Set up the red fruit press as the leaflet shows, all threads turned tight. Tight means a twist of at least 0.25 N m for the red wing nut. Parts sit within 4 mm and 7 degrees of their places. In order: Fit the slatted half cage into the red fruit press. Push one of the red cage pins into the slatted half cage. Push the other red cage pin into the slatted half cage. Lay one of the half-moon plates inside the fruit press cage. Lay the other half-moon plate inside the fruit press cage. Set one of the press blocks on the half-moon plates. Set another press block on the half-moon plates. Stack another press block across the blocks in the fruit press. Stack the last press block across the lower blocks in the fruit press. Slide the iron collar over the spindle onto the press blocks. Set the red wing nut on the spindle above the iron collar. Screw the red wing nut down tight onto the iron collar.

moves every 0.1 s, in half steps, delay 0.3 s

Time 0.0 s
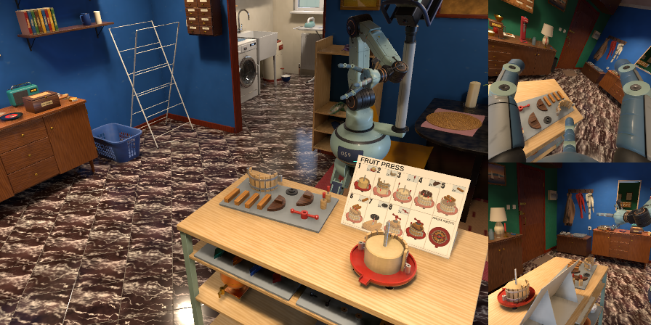C527 R605621657405507471472514595142t500418647i571541647m429541647e638575747

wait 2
B500499501
B499497502
B498496503
B498495504
B498493505
B498492506
B497491507
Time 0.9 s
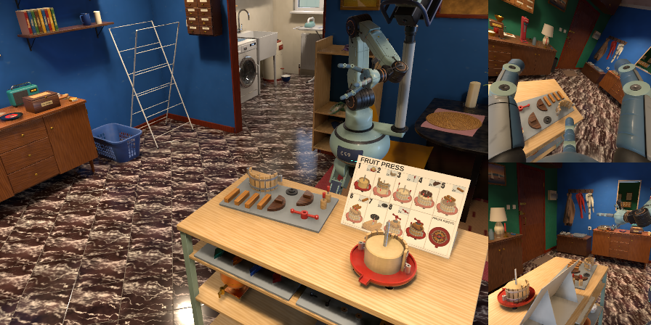C527 R604621657405507470472514595142t500418647i571541647m429541647e637575748

B496490508
B496488509
B496487510
B496486511
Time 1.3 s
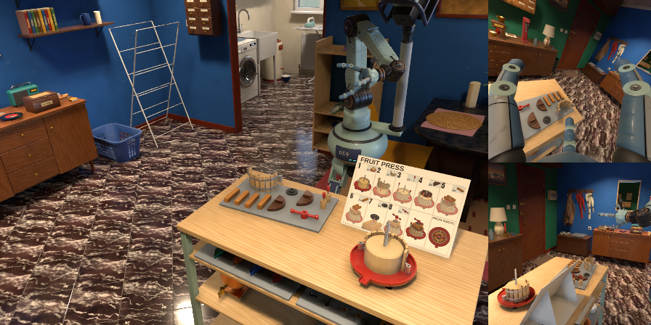C527 R604621660405507469470514594142t500418647i571541647m429541647e634575752

B495485512
B494483513
B494482514
B494481515
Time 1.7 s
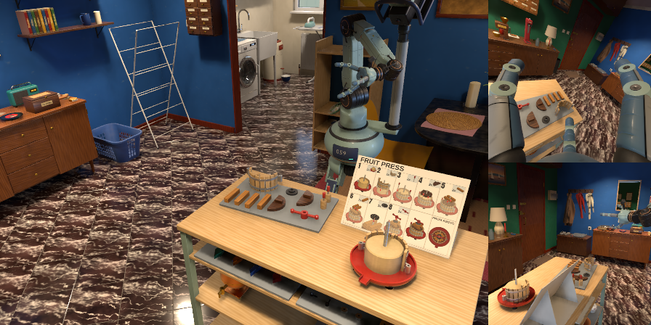C527 R603621663406507466467514593142t500418647i571541647m429541647e630575756

B494480515
B493479516
B493478517
B492476518
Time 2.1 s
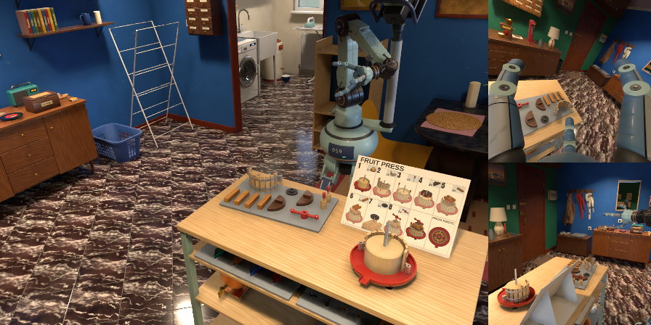C527 R601621668408507462463514592142t500418647i571541647m429541647e624575762

B492475519
B492474520
B492473521
B491473521
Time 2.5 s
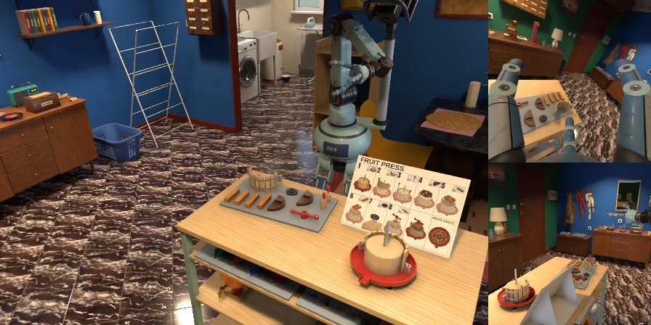C527 R598621675410507456457514589142t500418647i571541647m429541647e616575770

B491471522
B491470523
B490470524
B490469524
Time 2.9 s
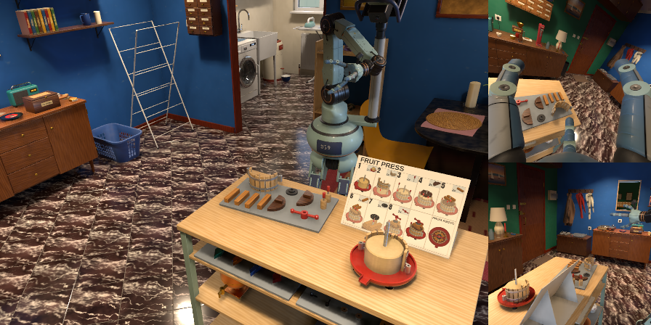C527 R595621681413507451452514587142t500418647i571541647m429541647e607575778

B490468524
B490467525
B489466527
B489465527
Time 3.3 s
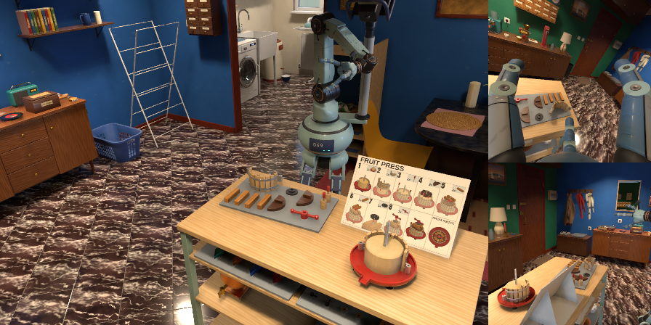C527 R590621690417507444446514583142t500418647i571541647m429541647e595575786

B489464527
B489463528
B489463529
B488463529
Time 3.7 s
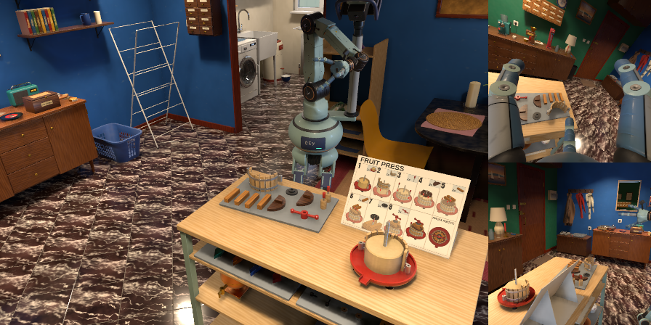C527 R586621697421507439440514579142t500418647i571541647m429541647e582575794

B488462529
B488461529
B488461530
B488461531
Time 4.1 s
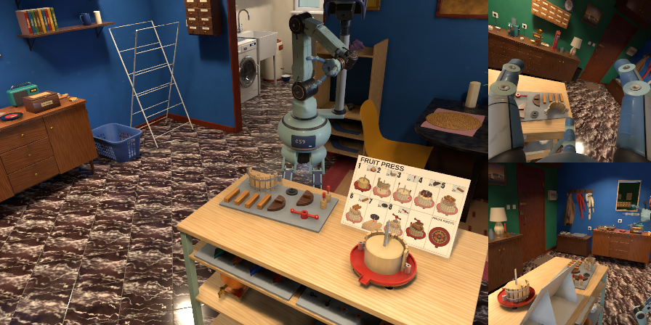C527 R579621705427507432433514573142t500418647i571541647m429541647e567575802

B488460531
B488460530
B487459531
B487459532
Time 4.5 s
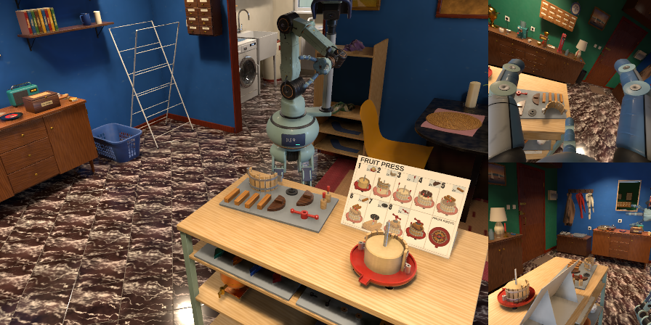C527 R571621713434507425427514567142t500418647i571541647m429541647e550575808

B487459532
B487459531
B487458531
B488458532
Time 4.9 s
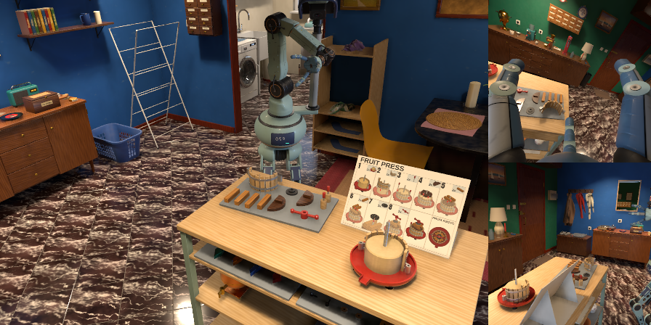C527 R563621721441507420421514559142t500418647i571541647m429541647e533575813

B488458533
B487458532
B487459532
B487458532
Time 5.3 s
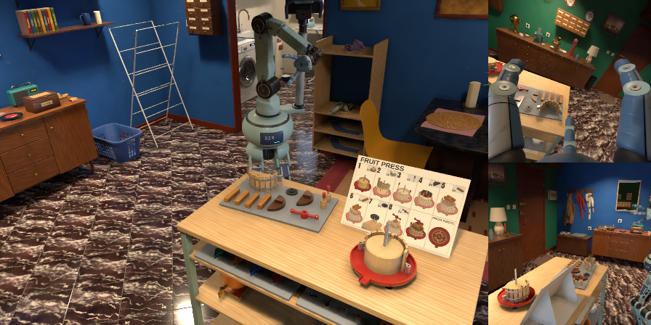C527 R553621727449507414415514551142t500418647i571541647m429541647e514575817

B487458532
B487459532
B488459532
B488459531
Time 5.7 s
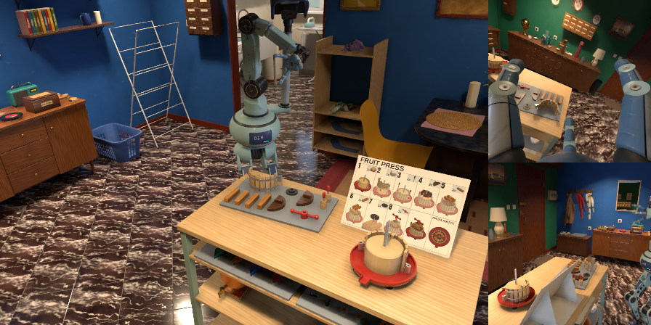C527 R543621733458507410411514543142t500418647i571541647m429541647e495575818

B487460531
B487459532
B488459531
B488460530
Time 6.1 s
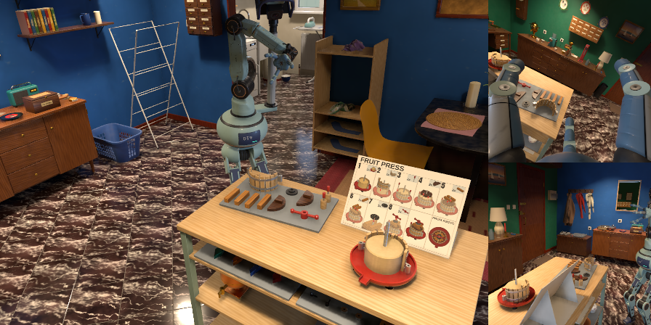C527 R532621738467507406407514534142t500418647i571541647m429541647e477575818

B488460530
B488461530
B488461530
B488462529
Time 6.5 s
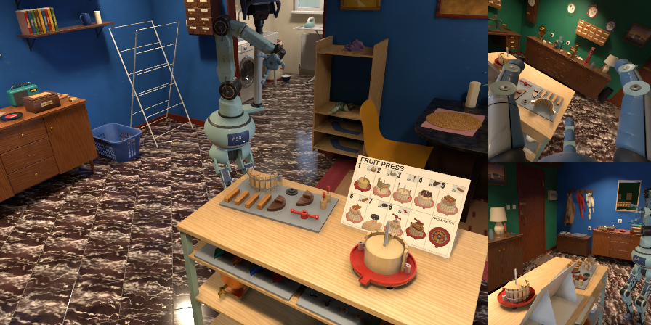C527 R521621741476507403404514525142t500418647i571541647m429541647e459575816

B488463529
B488463529
B489464528
B489465527
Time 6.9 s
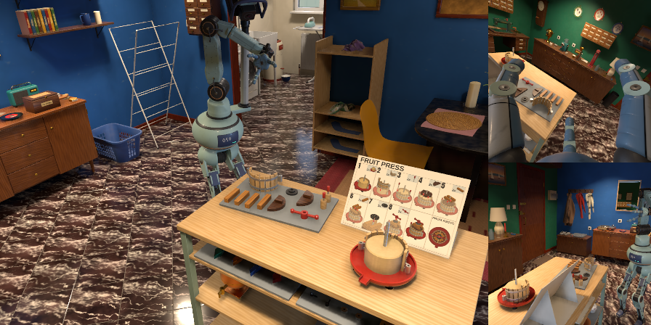C527 R511621744485507401402514516142t500418647i571541647m429541647e442575813

B489466526
B490466526
B490466526
B490467525
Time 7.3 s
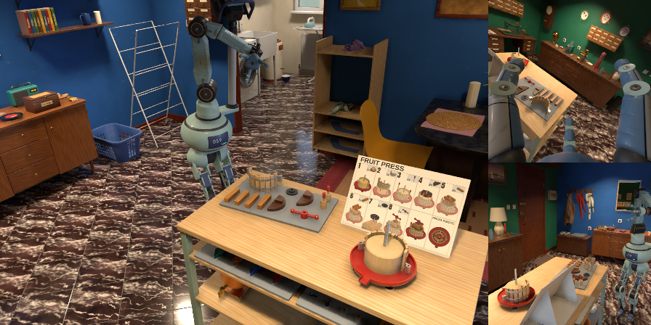C527 R501621746493507400401514508142t500418647i571541647m429541647e426575809

B490469524
B490470523
B490470523
B491472522
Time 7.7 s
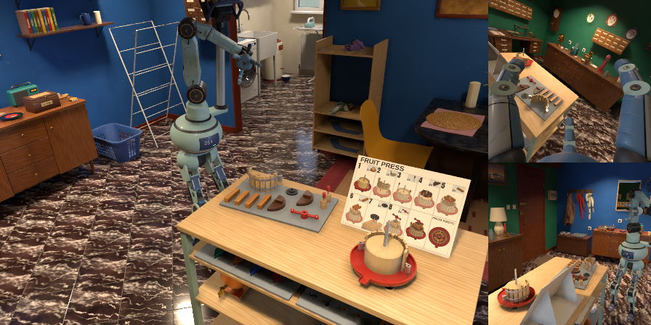C527 R490621746502507400401514499142t500418647i571541647m429541647e412575803

B491472522
B492473520
B492474520
B492476519
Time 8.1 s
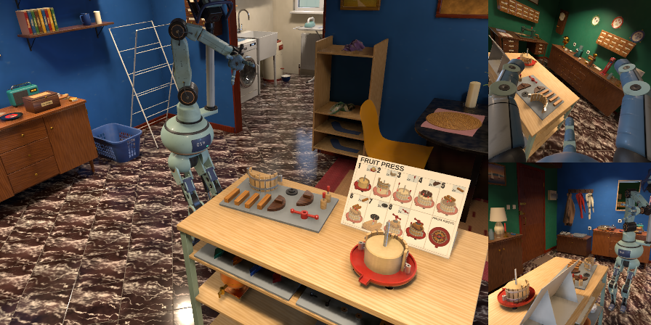C527 R483621746508507401401514493142t500418647i571541647m429541647e401575798

B492476519
B493477517
B493478516
B493480516
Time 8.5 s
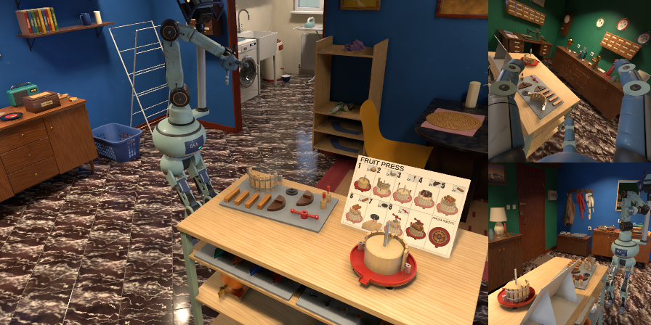C527 R475621746514507401402514487142t500418647i571541647m429541647e391575792

B494481515
B495482514
B495483513
B495485512
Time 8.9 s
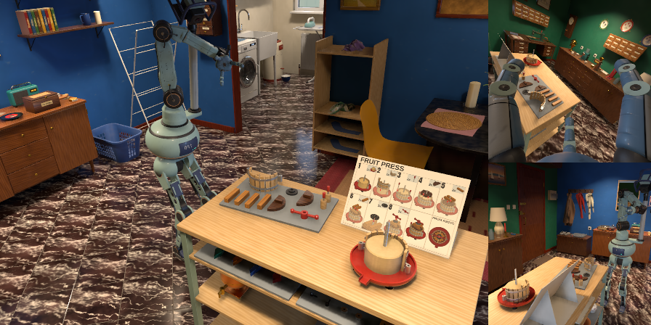C527 R470621745519507402403514483142t500418647i571541647m429541647e383575787

B495486511
B495487510
B496488509
B496489508
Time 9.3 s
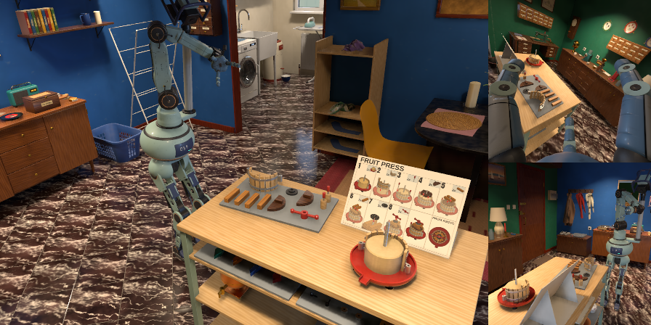C527 R465621744522507403403514479142t500418647i571541647m429541647e377575783

B497490507
B497492507
B498493506
B498494504
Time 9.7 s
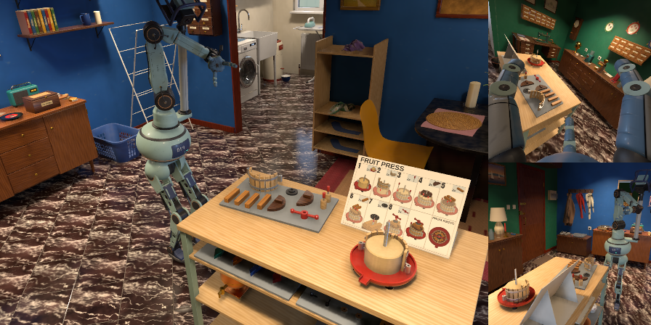C527 R462621743525507403404514476142t500418647i571541647m429541647e373575780

B499496503
B499498502
B500499501
hold
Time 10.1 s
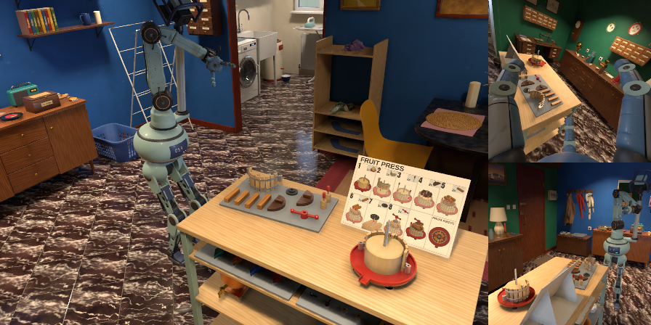C527 R460621743527507404404514475142t500418647i571541647m429541647e370575779

hold
hold
hold
hold
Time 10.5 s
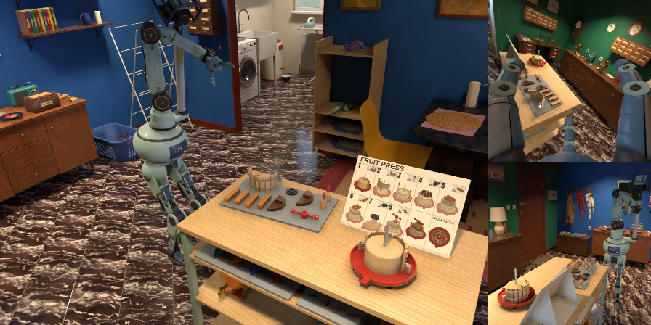C527 R460621743527507404404514474142t500418647i571541647m429541647e370575778

hold
B500498501
B499497503
B499496504
B499494504
B498493505
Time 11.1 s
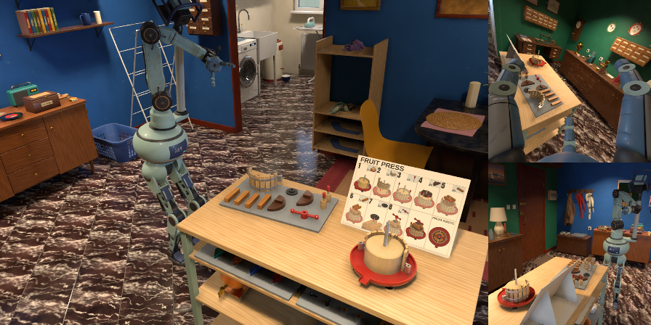C527 R460621743527507404404514474142t500418647i571541647m429541647e370575778

B498492506
B498491507
B498489508
B497488509
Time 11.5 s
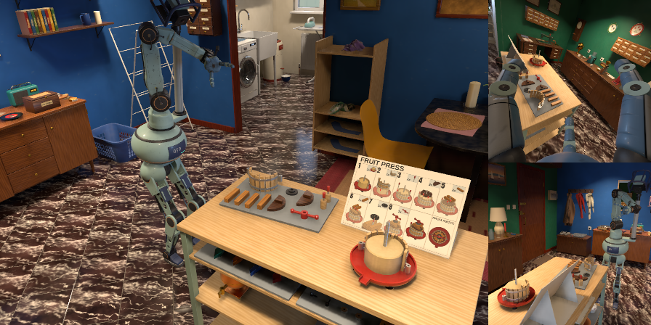C527 R458621742529507404405514472142t500418647i571541647m429541647e368575776

B497487510
B497486511
B496484512
B496483513
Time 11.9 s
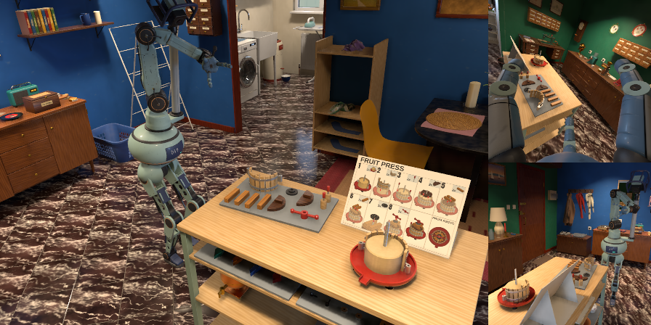C527 R455621741531507405406514470142t500418647i571541647m429541647e364575772

B496482514
B496481515
B496480516
B495479517
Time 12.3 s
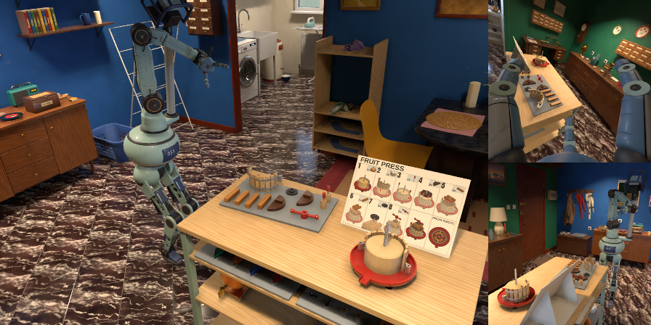C527 R451621739535507406407514466142t500418647i571541647m429541647e359575767

B495478517
B495476518
B495475519
B494474520
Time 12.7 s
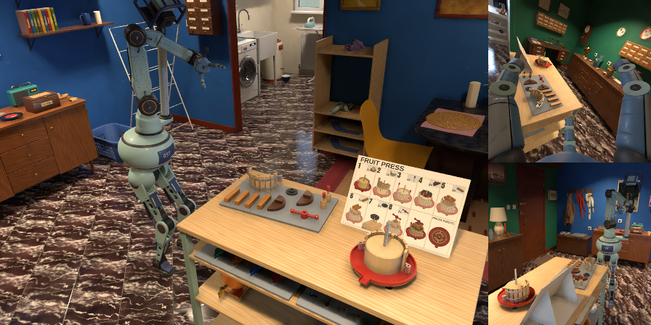C527 R447621737539507408409514462142t500418647i571541647m429541647e353575760

B494473521
B494473521
B494472522
B493471523
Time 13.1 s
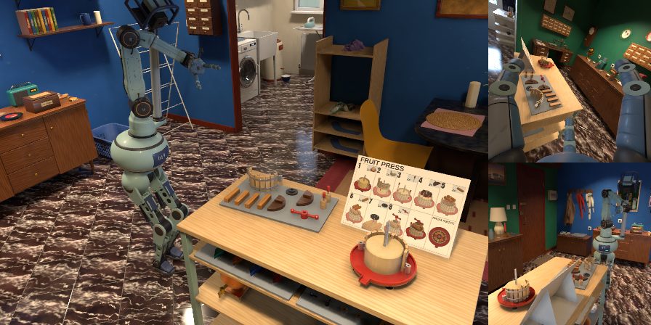C527 R441621733545507411411514456142t500418647i571541647m429541647e346575751

B493469524
B493468524
B493467525
B493467525
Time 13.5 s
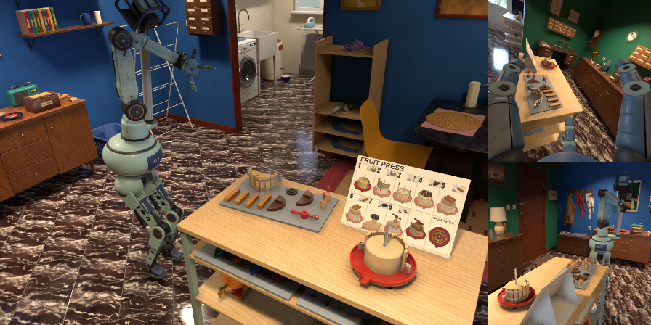C527 R435621730551507414414514450142t500418647i571541647m429541647e339575740

B493466526
B493466526
B493465527
B493464528
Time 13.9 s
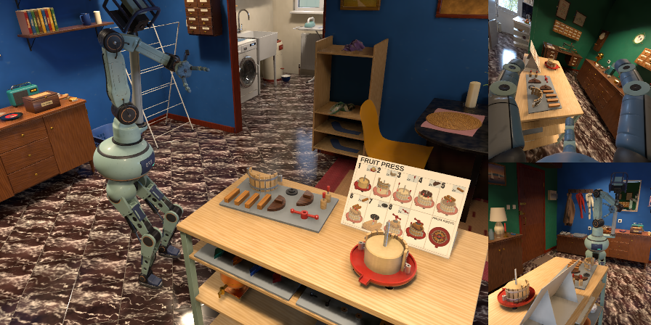C527 R428621724557507418418514444142t500418647i571541647m429541647e332575727

B492463529
B492463528
B492463529
B492462530
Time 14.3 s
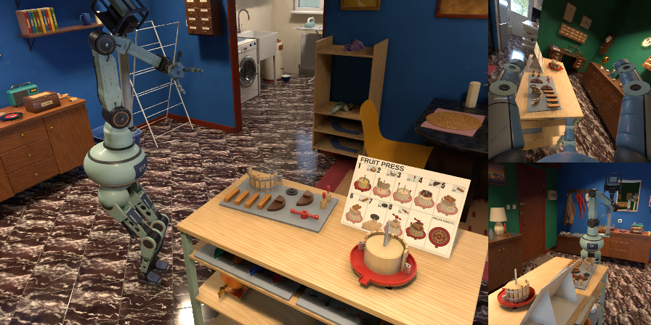C527 R421621718564507424424514437142t500418647i571541647m429541647e325575713

B492461530
B492461530
B491460531
B491460530
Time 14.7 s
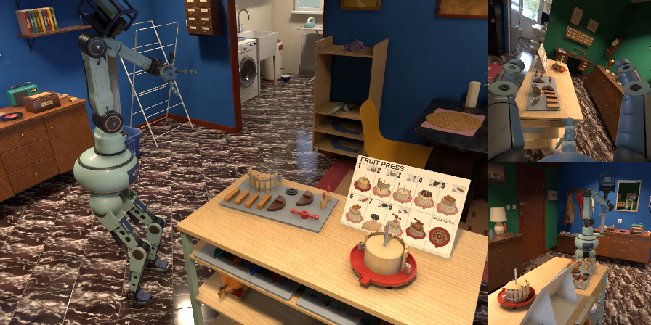C527 R415621711571507430429514431142t500418647i571541647m429541647e319575697

B492459531
B492459532
B491459532
B491459532
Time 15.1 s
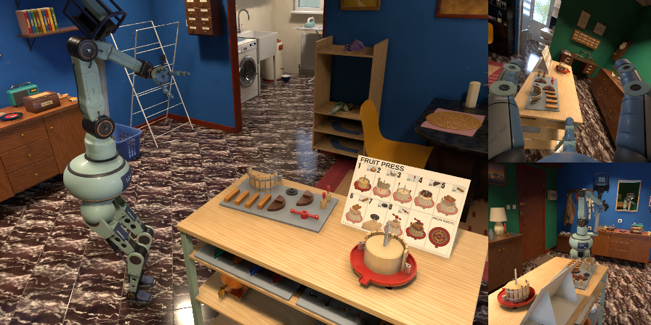C527 R408621702577507436436514424142t500418647i571541647m429541647e315575680

B492459532
B492458532
B491458532
B491458532
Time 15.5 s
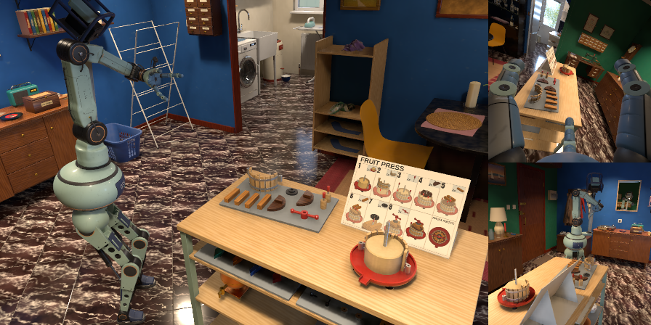C527 R402621692583507445445514418142t500418647i571541647m429541647e312575662

B491459531
B491459532
B492459532
B492458532
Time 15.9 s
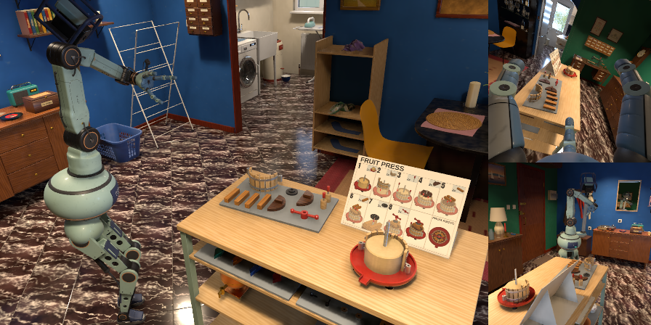C527 R398621684588507453452514413142t500418647i571541647m429541647e311575643

B491458532
B491458532
B491459532
B492459532
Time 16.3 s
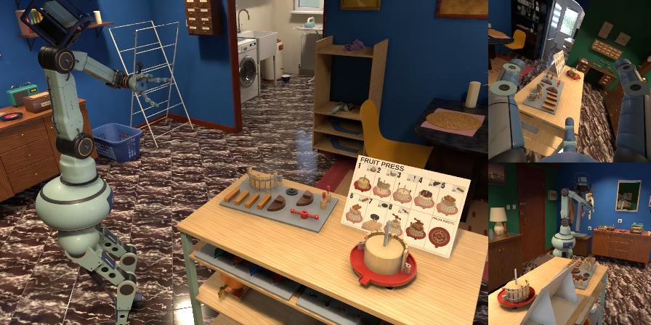C527 R395621674592507461461514409142t500418647i571541647m429541647e311575625

B492460531
B492461530
B492461530
B492461530
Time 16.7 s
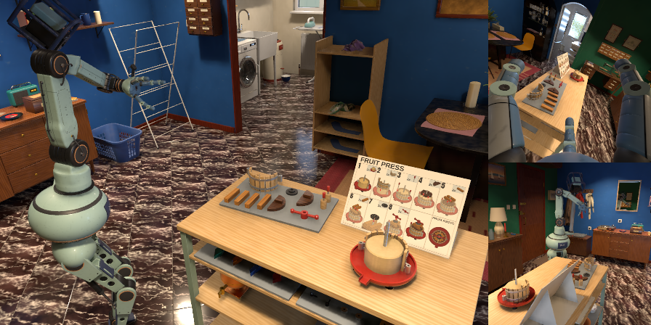C527 R392621663595507471470514406142t500418647i571541647m429541647e314575607

B491461530
B491462529
B492462529
B493463529
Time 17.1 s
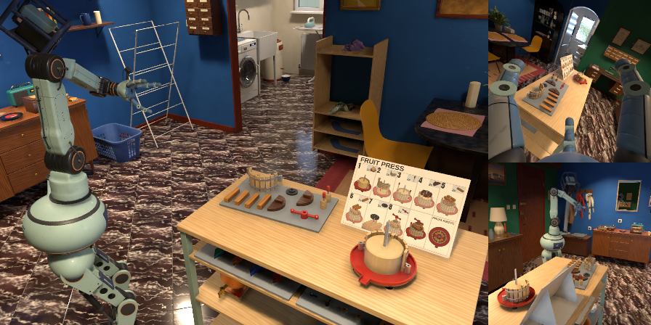C527 R391621653598507479478514403142t500418647i571541647m429541647e318575590

B493463529
B492464527
B492465527
B492465527
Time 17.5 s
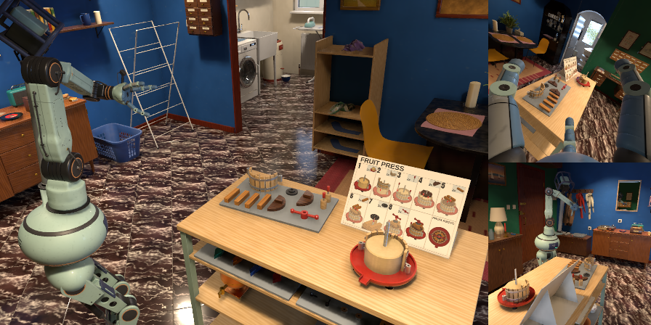C527 R390621644599507488487514402142t500418647i571541647m429541647e323575575

B493467526
B493467525
B493468525
B493468524
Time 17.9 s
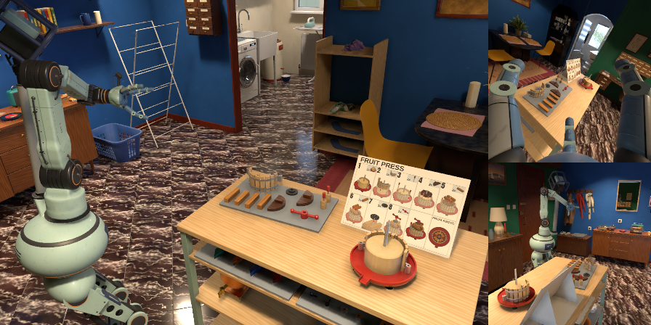C527 R390621635600507496495514401142t500418647i571541647m429541647e329575560

B494469524
B494471523
B494472522
B494473521
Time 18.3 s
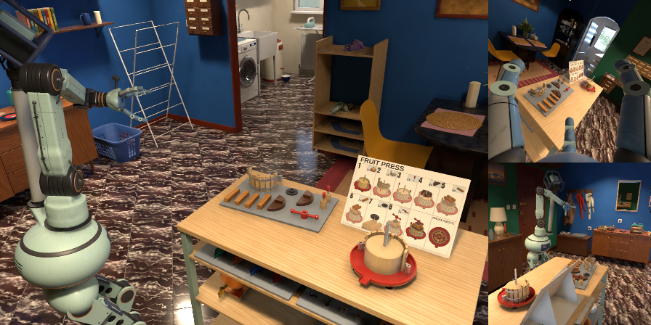C527 R391621627600507504502514401142t500418647i571541647m429541647e335575548

B494473520
B494474520
B495475519
B495477518
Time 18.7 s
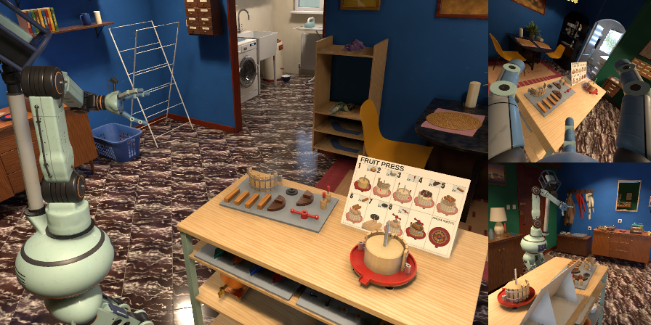C527 R392621620599507510509514401142t500418647i571541647m429541647e342575538

B495478517
B495479517
B495479516
B496481515
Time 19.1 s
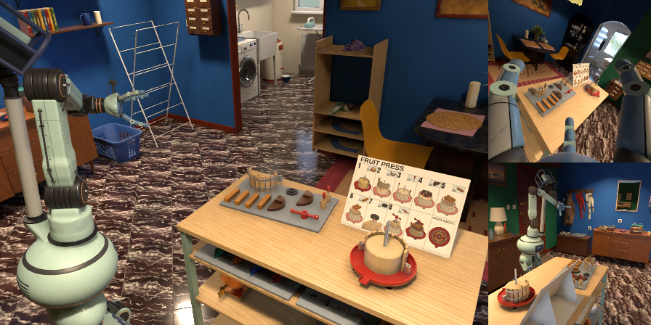C527 R393621614599507516514514402142t500418647i571541647m429541647e348575529

B496482514
B496483513
B496484512
B497486511
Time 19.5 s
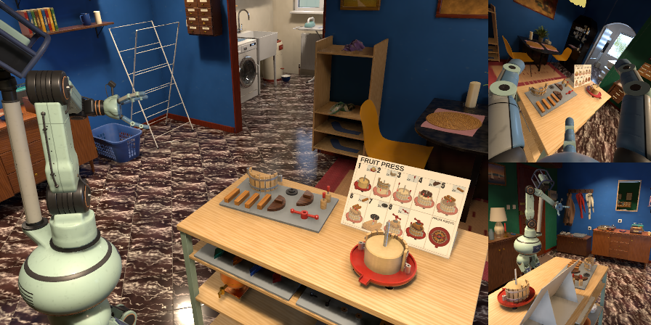C527 R395621609598507520519514403142t500418647i571541647m429541647e353575522

B497487510
B497488509
B498489508
B498491507
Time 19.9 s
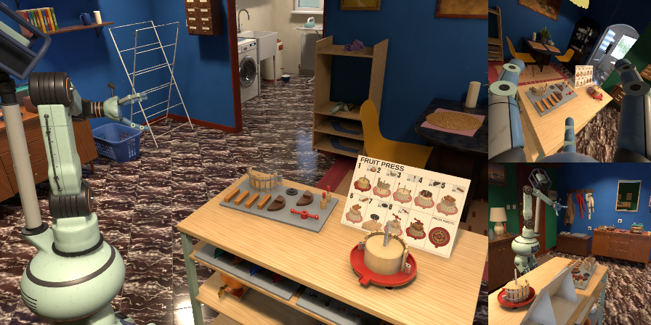C527 R396621606597507523522514404142t500418647i571541647m429541647e357575517

B498492506
B498493505
B499494505
B499496504
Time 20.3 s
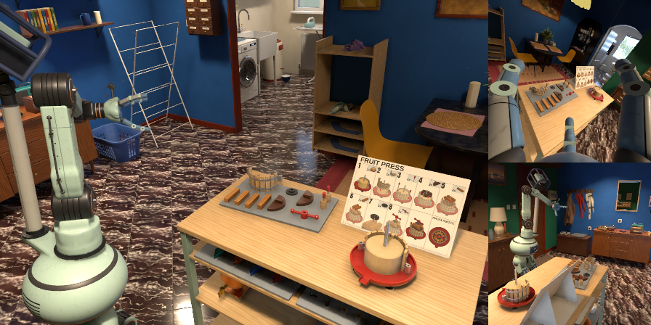C527 R397621603596507526524514404142t500418647i571541647m429541647e360575514

B499497502
hold
hold
hold
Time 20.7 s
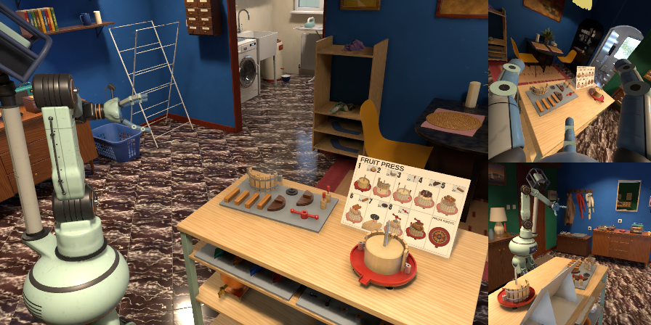C527 R397621602596507527526514404142t500418647i571541647m429541647e362575512

hold
B500499500
B501496500
B502493500
B503489500
B504486500
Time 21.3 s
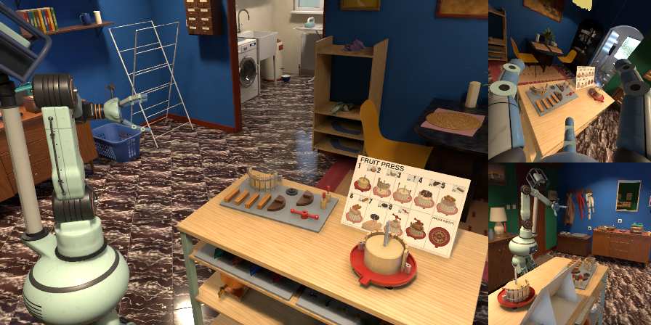C527 R397621602596507527526514404142t500418647i571541647m429541647e362575512

B505484500
B505481501
B506478501
B507475500
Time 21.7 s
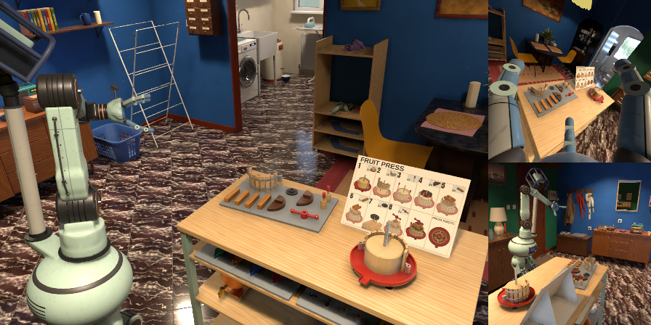C527 R402621600596507527525514404142t500418647i571541647m429541647e368575510

B508473500
B508471500
B509469500
B509467501
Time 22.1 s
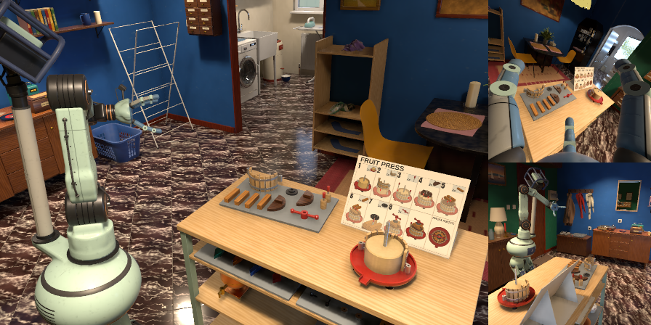C527 R412621597596507527526514404142t500418647i571541647m429541647e378575506

B510466501
B510465500
B510463500
B511462501
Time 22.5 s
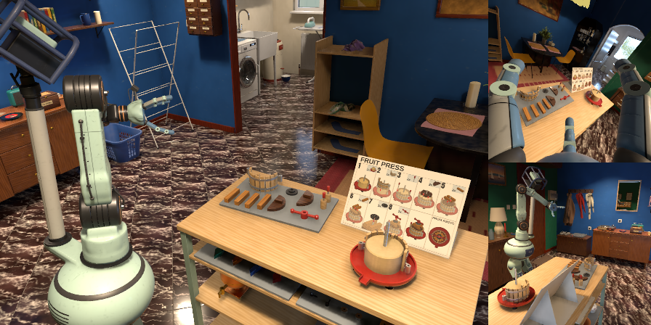C527 R425621592596507527526514404142t500418647i571541647m429541647e392575501

B511461501
B511460500
B511460500
B511461501
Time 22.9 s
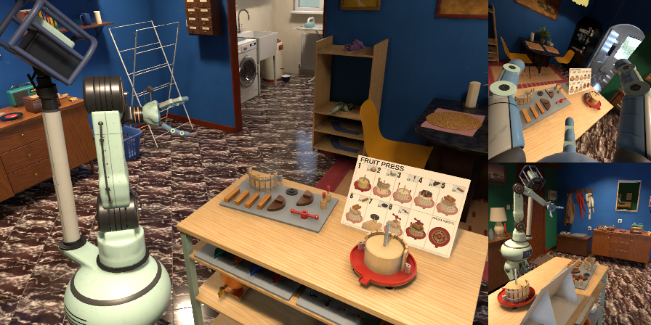C527 R441621586596507527526514404142t500418647i571541647m429541647e408575496

B511461501
B511462500
B511464500
B510464501
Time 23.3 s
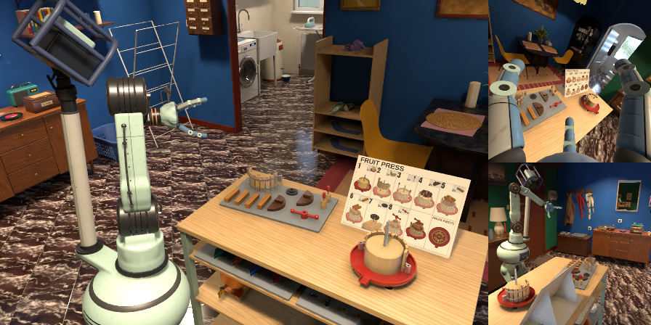C527 R458621580596507527526514404142t500418647i571541647m429541647e425575490

B509465501
B509467500
B509469500
B509471500
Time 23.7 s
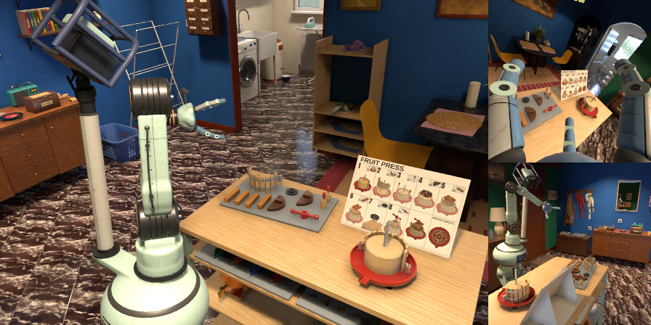C527 R474621575596507527526514405142t500418647i571541647m429541647e441575484

B508473500
B507475500
B506478501
B505481501
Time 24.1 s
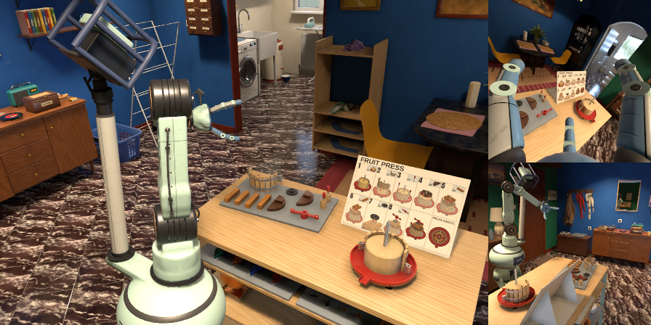C527 R487621570596507527526514405142t500418647i571541647m429541647e453575480

B504484500
B504487500
B503490500
B502492500
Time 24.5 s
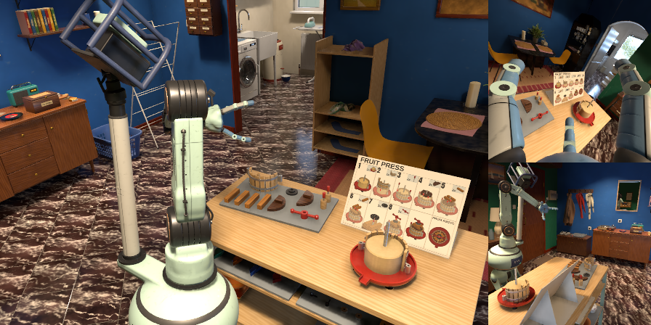C527 R496621567596507528526514405142t500418647i571541647m429541647e462575477

hold
hold
hold
hold
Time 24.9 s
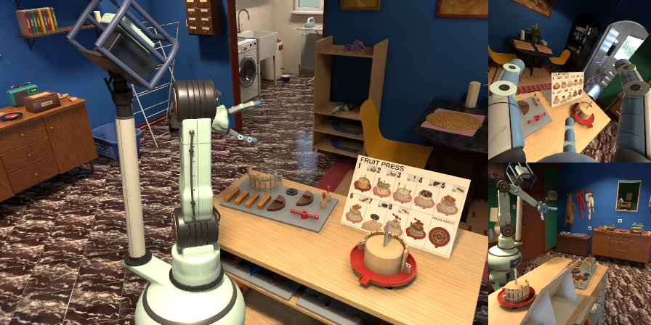C527 R500621565596507528526514405142t500418647i571541647m429541647e465575475

hold
hold
hold
hold
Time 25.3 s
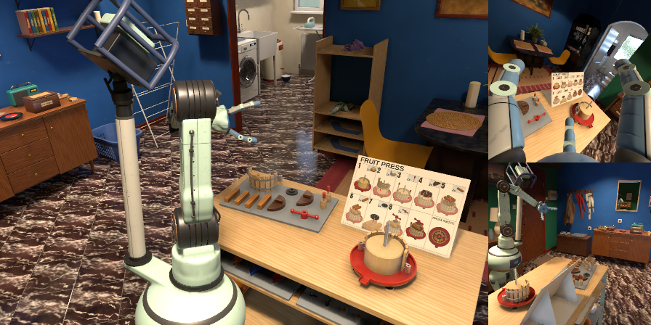C527 R499621566596507528526514405142t500418647i571541647m429541647e465575475

R497506520502500504500t500509500i492495500m508495500
R497512542504500510500t500512500i490494500m510494500
R496520556507498520500t500511500i491495500m509495500
R498526558511498528500t500508499i491495499m509495499
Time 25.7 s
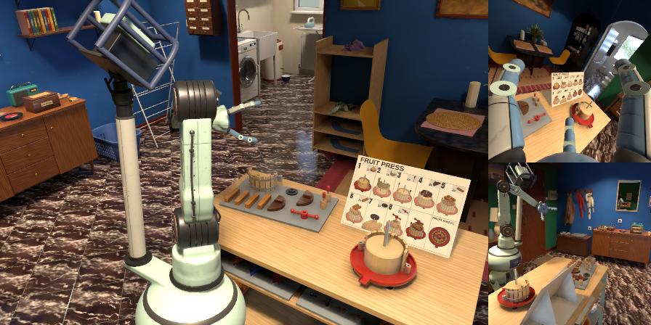C527 R499621567596508528526515405142t500421647i569539647m432539647e464575477

R499524550515498532500t500506500i491495500m509495500
R499524544515498534500t500505500i491495500m509495500
R499524538515498536500t500506500i490494500m510494500
R499524536515500536500t500507500i490494500m510494500
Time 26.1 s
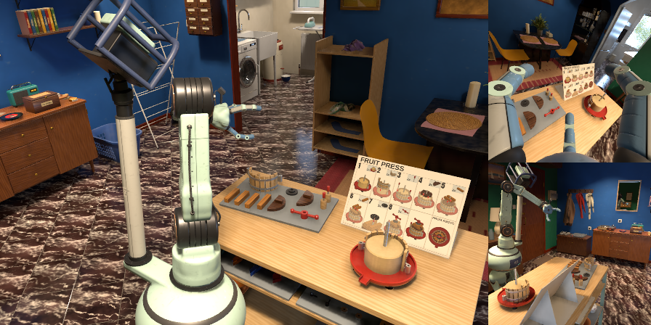C527 R499627579593524529523527406113t500434647i555532647m445532647e462576484

R499522534513500534500t500508500i490494500m510494500
R499524534513502534500t500508500i490494500m510494500
R501524532515504534500t500508500i490494500m510494500
R501524530515504534500t500508500i489494500m511494500
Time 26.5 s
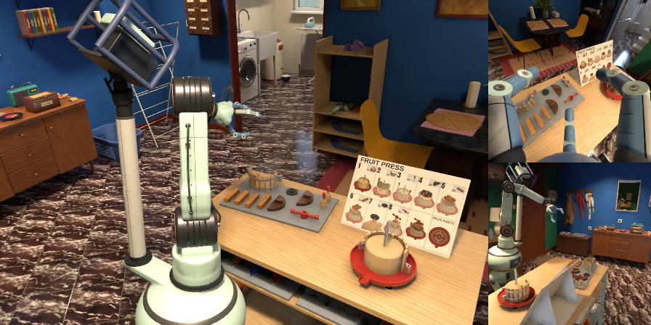C527 R499633588582546533511544411086t500444647i542524647m458524647e462576486

R501524530515504534500t500509500i495498500m505498500
R501524530515504534500t500512500i495497500m505497500
R501524528515506534500t500512500i497498500m503498500
R501524528513508534500t500502500i495497499m505497499
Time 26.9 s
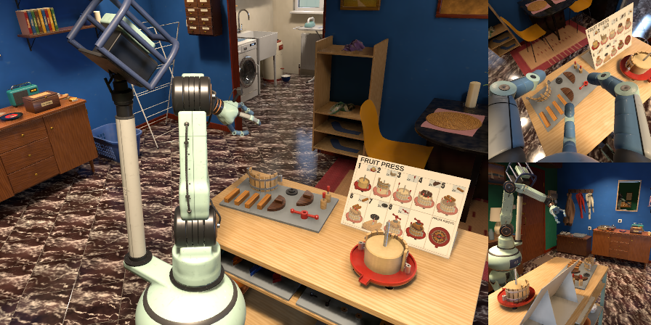C527 R498639594571560536497553415065t500453647i532519647m468519647e462576489

R503526528513508534500t500510497i484491494m516491494
R503526528515510534500t500504499i495497499m505497499
R503528526515512532500t500512497i490494496m510494496
R501528526513512532500t500499502i508505503m492505503
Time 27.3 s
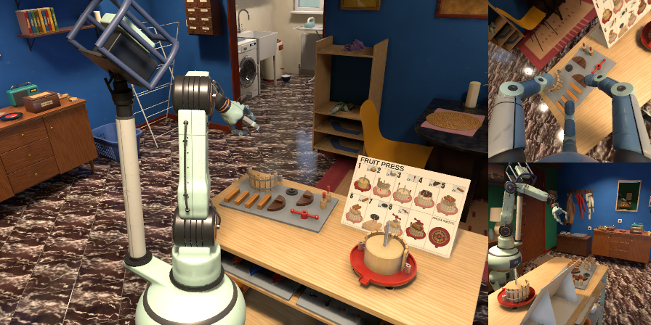C527 R499644601556573539478559422047t500463646i525515645m475515645e463577492

R501528526513514532500t500498502
R503528526513514530500
R503532528513516530500
R503532526513518530500t500499500
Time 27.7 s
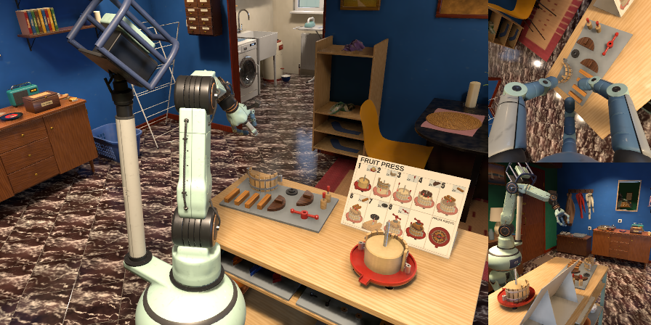C527 R499651607541581542456558432044t500468646i525515646m475515646e464578496

R503534526511520530500
R503534528511520530500
R503536528511522528500
R503536528509524526500
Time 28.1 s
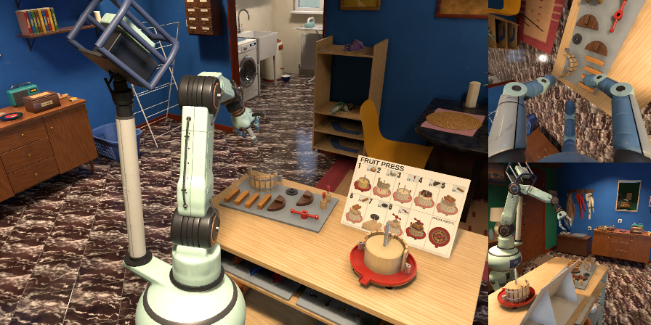C527 R499658613528585545435552445050t500467647i529517647m471517647e466580502

R503536528509526526500
R503538530509526526500
R503540528509528524500
R503540528507528522500
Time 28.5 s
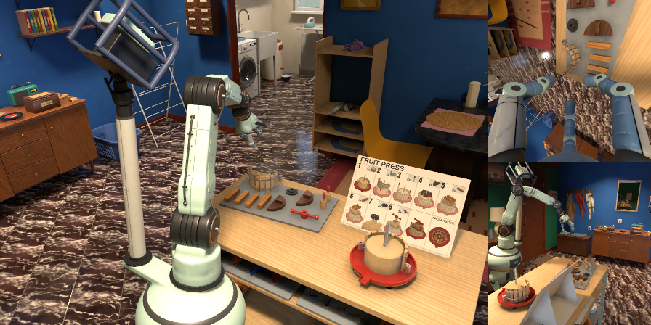C527 R500666619519586547416540462051t500466647i529517647m471517647e469582509

R503540528505528522500
R503540530505530522500
R503542530505532520500
R501542530503532520500
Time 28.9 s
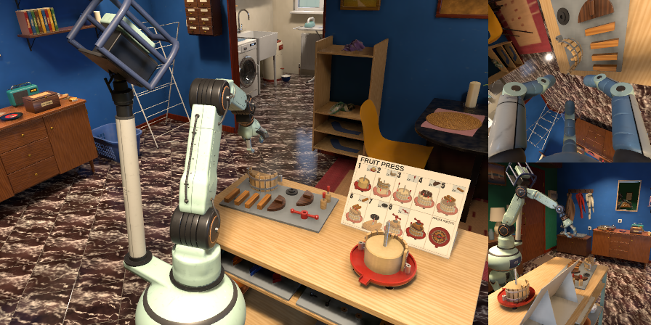C527 R500675625514586548405525483051t500466647i529517647m471517647e471586517

R501540530501532518500
R503540528501532518500
R503542530501532518500
R503542530499532518500
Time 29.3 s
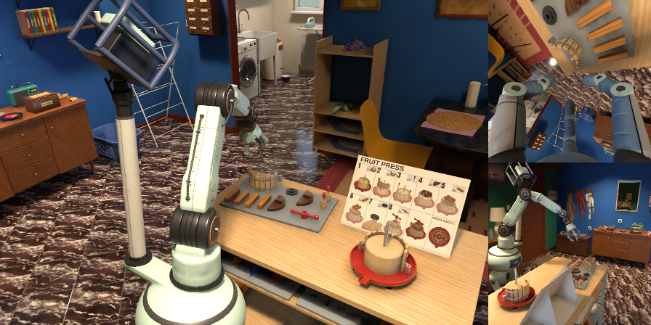C527 R501685633513587547401509510051t500466647i529517647m471517647e473592526

R503540530498532516500
R503540528496534516500
R503542528494534516500
R503542528494532516500
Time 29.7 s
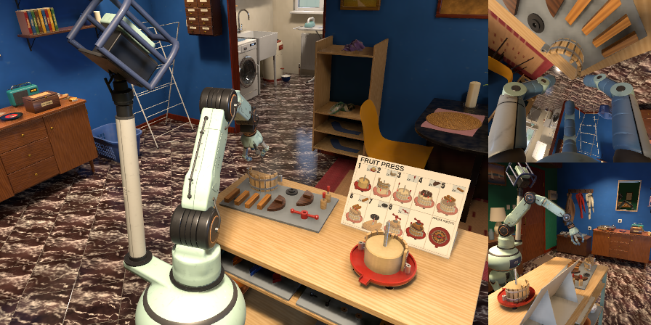C527 R502693638512589544405497531051t500466647i529517647m471517647e475599535

R503542530494532514500
R503540528492534512500
R503540528490534512500
R503542528490534512500
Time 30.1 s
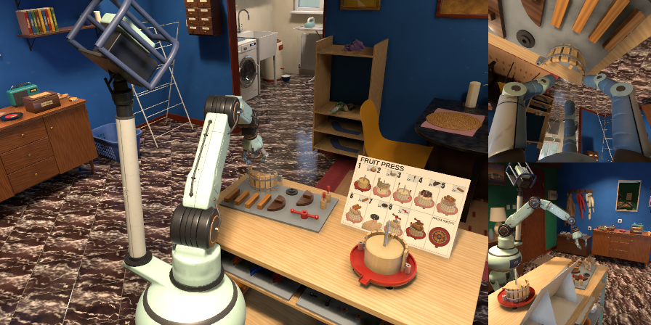C527 R502702644511593536417489555051t500466647i529517647m471517647e477609544

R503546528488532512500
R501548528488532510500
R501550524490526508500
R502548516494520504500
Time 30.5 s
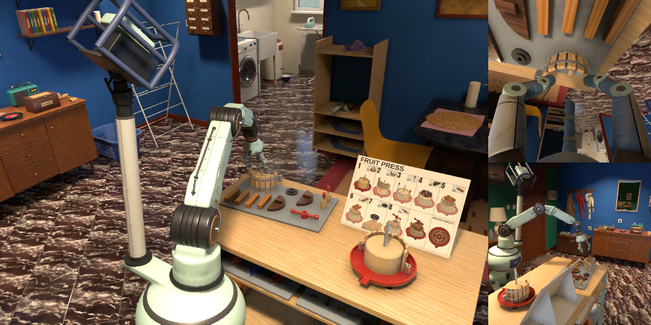C527 R503712650510596525435488575051t500466647i529517647m471517647e478623554

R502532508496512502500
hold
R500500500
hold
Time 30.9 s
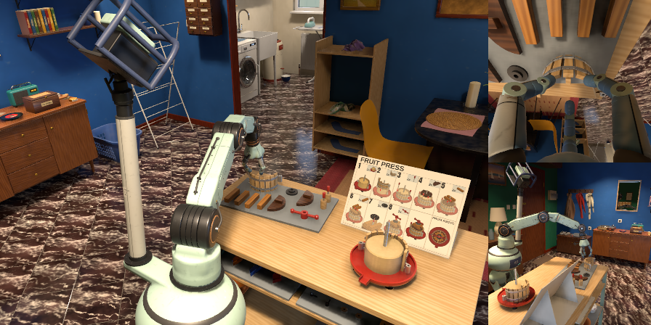C527 R503721654510598517448491585051t500466647i529517647m471517647e478638561

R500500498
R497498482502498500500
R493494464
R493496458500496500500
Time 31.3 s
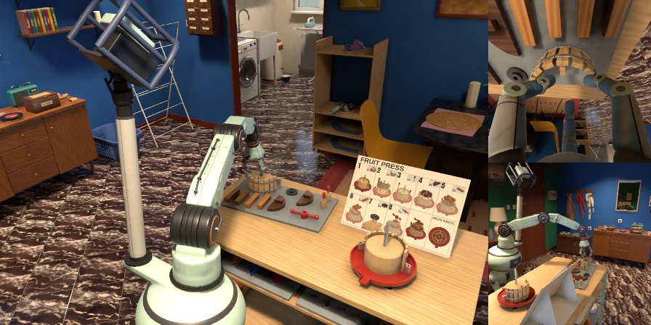C527 R503721653510598517448490585051t500466647i529517647m471517647e478637561

R495502468
R498504484500498500500
hold
R500500498
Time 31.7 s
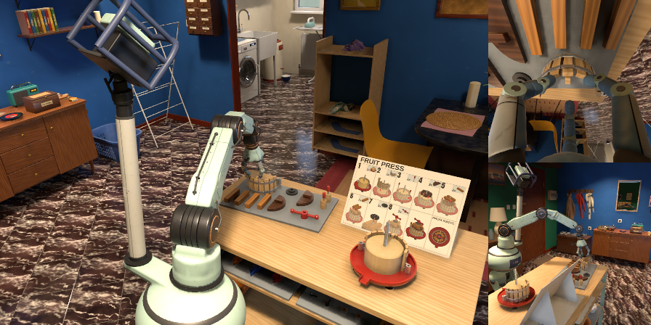C527 R502721646510598518446490584051t500466647i529517647m471517647e478627556

hold
R500502500t500506500i496497500m505497500
R500512502498500500500
R500522500t500506500i495497500
R500526500t500506500i495497500m505497500
R500524500t500506500i495497500m505497500
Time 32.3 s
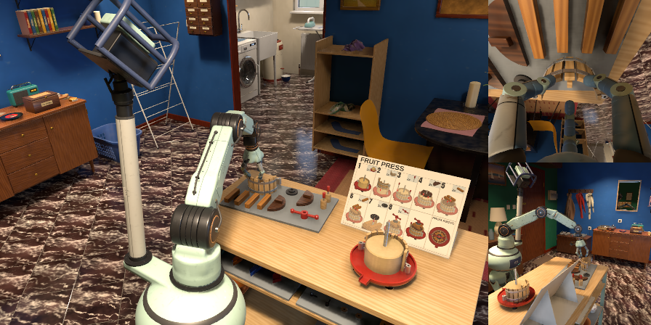C527 R502722645509598518446490583045t500470647i527516647m474516647e478627556

R500518500t500506500i495497500m505497500
R500514500t500506500i495497500m505497500
R500510500t500500499i495497500m501499500
Rt500504498i495498498m507496497
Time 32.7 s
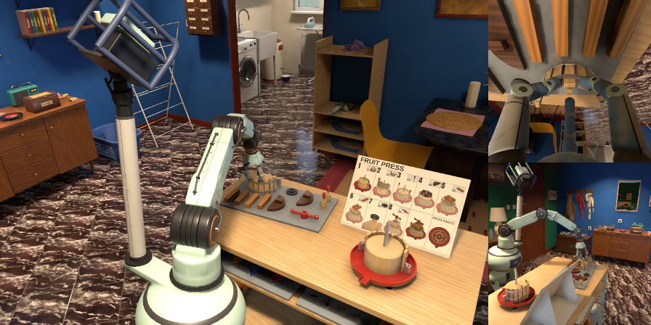C527 R502727645509598517446490584032t500477647i521512647m479512647e478629557

Rt500510495i488495494m515491492
Rt500516493i482491489m522487487
Rt500511496i489496495m517489491
Rt500508496i489497494m517490491
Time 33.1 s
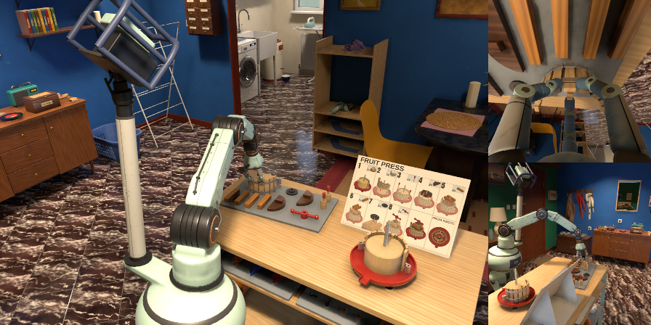C527 R502728645509598517446490584025t500480646i517508646m480512647e478630557

hold
hold
R502480492i489498495
R509462482500502498500
R521454459504504498500t500509496i488498495m518489491
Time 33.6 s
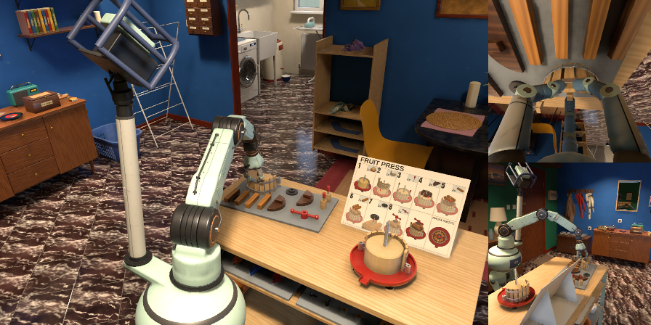C527 R502728645510598517446490584021t500483645i515505644m480512647e478630557

R534458435504506498500
R542462417506508496500t500511495i486497493m520487489
R547468407506508496500t500512494i484496492m521486487
R547472403504508496500
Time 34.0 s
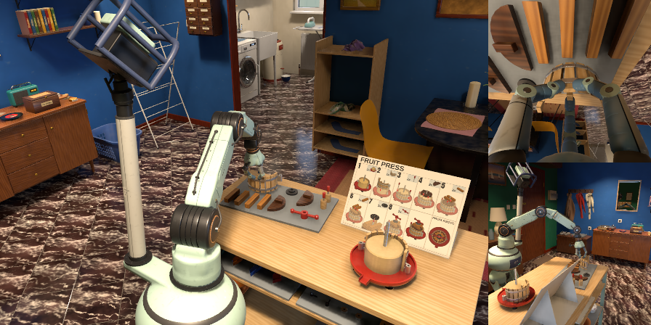C527 R505721639511598519447490584021t500483645i515505644m480512647e480618550

R549476401504510496500i484496492
R547480403504510496500
R547480403502508496500
R545480403500508496500
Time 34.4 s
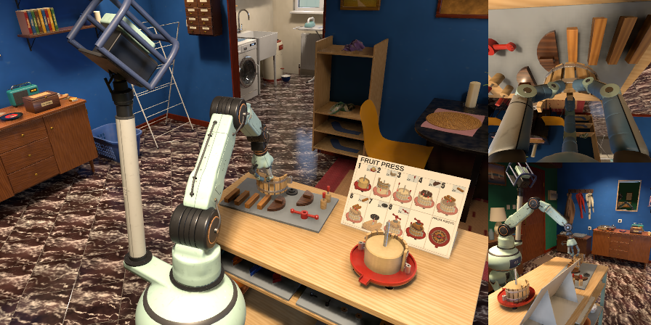C527 R515715619515596523452487587021t500484645i515505644m480512647e482602536

R545482403500508496500
R547482401500510496500i484497493m521486488
R549482401500510496500
R547482403500508496500
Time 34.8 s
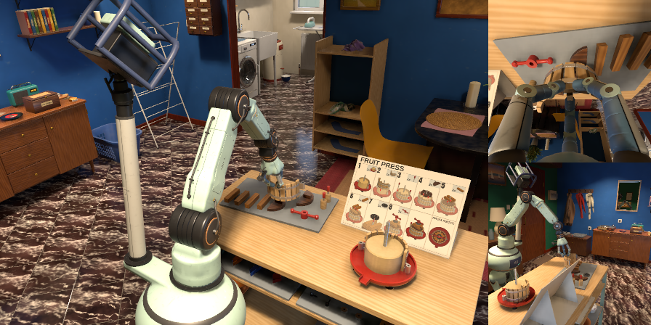C527 R525711598519595524458486590021t500484645i515505644m480512647e483593522

R547482401498508496500
R547484401498510498500
R549484403498510498500i483498492
R549484405496508496500
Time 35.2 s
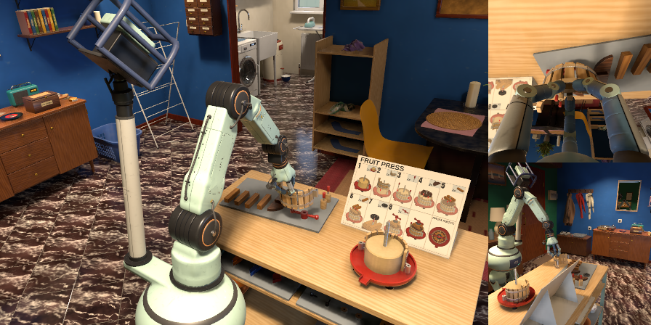C527 R536707576523594523463486592021t500484645i515505644m480512647e483586510

R549484403496508498500
R547484403496510498500
R549484403496510498500
R551488403494508498500
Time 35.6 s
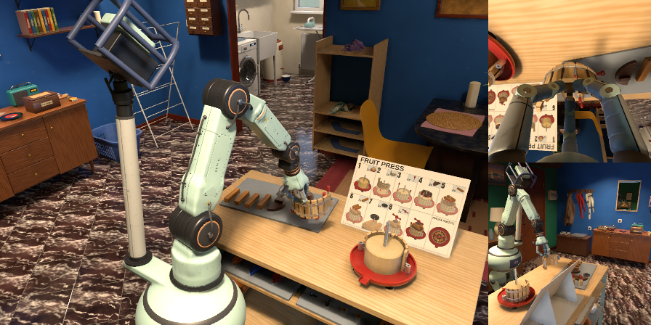C527 R546703554526594520469488594021t500484644i514506644m480512647e482583501

R553488406494508498500
R555488404494508500500
R557490404494508502500
R557494408494508502500
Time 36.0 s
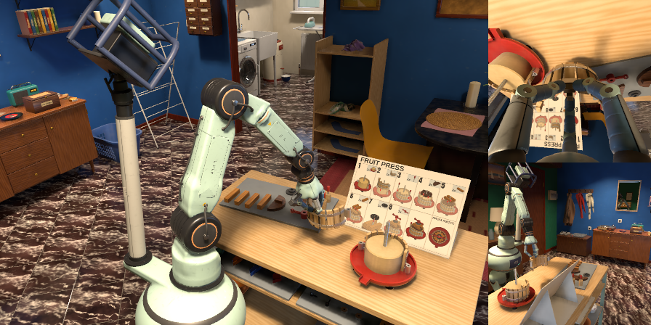C527 R557701533528595516475491596021t500484644i514506644m480512647e483581494

R561498410494506502500
R567506412496504506500
R572514422498502510500
R576528438500500512500
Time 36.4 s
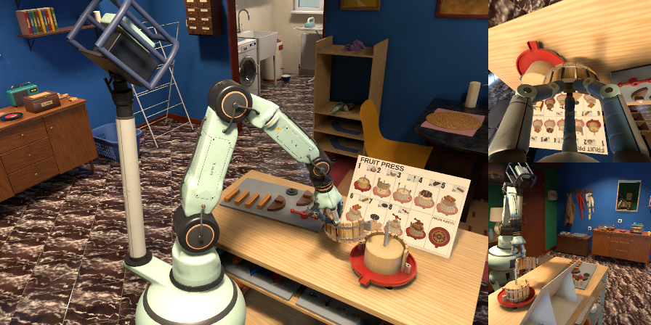C527 R569699512527596511481494598021t500484644i514506644m480512647e488582490

R575542460502498512500t500511495i484498493m522485487
R560546486502496508500
R542540503502498504500
R520522507
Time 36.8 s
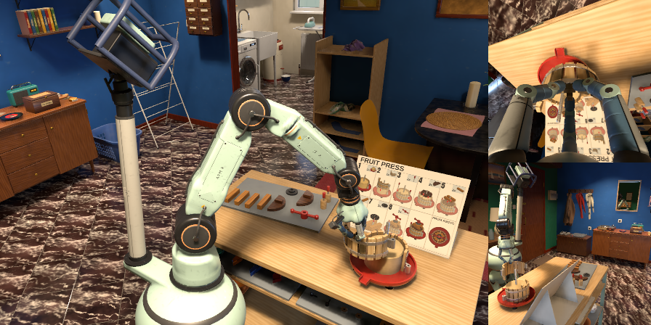C527 R584704496519598511482493598021t500484644i514506644m480512647e506590487

hold
hold
hold
R512510508502498498500
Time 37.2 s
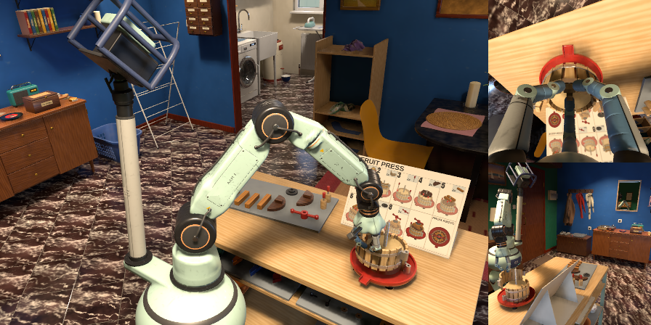C527 R592711496515598512481491598021t500484645i514506644m479512647e513596487

R522524517502494496500
R523530519
R520530517502498498500
R514528514
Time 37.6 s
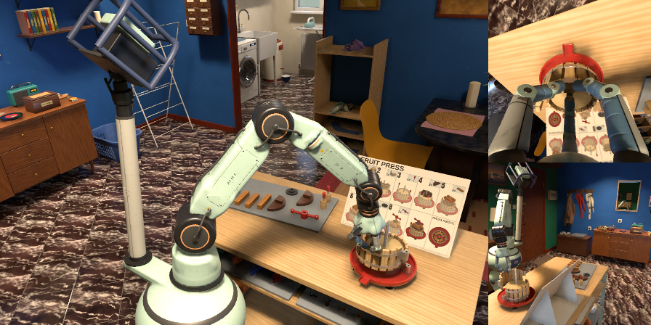C527 R593713497516598513480491597021t500484645i514506644m479512647e516598488

R510528510i484499493m523486487
R508522506
R506518504
R502512504
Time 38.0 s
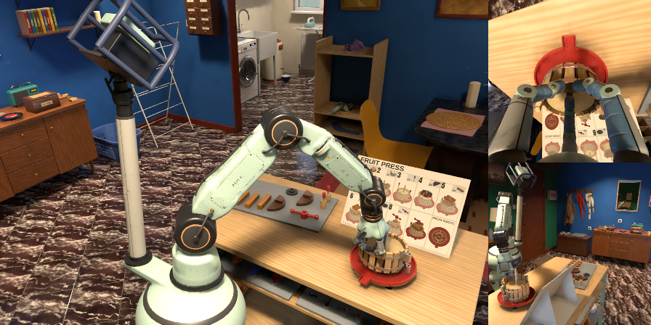C527 R597719501517598514478490597021t500484645i514506644m479512647e520602489

R500510502
R500506500
R500504500
R500502500
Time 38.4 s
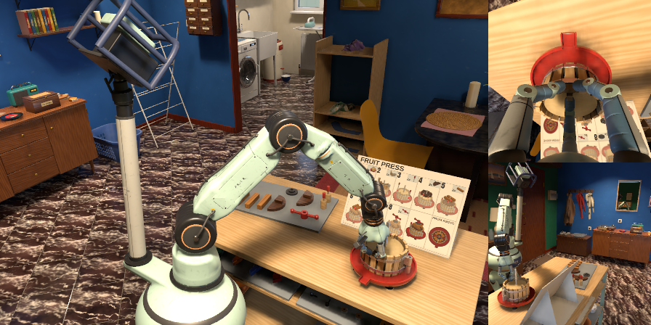C527 R598723502517598514478490597021t500484645i514506644m479512647e522604489

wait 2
Rt500505498i492499497m513493494
R500500500t500499500i499500500m501500500
Rt500498500i502501500m498501500
Rt500496500i503502500m497502500
Rt500490501i509506501m494503499
Rt500488501i511508502
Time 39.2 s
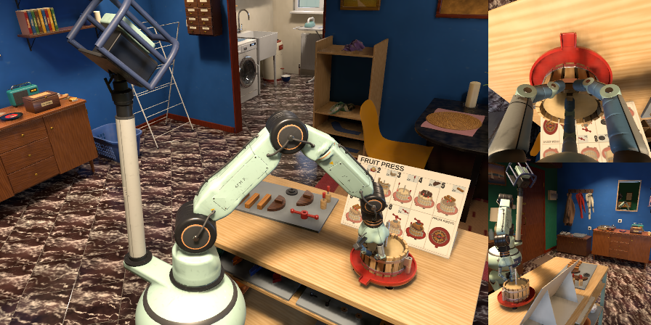C527 R598724502517598514478490597024t500483645i515506644m477513648e523604489

Rt500491501m498501499
R500496500t500502501i499501501m505497500
R498482502t500503501i497499501m505498500
R496464506500502498500t500504500m504498500
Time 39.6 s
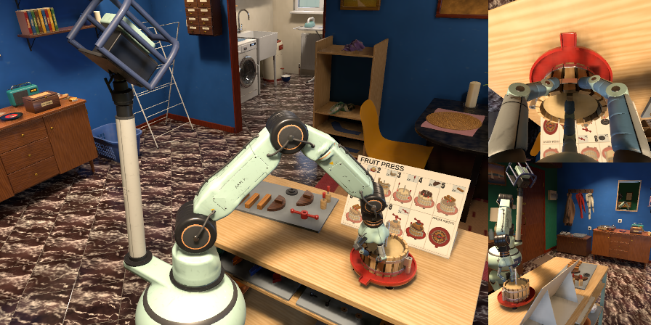C527 R598724502517597514478490597044t500471646i525514646m473516647e523604490

R483462520502506496500t500503499i497498499m504498499
R469466537504510494500t500508497i491495496m509494496
R460478561504516492500t500501500i497499499m502498499
R458488581506522490500t500504499i494497498m505497498
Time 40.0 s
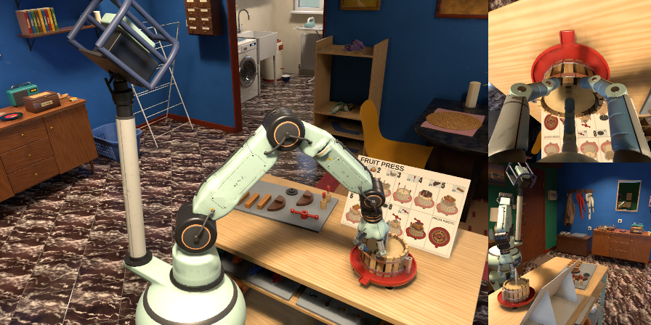C527 R597718504519597514480490597034t500475646i522512647m478513647e518601490

R463494595510524490500t500497502i504503502m496502502
R471496601512524492500t500497501i504502502
R479498605512524494500
R483502606512522498500
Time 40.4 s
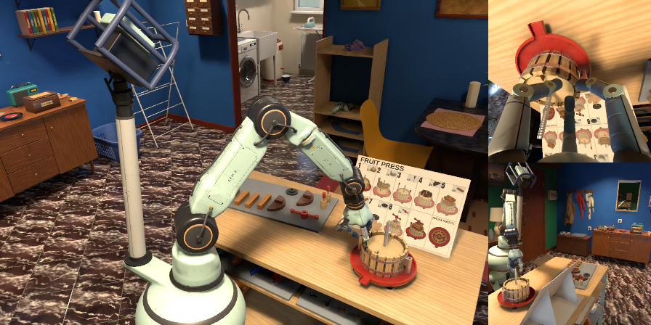C527 R589714520528595515494486599024t500479645i517510645m483510645e509595497

R487502604514522500500
R489502606516522500500
R491500608518520501500
R493502606518520503500
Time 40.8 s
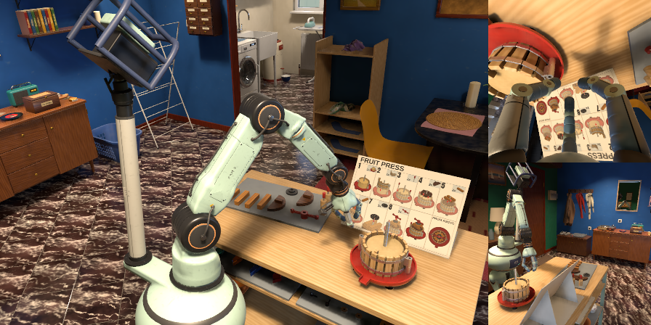C527 R585714543533592518510477597032t500476646i521512647m479512646e507596506

R493502606516520504500
R493504606516520506500
R495504606516520506500
R495504606516520508500
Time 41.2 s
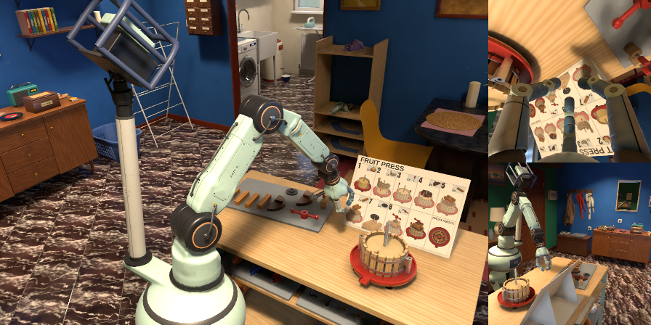C527 R584715567535591524526466591032t500476646i521512647m479512646e507601515

R495504608514520510500
R497506608512520510500
R497508606510520510500
R499510604508520512500
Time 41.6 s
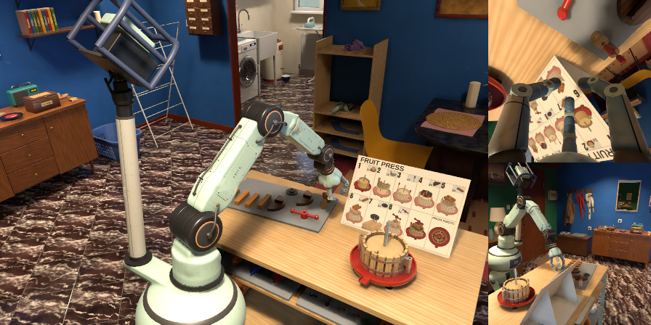C527 R583716590533590528542459581032t500476646i521512647m479512646e508609525

R501512600506518512500
R503516588504516512500
R502524566504512510500
R503530542502508506500
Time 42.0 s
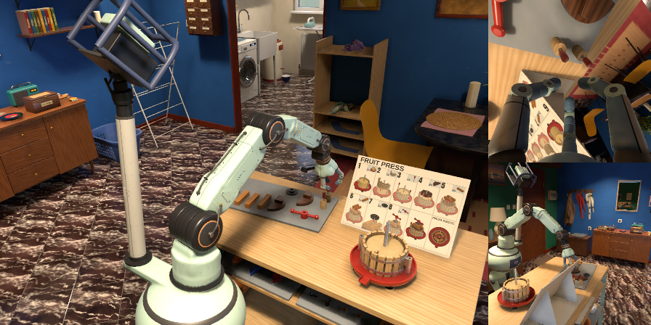C527 R582718613529592527557460572032t500476646i521512647m479512646e511624537

R501520522502504502500
R500508508
hold
hold
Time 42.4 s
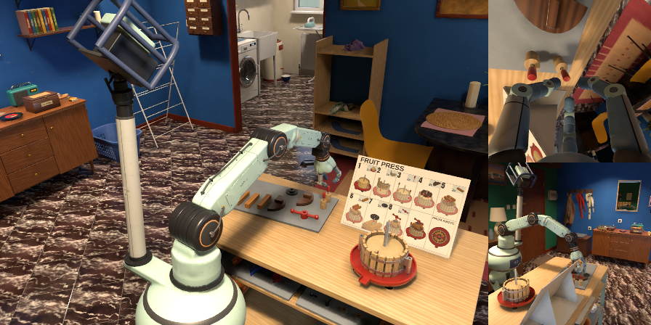C527 R583723623526593526564463567032t500476646i521512647m479512646e513638543

R502512500t500504500i496498500m504498500
R504524500500502500500
R504528500t500504500i496498500m504498500
R502524500t500504500i496497500m504498500
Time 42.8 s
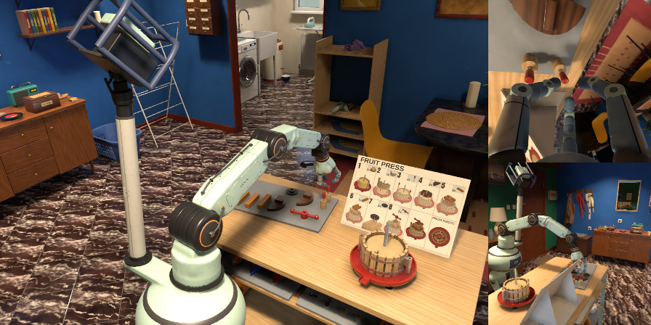C527 R583724623526593527564463567031t500477646i520511647m479511646e513639543

R500518500t500504500i496497500m504498500
R500514500t500504500i495497500m504498500
R500508500t500504500i495498500m504498500
R500504500t500504500i495498500m504498500
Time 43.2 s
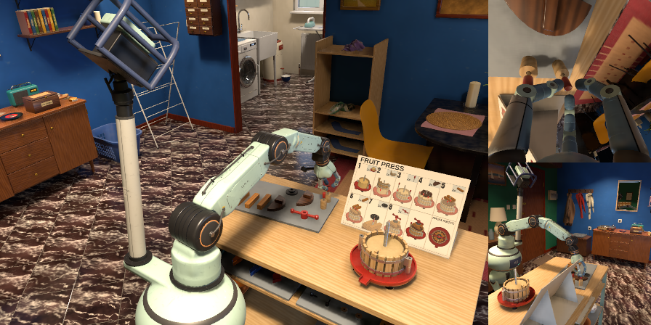C527 R583729623526593526565463567019t500482646i515508647m484509647e514642544

Rt500504500i495497500m504498500
Rt500501499i496498498m503498498
Rt500504498i492495495m507496496
Rt500507496i489493492m511494493
Rt500508496i489494493
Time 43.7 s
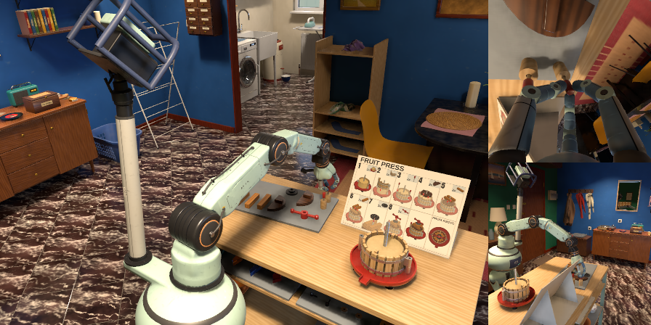C527 R583730623526593527564463567012t500486647i511507648m487507648e514642544

hold
R500496500
R500478500
R500458500
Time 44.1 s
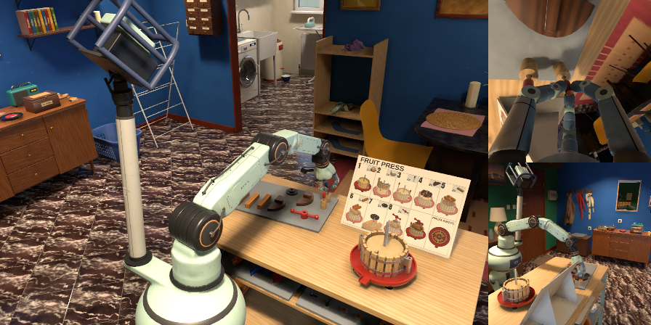C527 R583731623526593526565463567010t500486646i510505646m488506646e514642544

R500440500
R500432494
R503434476502502498500
R503442454504502494500
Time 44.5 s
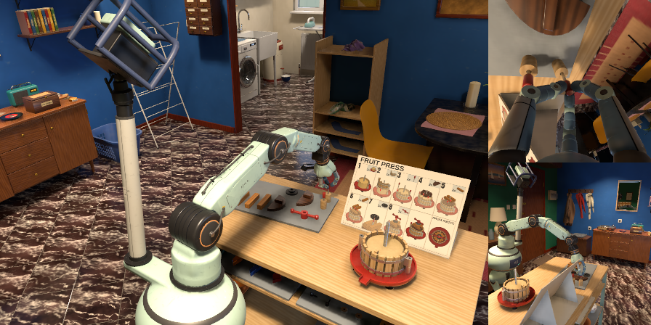C527 R583724623526593526564463567010t500487646i510505646m488507646e513638543

R504448428506504492500
R509452408506504492500
R513458398504506492500
R519466401504506490500
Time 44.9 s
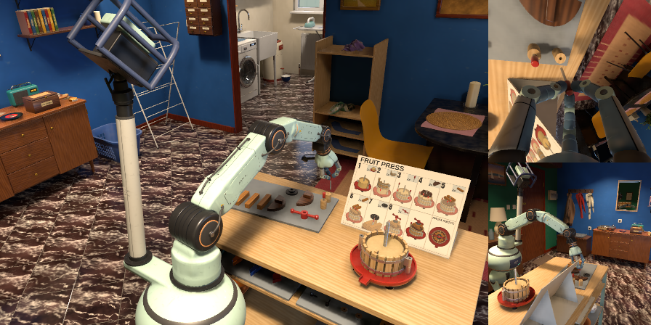C527 R584711617530591529564459565009t500487646i510505646m488506646e510621535

R525470401502506490500
R529472399500506492500
R535476401500506494500
R539478401498506494500
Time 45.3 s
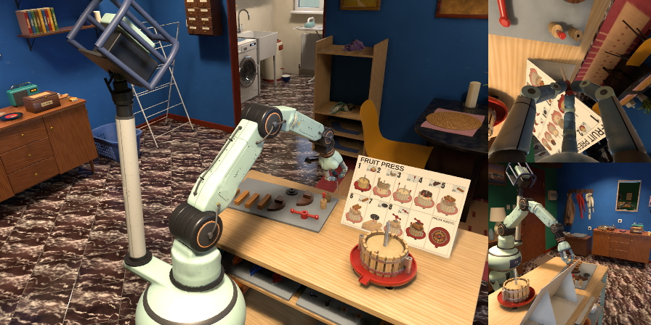C527 R588701592538587531563451560009t500487646i510505646m488506646e506605522

R543482403496506494500
R545484405496506496500i490496495m510494495
R547484405494506496500
R549486405494506498500
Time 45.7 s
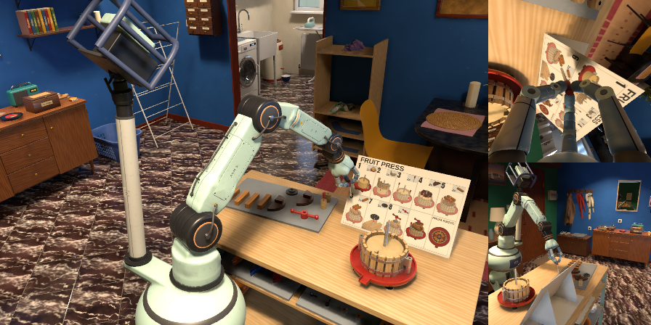C527 R596696570544585529563448557009t500487646i510505646m488506646e505598512

R551490405494506500500
R551490405494506502500
R549494403494506504500
R549498403494504506500
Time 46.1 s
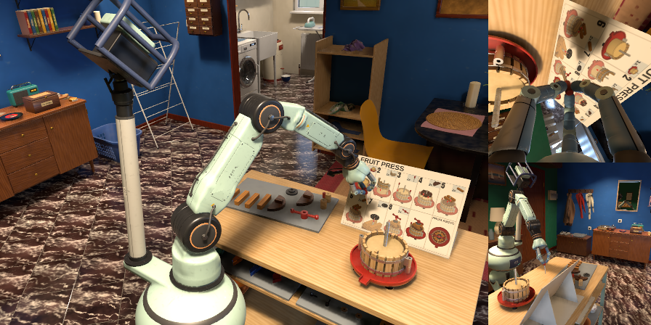C527 R605693552546585525564449557009t500487646i510505646m488506646e508597504

R547504403496504508500
R545508403496506512500
R541516403496504516500
R537526403498504516500
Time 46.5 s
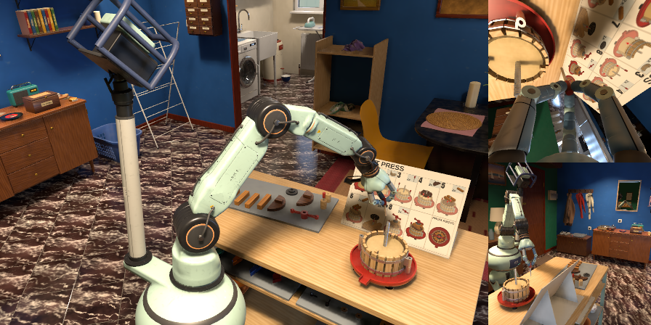C527 R616692531544588520568453557009t500487646i510505646m488506646e514599497

R531534411497504518500
R524540423497502518500
R516544444500502512500
R509542464500502508500
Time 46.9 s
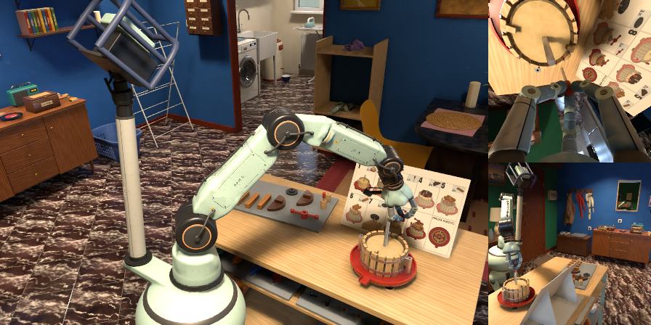C527 R624697509534593517575463555009t500487646i510505646m488506646e524606489

R503526482
hold
hold
hold
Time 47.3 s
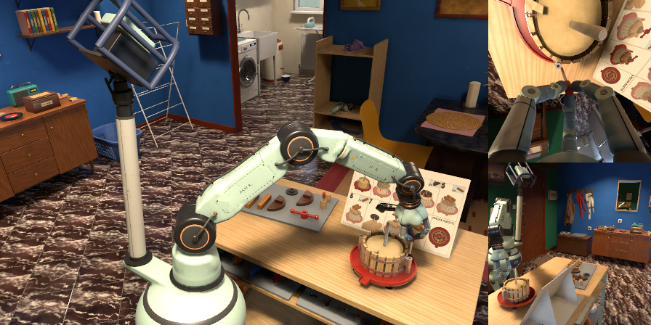C527 R627706498525596516579470554009t500487646i510505646m488506646e530613485

hold
R500502502
R500506502498500498500
R500508502
R500506502
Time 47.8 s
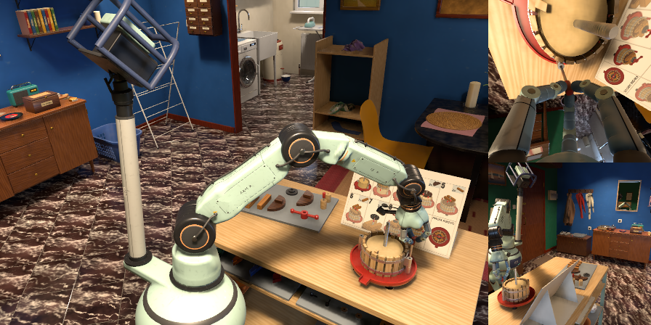C527 R627706498525595516579470554009t500487646i510505646m488506646e530613485

R500506500
R500506500
R500506500
R500506500
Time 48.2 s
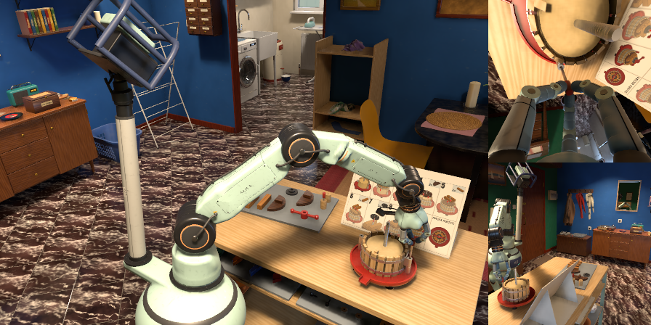C527 R627708498526595515578470555009t500487646i510505646m488506646e530613486

R500508500
R500510500
R500512500
R500512500
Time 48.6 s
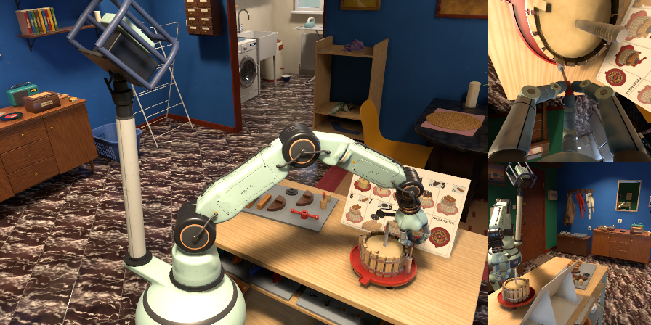C527 R627709498526595515578470555009t500487646i510505646m488506646e531614486

R500512500i489497494
R500512500
R500510500
R500510500
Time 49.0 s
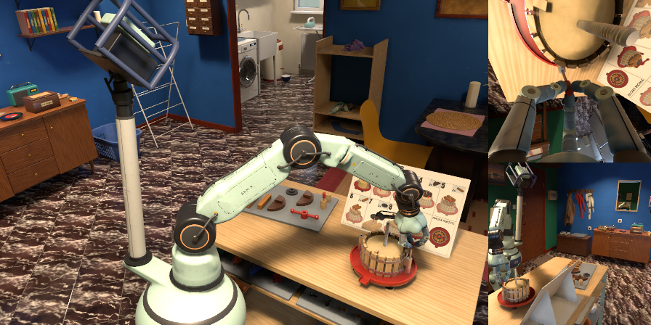C527 R627712498526595515578470555009t500487646i510505646m488506646e532615486

R500510500
R500510500
R500508500
R500508500
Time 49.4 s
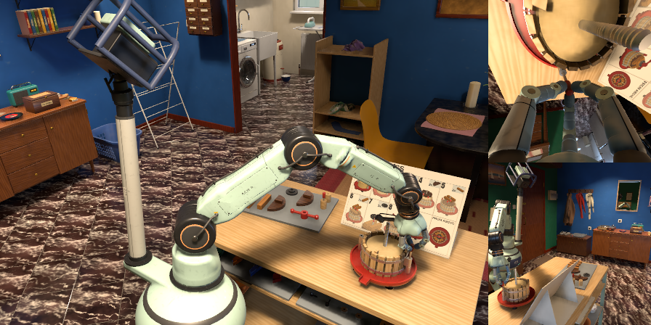C527 R627714498526595515578470555009t500487646i510506646m488506646e532616486

R500508500
R500508500
R500510500i490496495m510494494
R500510500
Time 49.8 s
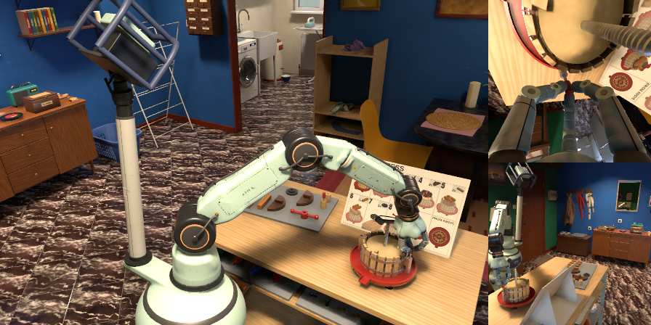C527 R627716498526595515578470555009t500487646i510506646m488506646e533616486

R500512500
R500512500
R500512500
R500510500
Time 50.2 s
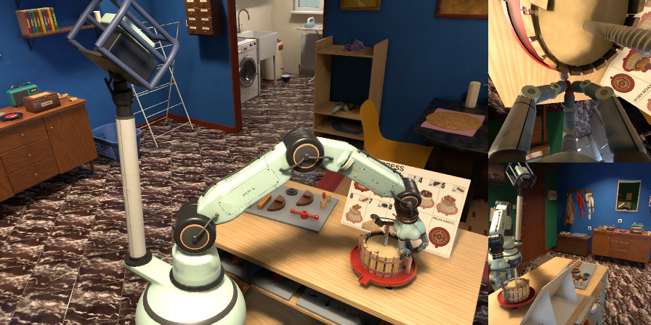C527 R627718498526595515578470555009t500487646i510506646m488506646e534617486

R500510500
R500508500
R500506500
hold
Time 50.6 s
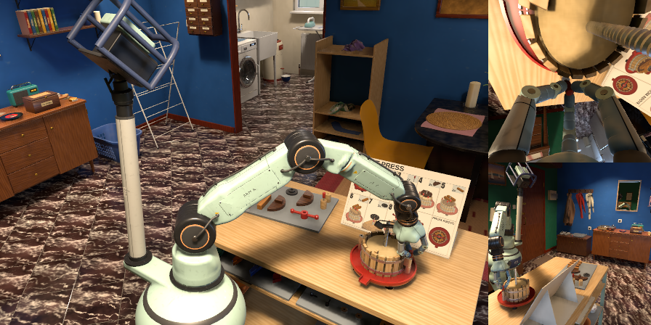C527 R627721498526595515578470555009t500487646i510506646m488506646e534618486

hold
R500500500t500504498i495498497m505497497
Rt500499500i500499500m501500500
R500498500t500498500i502501500m498501500
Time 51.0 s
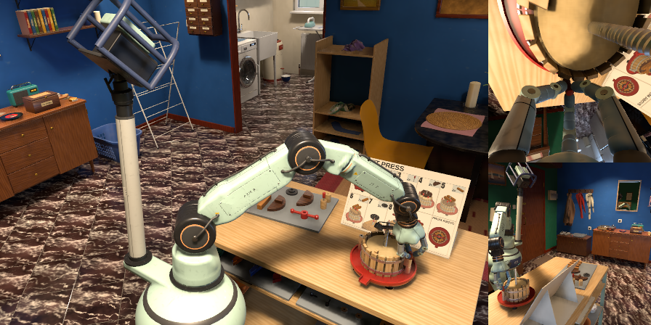C527 R627722498526595515578470555010t500487646i510506646m488507646e534619486

Rt500496500i503502500m497502500
R500500500t500496500i503502500m496502500
Rt500498500i504503500m497501500
R500496500t500495500i507504500m495503500
R500480502t500494500i509505500m495503500
R502460508500500498500
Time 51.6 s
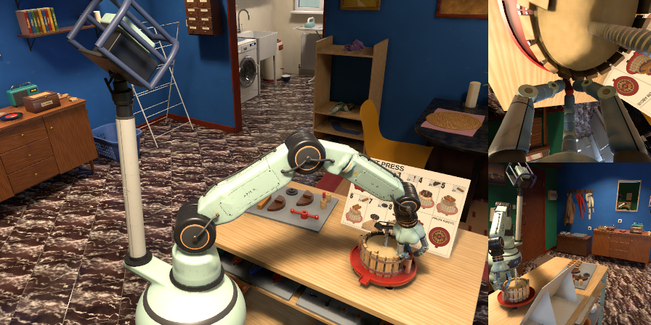C527 R627722498526595515578470555018t500482646i513508646m484509646e534619486

R503440522500502494500i503502500
R503430536500502490500
R502424554502504486500i499500500
R500424570502504484500
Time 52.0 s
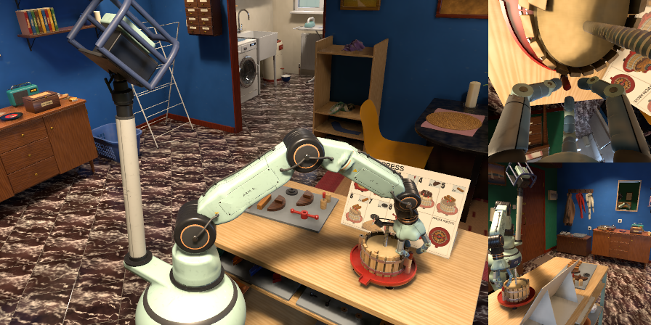C527 R627715500527595515578469554032t500476646i521512646m479511646e532615487

R492436580504506484500
R483450588506506484500
R473468595508506486500
R465484599510506488500
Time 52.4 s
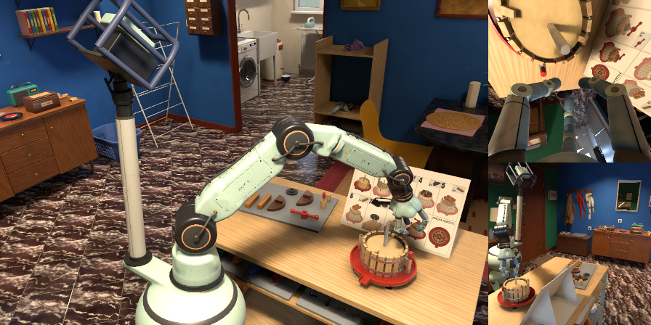C527 R627698515539591516576459551032t500476646i521513646m479512646e523606493

R457498597510506494500
R453508593510506498500
R451514591512504498500
R449520591512504500500
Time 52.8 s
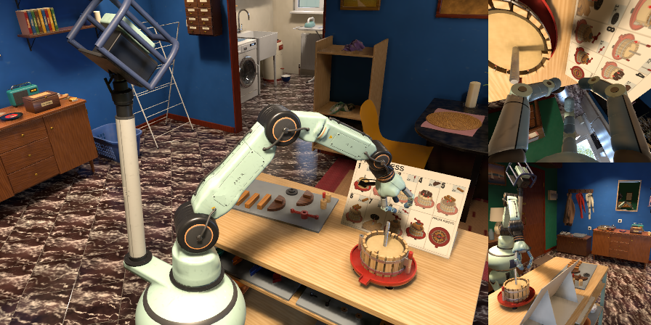C527 R622693533547586519574450545032t500476646i521513646m479512646e516601501

R447524588510506504500
R447528588508506506500
R447530586506504506500
R447528584506504508500
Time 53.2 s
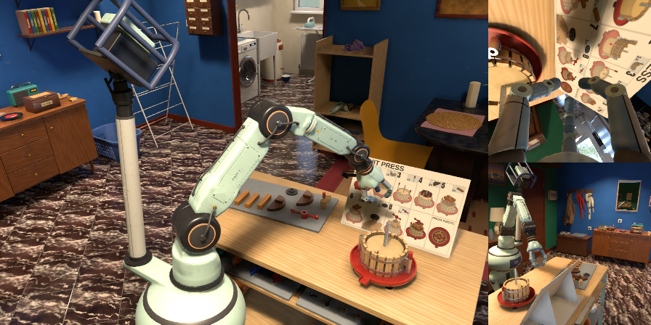C527 R611697554548584524576446538032t500476646i521513646m479512646e511601508

R445528586504506508500
R445532588502508508500
R447534586498508508500
R447532584496508508500
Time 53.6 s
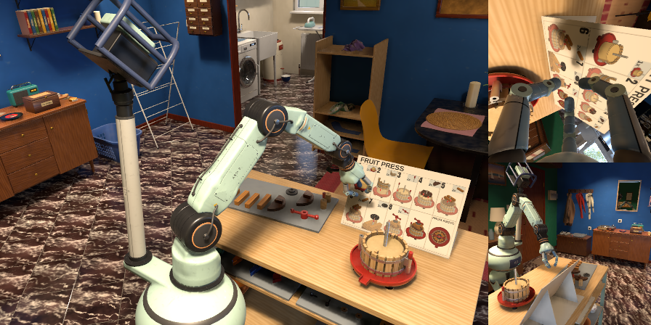C527 R599703573545586526580449532032t500476646i521513646m479512646e509604517

R447534586494508510500
R447536586492508510500
R452538579490508508500
R456540569490508506500
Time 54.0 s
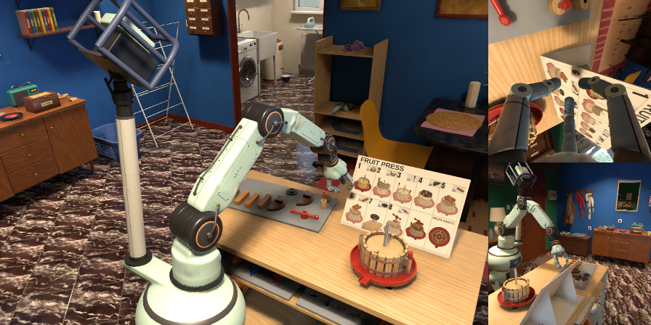C527 R587710592541589521585455528032t500476646i521513646m479512646e507611528

R466540551494506504500
R479538533496504504500
R492524516
R498508504
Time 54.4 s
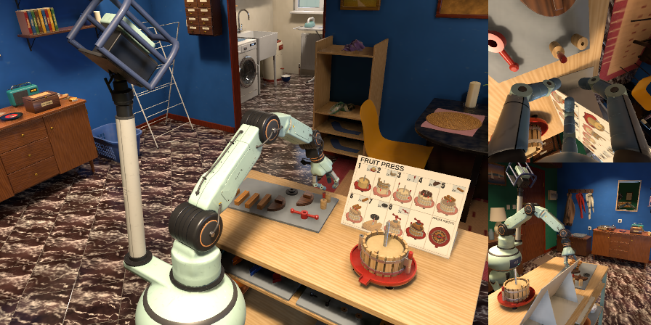C527 R577719608537592512589461526032t500476646i521513646m479512646e506623540

hold
hold
R500512500t500504500i497498500m504498500
R500524500498498498500
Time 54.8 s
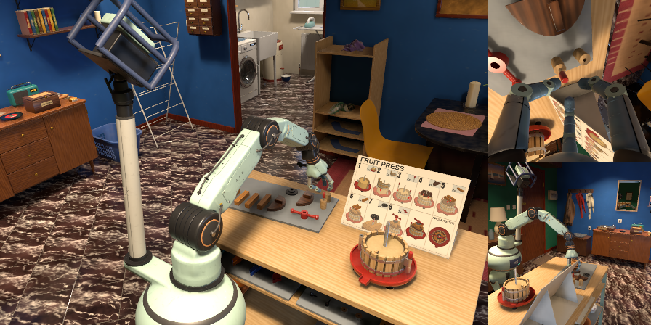C527 R575723611536593510590463525032t500476646i521513646m479512646e506626542

R500528500i497498500m504498500
R500524500t500504500i497498500m504498500
R500520500i497498500m504498500
R500516500t500504500i497498500m504498500
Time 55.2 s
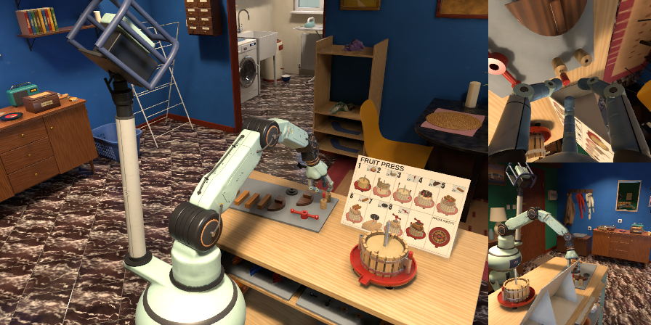C527 R575726610536593509589463526026t500479646i518511646m482510646e506628543

R500508500t500504500i496498500m504498500
Ri496498500m504498500
Rt500504500i496498500m504498500
R500500500t500504501i496497500m505498500
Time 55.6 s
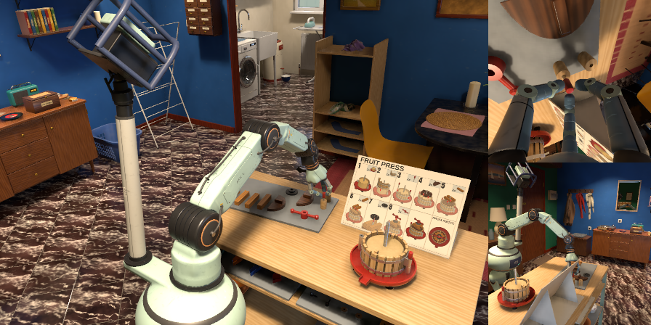C527 R575730610536593509589462526017t500484646i515509646m486508647e507630543

Rt500500499i498498499m503499499
Rt500503498i494496496m507496496
Rt500506496i489494493m510493493
Rt500508496m510494493
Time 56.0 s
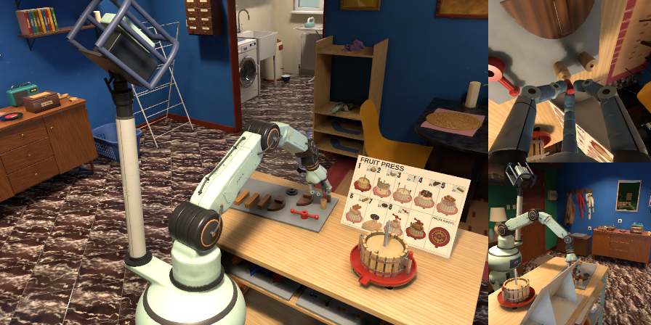C527 R575730610536593510589462526012t500487647i513508647m489507648e507630543

R500496500m510495494
R500480500
R500460500
R500440500
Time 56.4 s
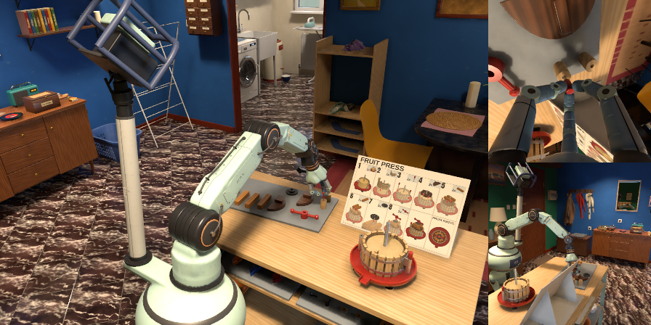C527 R575730610536593509589462526010t500487646i512506646m490505646e507630543

R502432496502500500500
R505438482508504500500
R509450466516510500500
R514464448524516501500
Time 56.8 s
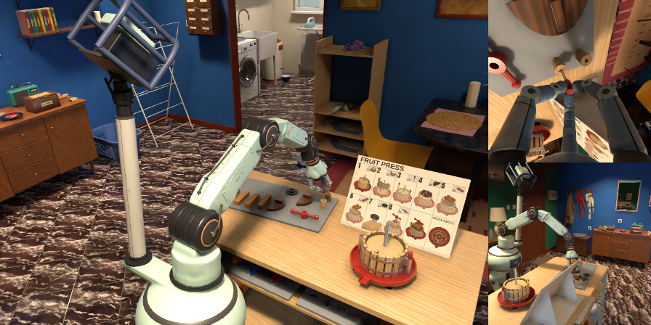C527 R575720610536593510589462526010t500487646i512506646m490505646e505623541

R516476434528520503500
R518482427528522505500
R518486423526522505500
R520486417524526505500
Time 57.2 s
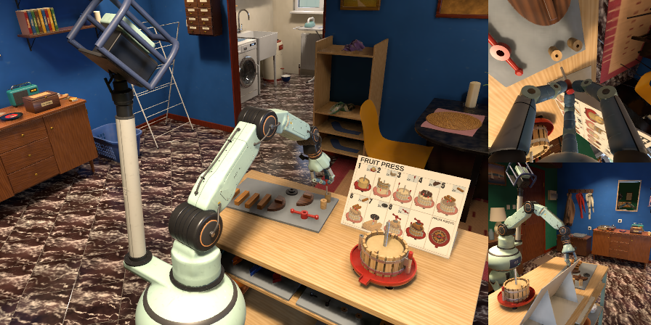C527 R578711602538591520591460512009t500487646i512506646m490505646e504610530

R523486411520528507500
R523486407516530508500
R525488405510534510500
R525488409504534512500
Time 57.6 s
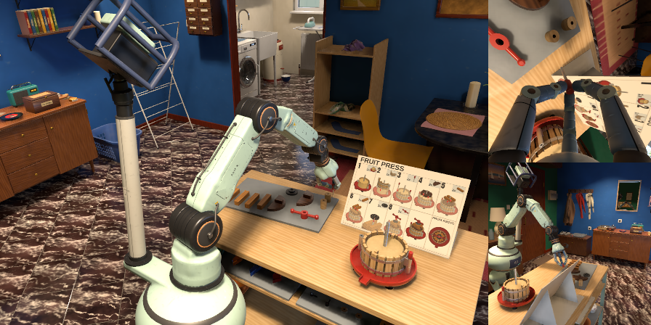C527 R582707585539587530592463488009t500487646i512506646m490505646e503601519

R523488413500534512500
R520490417494532512500
R522490423488532512500
R522492431482530513500
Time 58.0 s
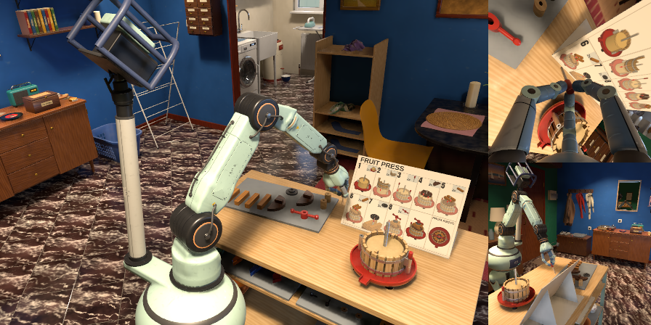C527 R587704562539589525588472460009t500487646i512506646m490505646e503596510

R518494439480528513500
R518496444478526513500
R515498450476526511500
R515502452474524511500
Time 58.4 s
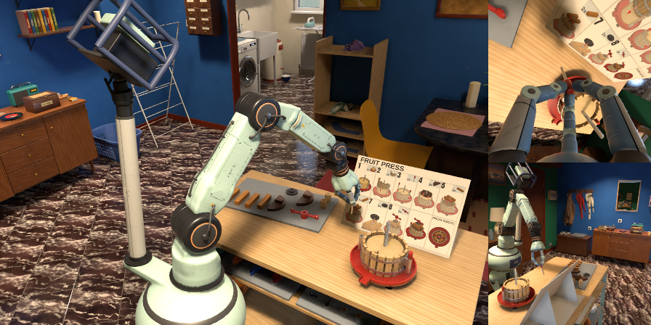C527 R591702546534594507579475444009t500487646i512506646m490505646e505596507

R515506456472522511500
R513516464476518507500
R509524474482514505500
R504518488
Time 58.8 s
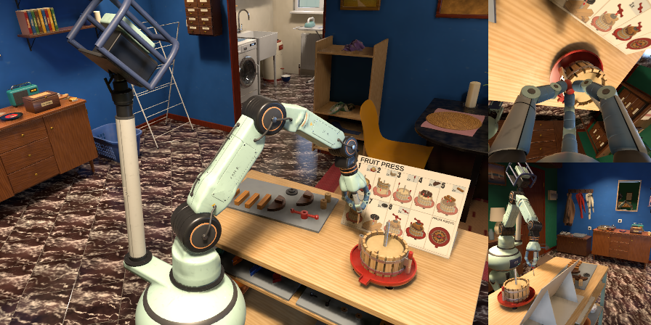C527 R594703536526596487572472436009t500487646i512506646m490505646e511601509

R500506496496502500500
R498500500i490497495m509494495
hold
hold
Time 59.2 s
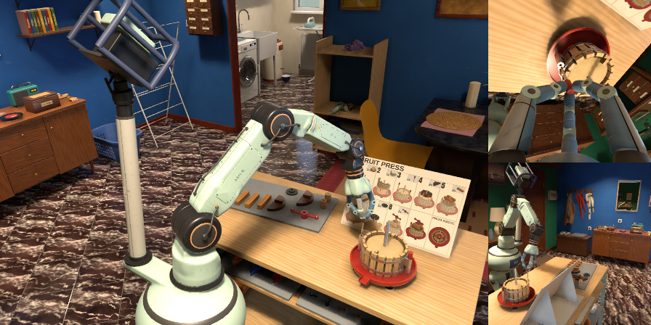C527 R595706531521595475568468434009t500487646i512506646m490505646e514605511

hold
R502502500502500500500
R502506502
R500508502
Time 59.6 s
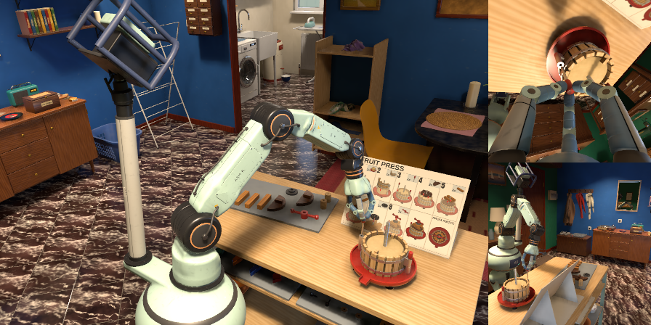C527 R595706531521594474567467434009t500487646i511507646m489505646e514605511

R500508500
R500506500
R500506500
R500506500
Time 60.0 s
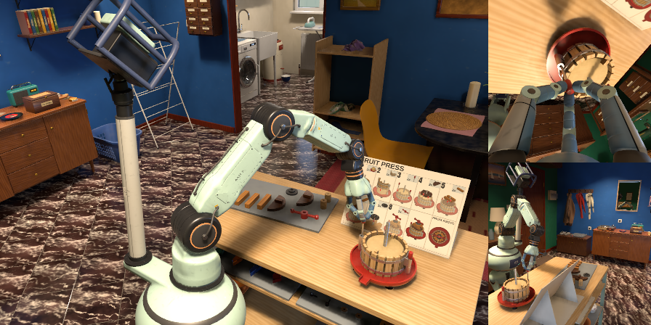C527 R595708531521595475567468434009t500487646i511507646m489505646e515605511

R500500500i491495496m510495495
hold
hold
hold
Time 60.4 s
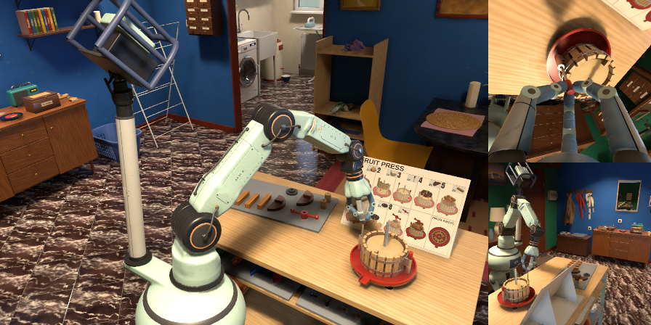C527 R595708531521595475567468434009t500487645i511507646m489505646e515606511

hold
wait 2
R500496500
R500494500i491494495m511496494
R500494500
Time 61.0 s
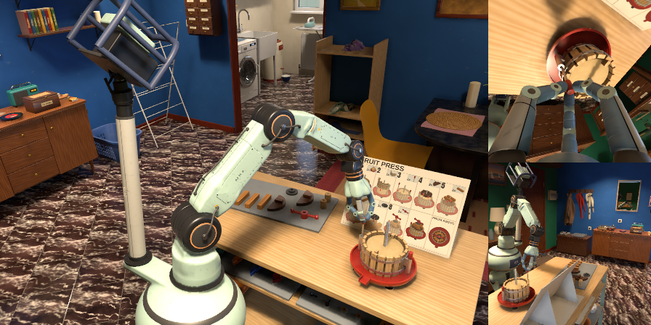C527 R595708531521595475567468434009t500487645i511507646m489505646e515606511

hold
hold
hold
R500500500502500500500
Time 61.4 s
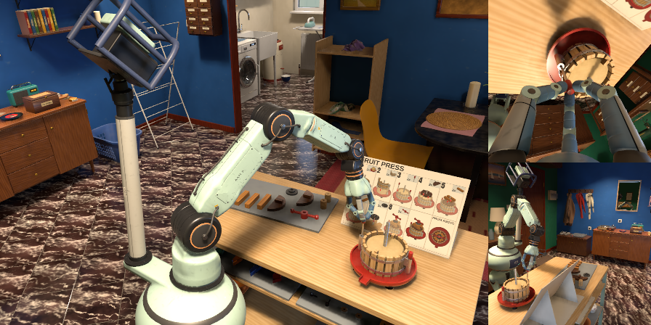C527 R595707531521595475567468434009t500487645i512507646m490506646e515605511

R500500498506500500500
R500502496506500500500
R500506498504500500500
R500506500
R500506500
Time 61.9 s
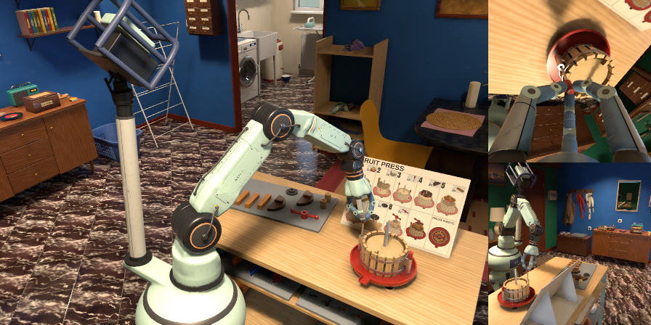C527 R595707531521595478567470433009t500487645i512507646m490506646e514605510

R498506500
R498508500
R500498500
R502498500
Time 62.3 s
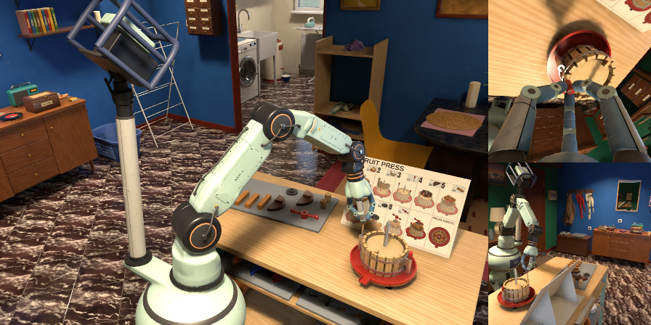C527 R595708531521595479567470432009t500487645i512507646m490506646e515605510

Ri489495494m509495495
hold
hold
hold
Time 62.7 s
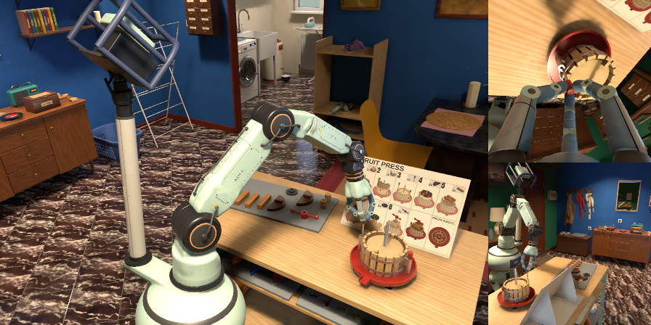C527 R595708531521596479567470432009t500488645i512507646m490506646e515605510

R498496500
R498492500
hold
hold
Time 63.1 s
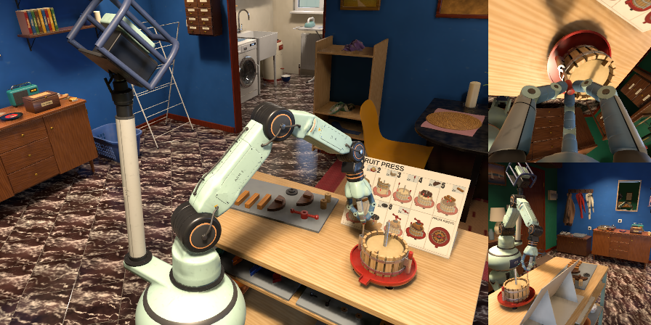C527 R595708531521596479567470432009t500487645i512507646m490506646e514604510

hold
R502500500500500502500
R504500500502500508500
R504502500502500510500
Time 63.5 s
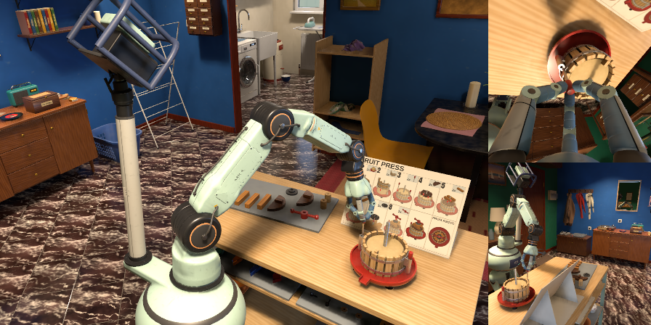C527 R595707531521596479567470432009t500487645i512507646m490506646e514604510

R502506500
R500508500
R498506500
R498506500
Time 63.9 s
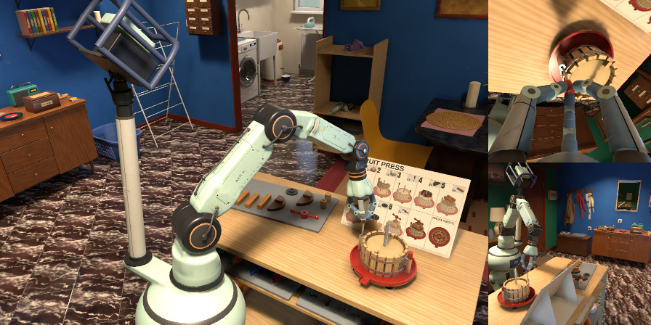C527 R596708531516597480569474432009t500487645i512507646m490505646e516606510

R500508500
R500500500
hold
hold
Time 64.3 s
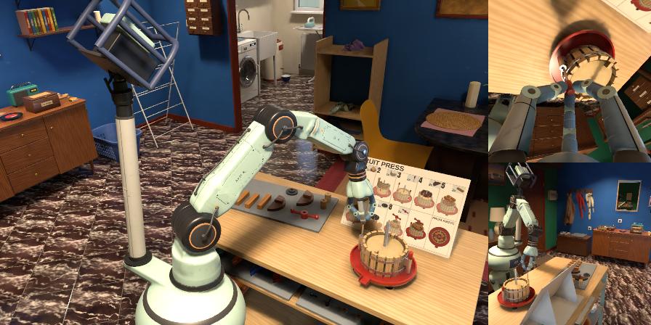C527 R595708531516597480569474432009t500488645i512507646m490506646e516606510

hold
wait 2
R502496500
R500492500
R500494500
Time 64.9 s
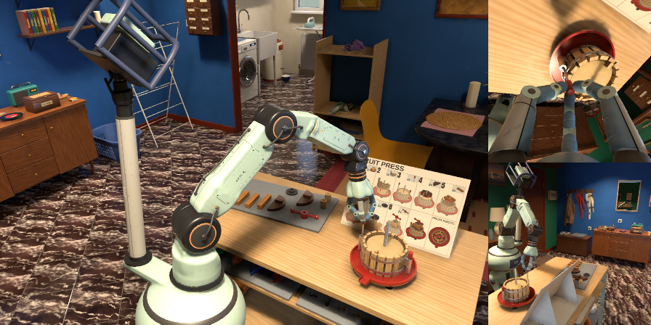C527 R595708531516597480569474432009t500488645i512507646m490505646e516606510

Rm510497495
hold
hold
R500500498502500500500
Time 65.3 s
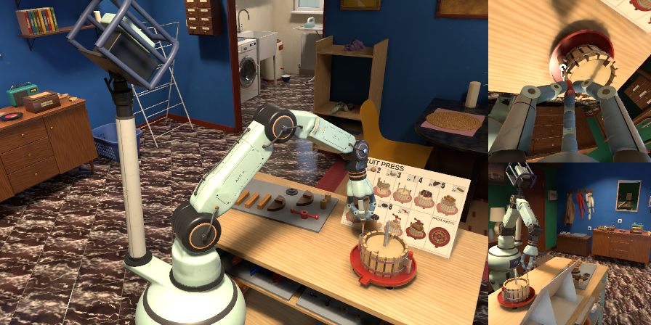C527 R595707531516597480569474432009t500488645i512507646m490506646e516606510

R500500498506500500500
R498502498506500502500
R498506498
R500508500
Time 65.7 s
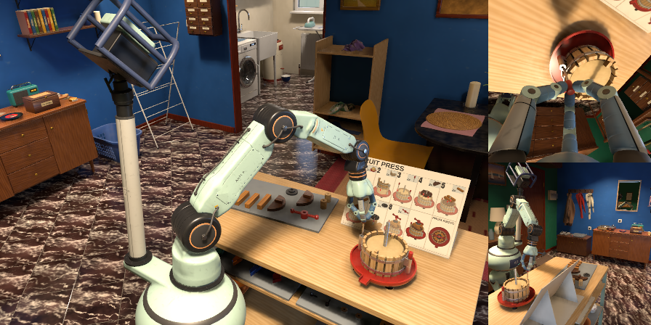C527 R595707531516597482569476432009t500488645i512507646m490506646e516605509

R500506500
R500506500
R500506500
R500508500
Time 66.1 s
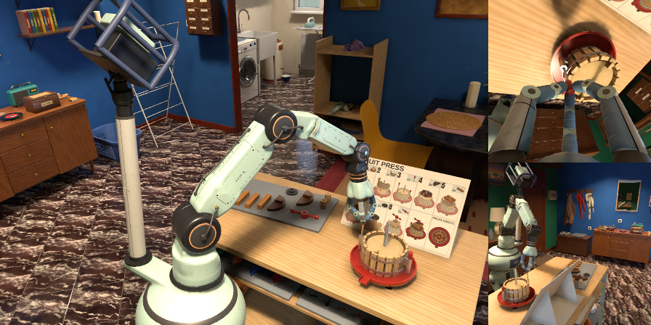C527 R595709531515597483569477431009t500488645i512507646m490506646e516606509

R500510500
R500510500
R500510500
R500512500
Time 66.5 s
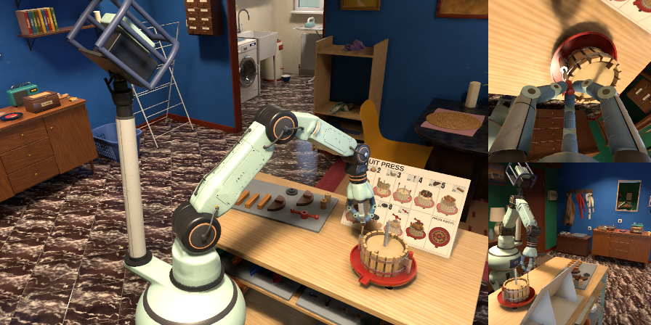C527 R595710530515597483569477431009t500488645i512507646m490506646e517606509

R500512500
R500512500
R500512500
R500510500
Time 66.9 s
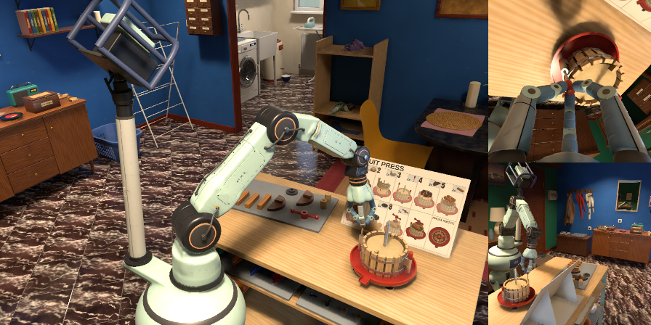C527 R595713530515597483569477431009t500488645i512507646m490506646e518607510

R500510500
R500508500
R500508500
R500508500
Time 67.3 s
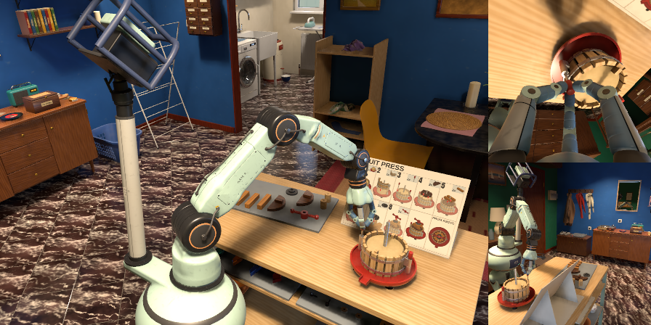C527 R595715530515597483569477431009t500488645i512507646m490506646e518608510

R500508500
R500508500
R500510500
R500510500
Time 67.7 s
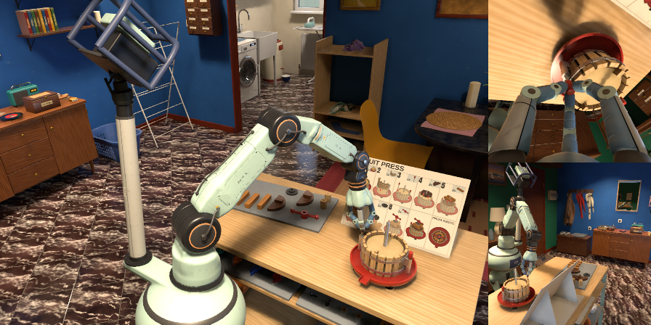C527 R595717530515597483569477431009t500488645i512507646m490506646e519609510

R500512500
R500512500
R500510500
R500510500
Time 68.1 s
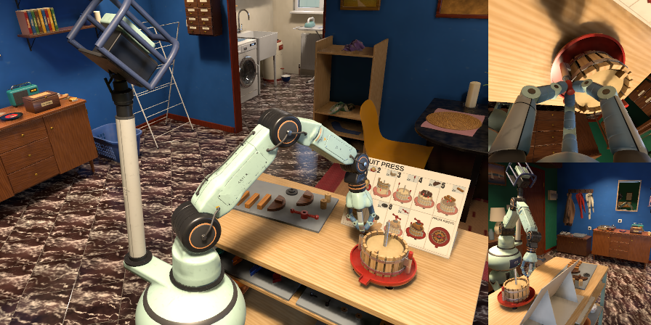C527 R595719531515597483569477431009t500488645i512507646m490506646e520610511

R500510500
R500508500
hold
hold
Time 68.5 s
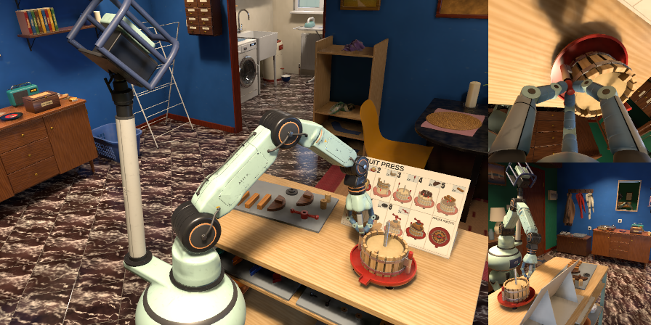C527 R595722531515597483569477431009t500488645i512507646m490506646e520611511

R500502500t500503499i495497498m505498498
R500498500t500499500i500499500m500499500
R500486500t500498500i502501500m498501500
R500476500t500496500i503502500m497502500
R500480500m497502500
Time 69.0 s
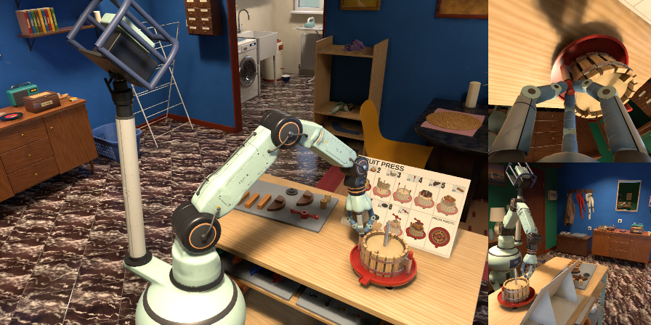C527 R595722531515597483569477431010t500487645i512507646m489506646e520611511

R500492500m496503500
Rt500498500i502501500
Rt500498501m497502500
R500498500t500493501i506503500m494503500
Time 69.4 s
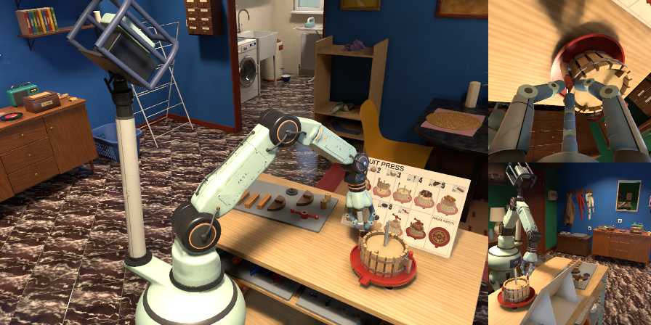C527 R595718531515597483569477431018t500483645i515509646m486508646e519610511

R496482504502500498500t500487501i511506500m489506500
R490468512506500496500t500488500
R475470527514502494500t500493500
R461484545522502491500
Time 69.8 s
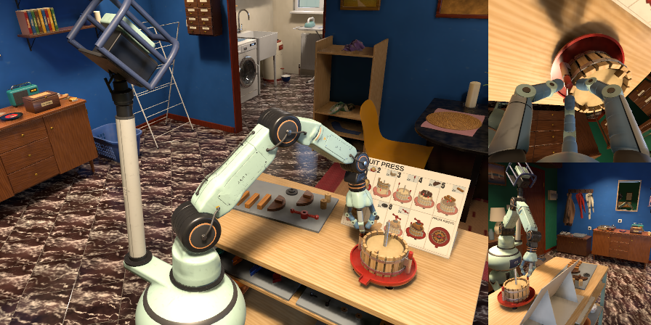C527 R595717531516597483569477431032t500476647i521512646m479512646e518609510

R448496562530502489500
R440504574532502489500
R438510578530502491500
R434514582528504493500
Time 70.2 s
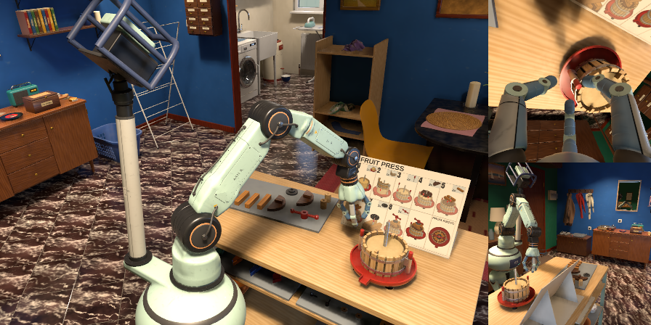C527 R587713541522598498567484427046t500469647i527515646m473515646e510601509

R433516584526504495500
R435518584522504499500
R433518586516504502500
R435518584512504506500
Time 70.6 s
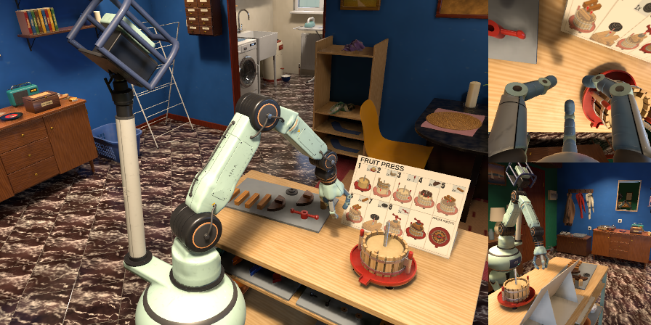C527 R574715559529594517564495423046t500469647i527516646m473516646e503597512

R435518584508504508500
R435518584504504510500
R435518588498504514500
R437518586492506516500
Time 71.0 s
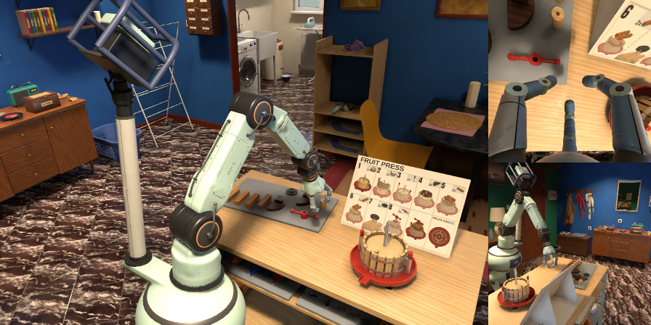C527 R560719578526593525561504421046t500469647i527516646m473515646e499598520

R437520586487506518500
R437520584481506519500
R442520582475506521500
R448520576473506521500
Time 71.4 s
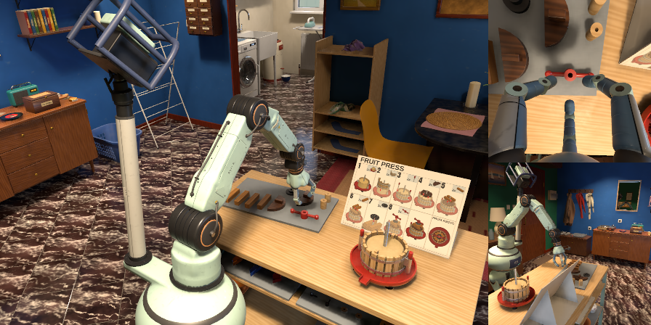C527 R545723597517597519557506418046t500469647i527516646m473515646e496606531

R452522573471506523500
R458526563471504521500
R469532549477502517500
R477536533486502512500
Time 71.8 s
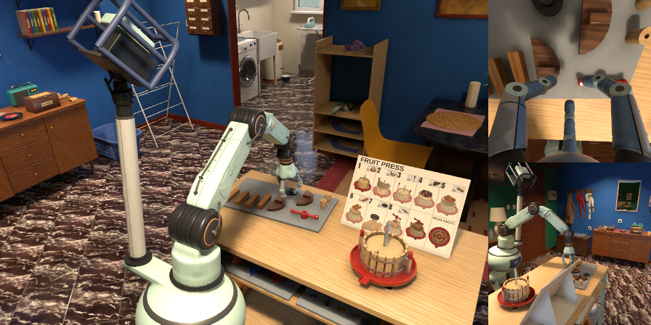C527 R533728613501600498552498415046t500469647i527516646m473516646e496624547

R490524516492502506500
hold
hold
hold
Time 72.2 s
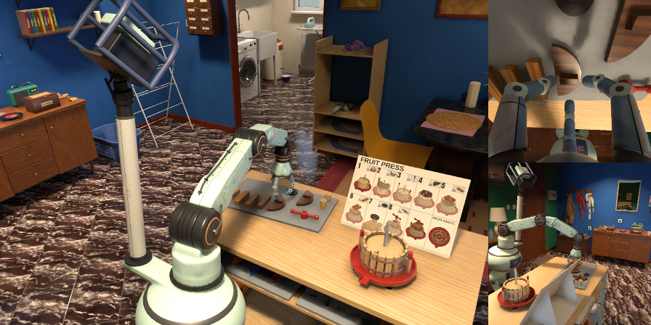C527 R527734620492598485552491415046t500469647i527516646m473516646e497644556

R500514498t500505500i496498500m504498500
R500526496
R498530496t500505500i496498500
R498526498502498500500t500505500i496498500m504498500
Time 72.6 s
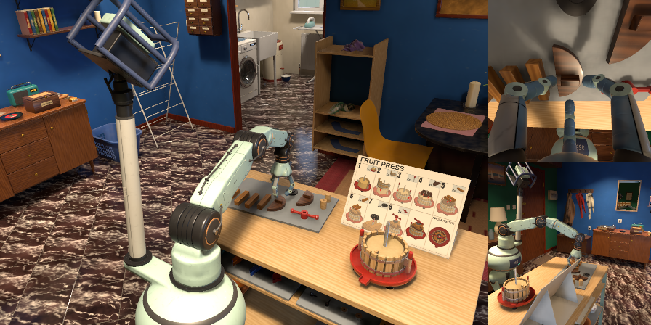C527 R527735620492599485551491415044t500470647i526515646m474515646e497644556

R500520500t500505500i496498500
R502514500t500505500i496498500m503498500
R500508500t500505500i496498500m504498500
R500504500t500505500i496498500m504498500
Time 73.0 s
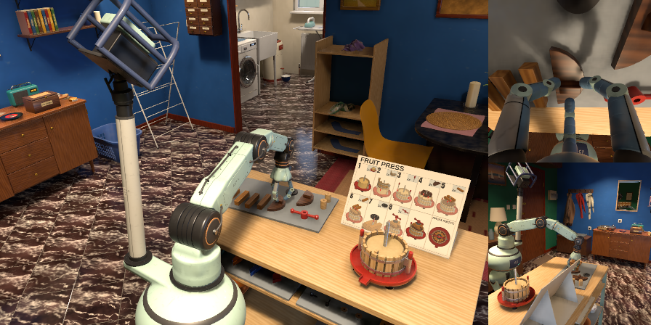C527 R527741620492599486552492415032t500477647i521513646m478513646e497646556

Rt500505500i496498500m504498500
Rt500505500i496497500m499500500
Rt500505500i496497500m499500500
Rt500501500i496497500
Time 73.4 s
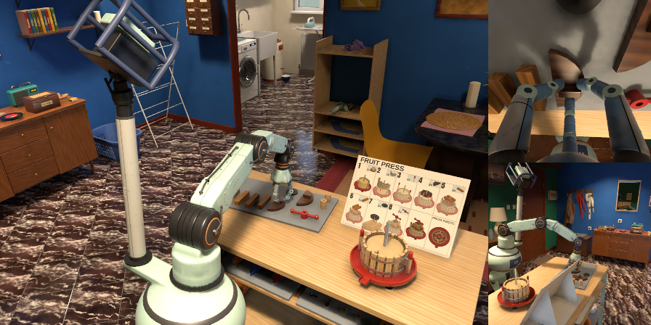C527 R527742620492599486552492415023t500483647i517510646m482511647e497647556

Ri496498500
Ri495498500
Ri495498500
Ri495497500
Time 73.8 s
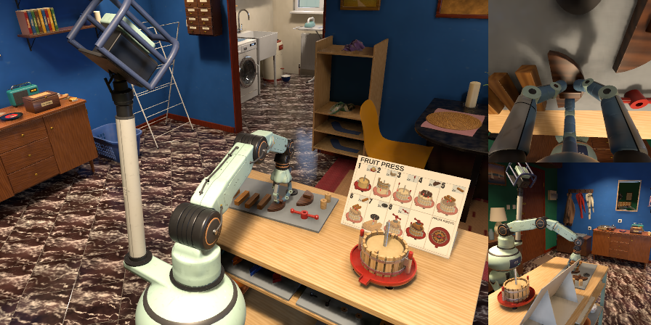C527 R527742620492599486552492415019t500485647i513507647m480512647e497647556

Ri494497499
Ri493497499
Rt500503498i495499497m504498498
Rt500507497i492497495m509495496
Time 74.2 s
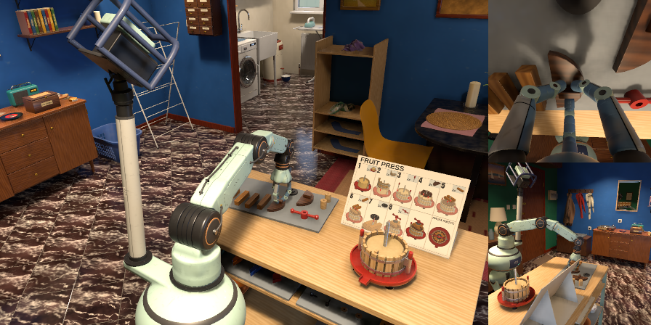C527 R527742620492599486552492415017t500485647i510504648m479512647e497647556

Rt500509496i489495492m513493494
R500498500
R502484496502498500500
R506464490504492498500
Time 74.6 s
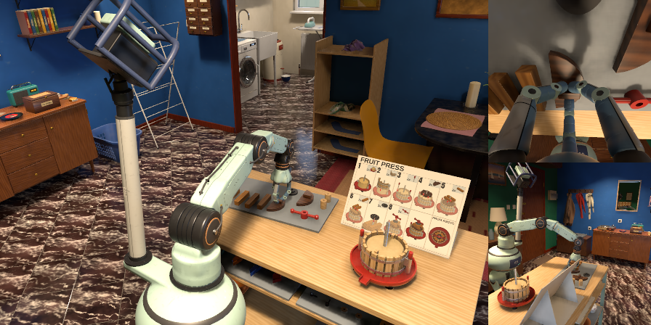C527 R527742620492599486552492415011t500489645i506501645m480511647e497647556

R515456478510484494500m512494495
R521462467516474492500
R525468459518468491500
R525474459516468488500
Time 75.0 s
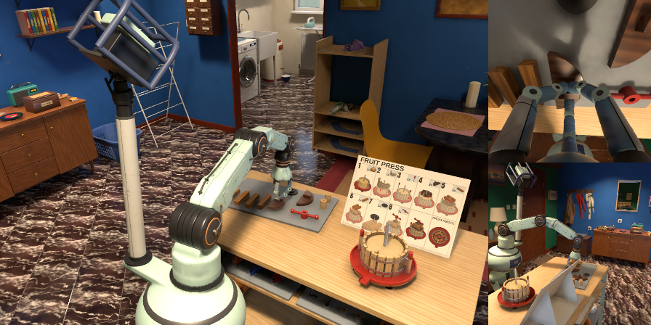C527 R529736618494599489557495418010t500490645i506501645m480511646e497637553

R525478461514468488500
R527480459514468488500
R527482459512468486500
R527482459510466486500
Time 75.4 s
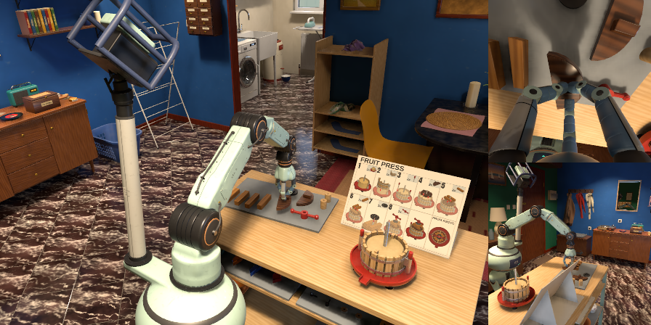C527 R535730609504600502575499434010t500490645i506501645m480511646e497620544

R527482459508464486500
R529484459506466486500
R529484459504468486500
R529484457504466484500m512493495
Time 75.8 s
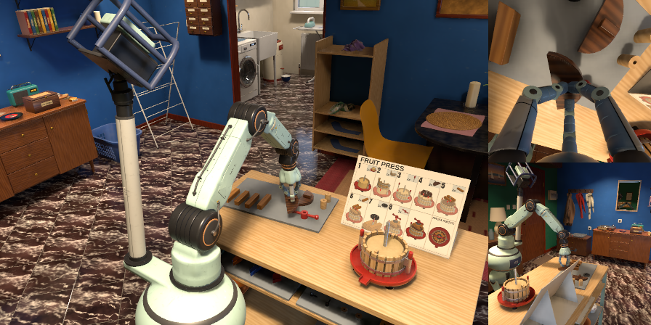C527 R541726601512598513589495456010t500490645i506501645m480511646e496610536

R529482455502464484500
R529482457498466484500
R531484457496466484500
R531484457496466486500i490498495
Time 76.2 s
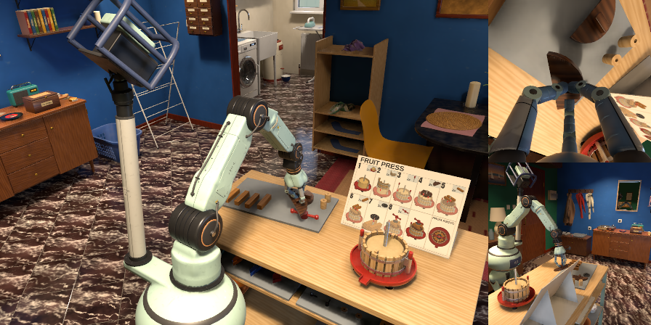C527 R548723591519596520597486480010t500490645i506501645m480511646e497603528

R531484457496466486500
R531484455494466486500
R529484455492466486500
R531484457490466486500
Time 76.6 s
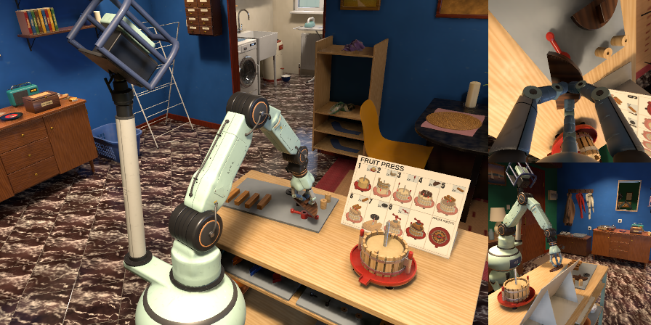C527 R555719582524594524596474506010t500490645i506501645m480511646e497599522

R531486457490466486500
R531484457488466488500
R531486455488466488500
R533486455488466488500
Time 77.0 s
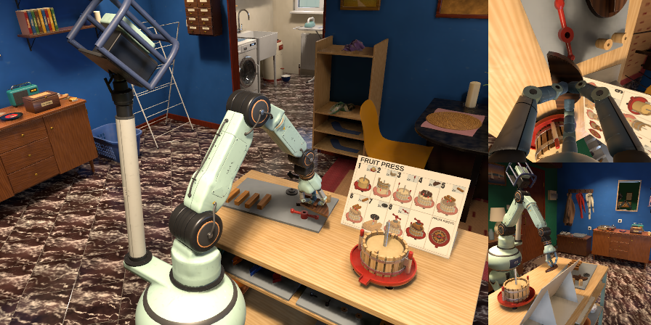C527 R561716572528593525588465532010t500490645i506501645m480511646e498596516

R533484457486466490500
R531484457486466490500
R531486457486466490500
R533488457484466492500
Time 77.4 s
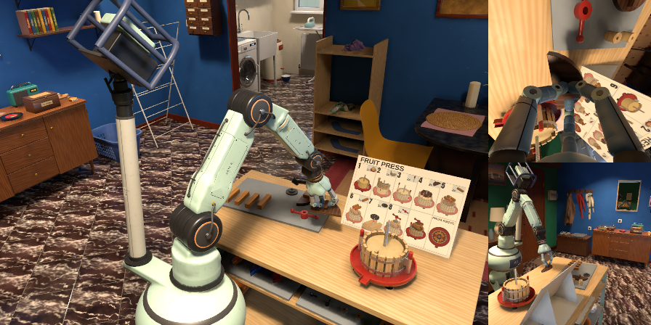C527 R568712562529593524574462556010t500490645i506501645m480511646e499594511

R533488457484466494500
R533488455484464494500
R533488455486464494500
R533488457486466496500
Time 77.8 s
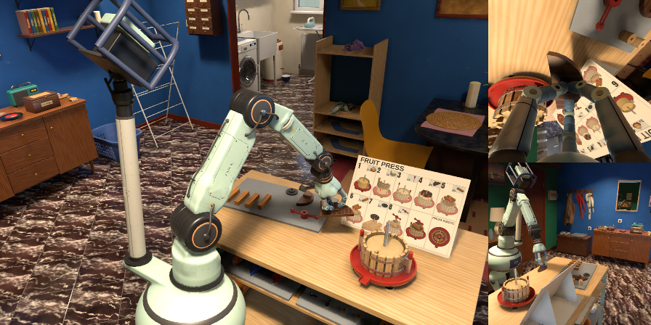C527 R575710553529593521554466577010t500490645i506501645m480511646e501593507

R533490457484466498500
R533492457484464498500
R535496457486464500500
R535496457486466500500
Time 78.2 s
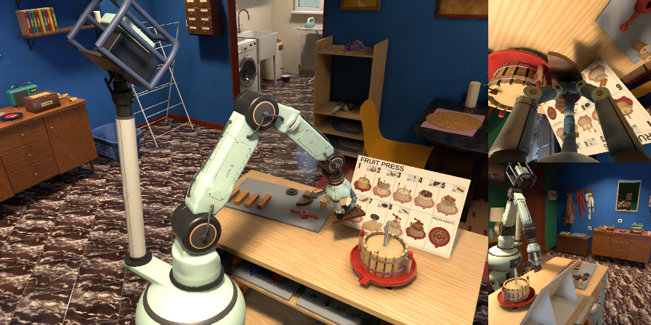C527 R584707542526595518526475593010t500490645i506501645m480511646e504593504

R535496455486466502500
R535498457488466504500
R537502457488464504500
R537508457488464504500
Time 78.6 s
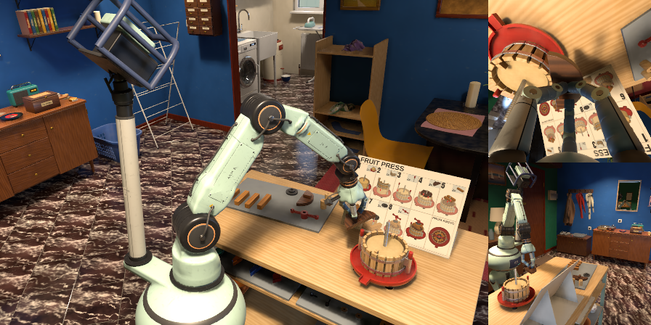C527 R590706533522596515504484599010t500490645i506501645m480511646e509596501

R535516461490470504500
R531526467492476504500
R519522479496486502500
Rm511493495
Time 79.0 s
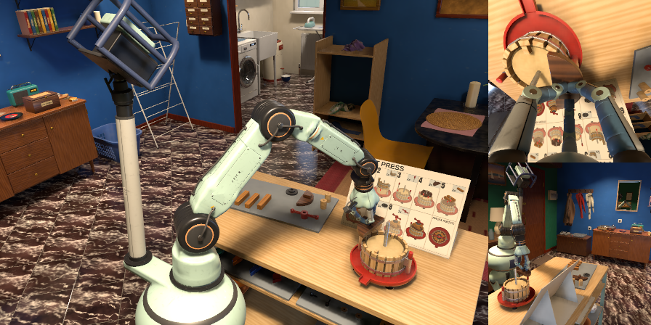C527 R599709523514598511477492597010t500490645i506501645m480511646e516601498

hold
hold
R508504496498502502500
R516508492496504506500
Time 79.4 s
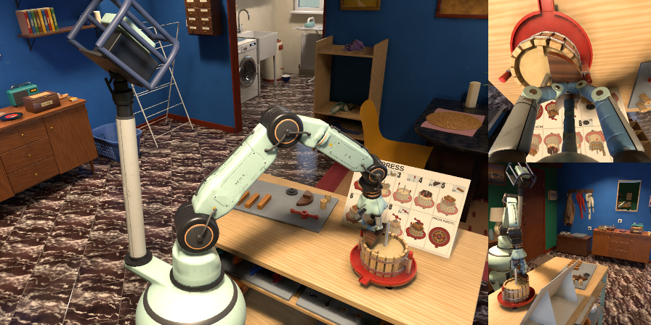C527 R600711521513599511473493596010t500490645i506501645m480510646e519603498

R516514492498504506500
R510516494
R504518496500502502500
R502516498
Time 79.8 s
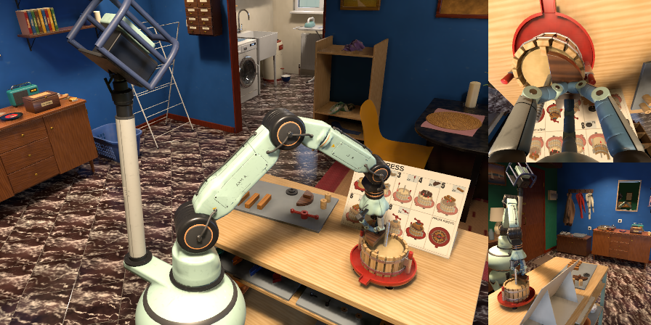C527 R603713520510599509475494597010t500490645i506501645m480510646e522607498

R500516500
R498516500
R500512500
R500508500
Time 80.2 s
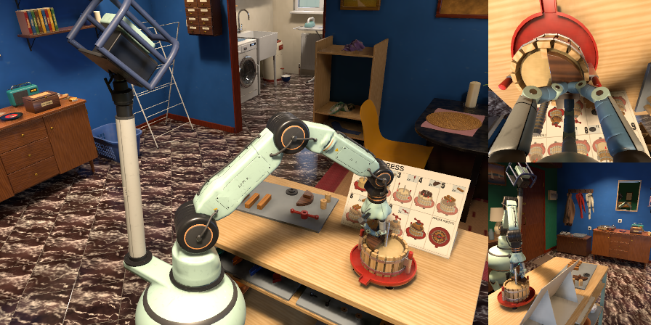C527 R603717519510599509476494597010t500490645i506501645m480510646e524609498

R500504500
hold
hold
Rt500503499i495499498m506497498
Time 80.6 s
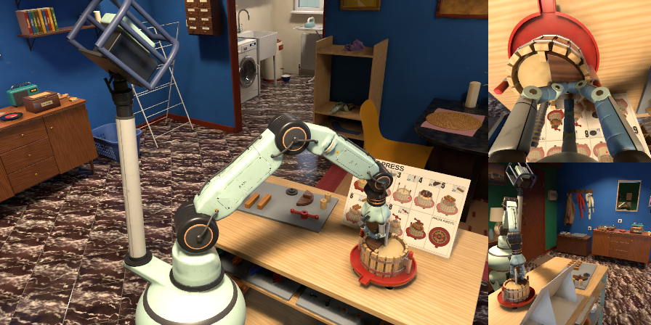C527 R603719519510599509476494597010t500490645i506501645m480510646e525610498

R500498500t500499500i499500500m501500500
Rt500498500i502501500m498501500
Rt500496500i504502500m497502500
Rt500489500i515510500m492505499
Rt500485501i519513501m489507500
Rt500488501i514510501m494504500
Ri507506501m501500500
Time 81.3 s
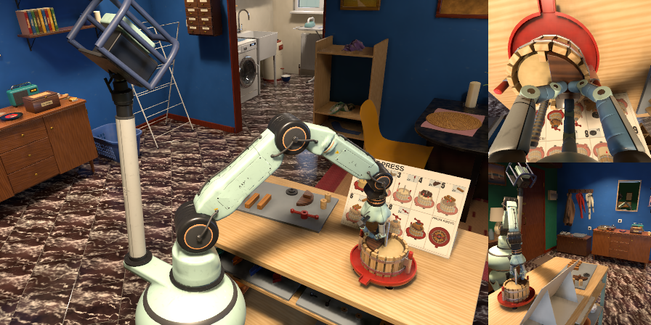C527 R603718519510599509476494597021t500484645i512504645m476513647e525609498

R500496500t500495500i504504500
R498478502t500496500
R494462508500498496500
R481464525502498490500
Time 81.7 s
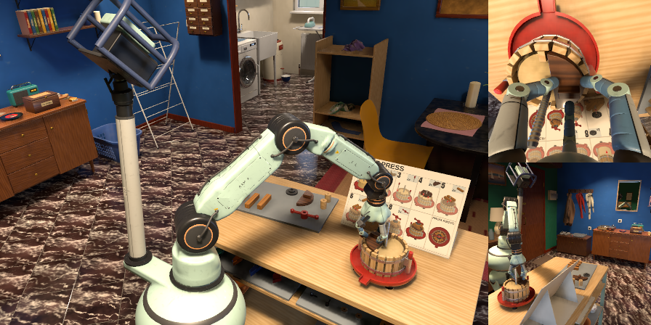C527 R603718519510599509476494597045t500470646i526515646m472516647e525609498

R469474547506498486500
R456488569509496482500
R450500583509494478500
R449508593509492480500
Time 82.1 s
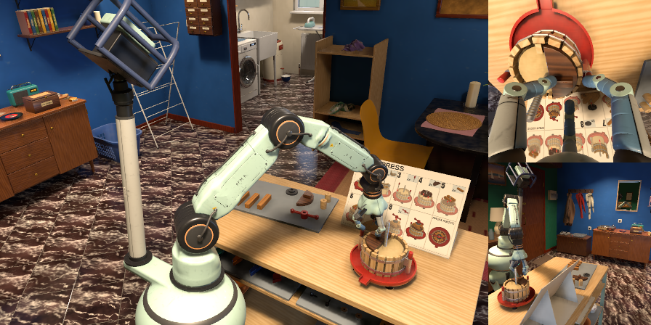C527 R599711525516598511474493596047t500469646i527516646m473516646e518603499

R451512597509492482500
R455516599508492486500
R459518599506492490500
R459520599506492494500
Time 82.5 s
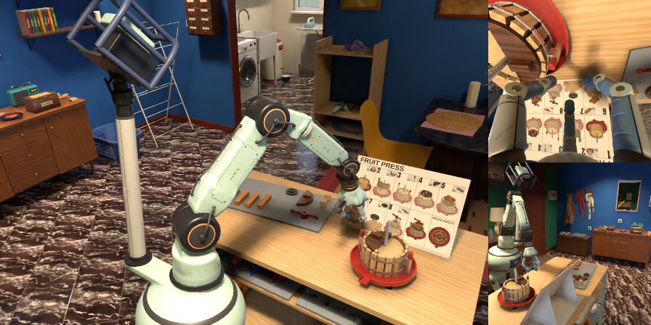C527 R589712545530594518468492594047t500469646i527516646m473516646e509598506

R459520601506490496500
R461520599504490500500
R463520601502490502500
R463522599502490504500
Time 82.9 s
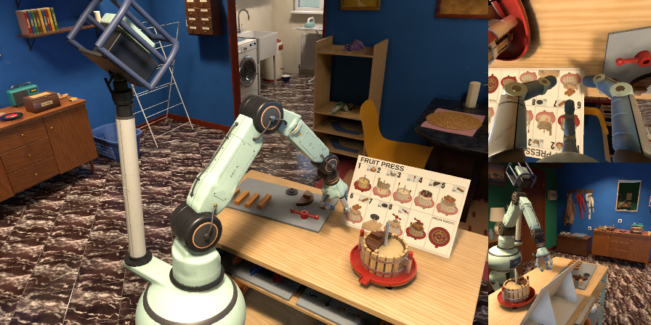C527 R580716567534591524462490592047t500468646i527516646m473516646e506600515

R463522599500490506500
R463522601498490508500
R463522601494490510500
R463524601492490512500
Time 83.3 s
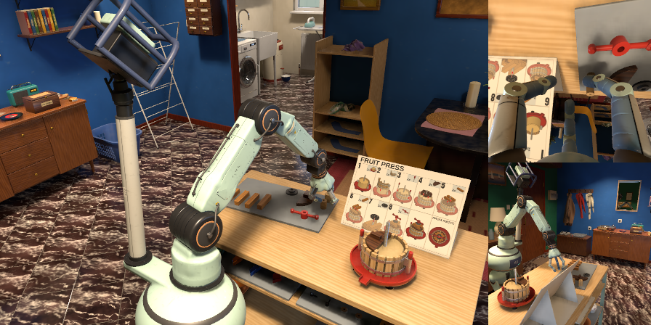C527 R572721589529592527456488589047t500468646i527516646m473516646e506607526

R463526601490490514500
R467528593488492516500
R472530581488494516500
R478536559492494512500
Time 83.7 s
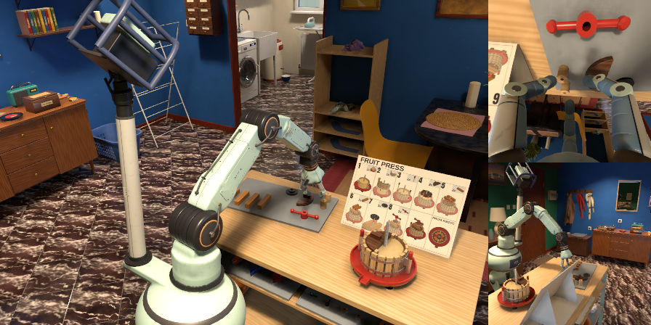C527 R564726611519596522450490586047t500468646i527516646m473516646e506621539

R487536538496496508500
R495520518498498504500
R500506506
hold
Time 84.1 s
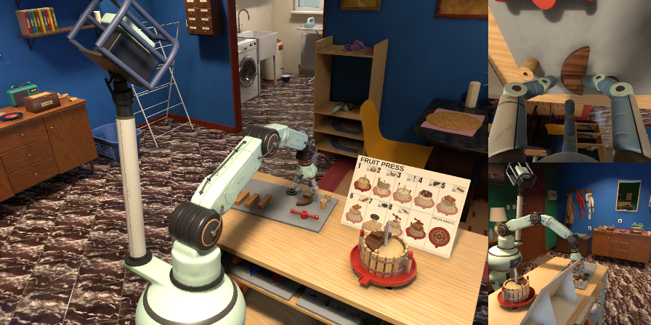C527 R559734624509598515448492585047t500469646i527516646m473516646e507640548

hold
R502512500t500504500i496498500m504498500
R502524500
R502528502t500504500m504498500
R502522502502500500500t500504500i496498500m504498500
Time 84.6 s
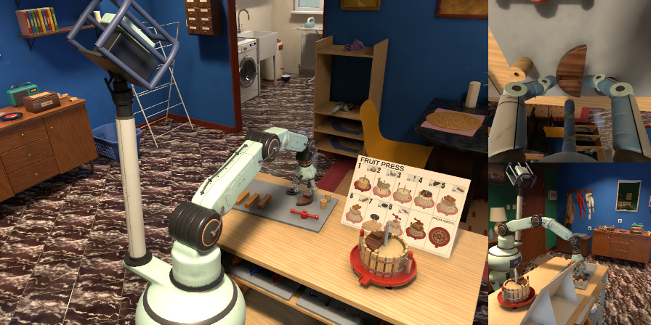C527 R559735625509599515447492585047t500469646i527516646m473515646e507642549

R500518500t500504500m504498500
R500514498t500504500i496498500m504498500
R500510500t500504500i496498500m504497500
Rt500504500i496498500m504497500
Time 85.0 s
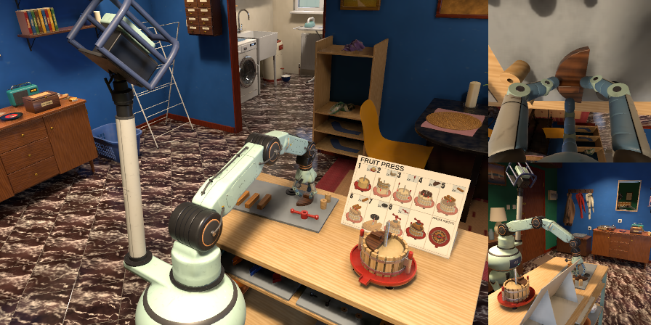C527 R559740625509598515447491585035t500474646i523513646m478513647e508645549

Rt500504500i496498500m504497500
Rt500504500i496498500m502499500
Rt500504500i499499500m500500499
Rt500505500i501500500m500500499
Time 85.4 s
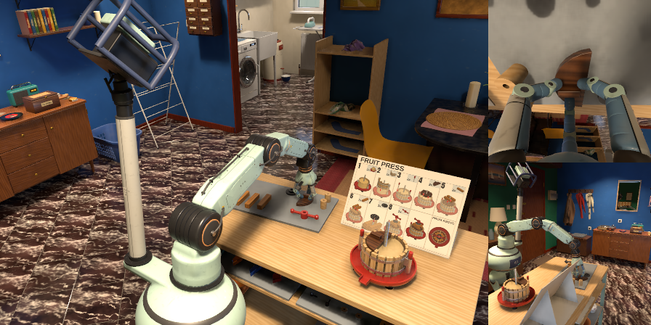C527 R559742625509598515447491585026t500479646i518511646m482510647e508646550

Rt500505500
Rt500501500i499500500
Rt500502498i494497498m507496497
Rt500505497i490494496m511493495
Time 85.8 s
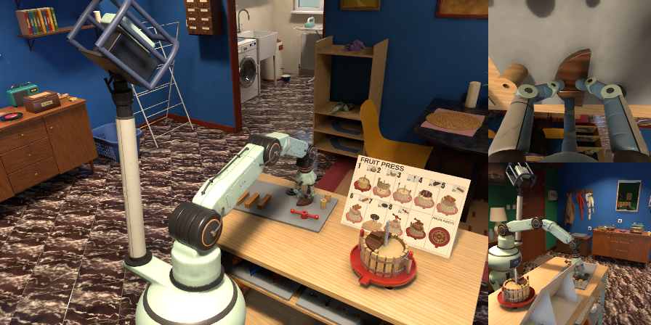C527 R559742625509598515447491585023t500484647i517510647m481511647e508646550

Rt500508496i489494495m513493494
Rt500507497i492497496m512493494
Ri494501498m513492494
Ri496503499m511491494
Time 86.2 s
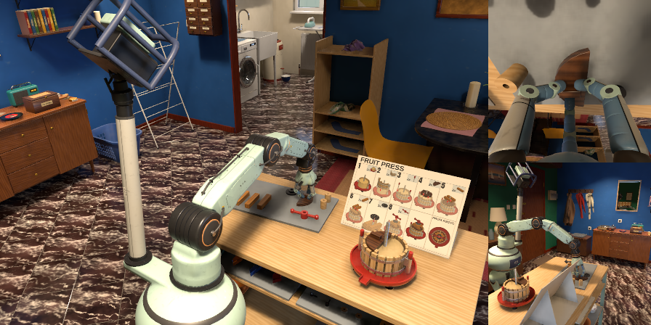C527 R559742625509598515447491585017t500485646i513506645m483510646e508646550

R500496500
R502480494i495504499m510490494
R508460484502502498500
R519448465504504492500
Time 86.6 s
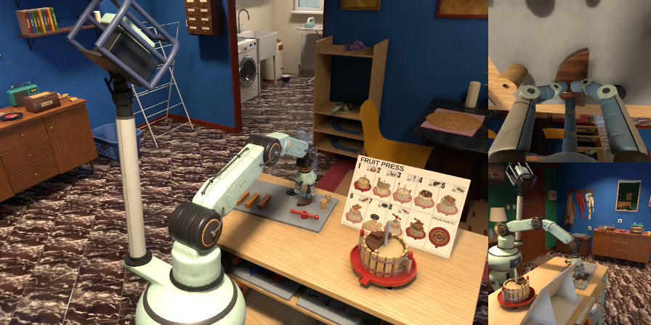C527 R559742625509598515447491585014t500487645i511504644m483511646e508646549

R528442445506504488500
R536444429508504486500i495504499m511490494
R542444419508506484500
R547446413508506484500i496505500
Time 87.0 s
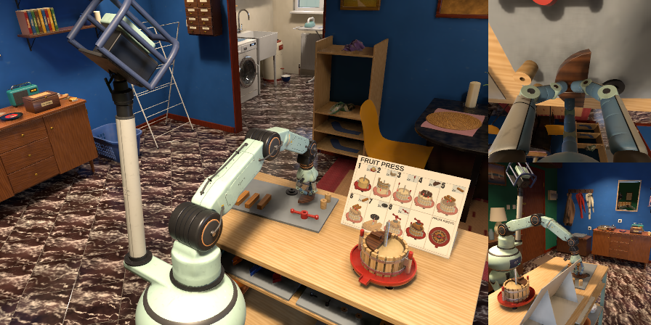C527 R562733620513598518449491585014t500487645i511505644m482510646e507631544

R547448413508506486500i494498497m512493494
R545450413506506486500
R545452413504506486500
R547452413504506488500
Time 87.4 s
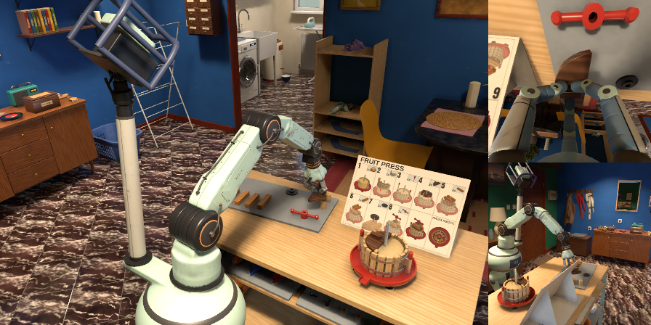C527 R572721602525594524451491587014t500487645i511505644m482510646e507613531

R547452413502506488500i495501498
R547452413502506488500
R547454413502506490500
R549456411500506492500
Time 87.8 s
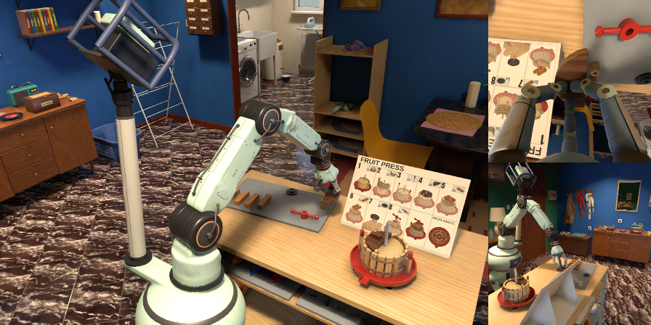C527 R582710583535590527454492588013t500487645i511503643m483511646e505602519

R549456411498506494500i494502499m511491495
R549456411496508494500
R549456413496508494500
R549460411496506498500
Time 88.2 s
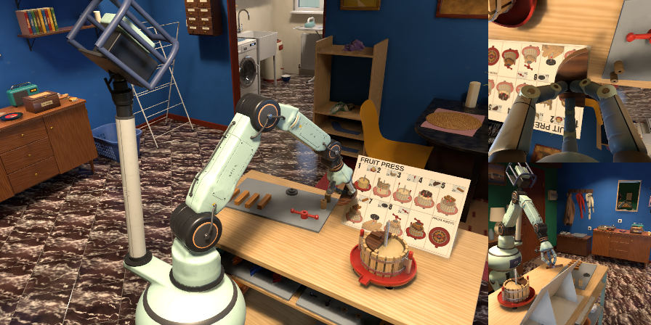C527 R593700564542587526457494590013t500487645i511503643m483511646e504596509

R549462411496506500500
R551464409496508500500
R551468407496510502500t500505498i495503498m512491494
R553474406496510506500
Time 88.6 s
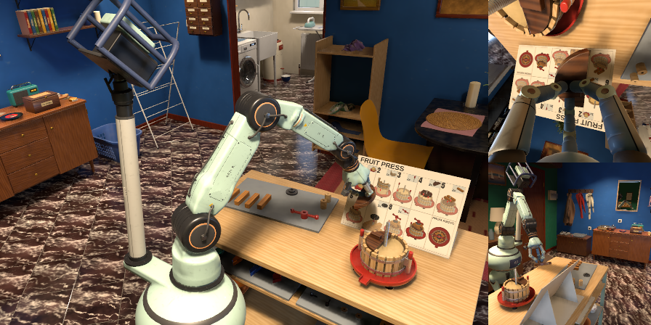C527 R603691544546586522462497592013t500488645i510503644m482510647e505593501

R553484406496508510500
R549500409496508514500
R542518417497510520500
R530544431499510526500
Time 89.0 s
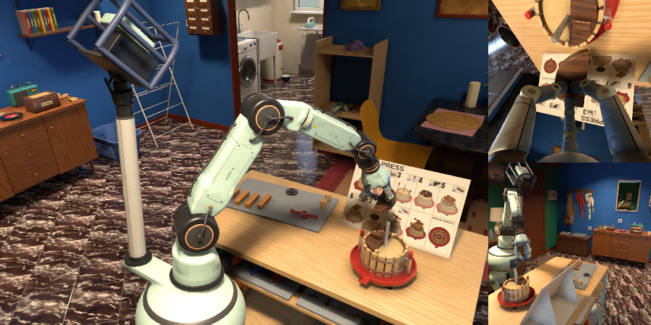C527 R614685524544588517468498595013t500488645i510503644m482510647e510595494

R516568446499510528500i494504499m511490494
R501584468501510528500
R490586484501508526500
R486576496501506518500i496499498m513493494
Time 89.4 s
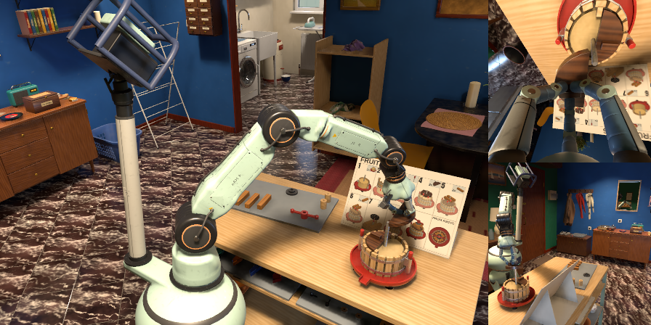C527 R621691507529595513475494597013t500488645i510504644m482510647e523604489

R488560502500504510500
R492532504500502504500
hold
hold
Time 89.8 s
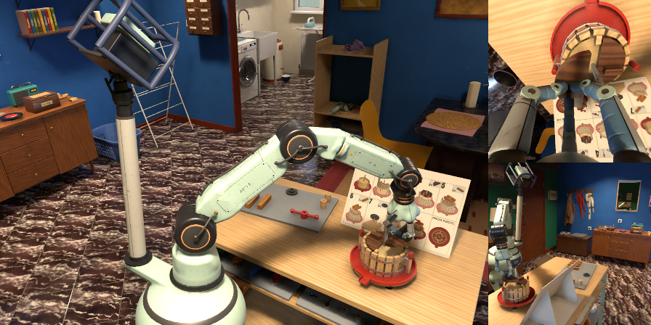C527 R619709503514598513482490598013t500488645i510503644m482510647e530614489

Ri494501498m511491494
R500500500500500502500
R494504506498500506500
R490508512498500508500
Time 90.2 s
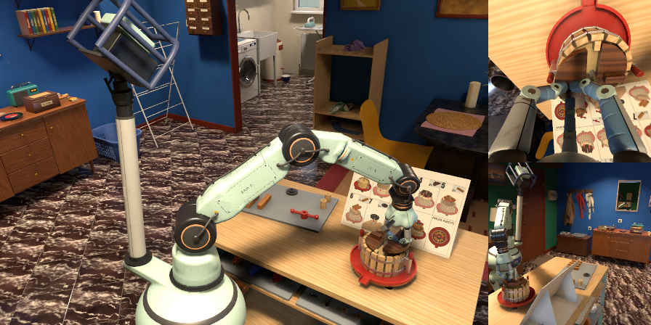C527 R618711504513598513482490598013t500488645i510503644m482511647e531614489

R492512512498502506500
R494516508498502504500i495502498
R496518504
R498518502
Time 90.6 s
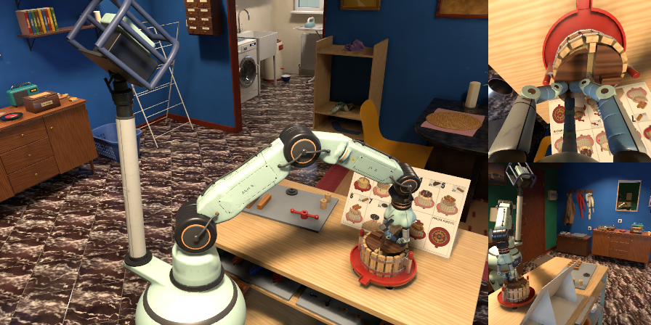C527 R617713506509599511483490598013t500488645i510503644m482510647e532616490

R500516500
R500514500
R500512500
R500510500i494503498m511491494
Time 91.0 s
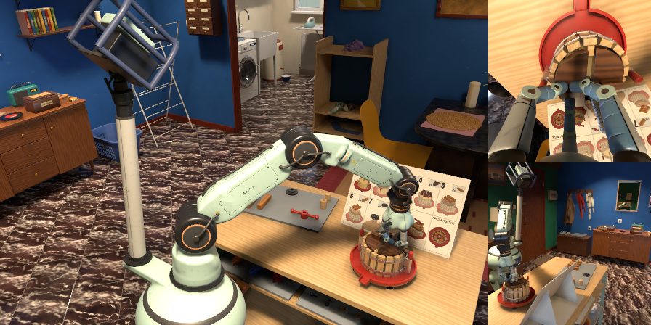C527 R616717506508599511484490598013t500488645i510503644m482510647e533617491

hold
hold
Rt500503499i496502499m508493496
R500500500t500501500i499501500m503497499
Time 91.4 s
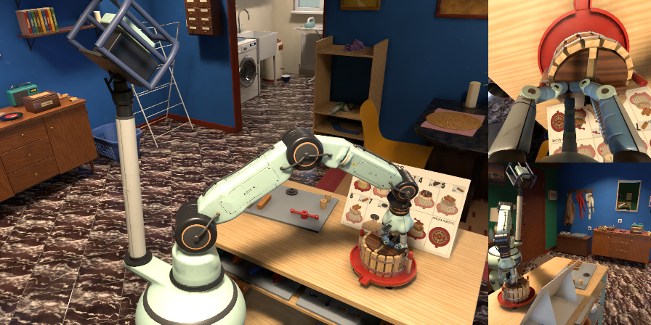C527 R616719506508599511484490598013t500488645i510503644m482511647e533618491

Rt500499500i501501500m499500500
Rt500497500i503502500m498501500
Rt500495500i505503500m496502500
Rt500484501i513509502m491506499
Ri512509502m493504499
Ri509507503m498501500
Rm501499500
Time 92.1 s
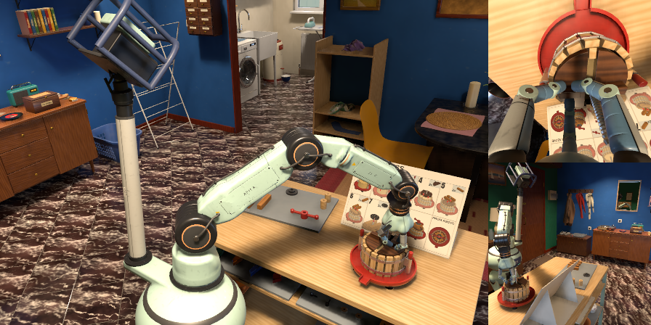C527 R616719506508599511484490598026t500481646i516507644m477513647e533618491

R500490502t500488500i511508501m492505500
R496472504t500477501i521513500m481511500
R484462514500500498500t500468501i529517500m472516500
R463466529502500494500t500465500i532519500m468518500
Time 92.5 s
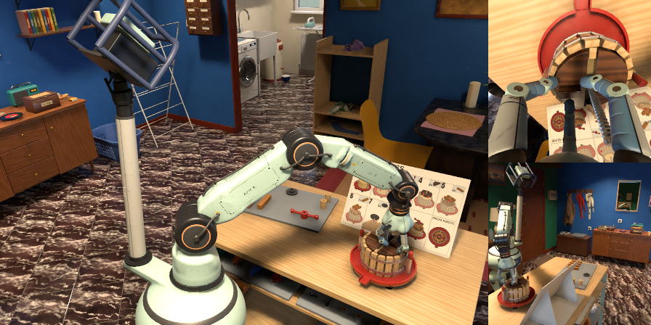C527 R616718506508599511484490598046t500468646i526515647m473516647e533618491

R445476546504502492500t500470499i525514500m475514500
R428486562504504490500t500483499i518510498m482510498
R418494572504504488500t500492500i509505499m491505499
R414500573504502488500t500497499
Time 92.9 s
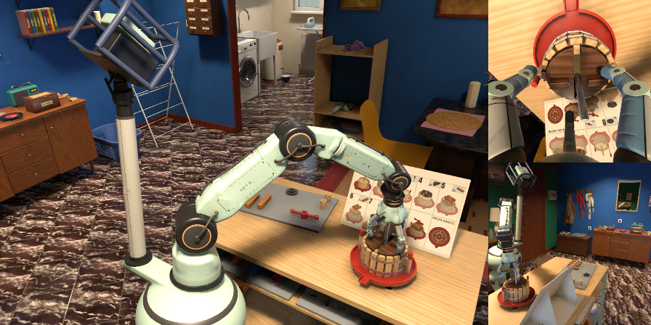C527 R609711512512598512484490598129t500426647i562536648m438536648e525608493

R414502573504502490500t500499500m499501500
R418504572504502494500
R418506572504502496500
R416506574506502496500
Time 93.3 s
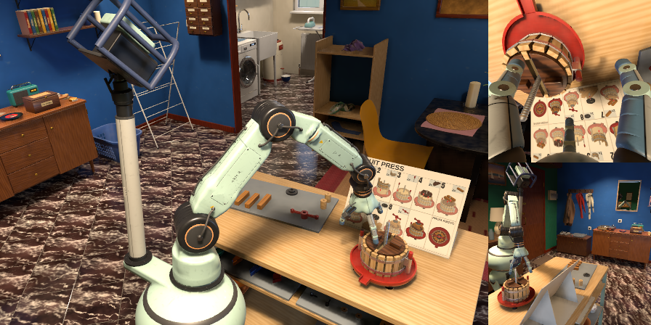C527 R591710528521597515485488598142t500418647i571541647m428541647e511597499

R418506574506502498500
R416508574506502500500
R418510572506502500500
R420510572506502502500
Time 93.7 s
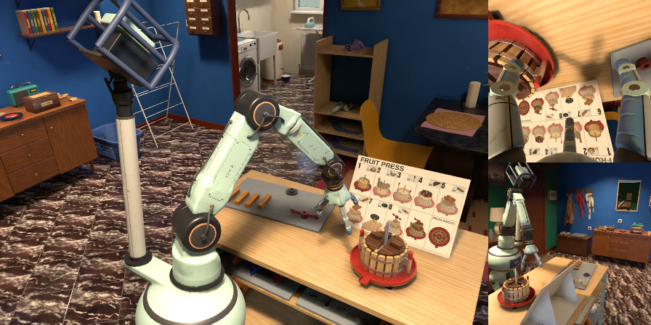C527 R573712545525595518487485598142t500418647i571541647m429541647e501592505

R418510574506502504500
R418510574504502506500
R418510574504500506500
R418510574506500508500
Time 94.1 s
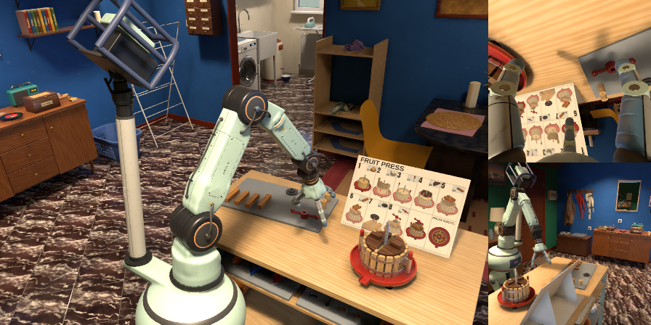C527 R556714561525594521489481597142t500418647i571541647m429541647e494590510

R420512574506502508500
R420512574506502510500
R420510574506500512500
R420512572504500512500
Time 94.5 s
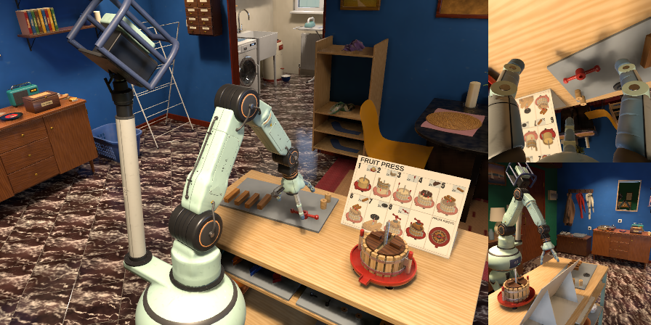C527 R538716577521595524491477597142t500418647i571541647m429541647e488591517

R420512572504500514500
R418512576504500516500
R420512576503500518500
R420512576503500518500
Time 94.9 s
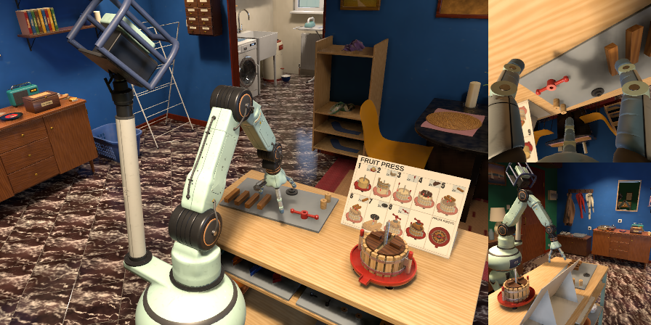C527 R520719593513596526494474596142t500418647i571541647m429541647e484594524

R422512572503500520500
R422514572501498524500
R422514574501498526500
R422516576501498526500
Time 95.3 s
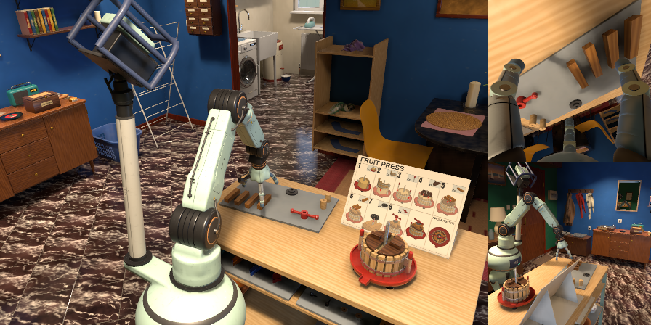C527 R502721610500596528498472596142t500418647i571541647m429541647e481600533

R422516576501498528500
R424518574499498532500
R428520572499498532500
R432522566499498530500
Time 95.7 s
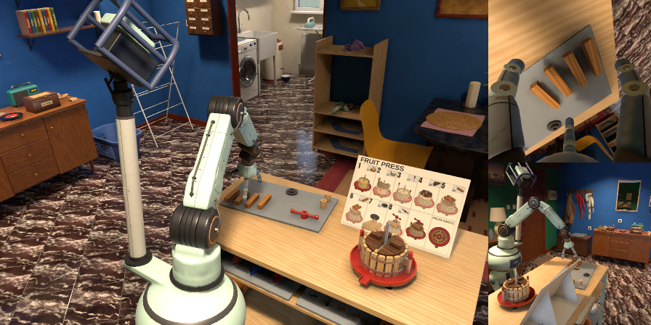C527 R484725626482594527502473596142t500418647i571541647m429541647e479609544

R444526554501498526500
R463530539501498518500
R479526523502500512500
R492512510
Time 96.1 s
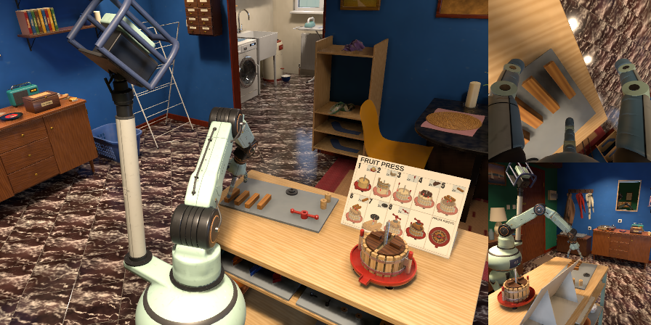C527 R468730640462589525507475597142t500418647i571541647m429541647e478623554

hold
hold
hold
R504516502t500512500i489494500m511494500
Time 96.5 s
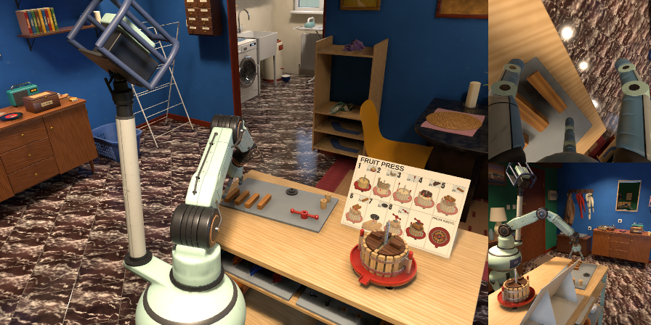C527 R465733643457587526508475597142t500418647i571541647m429541647e478628557

R506532504500498500500
R506536504t500510499i491495499m509495499
R504530502t500506499i492495499m508495499
R502520500t500506500i491495500m509494500
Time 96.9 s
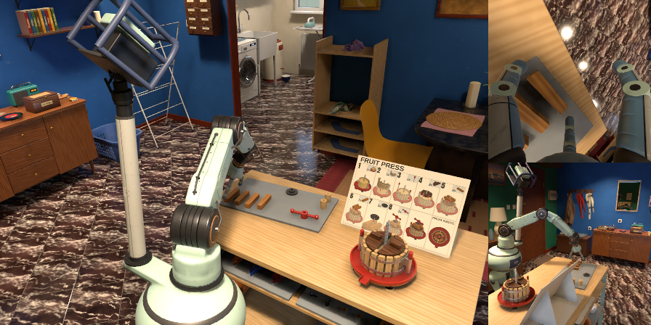C527 R466736643457587525507475597128t500428647i562536648m438536647e478631558

R500512500t500498500i499500500m501499500
R500506500t500498501i498499501m503496501
Rt500503502i494496501m508493502
Rt500507502i491495501m509493502
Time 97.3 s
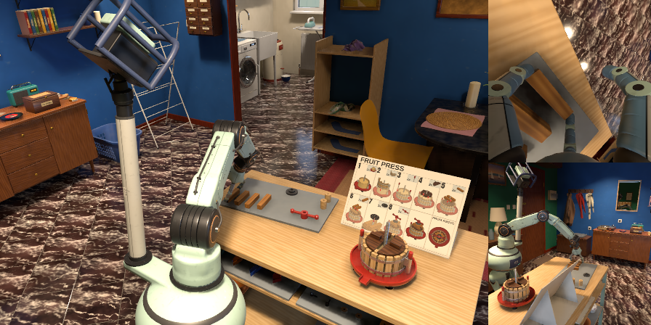C527 R467741643457587525507475597115t500431646i554531647m444534646e479634559

Rt500509502i489494500m511491501
Rt500514500i491495499m511489500
Rt500514500i493496499m511488499
Rt500512500m510487499
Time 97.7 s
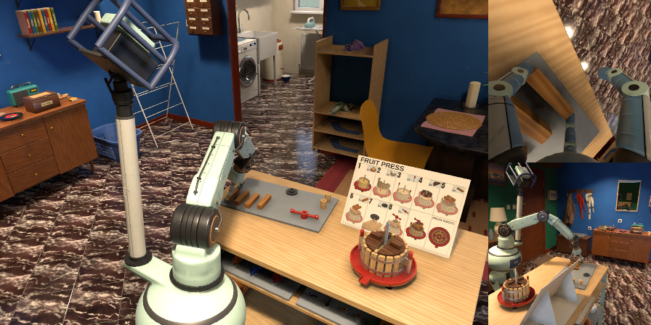C527 R467741643457587525507475597108t500430648i546527648m446533647e479634559

Rm511485500
hold
Rt501508501i502501500m508485501
R500498498500500498500t501505501i506504500m505489501
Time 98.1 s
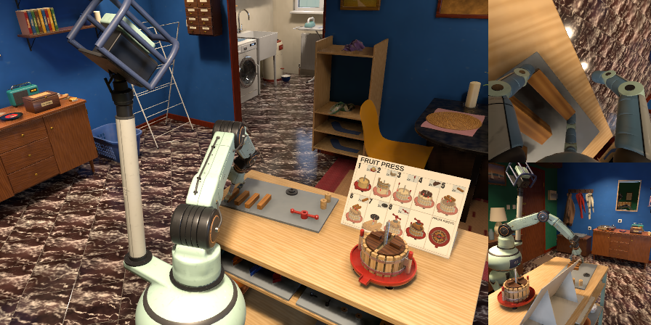C527 R467741643457587525507475597102t500433647i540523647m447535646e479634559

R504482494500502498500t501504501i508504500m504491501
R512466486498506496500t500504501i507504500m504493501
R529460469496512490500t501508501i501500500m507491500
R545462451494520484500t501513501i494496500m512488500
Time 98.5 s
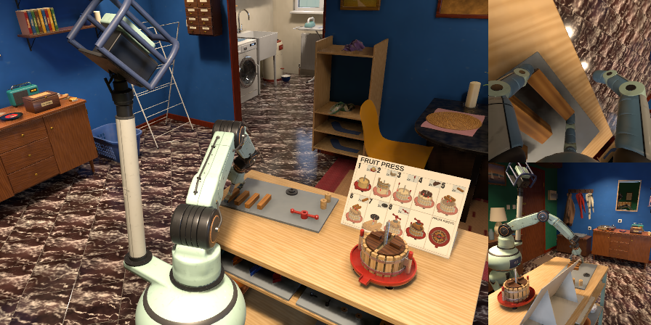C527 R467740643458587526507475597107t500431646i545526647m445533646e479633559

R558466440493524482500i493496500m513487500
R566472432493528480500t501511501
R568476428493530480500t501511501m512485500
R570478426493530480500
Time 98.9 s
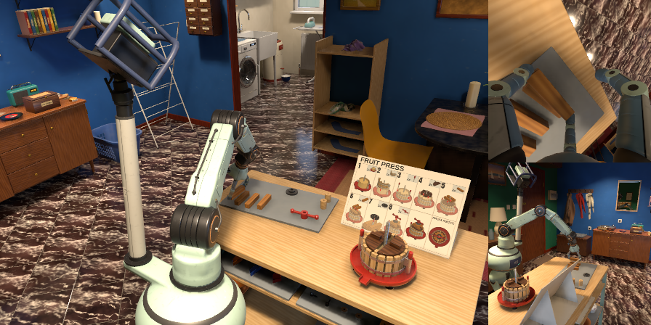C527 R476732634471592528518477596104t500432647i543524647m446534646e479619551

R570480424495530482500t501510501m510485501
R570480426494532484500t501508501i503502500m507487501
R572482426494532486500t501506501i505503500m506490501
R574482424496530486500t501505501i506504500m505492501
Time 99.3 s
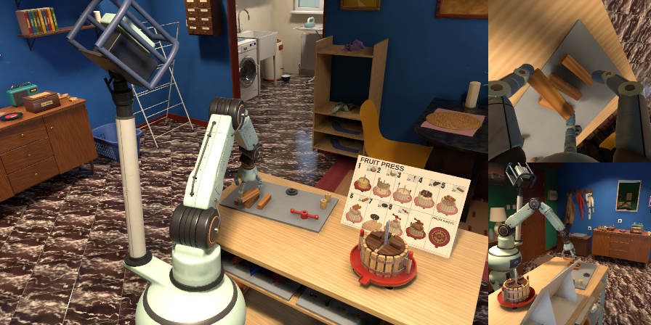C527 R492727617490595528536477590103t500432646i541523647m446534646e480606540

R572482424498530488500t501506501i504502500m506491501
R574484424498532490500t501511501i497498500m511488501
R574484424498532492500t501512501i494496500m513487500
R576484426500530494500t501512501m513486500
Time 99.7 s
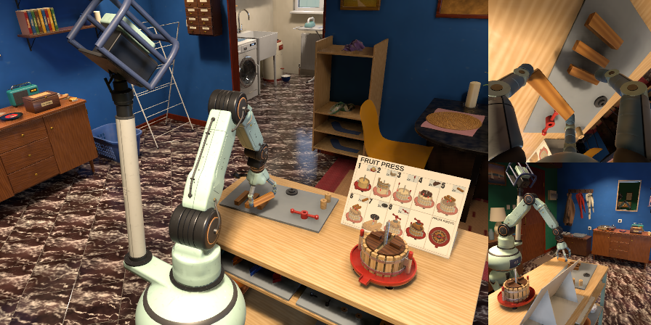C527 R508723601505596527553474581108t500431646i546527647m445533646e482598530

R574484426500530494500t501511501
R574484424500530496500t501511501m511485500
R574482426502530496500t501509501i501501500m509486501
R574484426502528496500t501508501i503502500m507488501
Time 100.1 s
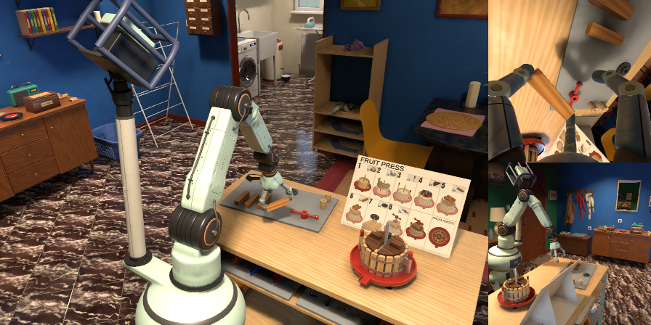C527 R524719585515595526569471566103t500432646i541523647m446534646e485592521

R576484426502528498500t501506501i505503500m506490501
R576484428504528498500t501505501i506504500m505492501
R574484426504530498500t501506501i503502500m507490501
R574484426506530500500t501511501i497498500m511488500
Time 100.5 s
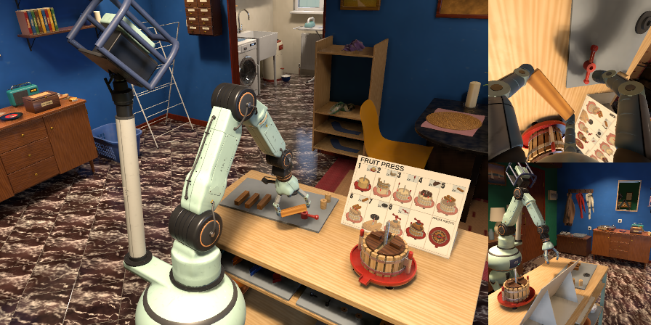C527 R540716568522595524581469549105t500432646i543525647m445533646e488589513

R574484428508528500500t501512501i494497499m513487500
R576484428508526498500t501512501
R576484428508526498500t501511501i497498500m511486500
R578484426510528500500t501511501m510485500
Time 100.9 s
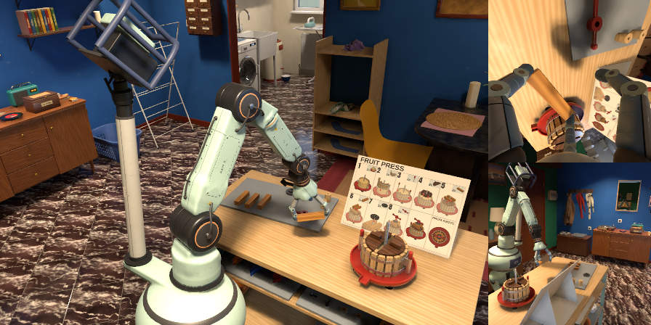C527 R557712552527593523590467529105t500432646i543525647m446533646e492588505

R580484428512528500500t501509501i501500500m509486500
R578486430512526500500t501508501i504502500m507488500
R580486434514526500500t501506501i506504500m506490501
R582486436516526500500t501505501i507504500m505492501
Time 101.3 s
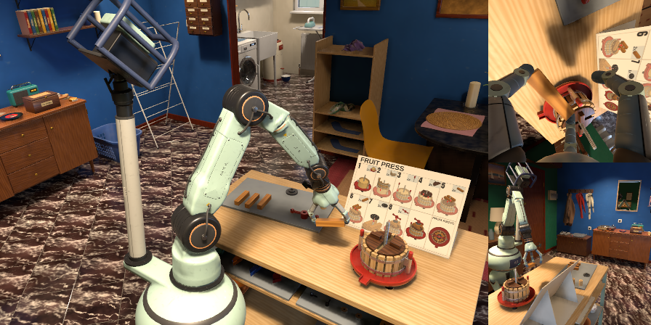C527 R576708535532591525594466505103t500432646i541523647m446533646e497588499

R584486438518526501500
R586490443518524503500t501510501i498499500m509489501
R582494450518522503500t501512501i493496500m513487500
R573498458516520502500t501512501
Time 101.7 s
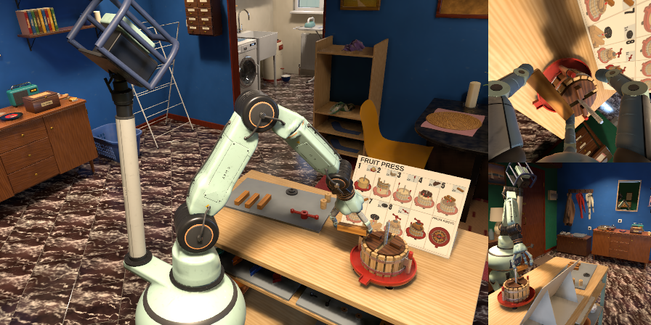C527 R592705522536589529593467485109t500431646i547527647m445533646e505591493

R557508472512514500500t501511501
R540518485508508500500t501511501m512486500
R520514495t501510501m510486501
Rt501508501i502501500m508487501
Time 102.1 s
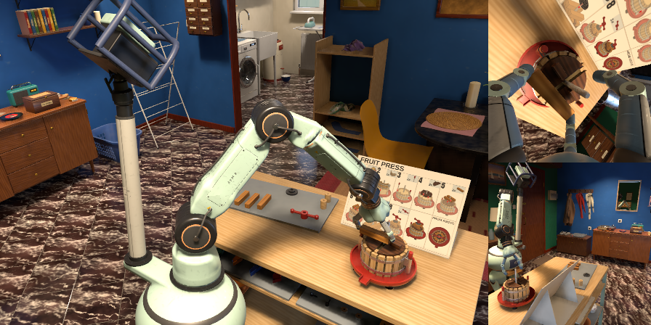C527 R607705513538586535591472468103t500432646i541524647m446534646e515597488

Rt501507501i505503500m506489501
Rt501505501i507504500m505491501
R502502502t500504501i507504500m505493501
R506512506t501508501i501501500m508491501
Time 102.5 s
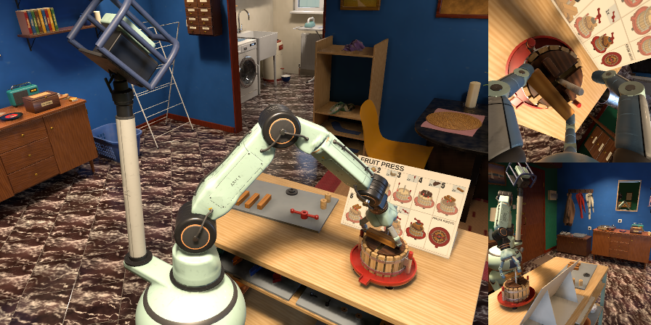C527 R610707512539585535590473467105t500432646i542524647m445533646e517599488

R510522508t501512501i494497500m512488501
R508526508500500498500t501513501i493496500m513487500
R506524504t501512501
R502518502t501511501i497498500m512486500
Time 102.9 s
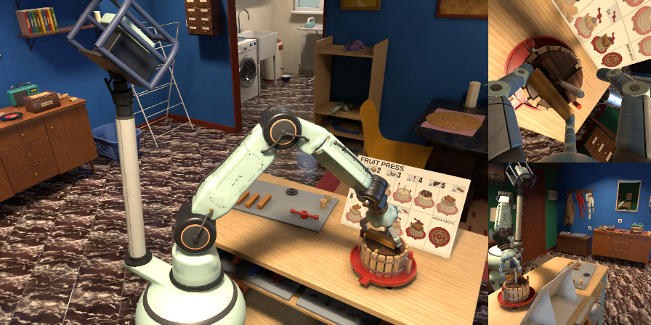C527 R611710514538585535590473466107t500432646i545527647m445533646e519601488

R500512500
Rt501510501i501500500m510486500
Rt501508501i503502500m507487501
R500502500t501506501i506503500m506490501
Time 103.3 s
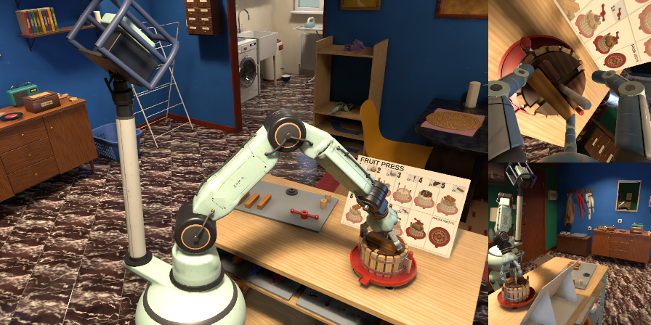C527 R612714514539585535590472466103t500432646i540523647m446534646e521603489

Rt501504501i507504500m505492501
Rt500503501i504502500m504494501
Rt500501500i498499500m501498500
R500500500t500499500m499500500
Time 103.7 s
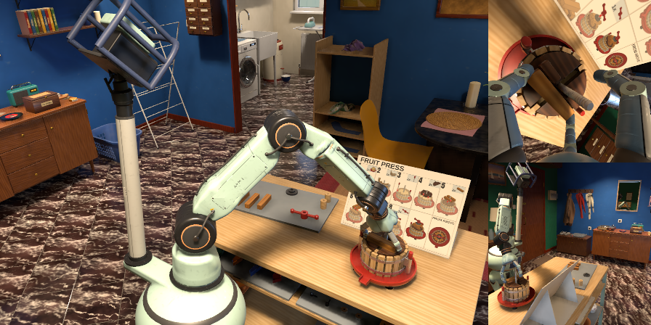C527 R612714514539585535590473466107t500432646i545526647m445534646e521603489

Rt500497500i499500500m497501500
Rt500496500i503502500m496502500
Rt500490500i520511500m487506500
Rt500496500m491504500
Rm497500500
R500498500t500504500m503497500
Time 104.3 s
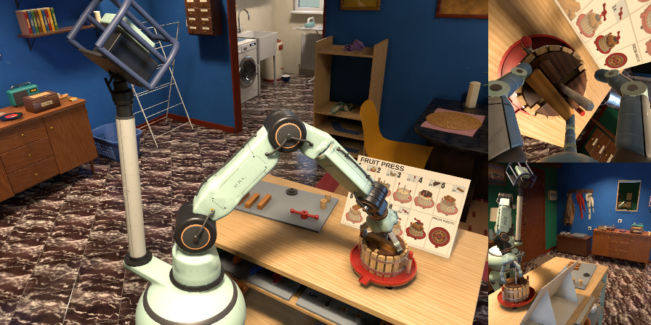C527 R612714514539585535590472467115t500427646i547527647m441536646e521603489

R500484500t500496500i508505499m495502500
R498466502
R482456511494498498500t500494500
R463458525486494498500
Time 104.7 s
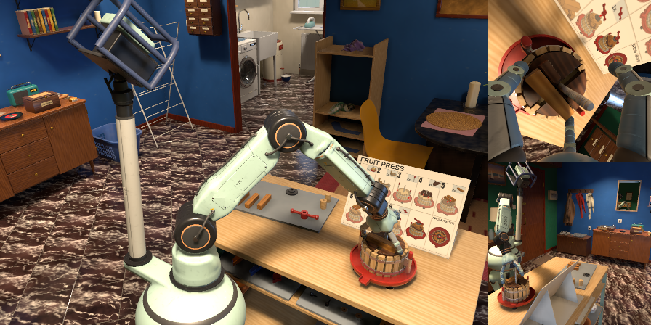C527 R612713514539585535590472466136t500424646i566538647m434538646e521602489

R445468544482488497500
R430482558478486497500
R422498566480484499500
R422510572484484502500
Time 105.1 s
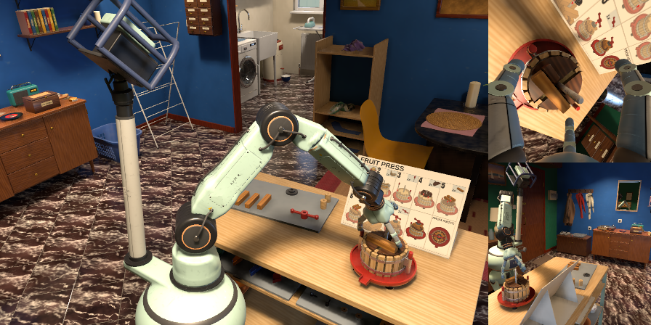C527 R606705518540586531591469471142t500418646i571541646m429541646e512595492

R424516576488484504500
R430518574490486504500
R430520576492484504500
R430520578494484504500
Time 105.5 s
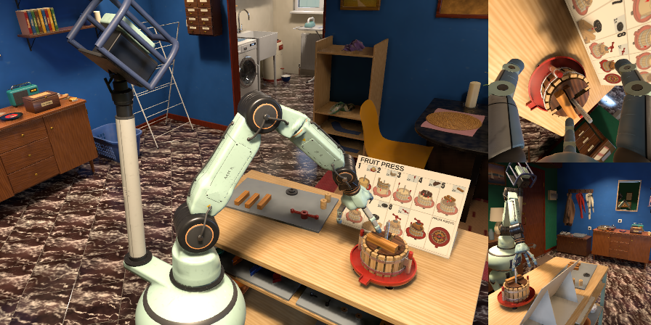C527 R590705533537590524593465487142t500418646i571541646m429541646e503591499

R432518578496484504500
R432520580496484504500
R434520578496484504500
R434520580496484504500
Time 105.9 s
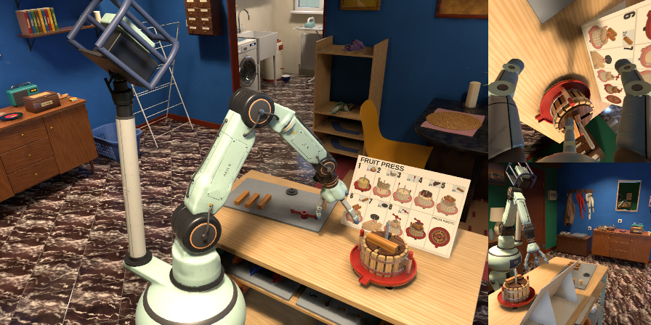C527 R574709550532592522594467500142t500418646i571541646m429541646e498591506

R434520580494484502500
R432520580492484500500
R432520580490484498500
R434522582488486498500
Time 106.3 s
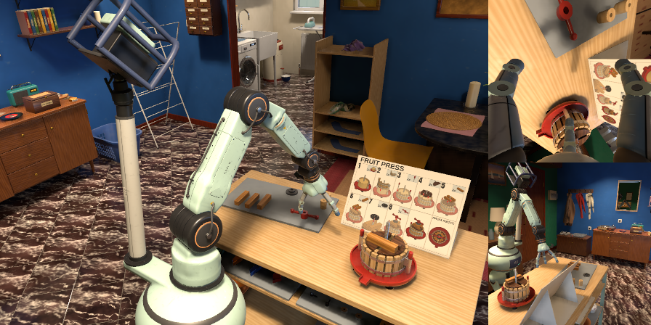C527 R559714567528593522594469512142t500418646i571541646m429541646e495593515

R434520582484486496500
R434520580482486493500
R434522582478488491500
R433524584472490491500
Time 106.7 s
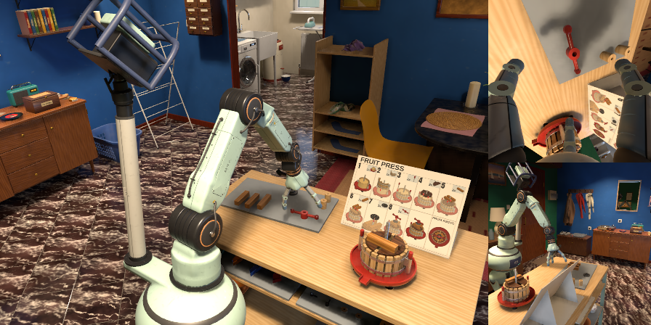C527 R545718585527595517592469525142t500418646i571541646m429541646e491598526

R436524580468490489500
R440524576468490487500
R444526572468492487500
R448528566468494489500
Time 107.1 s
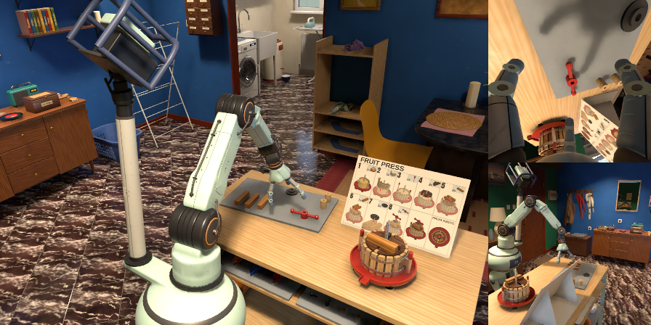C527 R531723602532595501587470539142t500418646i571541646m429541646e484609542

R456532553472494491500
R469536537480496493500
R483528520490498496500
R494512508
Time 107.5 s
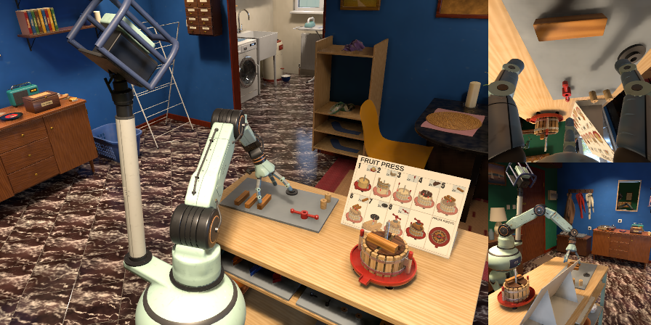C527 R519729617541589481582474551142t500418646i571541646m429541646e477629557

hold
hold
R500516498500498500500t500502500i497498500m503498500
R500532496t500513500i489494500m511494500
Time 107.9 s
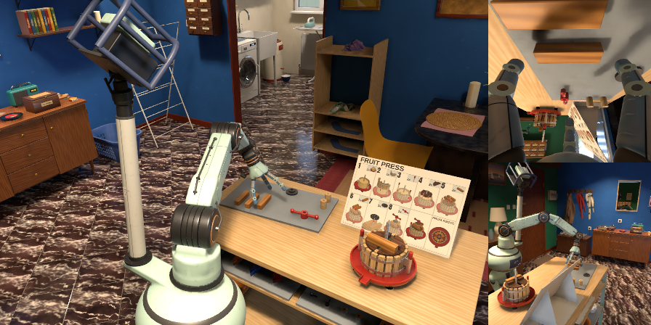C527 R516733621543587475581475554142t500418646i571541646m429541646e475636561

R500534496500498500500t500513500i489494500m511494500
R500528498500498500500t500510500i490494500m510494500
R500520500t500506500i490494500m510494500
R500512500t500505500i496497500m509495500
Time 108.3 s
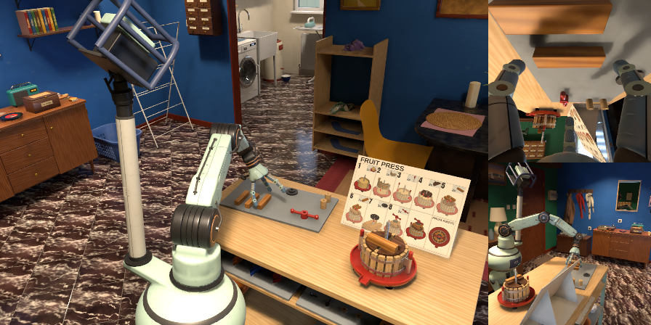C527 R516737620544587476580475555131t500426647i563537647m436537647e476639562

R500506500t500497501i498498501m502499501
Rt500500502i495494501m504498501
Rt500505502i490491501m507496501
Ri491493501
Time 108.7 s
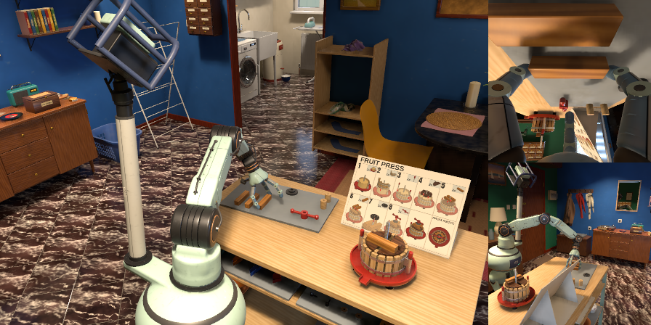C527 R516741620544587476580475555113t500432646i556534646m448530647e476640562

Rt500514500i488490500m511494499
Rt500515500i488488500m509495499
Rt500513500i488486500
Rt500511501i489484500
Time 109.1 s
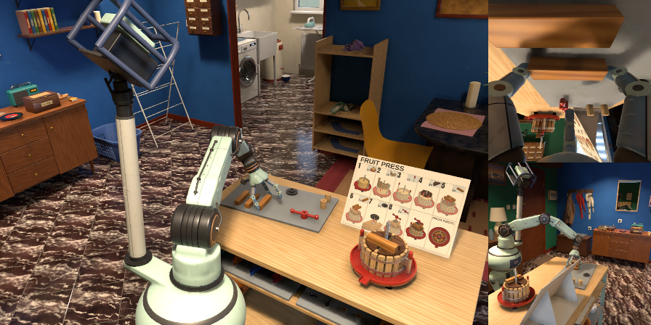C527 R516741620544587476580475555108t500430648i553533647m454527648e476640562

hold
Rt499509501i492485500m498501500
R502496500t499506500i495489500m494503500
R506480496502498502500t499505500i496491500m492504500
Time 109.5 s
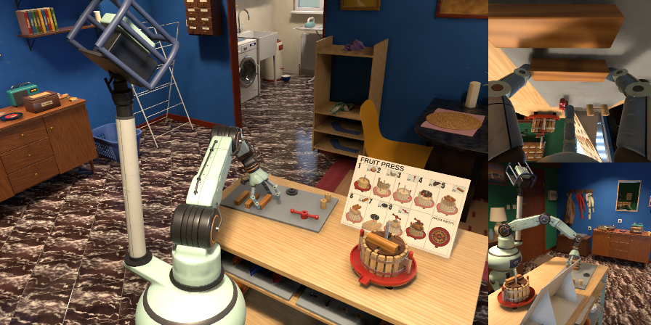C527 R516741620544587476580475555101t500432647i553534647m461522647e476640562

R514464490504494504500t500504501i495493500m493504500
R533454477510488508500i495494500m495503500
R551454461516480512500t500509502i493491501m501500500
R563458452520476513500t500513502i489488501m507496500
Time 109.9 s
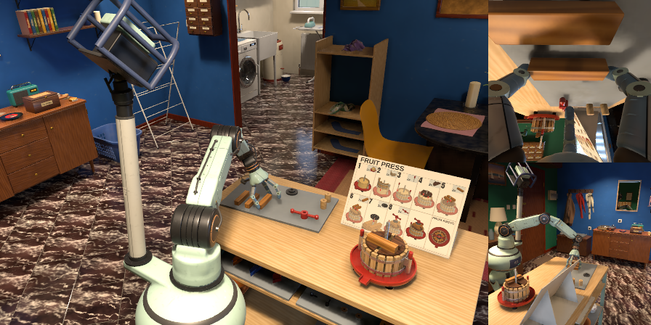C527 R517738620543587477579475556107t500431646i555533646m455525647e477636560

R570462448522474513500t499514501i487487501m508495500
R576464446520472511500t499512501i487486501
R580466442518470509500t499511501i487485500
R584468438516470504500t499510501i489484500m501500500
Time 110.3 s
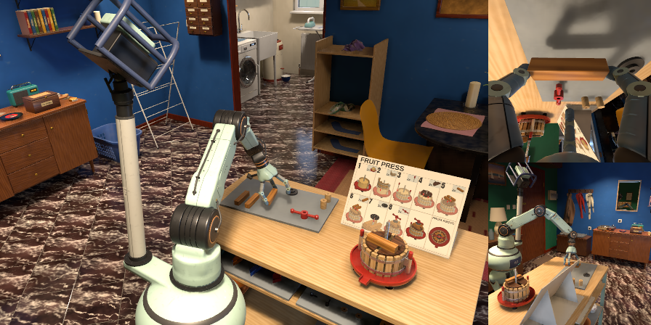C527 R530728610537593498570473566104t500432647i554534646m458524647e485616547

R582468438514470502500t499508501i491486501m498501500
R582468442510470498500t499507501i494489501m495503500
R584468442506472494500t499505501i495491501m494504500
R582472442502474492500i495492501m494504500
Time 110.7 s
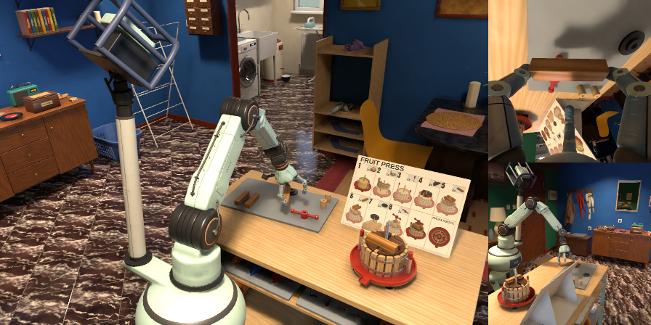C527 R545722599532593515557468575102t500432647i554534646m461523647e493604532

R580472442500474490500i493491501m497502500
R580472440496474488500t499511501i489488500m503498500
R582472438494474486500t499513501i487487500m507496500
R584472438492474484500t499513501i487486500
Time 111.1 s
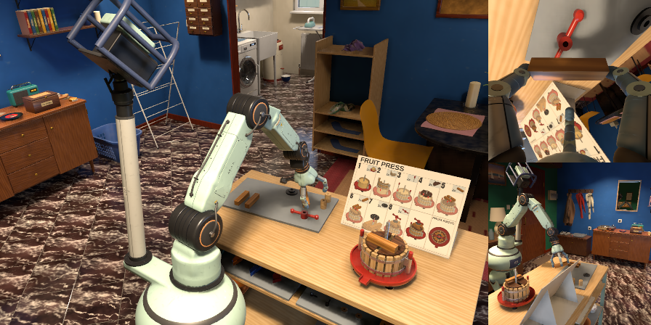C527 R563716587532591526539462584108t500431647i555533646m454527647e499600522

R584472438490474484500t499511501i488485500
R582474438488474486500t499511501
R580476436488476488500t499509501i491485500m499501500
R582476434488476488500t499507501i493488501m496502500
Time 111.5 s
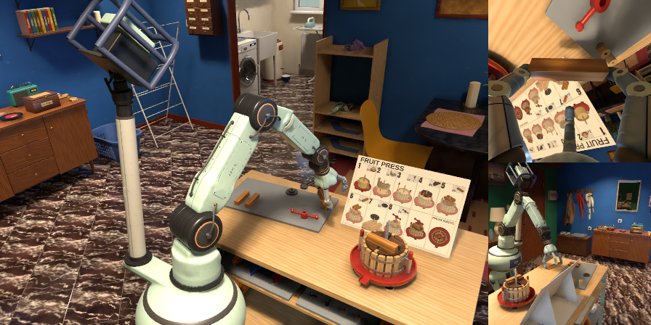C527 R582709573536589529518463591102t500432647i554534646m460523647e505599514

R580476432488476488500t499506501i494490501m494503500
R578480430490474490500t499505501i495492501m494503500
R576484424492474492500m495503500
R570492418494474496500t499510501i491489500m502499500
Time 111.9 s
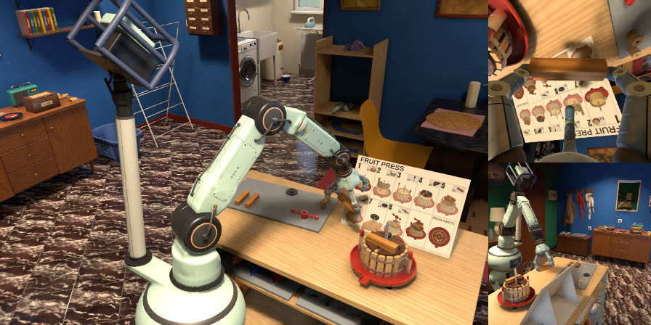C527 R599704559539588528497470595104t500431646i554533646m458524647e511600508

R561498414496476498500t499513501i487487500m507496499
R547510415500478498500t499513501
R532520421502482500500t499512501i488486500m505497500
R518528437502486500500t499511501i489485500m501499500
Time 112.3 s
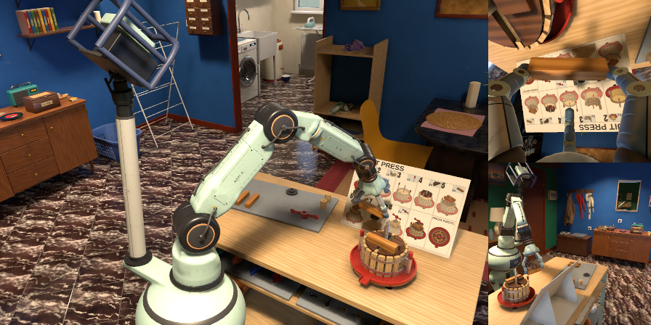C527 R615701542537588531477476594107t500431646i555533646m455526647e520604499

R507532456502492500500t499509501i492486500m498501500
R503522478t499507501i493489501m495503501
R500510494t499505501i494491501m494504501
Ri495492501m494504500
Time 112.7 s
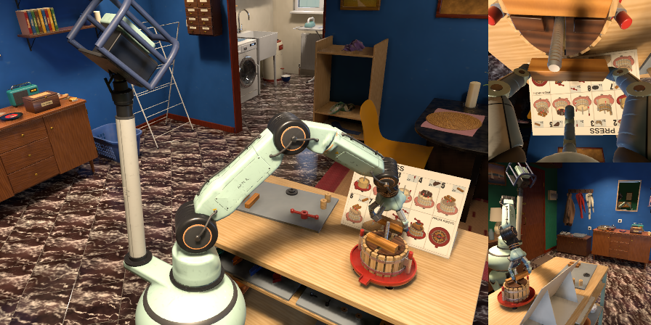C527 R621706526532587537466475590102t500432646i554534646m461522647e526609492

hold
R500500500t499510501i491489500m502499499
R496510496496502504500t499513501i487486500m507495499
R492520492494504506500m507496500
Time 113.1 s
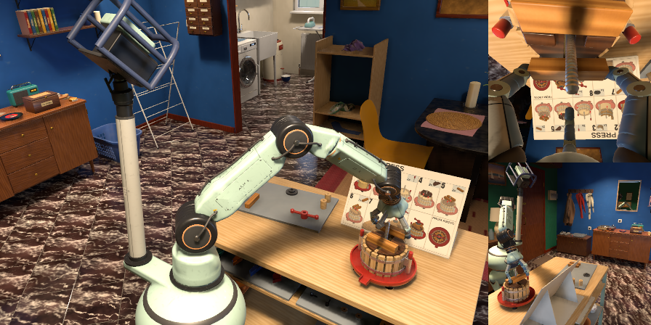C527 R621708524532587537465474590108t500431646i555533646m454527647e526609492

R494524494496504504500t499512501
R496524496496502502500t499511501
R496520498t499509501i491486500m498501500
R498514500t499507501i493488501m496502500
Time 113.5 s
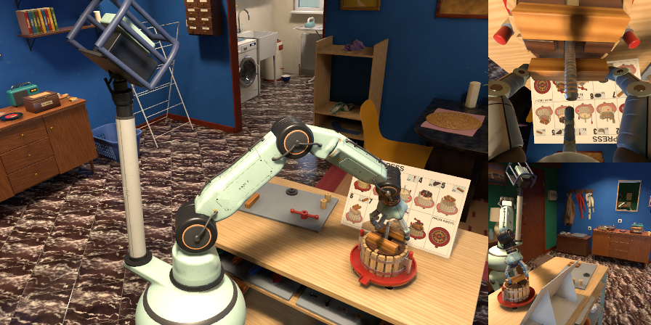C527 R620711523531589534468476592102t500432646i554534646m460523646e527610492

R500508500t499506501i494491501m494504500
Rt499505501i495492501m494504500
Rt500504501i495493501m495503500
Rt500508501i492490500m500499500
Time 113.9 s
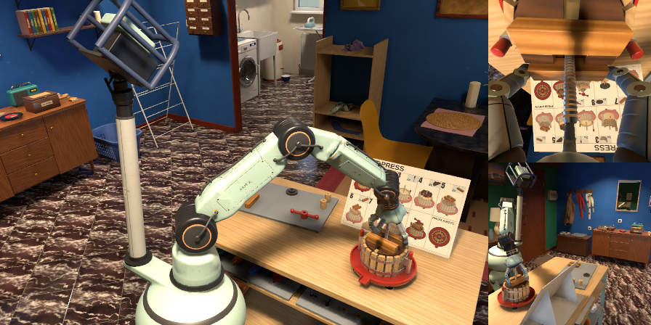C527 R620715523530589533468477592104t500431646i554533646m458524647e528611493

Ri492492501m503498500
Rt500503500i498497500m502499500
R500498500t500498500i501501500m499501500
Rt500496500i503501500m496503500
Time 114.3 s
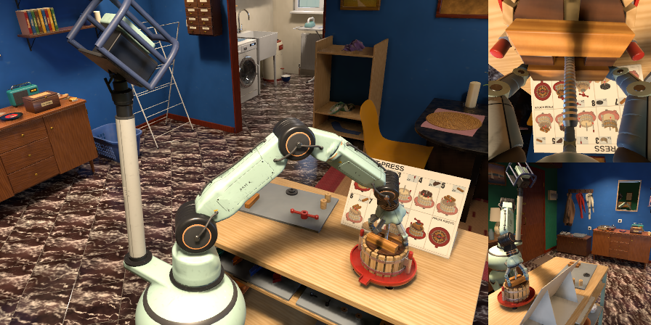C527 R620715523530589533468477592108t500431646i554533646m454526647e528611493

Rt500495500i505502500m494504500
Rt500491499i512505500m482510500
Rt500496500i508503500
Rt500500501i503500500
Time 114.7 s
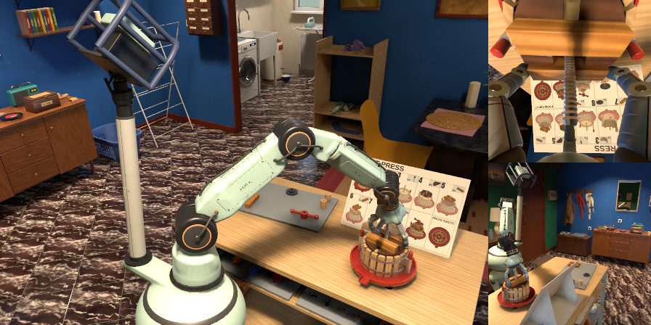C527 R620714523530589533468477592112t500428646i556535646m453527647e528611493

Rt500503501
R500496500t500498500i503501500m495503499
R498478500500502502500t500494500i507504500m492504500
R490460500500504502500t500494500
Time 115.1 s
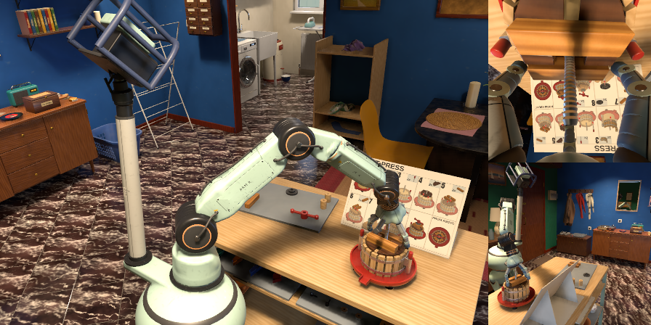C527 R620714523530589533468477592133t500424647i564537646m437537647e528611493

R468456501498510500500m497502500
R444458506498516500500
R419468518498524502500
R407484529498528504500
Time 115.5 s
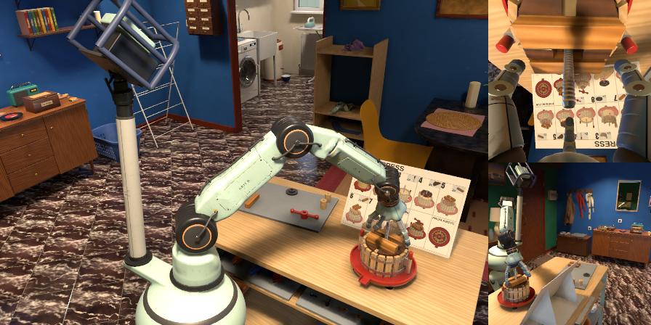C527 R618709523531590532471477593142t500418646i571541646m429541647e523606493

R405496543500528506500
R408504553502528506500
R414510561504526508500
R418514568508524510500
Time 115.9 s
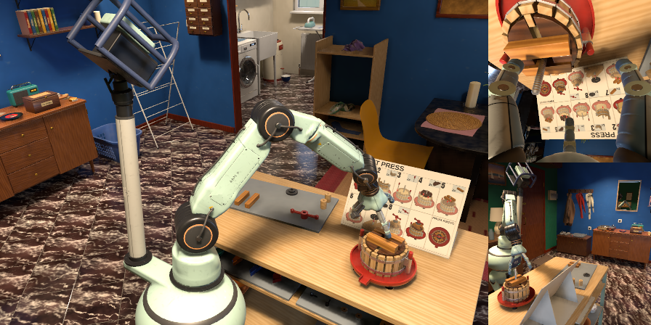C527 R600703527535590525489478597142t500418646i572541646m429541647e508594497

R422516568508524512500
R422516570508522512500
R424518572510522512500
R426520572510522512500
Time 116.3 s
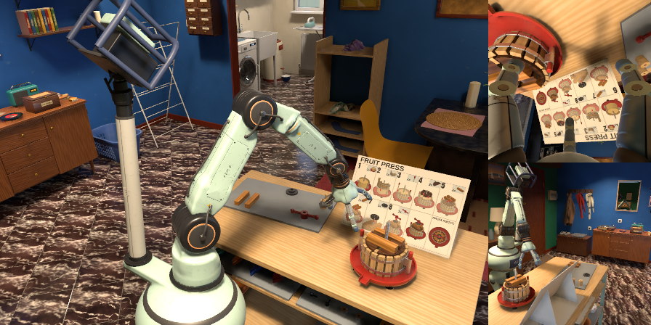C527 R582705541534591522509473596142t500418646i572541646m429541647e499590502

R428518572508522512500
R426520574508522512500
R426520576508522512500
R428520576506522512500
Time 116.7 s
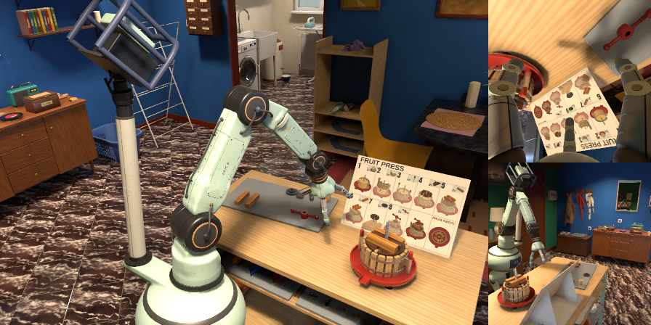C527 R565709557530593522527469591142t500418646i572541646m429541647e494590508

R428522576504522512500
R428522574502522510500
R428522576500524508500
R428522576498524508500
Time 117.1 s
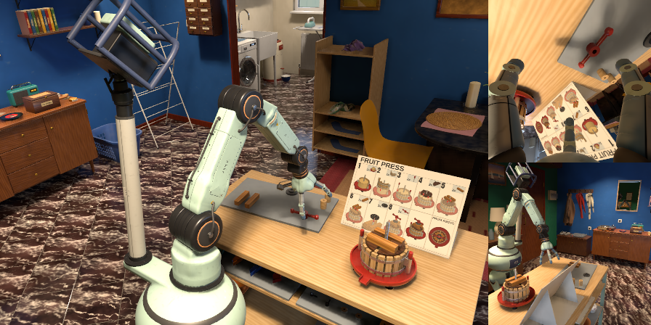C527 R549714573526594521544469584142t500418646i572541646m429541647e491592517

R428524576496524506500
R428524578494524504500
R428524578490524502500
R428524578488524500500
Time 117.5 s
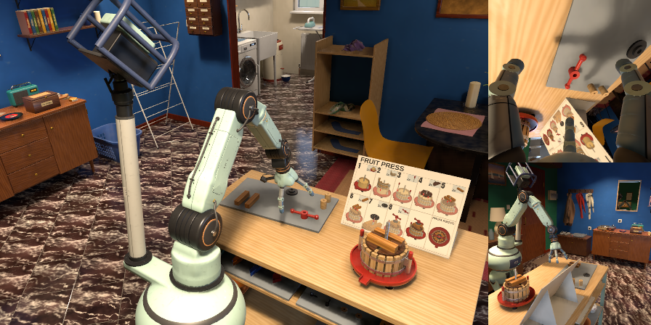C527 R534719590524596516560473575142t500418646i572541646m429541647e487598528

R430526578486526498500
R432528576484526496500
R436530572482522493500
R444532562484520494500
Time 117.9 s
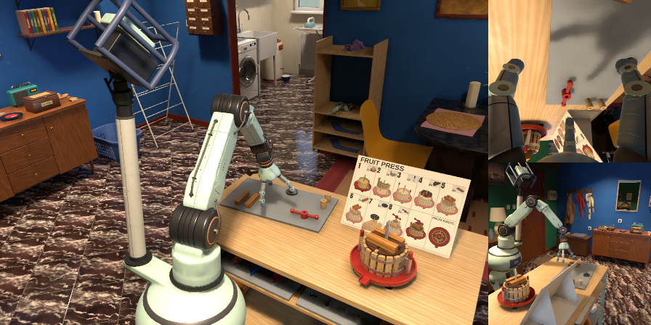C527 R518724607525597503573479564142t500418646i572541646m429541647e481609543

R457536545488516494500
R473534527492508496500
R490520514
hold
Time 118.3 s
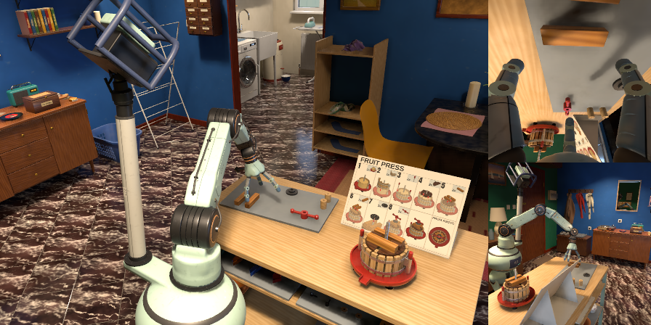C527 R505731621529595486583483553142t500418646i572541646m429541647e474627557

R500500500
hold
R500504500t500507500i493496500m506496500
R500516500500500498500t500513500i489493500m510494500
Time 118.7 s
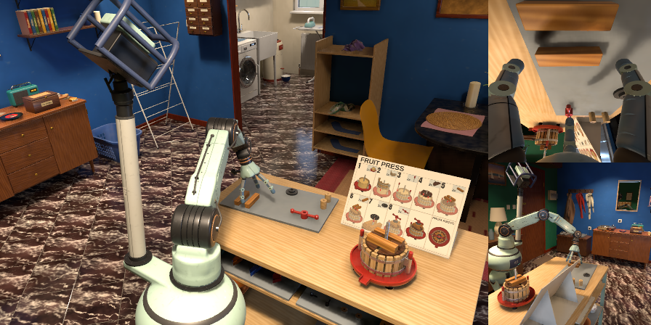C527 R503734623529594483584483552142t500418646i572541646m429541647e473631559

R500530498t500512500i490494500m510494500
R500534500500498500500t500509500i490494500m509495500
R500530500t500506500i489494500m510495500
R500520500t500501500i495497500m505497500
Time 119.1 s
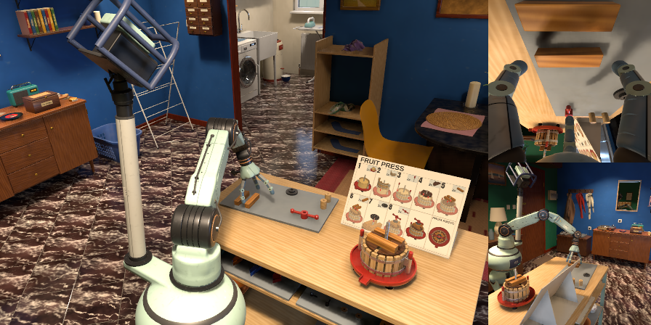C527 R503737623530594483584482552128t500428647i562536647m437536647e473633560

R500514498t500497501i498497501m502499501
Rt500502502i495493502m504497501
Rt500507502i492492502m508495501
hold
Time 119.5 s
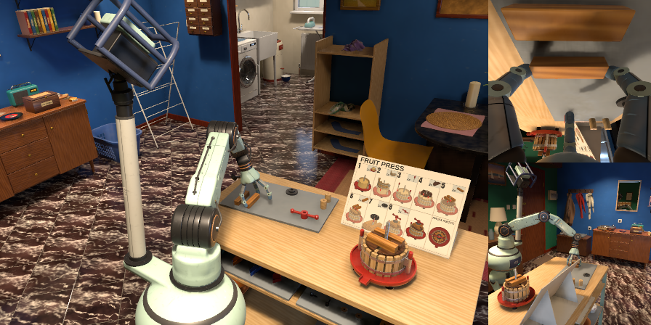C527 R502742623530594483583483553115t500431646i555534646m446531647e473636561

Rt500514500i488490500m510494499
Ri488488499
Ri488486499m506497499
Rt500510501i489484500m502499500
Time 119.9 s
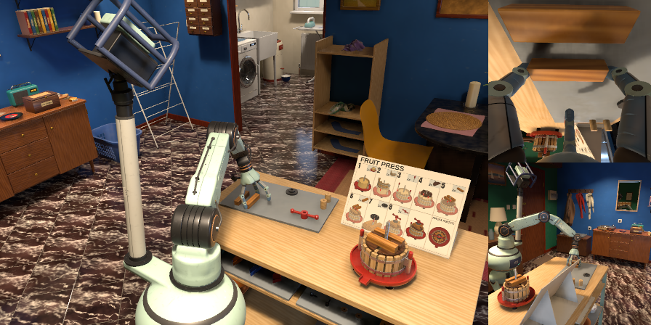C527 R502743623530594483583483553108t500431648i554533647m453527648e473636561

hold
Rt499510501i492484500m499501500
Rt499508501i494487500m496502500
R502494500t499505501i495491501m493504500
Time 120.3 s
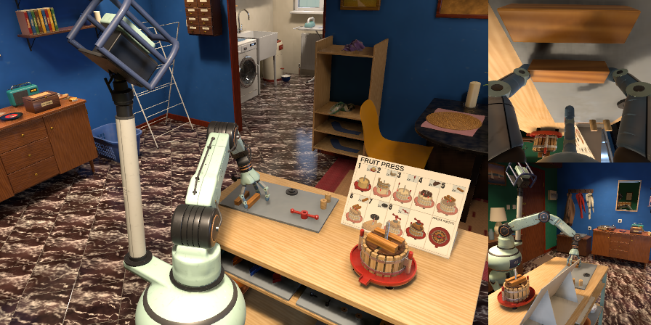C527 R503743623530594483583483553102t500432647i553534646m460523647e473636561

R506478494502500500500t499504501i495493501m493504500
R514460484506500502500t499505501i495492501
R533450467516500504500t499511501i490489501m503498500
R552450450522500505500t499513501i488487500m507496500
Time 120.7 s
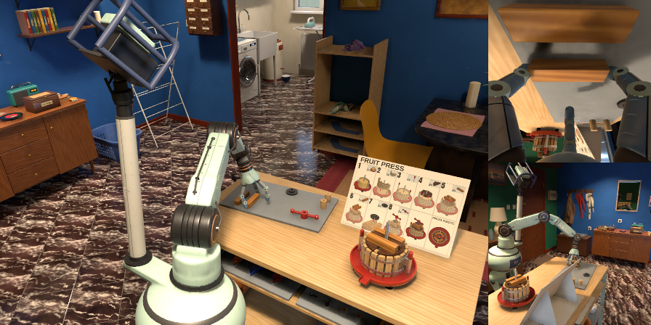C527 R503742623530594483583483553107t500431646i555533646m455526647e474634560

R566450434528500505500t499513501m507496500
R572454428528500507500t499511501i487485500
R574456426526500507500t499511501i488485500
R576458426524500505500
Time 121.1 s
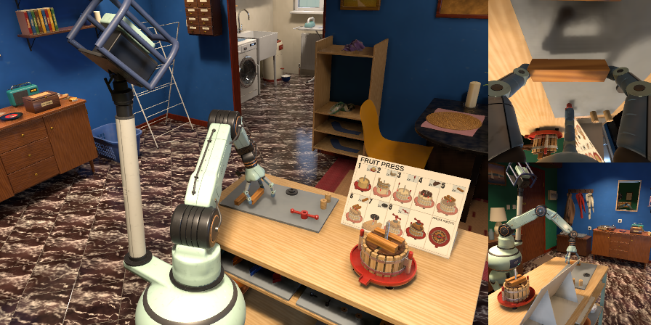C527 R511732615528596496584478550105t500432647i555534646m457525647e479615548

R576460426522502503500t499509501i491486500m498501500
R576462426518502501500t499507501i493488501m496502500
R576464426514502498500t499506501i494491501m494504500
R576464426510504496500t499505501i495492501m494504500
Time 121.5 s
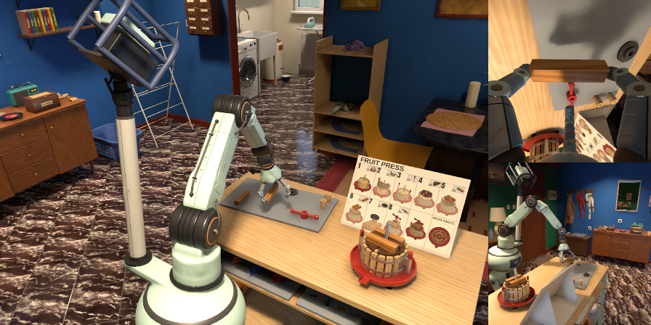C527 R527722599524596516584471545103t500432646i554534646m460523647e486600531

R576464426508504496500t499506501i494491501m497502500
R576464426506504496500t499511502i490488501m504498500
R576464426502506494500t499513501i488487500m506496499
R576466426500506494500t499512501i488486500m506496500
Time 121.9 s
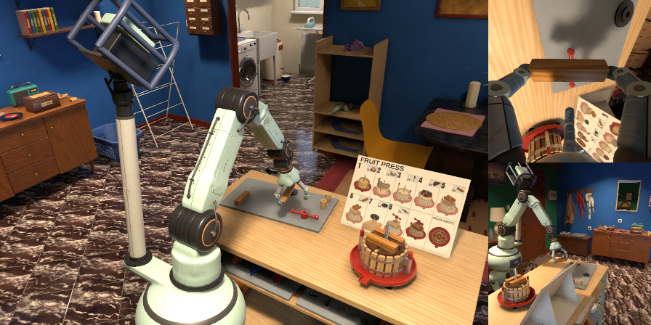C527 R544714583526593525585465540108t500431646i555533646m454527647e490593518

R576468428498504494500t499511501
R578468428494506494500t499511501i488485500
R576468426492508494500t499510501i490485500m499500500
R578470426490508494500t499509501i492487500m497502500
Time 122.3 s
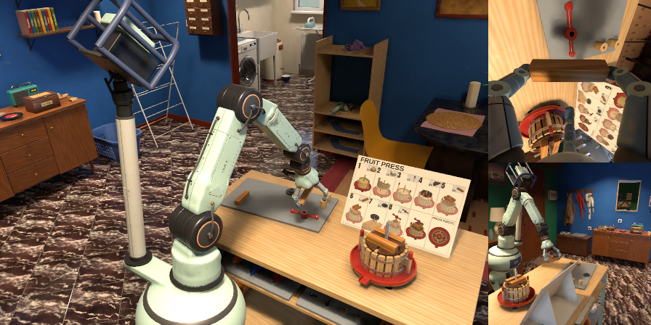C527 R561706567530592526585462536103t500432646i554533646m459523647e493589509

R578472426488508496500t499507501i493489501m495503500
R578476426484508498500t499505501i494492501m494504500
R578478424480508501500i495492501m494503500
R578484426478510503500t499508501i492490501m499500500
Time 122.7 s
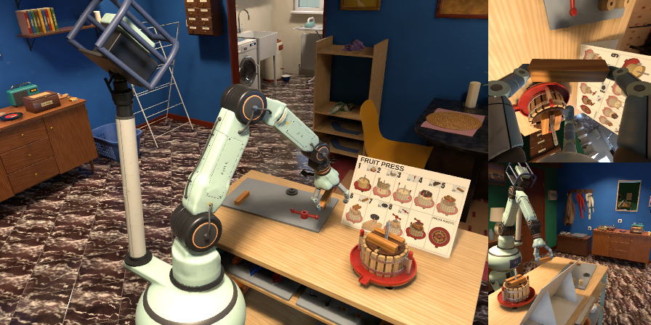C527 R578700551535592520585460534104t500432646i555533646m458524647e496589504

R578494424476510505500t499512502i488487501m505497500
R576504424474512507500t499513501i487486500m507496499
R570516428474512509500t499511501m506497500
R560528436476510509500t499511501i488485500m503499500
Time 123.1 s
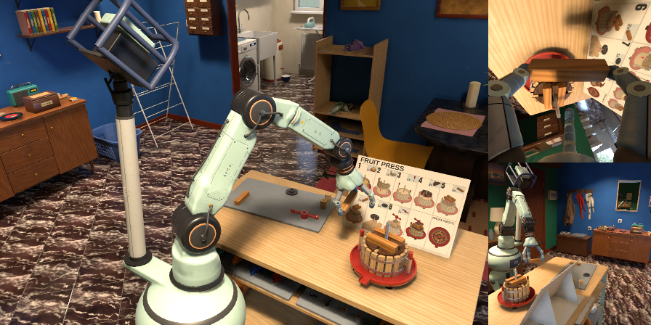C527 R595695534534594504588467534108t500431646i555533646m454526647e505594502

R545536453482508507500
R529536471488504504500t499510501i491486500m498501500
R514522484492502500500t499508501i493488500m496502500
Rt499506501i494490501m494503500
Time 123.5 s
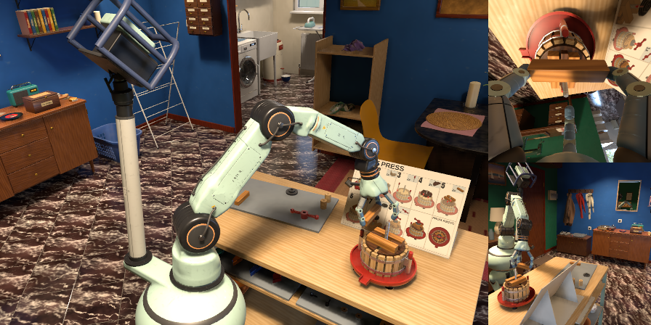C527 R608700518526595485593480532103t500432646i554533646m460523647e518604502

Rt499505501i495492501m494504500
Rt499505501i494492501
R500504500t499510501i490488501m502499500
R504512496500502498500t499513501i487487500m506496500
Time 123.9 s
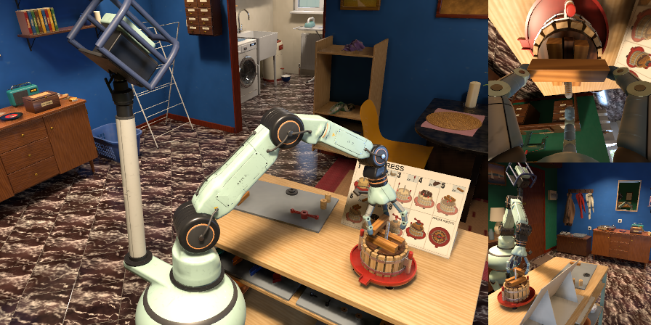C527 R611704515525595480593482531107t500431646i555533646m456525647e520607503

R506518492500502496500t499513501i487486500
R504522492t499511501
R502522494500502498500t499511501i488485500m502499500
R502518498t499510501i489485500m501500500
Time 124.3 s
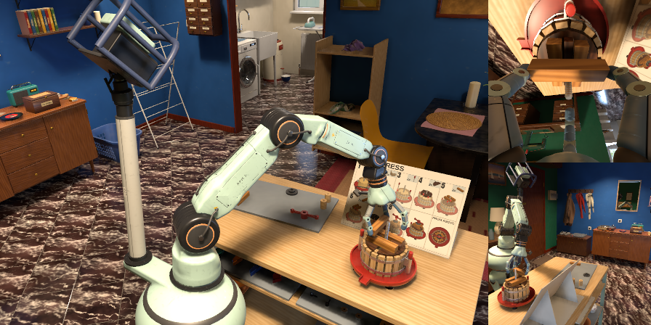C527 R612705514526594480593481531105t500432646i555533646m457525647e521607503

R502512500t499509501i491486500m499501500
R500506502t499507501i493489501m496502500
R500504500t499506501i494491501m494503500
Rt499505501i495492501m493504500
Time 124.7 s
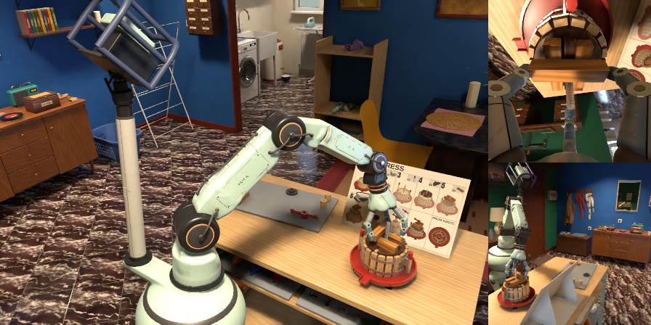C527 R612710513527594480593480530103t500432646i554533646m460523647e522609503

Ri494491501m496502500
Ri495493501m501500500
R500500500t500502500i498498500m502499500
Rt500499500i501501500m501499500
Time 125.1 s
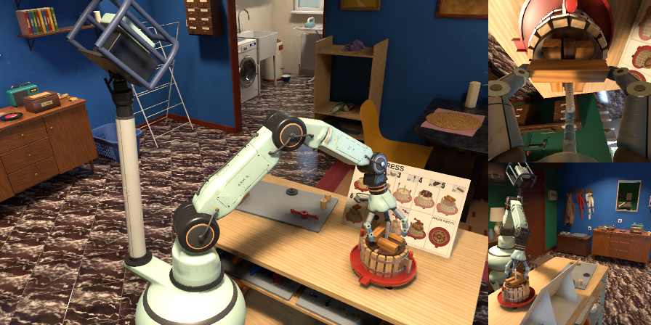C527 R612710513527594480593480530108t500431646i555534646m453527647e523609503

Rt500496500i503502500m498501500
Rt500495500i505502500m495503500
Rt500491500i512505500m482510500
Rt500496500i507502500
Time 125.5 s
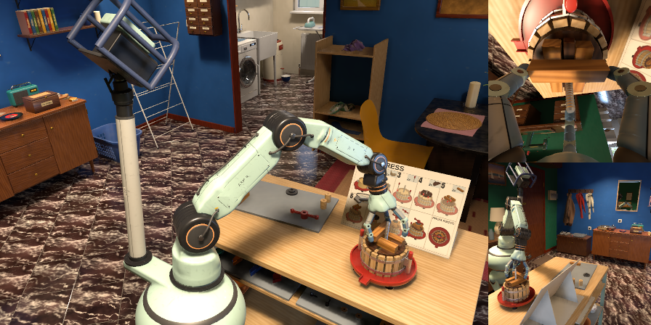C527 R612710513527594480593480530111t500429646i556535646m454526647e522609503

Rt500501500i503500500
hold
R500494502t500496500i504502500m494504499
R498476502t500493500i506503500m492505499
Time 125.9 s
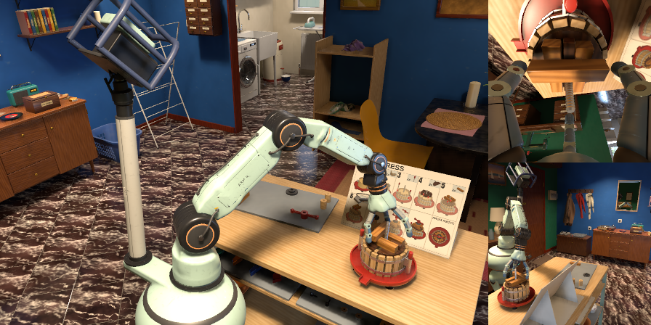C527 R612710513527594480593480530133t500425646i565538646m437536647e522609503

R490460508504498498500i505503500
R471454523510496496500
R453458539514494496500
R436466554518492495500
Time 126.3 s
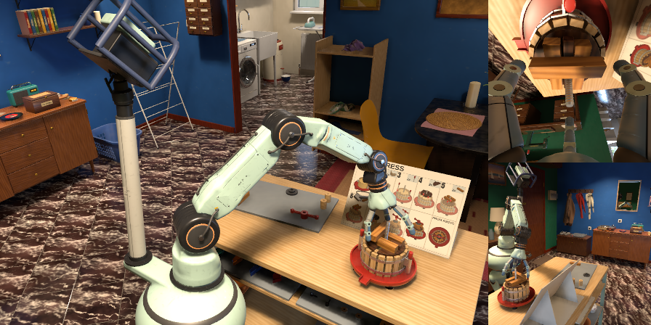C527 R612705514528594481593479530142t500419646i570541646m429541646e520606502

R426476564522490493500
R420486568522490495500
R420496568522492497500
R420504570522492499500
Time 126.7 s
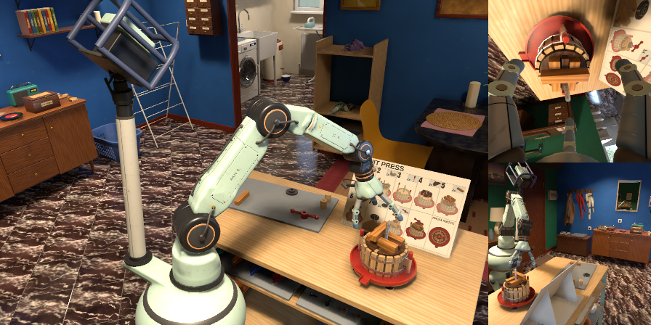C527 R599698526533594495590470532142t500418646i571541646m428541646e507595502

R422510570520492501500
R424516570518492501500
R424520570516492502500
R422522570514492504500
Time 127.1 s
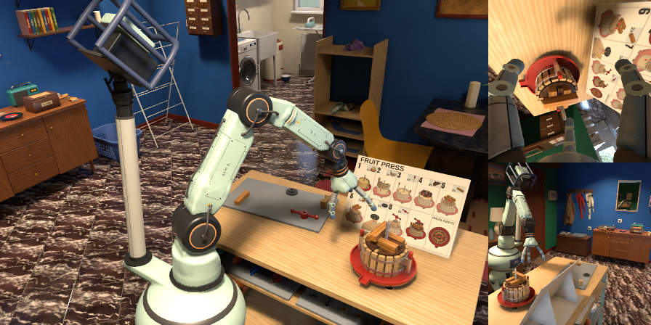C527 R582698542535593512587463532142t500418646i571541646m428541646e496589502

R422524570512492504500
R426526570508494506500
R426526570506494506500
R424528570506494506500
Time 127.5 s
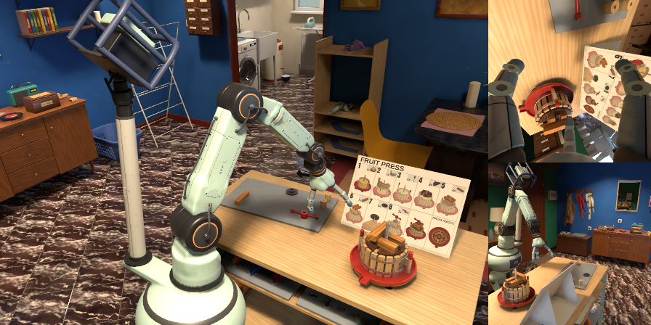C527 R565703557533591523586461533142t500418646i571541646m428541646e491587505

R424528570504494506500
R426526572502494506500
R428526572500494506500
R426528572496496506500
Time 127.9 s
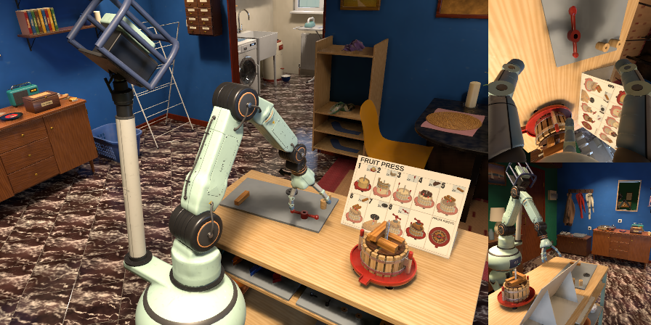C527 R548709573528592527586463535142t500418646i571541646m428541646e488589511

R424528574494496506500
R426526574492496504500
R426526572488496502500
R426526572486496502500
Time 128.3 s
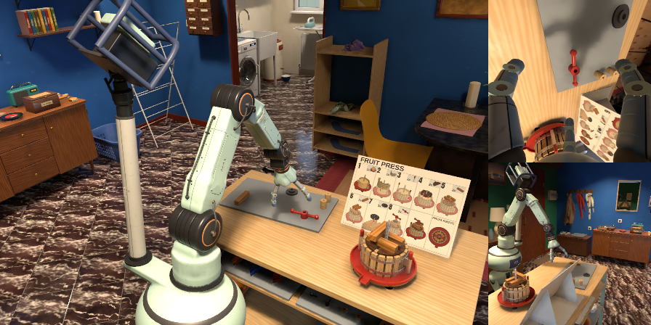C527 R532714589524594525586467539142t500418646i571541646m428541646e485593521

R428528572484498500500
R426528574480498497500
R428528574478498497500
R426528576476500495500
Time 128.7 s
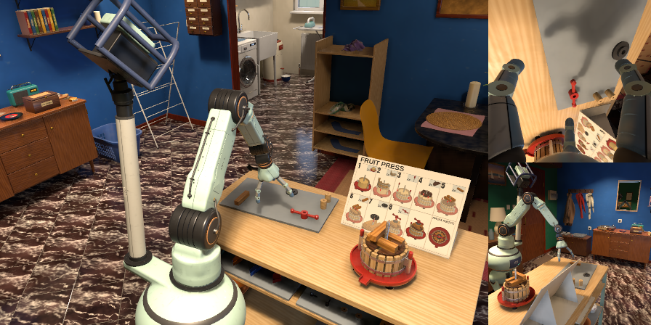C527 R516720604523596515585473544142t500418646i571541646m428541646e481601534

R428530574472500495500
R432532568474500495500
R442534558478500493500
R459536541482500495500
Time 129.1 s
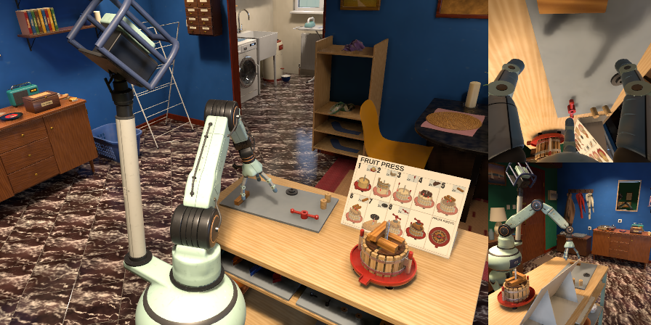C527 R500727620526597497585479549142t500418646i571541646m428541646e473617551

R475534525488500498500
R490520512
R498506504
hold
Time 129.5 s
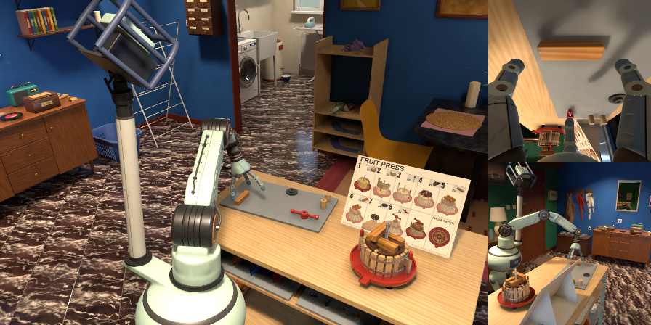C527 R491734629529594483584484552142t500418646i571541646m428541646e467636562

hold
R502516500t500508500i492495500m508495500
R502530500t500513500i489493500m511494500
R502532500500500498500t500512500i490494500m510494500
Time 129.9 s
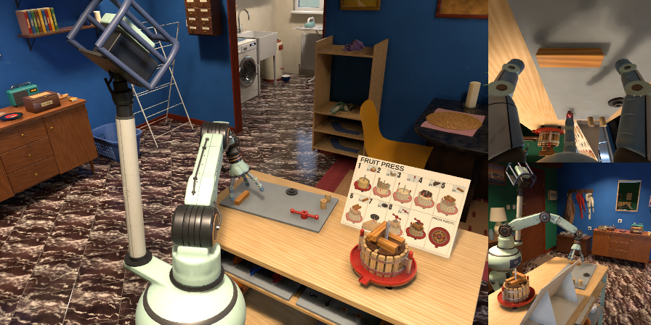C527 R490735630529594483584483552142t500418646i571541646m428541646e467637563

R502526500t500508500i490494500m510494500
R500518500t500506500i490494500m511494500
R500512500t500498501i499499501m501500501
Ri497496501m502499501
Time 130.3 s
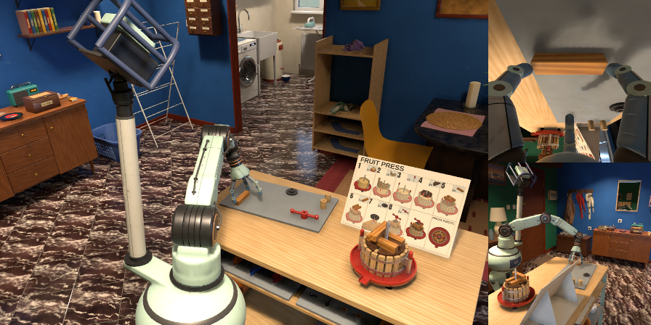C527 R491741630530594483584483552120t500432646i559534647m441534647e467641564

Rt500504502i493493501m506496501
Rt500507502i491492501m510494501
Rt500509502i489491501m511494500
Rt500514500i488489500m509495499
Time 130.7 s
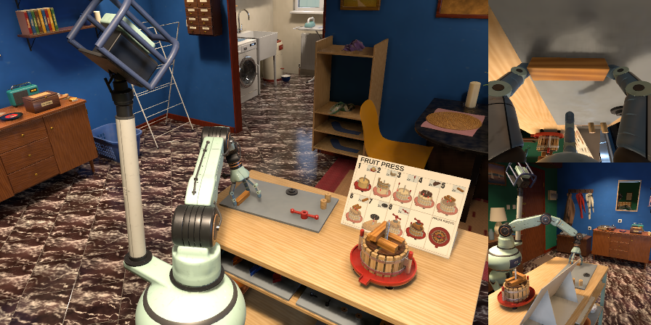C527 R491743630530594483584483552115t500429647i555533647m447531648e467641564

Ri488488500m507496499
Rt500511500i489487500
Ri490485500
hold
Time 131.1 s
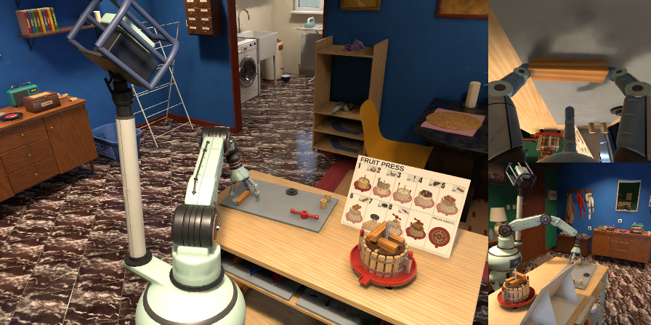C527 R491743630530594483584483552103t500433647i553535647m459524647e467641564

Rt499509501i493485500m498501500
R502498498t499506501i495489500m494504500
R506482492502500500500t499505501i496491500m492504500
R514462484506500502500t500504501i495493501m493504500
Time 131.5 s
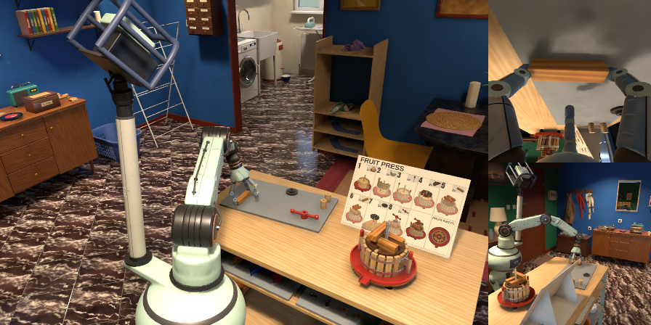C527 R491743630530594483584483552102t500432647i554534647m460523647e467641564

R531452467510500502500t499508501i493491501m499501500
R549454451514500502500t499512501i488488501m506497500
R564456438518500505500t499513501i487487500m507496500
R572458428522500505500t499511501i487486500
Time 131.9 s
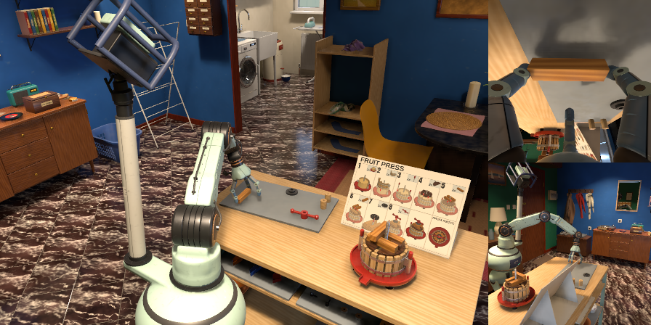C527 R494736626529595487584481551109t500431647i555533646m453527647e469631560

R572462424520500503500t499510501
R574464424518500503500
R574466426518502503500t499510501i491485501m499500500
R576464424516502502500t499508501i493487501m497502500
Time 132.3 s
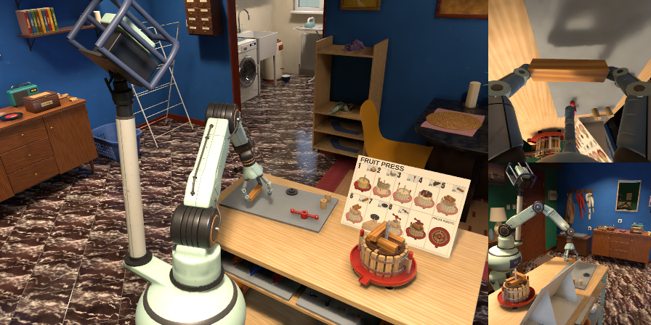C527 R509727611527596502584475548103t500432647i554534646m460524647e477610545

R574466424514502500500t499506501i494490501m495503500
R574468426512502498500t499505501i494492501m494503500
R574468426510502498500t499506501i493491501m497502500
R574468426510502498500t499512501i489488500m503498499
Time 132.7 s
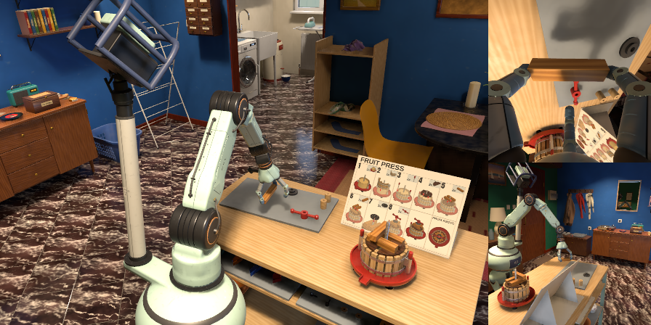C527 R525720595526596514585471544106t500431646i555533646m457525647e484598530

R574468424508502496500t499513501i488487500m506497499
R574468424506502494500t499512501i488486500m505497500
R574468426504504494500t499511501
R576470428504504496500t499510501
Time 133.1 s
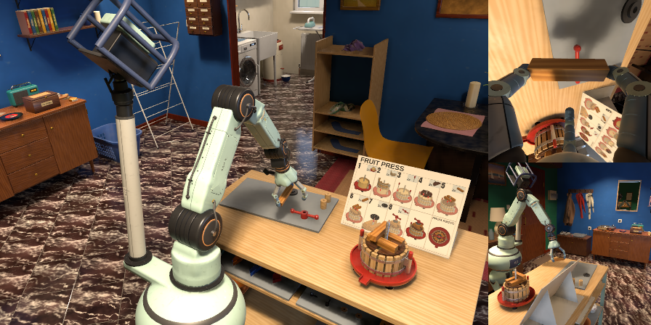C527 R542712579528594521585466540105t500432646i555533646m458525647e487591517

R576470426502504494500t499509501i491486500m499501500
R574470426500504494500t499508501i493488500m496502500
R574470426500504494500t499506501i494491501m494503500
R576472426498504492500t499505501i495493501m494504500
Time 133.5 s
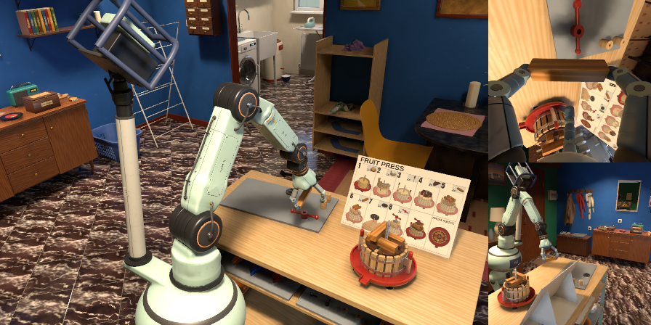C527 R558706563532592524585461536103t500432646i554533646m460523647e490588508

R576472426496504492500i494492501m496502500
R576472428496504494500t499510501i490489501m503499500
R576472426494504496500t499513501i488487500m506496500
R576474428494506496500t499513501m506496500
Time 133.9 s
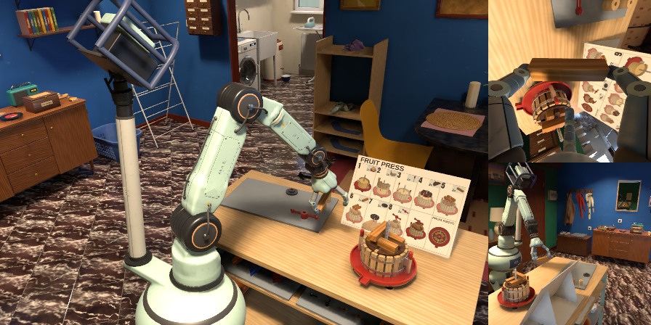C527 R575699546537590522584457534109t500431646i555533646m454527647e492586501

R578474426492506496500t499511501i488486500
R576476428490506498500t499511501
R578476428490506500500t499510501i490486500m500501500
R580480428488508500500t499508501i492487501m497502500
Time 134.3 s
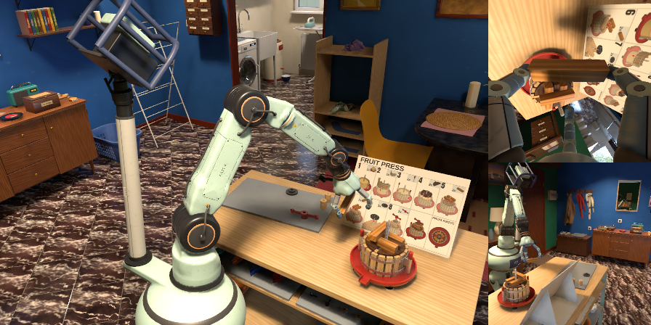C527 R592693530540590517584457533103t500432646i554533646m459523647e498588497

R582484428484508504500t499506501i494490501m495503500
R580492432482508507500t499505501i495492501m494504500
R572504442478510509500m495503500
R561520456476510511500t499509501i492490501m500499500
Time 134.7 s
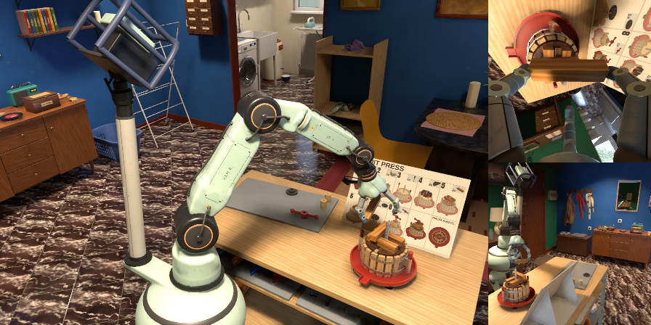C527 R609689514539592507586461533105t500432646i555533646m457525647e508593494

R543540477474510515500t499512502i488487501m506496500
R524556495476510515500t499513502
R508562506480508511500t499511501i488486500
R498556510488504508500t499511501
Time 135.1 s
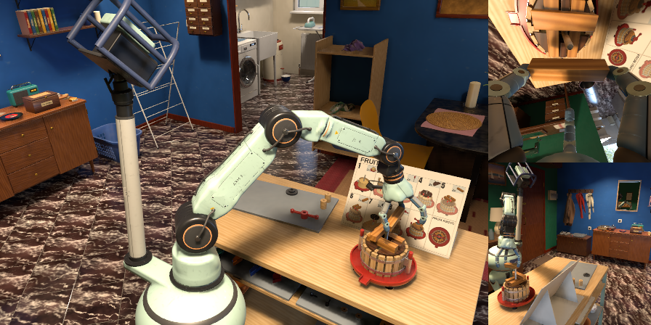C527 R622695503527595486592478532105t500432647i555533646m457525647e522605495

R496534508494502504500
R498510502t499510501i490485500m500501500
Rt499508501i492488501m497502500
Rt499506501i494490501m495503500
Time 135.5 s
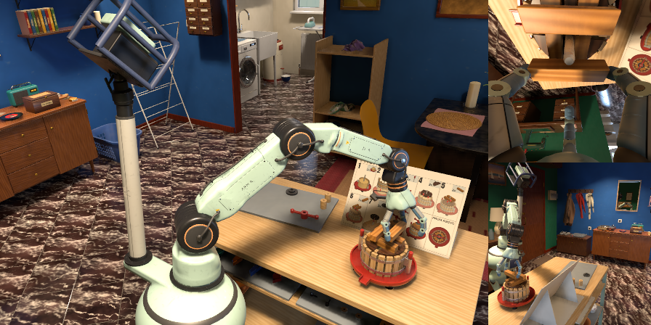C527 R622704504522595478594486531103t500432647i554533646m460523647e529615499

Rt499505501i495492501m493504500
R496506504502502498500m496502500
R490514508t499511501i490488500m502498500
R492518508502502498500t499513501i488487500m506496500
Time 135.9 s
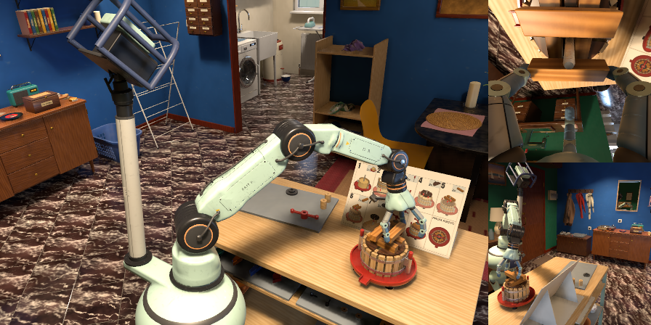C527 R622704504522595478594485530107t500431646i555533646m455526647e529615499

R496520504t499513501
R498518502t499511501i488486500
R498514500t499510501i488485500
R500508500t499510501i490485500
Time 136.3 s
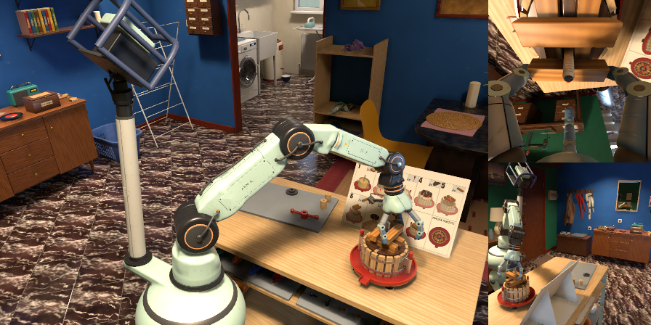C527 R621708506523595479594484529104t500432647i554534646m458524647e528614499

R500502500t499509501i492487501m498501500
Rt499507501i494489501m496503500
Rt499505501i495491501m494504500
R500502500500500498500t499503501i495493501m494504500
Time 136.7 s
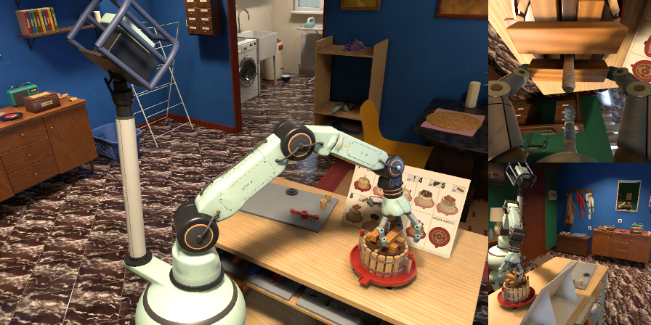C527 R620710506523595479594484529103t500432646i554533646m459523647e529615500

Rt499501501i498495501m493504500
Rt500499502i505499502m488507501
Rt500491501i512505501m481511500
Rt500489500i514507500m481511499
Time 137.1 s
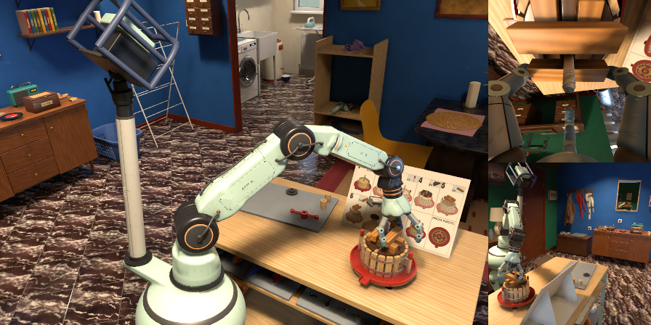C527 R620710506524595479594483529110t500430646i555533646m452528647e528615500

Rt500492499i510507499
Rt500496499m494503499
Rt500498499
Rt500499500
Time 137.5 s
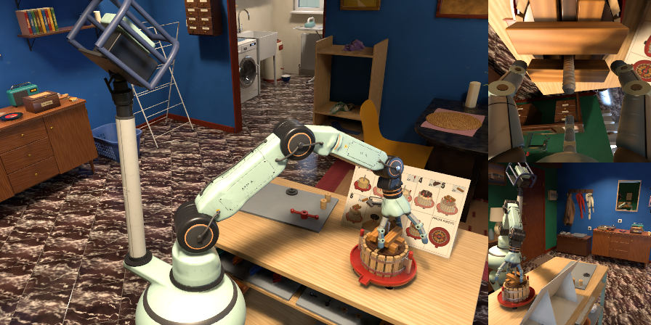C527 R620710506524595479594483529142t500420647i570540647m431540647e528615500

R500496500t500505500i495497500m505497500
R498480502t500513500i489494500m510494500
R494462508504498500500m510495500
R481456525510494496500t500509499i491495499m509495499
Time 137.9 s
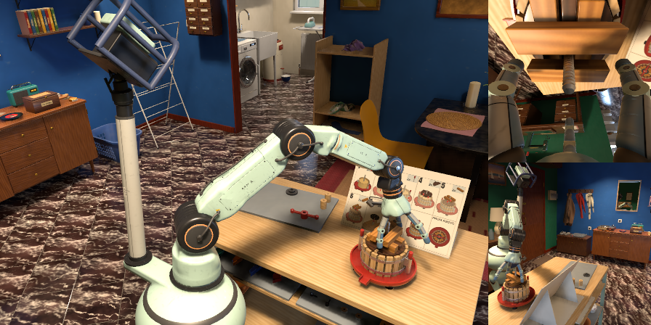C527 R620710506524595479594483529142t500419647i570540647m430540647e528615500

R467462545514492492500t500506500i491494500m509495500
R454472569520488491500t500505500i490494500m509495500
R445484584524486489500t500505500i490494500m510494500
R445496592524484489500t500506500i490494500m509494500
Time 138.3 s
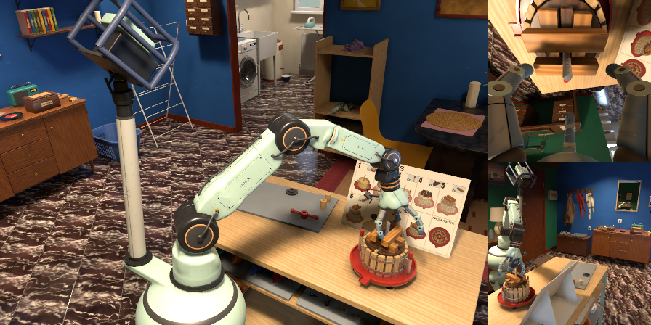C527 R617702511527595486592478531115t500433646i556533647m444533647e522607500

R447504592522486491500t500508500i490494500m510494500
R451510595520486491500t500509500i490494498m510494499
R453514595520488493500t500509500i490494494m510494495
R453518595518488495500t500508500i490494490m511494490
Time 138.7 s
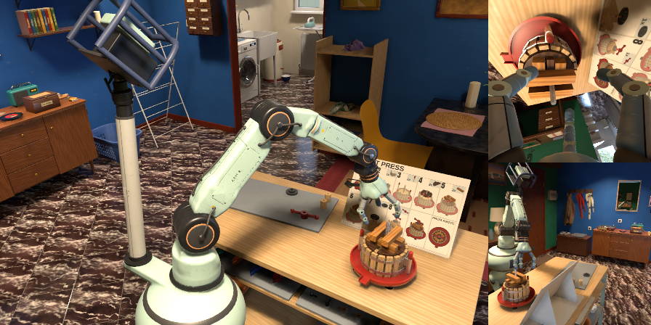C527 R605700531536593505586465536092t500441647i544525647m455526647e512598502

R453522595514488496500t500508500i495497494m505497494
R453524597512490498500t500512494i496498494m504498494
R455524597512490498500t500512491i497499496m503499495
R455524595510490498500i498499497m503499496
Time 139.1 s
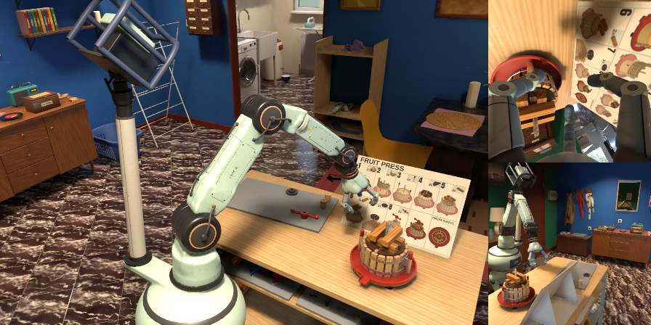C527 R595703553539590520581456539065t500452647i532518638m468518639e507597508

R455526595508490500500t500504494
R455526595506490502500t500502497
R455526597506490502500t500502499i498499499m501499499
R457526597506490502500t500503502i494496498m506496498
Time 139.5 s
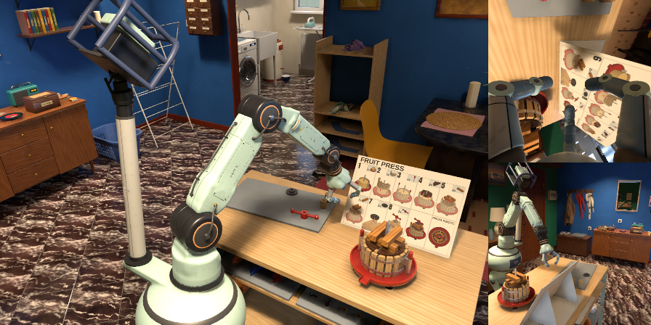C527 R586709574539588529578452541052t500465637i529517635m471517634e505600516

R457526599506490502500t500501500i501500500m499500500
R455528595506492502500t500500498i502501501m498501501
R455528595504492504500
R455528595504490504500
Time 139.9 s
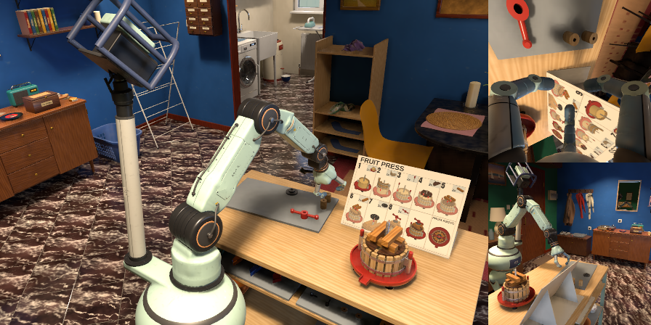C527 R576715595535587534576452545046t500467637i526515633m474515633e505607525

R457528595504490504500
R457530595502492504500
R455530595502492504500
R455532597502490504500
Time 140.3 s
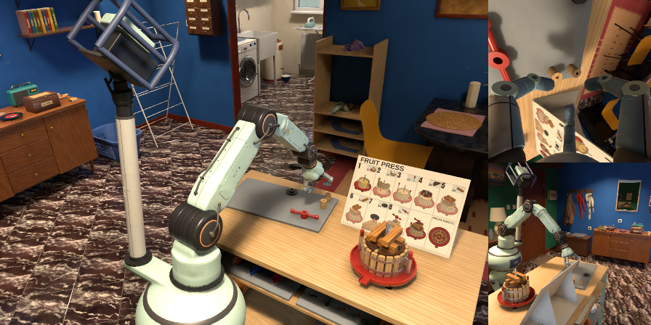C527 R567721616530587538574453548050t500467635i529516635m471517634e504616536

R457532595502490504500
R461534587502492504500
R466534577502494502500
R472538559502494502500
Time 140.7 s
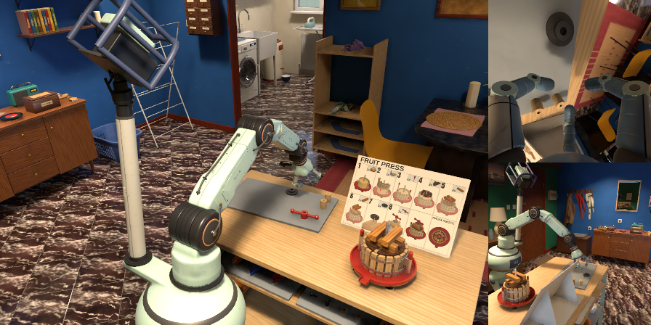C527 R557728637525588540572456553050t500467635i529516635m471517634e502630547

R483536538
R491524520
hold
hold
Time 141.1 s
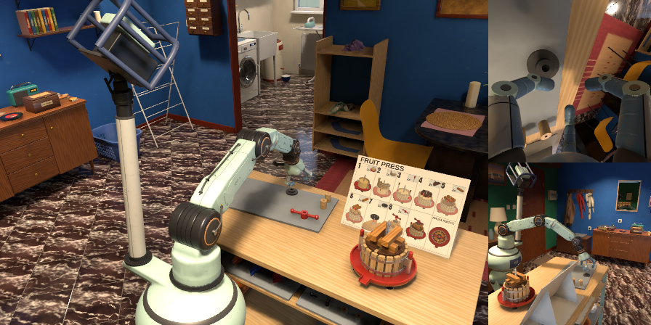C527 R551736650521589541571457556050t500467635i529516635m471517634e500645554

hold
R502512498498500502500
R502524500494498502500
R502528502492498502500
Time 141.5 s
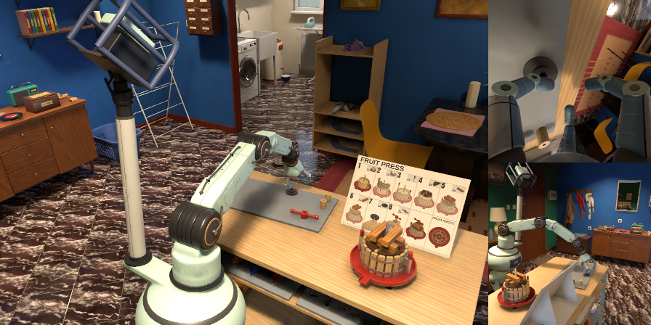C527 R550737651522588542571456556050t500467635i529516635m471517634e500646555

R500522502494500504500
R500516500496500504500
R500510498496500502500
R498506494
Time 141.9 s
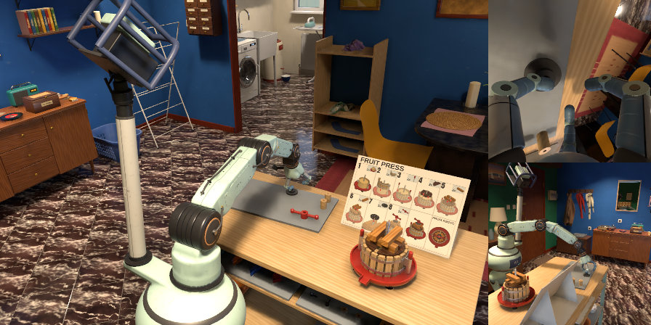C527 R551742651519591538571461558050t500467635i529516635m471517634e500653556

R494504488496500502500
R491504480492500504500
R487506474488500506500
R483506465486500506500t500498501
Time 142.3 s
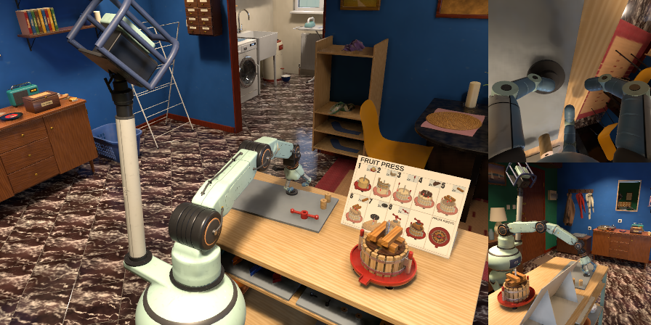C527 R550743650518592535572463559050t500468634i529516635m471517634e501654556

R479506459486500508500
R477506457484500508500t500497501
R477508455482500509500t500497501
R479508457484500510500t500496502
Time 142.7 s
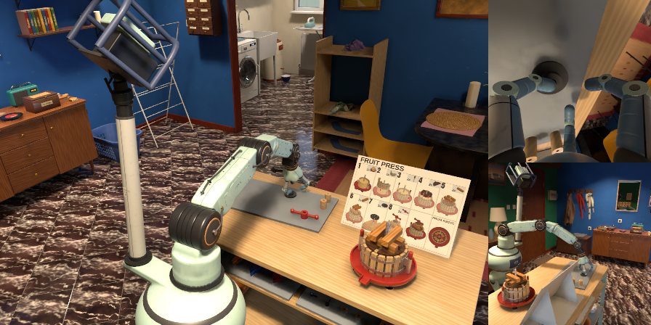C527 R546744643513596526573473562050t500468634i529516635m471517634e500649555

R479508459484500508500
R481508463486500506500
R485508470488500506500t500496502
R487506474490500506500
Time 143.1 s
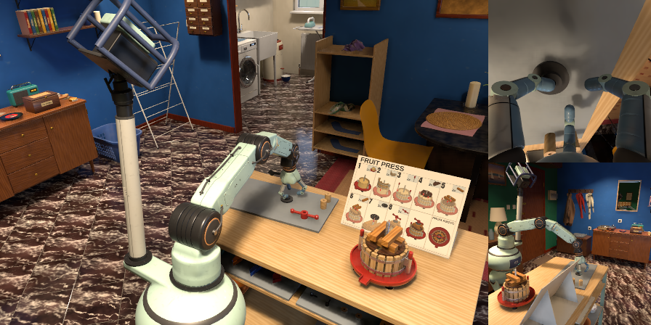C527 R541745633507599514575485565050t500467634i529516635m471517634e500645555

R491504482492500504500
R496496490
R498488496498500500500
R488482490498500500500
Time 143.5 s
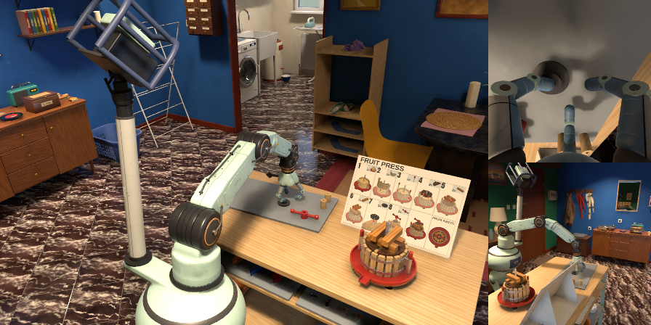C527 R538746627503600507575493565051t500466635i529516635m471517634e500644554

R477480481496500500500t500502499
R475484479
R477490481498500500500t500502499
R486494488498500500500
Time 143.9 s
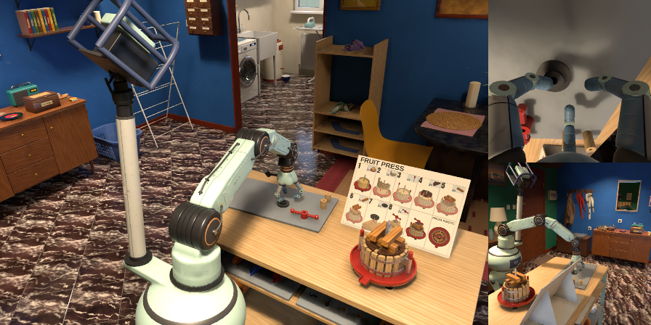C527 R536743624503600504575495566052t500464636i529516635m471517634e498639553

hold
hold
hold
R500514502t500505498i496498498m504498498
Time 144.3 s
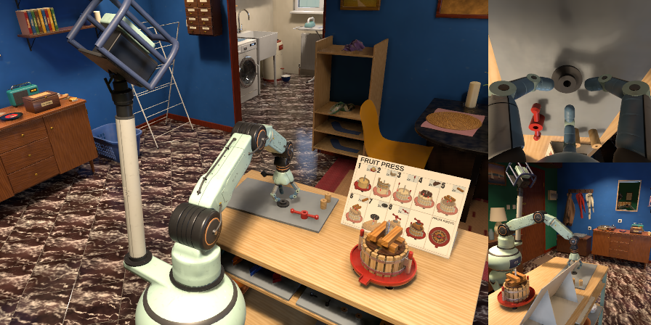C527 R532741622503600503575495566051t500466635i529516635m471517634e497634552

R500526502498500500500
R500530500
R500526500i495497500m505497500
R500520500t500501500
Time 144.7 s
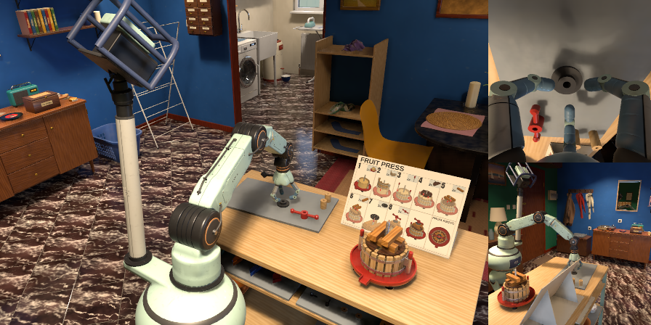C527 R532744622503600503575496566045t500470633i526515633m474515633e497637553

R500516500t500498501i495497500m504497500
R500510500t500496501i495497500m505497500
Ri495497499
Ri495497500m505498500
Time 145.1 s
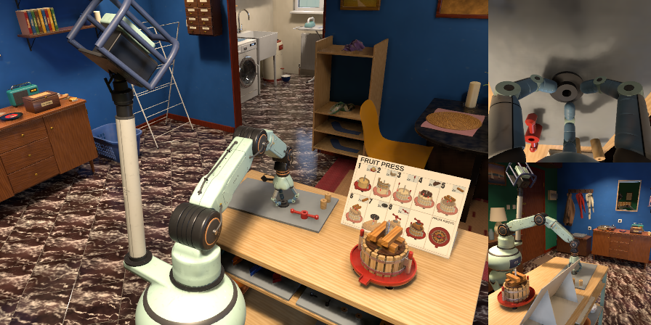C527 R532749622503600502575496566037t500471633i521512633m478512633e497640554

Ri495497500m505497500
R498504498i496497500m505497500
Rt500500501i498499498m502498498
Rt500504499i494497495m505497495
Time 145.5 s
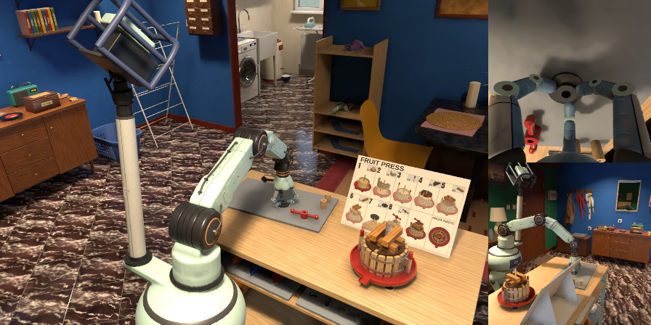C527 R533749622503600503575496566030t500469632i516509633m483510633e497640554

Rt500507498i491495493m509495493
hold
hold
R502482494502500498500m509495494
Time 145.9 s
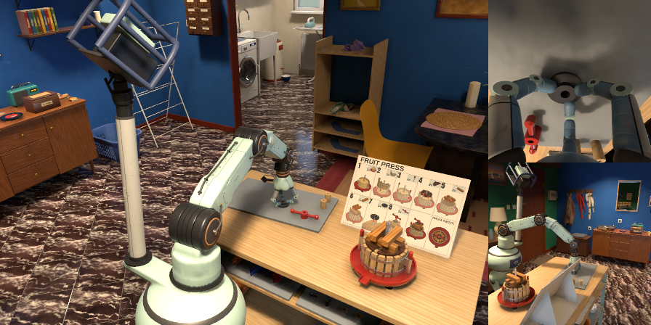C527 R532749622503600502575496566026t500472631i515508632m485509632e497640554

R508462486504500496500
R521448467508500494500
R534446445512500490500
R544446431516500486500
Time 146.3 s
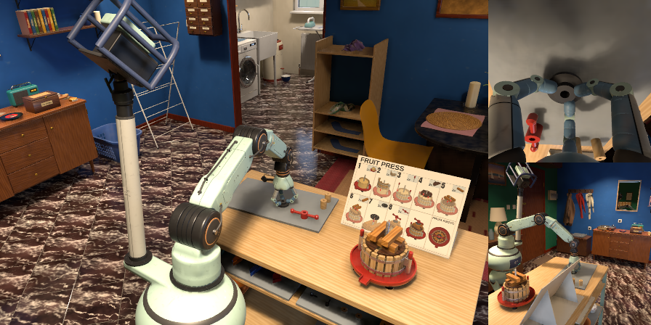C527 R533745621505600504575494566026t500471632i514508632m485509632e497635552

R550450421516498484500
R554454418514498484500
R557456416512498484500
R554458418510500486500
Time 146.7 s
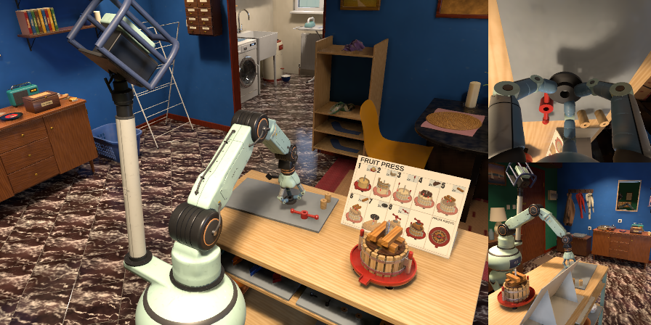C527 R542734607514598515574480565026t500471632i514508632m485509632e498617540

R557458416508500486500
R556458418506500488500
R556458420504500488500
R556458420500500490500t500505497i492497495
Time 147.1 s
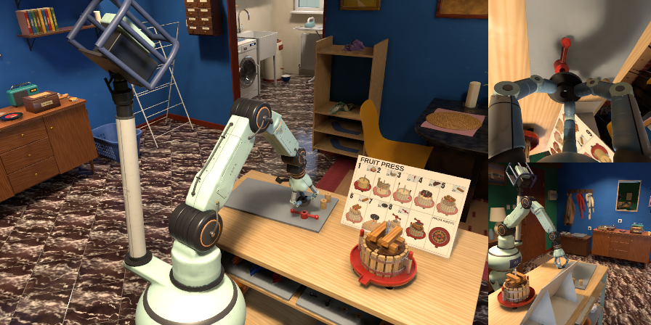C527 R555724589524594524570466563026t500471632i514508632m485509632e499604527

R558458418498500490500
R560458420498500492500
R560458422496500494500
R560458420494500496500
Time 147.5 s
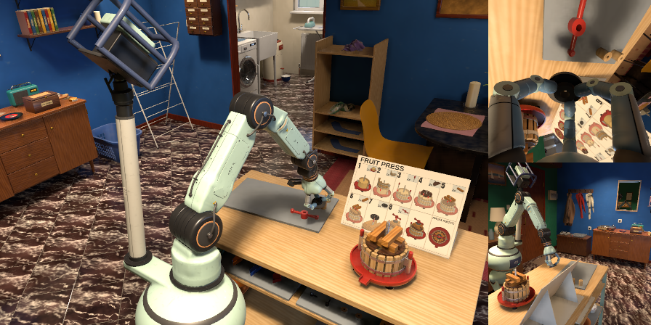C527 R568715571532591526567459562026t500471632i514508632m485509632e500596515

R560458422492500498500
R562458422492500502500
R564458422490500506500
R566460422488500510500
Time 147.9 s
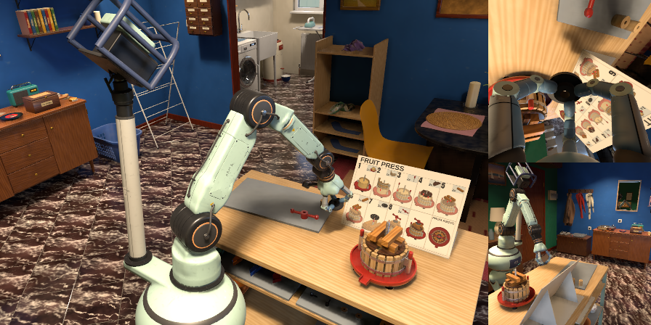C527 R581706553535591523565459564026t500471631i514508631m485509632e501593506

R566464422488500512500
R566470422485500518500
R570474422483500522500
R568486428485500526500
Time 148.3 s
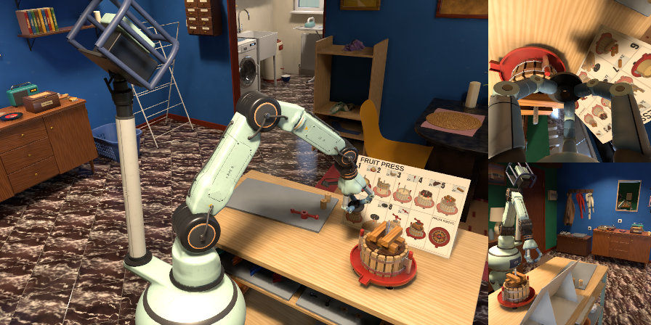C527 R595698536528595516567468567026t500471631i514508631m485509632e506594500

R560498438487500526500
R543514453489500520500
R529524469492500512500
R514518486496500506500
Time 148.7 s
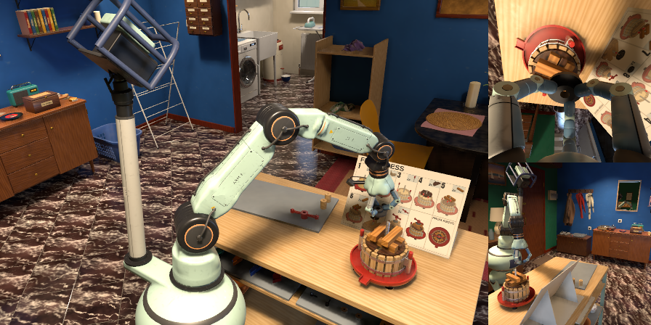C527 R608694520510599506571489570026t500471631i514508631m485509632e521605497

hold
hold
hold
R500502502498500498500
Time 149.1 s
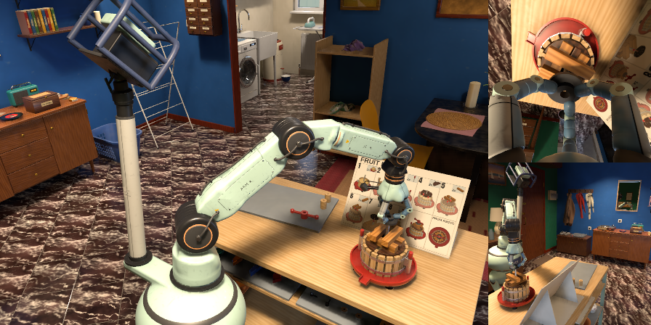C527 R612698515504600503571496570026t500471631i514508631m485509632e528612496

R500504502496500496500
R500506504496500496500
R500508502
R500510500498500500500
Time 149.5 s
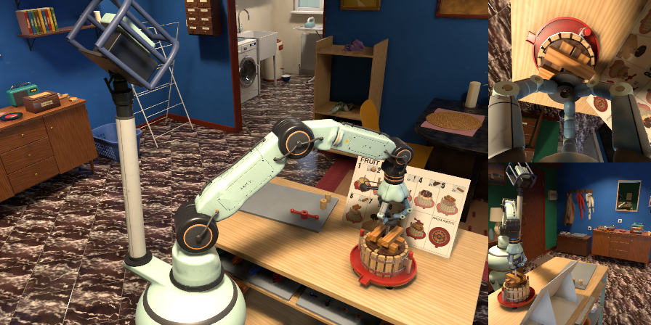C527 R612699515506600501571495570026t500471631i514508631m485509632e527612497

R502508500
R500508500
R500510500
R500510500
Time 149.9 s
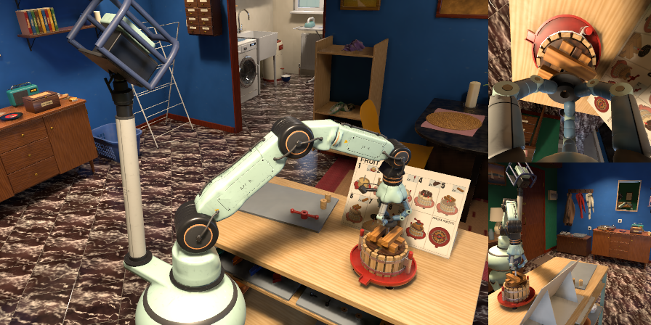C527 R612701516506600500571496570026t500471631i514508631m485509632e527612497

R500510500
R500510500i492498496m509496494
R498512500
R498512500
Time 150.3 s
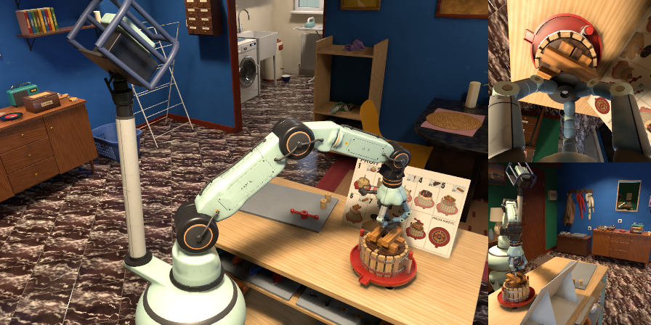C527 R613703516506600500571496570026t500471631i514508631m485509632e528613497

R500510500
R500510500
R500510500
R500510500
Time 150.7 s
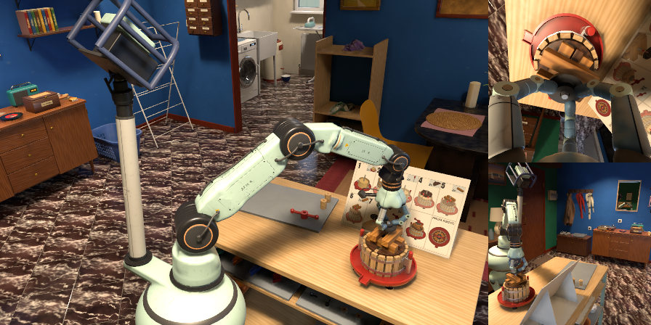C527 R612706516506600500571496570025t500472631i513509632m485510632e528614498

R500508500
R500508500
R500510500
R500508500i494496496m508494494
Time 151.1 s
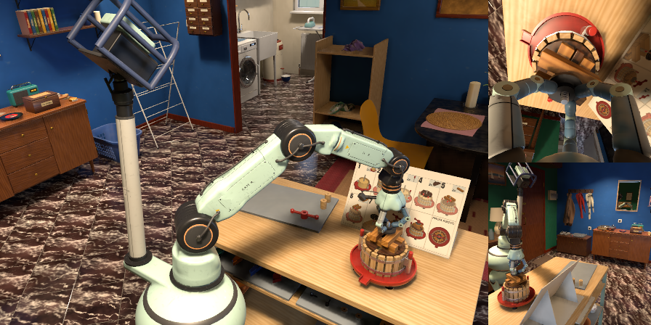C527 R612708516506600500571496570025t500472631i513509632m486510632e529615498

hold
hold
Rt500503499i497498498m504497497
R500496498t500501500i499500500m500500501
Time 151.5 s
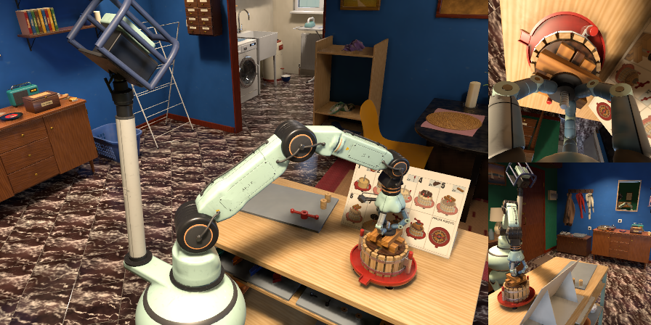C527 R612710516506600500571496570025t500471631i513509632m486510632e529615498

Rt500498503i502501500m498501500
Rt500497505i503502500m497502500
Rt500497504
Ri502501500m498501500
Rt500495503
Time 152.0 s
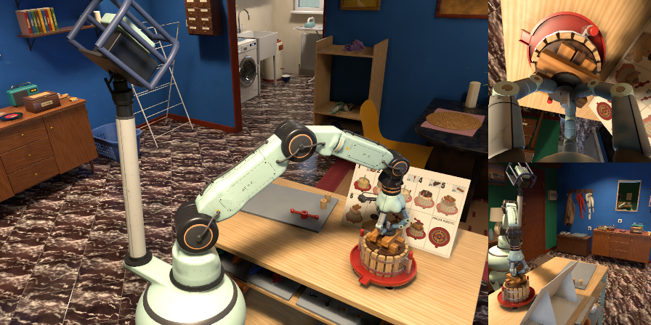C527 R612709516506600500571496570029t500470634i515510632m484511632e529615498

R500502500t500497501i503502500m497502500
R500484500t500491506i511506502m490505502
R500464500t500491505i511506502m490505502
R496450504502498498500t500497502i509504502m492503502
R490454512504498494500t500501498
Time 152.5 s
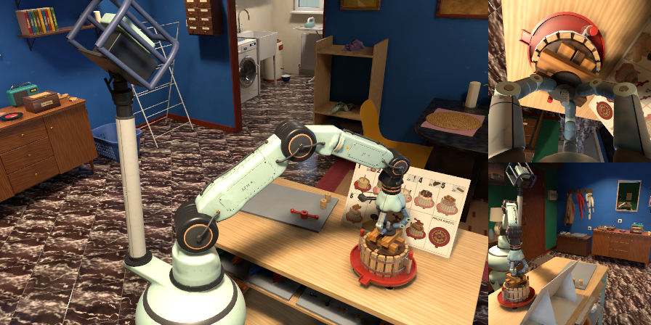C527 R612708516506600500571496570035t500468636i518512632m481513632e529614498

R477474525506498486500t500505494
R463496541511496480500t500504495
R448514558513492474500
R438528568515492472500
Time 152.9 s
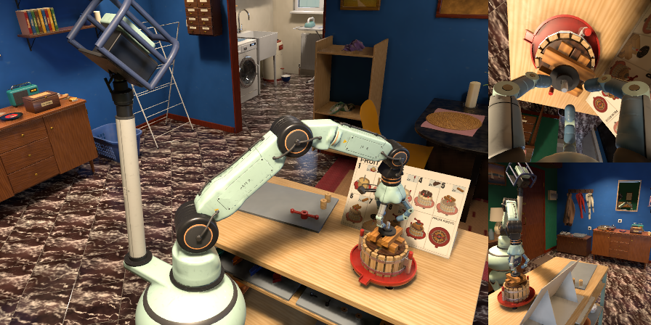C527 R611699517509600502570492571052t500463638i528517634m472517634e523607498

R434536574515492474500
R432540576513492480500
R434542578508490486500
R436544578506490492500
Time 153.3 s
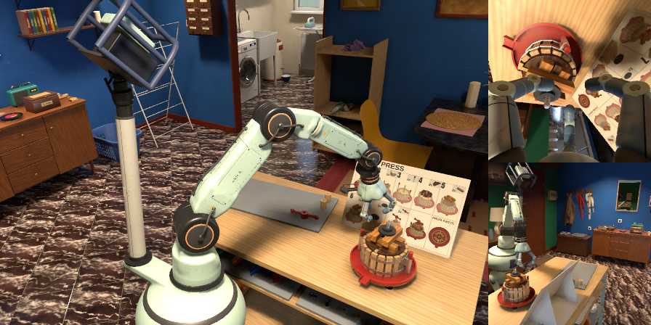C527 R600703531528595512563472572051t500467634i529517634m471517634e510597501

R436544576506492498500
R436544578504492502500
R440540580500490506500
R440542580500490508500
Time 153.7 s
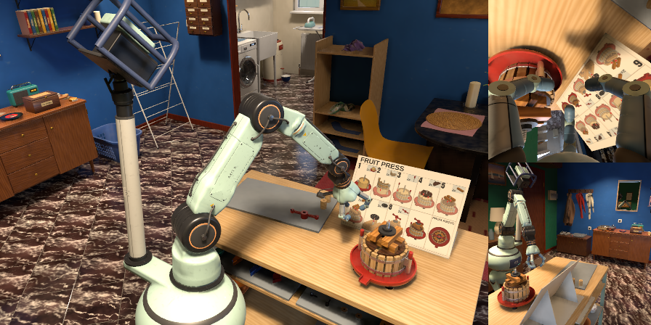C527 R584713550535591521555462575051t500467634i529517634m471517634e505596508

R440540580500490510500
R440540582498490514500
R441540584496490516500
R444540582494490516500
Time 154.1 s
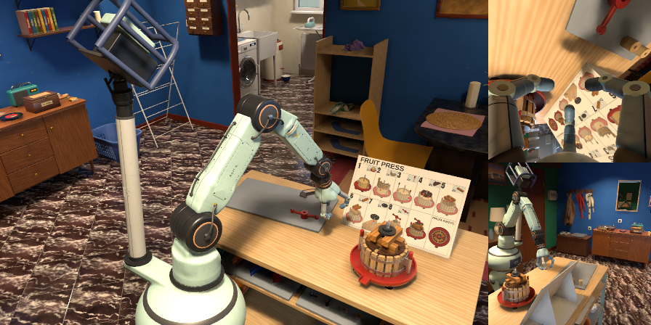C527 R572721566530593522552464578051t500467634i529517634m471517634e505601517

R448540576494490516500
R452542571496492514500
R464544551498494512500
R477544533498496508500
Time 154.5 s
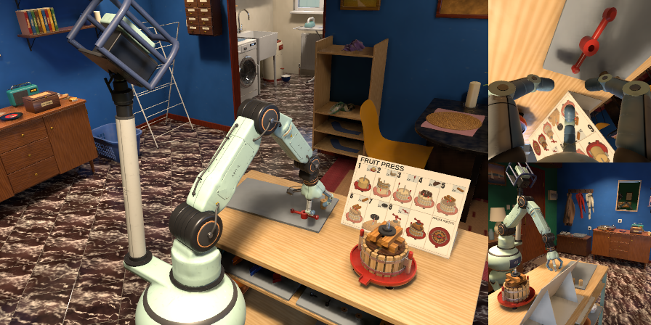C527 R559730584518596520549474583051t500467634i529517634m471517634e505609529

R490528516500498504500
hold
R500500500
hold
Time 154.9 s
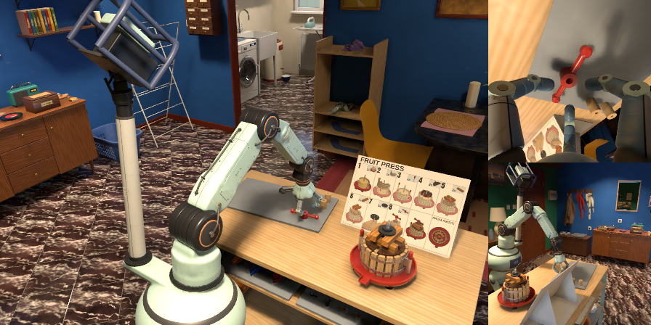C527 R552740594510598518548480586051t500467634i529517634m471517634e506617535

R500502500t500504498i496498498m504498498
R502510500
R502522500500498500500t500503499i496498499
R502526500t500502500i495497499m505497499
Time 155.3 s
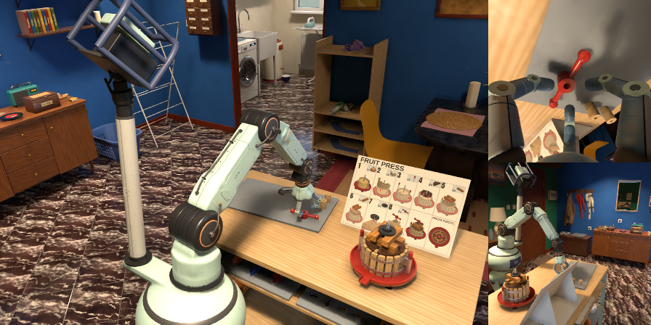C527 R552740594510598518548479585050t500467634i529517634m471517634e506617535

R502524500i496497500m504497500
R500520500i496497500m504497500
R500516500t500506500i496497500m504498500
R500508502i496498500m504498500
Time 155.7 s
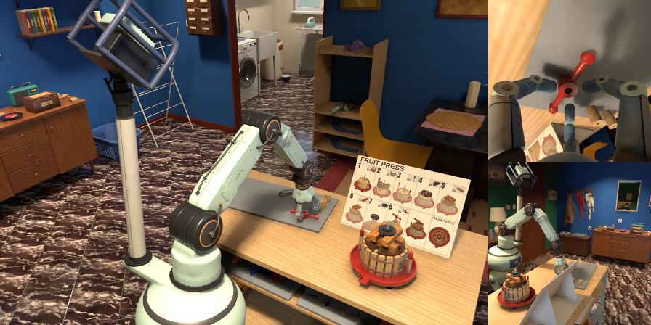C527 R552744594509598518547479586039t500471632i523514632m477514632e507620537

Ri496498500m504498500
R500502500t500499500i499500500m501500500
Rt500501498i496498497m504498497
Rt500504497i493496495m507496495
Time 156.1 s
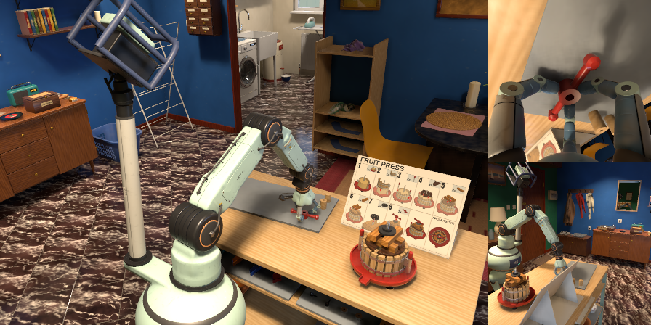C527 R552747594509598518547479586030t500476633i519511633m481511633e508622537

Rt500506497i491495494m509494494
Ri492495495m508495495
hold
R500500500i493496496
Rm507496496
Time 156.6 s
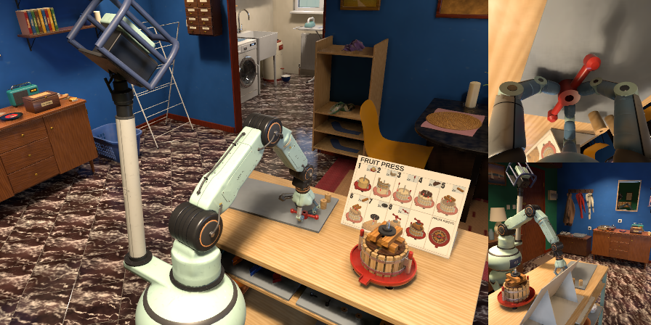C527 R552747594509598518547479586028t500476632i518510631m482510631e508622538

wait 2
R502480496500500498500
R506460490500502496500
R517446474502506494500
R525444455504508492500
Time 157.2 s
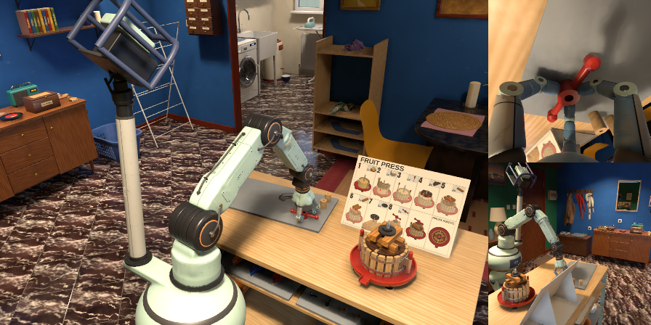C527 R552747594509598518547480586028t500476632i518510631m482510631e507621537

R536442441506510488500
R542442429506512486500
R546446425506512486500
R548448425504512488500i494495497m507495497
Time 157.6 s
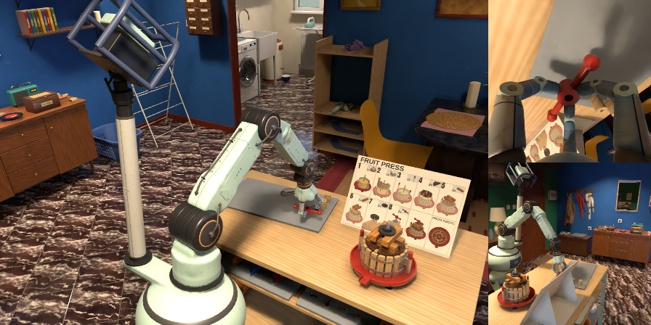C527 R558734585517596521550473582027t500476632i518510631m482510631e505610529

R548448423504514488500
R550450425504514488500
R550450425502512490500
R552450426502512492500
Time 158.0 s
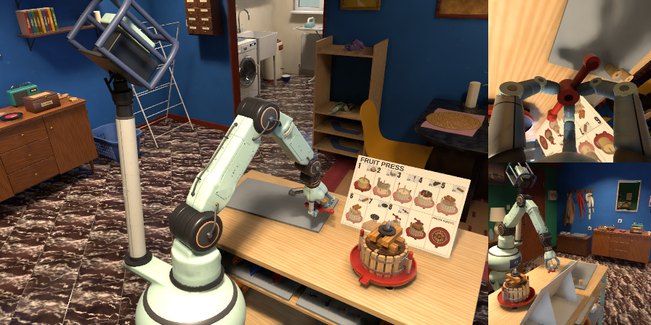C527 R567724571527594523554466577027t500476632i518510631m482510632e504600517

R552450428502512496500
R554450428500512498500
R554450430498512500500
R556450430498514502500
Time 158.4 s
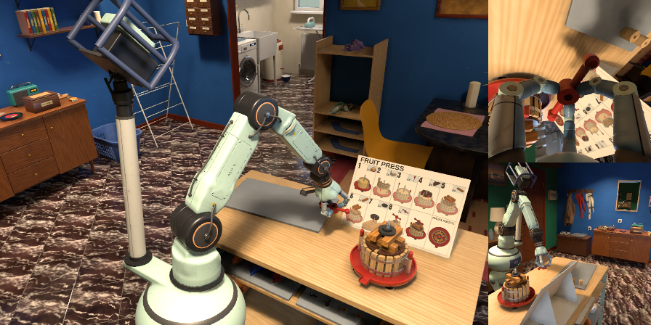C527 R579713554536591523558460570027t500475632i518509632m482510632e502594508

R560454430498512508500
R562456428496512512500
R564462426493512518500t500507496
R564468428493512522500
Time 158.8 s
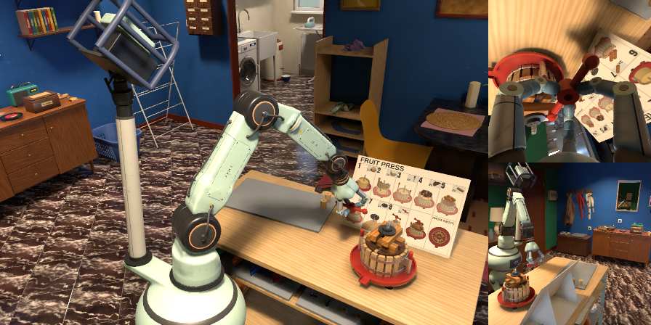C527 R591702539536591519565461565027t500475632i518509632m482510632e504592501

R560478436493510524500
R554490446493510524500
R539508461493508518500
R525518477496504512500
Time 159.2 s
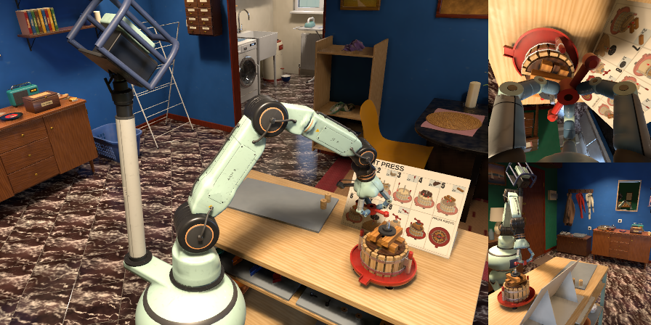C527 R604694523524596513575474560027t500475632i518509632m482510632e514598496

R510514488
R502504496
hold
hold
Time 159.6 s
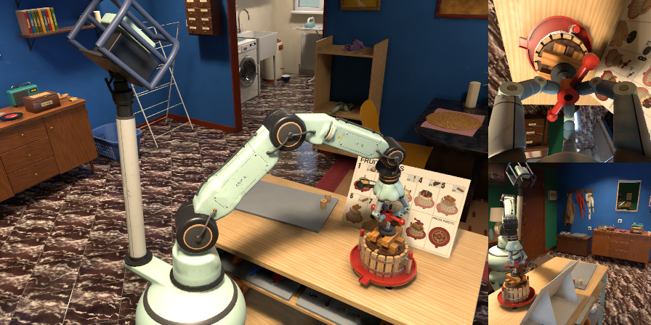C527 R612696515512599508581486557027t500475632i518509632m482510632e523606494

R502504502500502500500
R504508504500504502500
R502508502
R500506500500502500500
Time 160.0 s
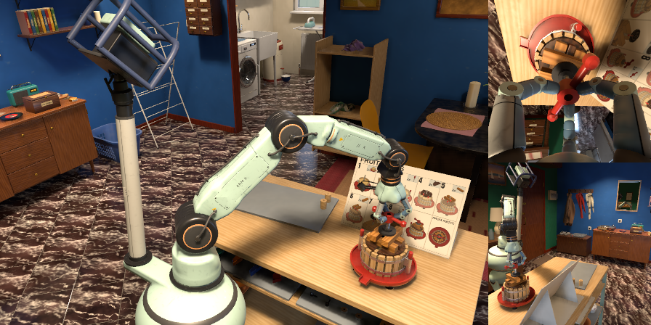C527 R612697514512599508581485557027t500475632i518509632m482510632e523606494

R500504500500504498500
R500502502500508500500
R500500502500520500500m506495496
R500500502500532500500
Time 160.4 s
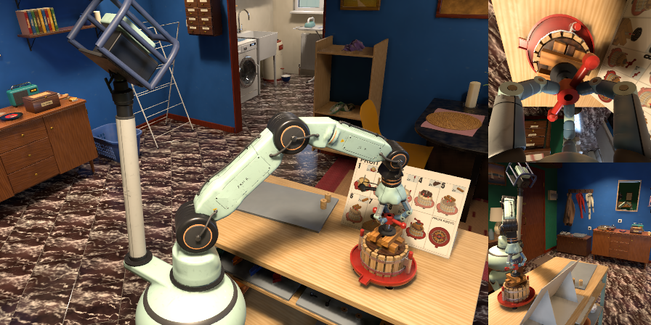C527 R612699515512599508582486555027t500475632i518509632m482510632e524607495

R500500502500538500500
R500500500500538500500
R500500500500538498500
R500500502500534498500
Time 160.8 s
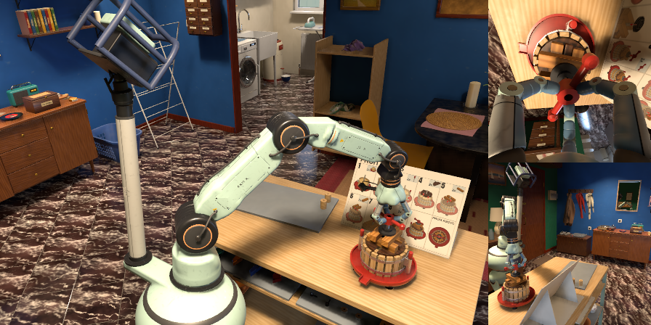C527 R612699515513599506591486540028t500475632i518509632m482510632e524607495

R500500502500520500500
R500500502500508500500
hold
hold
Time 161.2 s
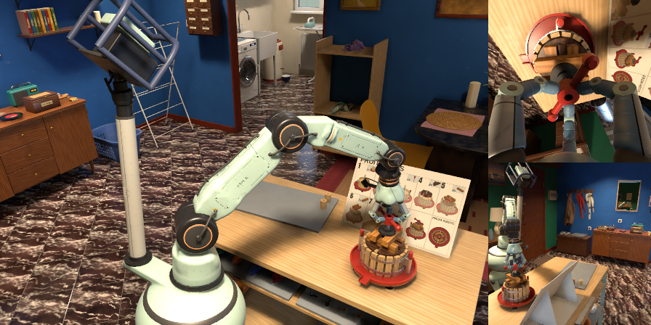C527 R612699514514599502598486516028t500475632i518509632m482510632e523607496

R500502502t500505498i496497500m504496498
Rt500494507i508504510m492503509
Rt500472516i530518517m470517517
Rt500454515i544527514m456527514
Rt500455506i542526504m459526504
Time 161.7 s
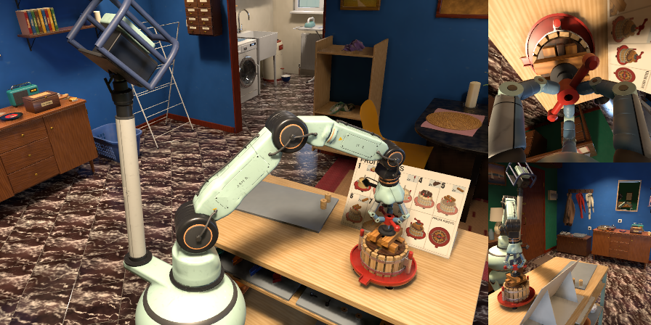C527 R612699514514599502598485514030t500475634i519510635m480510635e523607496

Rt500472499
Rt500486497i512507496m488507497
hold
Ri502501499
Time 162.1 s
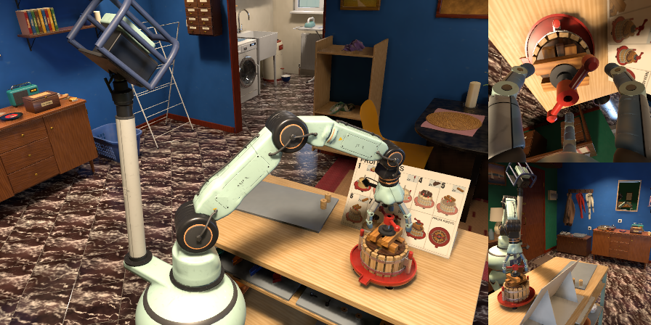C527 R612699515514599502598486514141t500422648i568539648m432539647e523607496

hold
R500492508502500496500
R501466534504496484500
R502444554505492476500
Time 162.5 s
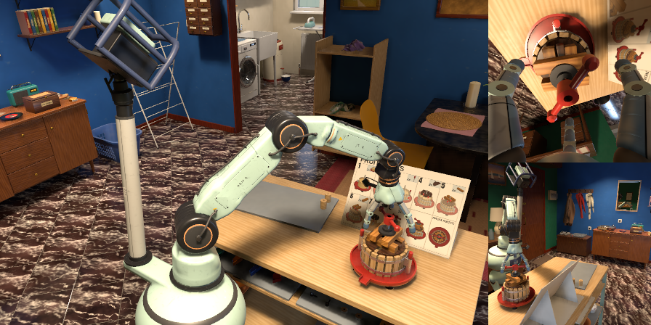C527 R612699515514599502598486514142t500418646i571541646m429541647e523607496

R509442550505492476500
R517452543503494480500
R523458537502496484500
R531460535505496482500
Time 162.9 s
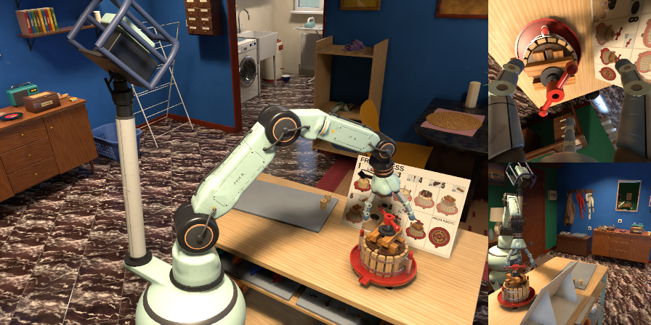C527 R613690524528596506594471518142t500418646i571541646m429541647e517601498

R555470530505494478500
R576482516505494478500
R584496488504494484500
R577508456502496490500
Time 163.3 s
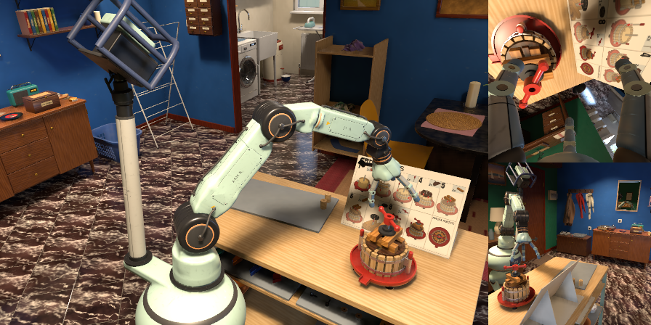C527 R622681531541591509588458520142t500418646i571541646m429541647e516601500

R554524432
R524532421
R492532424
R466524435
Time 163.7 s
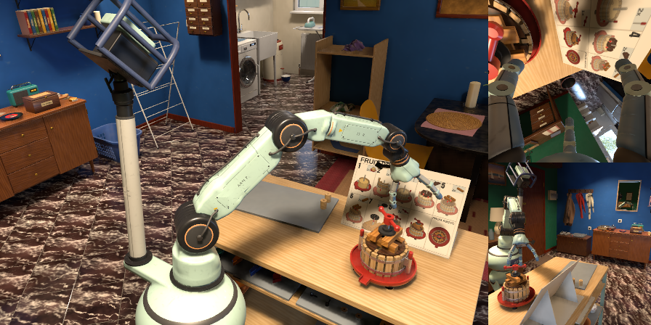C527 R637683524547587512584451522142t500418646i571541646m429541647e525609497

R445514454
R435504476
R432502504500500500500
R439502528t500498499
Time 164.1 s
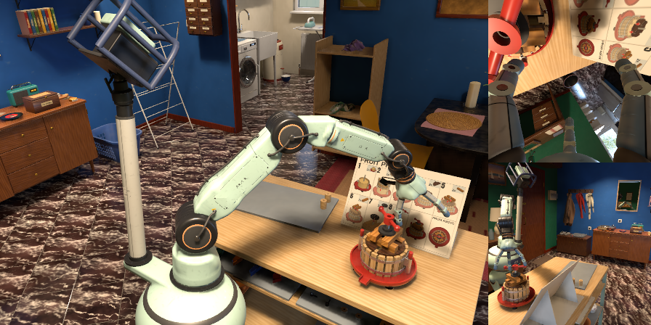C527 R632688510548587512584450522142t500420647i571541646m429541647e520603491

R454502553t500497499
R476502567
R508502570
R534502563t500499500
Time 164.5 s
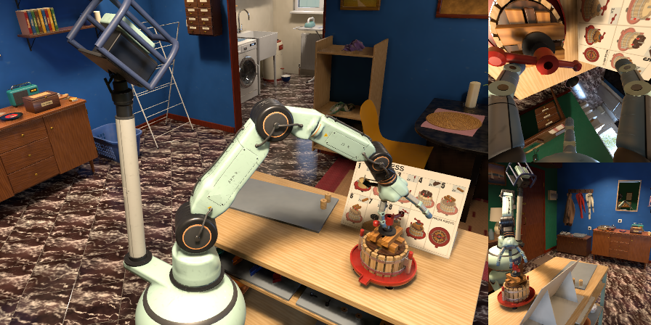C527 R619688515549586512584450522142t500419646i571541646m429541647e511595493

R557502544
R570500516t500502501
R570500486
R557502460t500504502
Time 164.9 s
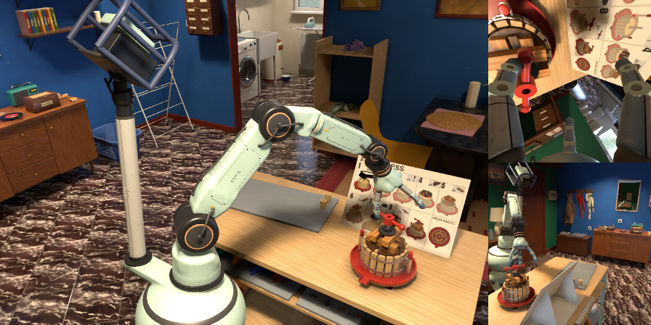C527 R625689528548587512584451522142t500414645i571541646m429541647e517602499

R536502439t500504502
R508500430t500504501
R478500431
R454500447
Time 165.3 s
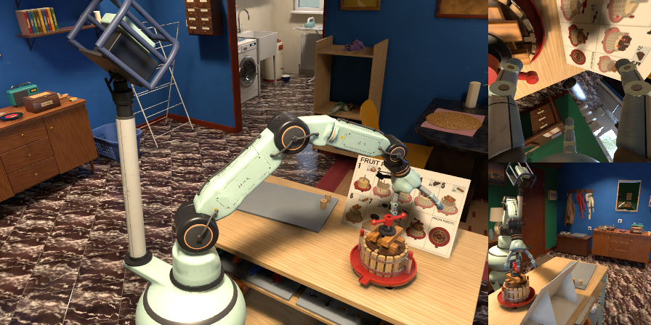C527 R637689521548587512584451522142t500418647i571541646m429541647e525609496

R435500470
R430502500t500497499
R435502528t500496499
R450502553t500495499
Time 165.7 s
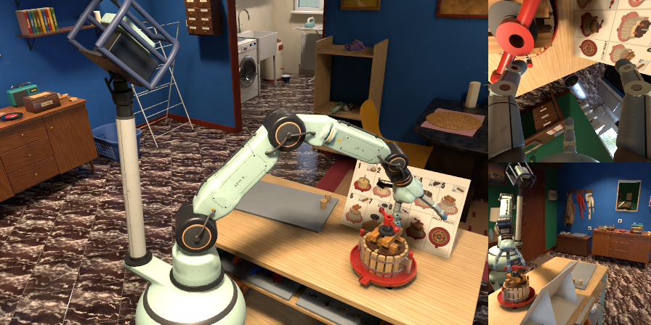C527 R627689509549586513584450522142t500422648i571541646m429541647e518601491

R478502567t500496499
R506502570
R536502563
R557502544
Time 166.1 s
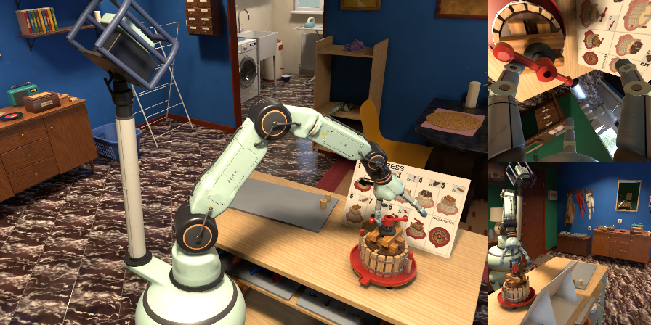C527 R618689519549587512584450522142t500417647i571541646m429541647e512596495

R570502514t500502500
R570500486
R557500460t500504501
R538500439
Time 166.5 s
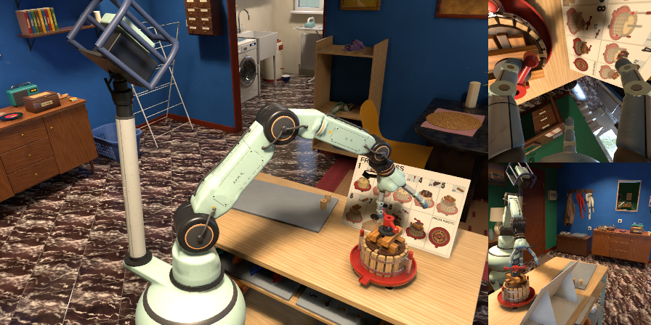C527 R629690528548587512584451522142t500415645i571541646m429541647e520605499

R508502430t500503501
R478502431t500502501
R451500449
R435500468
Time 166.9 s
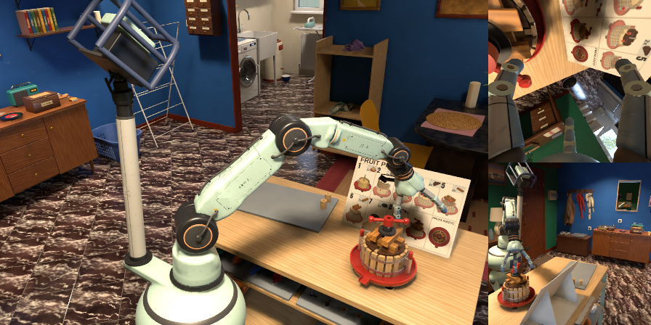C527 R637690516548587512584451522142t500419646i571541646m429541647e525608494

R430500500
R435502528t500497499
R452502553t500496499
R476502567
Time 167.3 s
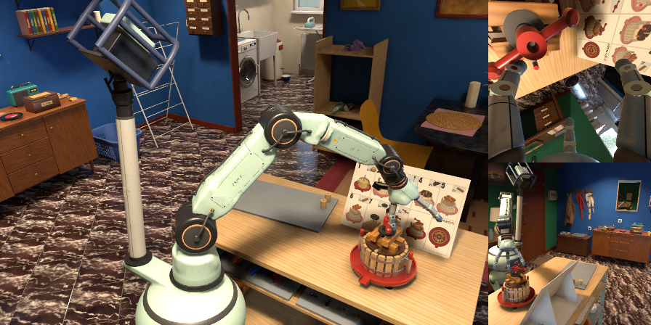C527 R625690510549586513584450522142t500421648i571541646m429541647e516598491

R506502570
R534502563
R559502542
R572502516t500501500
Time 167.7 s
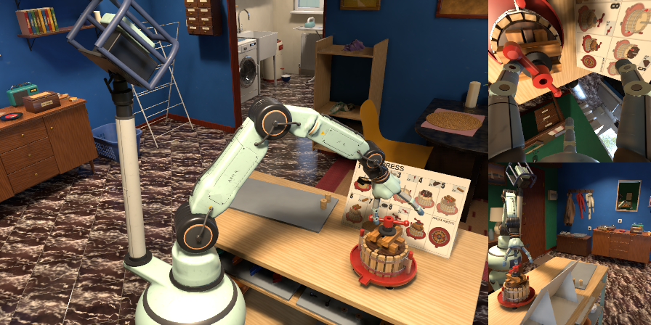C527 R619690523548587512584450522142t500417646i571541646m429541647e513597496

R568502486
R557500460t500503501
R536500437
R510502428t500503501
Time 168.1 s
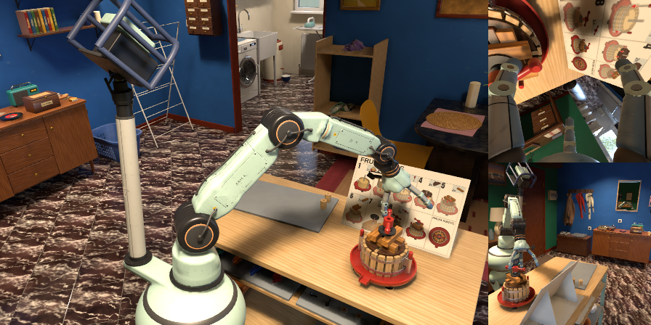C527 R632691527547587512584451522142t500415646i571541646m429541647e523607499

R478500433
R461500449t500501500
R473500471
Rt500498499
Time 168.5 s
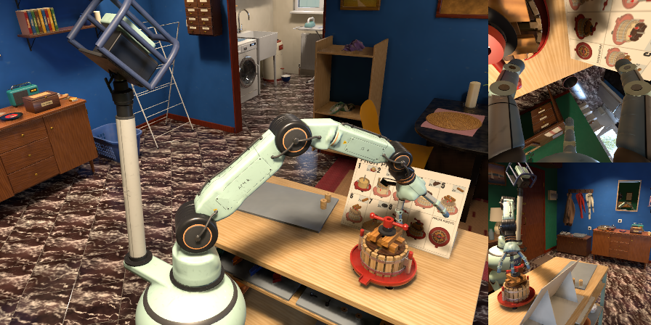C527 R635691513548587513584450522142t500420647i571541646m429541647e524607493

hold
hold
R468502501t500498500
R438502504500502500500
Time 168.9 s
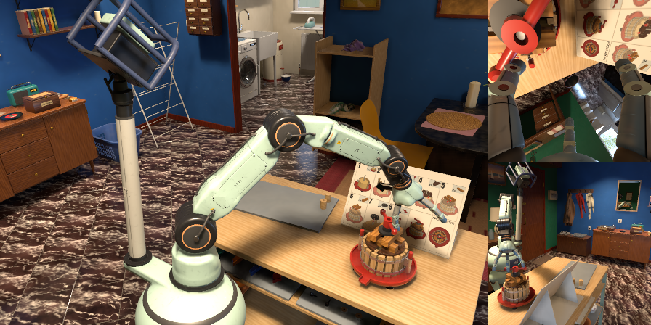C527 R632691509548587512584450522142t500419647i571541646m429541647e521604491

R429502524t500496499
R447500548
R474502565t500497499
R502502572
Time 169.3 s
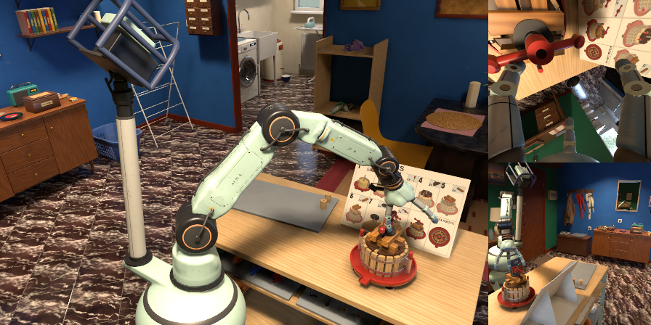C527 R622691511549587512584450521142t500419647i571541646m429541647e514598492

R530502563
R553500548t500501500
R567502520
R572502492t500503501
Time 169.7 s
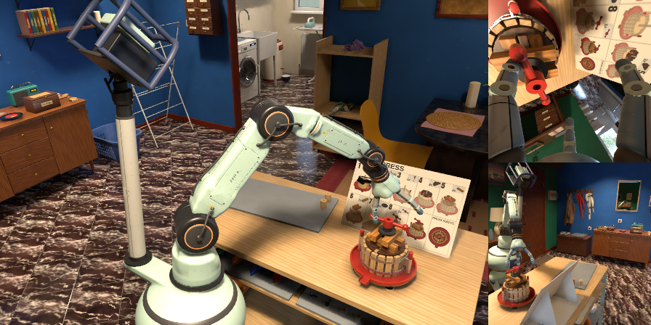C527 R621691525548587512584450522142t500415646i571541646m429541647e515599498

R561502464t500504501
R542500441
R512500430t500504501
R484500429t500502501
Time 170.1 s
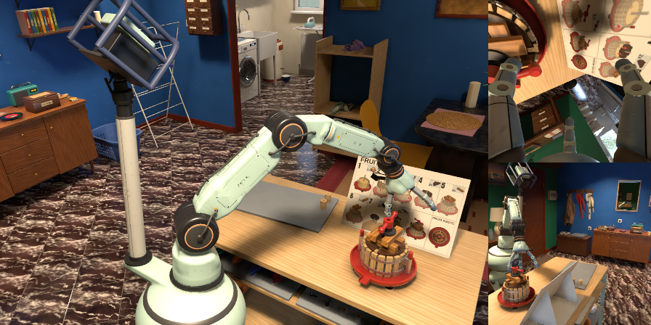C527 R636692523548587512585451521142t500417646i571541646m429541647e525609498

R458500445
R437500464
R428502494t500498499
R431502522t500497499
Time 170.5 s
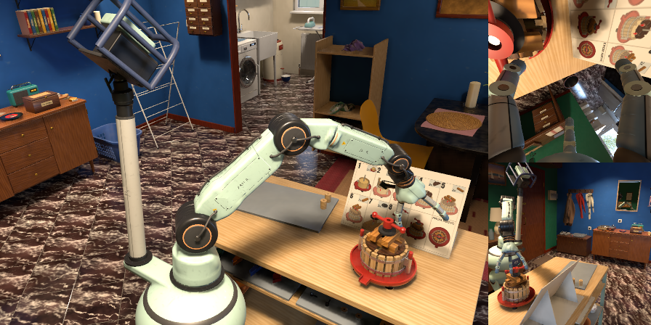C527 R631692510549587512584450521142t500421648i571541646m429541647e522605492

R451502549t500496499
R472502565t500496499
R502502572
R530500565
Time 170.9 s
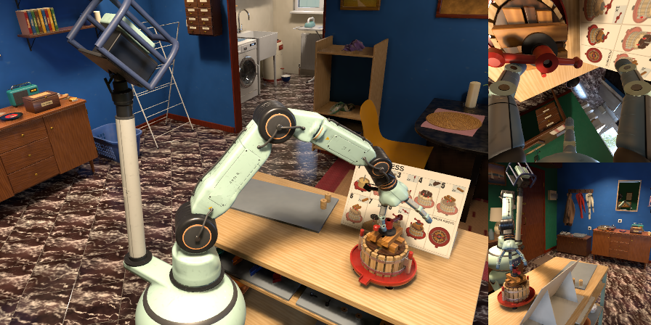C527 R619692516549587512584450522142t500418647i571541646m429541647e513597493

R555502546
R571502524
R576500500t500502501
R573498478t500503501
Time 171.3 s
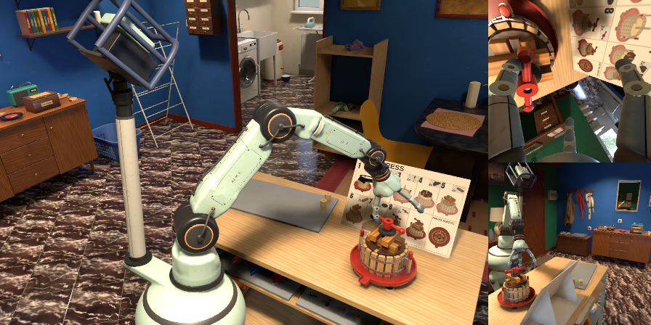C527 R624693527548587512584451522142t500415646i571541646m429541647e518602499

R559496456t500504501
R544498443
R518498440t500503501
R498498444
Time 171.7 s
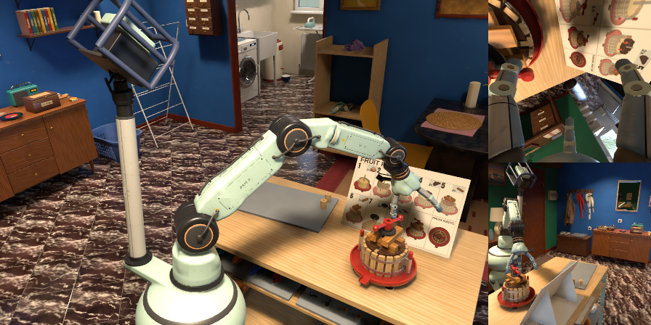C527 R639692523548587512585451521142t500417646i571541646m429541647e528613497

R487498456
R483502467
R488500484t500499500
hold
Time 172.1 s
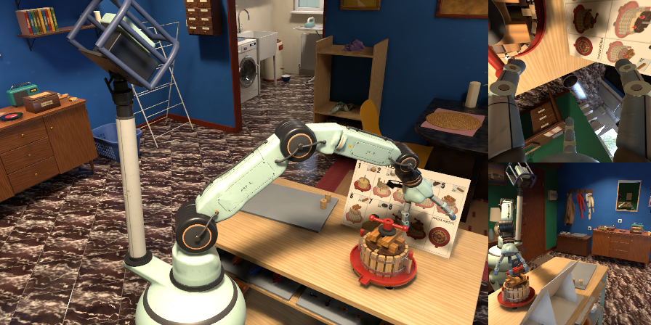C527 R640692511548587512584450521142t500420647i571541646m429541647e528611492

Rt500498499
hold
Rt500498499
R496500496
R494500494498498500500t500498499
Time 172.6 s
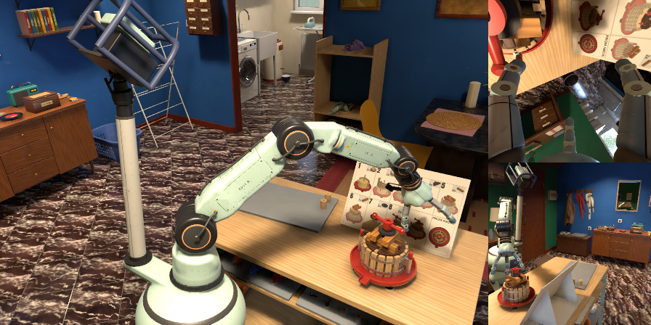C527 R639692509548587512584450521142t500419647i571541646m429541647e527610491

R492500492t500498499
R492500492
R492498492
R490500492
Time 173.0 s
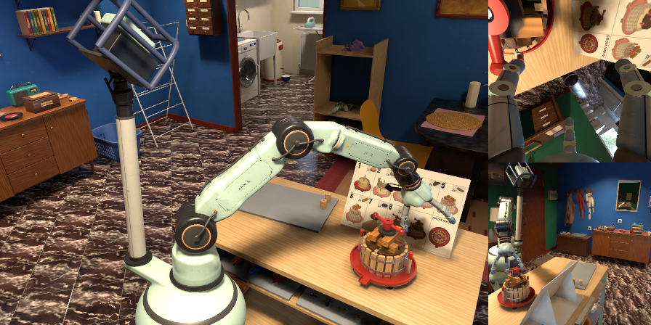C527 R638692509548587512584450522142t500419647i571541646m429541647e526609491

R490500492t500498499
R490500492t500497499
R490500494
R488500494
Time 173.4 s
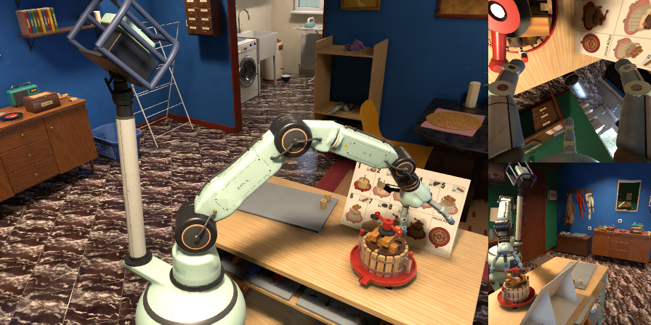C527 R637692507548587512584450522142t500419647i571541646m429541647e525607490

R488500492t500496499
R488502492
R486502494
R486502494
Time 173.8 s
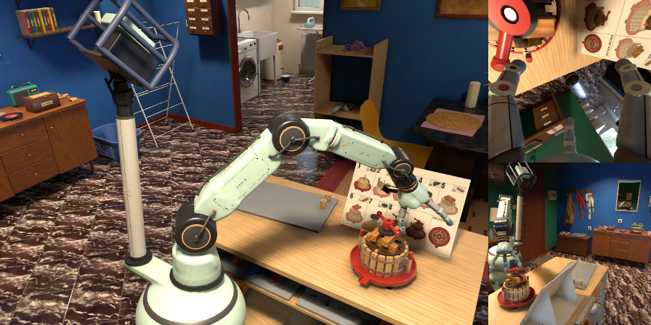C527 R635692506549587512584450522142t500421647i571541646m429541647e523605490

R486502494500498502500t500492497
R486502494
R484502494t500489495
R482502493t500487495
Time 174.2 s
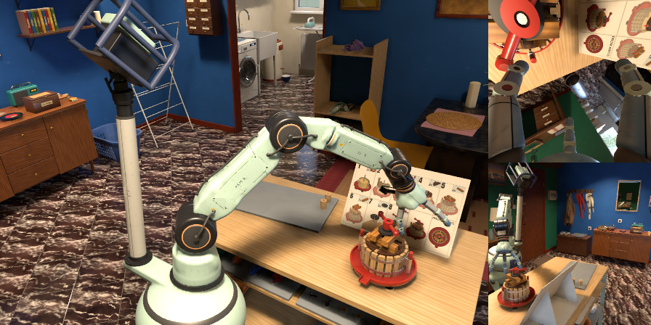C527 R633692505549587512584450522142t500424649i571541646m429541647e522604489

R482500493t500485494
R482500493t500483493
R480502495t500482493
R478502495t500480492
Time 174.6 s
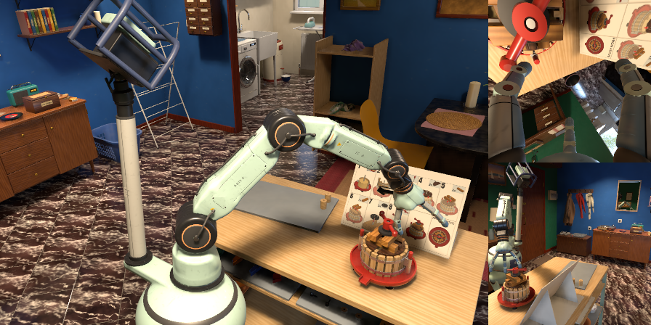C527 R631692505549586512584450522142t500428650i571541646m429541647e520602489

R476502495
R500500498500500502500
R504500498t500475491
Rt500478491
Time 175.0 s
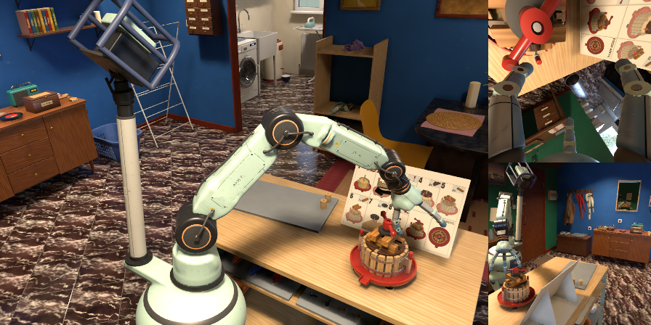C527 R629692504550586512583449522140t500431650i571541646m429541647e518600489

Rt500482492
Rt500482492
hold
R494506496498498506500
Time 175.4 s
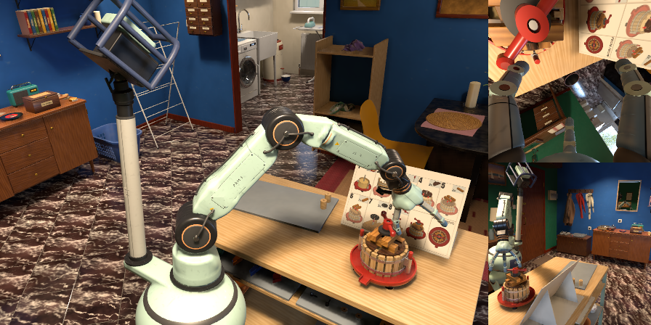C527 R631691505550586513583448521142t500424648i571541646m429541647e519601489

R500508494496498510500
R506504496
R510494498
R508478500t500487494
R504456502t500491496
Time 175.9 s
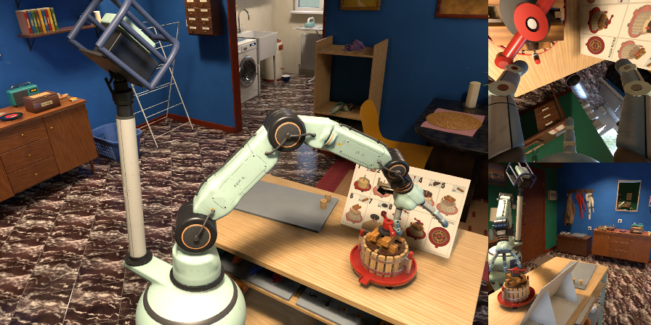C527 R632692505547587512585452522142t500420646i571541646m429541647e522603489

R498434502t500495498
R492418500t500505503
R482410495t500509505
R470412493t500508504
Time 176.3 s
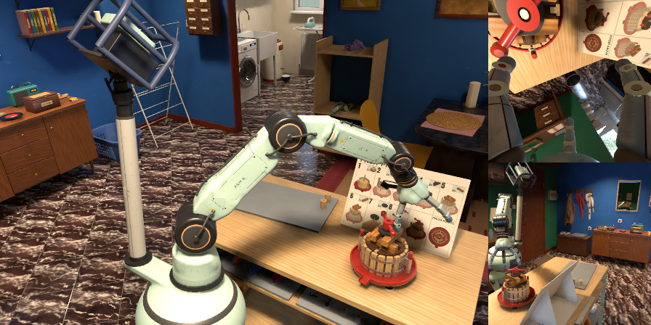C527 R633683505546588511585452523142t500408641i571541646m429541647e521602489

R460418491
R456430489t500502501
R460446491
R468462493
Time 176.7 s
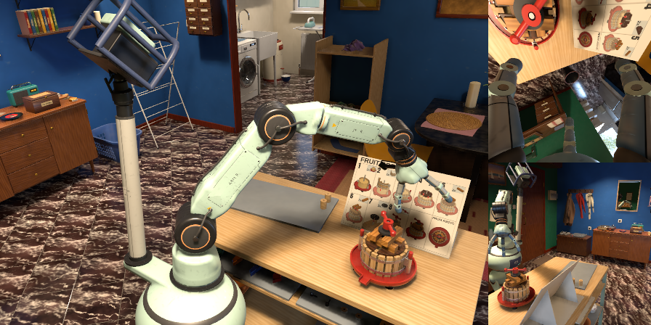C527 R627664503547588511585452523142t500417646i571541646m429541647e512595488

R478476493
hold
hold
hold
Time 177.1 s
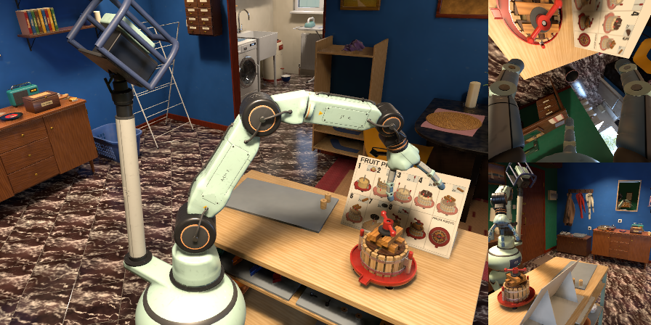C527 R620655502547588511585452523142t500418647i571541646m429541647e504589487

hold
hold
hold
R500500500
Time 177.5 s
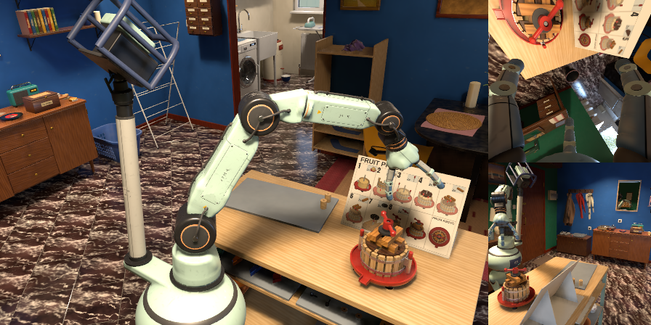C527 R620655501546588511585452523142t500418647i571541646m429541647e504589487

hold
hold
hold
hold
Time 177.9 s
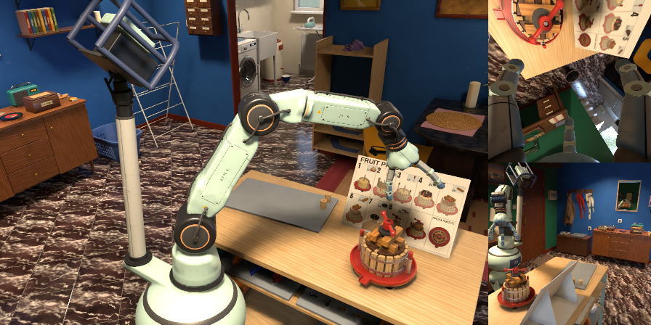C527 R620655501546588511585452523142t500418647i571541646m429541647e504589487

hold
hold
hold
hold
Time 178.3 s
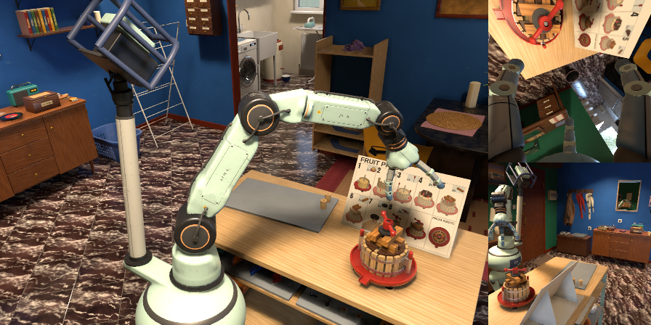C527 R619655501546588511585452523142t500418647i571541646m429541647e504589487

done
